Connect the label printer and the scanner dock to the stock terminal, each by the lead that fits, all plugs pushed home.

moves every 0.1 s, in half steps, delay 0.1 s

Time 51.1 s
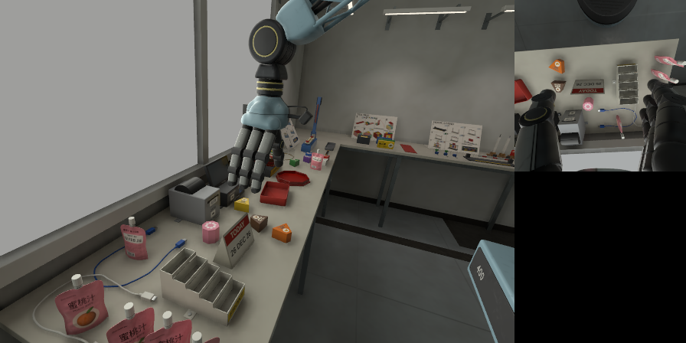C521 R509550393500600500451500413152t500408676i530590678m500590678r470590678e599423347

hold
Ri500503499r500503499
Ri500513494r500513494
Ri500520490r500520490
Ri500528483r500528483
Ri500521485r500521485
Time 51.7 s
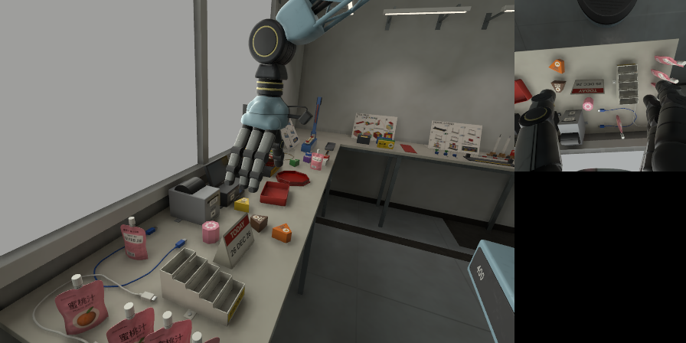C521 R509550393500600500451500413152t500408676i530606671m500590678r470606671e599423347

Ri500511491r500511491
Ri500505496r500505496
hold
Ri500505496r500505496
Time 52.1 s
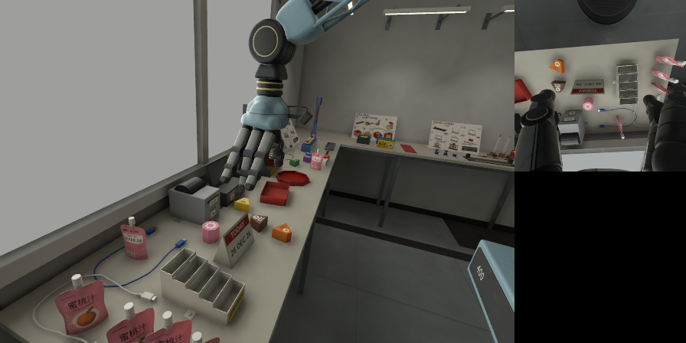C521 R509550393500600500451500413152t500407676i530619662m500590678r470619662e599423347

Ri500505496r500505496 B501500497
B505500489
B510500479
B515500468
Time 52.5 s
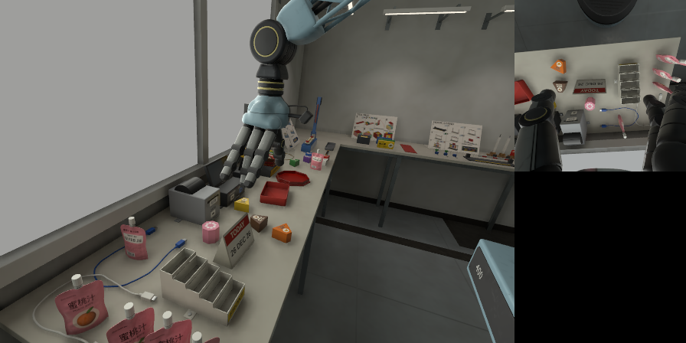C521 R509549396500600500449500414152t500407676i530623659m500590678r470623659e598423348

R500500503i500502498r500502498 B520499458
R502500504 B525499448
B528499441
Ri500503497r500503497 B531498435
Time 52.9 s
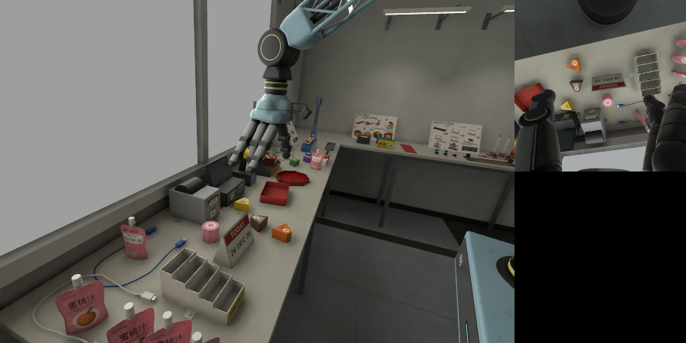C521 R515550418500600500438500421152t500407676i530622659m500590678r470622659e597423357

B534498428
B536498426
R502500501 B536497424
B536497422
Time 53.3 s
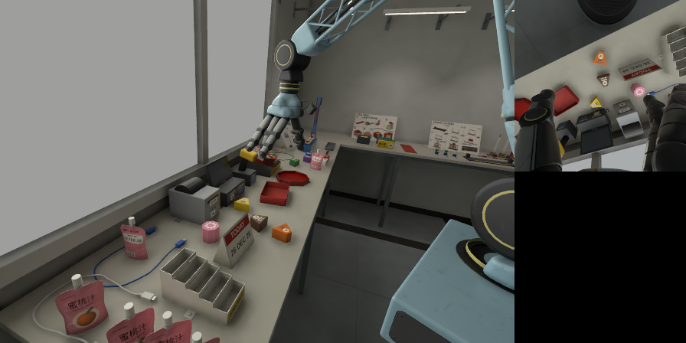C521 R529550450500600500423500436152t500407676i530622659m500590678r470622659e596423374

B536497425
B535497429
B533498433
B530498439
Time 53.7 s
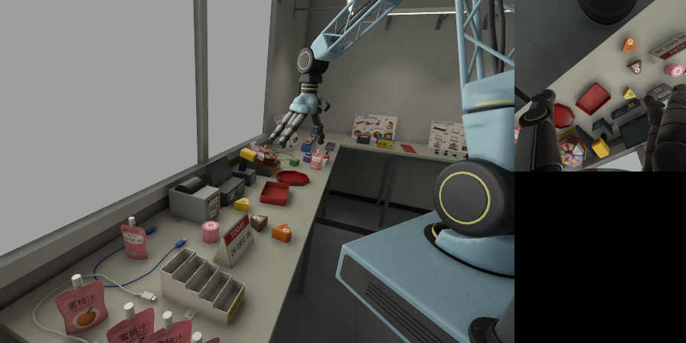C521 R551550481500600500411500455152t500407676i530622659m500590678r470622659e600423391

B526498445
R498500499 B522499453
B518499463
B513499473
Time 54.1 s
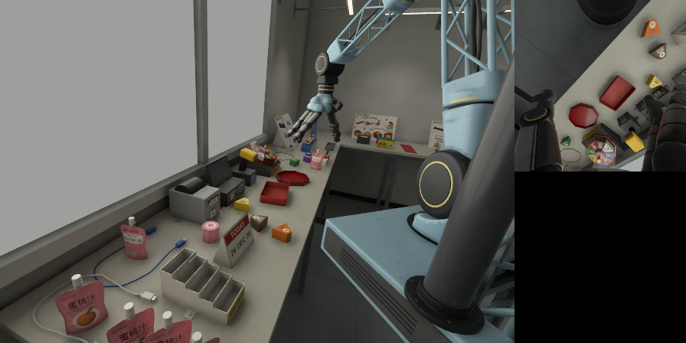C521 R570550499500600500405500469152t500407676i530622659m500590678r470622659e605423403

R498500499 B508499483
R497498497
hold
hold
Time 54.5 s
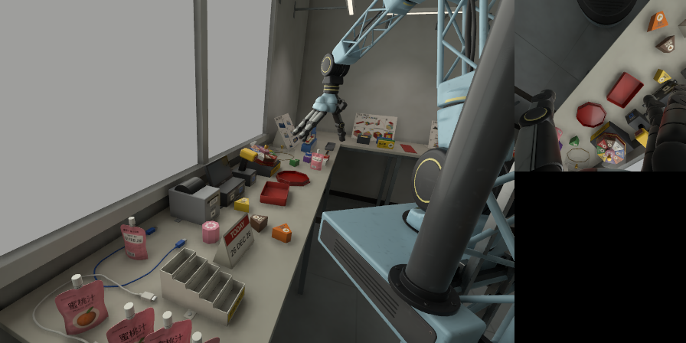C521 R575550503500600500404500473152t500407676i530622659m500590678r470622659e607423407

hold
R494504500500504500500t500501500i500503497r500503497 B500500500
R484508497500512500500t500504500m500496500
R470518495500522500500t500507500m500493500
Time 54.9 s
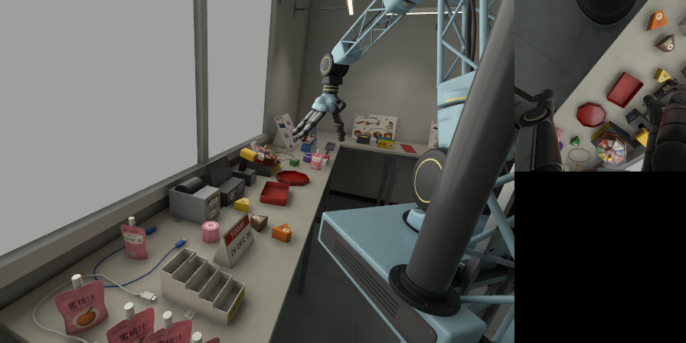C521 R574550503500600500403500475152t500408676i530622660m500590678r470622660e607424407

R458528493500532500500t500509500i500503497m500490500r500503497
R444536491500544500500t500510500m500490500
R433542489500552500500t500510499m500490499
R424546487500556500500t500508499m500490499
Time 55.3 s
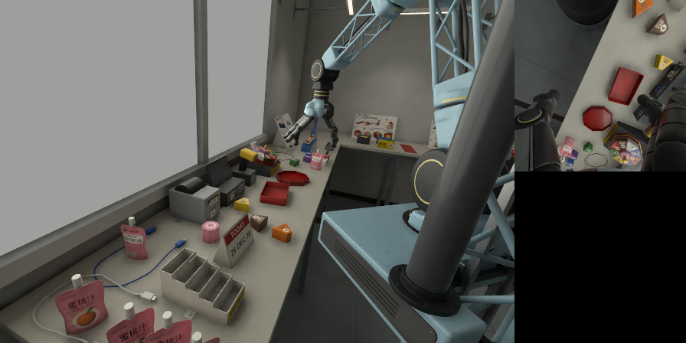C521 R564556501500600500400500502135t500419676i530621660m500577679r470621660e603425411

R424548487500558500500t500506500m500490500
R424546487502558501500t500506500m500490500
R424546487502558501500t500507500m500489500
R424546487500558500500t500508500m500488500
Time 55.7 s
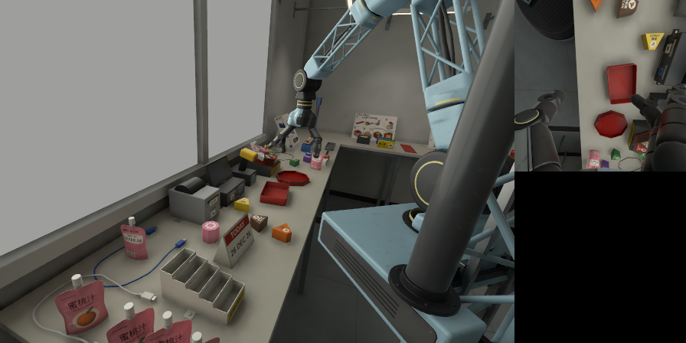C521 R548566498500600500410500543114t500427676i530621660m500565678r470621660e594428416

R424548487500558500500t500508500m500488500
R423548488502558501500t500508500m500488500
R424546487502558501500t500509500m500495500
R424546487502556501500t500509499m500495500
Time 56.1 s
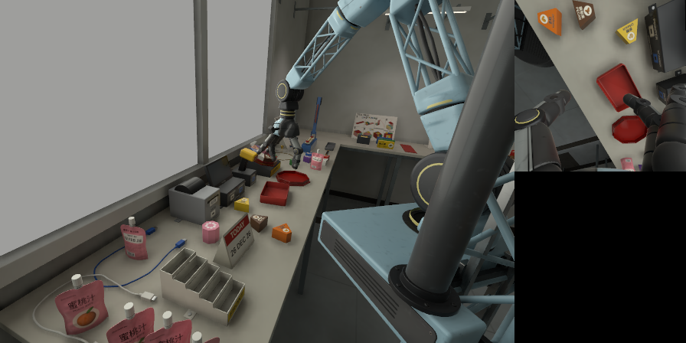C521 R532576496500600500437501577091t500436676i530621660m500550678r470621660e583433421

R424548487502556501500t500509499
R424548487500558500500t500509500
R424546487500558500500t500498500
R424548487502558501500t500506500i500502498m500487498r500502498
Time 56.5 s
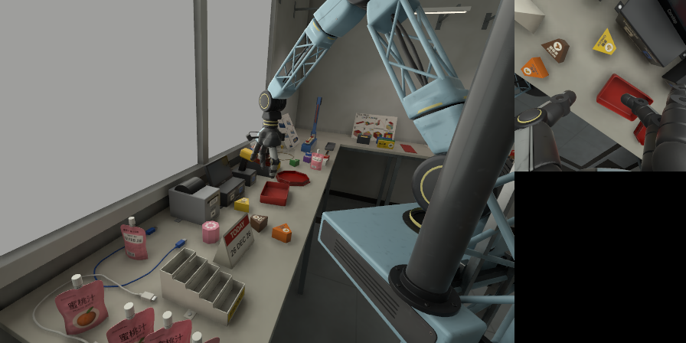C521 R516587493501600499475501597079t500446676i530621660m500548678r470621660e569439425

R424548487502558501500t500501500i500504496m500499500r500504496
R427556487502556501500t500505500
R431566488502550501500t500503500i500505496m500501501r500505496
R453572491502536501500t500511499i500501499m500487498r500501499
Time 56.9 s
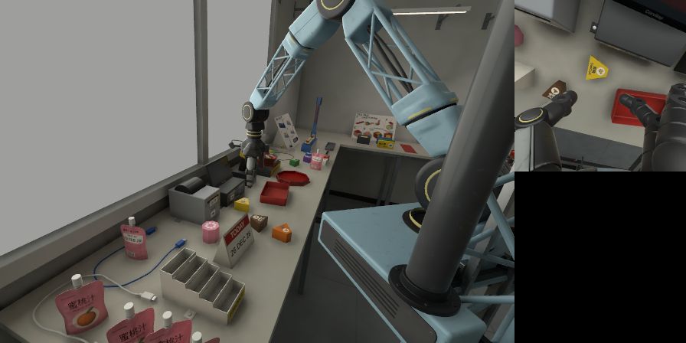C521 R500598490500600499516501599074t500448676i530620661m500545678r470620661e553447425

R474570496502520501500t500502500i500504496m500502500r500504496
R491554498t500501500
R500534500
R503514500
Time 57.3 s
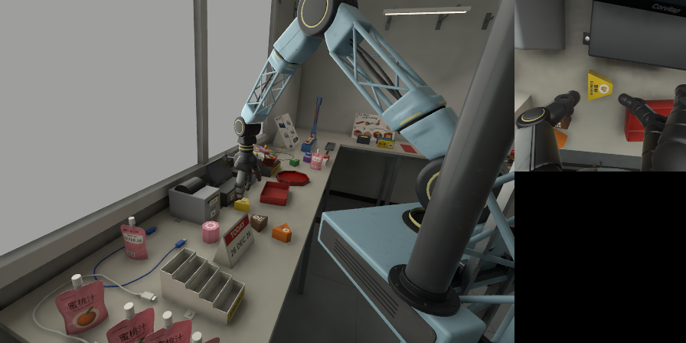C521 R495611490500600500529500596069t500452676i530624657m500544678r470624657e543455428

Rt500499500
R500500500500500500500
hold
hold
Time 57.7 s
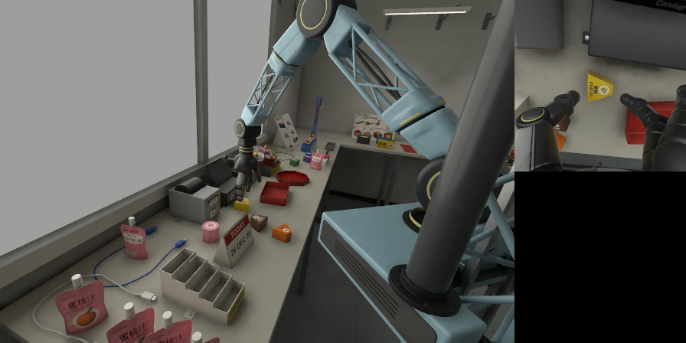C521 R495612489500600500529500596072t500451676i530625657m500546678r470625657e543456429

hold
R500510500
R499522502
R499540502
R499552502
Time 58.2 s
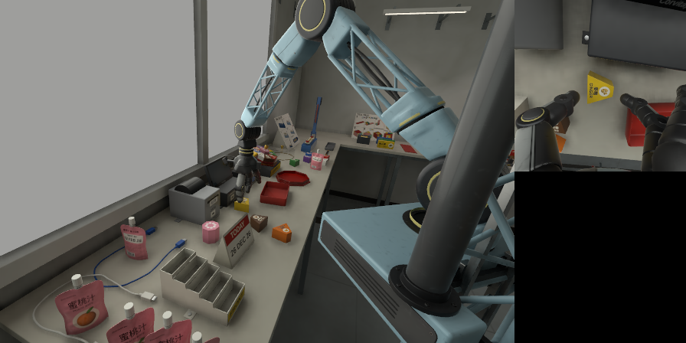C521 R495615489500600500529500596072t500451676i530625657m500546678r470625657e542458430

R500548500
R500532500
R500514500
hold
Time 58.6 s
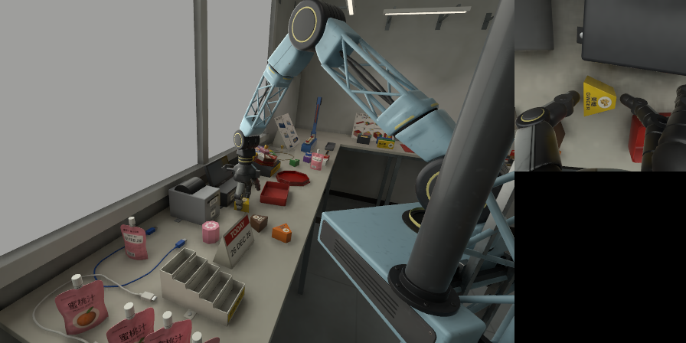C521 R494624490500600499529500596072t500451676i530625657m500546678r470625657e539464434

hold
Rt500502497m500498497
Rt500505492m500495492
R500502500t500509487m500492487
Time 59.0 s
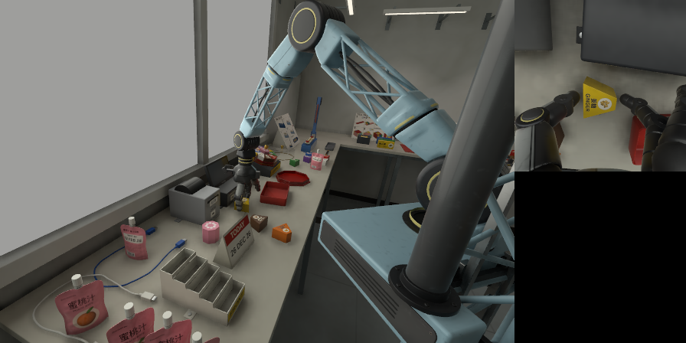C521 R494624490500600500529500596069t500452674i530625657m500545676r470625657e538464434

Rt500509486m500496492
Rt500504494m500496493
Rt500501498m500497494
Rt500499502m500499500
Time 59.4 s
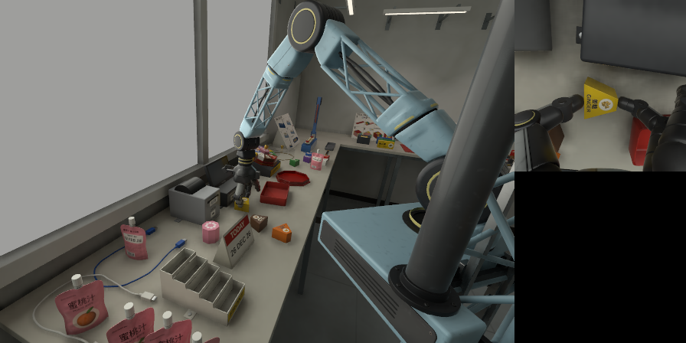C521 R494625490500600500529500596053t500461662i530625657m500538665r470625657e538464434

Rt500498507i500498502m500497502r500498502
Rt500502506i500494506m500493501r500494506
Rt500504504i500493506m500489498r500493506
Rt500505501i500492506r500492506
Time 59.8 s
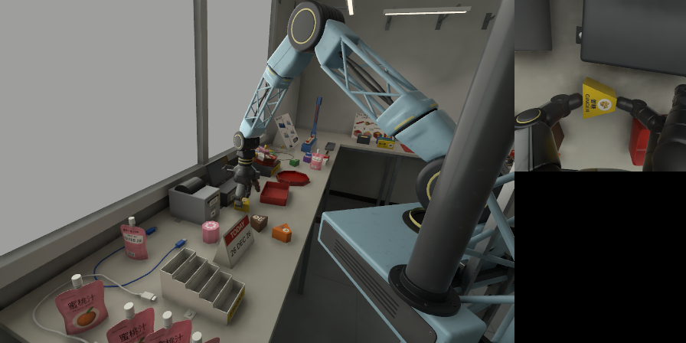C521 R494625490500600500529500596052t500460667i530622660m500535665r470622660e538464434

Rt500507496i500492506m500490494r500492506
Rt500508495i500492506m500491494r500492506
Ri500492505r500492505
Ri500492505m500492497r500492505
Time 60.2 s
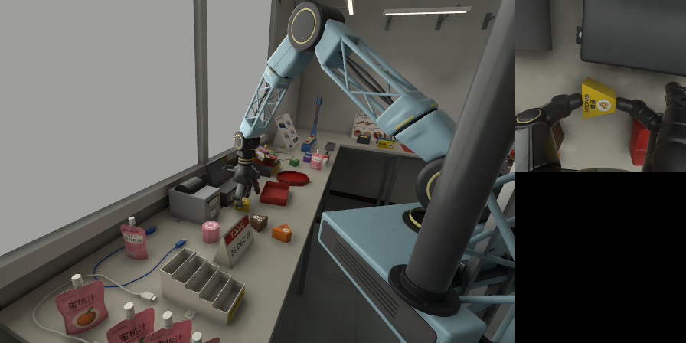C521 R494625490500600500529500596050t500461666i530612667m500534663r470612667e538464434

Rt500507497i500492505r500492505
Rt500506498i500492505r500492505
Ri500492504r500492504
hold
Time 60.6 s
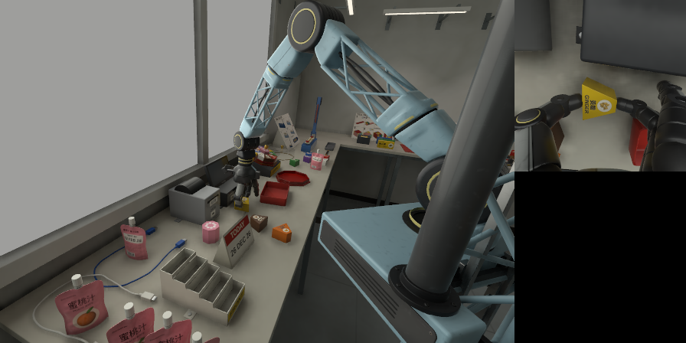C521 R494625490500600500529500596050t500461665i530602673m500534662r470602673e538464434

hold
R507496498501496498500i500496501r500496501
R512494495501490498500
R522494490502480501500
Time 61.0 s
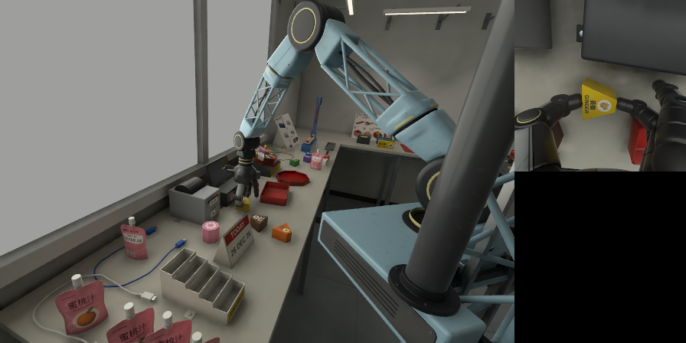C521 R495624489501600500527500596050t500461665i530596676m500534662r470596676e538464434

R530498487500472500500
R534498485500468500500
R532498485500470500500
R523502488499478502500
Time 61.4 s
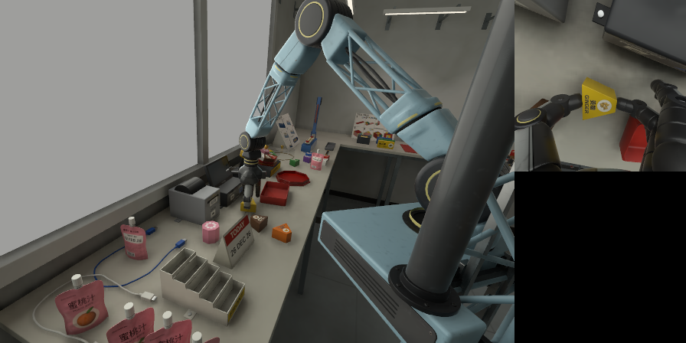C521 R501624487500600501507499600050t500461665i530594676m500534662r470594676e543461434

R514504493498488499500
R506504500498496499500
R501502498500498500500t500507497m500494499
Rt500502500m500498500
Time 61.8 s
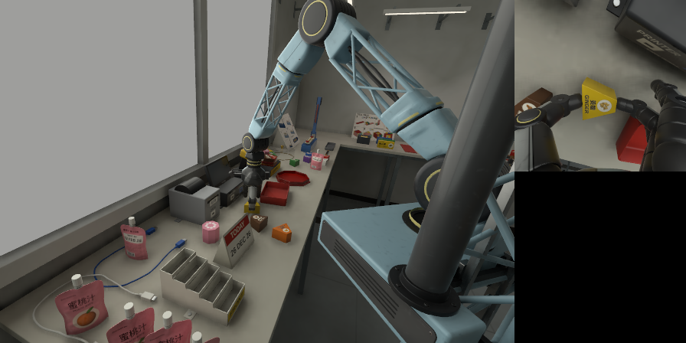C521 R504625486500600500499500600050t500461665i530594676m500534662r470594676e546460435

Rt500500501m500500501
R500498500t500498502m500500501
Rt500498502m500500502
Rt500499502m500501502
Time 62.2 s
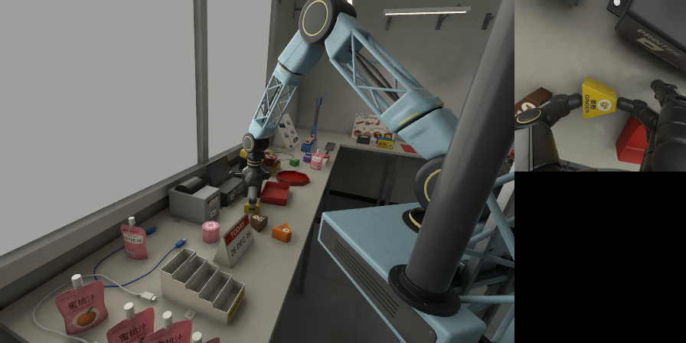C521 R504625486500600501499499600054t500459666i530594676m500536664r470594676e546460436

Rt500497504i500504498m500503506r500504498
Rt500494508i500512494m500507511r500508496
Rt500493508i500516491m500507511r500521489
Ri500520488m500506507r500518490
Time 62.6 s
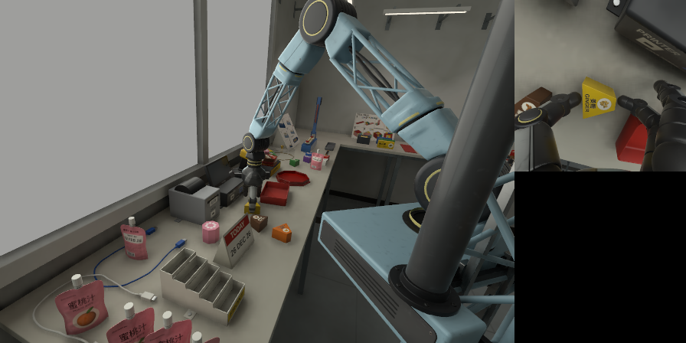C521 R504624486500600500499500600065t500454673i530601672m500542673r470600673e546459436

Rt500498502m500503503r500518488
Ri500510493m500502501r500511491
Ri500508494r500508493
Ri500507495r500505496
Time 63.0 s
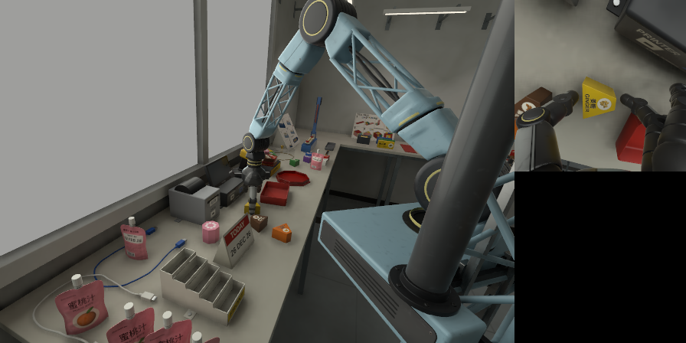C521 R504624486500600501499499600074t500450676i530619662m500547678r470621660e546459436

hold
hold
hold
R500498500i500501499
hold
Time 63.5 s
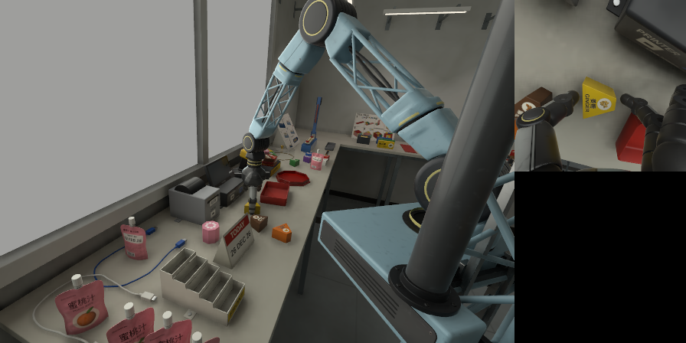C521 R504624486500600500499500600073t500450676i530623658m500547678r470625657e546459436

hold
hold
R500488500i500502498
R500474500
R501448498
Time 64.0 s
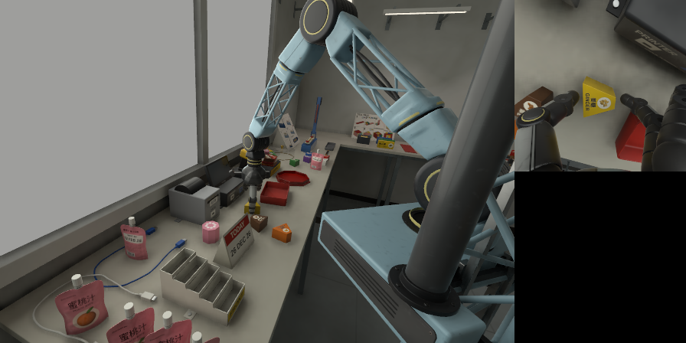C521 R504623486500600501499499600073t500450676i530623658m500547678r470625657e546459435

R500428497500496500500t500502498i500502498m500498497
R496410486500480500500t500505493m500494492
R491410474497462500500t500508488m500492487
R487430463497444500500t500510485m500491486
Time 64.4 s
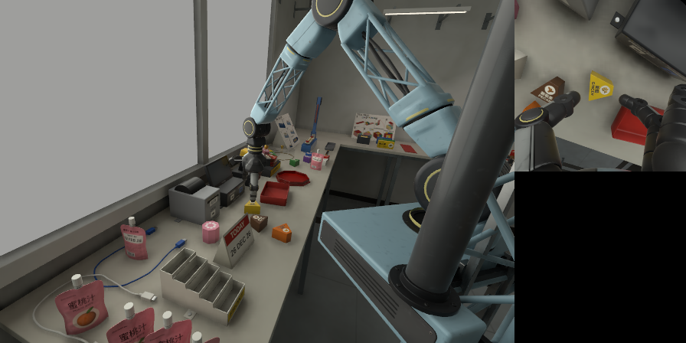C521 R503607484499600501489499599064t500454672i530622659m500542673r470625657e552450429

R484454457497430500500t500510487m500491490
R482468450499424502500t500508492m500490495
R482470450499426502500t500505496m500490498
R482470450499426502500t500503499m500494499
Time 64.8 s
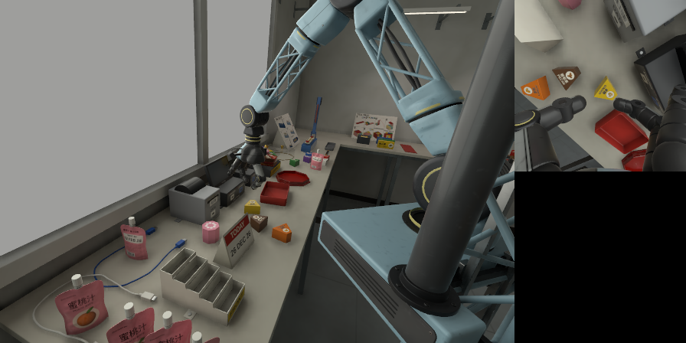C521 R500597474499600500442499581040t500466658i530622659m500530660r470625657e560443425

R481470452497426500500t500503501m500495500
R481470452497426500500t500505502m500496500
R483470453497426500500t500502501m500499500
R480476453497426500500t500503500i500501499m500498499r500499501
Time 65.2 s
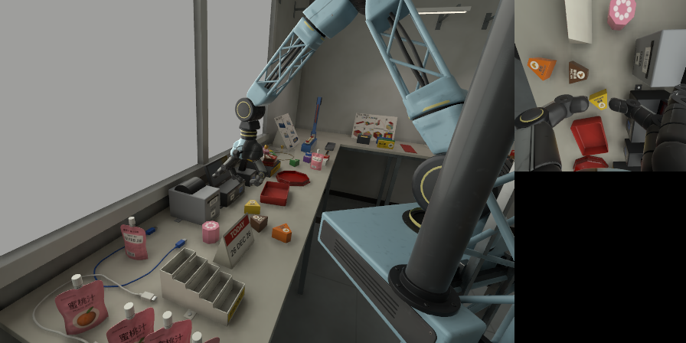C521 R496591464499600498408500539030t500471658i530622659m500523660r470625657e565439423

R474482454497426500500t500501500i500502498m500499500r500500499
R469488457497426500500t500504500
R466492460497426500500t500501499m500498499r500500499
R460498460497426500500t500504499i500500499m500493498r500499500
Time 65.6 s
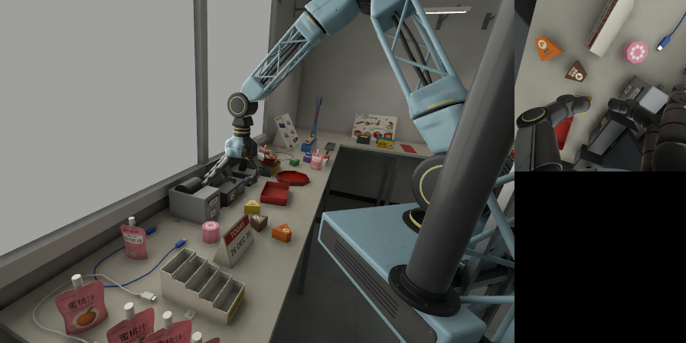C521 R490587454500600497401500484027t500473658i530621660m500522660r470621660e568438423

R458502460496426499500t500502500i500503497m500500501r500505496
R453506462496426499500t500502500i500503497m500498500r500505495e484528534
R454508465497426500500t500501501m500504501r500505496e480532533
R454510465498426499500i500505496r500505496e475532529
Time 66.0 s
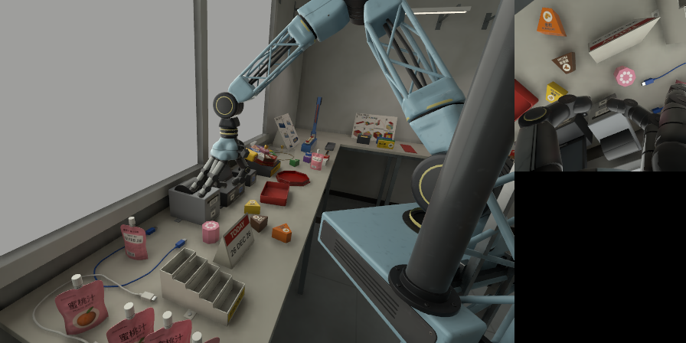C521 R481587446503600495425499434022t500475657i530619662m500520660r470620661e565443428

R452510464498426499500
R452510464498426499500
R451510465498426499500i500504496
R452508464498426499500
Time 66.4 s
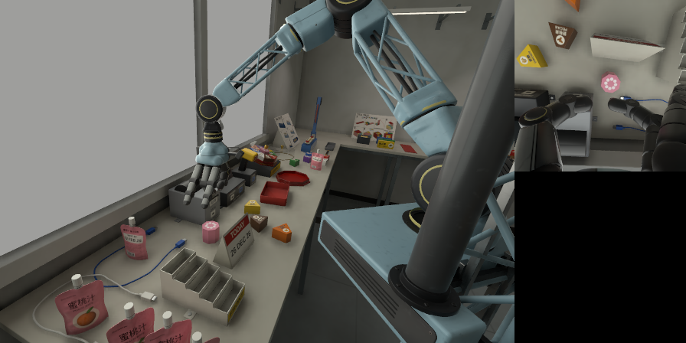C521 R471590439507600497471499404024t500475658i530622659m500523660r470624657e559450434

R452510464500426500500
R454510465500426500500i500504496
R452508464501426498500i500503497
R452510464501426498500
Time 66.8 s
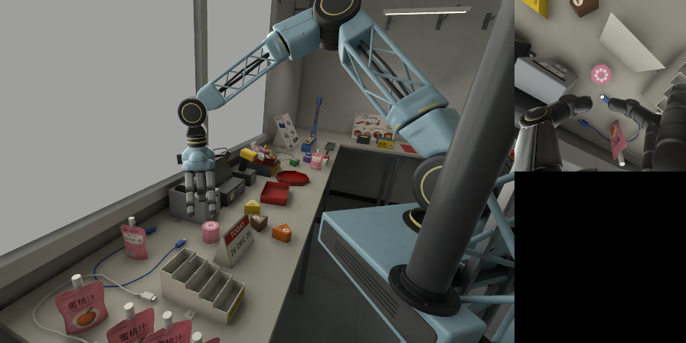C521 R461592431509600501525498403024t500475658i530621660m500523660r470625657e551457437

R452512464501426498500
R454516465501426498500
R454528465501428498500i500503497
R459562467500436500500
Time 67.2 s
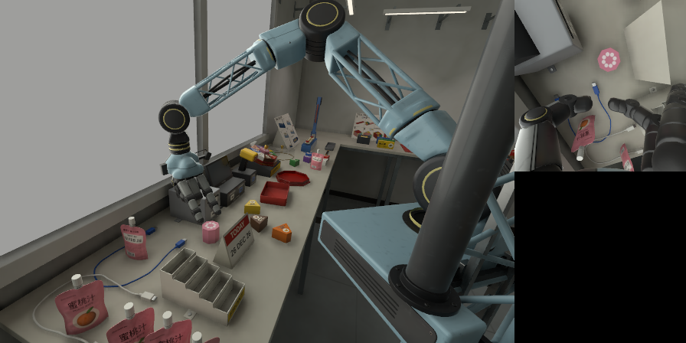C521 R451595424509599506572498431024t500475658i530620661m500523660r470625657e543465438

R468594475500448500500e449572516
R482602487500470500500i500503497e456568517
R491588495500488500500e467552511
R500560500i500503497e479532506
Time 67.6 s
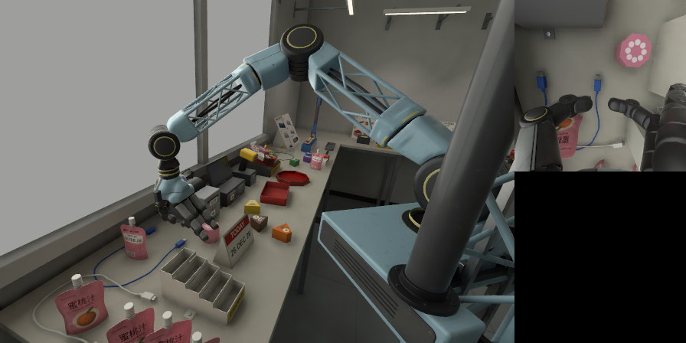C521 R445613419508599508590497457024t500475658i530619662m500523660r470625657e532478441

R503538500i500506494e490518502
R502516501e497506500
Re502500501
hold
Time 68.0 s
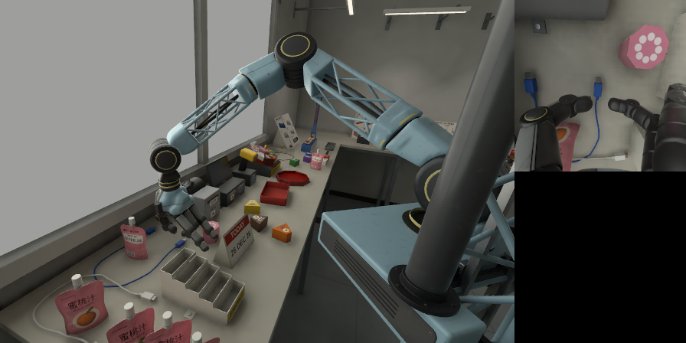C521 R445620419507599508591497458024t500475658i530618662m500523660r470625657e529484442

hold
R501500498
hold
R500500500
R499510502
R497522500
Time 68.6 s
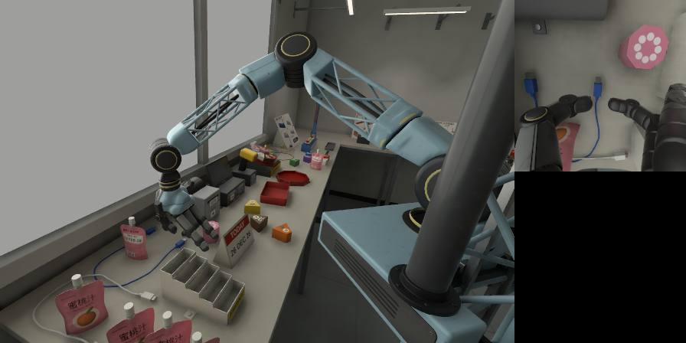C521 R445620419507599509590497457024t500475658i530619662m500523660r470625657e529483442

R497540500
R496550502
R496542502500500503500
R498528499
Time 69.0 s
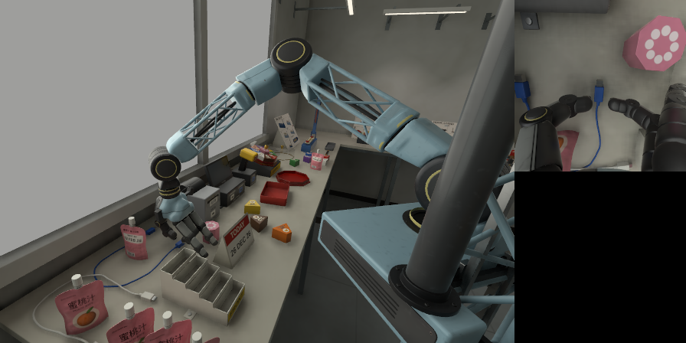C521 R444627420507599508590497457024t500475658i530619662m500523660r470625657e526488442

R501518498
R500512500
R500506500
hold
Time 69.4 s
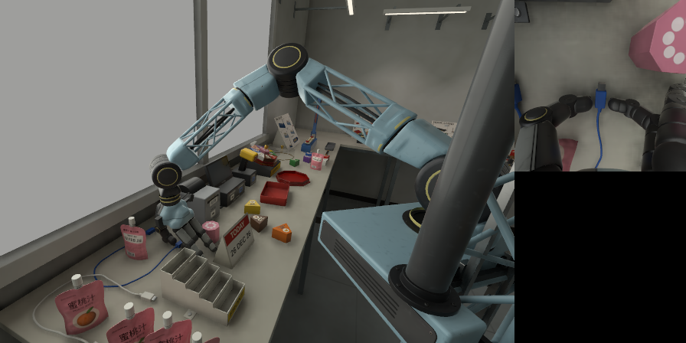C521 R444632419506599509591498458024t500476658i530619662m500523660r470625657e525491442

Rt500499500
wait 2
Rt500503500m500497500
Rt500504500m500495500
Rt500504500
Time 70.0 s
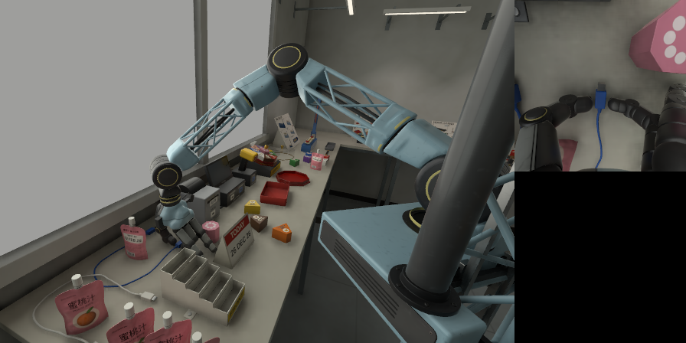C521 R444632419506599509590498457022t500477657i530619662m500521660r470625657e525491442

Rt500504500m500495500
hold
Rt500498500m500499500
Rt500501498i500504496m500495497r500498502
Rt500504497i500501499m500490494r500494505
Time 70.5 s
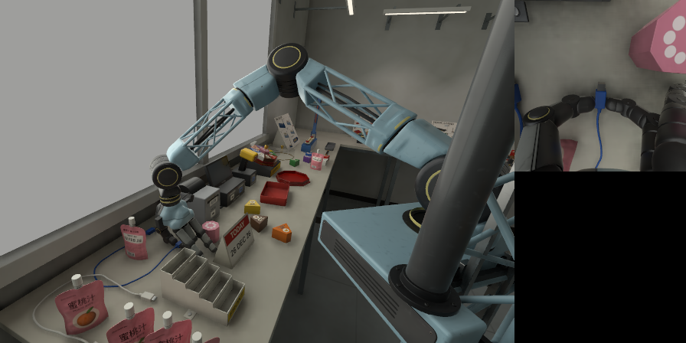C521 R444632419506599509591498458015t500479658i530619662m500517660r470625657e525491442

Rt500508496i500497503m500487493r500493506
Ri500495504r500493506
Rt500508497i500494504m500488495r500492506
Ri500494504
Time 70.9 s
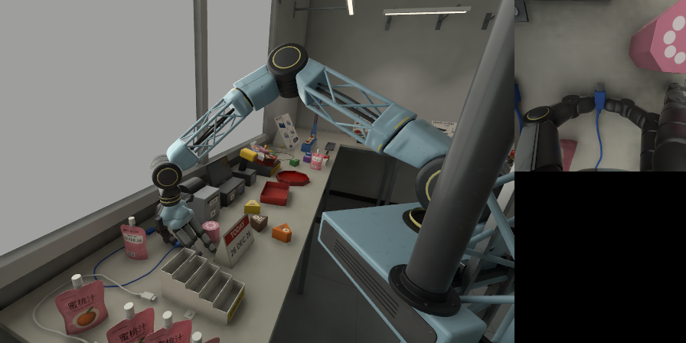C521 R444632419506599508591498458012t500480656i530614666m500515658r470620661e525491442

Rt500508497i500495503r500492506
Ri500493504r500492506
Rt500507497i500493505
Rt500506497i500492505m500489494r500492506
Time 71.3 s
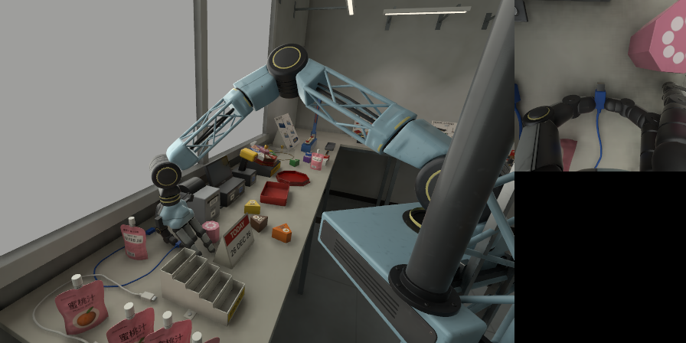C521 R444632419507599508590497458011t500481657i530609669m500515659r470617664e525491442

Ri500494504m500490495
R499504502t500505498i500498501r500492506
R499502502i500497502m500491496
R499496502
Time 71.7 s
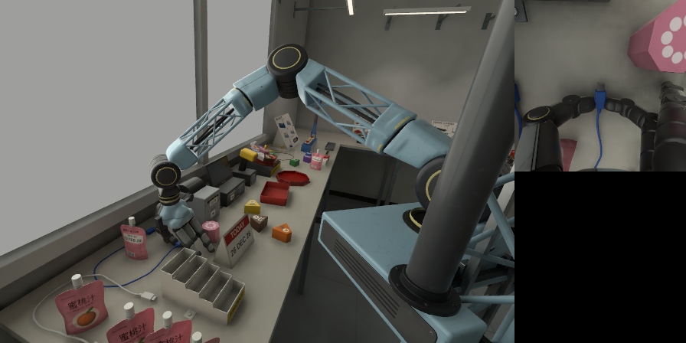C521 R444632419508599508590496457012t500481657i530608670m500515659r470616665e524491442

R499486502t500507497m500488494
R499478502t500508496i500499501m500487493
R500470500t500509496m500486493
R502468501i500502499e513482501
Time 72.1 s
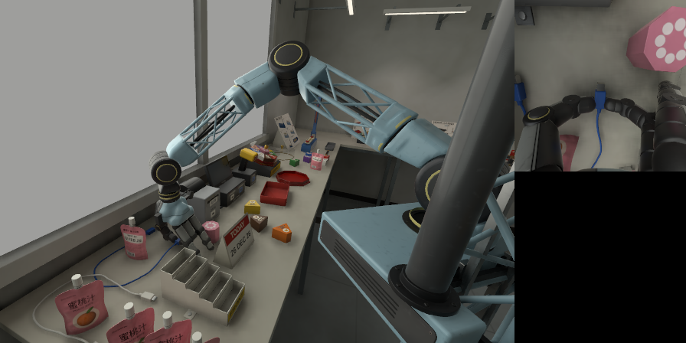C521 R444629419507599508590498458011t500481657i530606672m500515660r470609670e525489442

R500476500e509490502
R500488500
hold
hold
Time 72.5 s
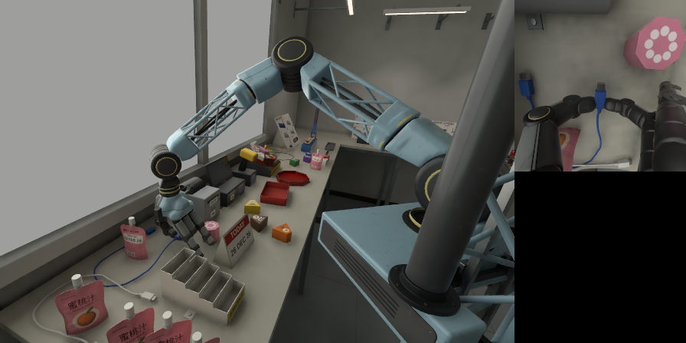C521 R444625419506599509591498458011t500481657i530607671m500516660r470609670e527486442

hold
R502490501
R505476504
R508452509
R512432513
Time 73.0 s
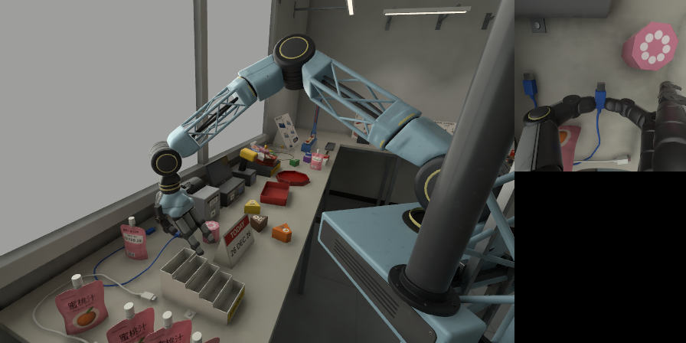C521 R444621420506599509590498457011t500481657i530607671m500516660r470608670e528485442

R517406523
R522388532498502499500e560440504
R513376537500510497500e555442498
R495376527500522497500e539448486
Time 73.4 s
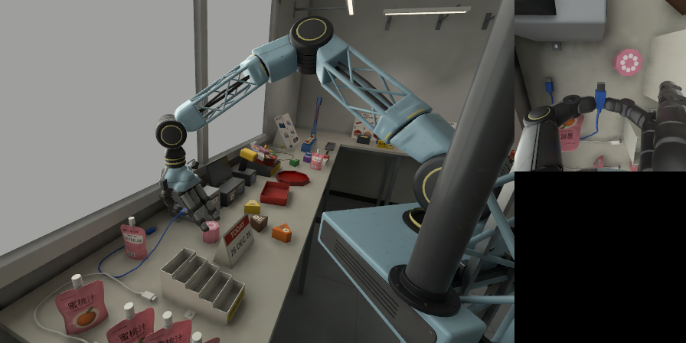C521 R448601425506599508590498456011t500481657i530607671m500516660r470608670e538473442

R465390501500536500500e502464470
R442406479500550500500e473480458
R432414465498558499500
R437410466498562499500
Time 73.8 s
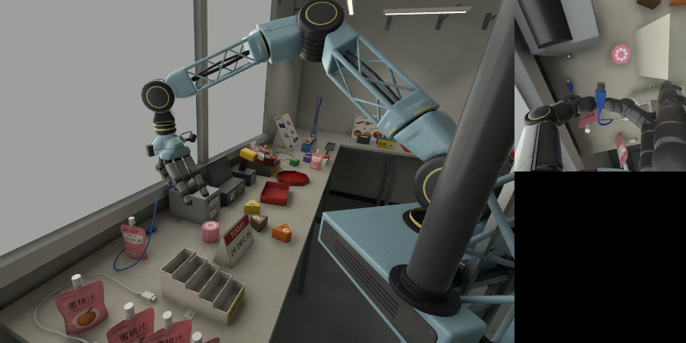C521 R440578425508599506573498432011t500481657i530607671m500516660r470608670e541465437

R452398476500564500500
R465388488501566498500
R470380498500566500500
R473378506500566500500
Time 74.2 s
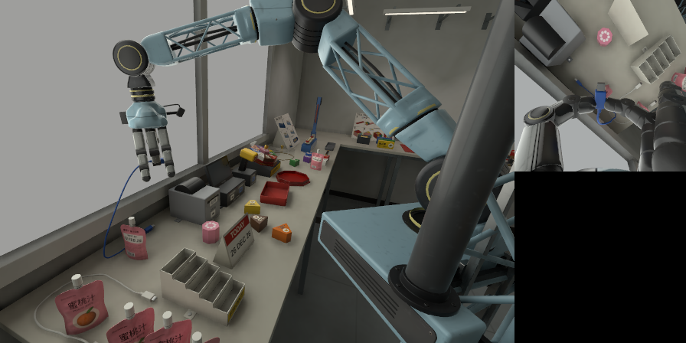C521 R430556420511599501534498406011t500481657i530607671m500516660r470608670e535460427

R477376512500566500500
R480376511500566500500e492486472
R481374513500568500500
R487374512500570500500
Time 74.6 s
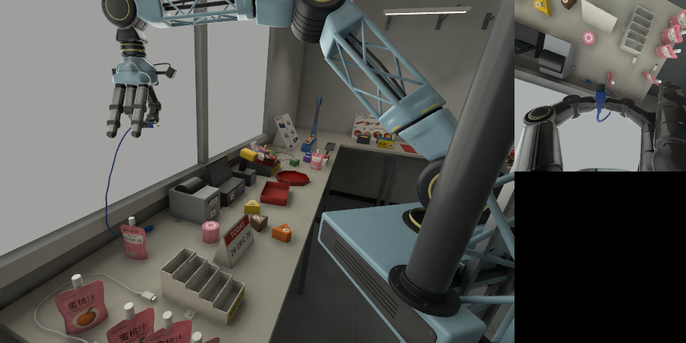C521 R425530422509600496485497401011t500481657i530607671m500516660r470608670e534456419

R493376508500570500500
R505376504500570497500
R517380504500570497500
R527388505500570500500
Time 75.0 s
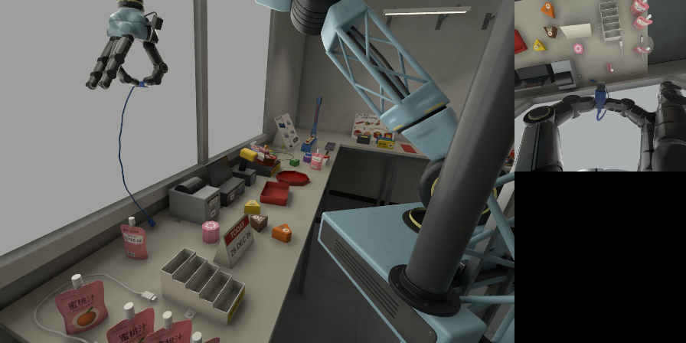C521 R424503423506599492438497421011t500481657i530607671m500516660r470608670e533453412

R533408508500570500500
R535430509500568500500
R535454512498568499500
R542468513498570499500
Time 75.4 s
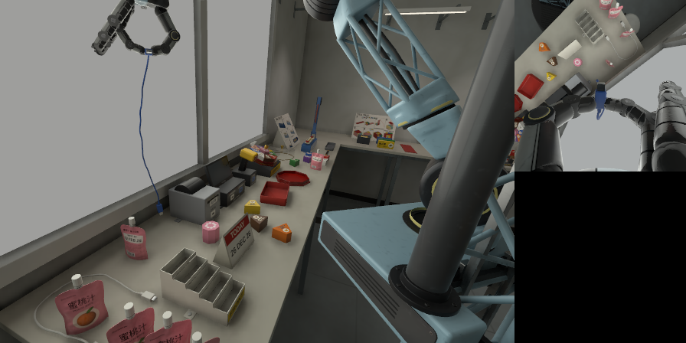C521 R431485425501599490408497462011t500481657i530607671m500516660r470608670e539446408

R555474516500570500500
R562474517500570500500
R571474519500570500500
R575474520500568500500t500508497m500485492
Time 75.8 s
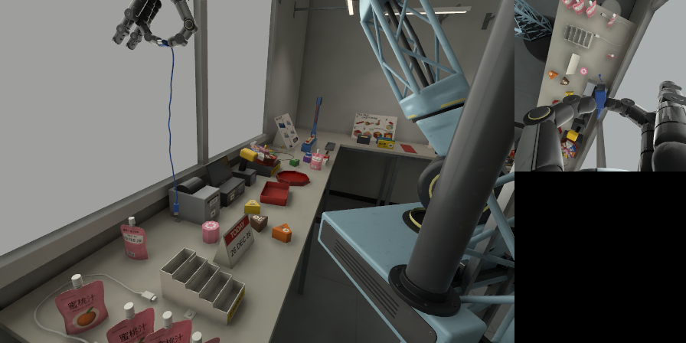C521 R442480428496599490401497513011t500481657i530607671m500516660r470608670e552436404

R580474524500568500500
R582476531500570500500
R583480535500570500500
R583482538498570499500
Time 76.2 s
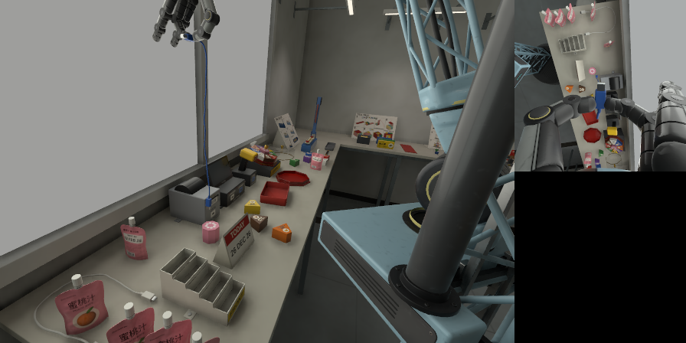C521 R459475434491599494420497560011t500481657i530607671m500516660r470608670e568426396

R585484542498570499500
R587488546500568500500
R593490549500568500500
R597492550500570500500
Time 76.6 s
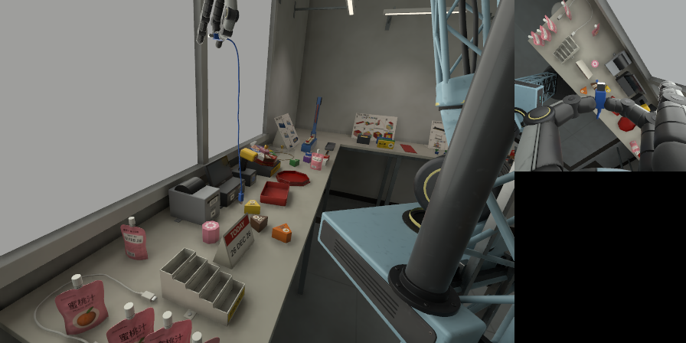C521 R477472443489599498460497592011t500481657i530607671m500516660r470608670e582420387

R596496551501570498500
R596498551500570497500
R594500550500568497500
R596502551501568498500
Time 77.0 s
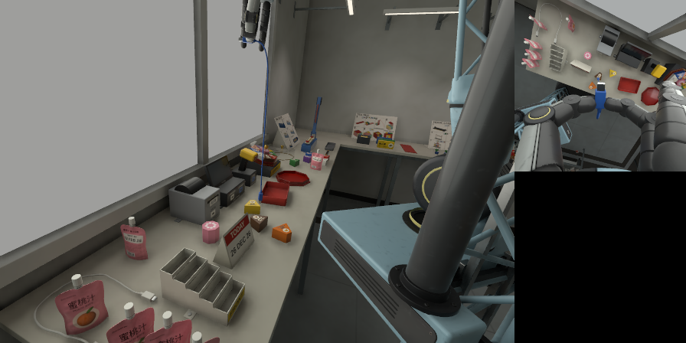C521 R497472454489599504512498599011t500481657i530607671m500516660r470608670e592417378

R596512549501570498500
R597526544500570500500
R594546542500568500500
R591558539501568498500
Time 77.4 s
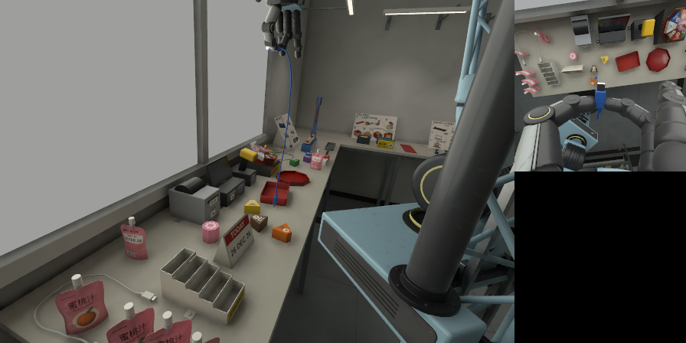C521 R518476464492599508559498581011t500481657i530607671m500516660r470608670e598416372

R584562531500568497500
R577560527500564497500
R567552521501554498500
R555542513501542498500
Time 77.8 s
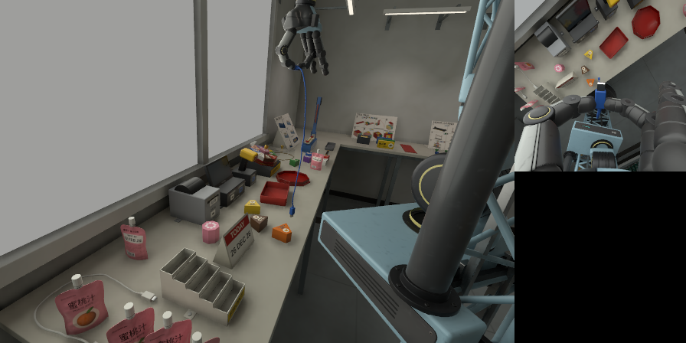C521 R535489471497599510590498544011t500481657i530607671m500516660r470608670e602415368

R542526507501528498500
R533516505500516500500
R523508504500508500500
R516502503
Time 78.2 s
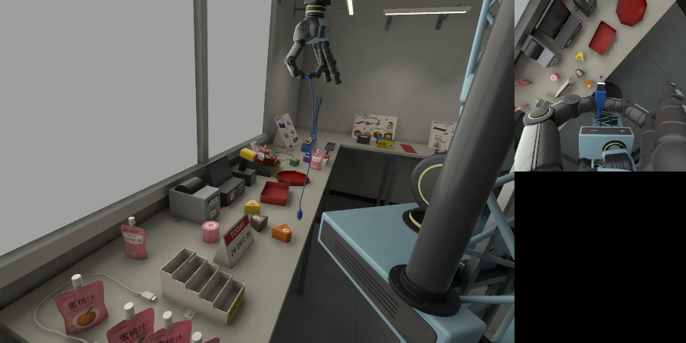C521 R544494473499599511597498526011t500481657i530607671m500516660r470608670e603415366

R509500502
R504500501
hold
hold
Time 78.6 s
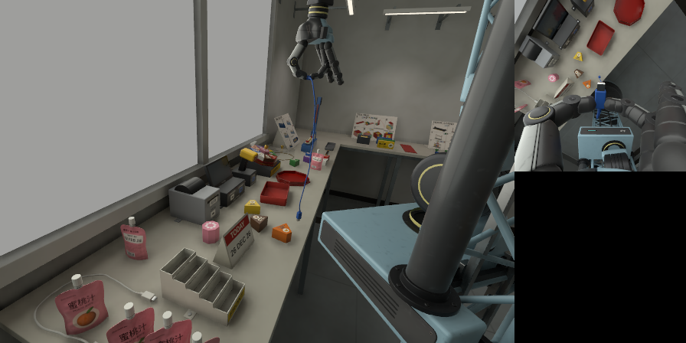C521 R545494473499599511597498526011t500481657i530607671m500516660r470608670e604415366

hold
R505506531t500510495i500501499m500482490
R509514560t500515492m500475484
R510530574t500516491m500473482
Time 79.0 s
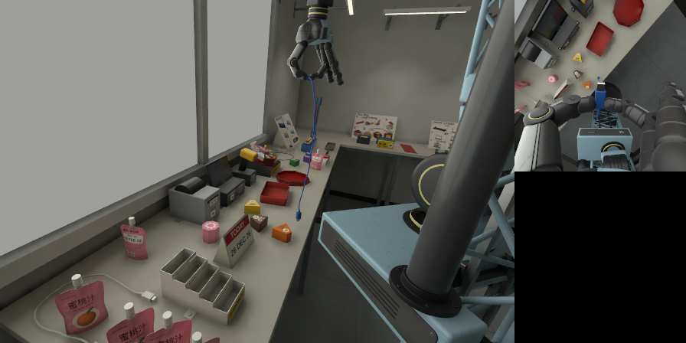C521 R546495477499599511597498526011t500481657i530607671m500515660r470608670e603415368

R509540566i500497502
R507544562t500516491i500496503
R508546568
R512546587503506500500i500499500
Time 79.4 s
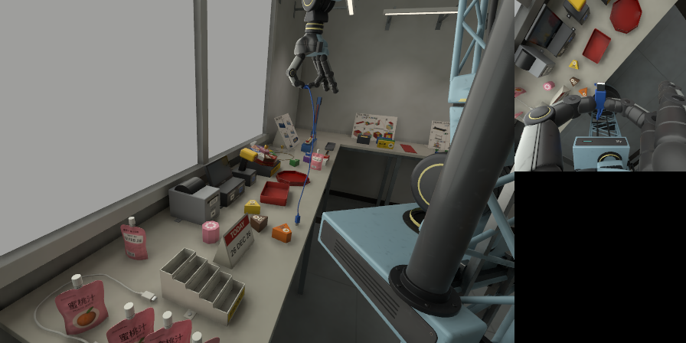C521 R547503491500599510597498526010t500482657i530606672m500515660r470608670e598416380

R519546606503512500500i500503498
R522558615502526501500
R519574612500536500500e476536604
R503590598
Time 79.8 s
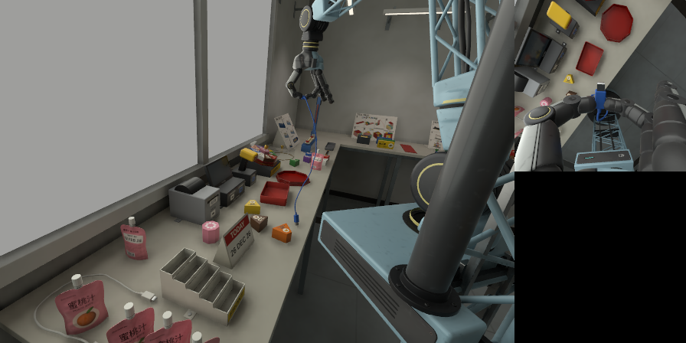C521 R551515513501599510599498513010t500482657i530605672m500515660r470608670e593421398

R480600584503502500500
R449608565504476501500
R428612549504454501500
R419616538502442501500
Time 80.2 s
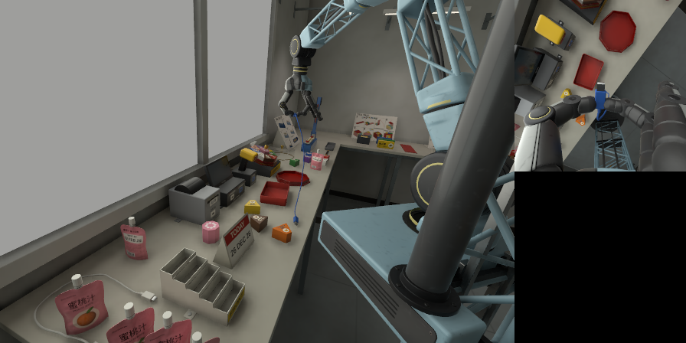C521 R545536530501599510598497518010t500482657i530606672m500515660r470608670e587430419

R419616535502440501500
R422614525503444503500
R426612512503452503500
R428608498503468503500e472548550
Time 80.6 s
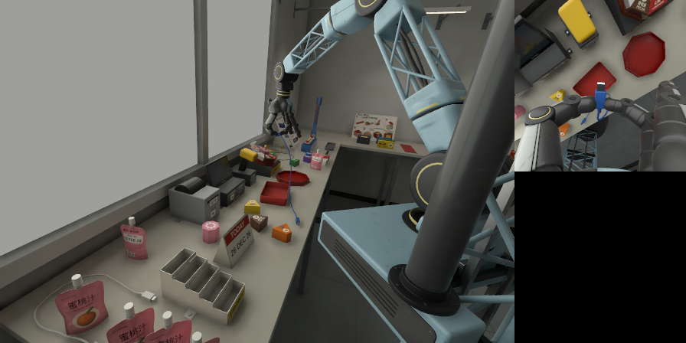C521 R528561536497600509583498556010t500482657i530606672m500515660r470608670e580442435

R428604488502484501500e465544541
R425600477502498501500e452542527
R426598470502504501500e445542521
R439604458502494501500e454536516
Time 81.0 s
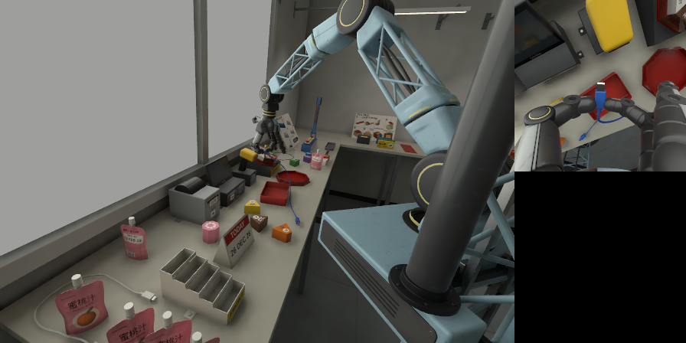C521 R513583534495599509577498564010t500482657i530606672m500515660r470608670e572452444

R462608443502478501500e473528516
R498604432502458501500e504516517
R526592430502446501500e528508519
R534572442502448501500
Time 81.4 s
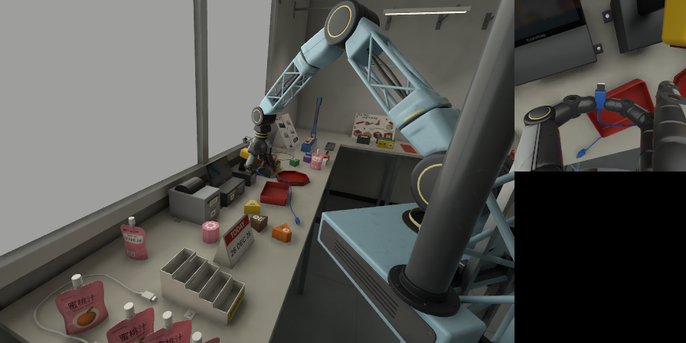C521 R508605522494599508562497578010t500482657i530606672m500515660r470608670e566459448

R527552457502456501500
R515534473500470500500
R510522485499482502500
R504510493
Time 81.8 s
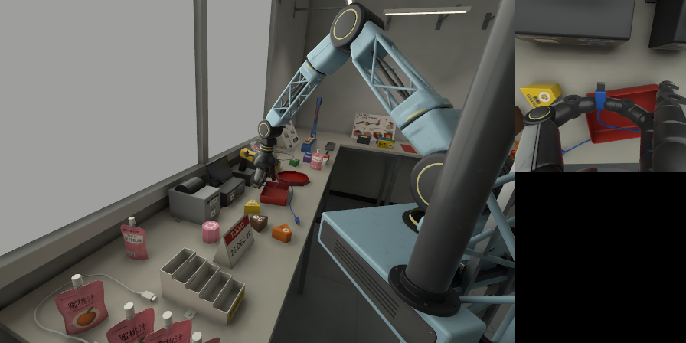C521 R513615514491599507538497593010t500482657i530606672m500515660r470608670e572460452

hold
hold
hold
hold
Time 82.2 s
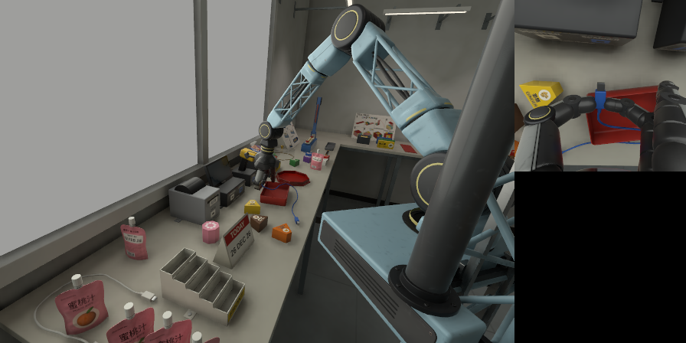C521 R513616513490599507536497593010t500482657i530606672m500515660r470608670e573461453

hold
hold
hold
hold
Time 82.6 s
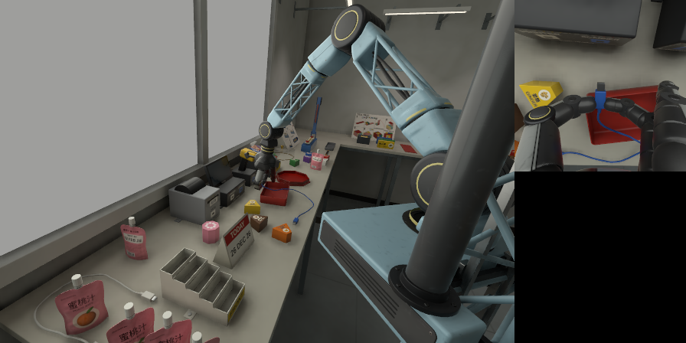C521 R513616513490599507536497593010t500482657i530606672m500515660r470608670e573461453

R492500503
R481500507
R465500510
R451502513500502500500
R446506517
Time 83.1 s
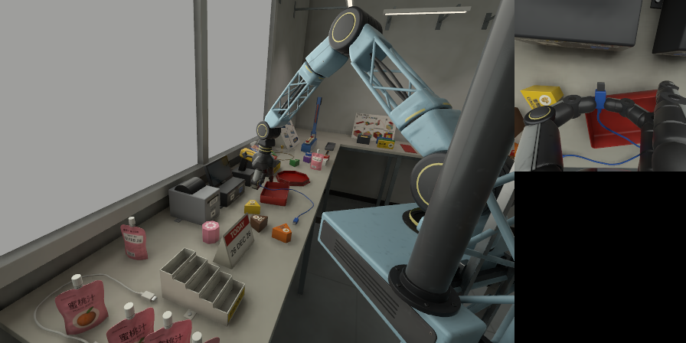C521 R509616514490599506536498593010t500482657i530606672m500515660r470608670e571463453

R453516515501502498500
R470532511
R486544504
R496542502
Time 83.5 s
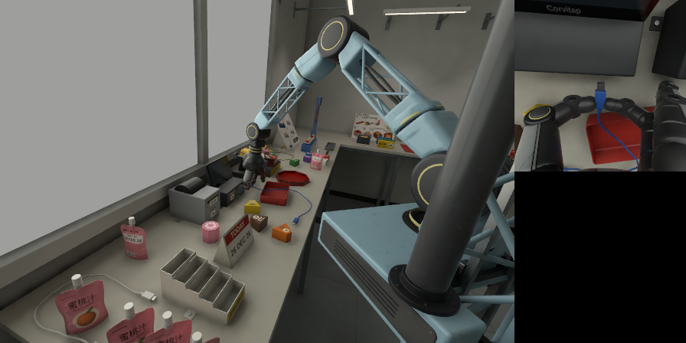C521 R500620517491599507538497593010t500482657i530606672m500515660r470608670e563469455

R500528500
R500512500
hold
hold
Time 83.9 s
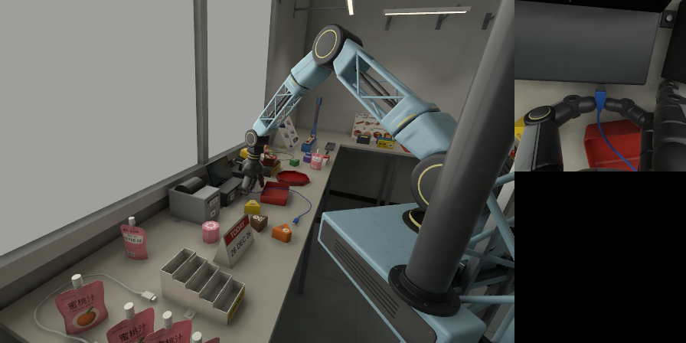C521 R499626518491599507538497593010t500482657i530606672m500515660r470608670e561473457

R501500498
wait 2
R497500503499500502500
R493498505499502502500
R490498505
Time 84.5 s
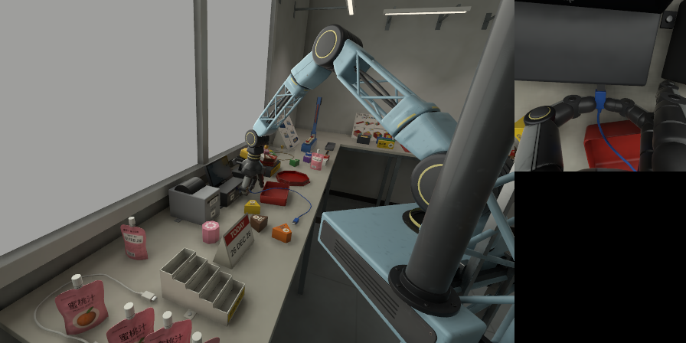C521 R499626518491599507538497593010t500482657i530606672m500515660r470608670e561473457

R489500504
R490500505
R488500505
hold
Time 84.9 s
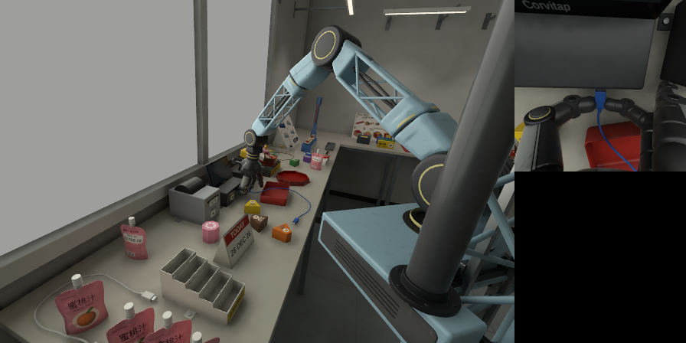C521 R498626518491599507540497591010t500482657i530605672m500515660r470608670e560474457

hold
R490500505
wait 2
R496500502
R500500500
R503500500e515502507
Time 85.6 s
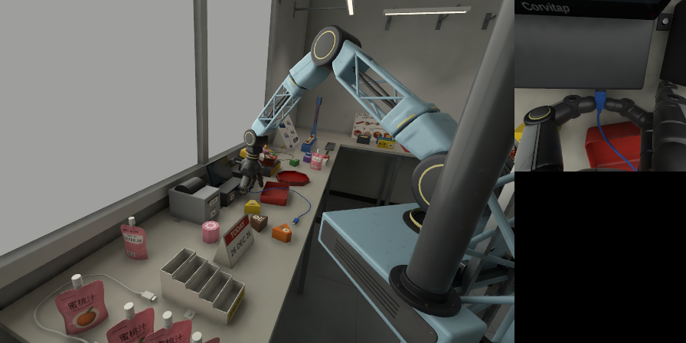C521 R497626518491599507540497591010t500482657i530605673m500515660r470608670e560473457

R505500497e515500507
Re509500505
R501500498
hold
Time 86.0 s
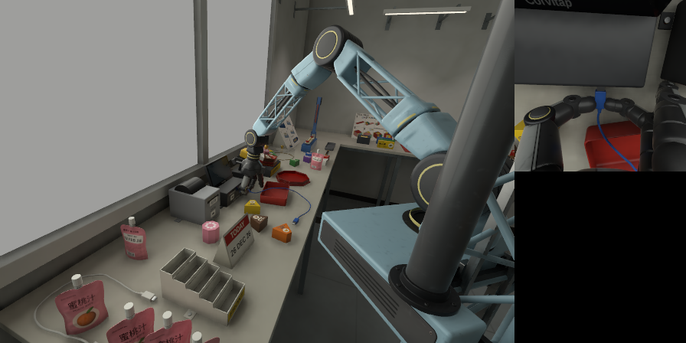C521 R498626518491599507539497592010t500482657i530606672m500515660r470608670e562473458

R502500501500498500500
hold
hold
R505500497t500515492m500475484
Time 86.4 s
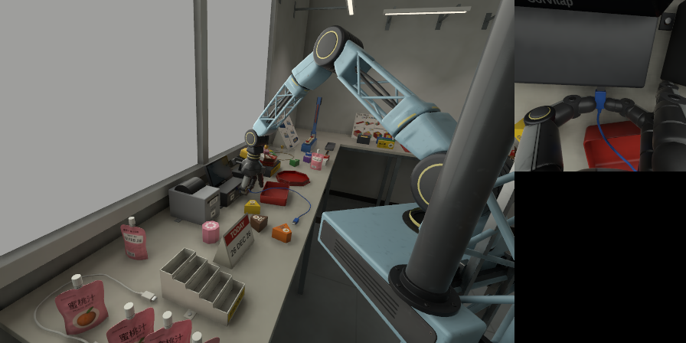C521 R498626518491599507538497593010t500482657i530606672m500515660r470608670e562473458

R510500495t500513493m500477487
R508500497t500512494m500479488
Rt500511494m500481489
Rt500510495m500482490
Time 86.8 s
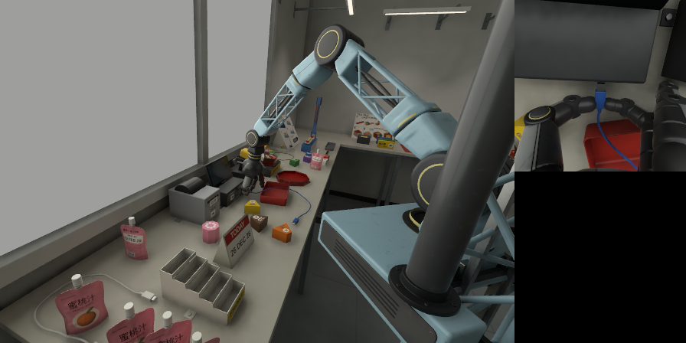C521 R500626517491599507538497592010t500482657i530606672m500515660r470608670e563473458

Rm500483490
Rt500509496m500483491
hold
Rm500484492
hold
Rt500511494m500482489
Rt500516491i500503498m500474483
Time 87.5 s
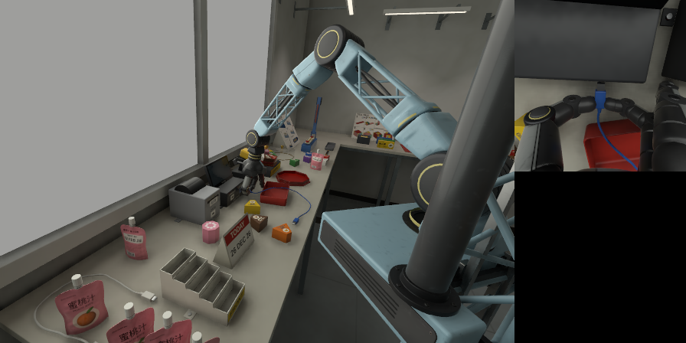C521 R500626517491599507538497592011t500481658i530606672m500515660r470608670e563473458

Rm500473482
Rt500517491
Ri500502499
hold
hold
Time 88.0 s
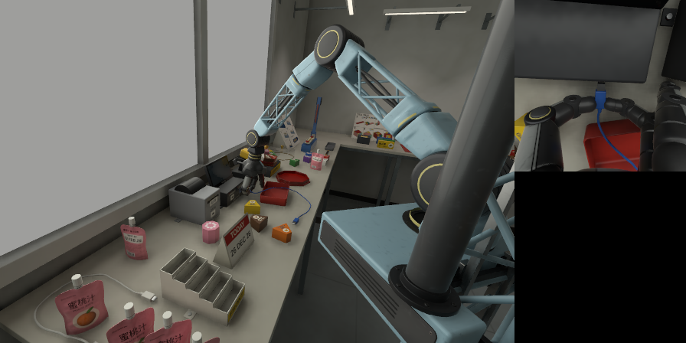C521 R500626517491599507538497593010t500482657i530607671m500515660r470608670e563473458

hold
R504500498t500513493m500476486r500499500
R507500498t500511494m500480488
Rt500509495m500483490
Rt500508496m500485492r500495503
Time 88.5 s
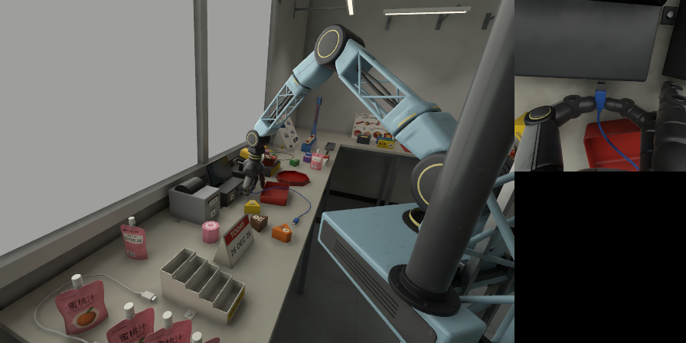C521 R500626517491599507538497593010t500482657i530608670m500515660r470607671e563473458

R500498500t500507497m500486493r500494504
Rr500494503
Rm500487493r500498501
hold
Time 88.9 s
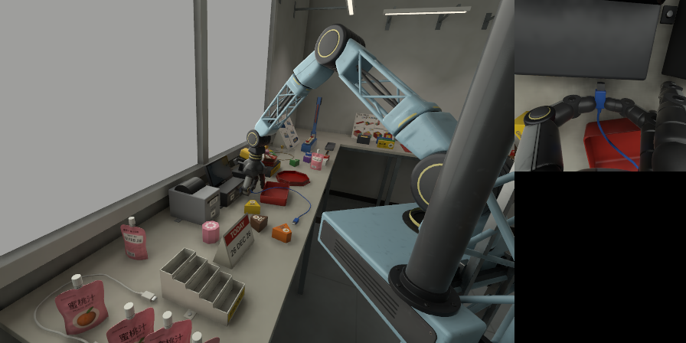C521 R500626517491599507538497593011t500481658i530608670m500515660r470601674e563472458

Rt500507497m500488494r500498501
Rr500498501
R500500500t500508496m500485492r500499500
Rt500513493i500502499m500477486
R497500500t500517490i500501499m500473481r500499500
R496500502m500473481r500497501
Rt500517490m500473481r500496501
Ri500502499r500497501
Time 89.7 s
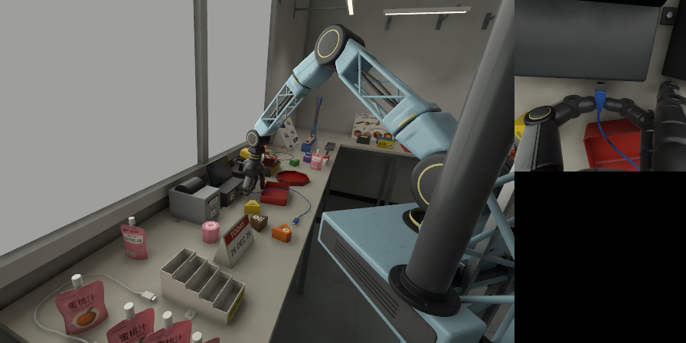C521 R500626517491599507538497592010t500482657i530606671m500515660r470598675e563473458

hold
hold
R501500498t500514493i500501499m500477486r500498501
R504500498t500511495m500481490
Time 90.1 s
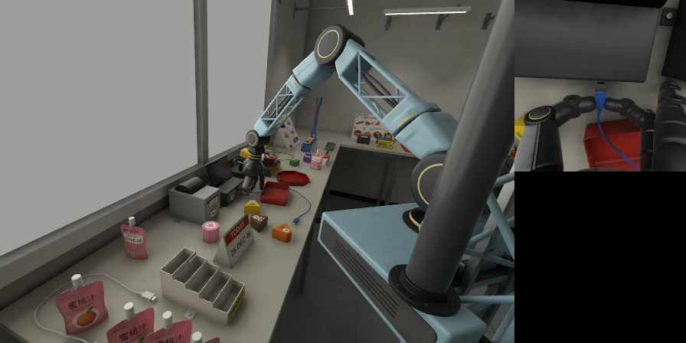C521 R500626517491599507538497593010t500482657i530607671m500515660r470595676e563473458

Rt500508496m500485492
R503500500t500507497i500497502m500487494
Rt500506497i500496502m500489494
Rt500505498m500491495
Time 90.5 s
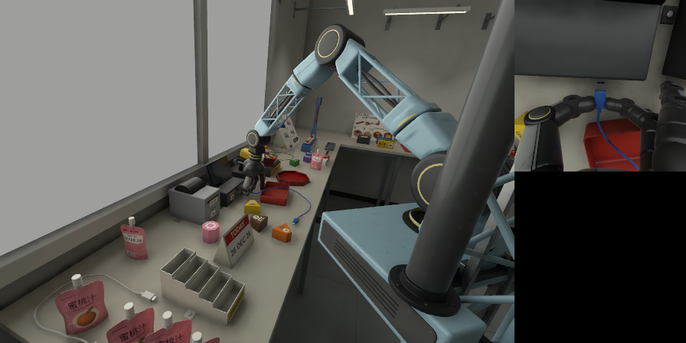C521 R500626517491599507538497593011t500481658i530607671m500515661r470594676e563472458

Rt500504498m500492495r500501500
Ri500497501m500492496
Ri500496502
Ri500496502m500491495
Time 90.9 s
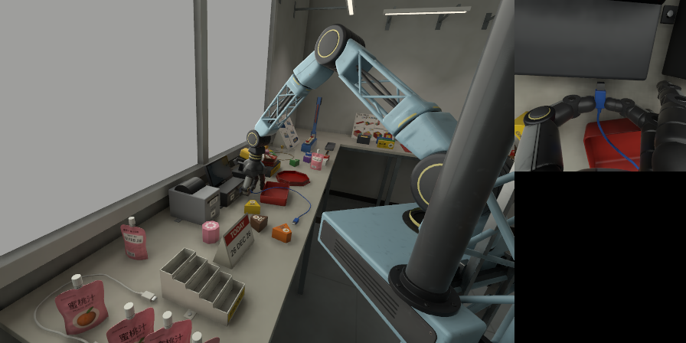C521 R500626517491599507538497593012t500481658i530601673m500516661r470595676e563472458

Rt500507497i500497501m500488494r500502499
Rt500512494i500501499m500480488r500505497
R497500500t500517490i500501499m500472481r500504498
R496500502t500517490i500499500r500501500
Ri500497501r500498501
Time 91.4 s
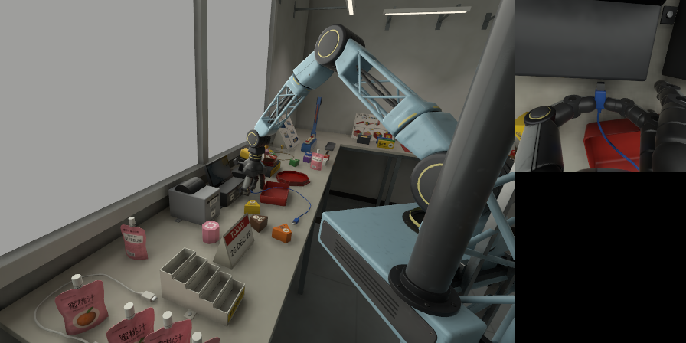C521 R500626517491599507538497592010t500482658i530599674m500515660r470599674e563473458

Ri500497502r500497501
Ri500498501r500497501
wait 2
R496498502
R492496503
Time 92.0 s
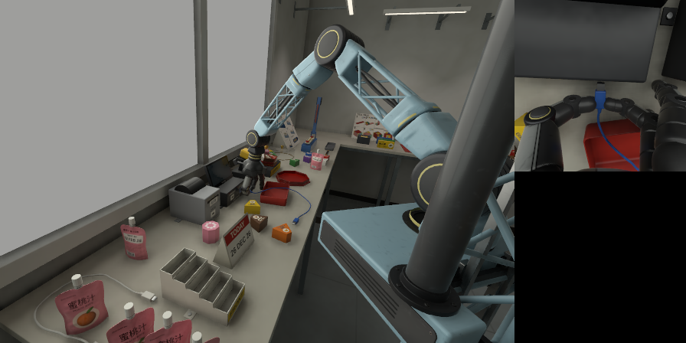C521 R500626517491599507538497593010t500482657i530595676m500515660r470595676e563473458

R489498504
R492500503
R492500503
R492500503
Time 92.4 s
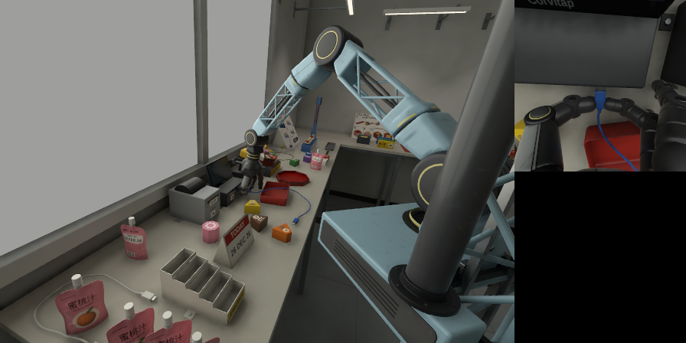C521 R498626518491599507538498593010t500482657i530595676m500515660r470595676e562474458

R492500503
R495500503
R495498503
hold
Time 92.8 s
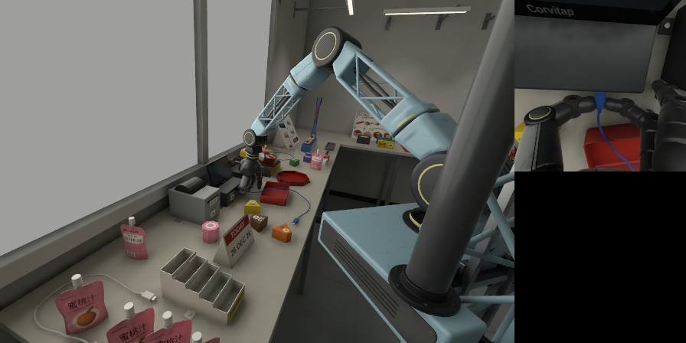C521 R497626519491599506538498593010t500482657i530595676m500515660r470595676e561474458

hold
hold
R493500502500500503500
R489502504502500504500
R486502504502500504500
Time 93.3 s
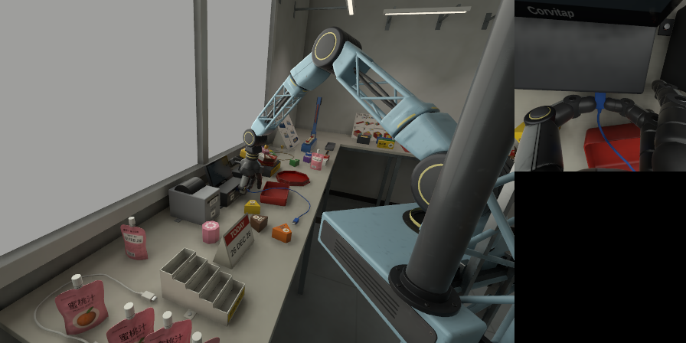C521 R496626519490599507538498593010t500482657i530595676m500515660r470595676e561474458

R486500504502500504500
R485500503502500504500
R482502503503500505500
R482500503502500504500
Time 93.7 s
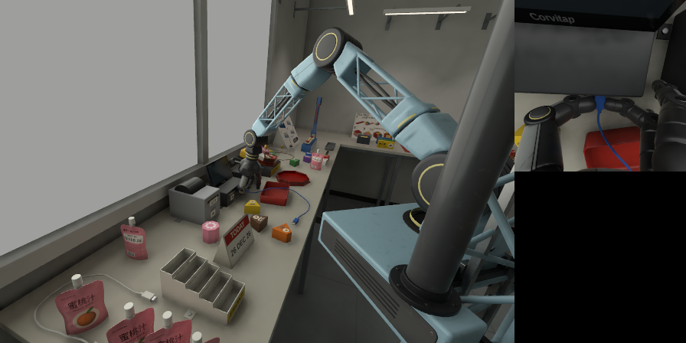C521 R495626519487599508538498592010t500482657i530595676m500515660r470595676e562475459

hold
hold
R494500500
R498500499
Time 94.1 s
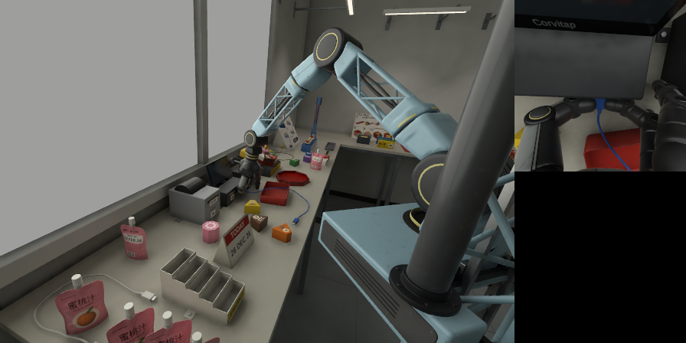C521 R494626519486599508538498592010t500482657i530595676m500515660r470595676e562475459

R501500498
R505500497
R505500497
hold
hold
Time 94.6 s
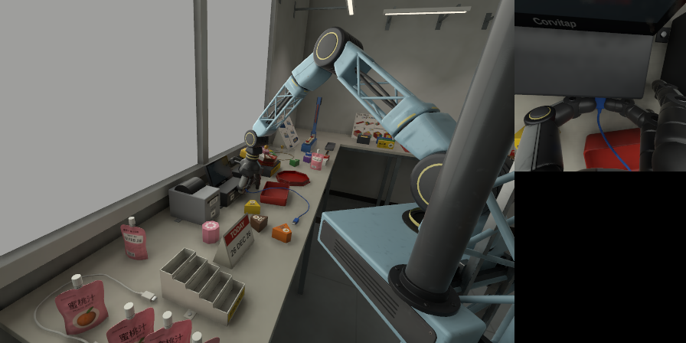C521 R494626519486599508538498592010t500482657i530595676m500515660r470595676e563474459

R501500498t500509496m500485492
R500500500500502500500t500500499m500499500
R500500500500504500500t500499500m500500501
R500498500500506500500m500500499
R503496500500512500500t500499500m500500499
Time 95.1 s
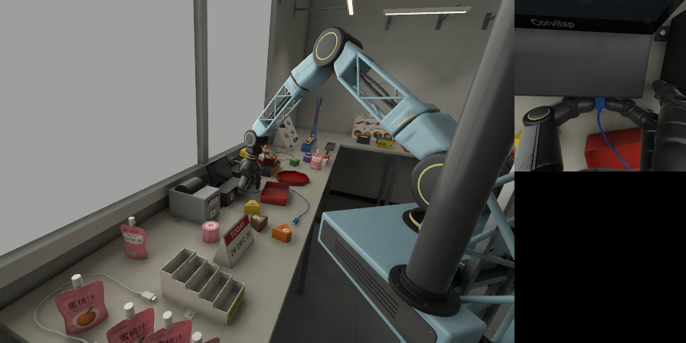C521 R494626519486599508540498592014t500480658i530595676m500517661r470595676e562474458

R504492498500520500500m500500499
R507484498500522500500t500497499m500502499
R511476496500522500500t500498499
R517466493500516500500t500495500i500507497m500505500r500507497
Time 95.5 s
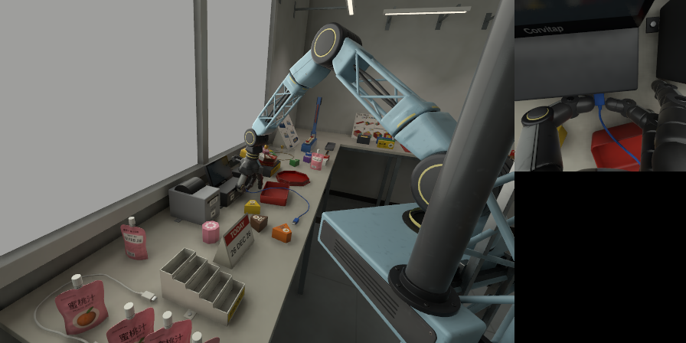C521 R496624519487599510552498585017t500478657i530595676m500518660r470595676e560472456

R519456490500510500500t500497500i500518490r500518490
R523444491500508500500i500520488r500520488
R523442491500506500500i500518488m500501500r500517489
R514460496500504500500t500500501i500513491r500514490
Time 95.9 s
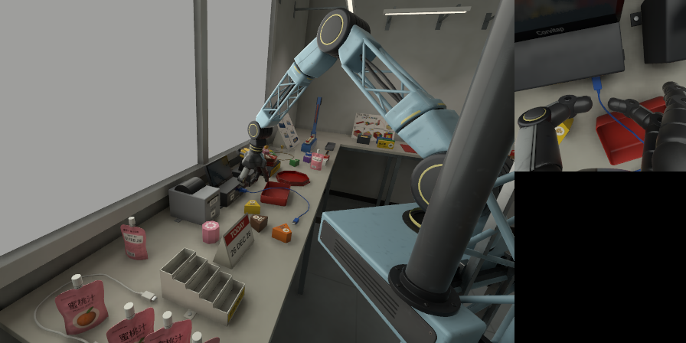C521 R500614517488599512559498581024t500475657i530613666m500523660r470613666e562464450

Ri500508493r500509493
Ri500504496
Ri500503497r500502498
R501498498i500503497
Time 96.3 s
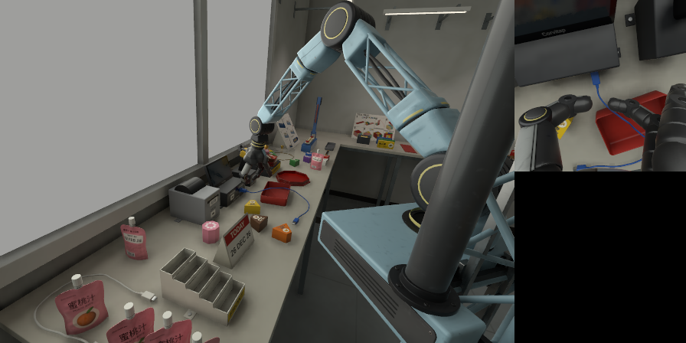C521 R501611517488599512560498580024t500475658i530620661m500523660r470624658e564460448

R509490492498504499500i500503497r500501499
R523478483495512496500i500503497
R546462466492528493500i500503497
R566456449488540492500i500506494
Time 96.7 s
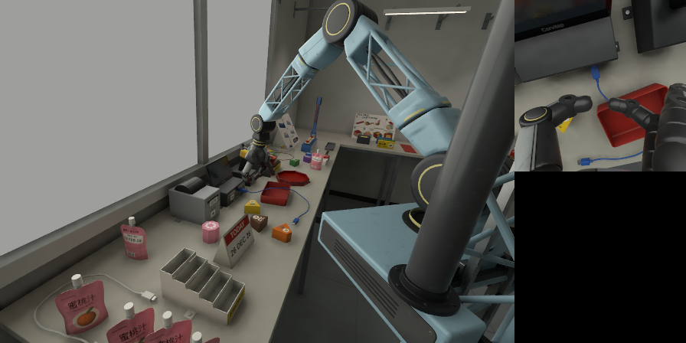C521 R504608515490599510565498576024t500475658i530618662m500523660r470625657e564458446

R575466438484550491500e520454459
R576482434480556493500e521466470
R572498433477560493500
R565508432476560495500
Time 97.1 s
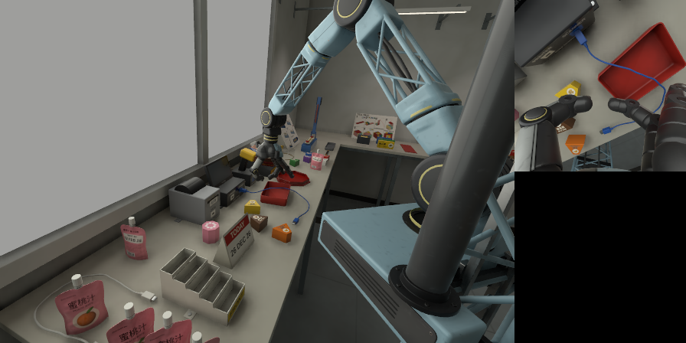C521 R520602501497600501588502547024t500475658i530619662m500523660r470625657e568449438

R563510433474558496500
R565512432474558496500
R567512431476560495500
R566512430476560495500
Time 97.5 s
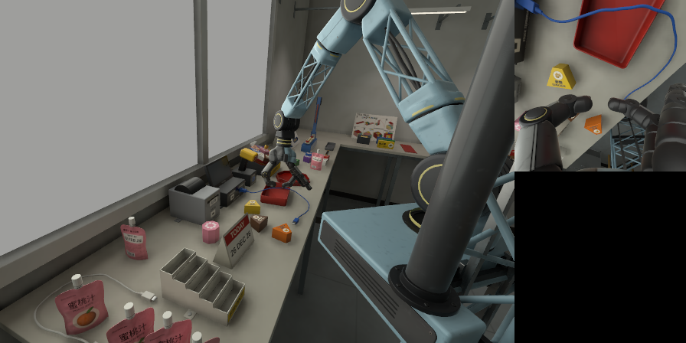C521 R533604487497599485600504504024t500475658i530619662m500523660r470625657e572445435

R565514432476558497500
R564518436476558497500e539496513
R554542444479550497500
R541566456483538498500
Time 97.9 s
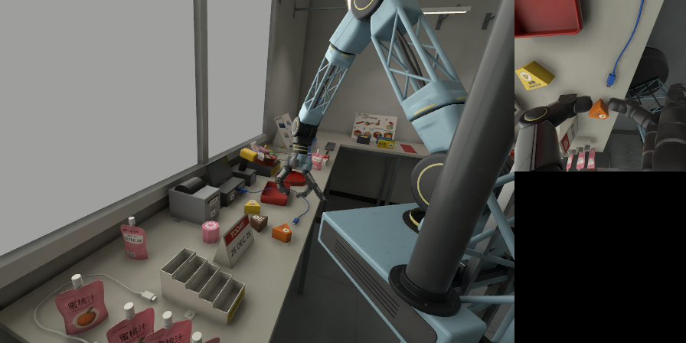C521 R546607472490596472592499462024t500475658i530619662m500523660r470625657e578443435

R524566476490520499500i500503497
R511546491496508499500
R503522497i500503497
Ri500503497
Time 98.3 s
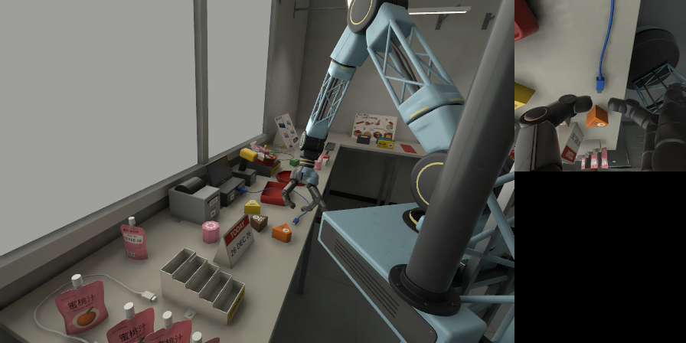C521 R551619468486594468586496450024t500475658i530617663m500523660r470625657e580449444

hold
Ri500505496
hold
hold
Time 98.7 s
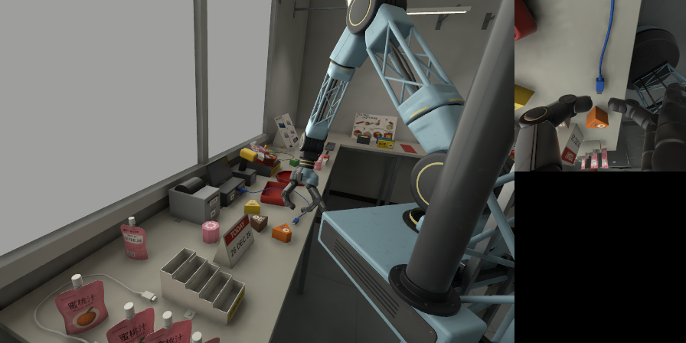C521 R551619468486594468586496450024t500475658i530617664m500523660r470625657e579450444

R501512498i500505496
R500524497i500504496
R500542497
R500550497
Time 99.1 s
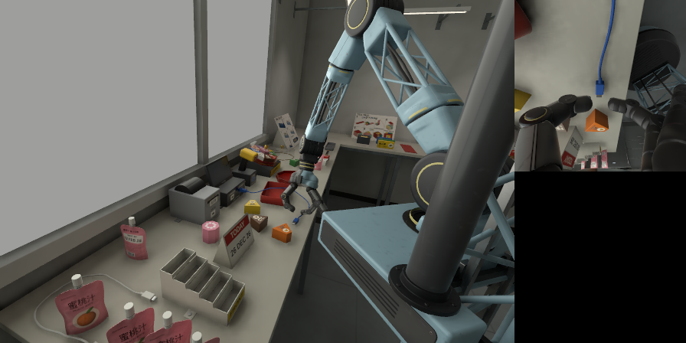C521 R551623467486594468586496450024t500475658i530623659m500523660r470625657e579451446

R500544497
R498530499503498500500i500501499
R500518500
R501512498500500500500
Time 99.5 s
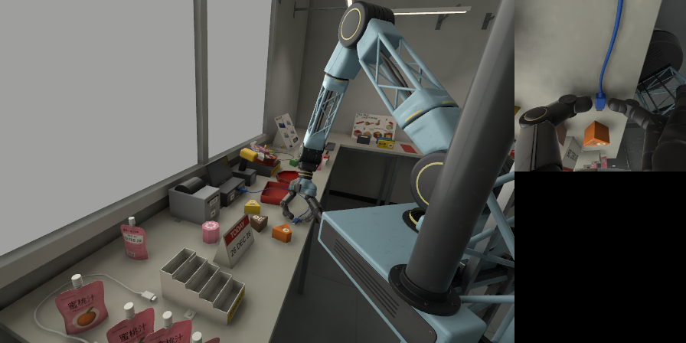C521 R550631467487594469587496451024t500475658i530624657m500523660r470625657e577458451

hold
hold
hold
Rt500501501m500498500
Rt500504501m500495500
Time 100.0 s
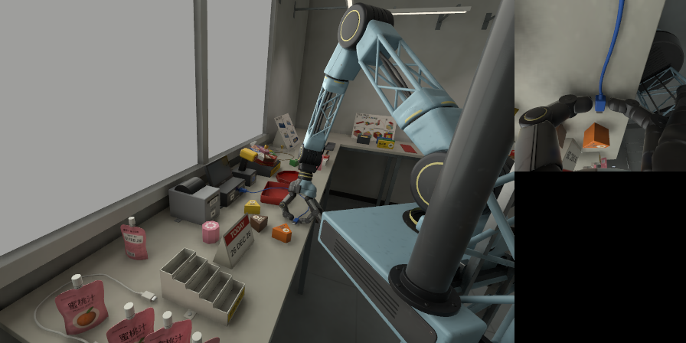C521 R550632467486594468587496451024t500476657i530625657m500523660r470625657e577459452

Rm500495500
Rt500504500m500495500
Rt500503500
Rt500498501m500499500
Rt500501499i500498502m500495497r500498502
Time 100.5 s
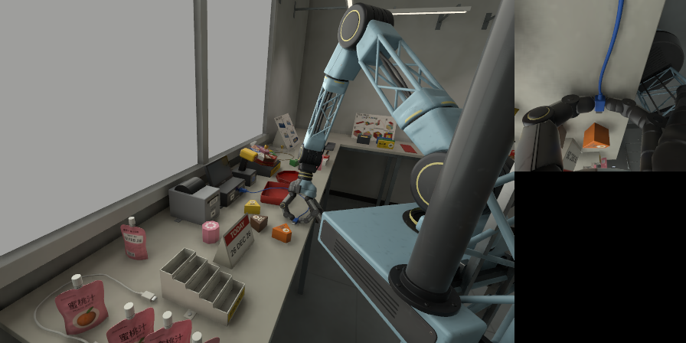C521 R550632467486594468587496451015t500480657i530625657m500517660r470625657e577459452

Rt500504497i500494505m500490494r500493506
R500502500t500507496i500493506m500486492
Rt500505497i500492506m500490495r500492506
Rt500503499i500492506m500494498r500492506
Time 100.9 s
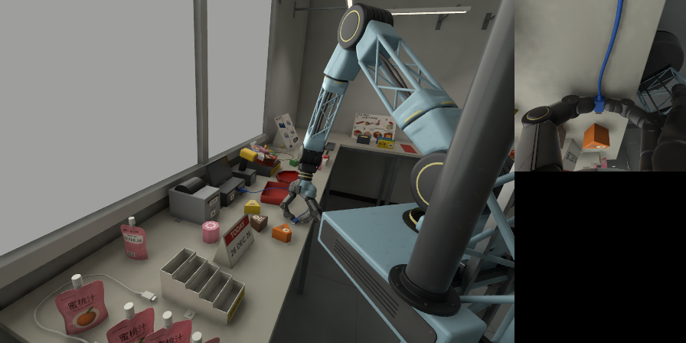C521 R550632467486594468587496450012t500480656i530619662m500515659r470619662e577459452

Rt500502500i500492506m500495499r500492506
Ri500492505r500492505
Ri500492505r500492505
Rt500503499i500492505m500493497r500492505
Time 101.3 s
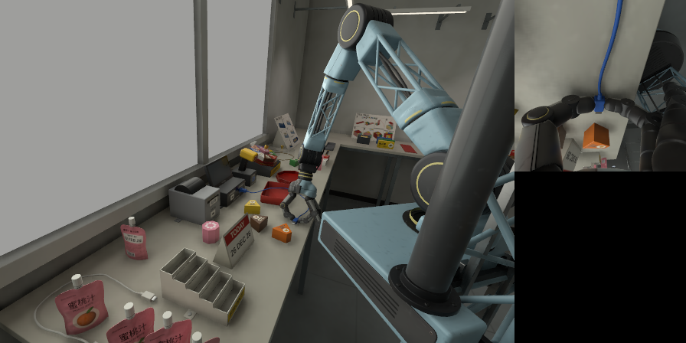C521 R551632467487594468587496450013t500480657i530609669m500516660r470609669e577459452

Rt500504499i500492505m500492496r500492505
Rt500505498i500492504m500491495r500493504
R500496500t500502500i500492504m500495498
R500488500i500494503
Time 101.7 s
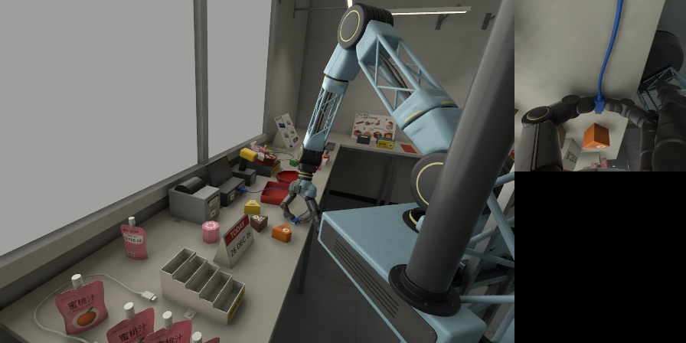C521 R551632467487594468587496450012t500480657i530599674m500515659r470600675e577459452

R500478500t500503499i500496502r500498500
R501472498t500504499m500493497
R500470500r500498501
R500472500r500497501
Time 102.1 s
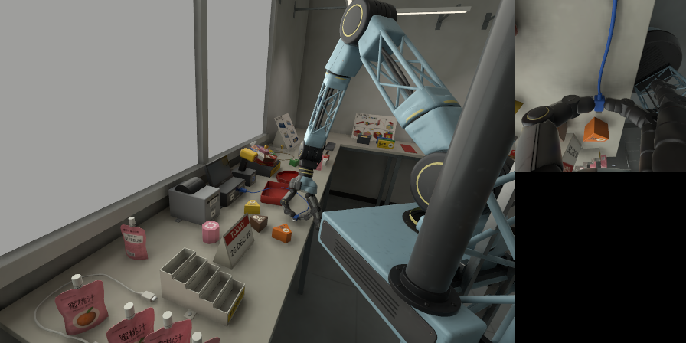C521 R551627467487594468587496450013t500480657i530595676m500515660r470597675e578456450

R500482500
hold
R500500500
hold
R500498500t500505498i500501499m500492496r500502499
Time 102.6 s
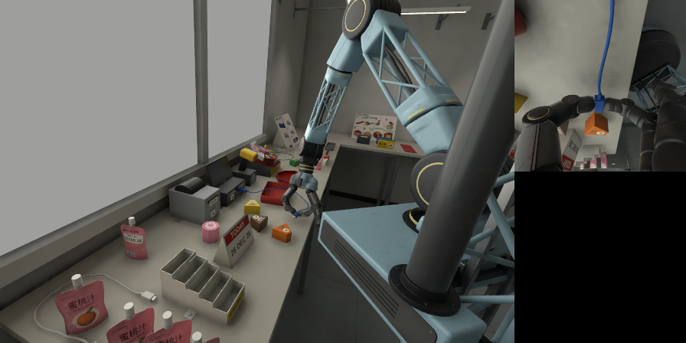C521 R551624467487594468587496450012t500480658i530595676m500515660r470594676e578453447

R504490501t500508497i500502499m500488494e511492496
R509478502t500508496i500501500m500487493
R519458506500494500500
R526444512500486500500i500499501r500500501
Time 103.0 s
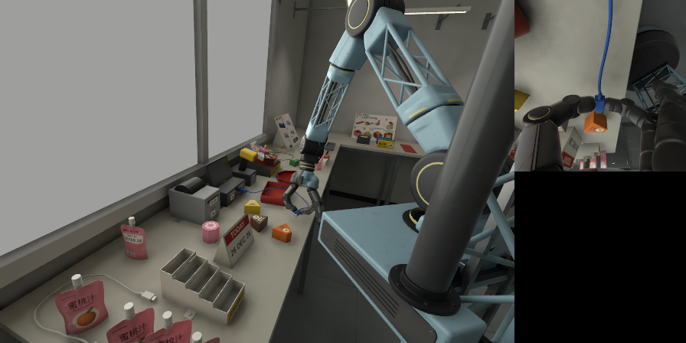C521 R552621467487594468587496451011t500481657i530596676m500515660r470595676e580451446

R533440523500466500500t500508496m500485492
R536446534500448500500t500510495i500499500m500483490
R534456540498436499500t500512494m500480489r500499500
R533464542498432499500t500513493m500478487
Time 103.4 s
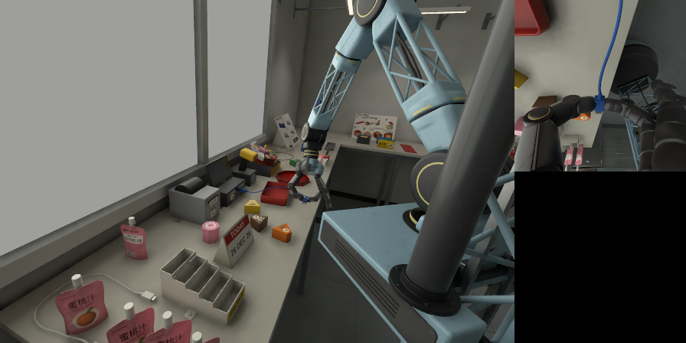C521 R559609473495594466597496477011t500481657i530595676m500515660r470596676e582445440

R533468542498430499500t500515492m500476485
R533468542501430498500t500516491m500473483e503498497
R533468542501430498500e505494494
R533468542501430498500e504494493
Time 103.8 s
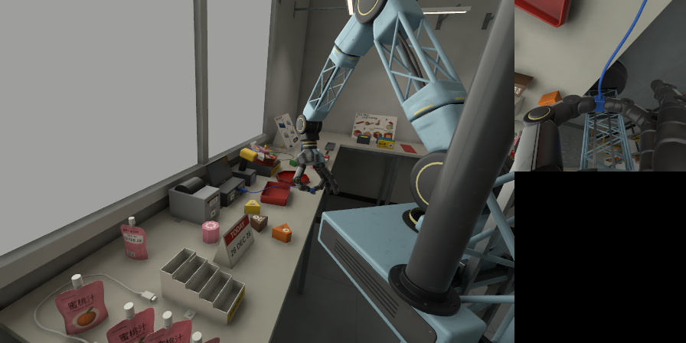C521 R566602481513594469596496527010t500481657i530595676m500515660r470595676e582444439

R533470542500430497500e504492490
R530470542498430499500
R528470541500430500500
R527472542501430498500
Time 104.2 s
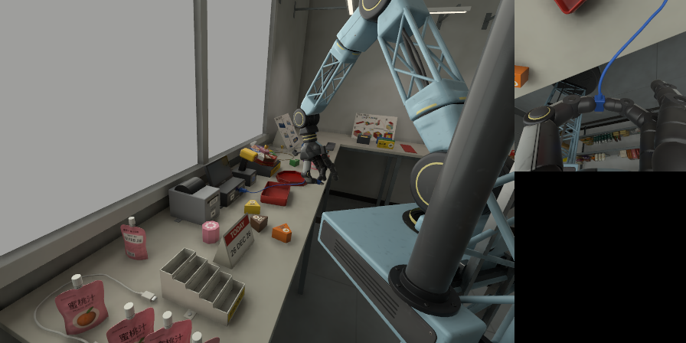C521 R573595491527594478570496571010t500481657i530595676m500515660r470595676e584443437

R522476545501430498500
R512482550501430498500
R507488553501430498500
R501492557501432498500
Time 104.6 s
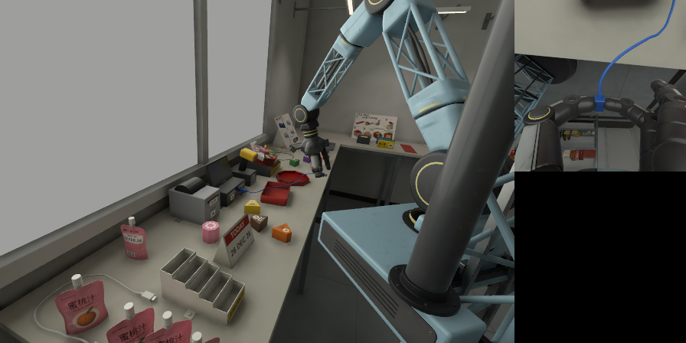C521 R577591501534594495526496597010t500481657i530595676m500515660r470595676e586440434

R496496557500432500500e516500506
R493500560502430501500e520502507
R493500560502430501500e520502507
R493500560503432500500e523502507
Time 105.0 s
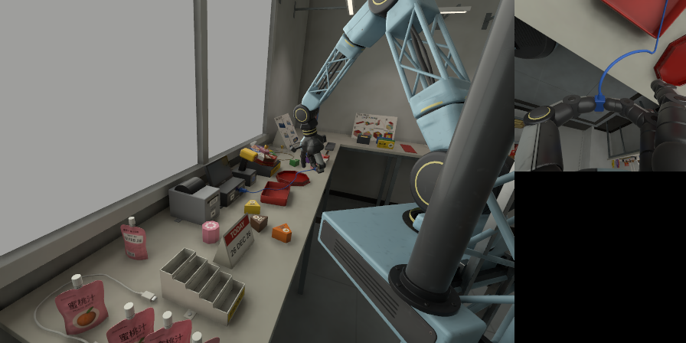C521 R577590514532594512475496597010t500481657i530595676m500515660r470595676e589440435

R492500562503432500500
R493500560502430501500
R493500560502430501500
R491502559502432501500
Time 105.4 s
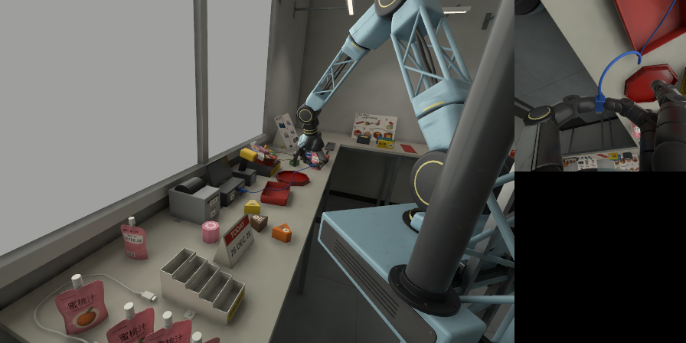C521 R574590527523594526431497572010t500481657i530595676m500515660r470595676e595441438

R488504553502432501500
R482506548500430503500
R472510539500430503500
R464514532500432503500e571532535
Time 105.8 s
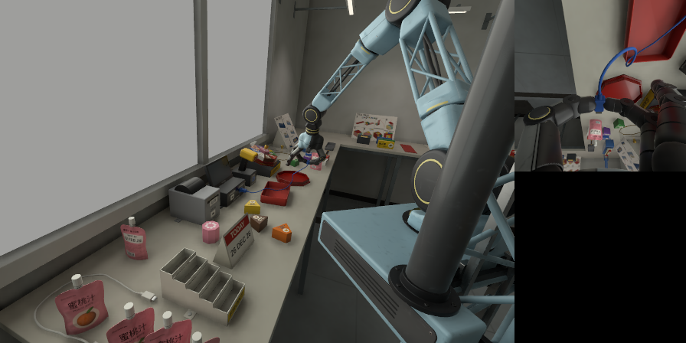C521 R571591538507594533404497529010t500481657i530595676m500515660r470595676e606444442

R455518524502432501500e572538536
R452520516502430501500
R447524512500430503500
R444522512500430503500
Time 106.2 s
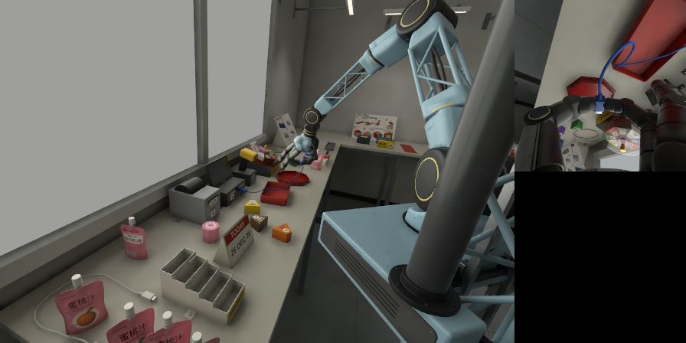C521 R561595543490594532402497478010t500481657i530595676m500515660r470595676e620452450

R444524512500432503500
R446522514500432503500
R446524514500430503500
R444526515500432503500
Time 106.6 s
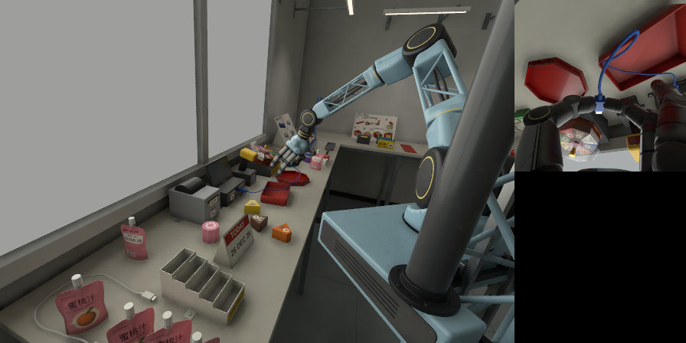C521 R549599545475594523425497434010t500481657i530595676m500515660r470595676e634468461

R436536516499436502500
R427548516499444502500e496614557
R432556515500464503500e475592547
R447554512502484501500e467560532
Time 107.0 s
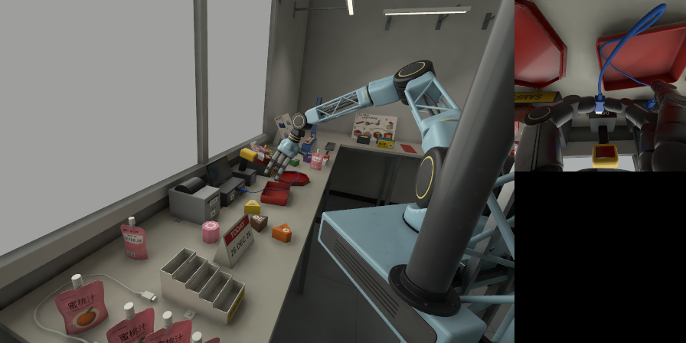C521 R535608548467594509461495408010t500481657i530595676m500515660r470595676e638492473

R462538507e469534521
R478524504
R492512503t500515492i500499500m500476485r500499501
Rt500512494i500496501m500480489r500496502
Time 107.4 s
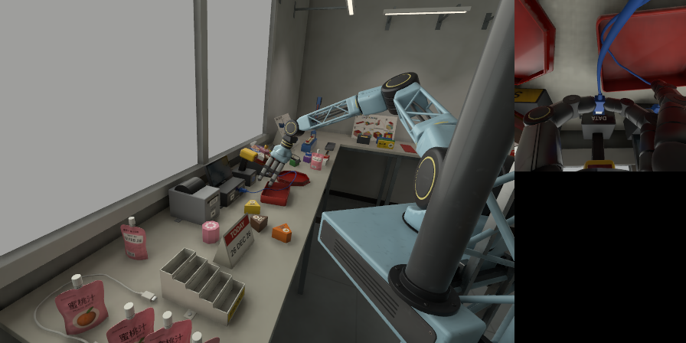C521 R528615550467594508464495407010t500481657i530595676m500515660r470595676e632501478

Rt500508496i500495502m500486493r500494502
Rt500507496i500498501m500487493r500497501
Ri500501500m500487493r500501500
Ri500503499r500503499
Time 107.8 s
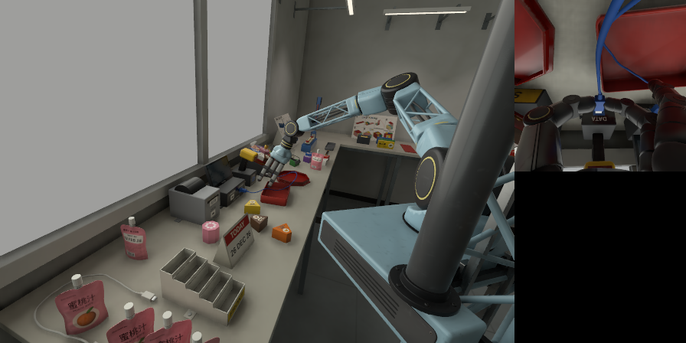C521 R528616550467594509464496407011t500481657i530592677m500515660r470592678e632502478

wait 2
R487500502
R475502507r500501499
R454506513500498500500
R446512517
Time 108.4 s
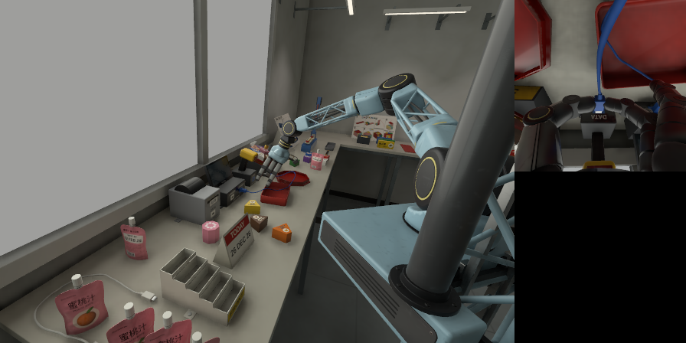C521 R524616551467594508464496407011t500481657i530593677m500515660r470593677e630502479

R449526516
R461540511
R478540507t500509495i500501499m500484491r500501500
R490530505t500511494m500482489
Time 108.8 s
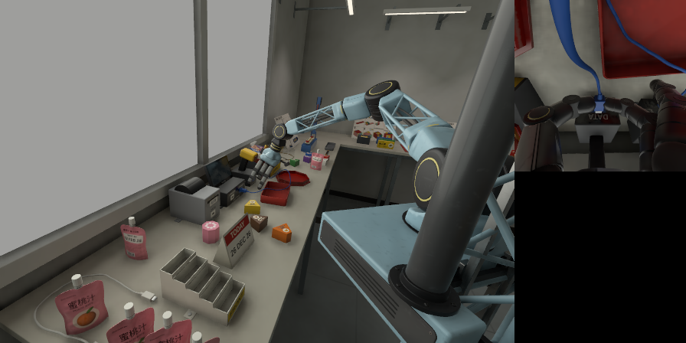C521 R514622554467594508465495406011t500481657i530593677m500515660r470594676e620509482

R499516502t500510495r500500501
R500506500t500507497i500499501m500487493r500498501
Ri500500501r500499500
hold
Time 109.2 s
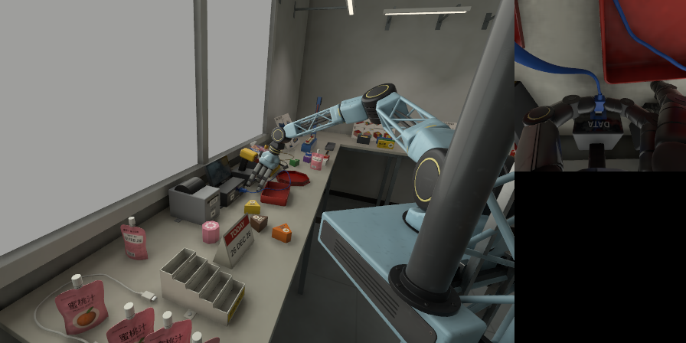C521 R514625554467594508465496406011t500481657i530594676m500515660r470594677e618511483

hold
R497498500
R493500502
R490500502
R489500504
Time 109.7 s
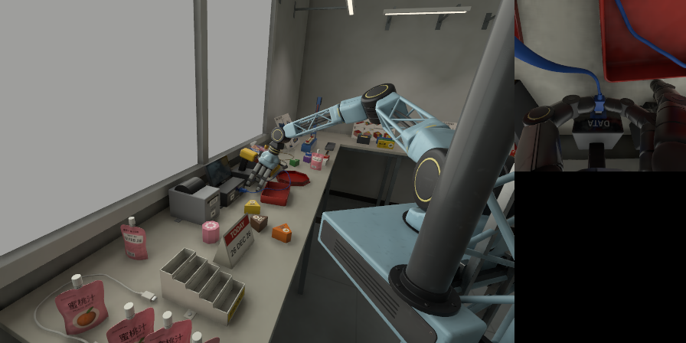C521 R513625555467594508465496406011t500481657i530594677m500515660r470594676e618512483

R490498505
R492500503
hold
R497500500t500509496i500500499m500486492r500501500
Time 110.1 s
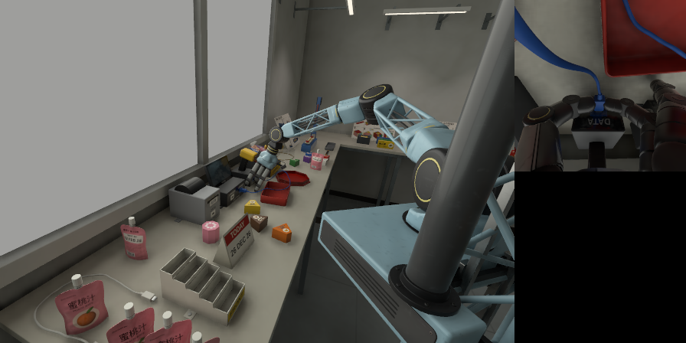C521 R511625555467594508465496406011t500481657i530594677m500515660r470594676e616512483

Rt500510495m500483490
Rt500512493i500501499m500480488
Rt500514492m500478486
Rt500515492m500476485
R497500500t500516491m500474483
R494500500502500501500
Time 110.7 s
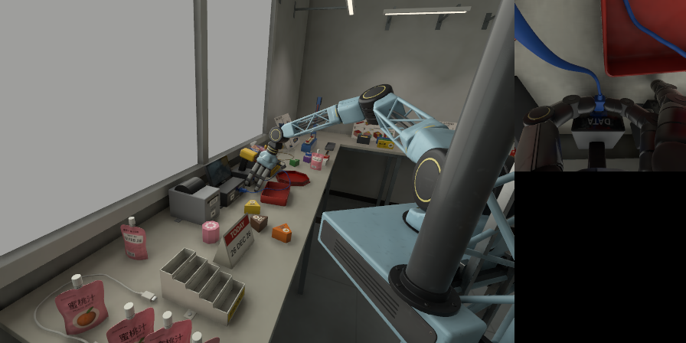C521 R511625555467594508465496406010t500481657i530594676m500515660r470595676e616512483

R490502499502500504500
R489502501502500504500
R486502501502500504500
R484502500500500506500
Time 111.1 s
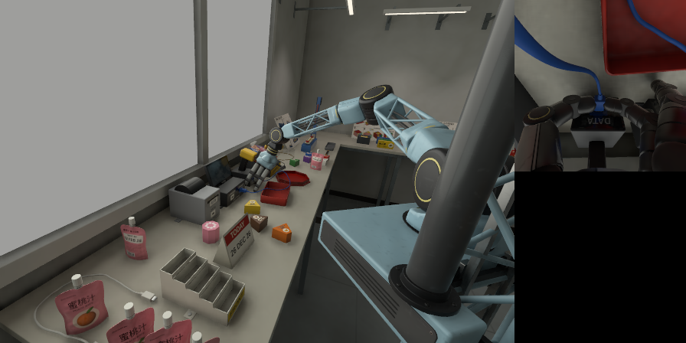C521 R510626556465593509465496407010t500481657i530595676m500515660r470595676e616513484

R483502501500500506500
R484502500502500504500
hold
R489502498
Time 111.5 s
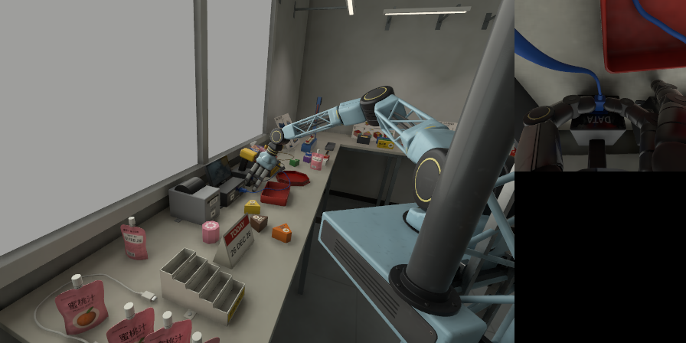C521 R509626556462592510464496407010t500481657i530595676m500515660r470595676e617514484

R491502498
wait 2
R487500499
R484500500
hold
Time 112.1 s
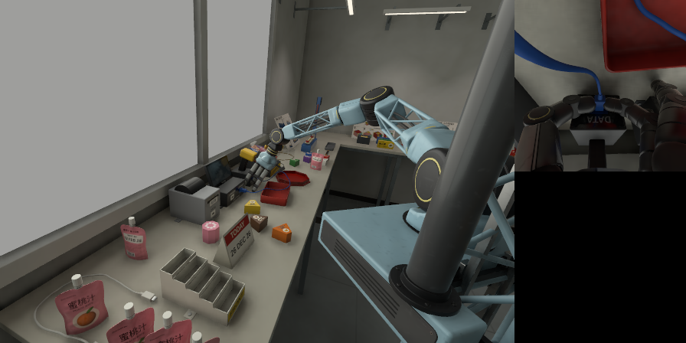C521 R508626556462592510464496407010t500481657i530595676m500515660r470595676e617514484

hold
hold
R490500499e499508502
R497500497
R503500497
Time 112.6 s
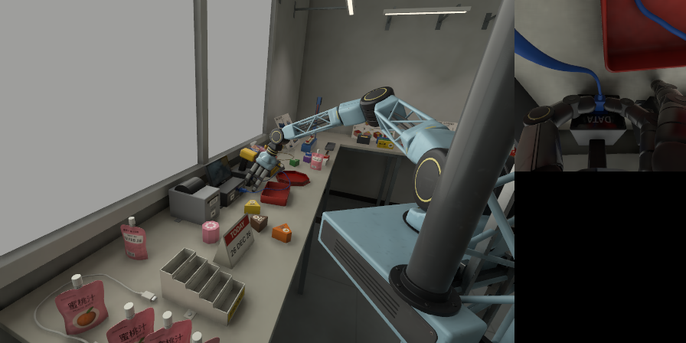C521 R508626556462592511464496407010t500481657i530595676m500515660r470595676e617514484

R504500495
R504500495
hold
R505500497
hold
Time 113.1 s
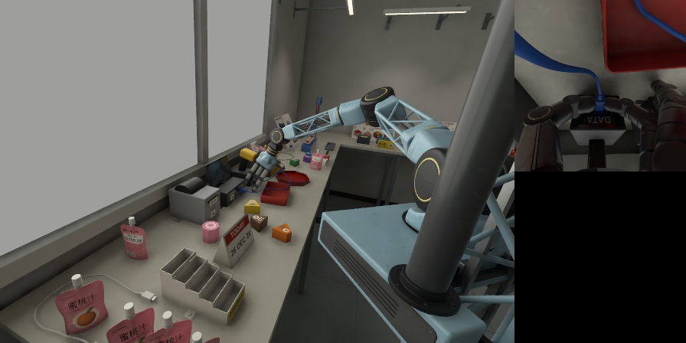C521 R509626556462592510465496407010t500481657i530595676m500515660r470595676e618514484

hold
hold
R503500497500498500500t500508495m500485492
R500498500t500500499m500499500
R498498499500496500500t500499500m500500501
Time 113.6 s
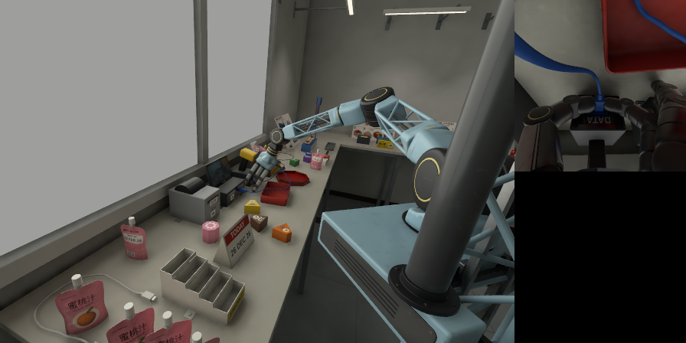C521 R509626556462592510465496406011t500481657i530595676m500515660r470595676e618515484

R500498500500494500500m500501500
R503496500500486500500t500499500m500500499
R504494498500478500500m500500499
R510488495500474500500t500497500m500502499
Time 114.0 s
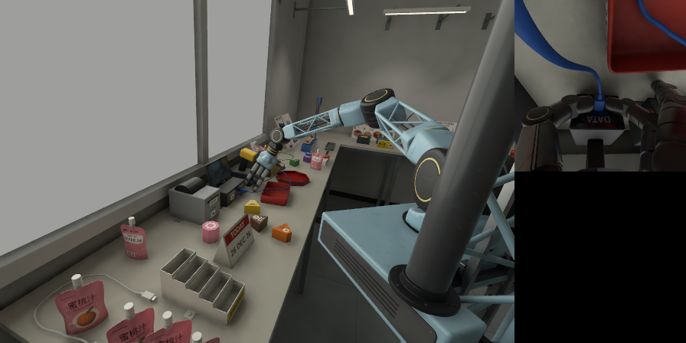C521 R509625556461592508470496405015t500479658i530595676m500517661r470595676e619516484

R514480493500476500500t500498499m500501499
R519468493500484500500t500495499i500506498m500505499r500508496
R523458491t500499500i500517491m500502500r500517491
R525446490500500500500t500496501i500520489m500505500r500517491
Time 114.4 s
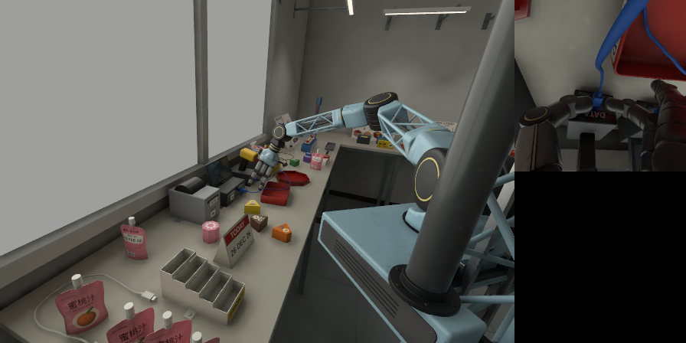C521 R511621555461592502486496401019t500476657i530596675m500519660r470596676e622518484

R525442490500504500500t500499501i500516490m500502500r500516490e529462488
R521448491500506500500t500496500i500513490m500505500r500514490
R519460493497506500500t500493500i500506495m500507500r500511491
R512474495t500490500i500509492m500510500r500508493
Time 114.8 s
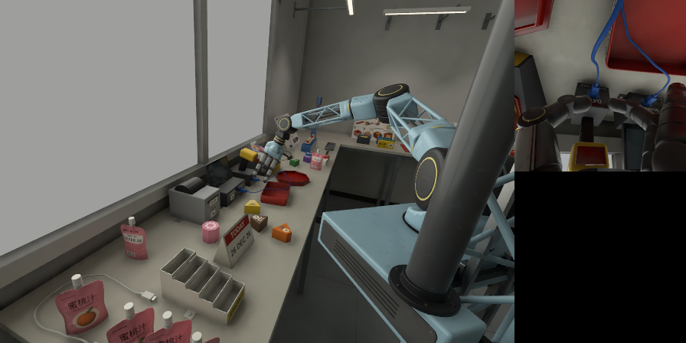C521 R516610553461592503484496401026t500474657i530617664m500523660r470616664e628510481

Rt500491502m500509500
R500502500500500500500t500494501i500505496
Ri500504496m500503500
R500500500i500502498
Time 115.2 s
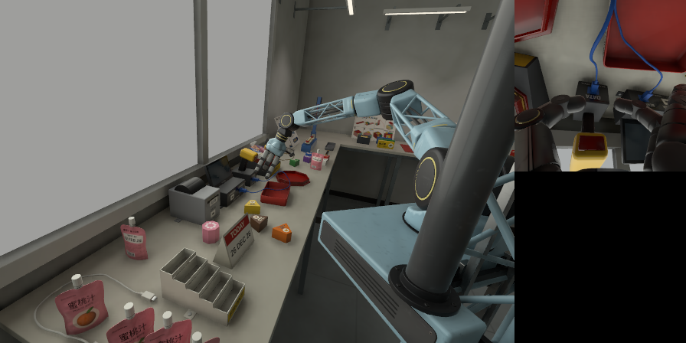C521 R518607552461592503482496402046t500464658i530623659m500533660r470624657e630507480

R500498497t500498503m500503503
R499496489t500495508m500506508
R500492473500502497500t500492512m500506511
R496484449500504494500t500490515m500510515
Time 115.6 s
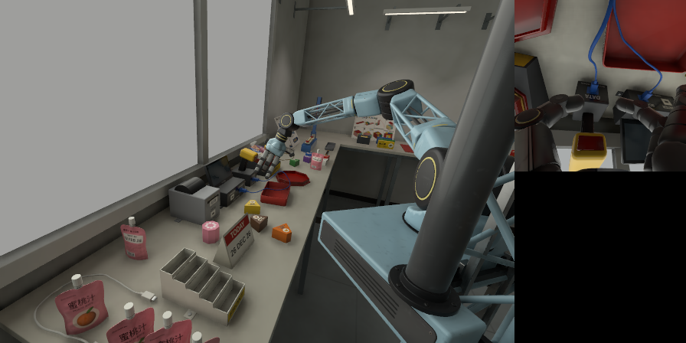C521 R518607551461592503482496402053t500461661i530625657m500537663r470624657e630507480

R493478423499506492500
R486474398498506490500e491418471
R478474382498508487500e479412466
R469480377498508487500
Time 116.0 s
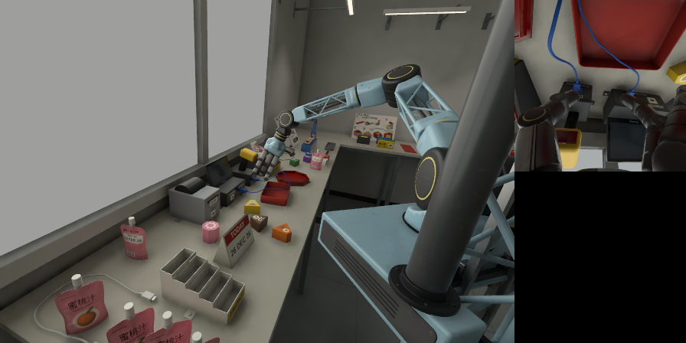C521 R516603536465594504478496403074t500450676i530625657m500547678r470624657e630493475

R459486377496508486500
R452494379495508488500
R445498381495508488500
R443498382495508488500e420452476
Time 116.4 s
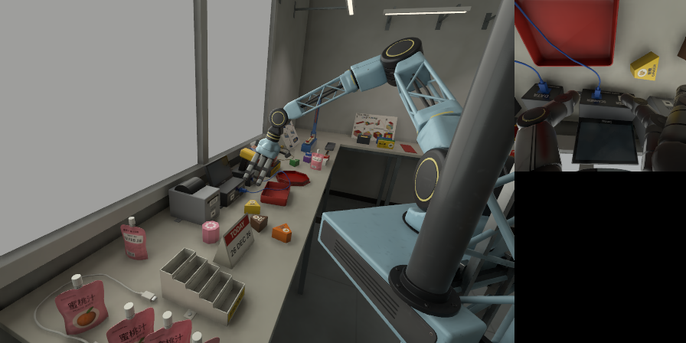C521 R509600510474597505471497404073t500451676i530625657m500547678r470624657e619475468

R442498381495506488500e419458475
R445500381495506488500e416464472
R443498382495508488500e414468471
R443496382496508486500e414474471
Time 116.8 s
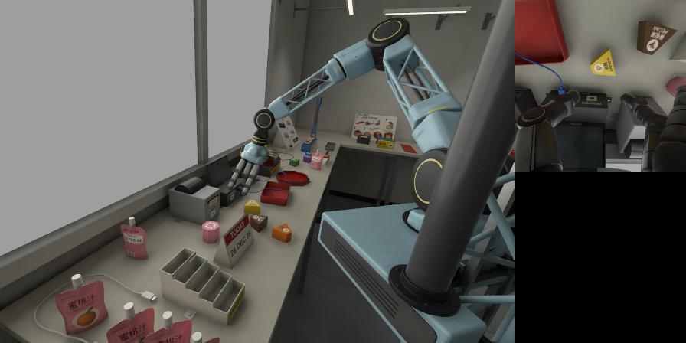C521 R497600485483598504465498406073t500451676i530625657m500547678r470624657e601465462

R443498382496508486500e411480471
R443500382496508489500e413484469
R443500382496508489500e414490471
R444506385496508489500
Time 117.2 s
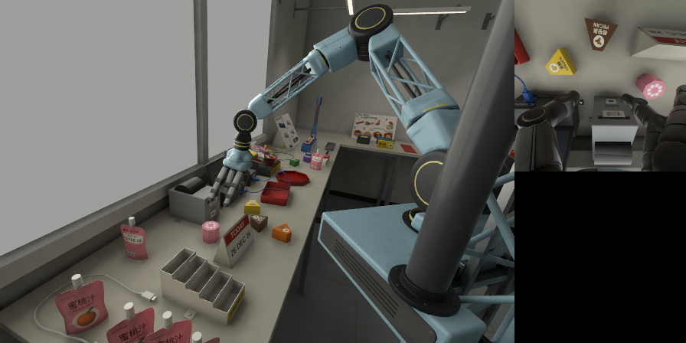C521 R485600460492600502459499409073t500451676i530625657m500547678r470624657e582460455

R441516391496506489500
R445532410497504492500
R453542435
R469540462
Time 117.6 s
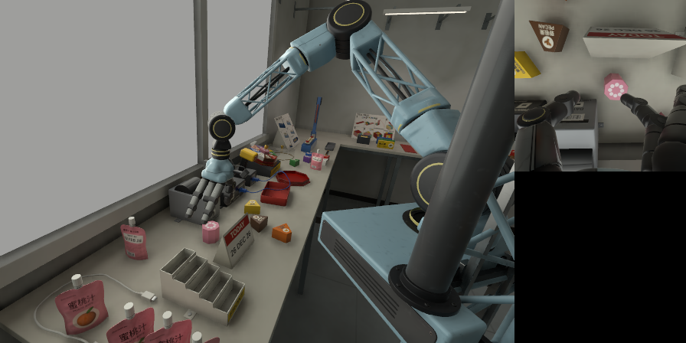C521 R474603438500600501455501411073t500451676i530625657m500547678r470624657e563462449

R481526479
R492512491
hold
hold
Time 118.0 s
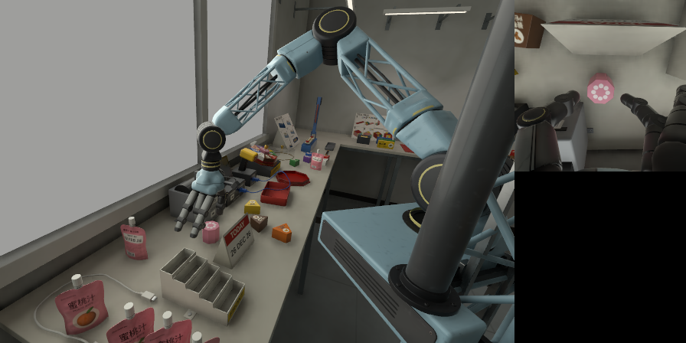C521 R469610432500600500455500411073t500451676i530625657m500547678r470624657e555466448

hold
R500500500
hold
R500502500
R500510500
R500522500500502500500
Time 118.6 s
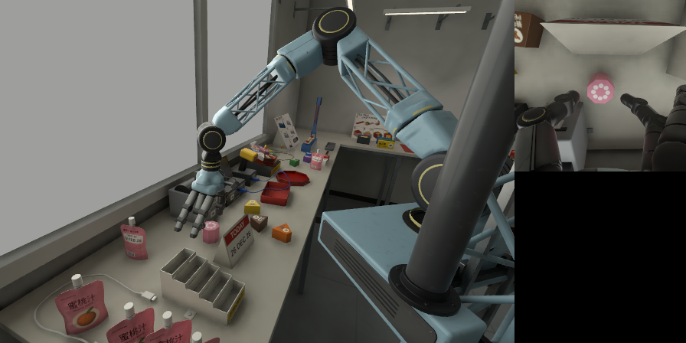C521 R469610432500600500455500411073t500451676i530625657m500547678r470624657e555466448

R499540502
R497552500e478536516
R498548499e480534514
R500532500500500500500t500502497m500498498e486522507
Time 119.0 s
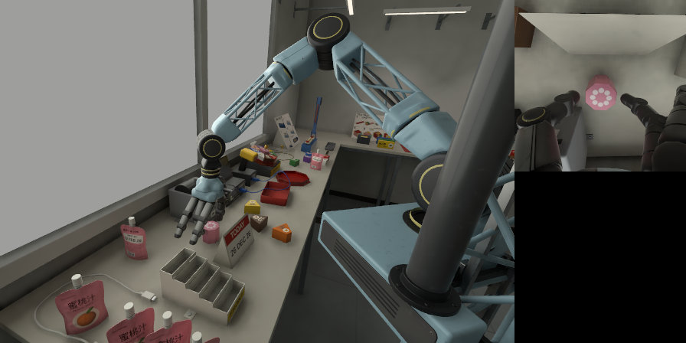C521 R468617432500600500454500411073t500451676i530625657m500547678r470624657e552471450

R501514498t500505492m500495493e492510501
R500506500t500508487m500492488e497504500
Rt500509485m500491485e498500499
Rt500507495i500499501m500497499
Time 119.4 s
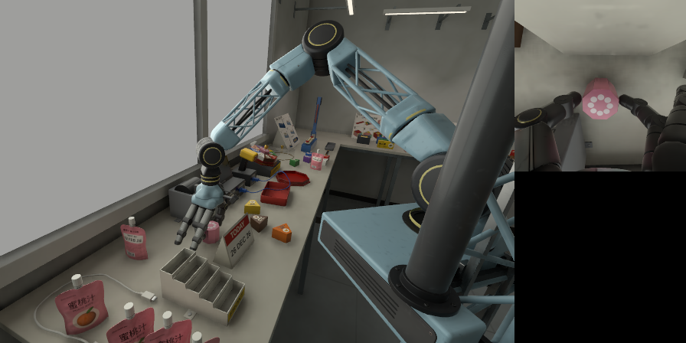C521 R468622432500600500454500411061t500457670i530625657m500541672r470624657e550474451

Rt500503502i500495505m500495502r500495504
Rt500504504i500493506m500490502r500493506
Ri500493506m500488498r500492506
Rt500505499i500492506m500489496r500492506
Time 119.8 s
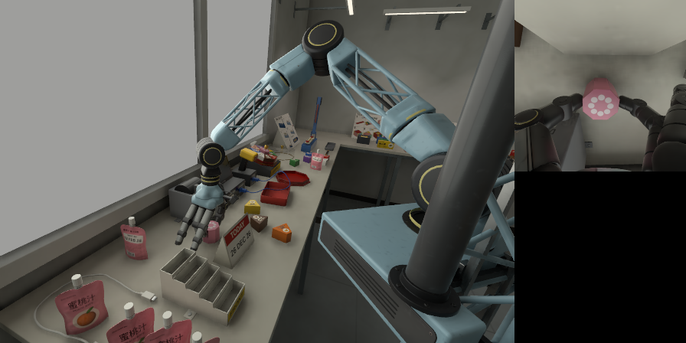C521 R468622432500600500454500411053t500461666i530621661m500537669r470621660e550473451

Ri500492506r500492506
Rt500507497i500492506m500491496r500492505
Ri500492505r500492505
Rt500507497i500493504r500492505
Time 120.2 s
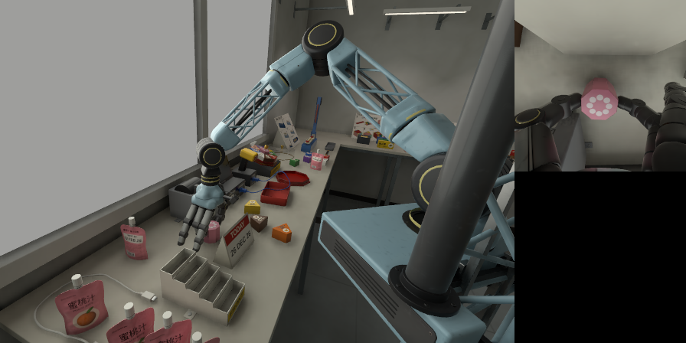C521 R468622432500600500454500411052t500460667i530612668m500536668r470611667e550473451

R501498498r500492505
R502496494i500494503r500492505
R506494487i500494503r500492504
R511494475i500494503
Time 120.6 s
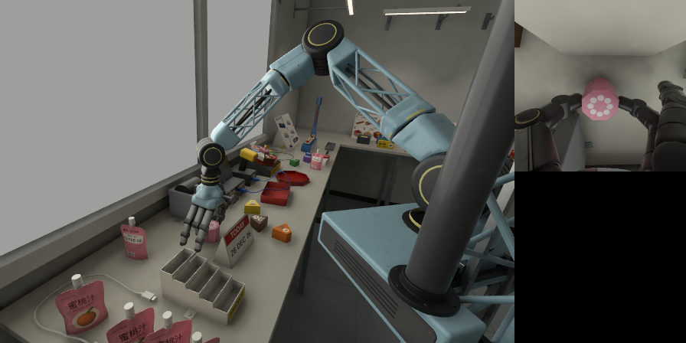C521 R469622432500600500454500411052t500461665i530604672m500536667r470601673e550473451

R513498469i500495502
R511502475i500495502r500498501
R507504485
R502502494
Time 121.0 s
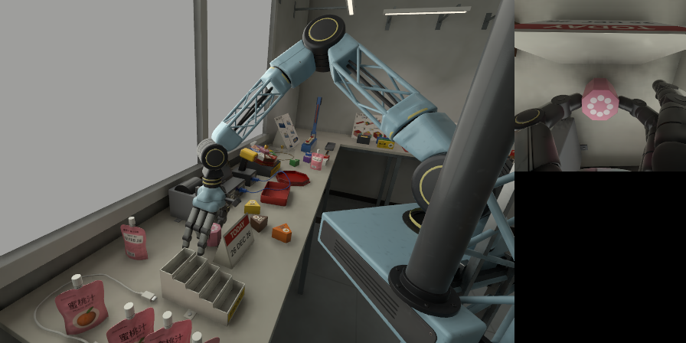C521 R471622426500600500454500411052t500461665i530596675m500536667r470596676e549471448

Rt500504499m500492498
Rt500501500i500501500m500497500
Rt500500501m500500501r500501500
Rt500500501m500501501
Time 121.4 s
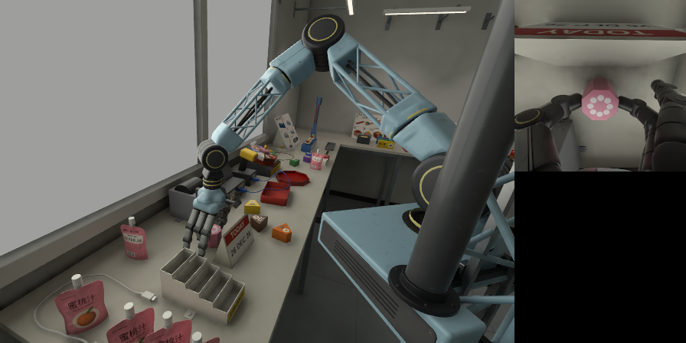C521 R471622426500600500454500411053t500460666i530595676m500537668r470595676e549471448

Rm500501502
Rt500500502m500501503
Rt500497506m500503506
Rt500494510i500509495m500506508r500509495
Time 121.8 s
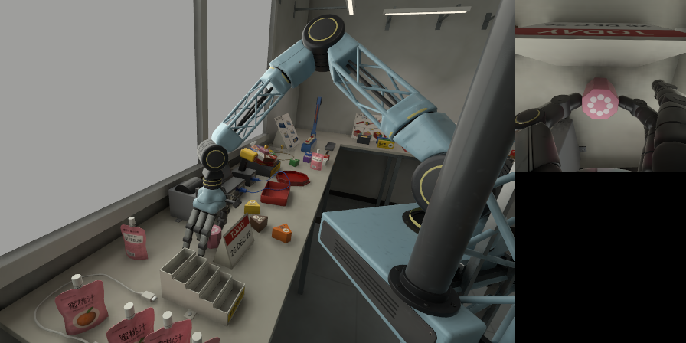C521 R471622426500600500454500411057t500459667i530596676m500539670r470596676e549471448

Rt500494507i500517490m500506506r500518489
Ri500517490m500504503r500520487
Ri500516489m500502501r500516489
Rt500499500i500513490r500512491
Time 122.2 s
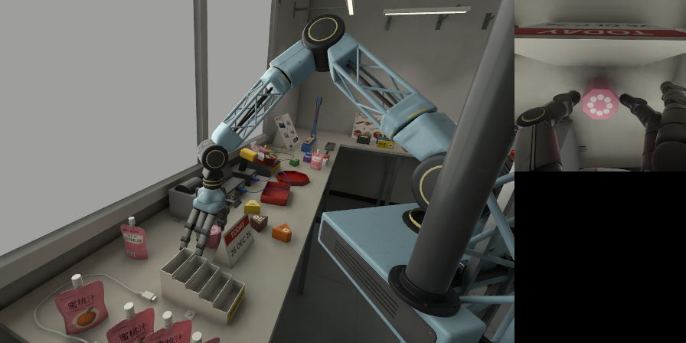C521 R471622426500600500454500411071t500452676i530610668m500546678r470611667e549471448

Rr500508494
Ri500506495r500505496
R500498500r500502498
hold
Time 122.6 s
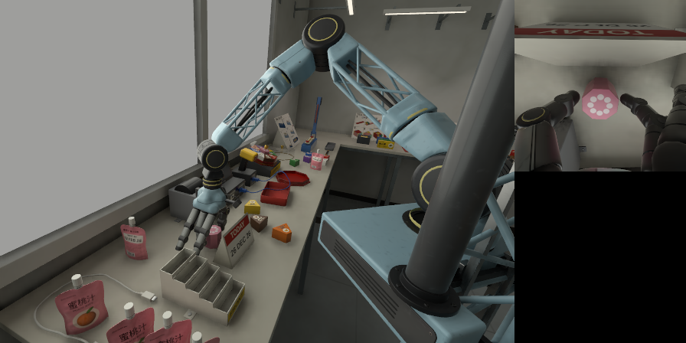C521 R471622426500600500454500411072t500451676i530623658m500547678r470624658e549471448

Rr500501499
Rr500504496
hold
R503498500r500504497
R503486500
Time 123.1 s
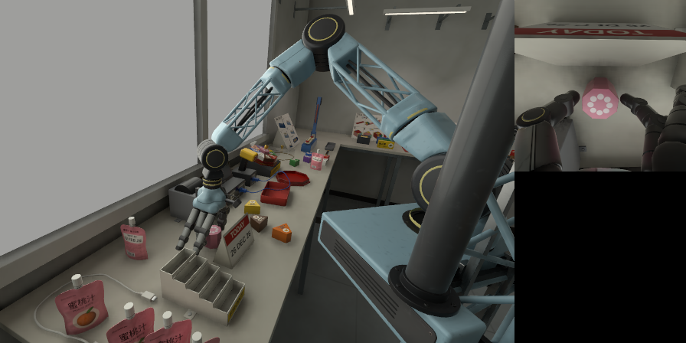C521 R471622426500600500454500411072t500451676i530624657m500547678r470622659e549470448

R500470500r500502498
R500440500
R497418495500504500500t500502497m500498497
R485408471498522499500t500505492m500495492e520450467
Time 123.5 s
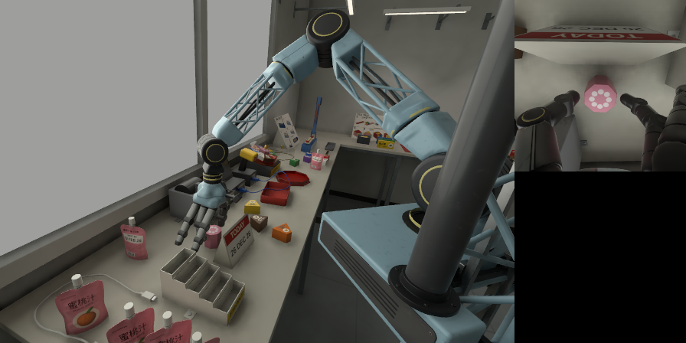C521 R471615426500600500454500411072t500451676i530624657m500547678r470625656e552466447

R469414444498542499500t500508488m500492488e497452452
R456432425498556499500t500510484m500491485e474456438
R453446417501562498500t500510488m500491489e461462429
R453454414500564500500t500508493m500490495
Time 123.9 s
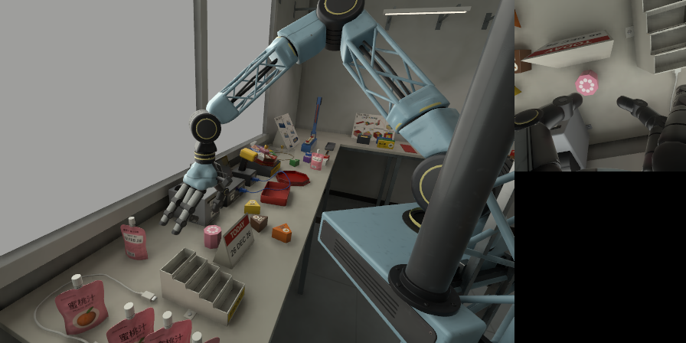C521 R466598416500600500432500427054t500460665i530624657m500537666r470625656e553456437

R451456413500564500500m500495499
R450458417498566499500t500503500m500496500
R446462416498566499500t500503501m500496500
R442472418500564500500t500494505m500498499
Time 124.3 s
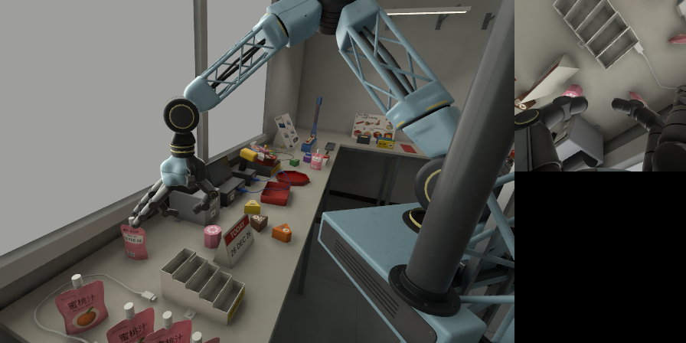C521 R455588398500600500406500467037t500468656i530624657m500529660r470625657e544449421

R439478418500564500500t500501500i500498502m500493498r500497503
R435484420500564500500t500504500i500501500m500499500r500499500e448508441
R431488421500564503500t500505498i500499501m500497499r500498501e445514442
R428492421500564503500t500502500i500501499m500502501r500501499
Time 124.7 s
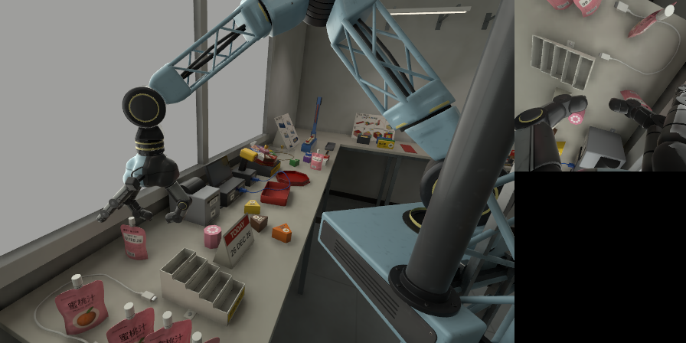C521 R442583380501600500401501514032t500468658i530624658m500524659r470624658e534449407

R426492420500564500500t500502500r500503497
R428494421500564500500r500503497
R429496423502562501500r500505496
R441512425500550503500
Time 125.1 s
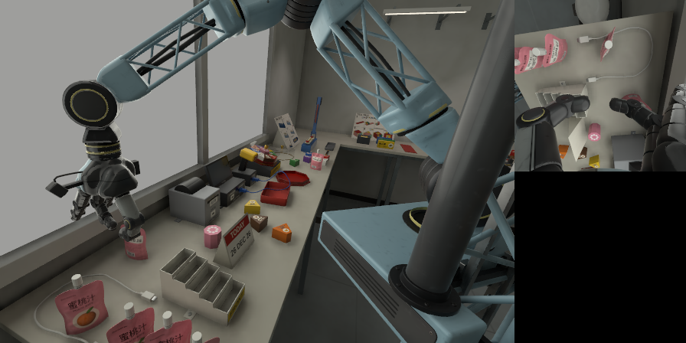C521 R427582364501600500419501559031t500471658i530623659m500525660r470620661e521454393

R451528434500536503500r500505496
R470536455500520503500r500503497
R485528474
R498514490
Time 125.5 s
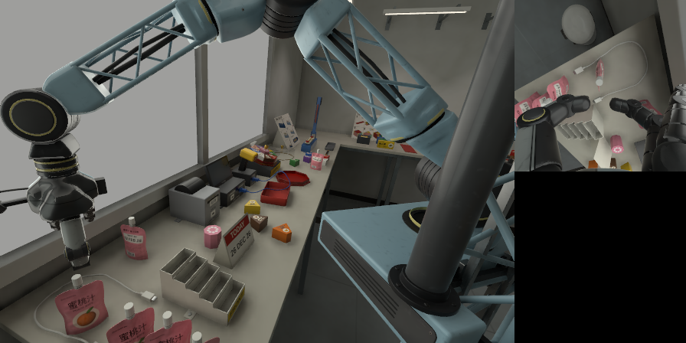C521 R416587350501600500439501579030t500472658i530623659m500525660r470624658e512461382

hold
R502500501500500500500
hold
hold
hold
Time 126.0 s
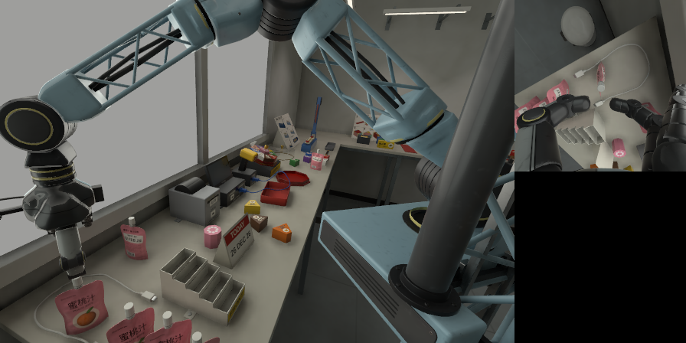C521 R416589349500600500439500579030t500472658i530623659m500525660r470625657e511462381

R500510500
R498522499
R496540499
R496552499500498500500e479530506
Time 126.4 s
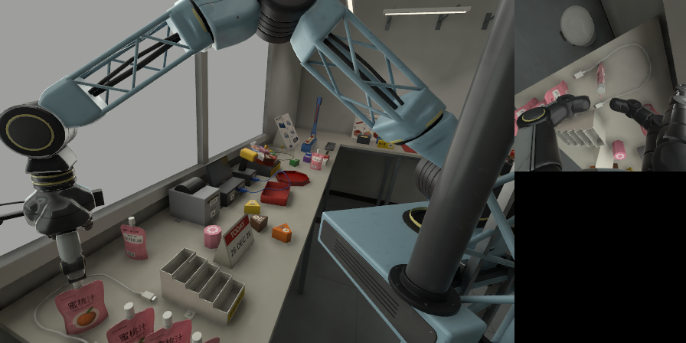C521 R415592349500600500439500579030t500472658i530623659m500525660r470625657e510463381

R497548500
R499532502
R500512500
R500502500
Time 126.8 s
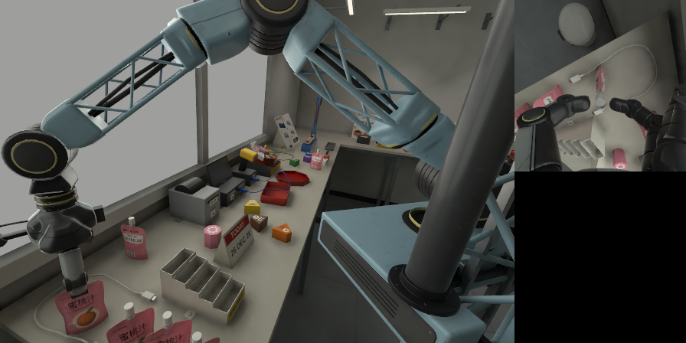C521 R415600349501600500438501579030t500472658i530623659m500525660r470625657e506468381

hold
R500500500t500504500m500497500
Rt500507500m500493500
R500502500t500510500m500490500
Rt500500499m500499500
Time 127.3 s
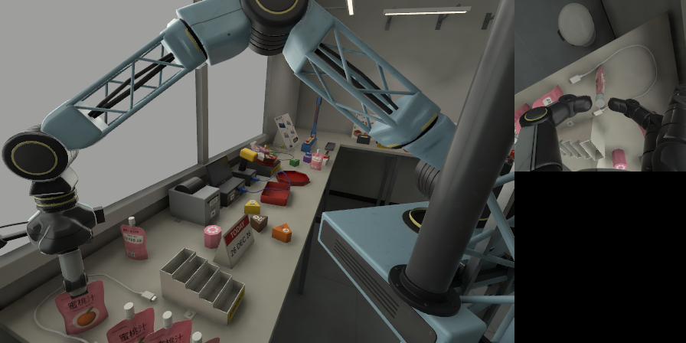C521 R415601349500600500438500579022t500476658i530623659m500521660r470625657e506468381

Rt500501498i500500499m500497498r500497503
Rt500498500i500502498m500498500r500500501
Rt500503500m500495500
Rt500504501m500496501r500501499
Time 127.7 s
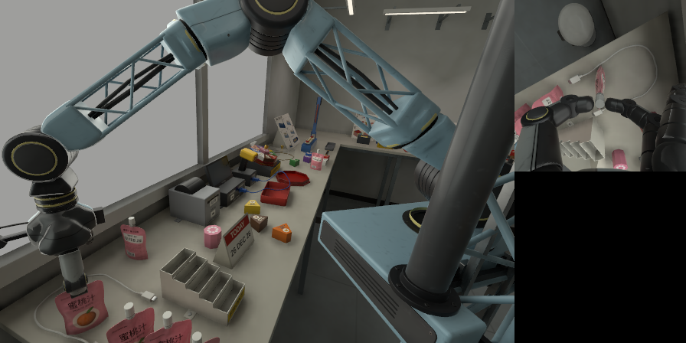C521 R415601348500600500438500579016t500478658i530621660m500517660r470624657e506469381

Rt500505500m500501500
Rt500500499m500499500
Rt500501499i500502498m500496498r500500499
Rt500502498i500498502m500492497r500497503
Rt500504498i500494505m500491496r500493506
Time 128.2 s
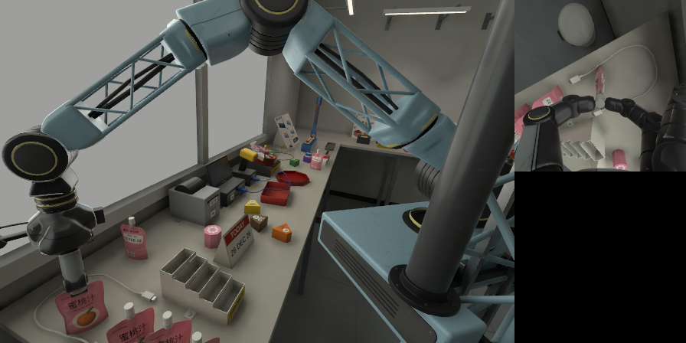C521 R415601348500600500438500579013t500480658i530622659m500516660r470623659e506469381

Ri500491507m500493496r500492506
Rt500505498i500491506m500492496r500491506
Ri500494504r500493505
Ri500498501r500492505
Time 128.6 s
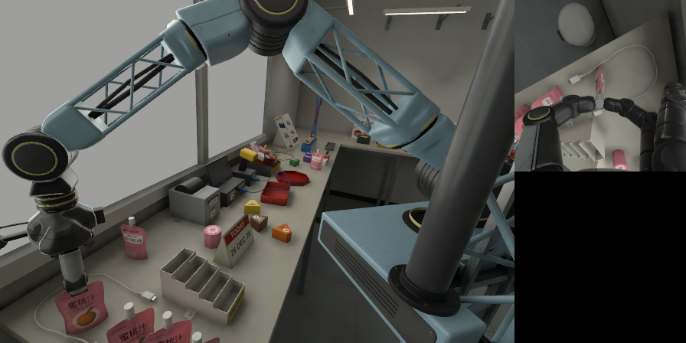C521 R415601349500600500438500579011t500481658i530611668m500514660r470613667e506469381

Rr500492505
hold
Ri500504497r500494503
hold
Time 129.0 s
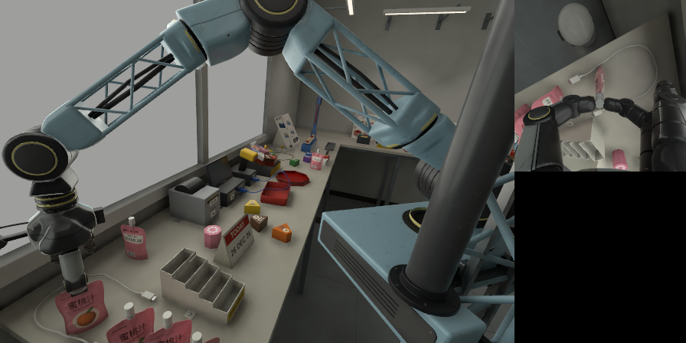C521 R415601349500600500438500579010t500481658i530603673m500514660r470604672e506469381

Rr500496502
Rr500496502
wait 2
R499490502502504501500r500497501
R492484503502512501500
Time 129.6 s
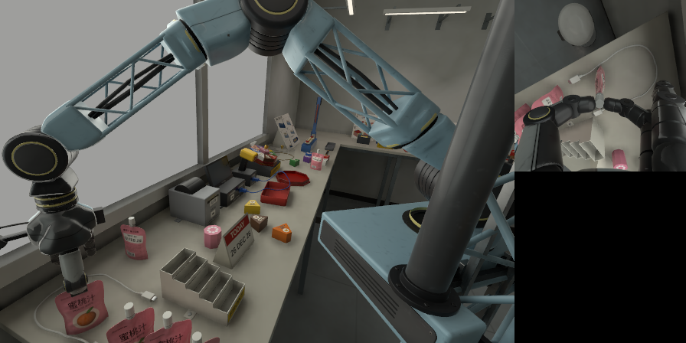C521 R415601349500600500439500579010t500481658i530602674m500514660r470597675e506469381

R478486507500528500500
R465490512499540502500
R461498517500542500500t500507496m500497499
R467506519500534500500i500506496m500499500
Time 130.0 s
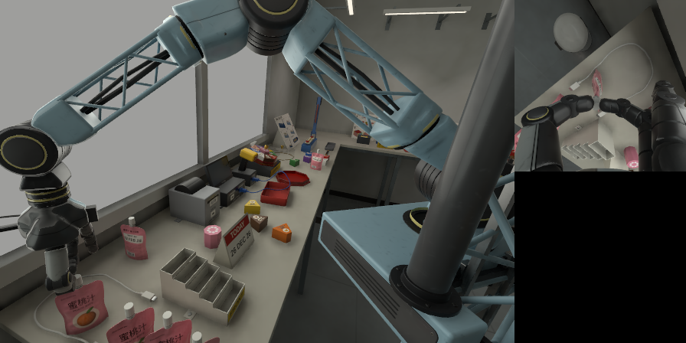C521 R410598349500600500457500590007t500478659i530602674m500508656r470595676e505469379

R484512512500520500500t500506498m500498500
R496508502t500501502i500523483m500505503r500530481
R500504497502502501500t500500502i500524481
R500502500i500519485
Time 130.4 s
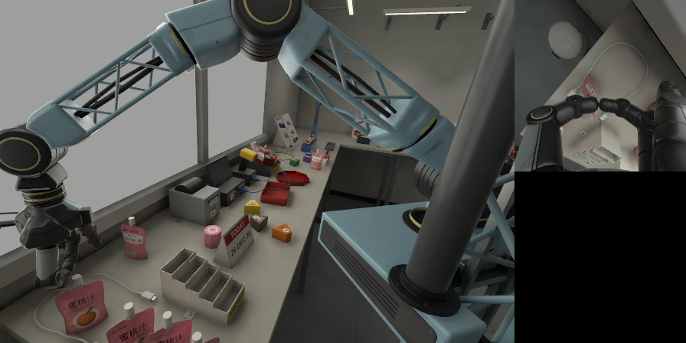C521 R407600351500600500469500595001t500485657i530612667m500509658r470611668e503472377

hold
hold
R500490500t500496500m500505500
R501478498t500493500m500508500
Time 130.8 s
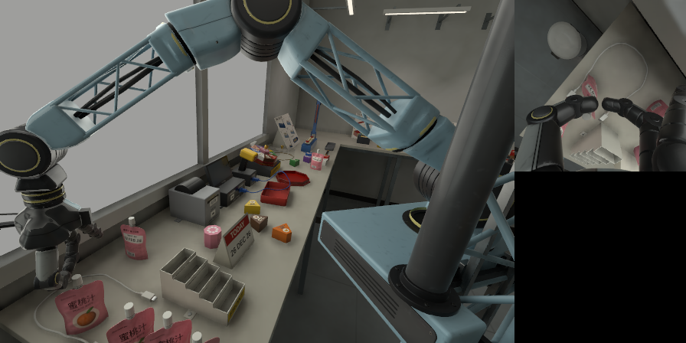C521 R407601351500600500469500595005t500485658i530624658m500513660r470624657e503472377

R515470495t500490500i500501499m500510500
R535470490t500490500m500509500
R542480489
R536490489
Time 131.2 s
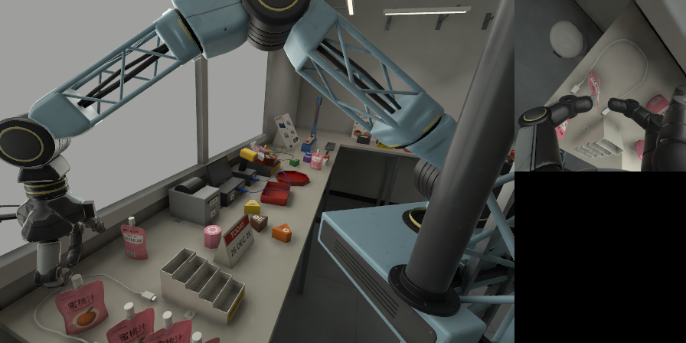C521 R411595350499600500469499595025t500475658i530623658m500523660r470624657e506467377

R522498493
R510500498
R503500500
hold
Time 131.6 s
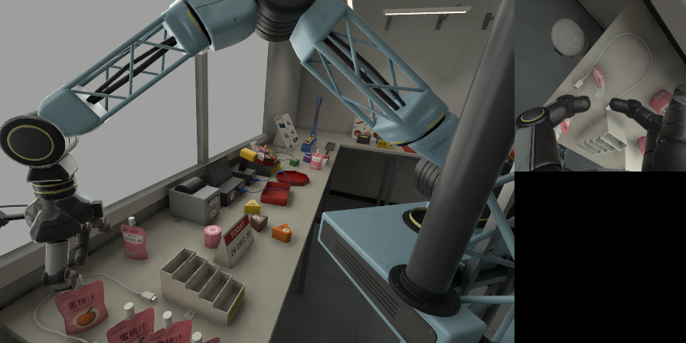C521 R415595349500600500469499595030t500472657i530623658m500525660r470624657e509463376

hold
R500506500
R500514500
R500526500498502499500
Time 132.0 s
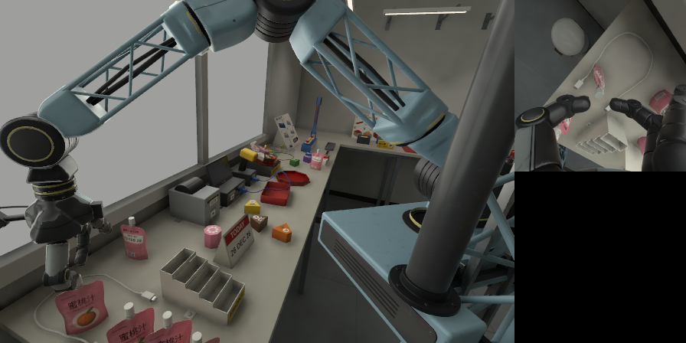C521 R415595349500600500469500595030t500472658i530623658m500525660r470624657e509463376

R498534499
R500530500
R500520500
R500508500
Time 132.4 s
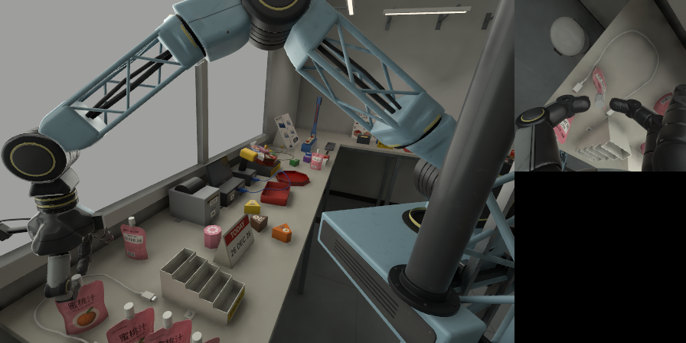C521 R415602349501600500470500595030t500472658i530623658m500525660r470624657e506467376

R500502500
hold
Rt500505500m500497500
R502500501t500509500m500493500
Rt500512500m500490500
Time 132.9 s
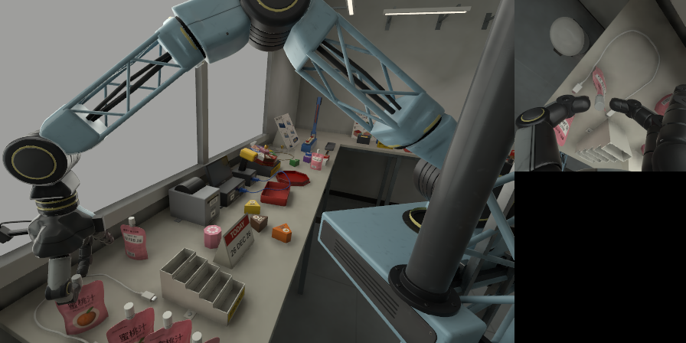C521 R415602348500600500470500595029t500473658i530623658m500525660r470624657e506467376

R500500500t500499500m500499500
Rt500499499i500500499m500498498r500499501
Rt500501498i500497503m500497497r500495504
Rt500506497i500493506m500491496r500492507
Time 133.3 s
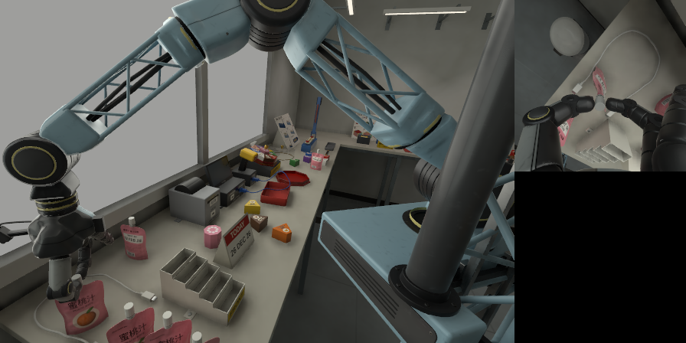C521 R415603348500600500470500595018t500478658i530623659m500519659r470624657e506468376

Ri500492506r500493506
Rt500505498i500491506m500494498r500492506
Ri500493505m500494498r500491506
Rt500505498i500492505r500493505
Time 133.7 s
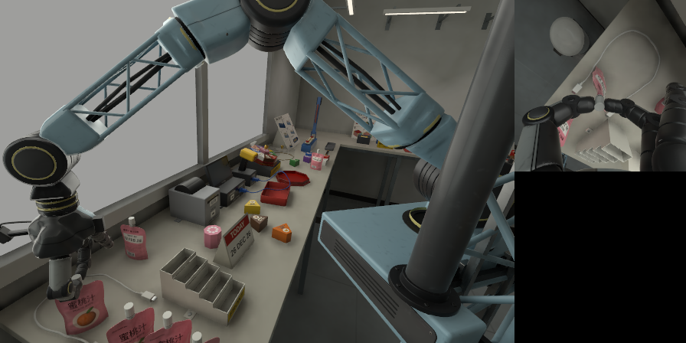C521 R415603348500600500470500595011t500480657i530613667m500515657r470616665e506468376

Ri500492505r500492505
Rt500506498m500493498r500492505
Ri500494503r500494503
Rr500495502
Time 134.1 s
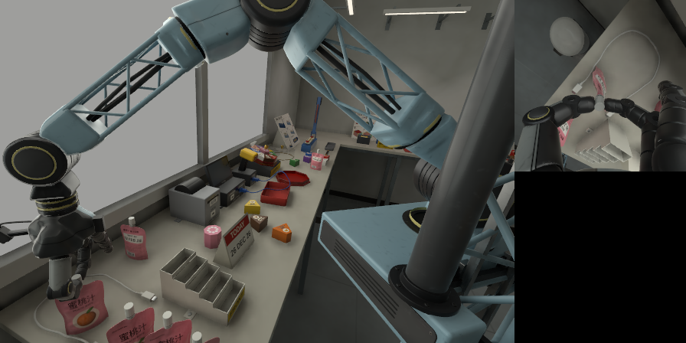C521 R415603348500600500470500595011t500481657i530604672m500515658r470605671e506468376

Ri500496502m500493497r500496502
Ri500496502r500494503
hold
hold
Ri500497501r500497501
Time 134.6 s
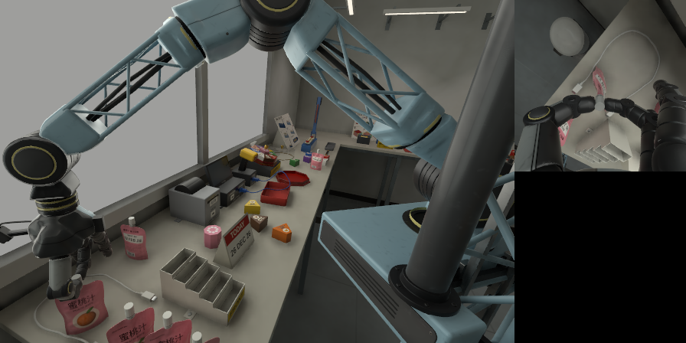C521 R415602348500600500470500595010t500481657i530598675m500515658r470597676e506467376

R502496501
R502492501
R500490500
R500490500t500507497m500491496
R502500501
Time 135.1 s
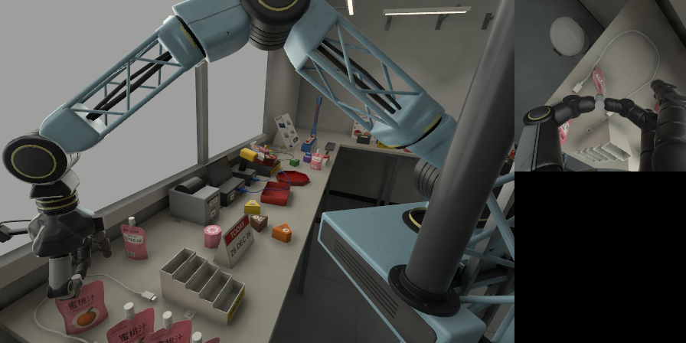C521 R415602348500600500470500595011t500481658i530595676m500515659r470594676e506467376

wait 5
Rt500504498m500494497
Rt500501500m500499500
Rt500499500m500501500
hold
Rt500499499
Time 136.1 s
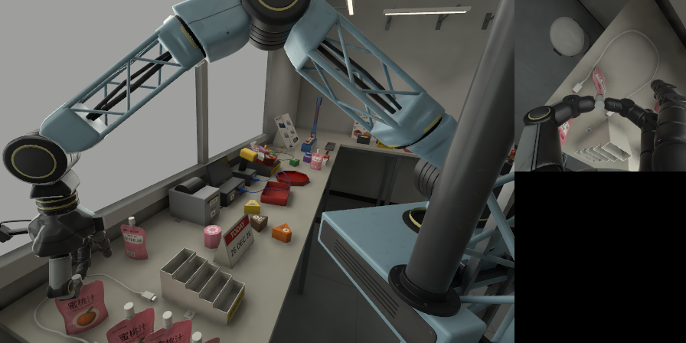C521 R415602349500600500470500595013t500480659i530595676m500516660r470594676e506467376

Rt500499499m500501499
Rt500496500m500504500
Rt500494500i500513493m500507500r500514493
Rt500496500i500517491r500520489
Rt500499500i500517490m500503501r500523486
Ri500516489r500515489
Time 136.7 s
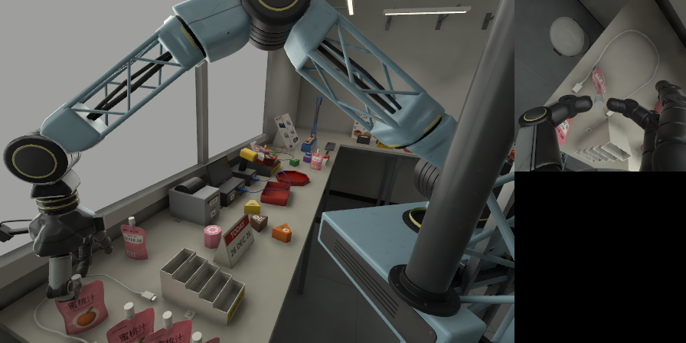C521 R415602349500600500470500595024t500475658i530605671m500521659r470606671e506467376

Ri500513490r500510492
Ri500510492r500505496
hold
R501498498r500505496
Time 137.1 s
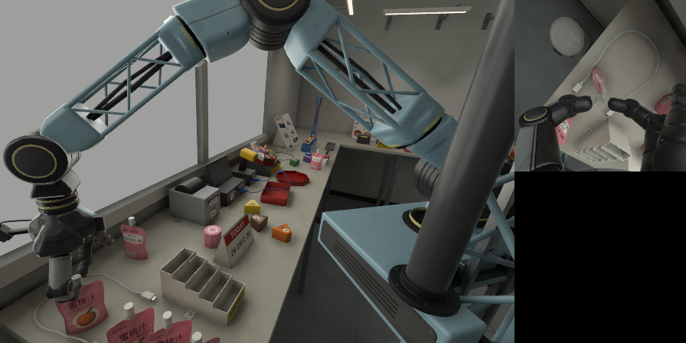C521 R415602349500600500470500595024t500475658i530622659m500522660r470620661e506467376

R501496498
R500490500i500501499
R500480500
R502470501r500502498
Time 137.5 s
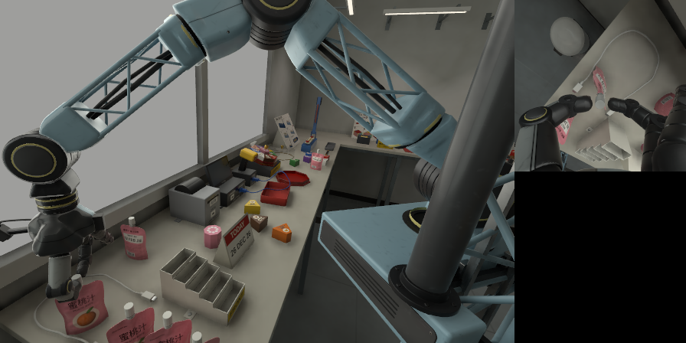C521 R415601348500600500470500595024t500475658i530624658m500522660r470623659e506467376

R502462501
R502466501
R500480500r500503497
hold
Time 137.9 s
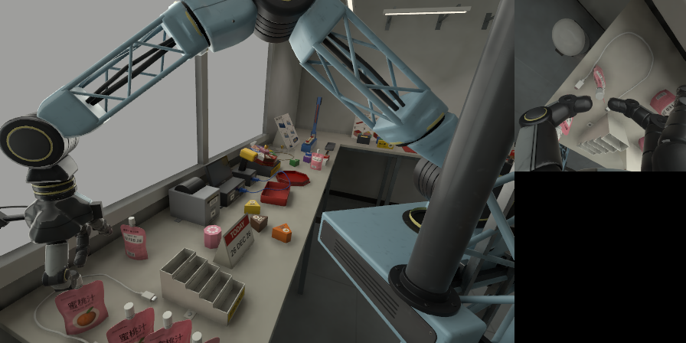C521 R415594349500600500470500595024t500475658i530625657m500522660r470622659e509463376

hold
hold
R509498505501504498500
R521496513501512496500
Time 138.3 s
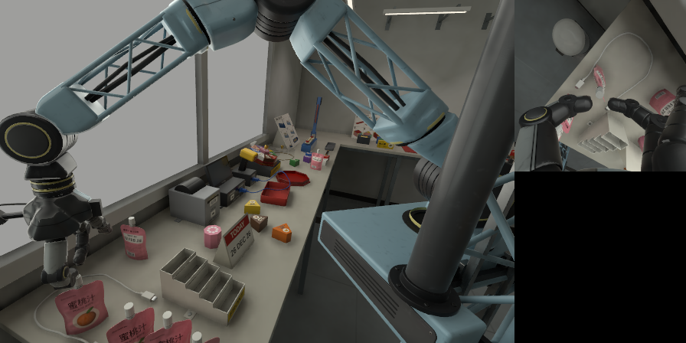C521 R415594349500600500470500595024t500475658i530625657m500522660r470622659e509463376

R537494524501522493500
R554492536504530490500
R570490545503540487500
R576494550503546484500
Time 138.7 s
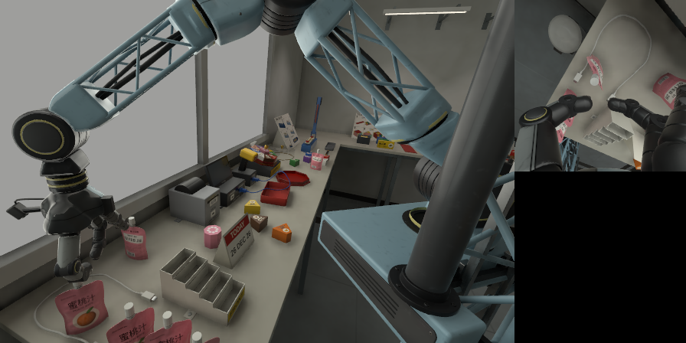C521 R422593353505600501484500599024t500475658i530625657m500522660r470622659e512459376

R566516555502548483500
R549542556500548482500e491516526
R532570546500538484500e472538529
R516582533499526489500
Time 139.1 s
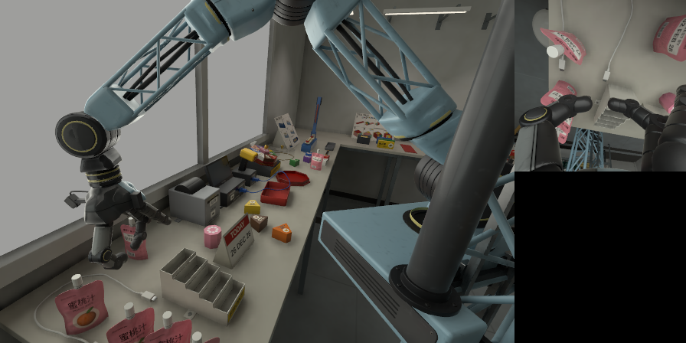C521 R436596364516599498519499598024t500475658i530625657m500522660r470622659e515457379

R507582514500514494500
R502574504
R502552501
R502530501
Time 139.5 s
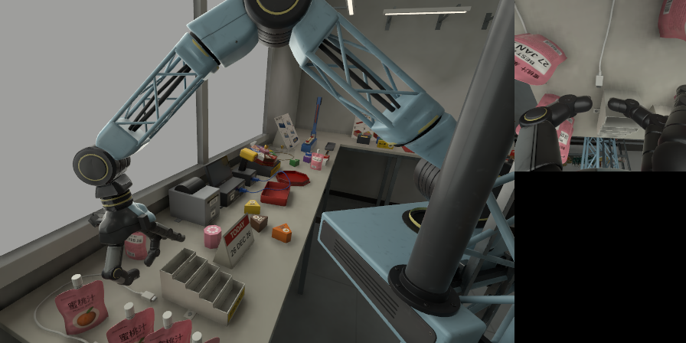C521 R438613368521598496531498595024t500475658i530625657m500522660r470622659e508466382

R500514500
hold
hold
hold
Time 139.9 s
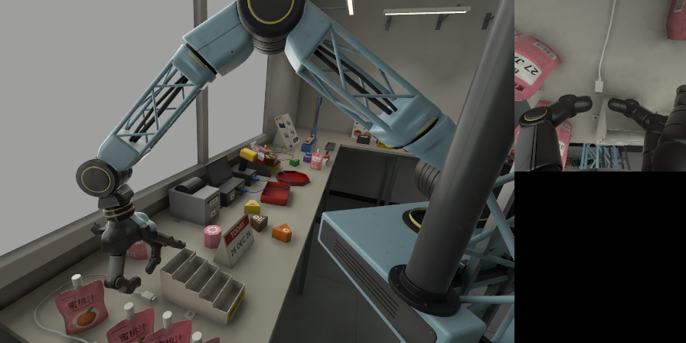C521 R438617369521598496531498595024t500475658i530625657m500522660r470622659e506469382

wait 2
R501506498
R501518498500498500500
R500534500500496497500
R499546502500494497500
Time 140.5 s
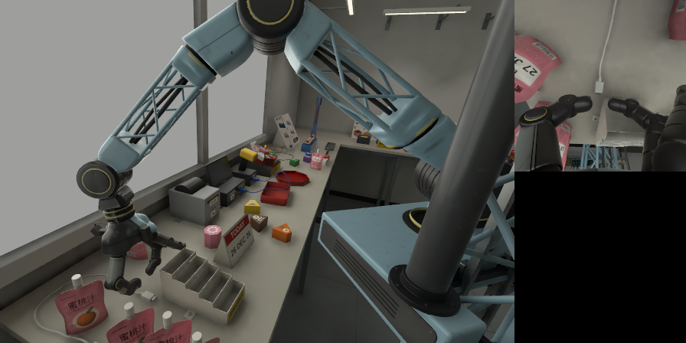C521 R438619368521598496530497595024t500475658i530625657m500522660r470622659e505470382

R500550500498494499500
R503544500500496500500
R502530501500498500500
R500520500
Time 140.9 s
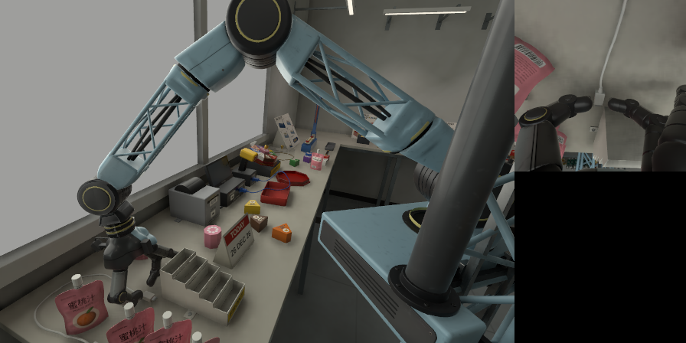C521 R438629368522597496527497596024t500475658i530625657m500522660r470622659e501477382

R500514500
R502510501
hold
hold
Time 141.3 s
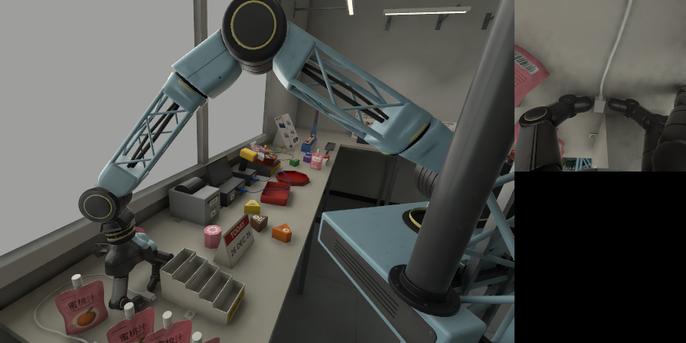C521 R438632368523597496526498596024t500475658i530625657m500522660r470622659e499479382

hold
Rt500503500m500496500r500502498
Rt500504500m500495500
R500502500t500504500m500495500
R500502500t500504500m500496500r500503497
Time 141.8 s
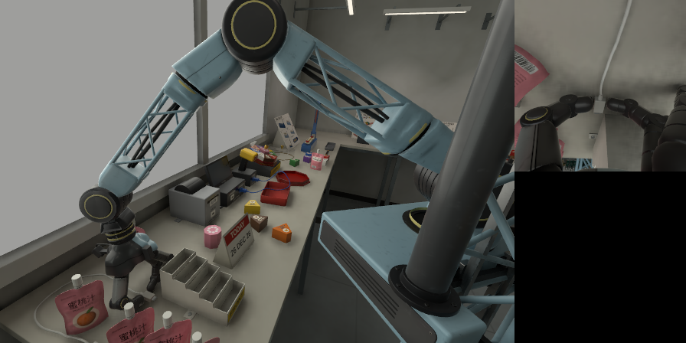C521 R438632368522597496526498596019t500477658i530625657m500520660r470621660e499479382

Rt500498500m500499500
Rt500501499i500497502m500495497r500502498
Rt500504497i500493506m500489494r500498501
Rt500507497i500493506m500487493r500495504
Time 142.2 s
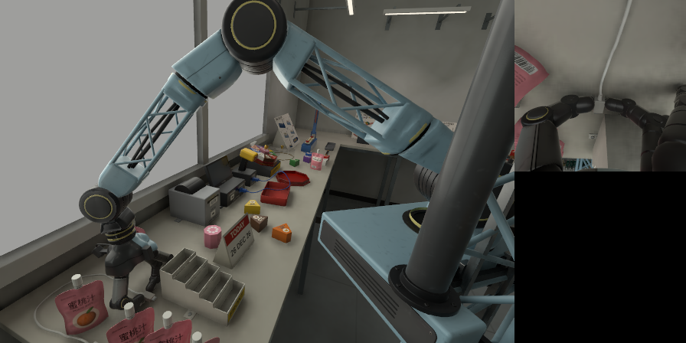C521 R438632369522597496526497596015t500479657i530624657m500517659r470620661e499479382

Rt500507497i500492506r500493505
Rt500508497i500492506m500488495r500495504
Rr500497502
Rt500509496i500492506m500487494
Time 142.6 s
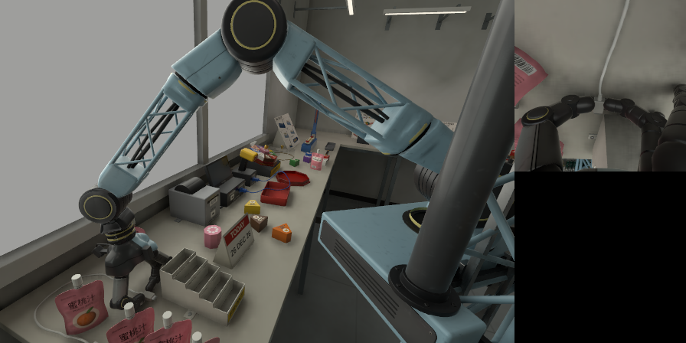C521 R438632369522597497526497596013t500479657i530621659m500515659r470609670e499479382

Rr500500499
hold
hold
Rt500507497i500492506m500488494r500503498
R500498497
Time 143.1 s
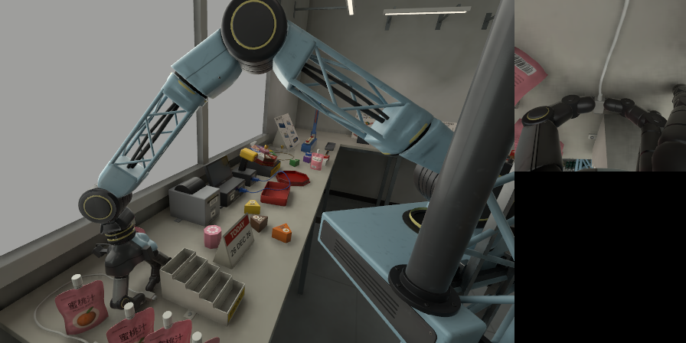C521 R438632369522597498526496596012t500480657i530620660m500515659r470604673e499479381

R500492497m500489495
R501484498i500492506
R501476498i500492506
R500468500i500492505
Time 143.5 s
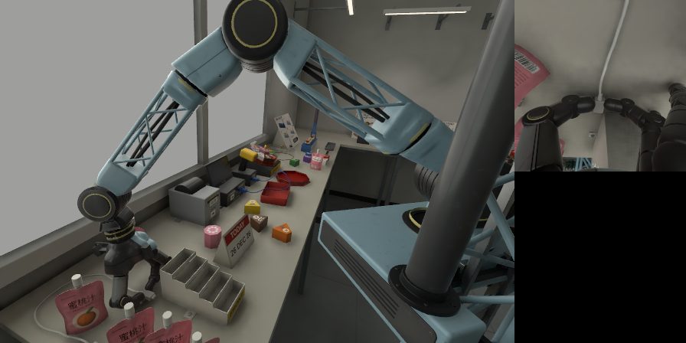C521 R438631369522597497526497596013t500480657i530615664m500515660r470604673e500478381

R500466500t500504498i500492505m500493497
R502474501t500503499i500492505m500494498
R502486501i500492505e506494508
Ri500492504
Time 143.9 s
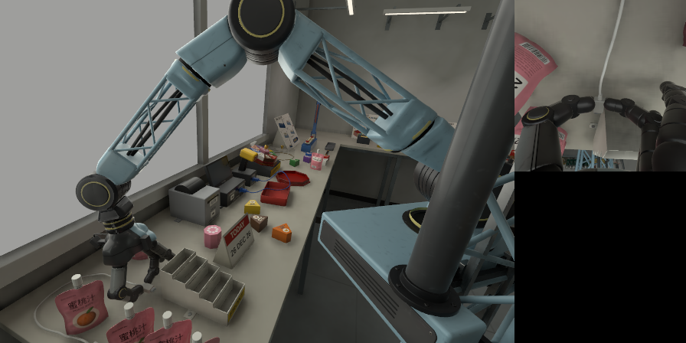C521 R438624369522597497526497596013t500479657i530605671m500516660r470604673e502474382

Rt500504498i500491504m500494497
hold
hold
R500490500
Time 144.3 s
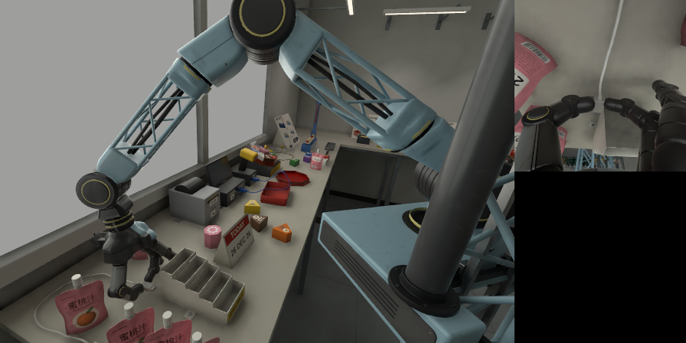C521 R438624369522597496526497596013t500479658i530596675m500516660r470604673e503474383

R500476500
R500452500
R500432500500498500500
R501406498500494500500m500493497
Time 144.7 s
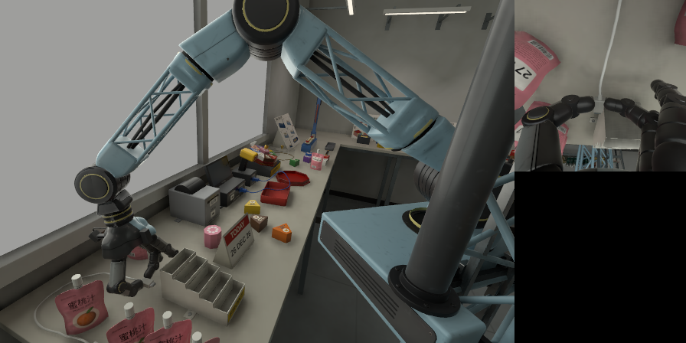C521 R438619369522597496526497596013t500479658i530594676m500516660r470604673e505471382

R504388498500490500500
R500378500500484500500t500505498m500492496
R493376499500478497500t500506497m500490495e541452499
R481380486500474497500t500507496m500489494e529466494
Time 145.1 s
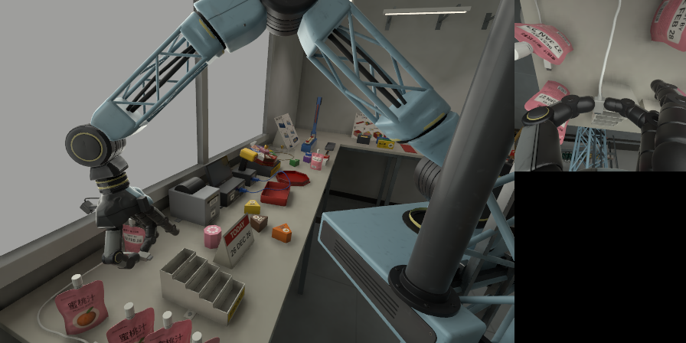C521 R438597368522598498519498598013t500479658i530594676m500516660r470604673e514459381

R471388472500474497500t500508496m500488493e520476486
R466396457501474498500t500509496m500487493
R464400450500474500500
R465398446498472499500t500508496
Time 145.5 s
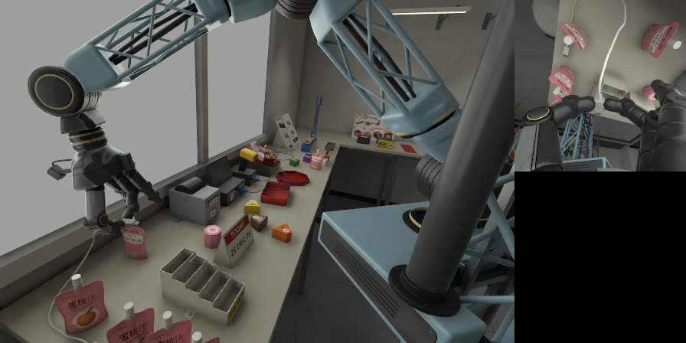C521 R433573363522598503501497600012t500480657i530594676m500515660r470604673e519452378

R466394447500472497500
R467390450501474498500
R471388448500474500500
R484382452500474500500
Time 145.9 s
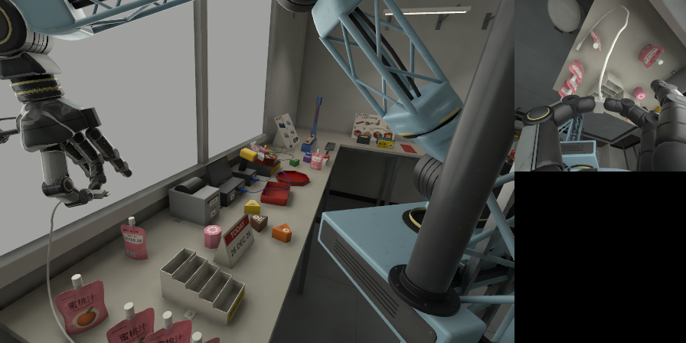C521 R426551353522597507481497598012t500480657i530594676m500515660r470604673e519451372

R499380459500474500500
R516378469500472500500
R533376484501472498500e536468495
R549378508501474498500
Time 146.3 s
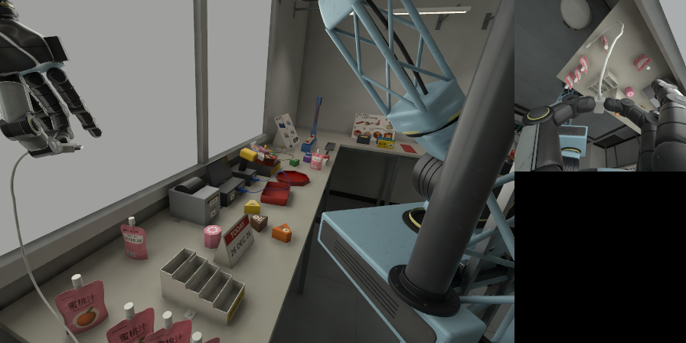C521 R425525344519598511462497593012t500480657i530594676m500515660r470604673e523447366

R558384534498474499500
R555390558498472499500
R545398576501472498500
R537432585501472498500
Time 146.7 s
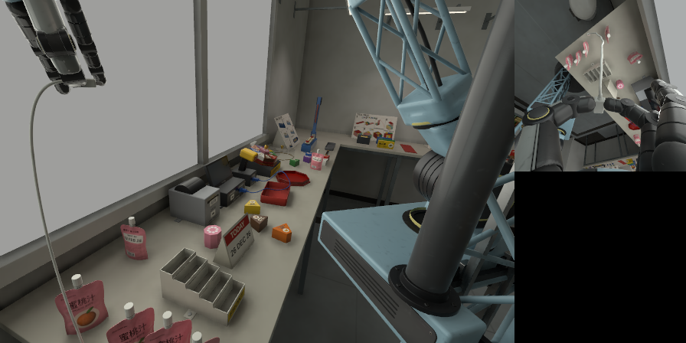C521 R436501350516598514444497583012t500480657i530594676m500515660r470604673e536437369

R536468590500472497500
R532490594500472497500
R527496597501474498500
R516500604502476501500
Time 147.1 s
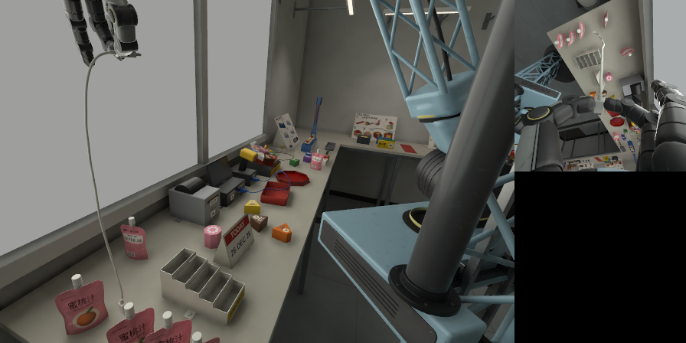C521 R443491368514598517428498570012t500480657i530594676m500515660r470604673e547431375

R511502610500476500500
R505504607500476500500
R501508599501476498500
R500508585503480500500
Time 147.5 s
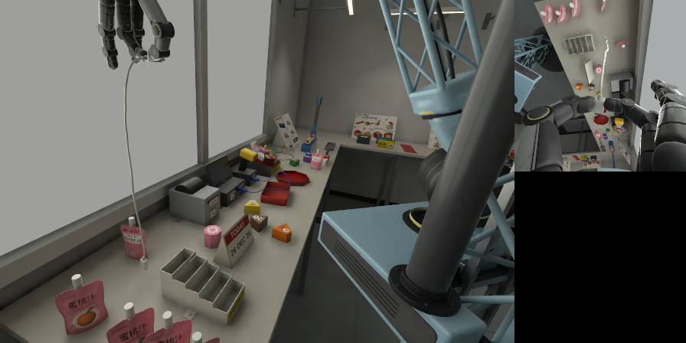C521 R445492391510598519417498556012t500480657i530594676m500515660r470604673e554428381

R500508574502484501500
R497506564502490501500
R497504556500494500500
R496502541t500507496m500489494
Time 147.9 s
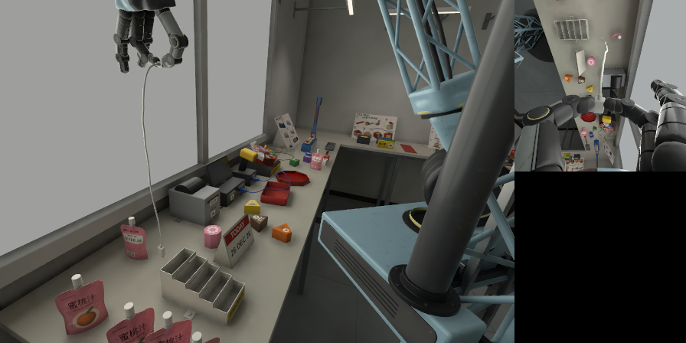C521 R445493407508597521411498545012t500480657i530594676m500515660r470604673e555429386

R495500530t500504498i500499501m500493497r500503498
R497498519502500501500t500503498m500495498
R498500511
R500500506
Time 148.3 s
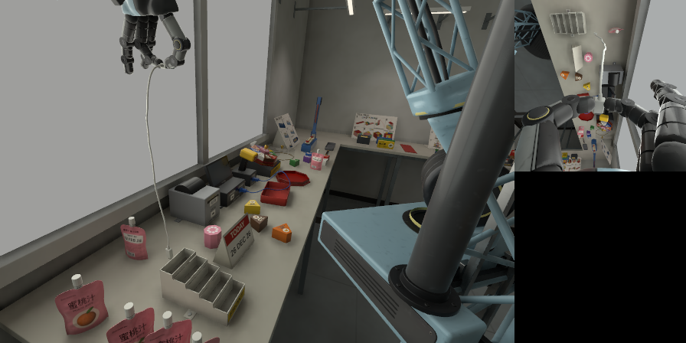C521 R444494414508597521410498544013t500480657i530594676m500516660r470604673e553430388

Ri500501500m500494497
hold
hold
hold
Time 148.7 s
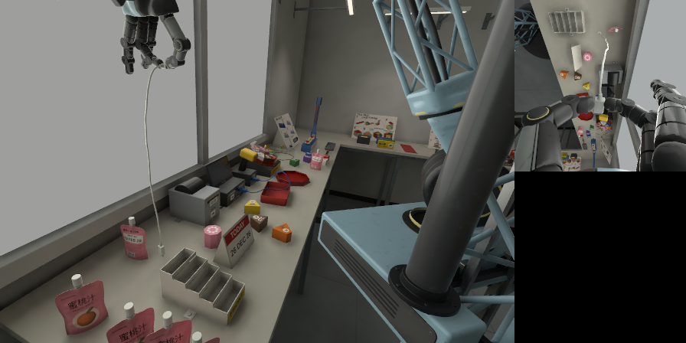C521 R444494415508597521410497544013t500479657i530595677m500516660r470604673e553430388

hold
hold
hold
hold
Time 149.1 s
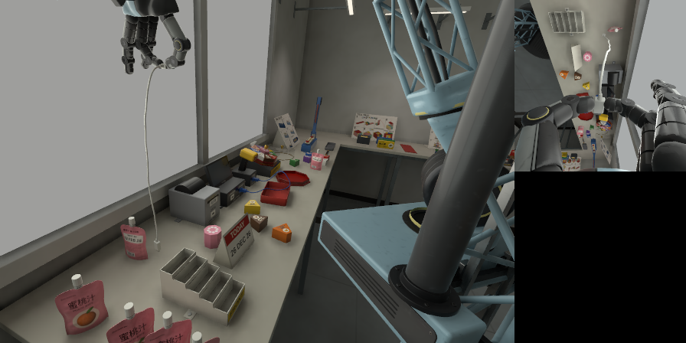C521 R444494415508597521410497544013t500479657i530595677m500516660r470604673e554430388

hold
hold
hold
hold
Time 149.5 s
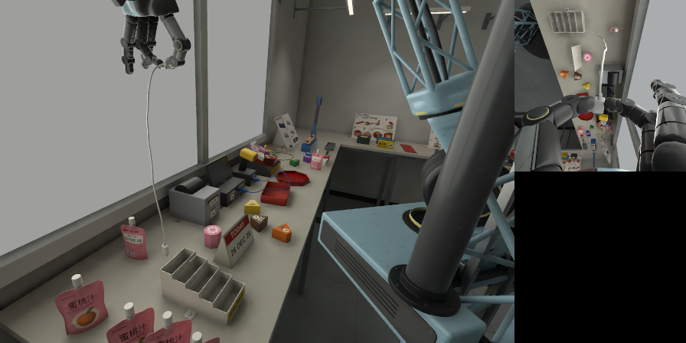C521 R444494415508597521410497544013t500479657i530595677m500516660r470604673e554430388

hold
hold
hold
hold
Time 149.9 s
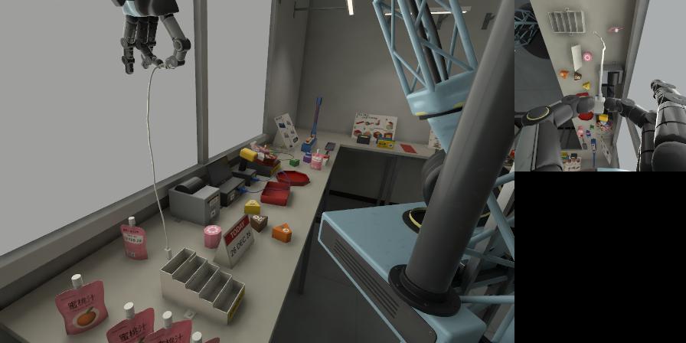C521 R444494415508597521410497544013t500479657i530595677m500516660r470604673e554430388

hold
hold
hold
hold
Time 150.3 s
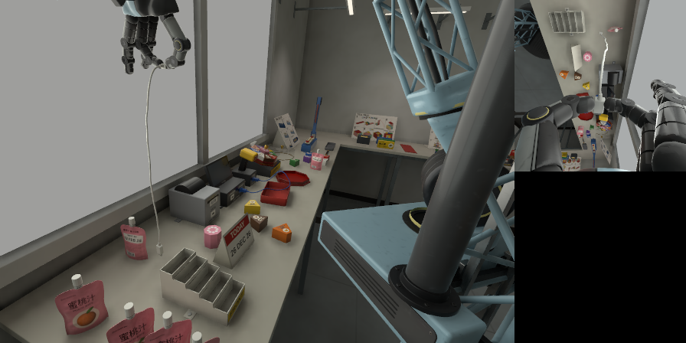C521 R444494415508597521410497544013t500479657i530595677m500516660r470604673e554430388

hold
hold
hold
hold
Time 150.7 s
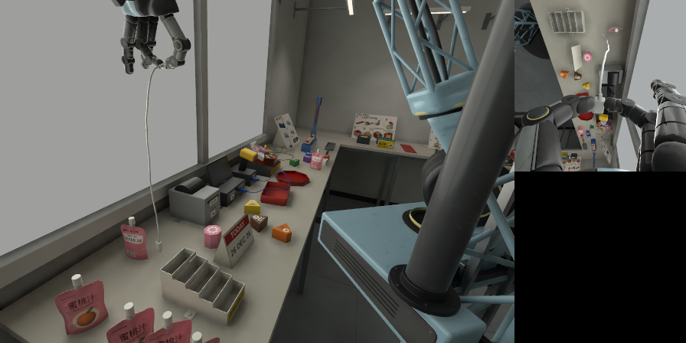C521 R444494415508597521410497544013t500479657i530595677m500516660r470604673e554430388

hold
hold
hold
hold
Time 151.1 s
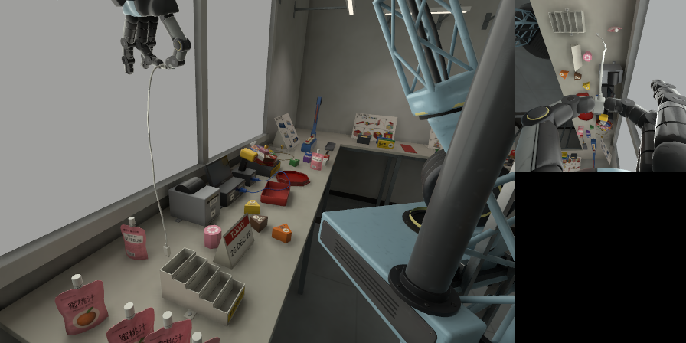C521 R444494415508597521410497544013t500479657i530595677m500516660r470604673e554430388

hold
hold
hold
hold
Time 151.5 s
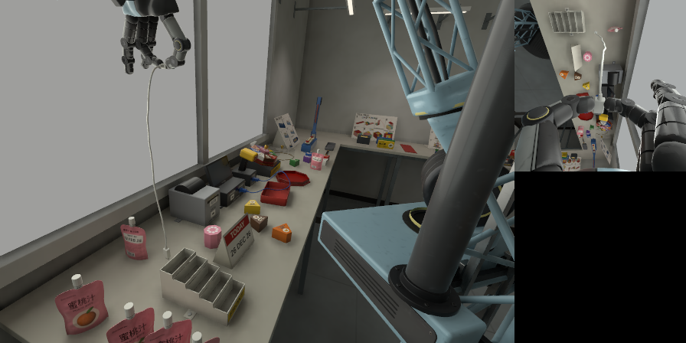C521 R444494415508597521410497544013t500479657i530595677m500516660r470604673e554430388

hold
hold
hold
hold
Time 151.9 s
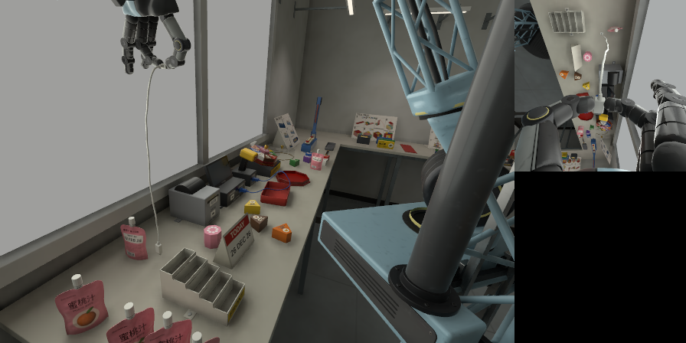C521 R444494415508597521410497544013t500479657i530595677m500516660r470604673e554430388

hold
hold
hold
hold
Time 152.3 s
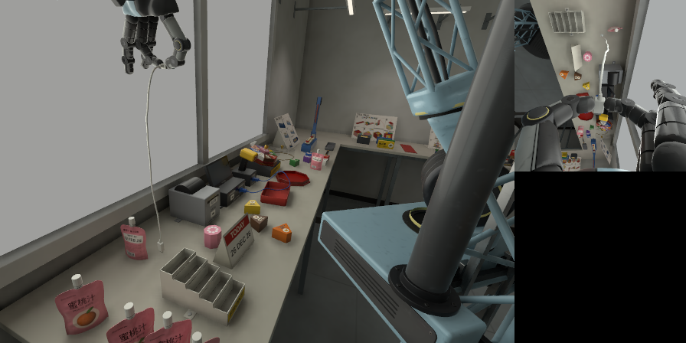C521 R444494415508597521410497544013t500479657i530595677m500516660r470604673e554430388

hold
hold
hold
hold
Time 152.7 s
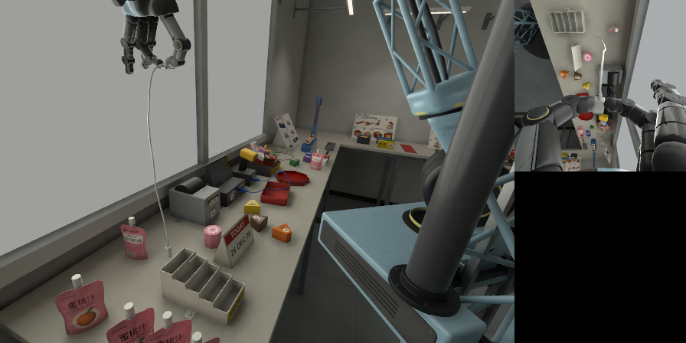C521 R444494415508597521410497544013t500479657i530595677m500516660r470604673e554430388

hold
hold
hold
hold
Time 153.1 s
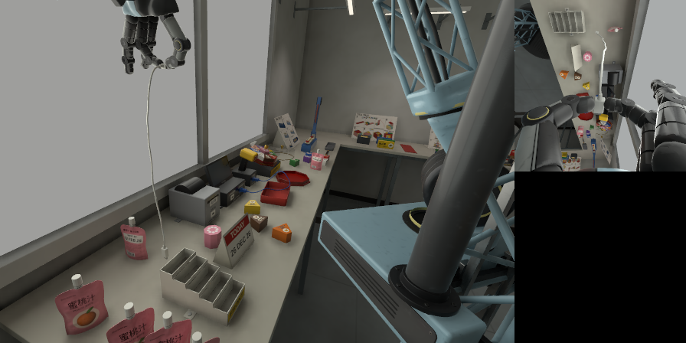C521 R444494415508597521410497544013t500479657i530595677m500516660r470604673e554430388

hold
hold
hold
hold
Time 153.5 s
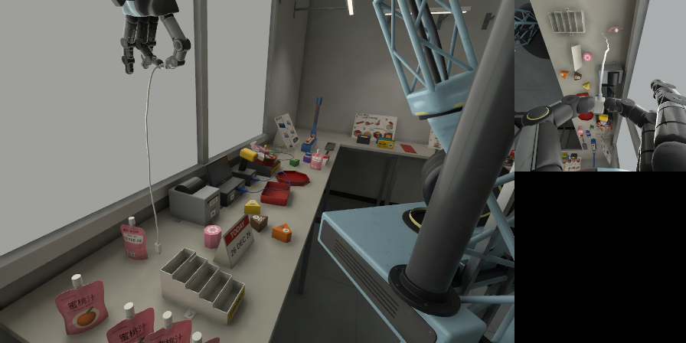C521 R444494415508597521410497544013t500479657i530595677m500516660r470604673e554430388

hold
hold
hold
hold
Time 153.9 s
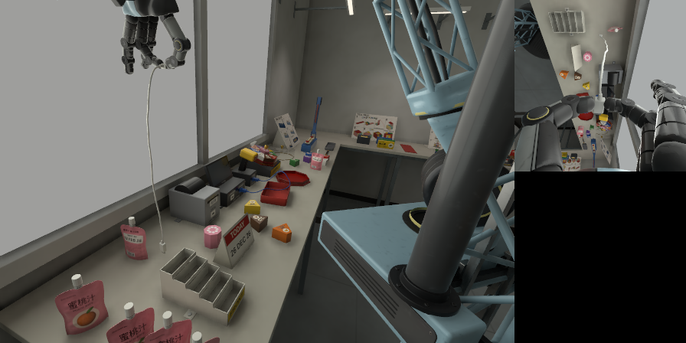C521 R444494415508597521410497544013t500479657i530595677m500516660r470604673e554430388

hold
hold
hold
hold
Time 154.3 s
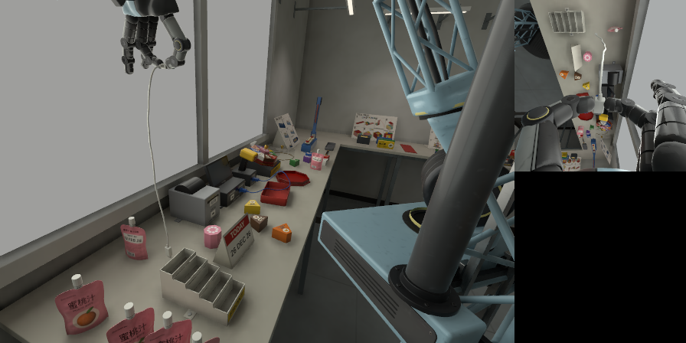C521 R444494415508597521410497544013t500479657i530595677m500516660r470604673e554430388

hold
hold
hold
hold
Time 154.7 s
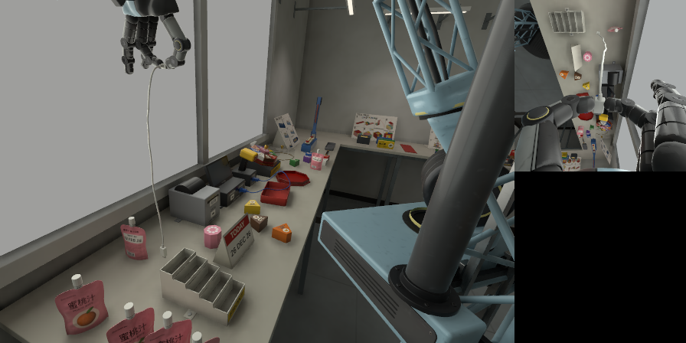C521 R444494415508597521410497544013t500479657i530595677m500516660r470604673e554430388

hold
hold
hold
hold
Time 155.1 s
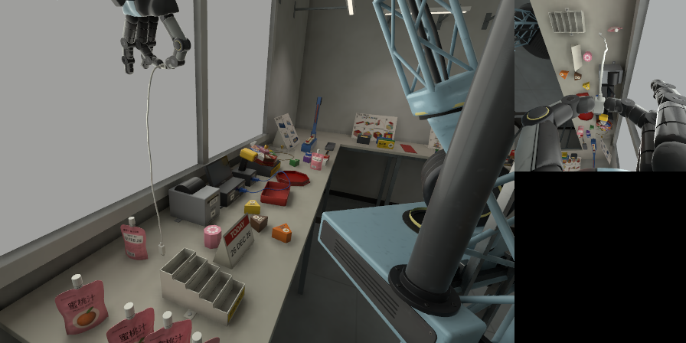C521 R444494415508597521410497544013t500479657i530595677m500516660r470604673e554430388

hold
hold
hold
hold
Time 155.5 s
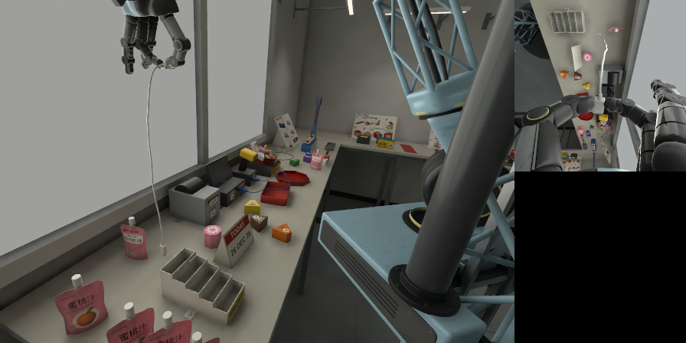C521 R444494415508597521410497544013t500479657i530595677m500516660r470604673e554430388

hold
hold
hold
hold
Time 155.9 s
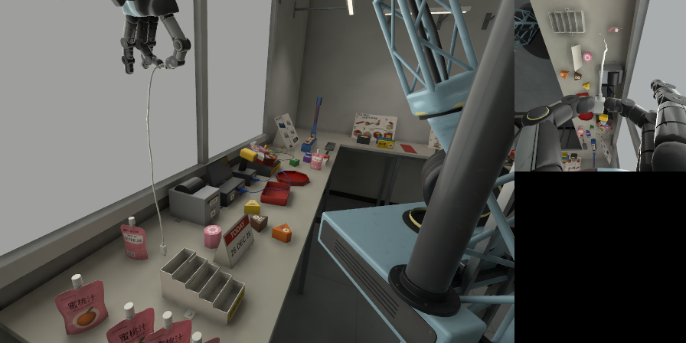C521 R444494415508597521410497544013t500479657i530595677m500516660r470604673e554430388

R516506519t500504498i500501499m500492496r500505497
R534516537t500507497m500488493
R542528550m500487493
R539536550t500509496m500486492r500502499
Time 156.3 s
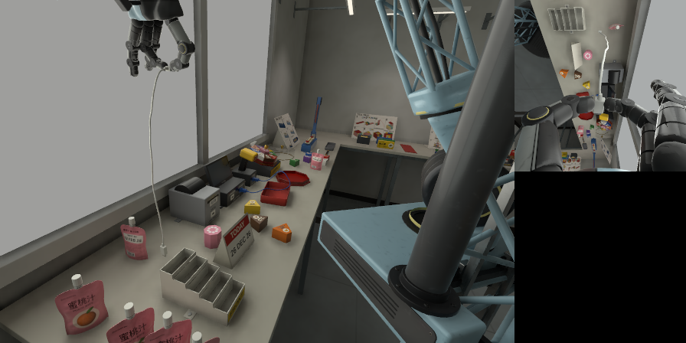C521 R447496418508597521410498544013t500479657i530595676m500515660r470607671e556429389

R538546551i500499500m500487493
R544546559t500510496m500485492
R558540574t500511495m500482490
R566540589t500513493m500479488
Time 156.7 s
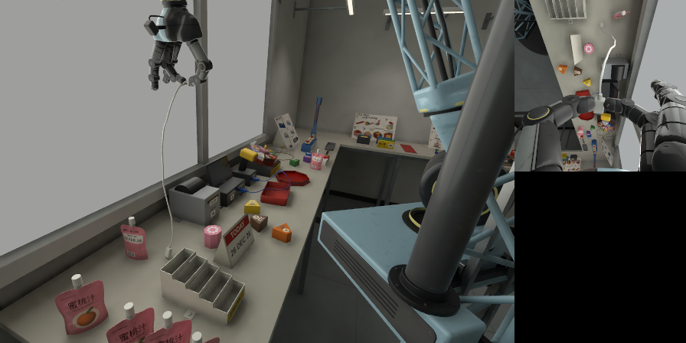C521 R455505430508597521410498544012t500480657i530595676m500515660r470608670e563427391

R571544599t500514492m500477486
R572550600t500515492m500474484r500499500
R572558597t500516491m500473483e532498525
R572568594r500498501
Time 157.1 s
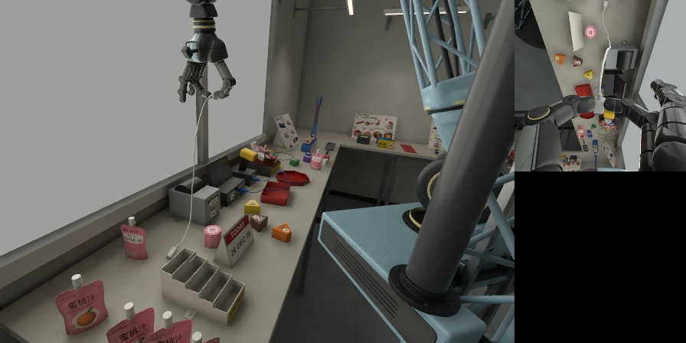C521 R470514450508597521410498544012t500481657i530594676m500515660r470608670e570425394

R569578589r500495503
R565586580r500494503
R561598567502502501500
R559608557502504501500r500497502
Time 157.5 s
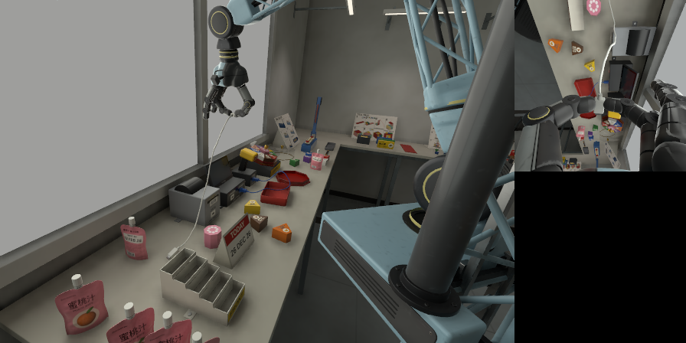C521 R484530468508598521410498544011t500481657i530594676m500515660r470603673e574426400

R557614547500504500500r500496502
R554616542500504500500
R550614540502500501500r500499500
R544610538502490501500r500499500
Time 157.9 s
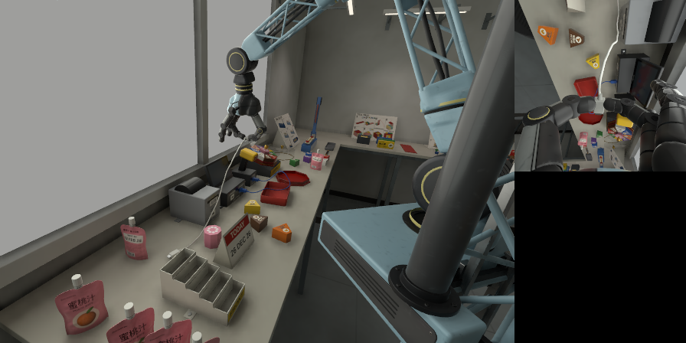C521 R496554479508598520411498546011t500481657i530594676m500515660r470598675e573429408

R536604544502474501500r500498501
R534598556502460501500
R534588564502444501500
R536580568502434501500e535538581
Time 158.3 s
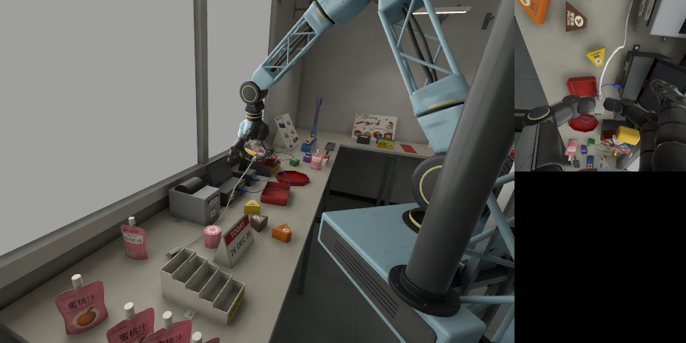C521 R504577489505598522405498531011t500481657i530594676m500515660r470596676e571435420

R536576566502430501500
R531576556502430501500
R516572530502428501500
R500568506502428501500
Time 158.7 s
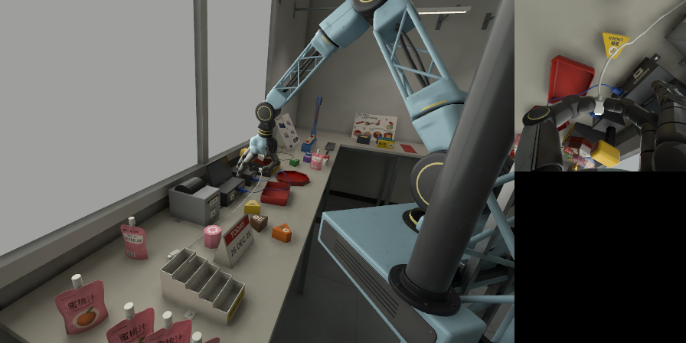C521 R511594503494598521402498483011t500481657i530594676m500515660r470595676e579444437

R483564483502428501500
R471562467500430503500
R465558464499432502500
R464554471500436500500
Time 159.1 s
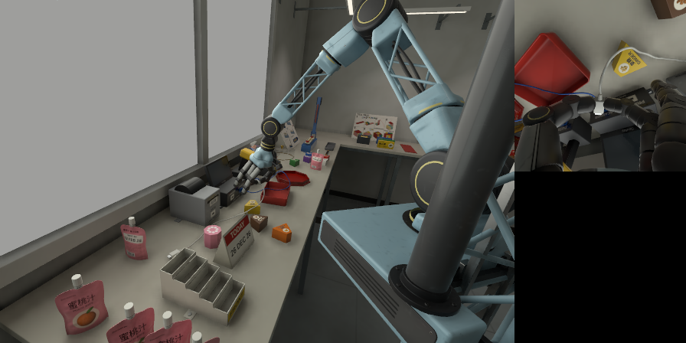C521 R508608500484597515424498435011t500481657i530594676m500515660r470595676e586454451

R469548478502444501500
R473538482500456503500
R482524487499470502500
R490514494499482502500
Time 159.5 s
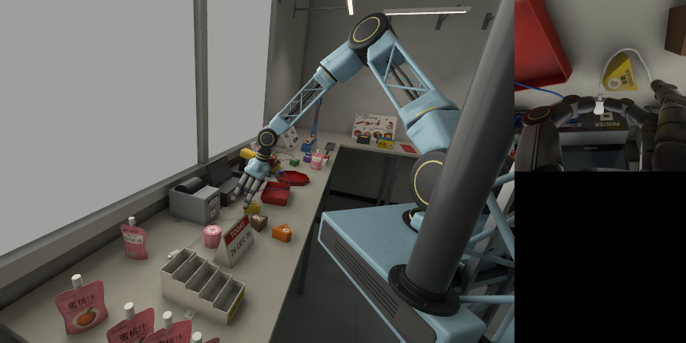C521 R502618495479597508457498410011t500481657i530594676m500515660r470595676e589466461

hold
R498502499t500515492i500499501m500475484r500499500
Rt500512494i500497502m500480488r500498501
Rt500508496i500495502m500485492r500496501
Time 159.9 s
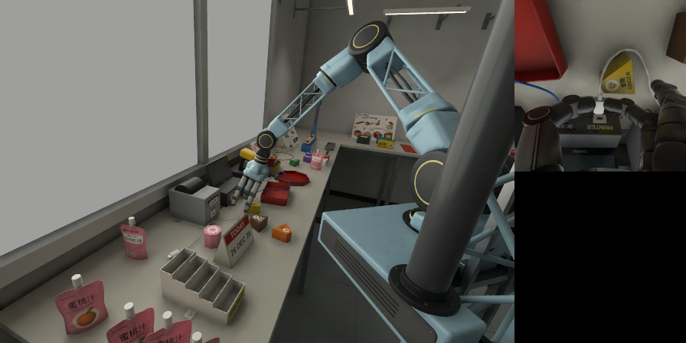C521 R500620494478597505464497407011t500481657i530594676m500515660r470595677e591469464

Rt500507497i500497501m500487493r500497501
Ri500501500r500499500
Ri500503499r500502499
hold
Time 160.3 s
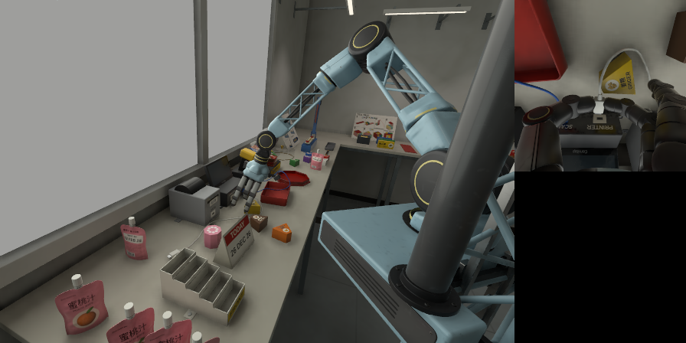C521 R500620494478597505464497407012t500480658i530591678m500515660r470592678e591469464

hold
R490502502500498500500
R478506504500494500500
R462514510500492500500
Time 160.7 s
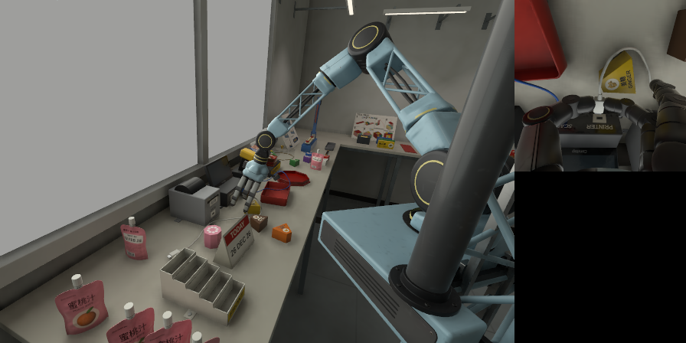C521 R499620494478597505465497406012t500480658i530593677m500515660r470593677e590469464

R453520515501492498500
R461522511
R475520507502498501500
R490510505t500508496i500501499r500501500
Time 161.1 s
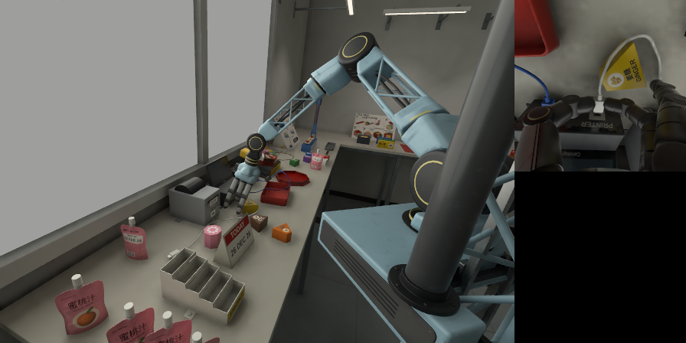C521 R490625496478598504469497405012t500480658i530593677m500515660r470593677e585476467

hold
R498500499500500500500
hold
hold
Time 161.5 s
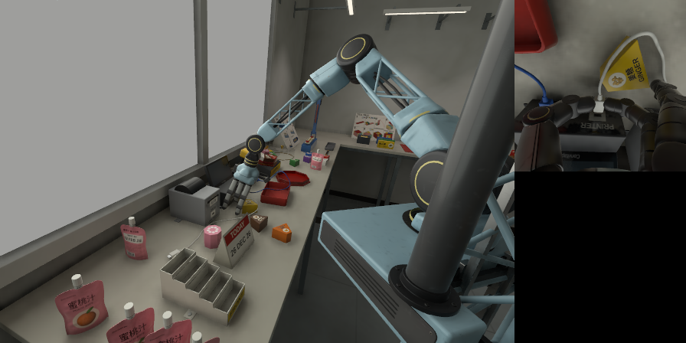C521 R490625497478597504469497405012t500480658i530594676m500515660r470594677e584477468

hold
R496498502
R493496505
R490496505
R490498505e503510505
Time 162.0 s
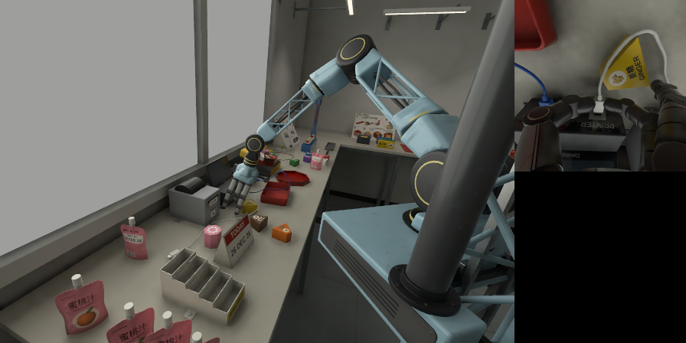C521 R489625497478597504469497405012t500480658i530594676m500515660r470594677e584478468

R490500502e502510507
R489500504t500509495m500486492e499506504
Re497502500
R493500502500500503500t500510495m500483491
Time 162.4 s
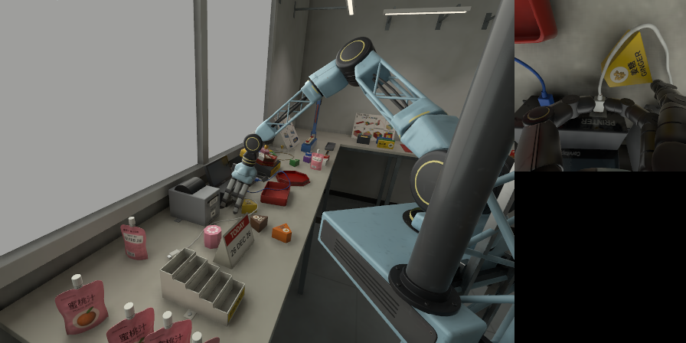C521 R487625498478597504469497405012t500480658i530594676m500515660r470594677e584479469

R496500502t500512494m500481489
Rt500513493m500478487
Rt500515492m500476485
Rt500517491m500474483
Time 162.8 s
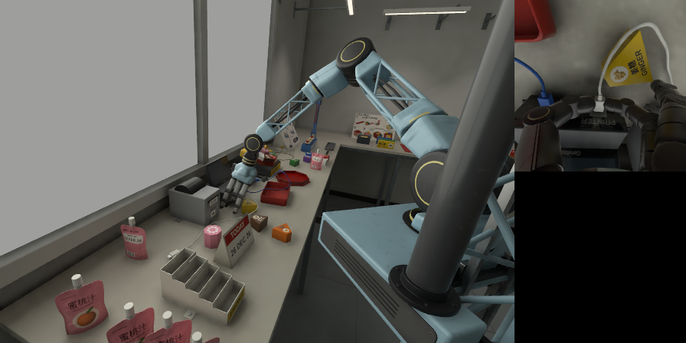C521 R487625498477597504469497405012t500480657i530594676m500515660r470594677e584480469

hold
R492500501502502504500
R486502501503504508500
R483502501505506510500
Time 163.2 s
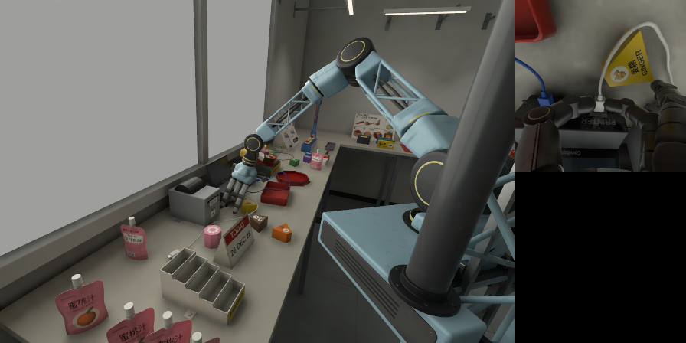C521 R487625498476597505469497405011t500481657i530594676m500515660r470594677e584479469

R482504503505504510500
R483502501502502507500
hold
hold
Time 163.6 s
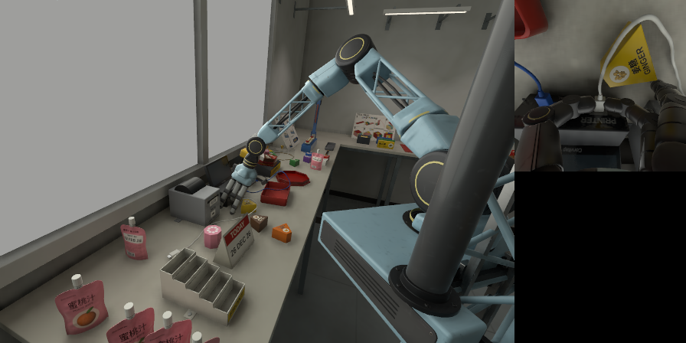C521 R486626498471595508465497406011t500481657i530594676m500515660r470594677e583478467

R487500502
R486500504
hold
R485500503
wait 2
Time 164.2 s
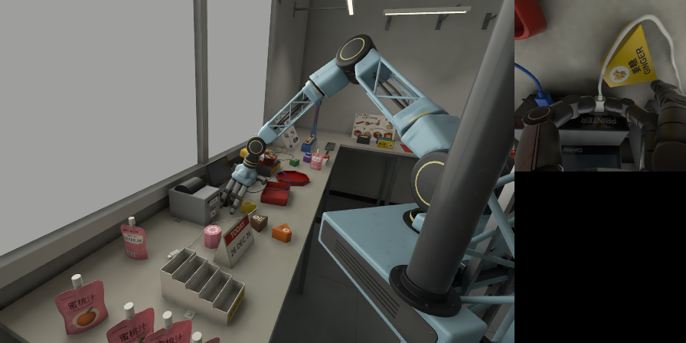C521 R485626498471595508465497406011t500481657i530594676m500515660r470594677e583478468

R492498501
R496498499
R501500498
R505500497
hold
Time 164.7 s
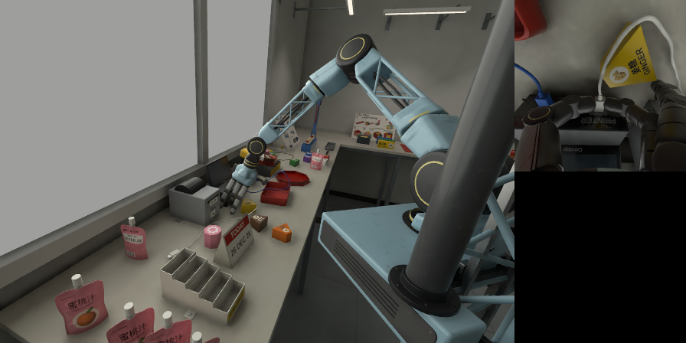C521 R486626498470595508466497406011t500481657i530594676m500515660r470594677e583477467

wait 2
R501500498t500508495m500485492
R500498500500498500500t500499500m500499500
R500498500500496500500m500500501
R500498500500494500500m500501500
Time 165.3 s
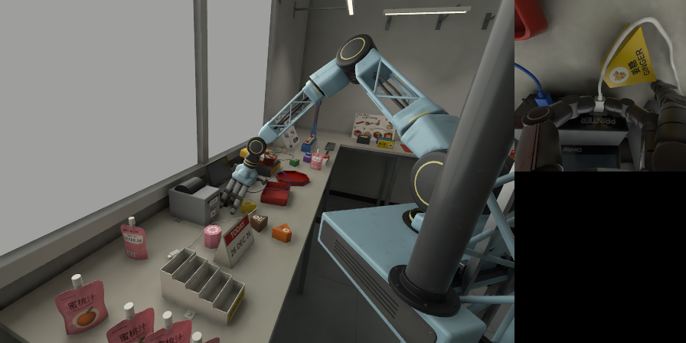C521 R486625498471595508466497406014t500479658i530594676m500516661r470594677e584478468

R500498500500488500500t500500499
R503494500500482500500t500499500i500502499m500501499r500502499
R510488498500480500500t500497500m500503499
R512478495502480501500t500498500m500501499
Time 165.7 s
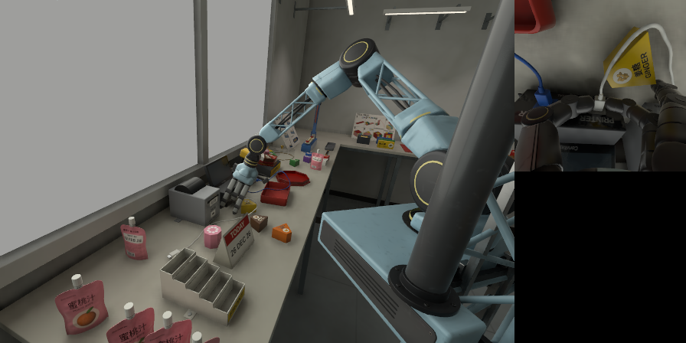C521 R486625498470595505476497403016t500478658i530595676m500518661r470594677e587480470

R517468493500486500500t500496500i500506497m500505499r500507497
R521458491t500498500i500517491m500504500r500517491
R525448490499500502500i500518490m500503500r500520488
R526442488499504502500i500515490r500518487
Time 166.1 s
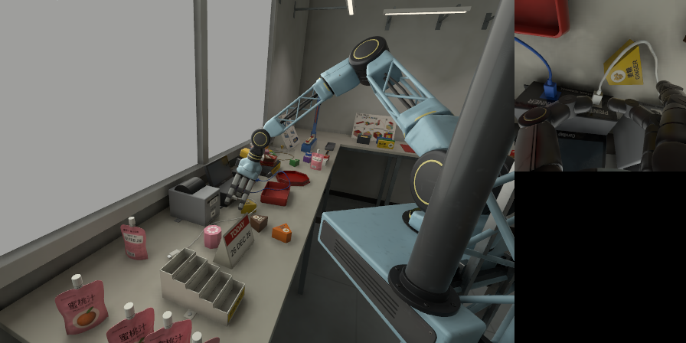C521 R490617496470595503484498401024t500475657i530606670m500522660r470607671e595478470

R526448491500506500500i500512491r500513490
R521458491500508500500i500510493r500509493
R512476495498506499500
Ri500504497r500502498
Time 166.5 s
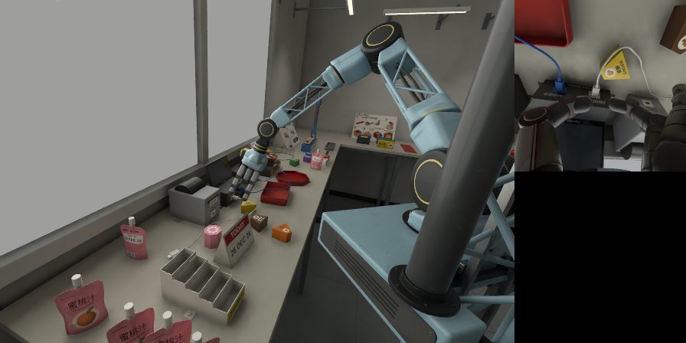C521 R495607494469595504479498402024t500475657i530622659m500523660r470624658e601469464

hold
hold
R498492487500504500500r500503497
R495484475498510499500
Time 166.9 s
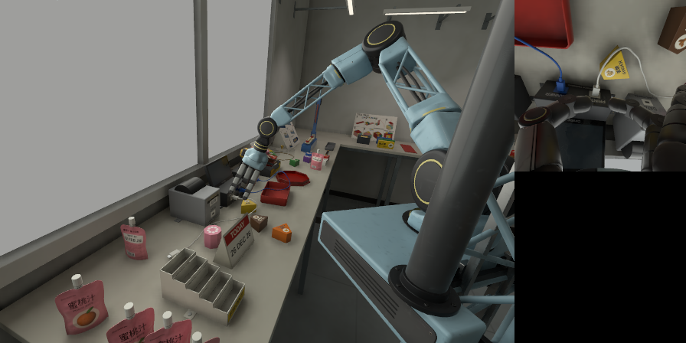C521 R495607494470595504478497402024t500475657i530625657m500523660r470622659e601468464

R492472451497520495500
R488458431495528490500
R476450405492540488500r500504496
R468448390489550485500
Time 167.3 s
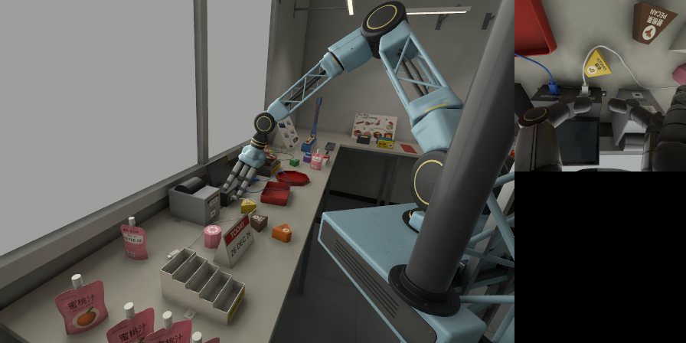C521 R493600483475597506462496408024t500475657i530625657m500523660r470622659e595458456

R458458387485558487500
R450468390482560487500
R442482399479562487500
R437490405477562490500e434500475
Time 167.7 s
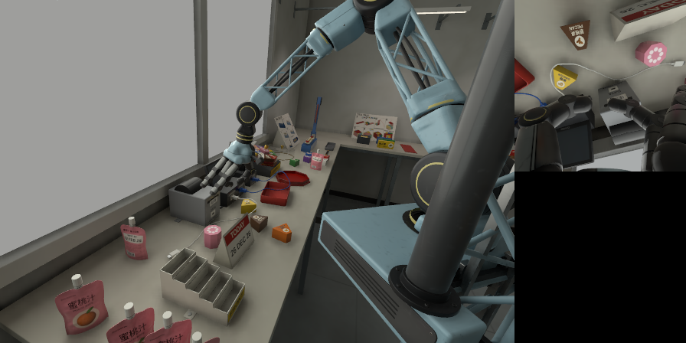C521 R484592459486599504427492432024t500475657i530625657m500523660r470622659e579445438

R437494408478560492500e441508483
R440492408478560492500e443508480
R438492407478560492500e443508477
R437494408477560493500e446508477
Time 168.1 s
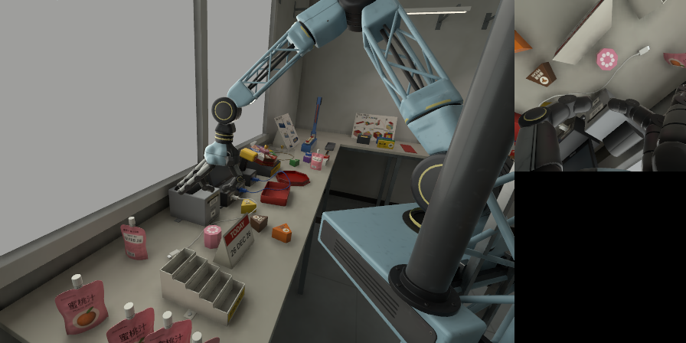C521 R471590439491599493404490474024t500475657i530625657m500523660r470622659e565445432

R439498412477560493500e449510480
R439504415478562494500e452514482
R438522422477562499500e455520490
R439544436479560503500e455528500
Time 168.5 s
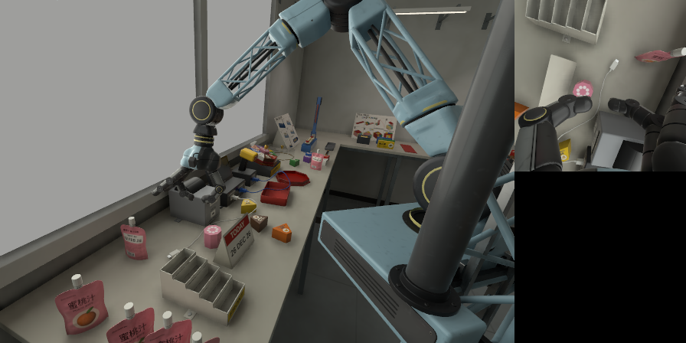C521 R458591420490598482402494520024t500475657i530625657m500523660r470622659e554447427

R441572452481556507500
R449592464484550510500
R469600478491534508500
R488590492496516505500
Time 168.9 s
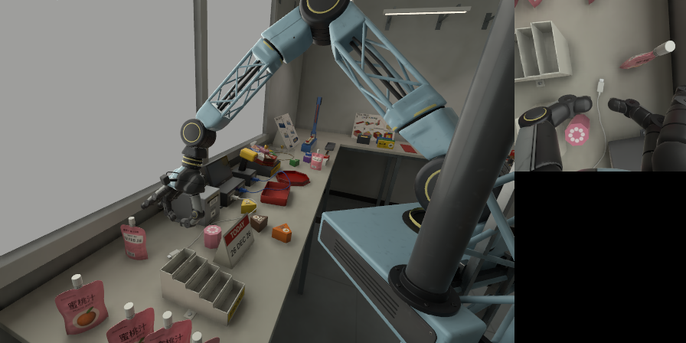C521 R446607410479594475418497557024t500475657i530625657m500523660r470622659e542456428

R497566497499504504500
R502542501
R502518501
hold
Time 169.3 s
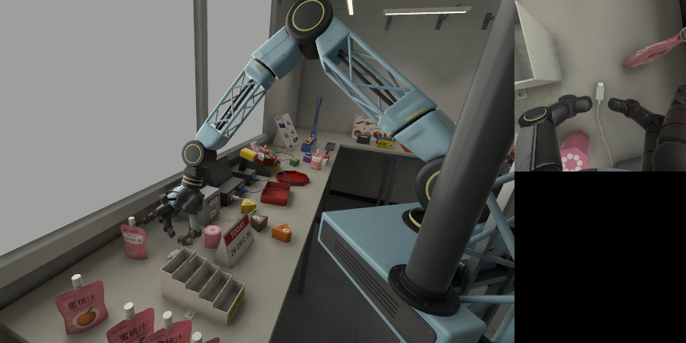C521 R445619410476594475420496560024t500475657i530625657m500523660r470622659e535465431

R502500501
hold
hold
hold
R500510500500504500500
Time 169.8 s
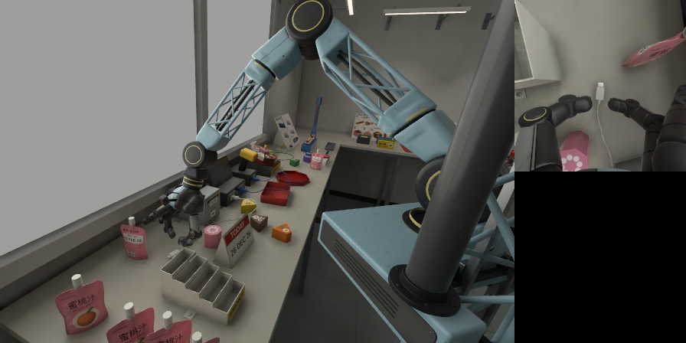C521 R445619410476594475420495559024t500475657i530625657m500523660r470622659e535465432

R499522502499508502500
R497540500497512503500
R499550502496516505500
R500544500497512503500
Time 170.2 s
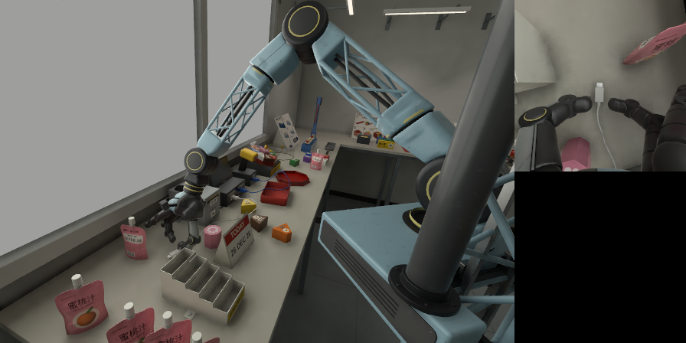C521 R445625410473593475424495565024t500475657i530625657m500523660r470622659e533468433

R500530500499506502500
R500518500
R500512500
R500506500
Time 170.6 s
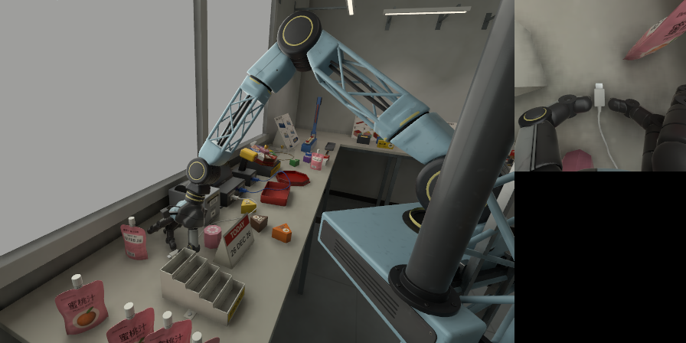C521 R444631410471593475427495568024t500475657i530625657m500523660r470622659e531473435

Rr500503497
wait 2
R503504500r500503496
R500506500
Rr500504496
Rt500500501r500504495
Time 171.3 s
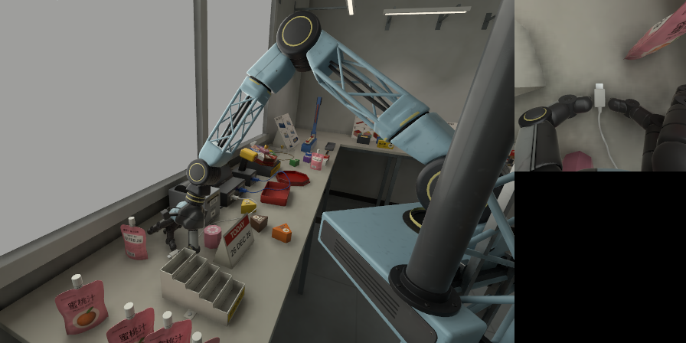C521 R444632410471593476427495568024t500475657i530625657m500523660r470623659e530473434

hold
Rr500504495
Rr500505494
Rt500500502r500505494
Rt500501501m500498500r500503496
Rt500504501m500495500r500502498
R500504500
Rm500495500r500502498
Rt500503500
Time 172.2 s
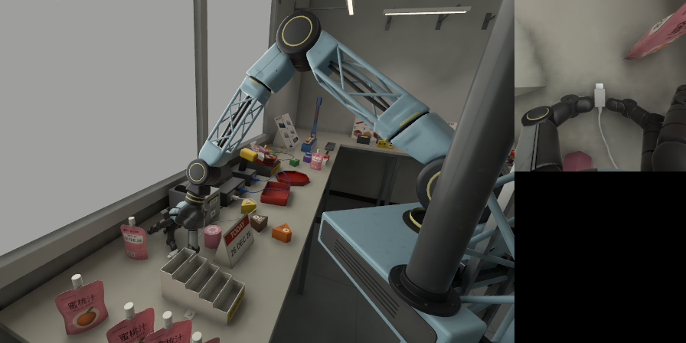C521 R445632410471593476427495568017t500479657i530625657m500519660r470623659e530473434

Rt500499500m500498499
Rt500503498i500497502m500493496r500499501
Rt500506496i500493506m500488493r500495504
Rt500507496i500493506m500487493r500491507
Rt500508496i500492506r500489509
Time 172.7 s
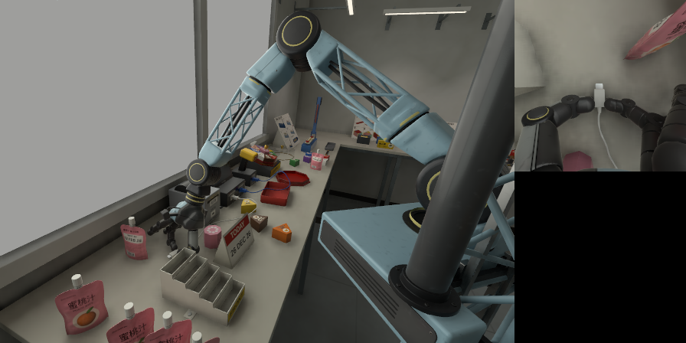C521 R444632410471593476427494568013t500479657i530621660m500516659r470622659e530473434

Rt500508497i500492506m500488495r500489508
Ri500492506r500490508
Ri500492505
R503504497i500492505r500492506
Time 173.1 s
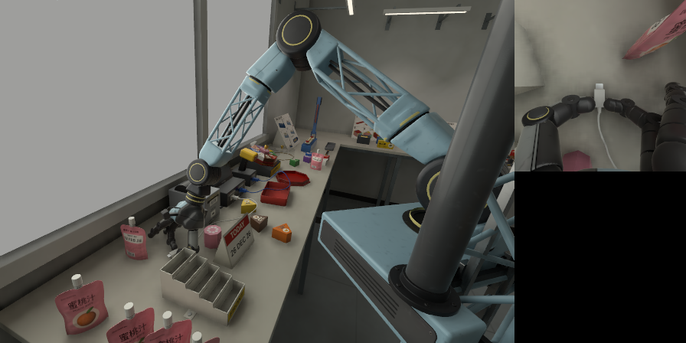C521 R444632410470593477427493568012t500480657i530612667m500515659r470620661e530472434

Rr500489508
Ri500494503r500489508
Rt500507497i500495503m500489495
R504500495i500495503
R504494495i500496502
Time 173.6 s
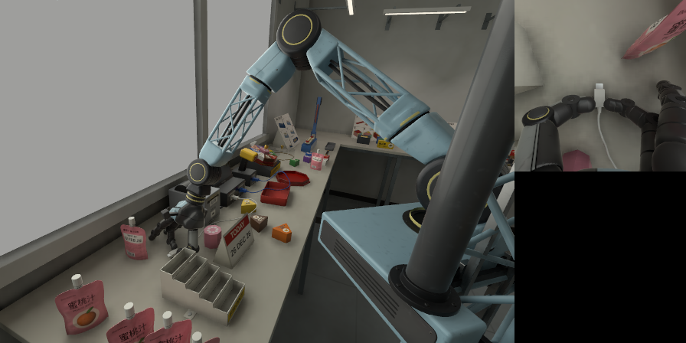C521 R444632411470593478427492568012t500480657i530602673m500516659r470617664e530472434

R502484494t500506497i500498501m500490495
R501474496t500507496i500499500m500488494
R501468498t500508496i500499500
R502468501t500505498i500498501m500491496
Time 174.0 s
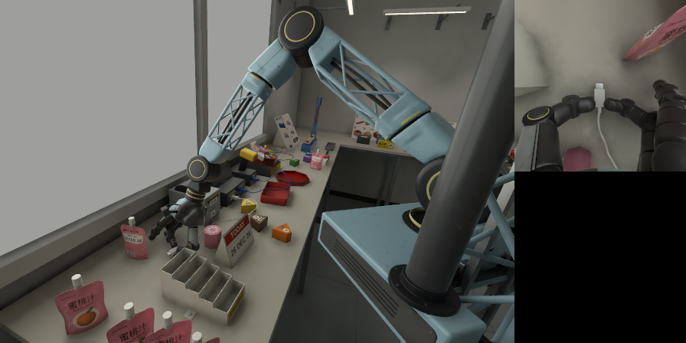C521 R444628410471593477427494568012t500480657i530598675m500516659r470606672e532470433

R500480500t500503499i500497501m500495498r500503498
Ri500497501
hold
hold
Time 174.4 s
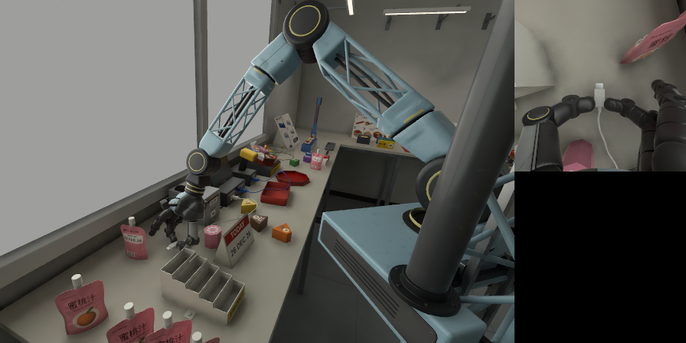C521 R444624410471593476427495568013t500480658i530595676m500516660r470603673e534467433

R503488500t500504498i500501499m500493497r500505497
R503474500t500507496i500502499m500489494
R504452501m500488494
R506432502t500508496i500501500m500487494
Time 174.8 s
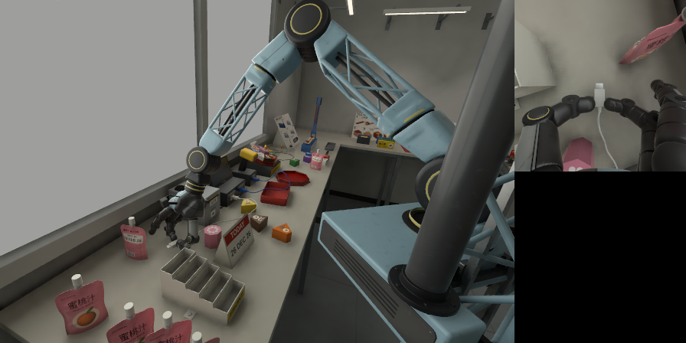C521 R445621410471593476427495568013t500480657i530595676m500516660r470606671e535466432

R507406504i500499501
R510386504t500509496m500487494
R516374512500502500500t500511495m500484492
R527374524500506500500t500513493m500481489
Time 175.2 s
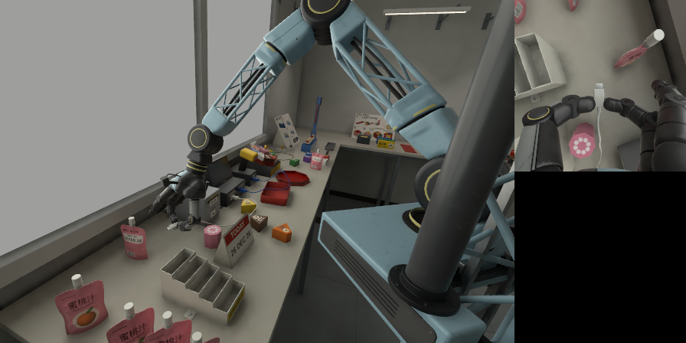C521 R446603411471593476427495568012t500480657i530595676m500515660r470608670e545454428

R544384541498510499500t500514492m500479487
R558394555498512499500t500515491m500476485
R567404569498516499500t500517490m500474483
R570410574498518499500
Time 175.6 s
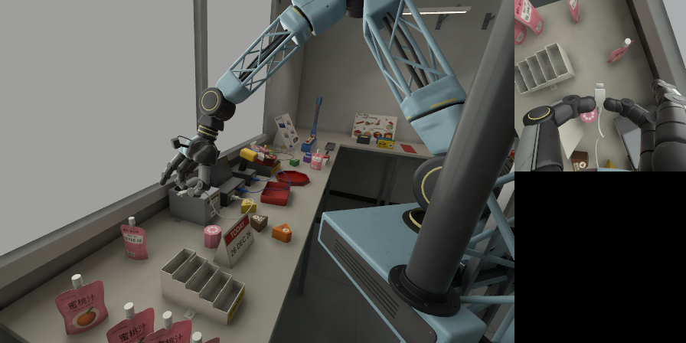C521 R454578419469593479432494573011t500481657i530595677m500515660r470608670e563439420

R573416577498518499500r500499500
R578424581498518499500e582464470
R583436588498520499500
R587448592498520499500r500496502
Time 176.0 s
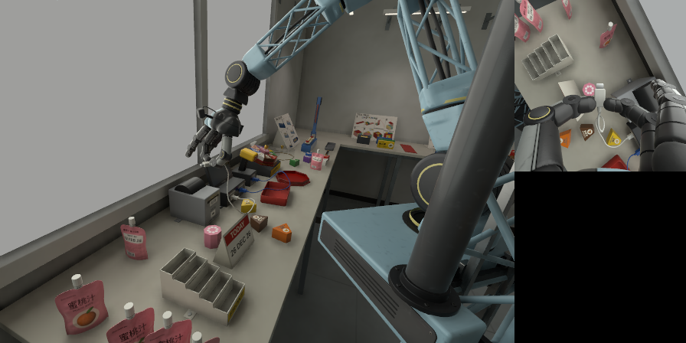C521 R470560434466593483442494581011t500481657i530595677m500515660r470607671e581429413

R589460596498520499500r500494504
R590470597498520499500
R592476598500522500500
R595482595500522500500r500500499
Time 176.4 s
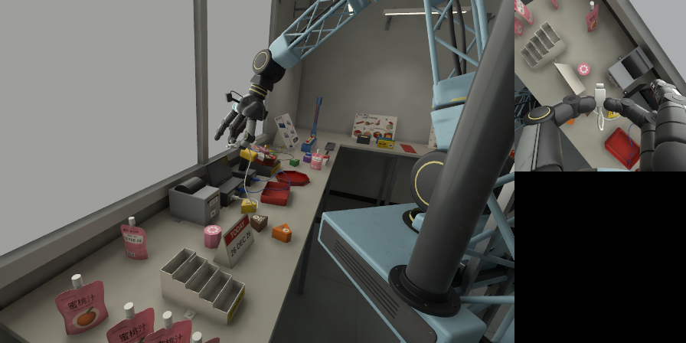C521 R488551454464592487455495589011t500481657i530595677m500515660r470602673e593424408

R598498585500524500500t500515491i500499500m500476485r500501499
R602524572500528497500t500512493i500498500m500480489r500499500
R596562541500528497500t500511494m500483491r500496502
R586590511501528498500t500509495m500485493
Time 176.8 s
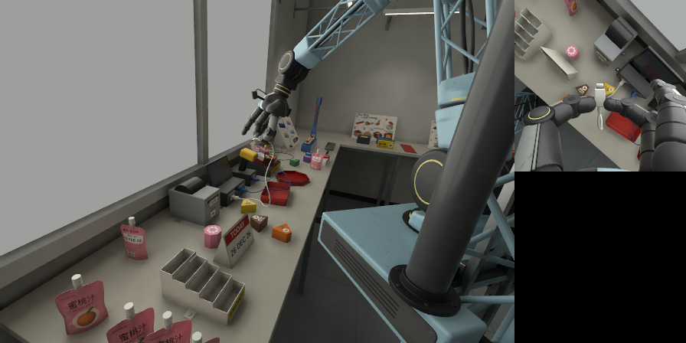C521 R509551473462592494472495596011t500481657i530593677m500515660r470602673e600423406

R574608485501528498500t500511494i500501500m500482491r500496502
R563616473501528498500t500513492m500480488
R540622466501530498500t500514491m500477486
R515618465501532498500t500516490m500475484r500499500
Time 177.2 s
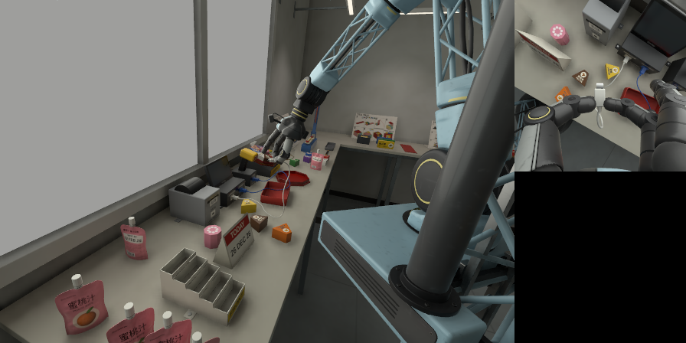C521 R525572472462592501492495600011t500481657i530594677m500515660r470597676e603425410

R481590470501528498500m500474483
R456560478501522498500r500499500
R445542481501520498500r500499500
R441538483500518500500
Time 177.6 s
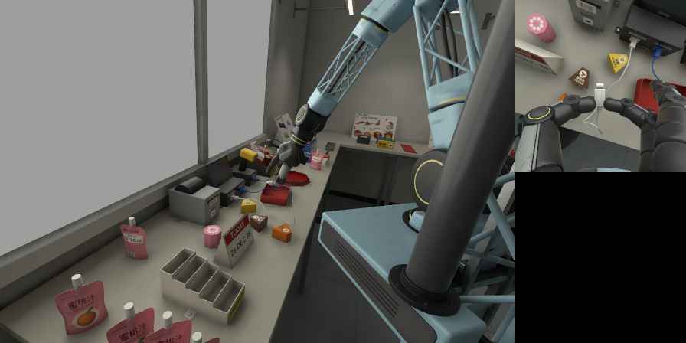C521 R523592466463593509512496599011t500481657i530594677m500515660r470596676e597430421

R439532484502516501500
R440526487503516500500
R437522487501514498500
R434526485500514500500
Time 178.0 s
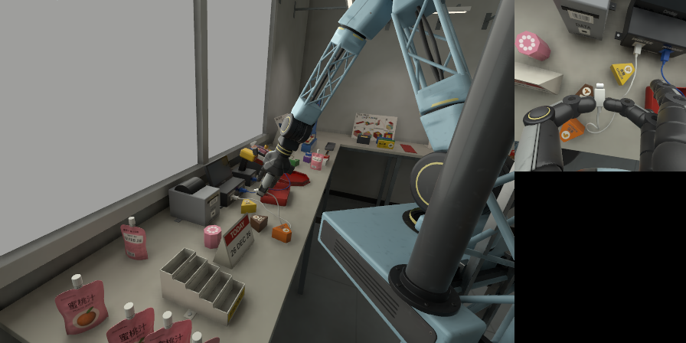C521 R510599463465593513524495597011t500481657i530594677m500515660r470595676e582434423

R432542481500514500500
R432554475503514500500
R440560469503510500500
R457560470
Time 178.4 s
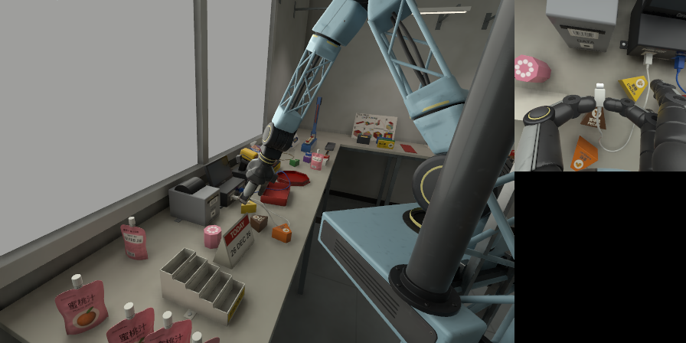C521 R496607460466593517534495594011t500481657i530594677m500515660r470595676e564440423

R477546478
R486530483
R494514489m500475484r500499500
Rt500513492i500498501m500480488r500497501
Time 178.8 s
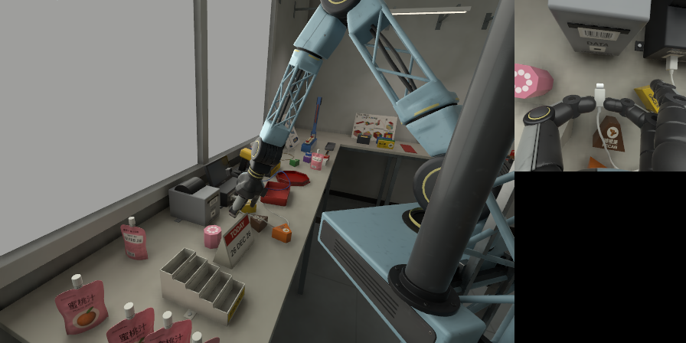C521 R489617455467593518536495593011t500481657i530594677m500515660r470595676e555447427

Rt500509495i500495502m500485492r500495502
Rt500507496i500497501m500488494r500497501
Ri500500499r500500501
R500500500i500503499r500502499
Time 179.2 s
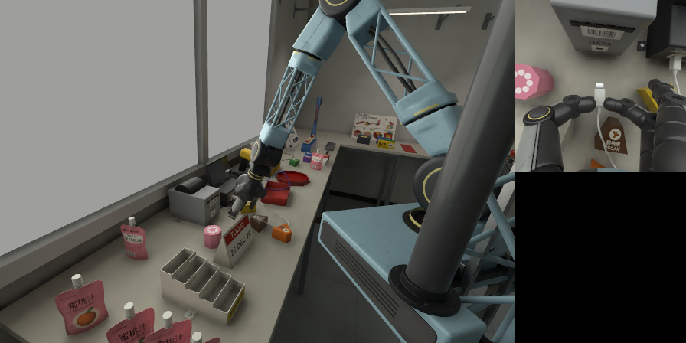C521 R489618454467593518536495593012t500481658i530590678m500515660r470591677e555447428

hold
hold
R492500501500502500500i500501500r500502499
R482502500
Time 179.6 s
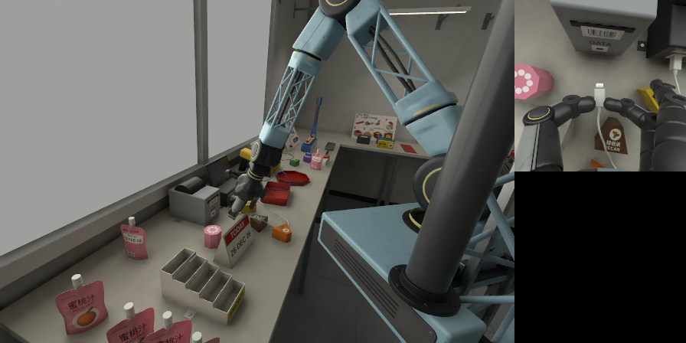C521 R489618454467593518536495593012t500481658i530594677m500515660r470593677e555447428

R466506500500504500500
R453508502500504500500
R448510505500506500500t500509495m500486493
R448514505t500508496m500488494
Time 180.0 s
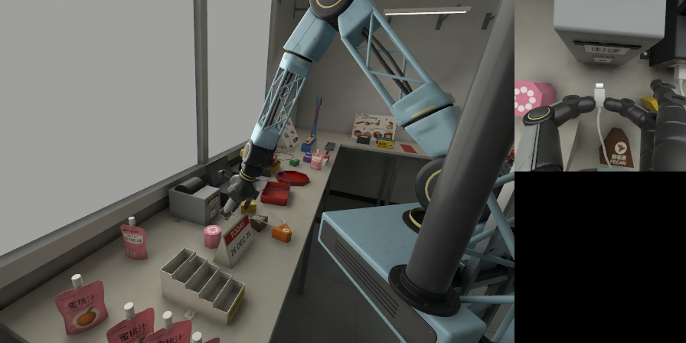C521 R481619455467593519538495592012t500481658i530594677m500515660r470594676e549449425

R460524510500504500500
R473530519
R489524522
R499512520
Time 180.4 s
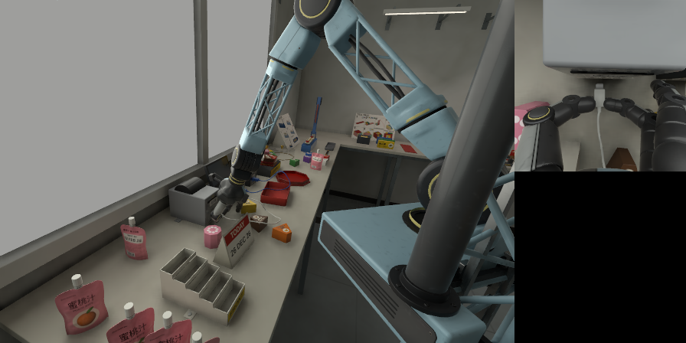C521 R474625457468593519541495591012t500481658i530594677m500515660r470594676e540454423

hold
R502500504
hold
hold
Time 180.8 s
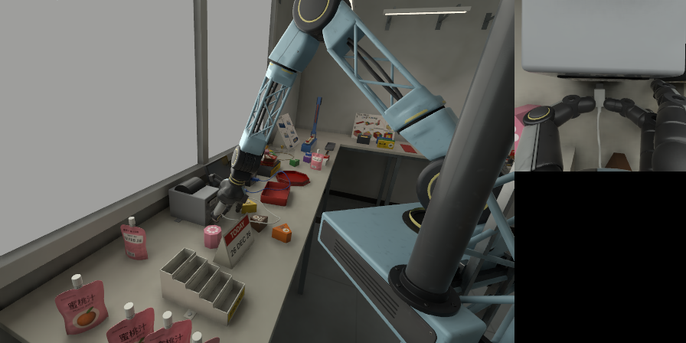C521 R474626459468593519541495591012t500481658i530594677m500515660r470594676e539456426

hold
R499500502502498501500
R496500502
R493500502
R490498502
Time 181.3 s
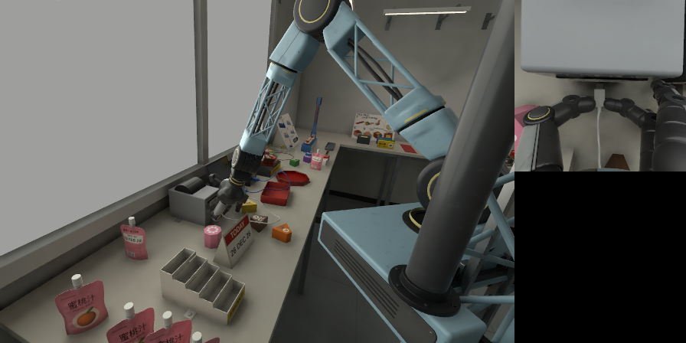C521 R473626460467592520540495591012t500481658i530594677m500515660r470594676e540456426

R490498502
R490498505t500509495m500487493
Rt500511494m500484491r500501500
Rt500512493m500481490
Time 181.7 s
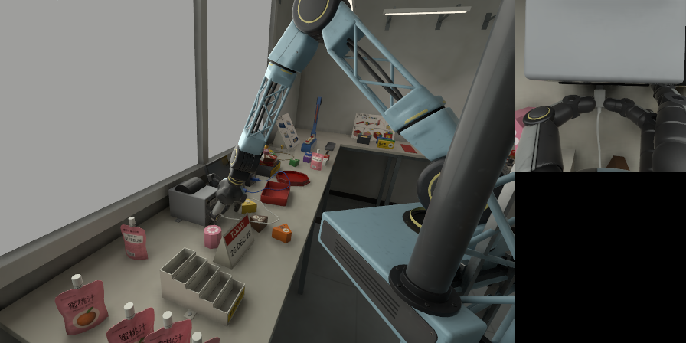C521 R472625460467592520540495592012t500481657i530594677m500515660r470594676e539457425

Rt500514492m500479488
Rt500515491m500477486
Rt500517490m500474484
hold
R492500506
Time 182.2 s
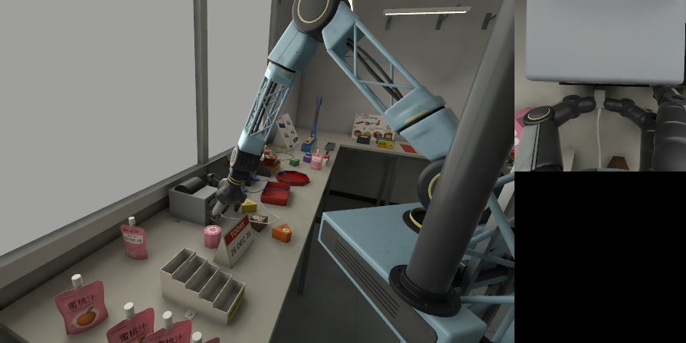C521 R472625460467592519540495592011t500481657i530594677m500515659r470595676e539457425

R490500505
R488500505502498501500
R485500505502496501500
R483500507
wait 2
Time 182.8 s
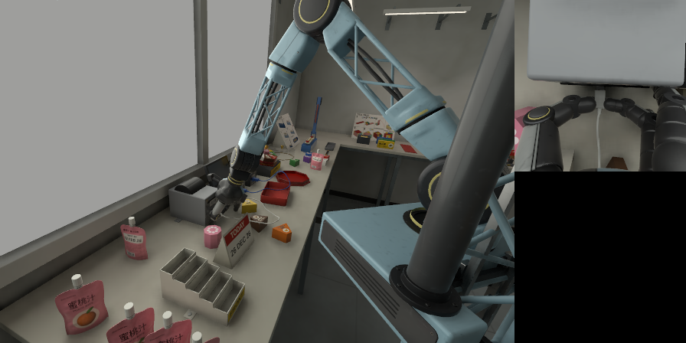C521 R472625460466592519538495592011t500481657i530594677m500516659r470595676e539457426

hold
R492500503
R497500500
R500500500
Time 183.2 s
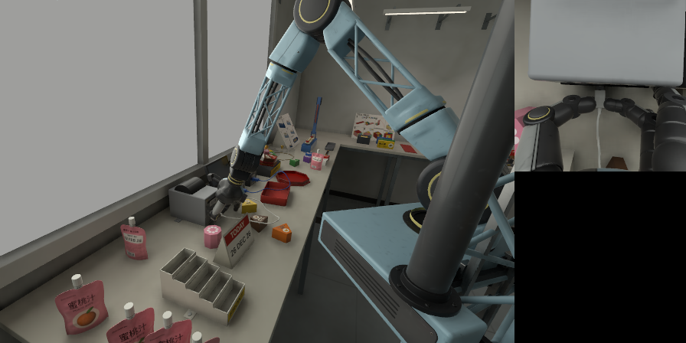C521 R472625460466592520539495592011t500481657i530594677m500516659r470595676e540457426

hold
R497500500
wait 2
R502500501500502500500
R504502501498504499500
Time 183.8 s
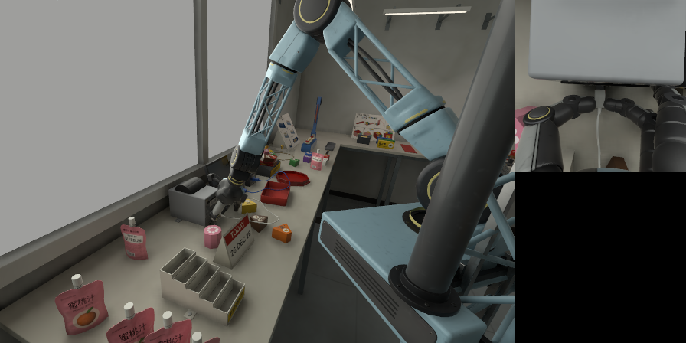C521 R472625460466592520539495592011t500481657i530594677m500515660r470595676e540456427

R506502500t500515492m500475485r500499500
R503502500t500511494i500498501m500480489r500496502
R500500503t500508496i500496501m500485492r500495502
Rt500507496i500498500m500487493r500498501
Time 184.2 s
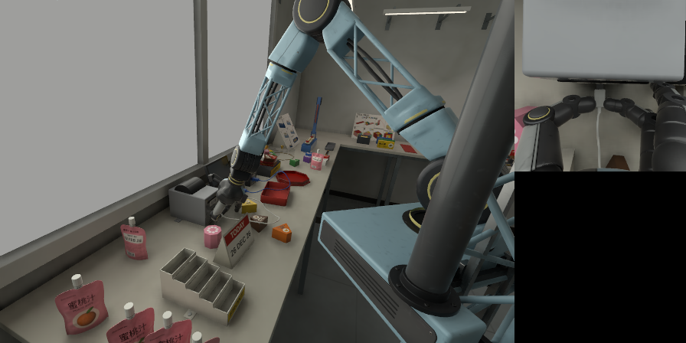C521 R473626460467592519540495591011t500481657i530594677m500515660r470593677e540456426

Rr500501500
Ri500502499r500502499
hold
hold
R496500502
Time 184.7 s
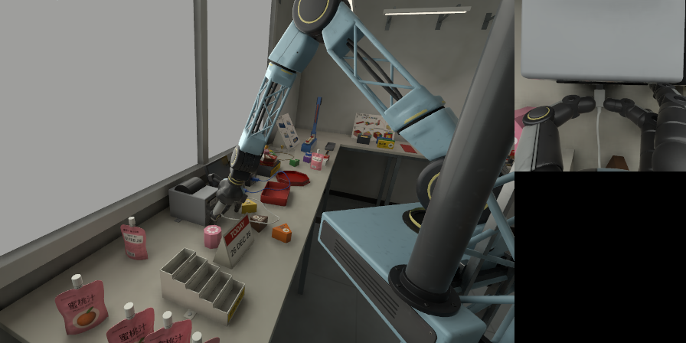C521 R473626460467592519540495591012t500480657i530593677m500515660r470593677e539457426

R495500503i500502499m500488494r500502499
R492500503
R490500505t500509495m500485492
Rt500511494m500482490
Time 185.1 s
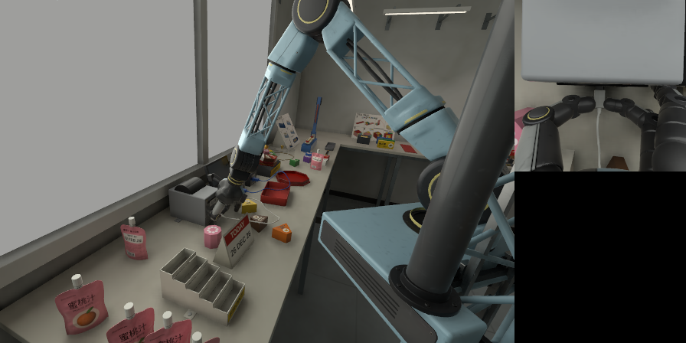C521 R472626460467592519540495591012t500481657i530594676m500515659r470594676e539457426

Rt500513494m500480489
Rt500514493m500478487
Rt500516492m500475485
Rt500517491m500474484
hold
R493500505
R499500502
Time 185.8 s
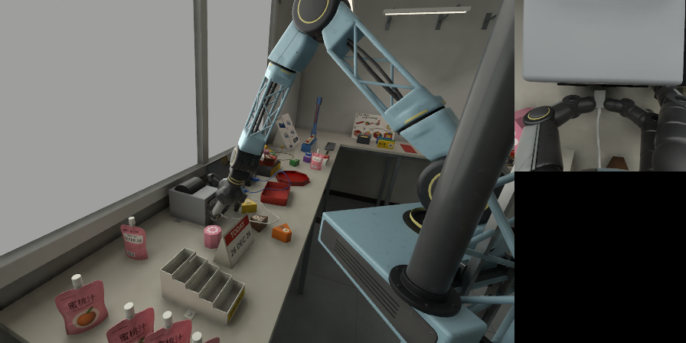C521 R472626460467592519540495592011t500481657i530594676m500515659r470594676e539457426

R503500500
R503500500
Rt500515491m500476485
R499498502t500512494i500497502m500480489r500497502
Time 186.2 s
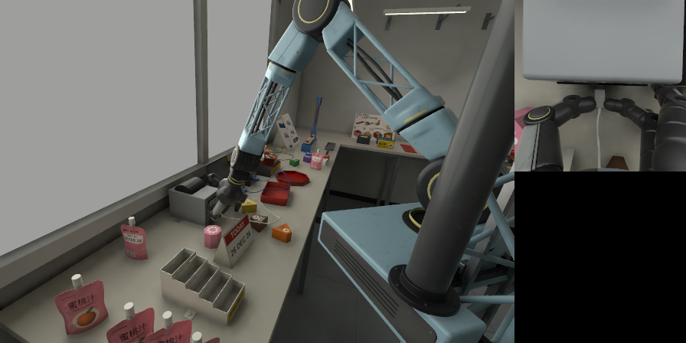C521 R472625460467592519540495592011t500481657i530594676m500515660r470594676e539456426

R496498502t500508496i500495502m500485493r500495502
R495498503t500507496i500497501m500487494r500497501
R492498503t500509495i500501500m500485492r500501500
Rt500511494i500503499m500482490r500503499
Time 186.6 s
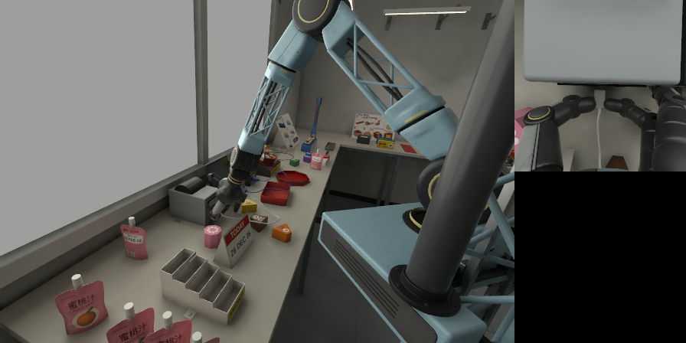C521 R472625460467592519540495591012t500481657i530590678m500516660r470591678e539456425

Rt500512493m500480488
R495502503t500514492i500501499m500477486r500501499
Rt500516491m500475485
Rt500516490m500474483
Ri500501500r500501500
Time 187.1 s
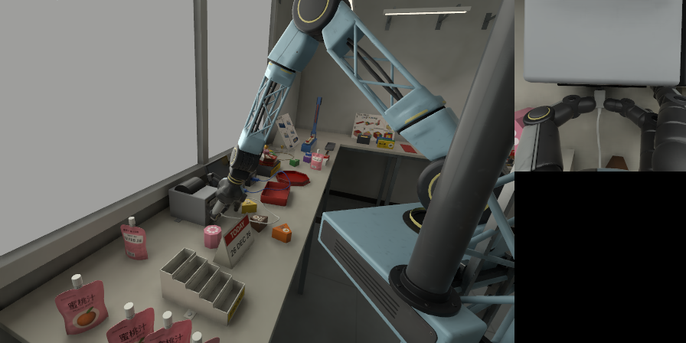C521 R472625460467592519540495592011t500481657i530593676m500515659r470593676e539456425

hold
R496500502
R496498502
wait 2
R495500503
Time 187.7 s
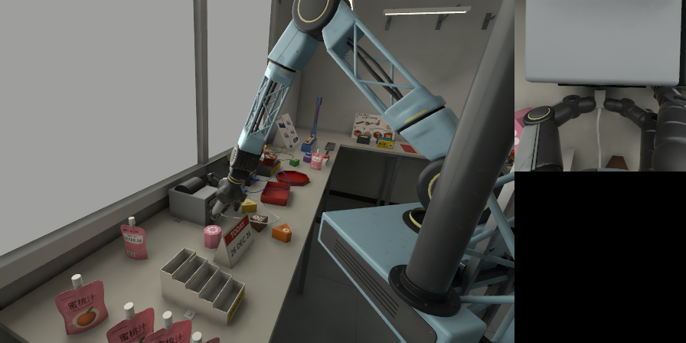C521 R472625460467592519540495592011t500481657i530594676m500515659r470594676e539456425

R492500503
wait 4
R490500505
R488500505
hold
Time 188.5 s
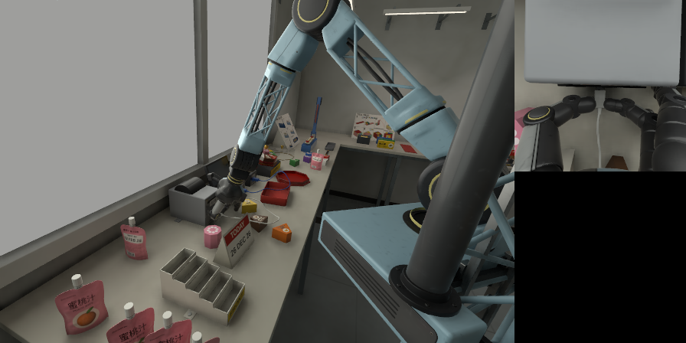C521 R472625460467593519540495592011t500481657i530594676m500515659r470594676e539456425

hold
R488502505
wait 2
R496500502
R503500500
R504502498
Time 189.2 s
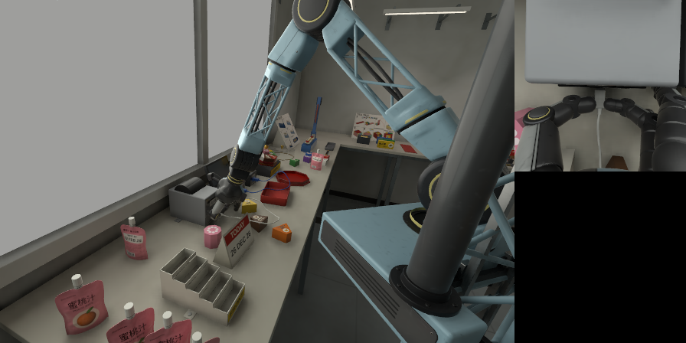C521 R472625460467592519540495592011t500481657i530594676m500515659r470594676e539456425

R503502500
R503502500t500513493i500498501m500478487r500498501
Rt500510495i500495502m500483491r500495502
Rt500507497i500496501m500487494r500496501
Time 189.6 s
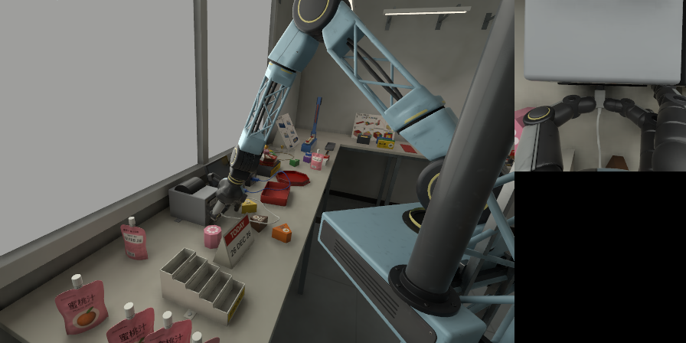C521 R472625460467592519540495592011t500481657i530594677m500515659r470594677e539456426

Ri500499500r500499500
Ri500502499r500502499
hold
hold
R500502500t500508496i500502499r500502499
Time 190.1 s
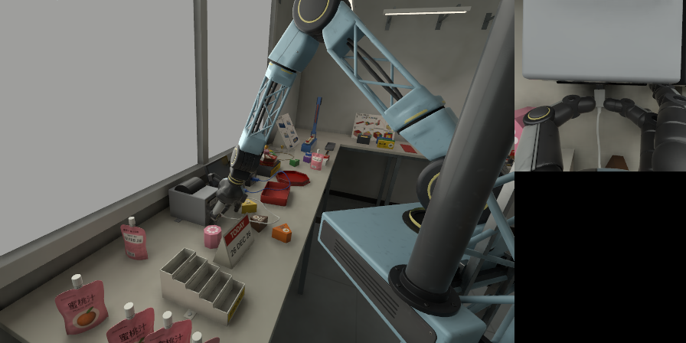C521 R473625460467592519540495591012t500481658i530592677m500515660r470592677e539456426

R500504500
R499504502
R496502502
R493500502
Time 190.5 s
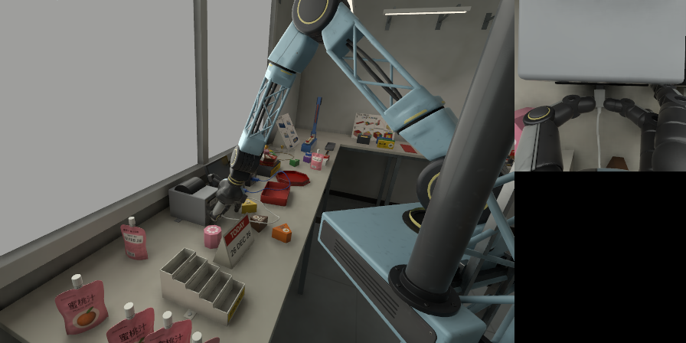C521 R472626460467592519540495591012t500481658i530594676m500515660r470594676e539457426

R492500503t500509495i500501500m500485492r500501500
Rt500511494m500482490
Rt500513493m500480488
Rt500514492m500477486
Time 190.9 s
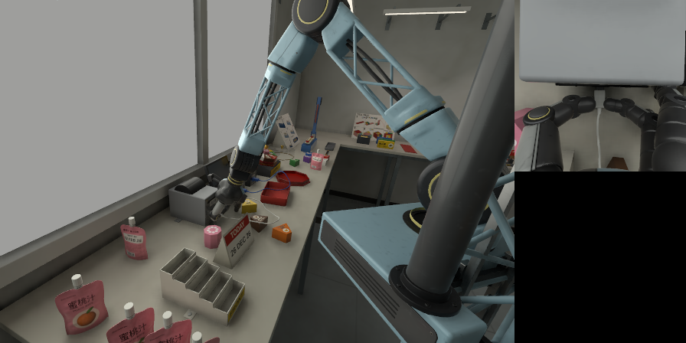C521 R472626460467592519540495591011t500481657i530595676m500515659r470595676e539457426

Rt500516491m500475484
Rm500474483
hold
R495500503
R499500502
R503500500
R504502498
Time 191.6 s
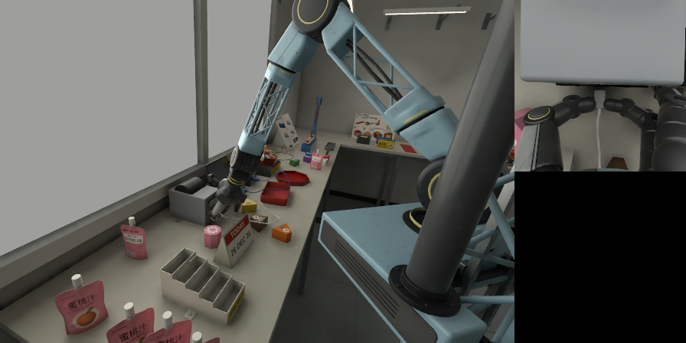C521 R472626460467592519540495592011t500481657i530595676m500515659r470595676e539457426

R501504498t500515491i500499500m500476485r500499500
Rt500512493i500496501m500481489r500496501
R496500502t500508496i500495502m500486493r500495502
R495498503t500507496i500498501m500488494r500498501
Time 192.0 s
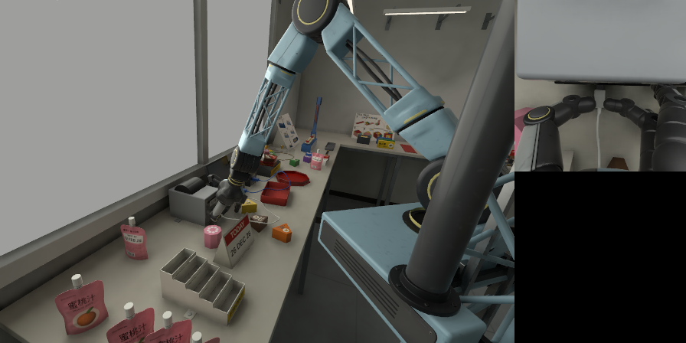C521 R472626460467592519540495591011t500481657i530593677m500515659r470593677e539457427

R493500502t500508496i500501500m500486493r500501500
R495500503t500510494i500503499m500484491r500503499
R495500503t500512494m500481490
Rt500513493i500502499m500479488r500502499
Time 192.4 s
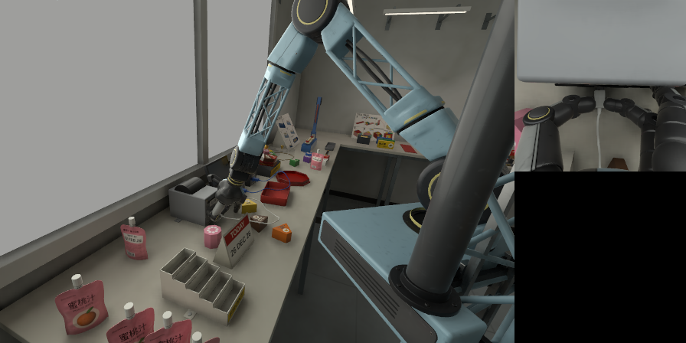C521 R472626460467592519540495591011t500481657i530592677m500515660r470592677e539457426

Rt500515492m500476486
Rt500516490m500474483
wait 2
R500500500
R504498498
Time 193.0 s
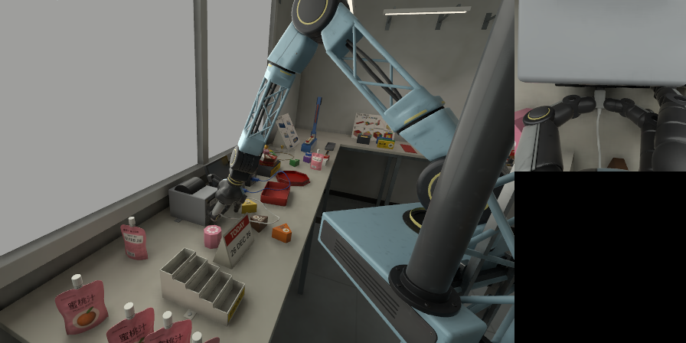C521 R472626460467592519540495592011t500481657i530594676m500515659r470594676e539457426

R506494500
R503488500t500513492i500499501m500478487r500499501
Rt500510495i500495502m500483491r500495502
Rt500507496i500496502m500488494r500496502
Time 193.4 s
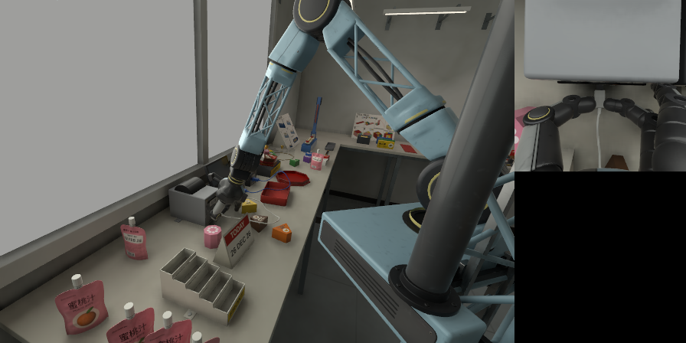C521 R472625460467592520540495592011t500481657i530594677m500515659r470594677e539456426

R499500502i500499500r500499500
R496500502i500502499r500502499
R495500503
R495500503t500509496i500503499m500486493r500503499
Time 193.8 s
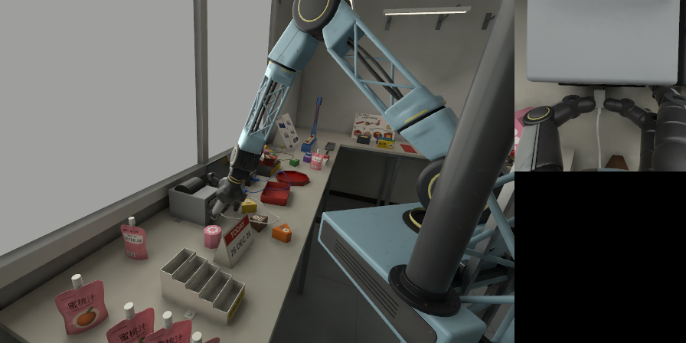C521 R472625460467592519540495591012t500481657i530592677m500515660r470592677e539456425

R495500503t500510495m500484491
Rt500512494m500481490
Rt500514493m500479488
Rt500515492m500477486
Rt500517490m500474484
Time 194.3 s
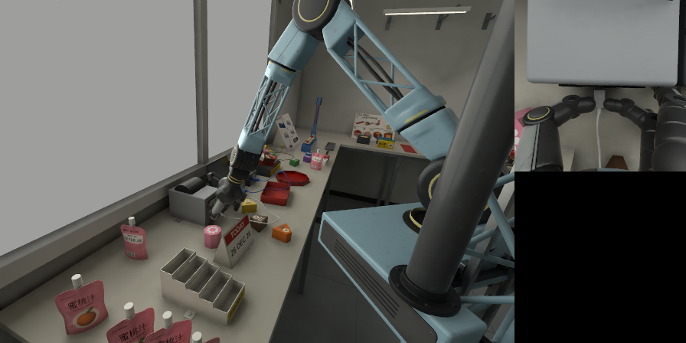C521 R472625460467592519540495591011t500481657i530594676m500515659r470594676e539456425

hold
hold
R496500502
R497500500
hold
R496500502
R493500502
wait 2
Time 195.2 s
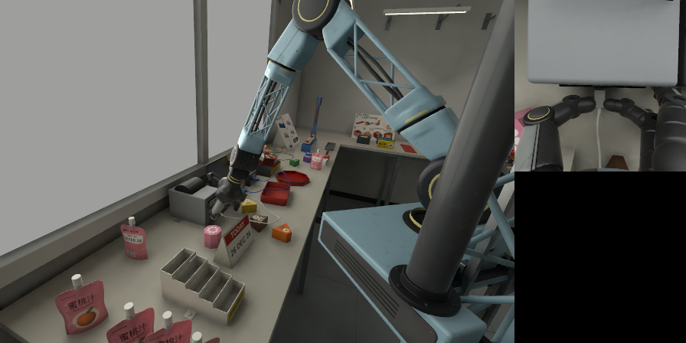C521 R472625460467592519540495591011t500481657i530594676m500515659r470594676e539456425

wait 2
R497500500
R503500500497500500500
R503502500495500503500
R503502500495500503500t500515491m500476485
R500502503t500512493i500499500m500480489r500499500
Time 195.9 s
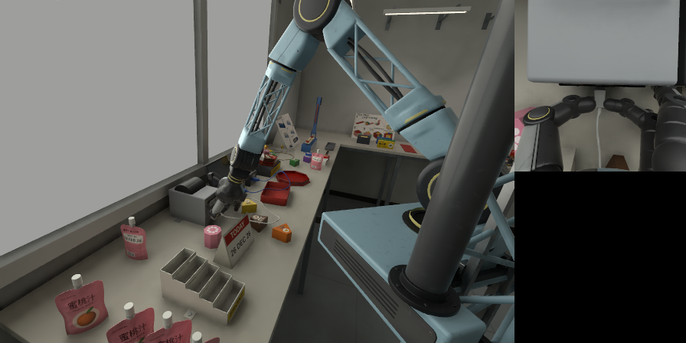C521 R472625460466592518540497591011t500481657i530594676m500515660r470594676e541456427

R496500502m500481489
R494500500t500509496i500497501m500486493r500497501
R495500503t500507496i500499501m500488494r500499501
R495500503t500509495m500485492
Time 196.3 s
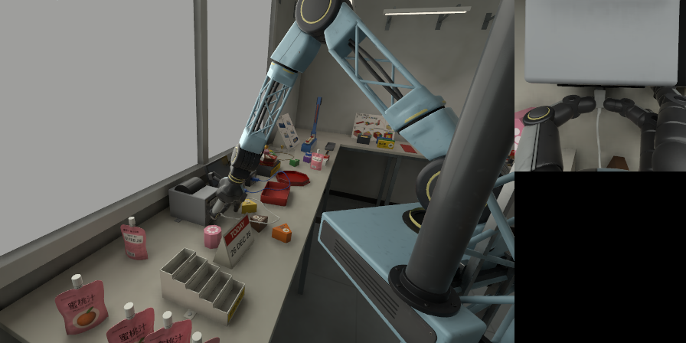C521 R472625460466592517540498591011t500481657i530593677m500515660r470593677e541457428

Rt500511494i500501499m500482490r500501499
Rt500513493i500501499m500480489r500501499
Rt500514492i500502499m500478487r500502499
Rt500516491m500475485
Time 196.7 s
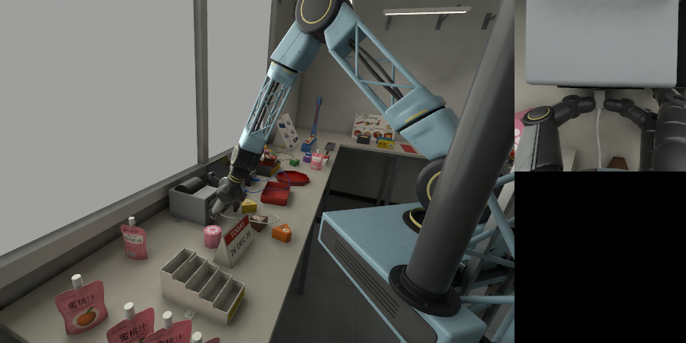C521 R472625460466592517540498592011t500481657i530593677m500515659r470593677e541457428

Rt500517490m500474483
Rm500474484
R495500503497500500500
R490500505
R489500506497500503500
R489500506
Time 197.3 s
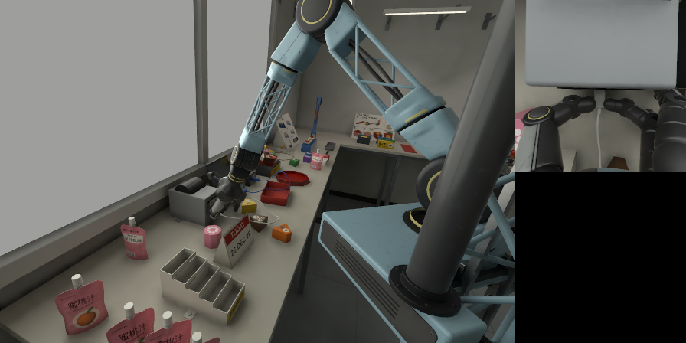C521 R471625460466593515540500592011t500481657i530595676m500515659r470595676e541457428

R489500506
hold
hold
hold
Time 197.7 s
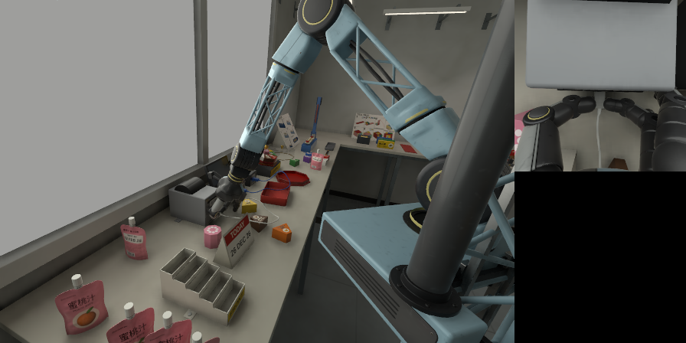C521 R471624460465592515540501592011t500481657i530595676m500515659r470595676e543457430

hold
R489502506
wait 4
R486502507502500504500
R486504507502500507500
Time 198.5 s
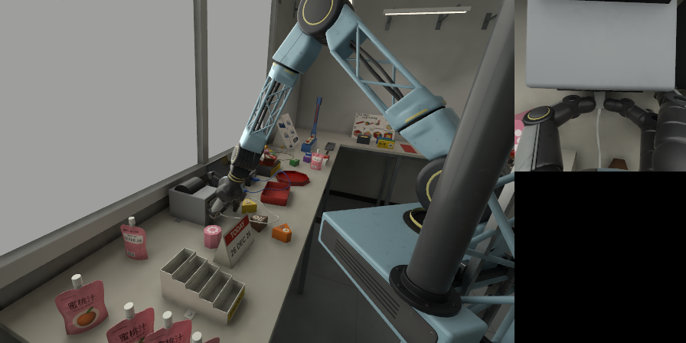C521 R471624460465592515540501592011t500481657i530595676m500515659r470595676e543457430

R486504507503500508500
R486504507502500507500
R486504507500500506500
R492502503500500503500
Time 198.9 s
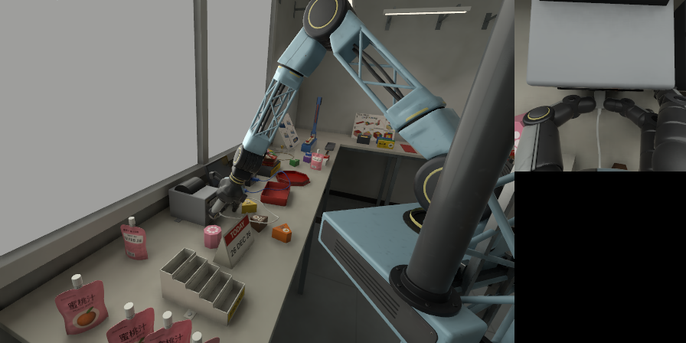C521 R470625461460590517540501592011t500481657i530595676m500515659r470595676e548459437

hold
R492502503
hold
hold
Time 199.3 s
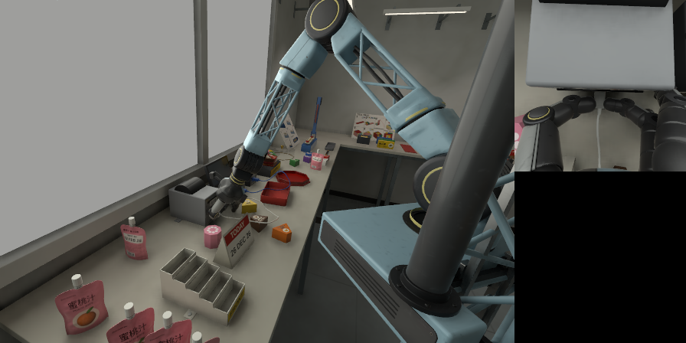C521 R470625461459590517540501592011t500481657i530595676m500515659r470595676e550460439

R496500502
R500500500
R503500500
R504500498
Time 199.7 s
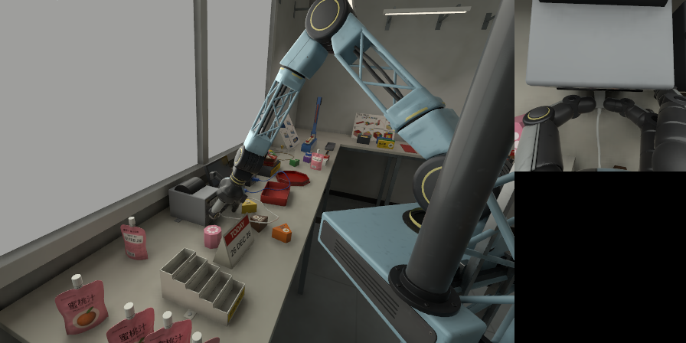C521 R470625461459590517540501592011t500481657i530595676m500515660r470595676e550460439

R505500497t500515492i500499500m500476485r500499500
R504500498t500512494i500497501m500480489r500497501
R504500498t500510495i500498501m500482490
Rt500512493m500480488r500500501
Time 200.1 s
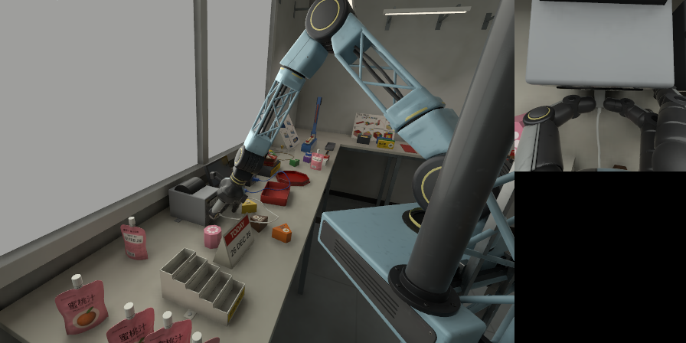C521 R470625461459590517540501592011t500481658i530593677m500515660r470593677e550460439

Rt500514492i500501500m500477486r500501500
Rt500516490m500475483
Rt500513493m500480488
R501500498t500504498m500493497
R500498500t500499500i500499500m500500501
Rm500501500
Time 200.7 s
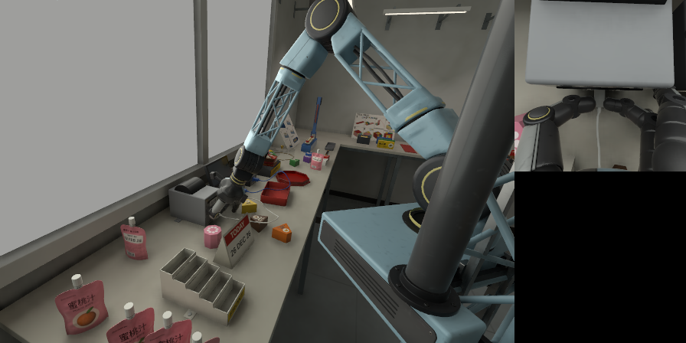C521 R470625461459590517540501592011t500481658i530594677m500515660r470593677e550460439

Rt500499499
R501496498505500497500t500499499m500500499e492496491
R501492498511500496500m500500499e478486470
R504482495515500495500t500495500i500502499m500505499r500502499e469476447
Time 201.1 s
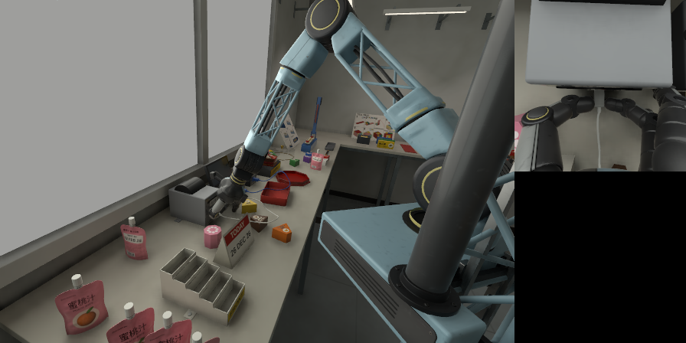C521 R470625461460590518540500592015t500479658i530593677m500517661r470594677e550459438

R507472495517500493500t500493501i500517492m500509500r500516492e465468430
R510462495521500491500t500490501i500521489m500511500r500520489e464460416
R512456492523500491500t500491500m500510500r500519489
R521454491523502491500t500494500i500515489r500514490
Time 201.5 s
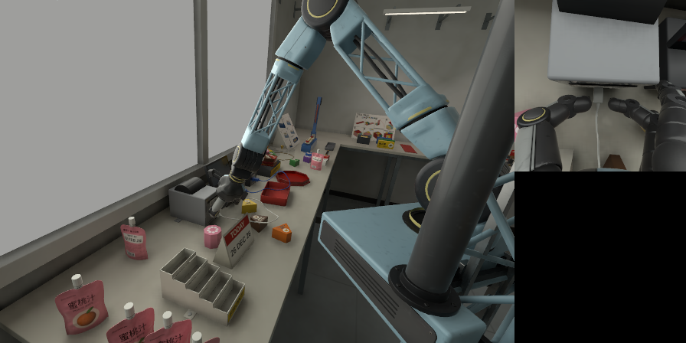C521 R472619460463589528539487591029t500473658i530605672m500524660r470607671e544453426

R527456494521502491500t500497500i500512490r500511491
R520472496514500493500i500510492r500508493
R508490499
R502500501i500503498
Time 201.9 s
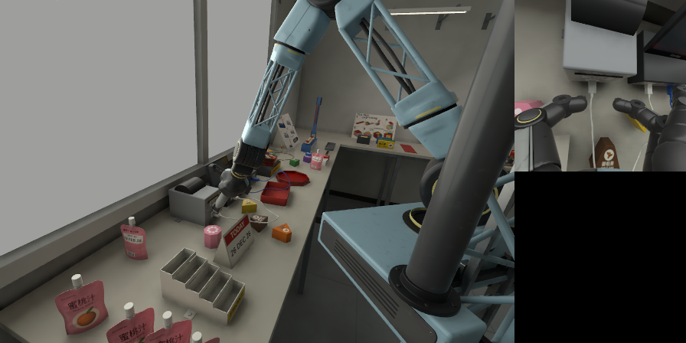C521 R476611459467586540538473588040t500467658i530621659m500531660r470622659e541446411

Ri500501499
Rr500501499
hold
R505500504501502498500t500497500i500503497m500503500
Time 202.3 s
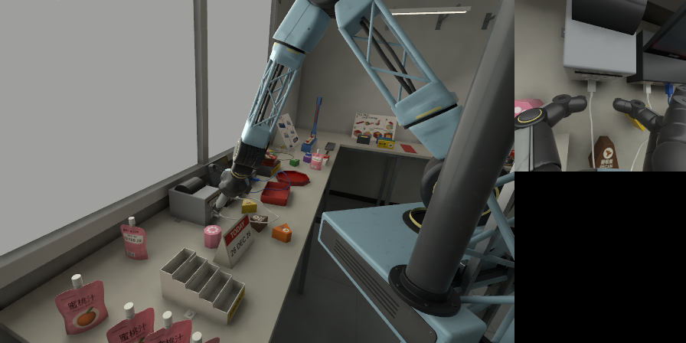C521 R476611459468586541538472588041t500467658i530623659m500531660r470624657e541446410

R513498509501502496500t500494505m500507505
R528494519501502490500t500492508m500509509
R545492534503502484500m500507508
R549492538503504481500
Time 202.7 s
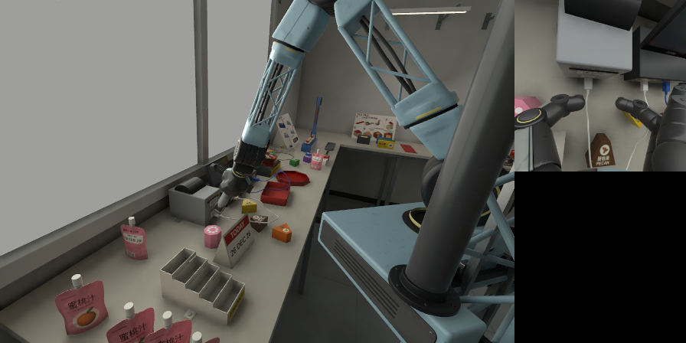C521 R479610461472586542538471588052t500462662i530622659m500537665r470625657e539445407

R541494533503504484500
R532496528503502487500t500499501
R532502528502502489500
R530502526502502489500t500500499
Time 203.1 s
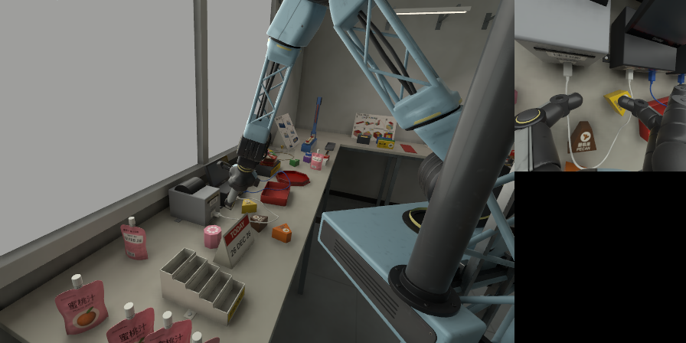C521 R488609468482588544536465586060t500458667i530622659m500541669r470625657e533445396

R530500526502504489500t500500499
R532502533503504484500
R537504543504504483500
R537506546504502483500
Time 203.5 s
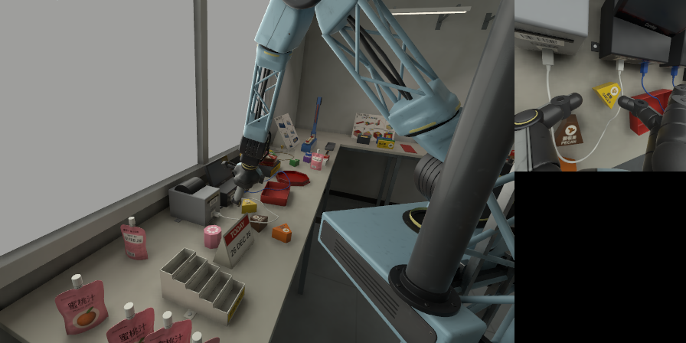C521 R495609474490589544535462585060t500458666i530622659m500541669r470625657e521451383

R529506536503502487500
R519504521504502493500
R508502507t500500501
hold
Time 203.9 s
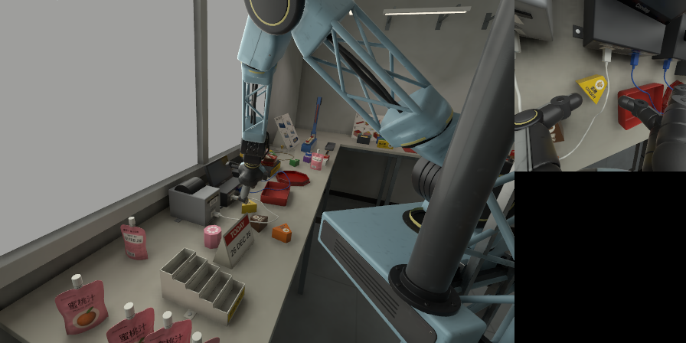C521 R500610482498589546532457584060t500458666i530622659m500541669r470625657e511461375

hold
hold
R500510500
R503520503498500499500
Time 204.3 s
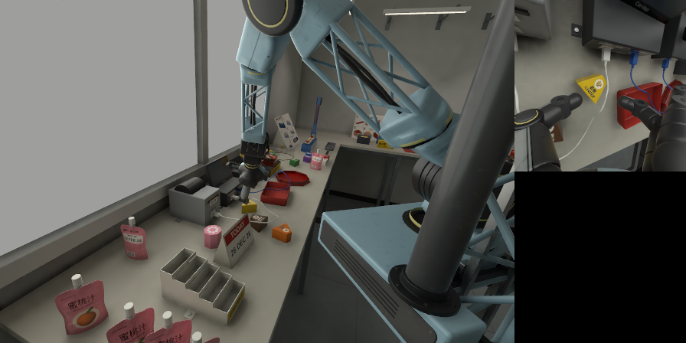C521 R501610482499588547532456584060t500458667i530622659m500541669r470625657e510461374

R505534504
R503544503
R503544505501502498500
R499538507
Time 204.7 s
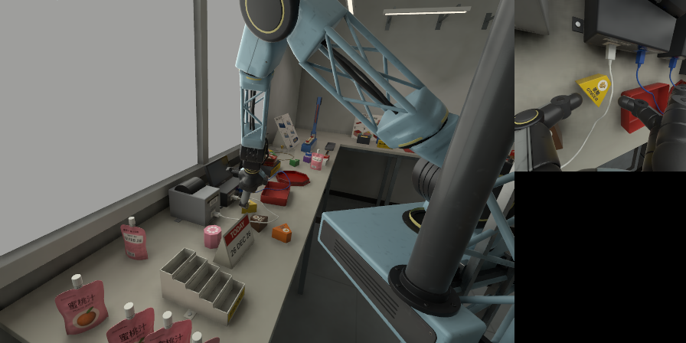C521 R501617482499589546532456584060t500458667i530623659m500541669r470625657e510463381

R493524508500500500500
R495510515
R494500516
R491498513
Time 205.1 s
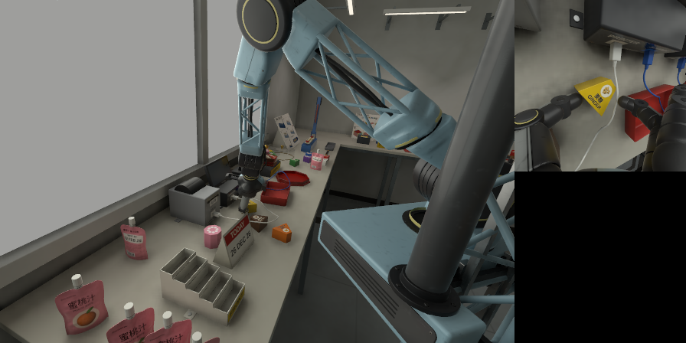C521 R501622485500588547532456584060t500458667i530623659m500541669r470625657e508467385

R490500515
R493500515
R493500515t500500499
R493498515
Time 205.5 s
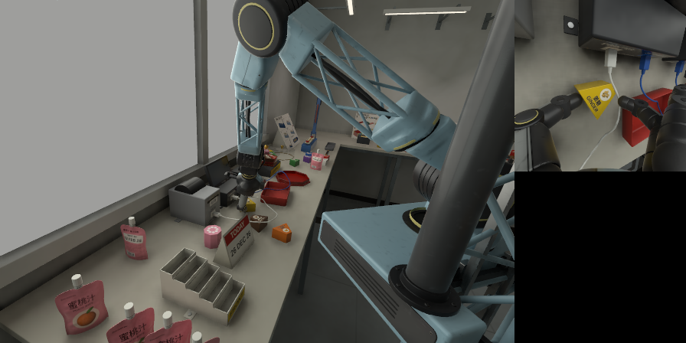C521 R499622488500589546532456584060t500457667i530623659m500541669r470625657e506470385

R494500513
R495500509
hold
R500498500
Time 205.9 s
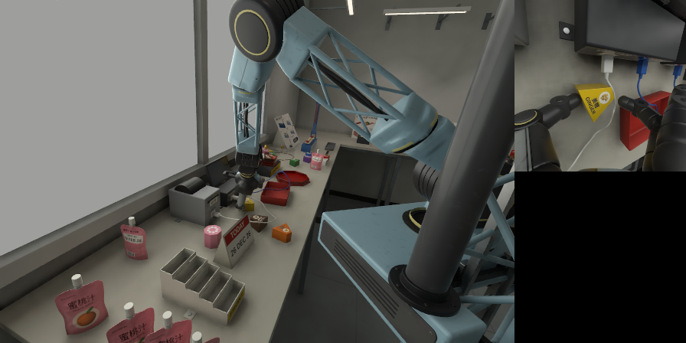C521 R498622490500589546532456584061t500456667i530623659m500541669r470625657e505472384

R502494491
R503484484
R503462487t500502500
R501444493t500501500
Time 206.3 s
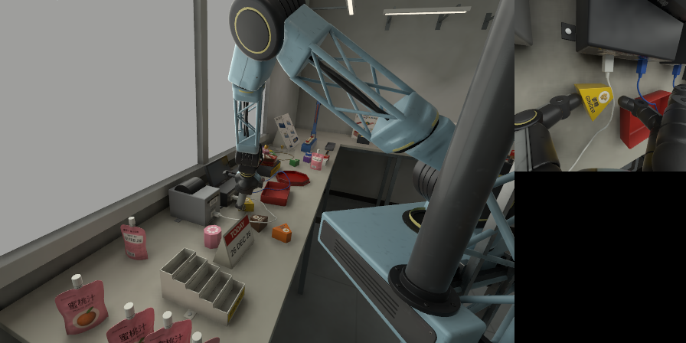C521 R498621489500588547532456584061t500457667i530623659m500541669r470625657e505470383

R498448499
R500466500
R502484501
hold
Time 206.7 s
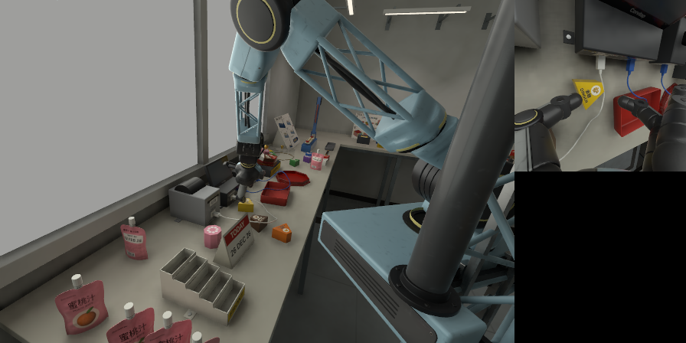C521 R498611488500589547532456584060t500457666i530623659m500541669r470625657e506467375

hold
R500500500
hold
hold
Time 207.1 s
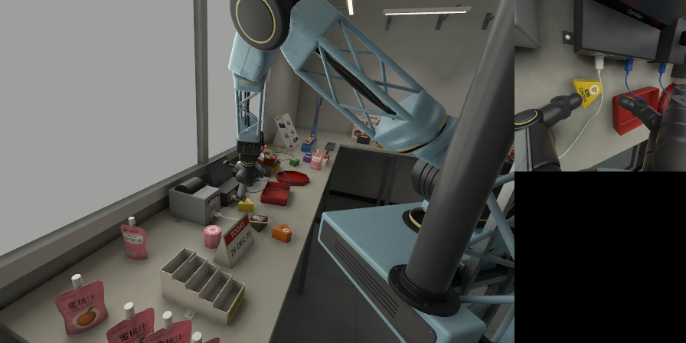C521 R498610488500589547533456584060t500457666i530623659m500541669r470625657e506467374

R504490498e499498489
R511476496
R522452490
R536434483
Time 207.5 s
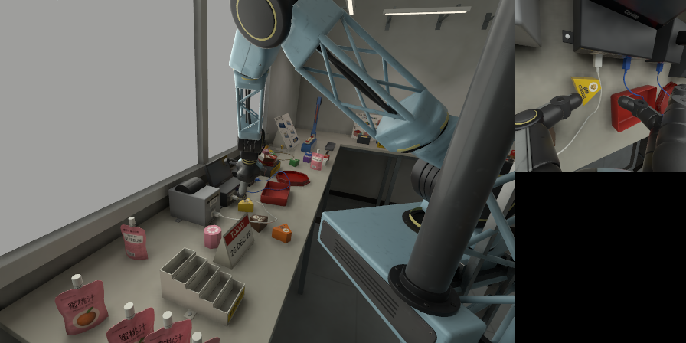C521 R499607487500588547532456584060t500457666i530623659m500541669r470625657e506466372

R555418471
R571412458
R584418446e569428438
R589432440e572436438
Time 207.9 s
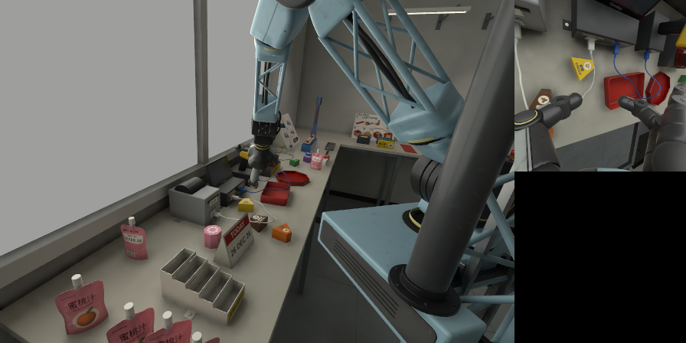C521 R511590480499588547532456584060t500457666i530623659m500541669r470625657e518452364

R583448445e566448446
R569460454
R547474467
R528486480
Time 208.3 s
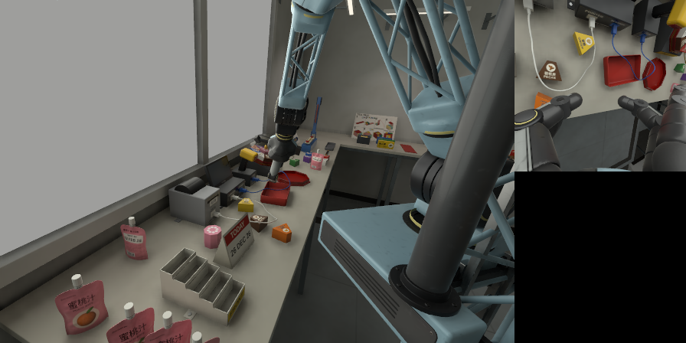C521 R527579469499588547533456584060t500457666i530623659m500541669r470625657e534439354

R514494493
hold
hold
hold
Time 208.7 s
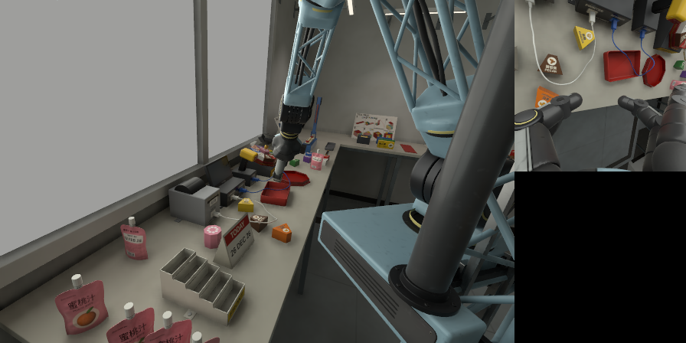C521 R530578467500588547533456584060t500457666i530623659m500541669r470625657e536437351

hold
hold
hold
hold
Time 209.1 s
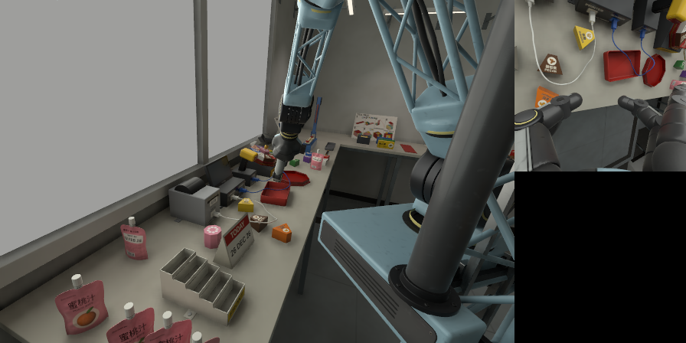C521 R530578467500588547532456584060t500457666i530623659m500541669r470625657e536437351

hold
hold
hold
hold
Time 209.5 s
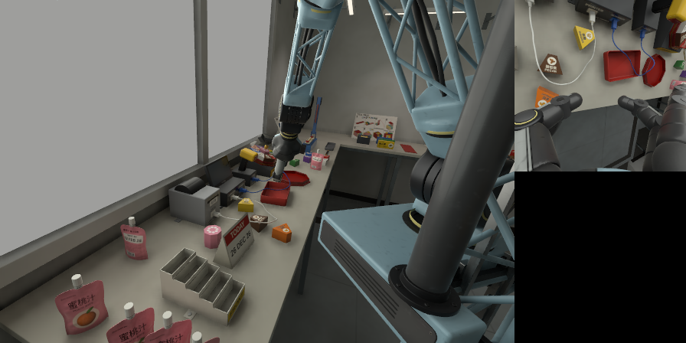C521 R530578467500589547532456584060t500457666i530623659m500541669r470625657e536438351

done
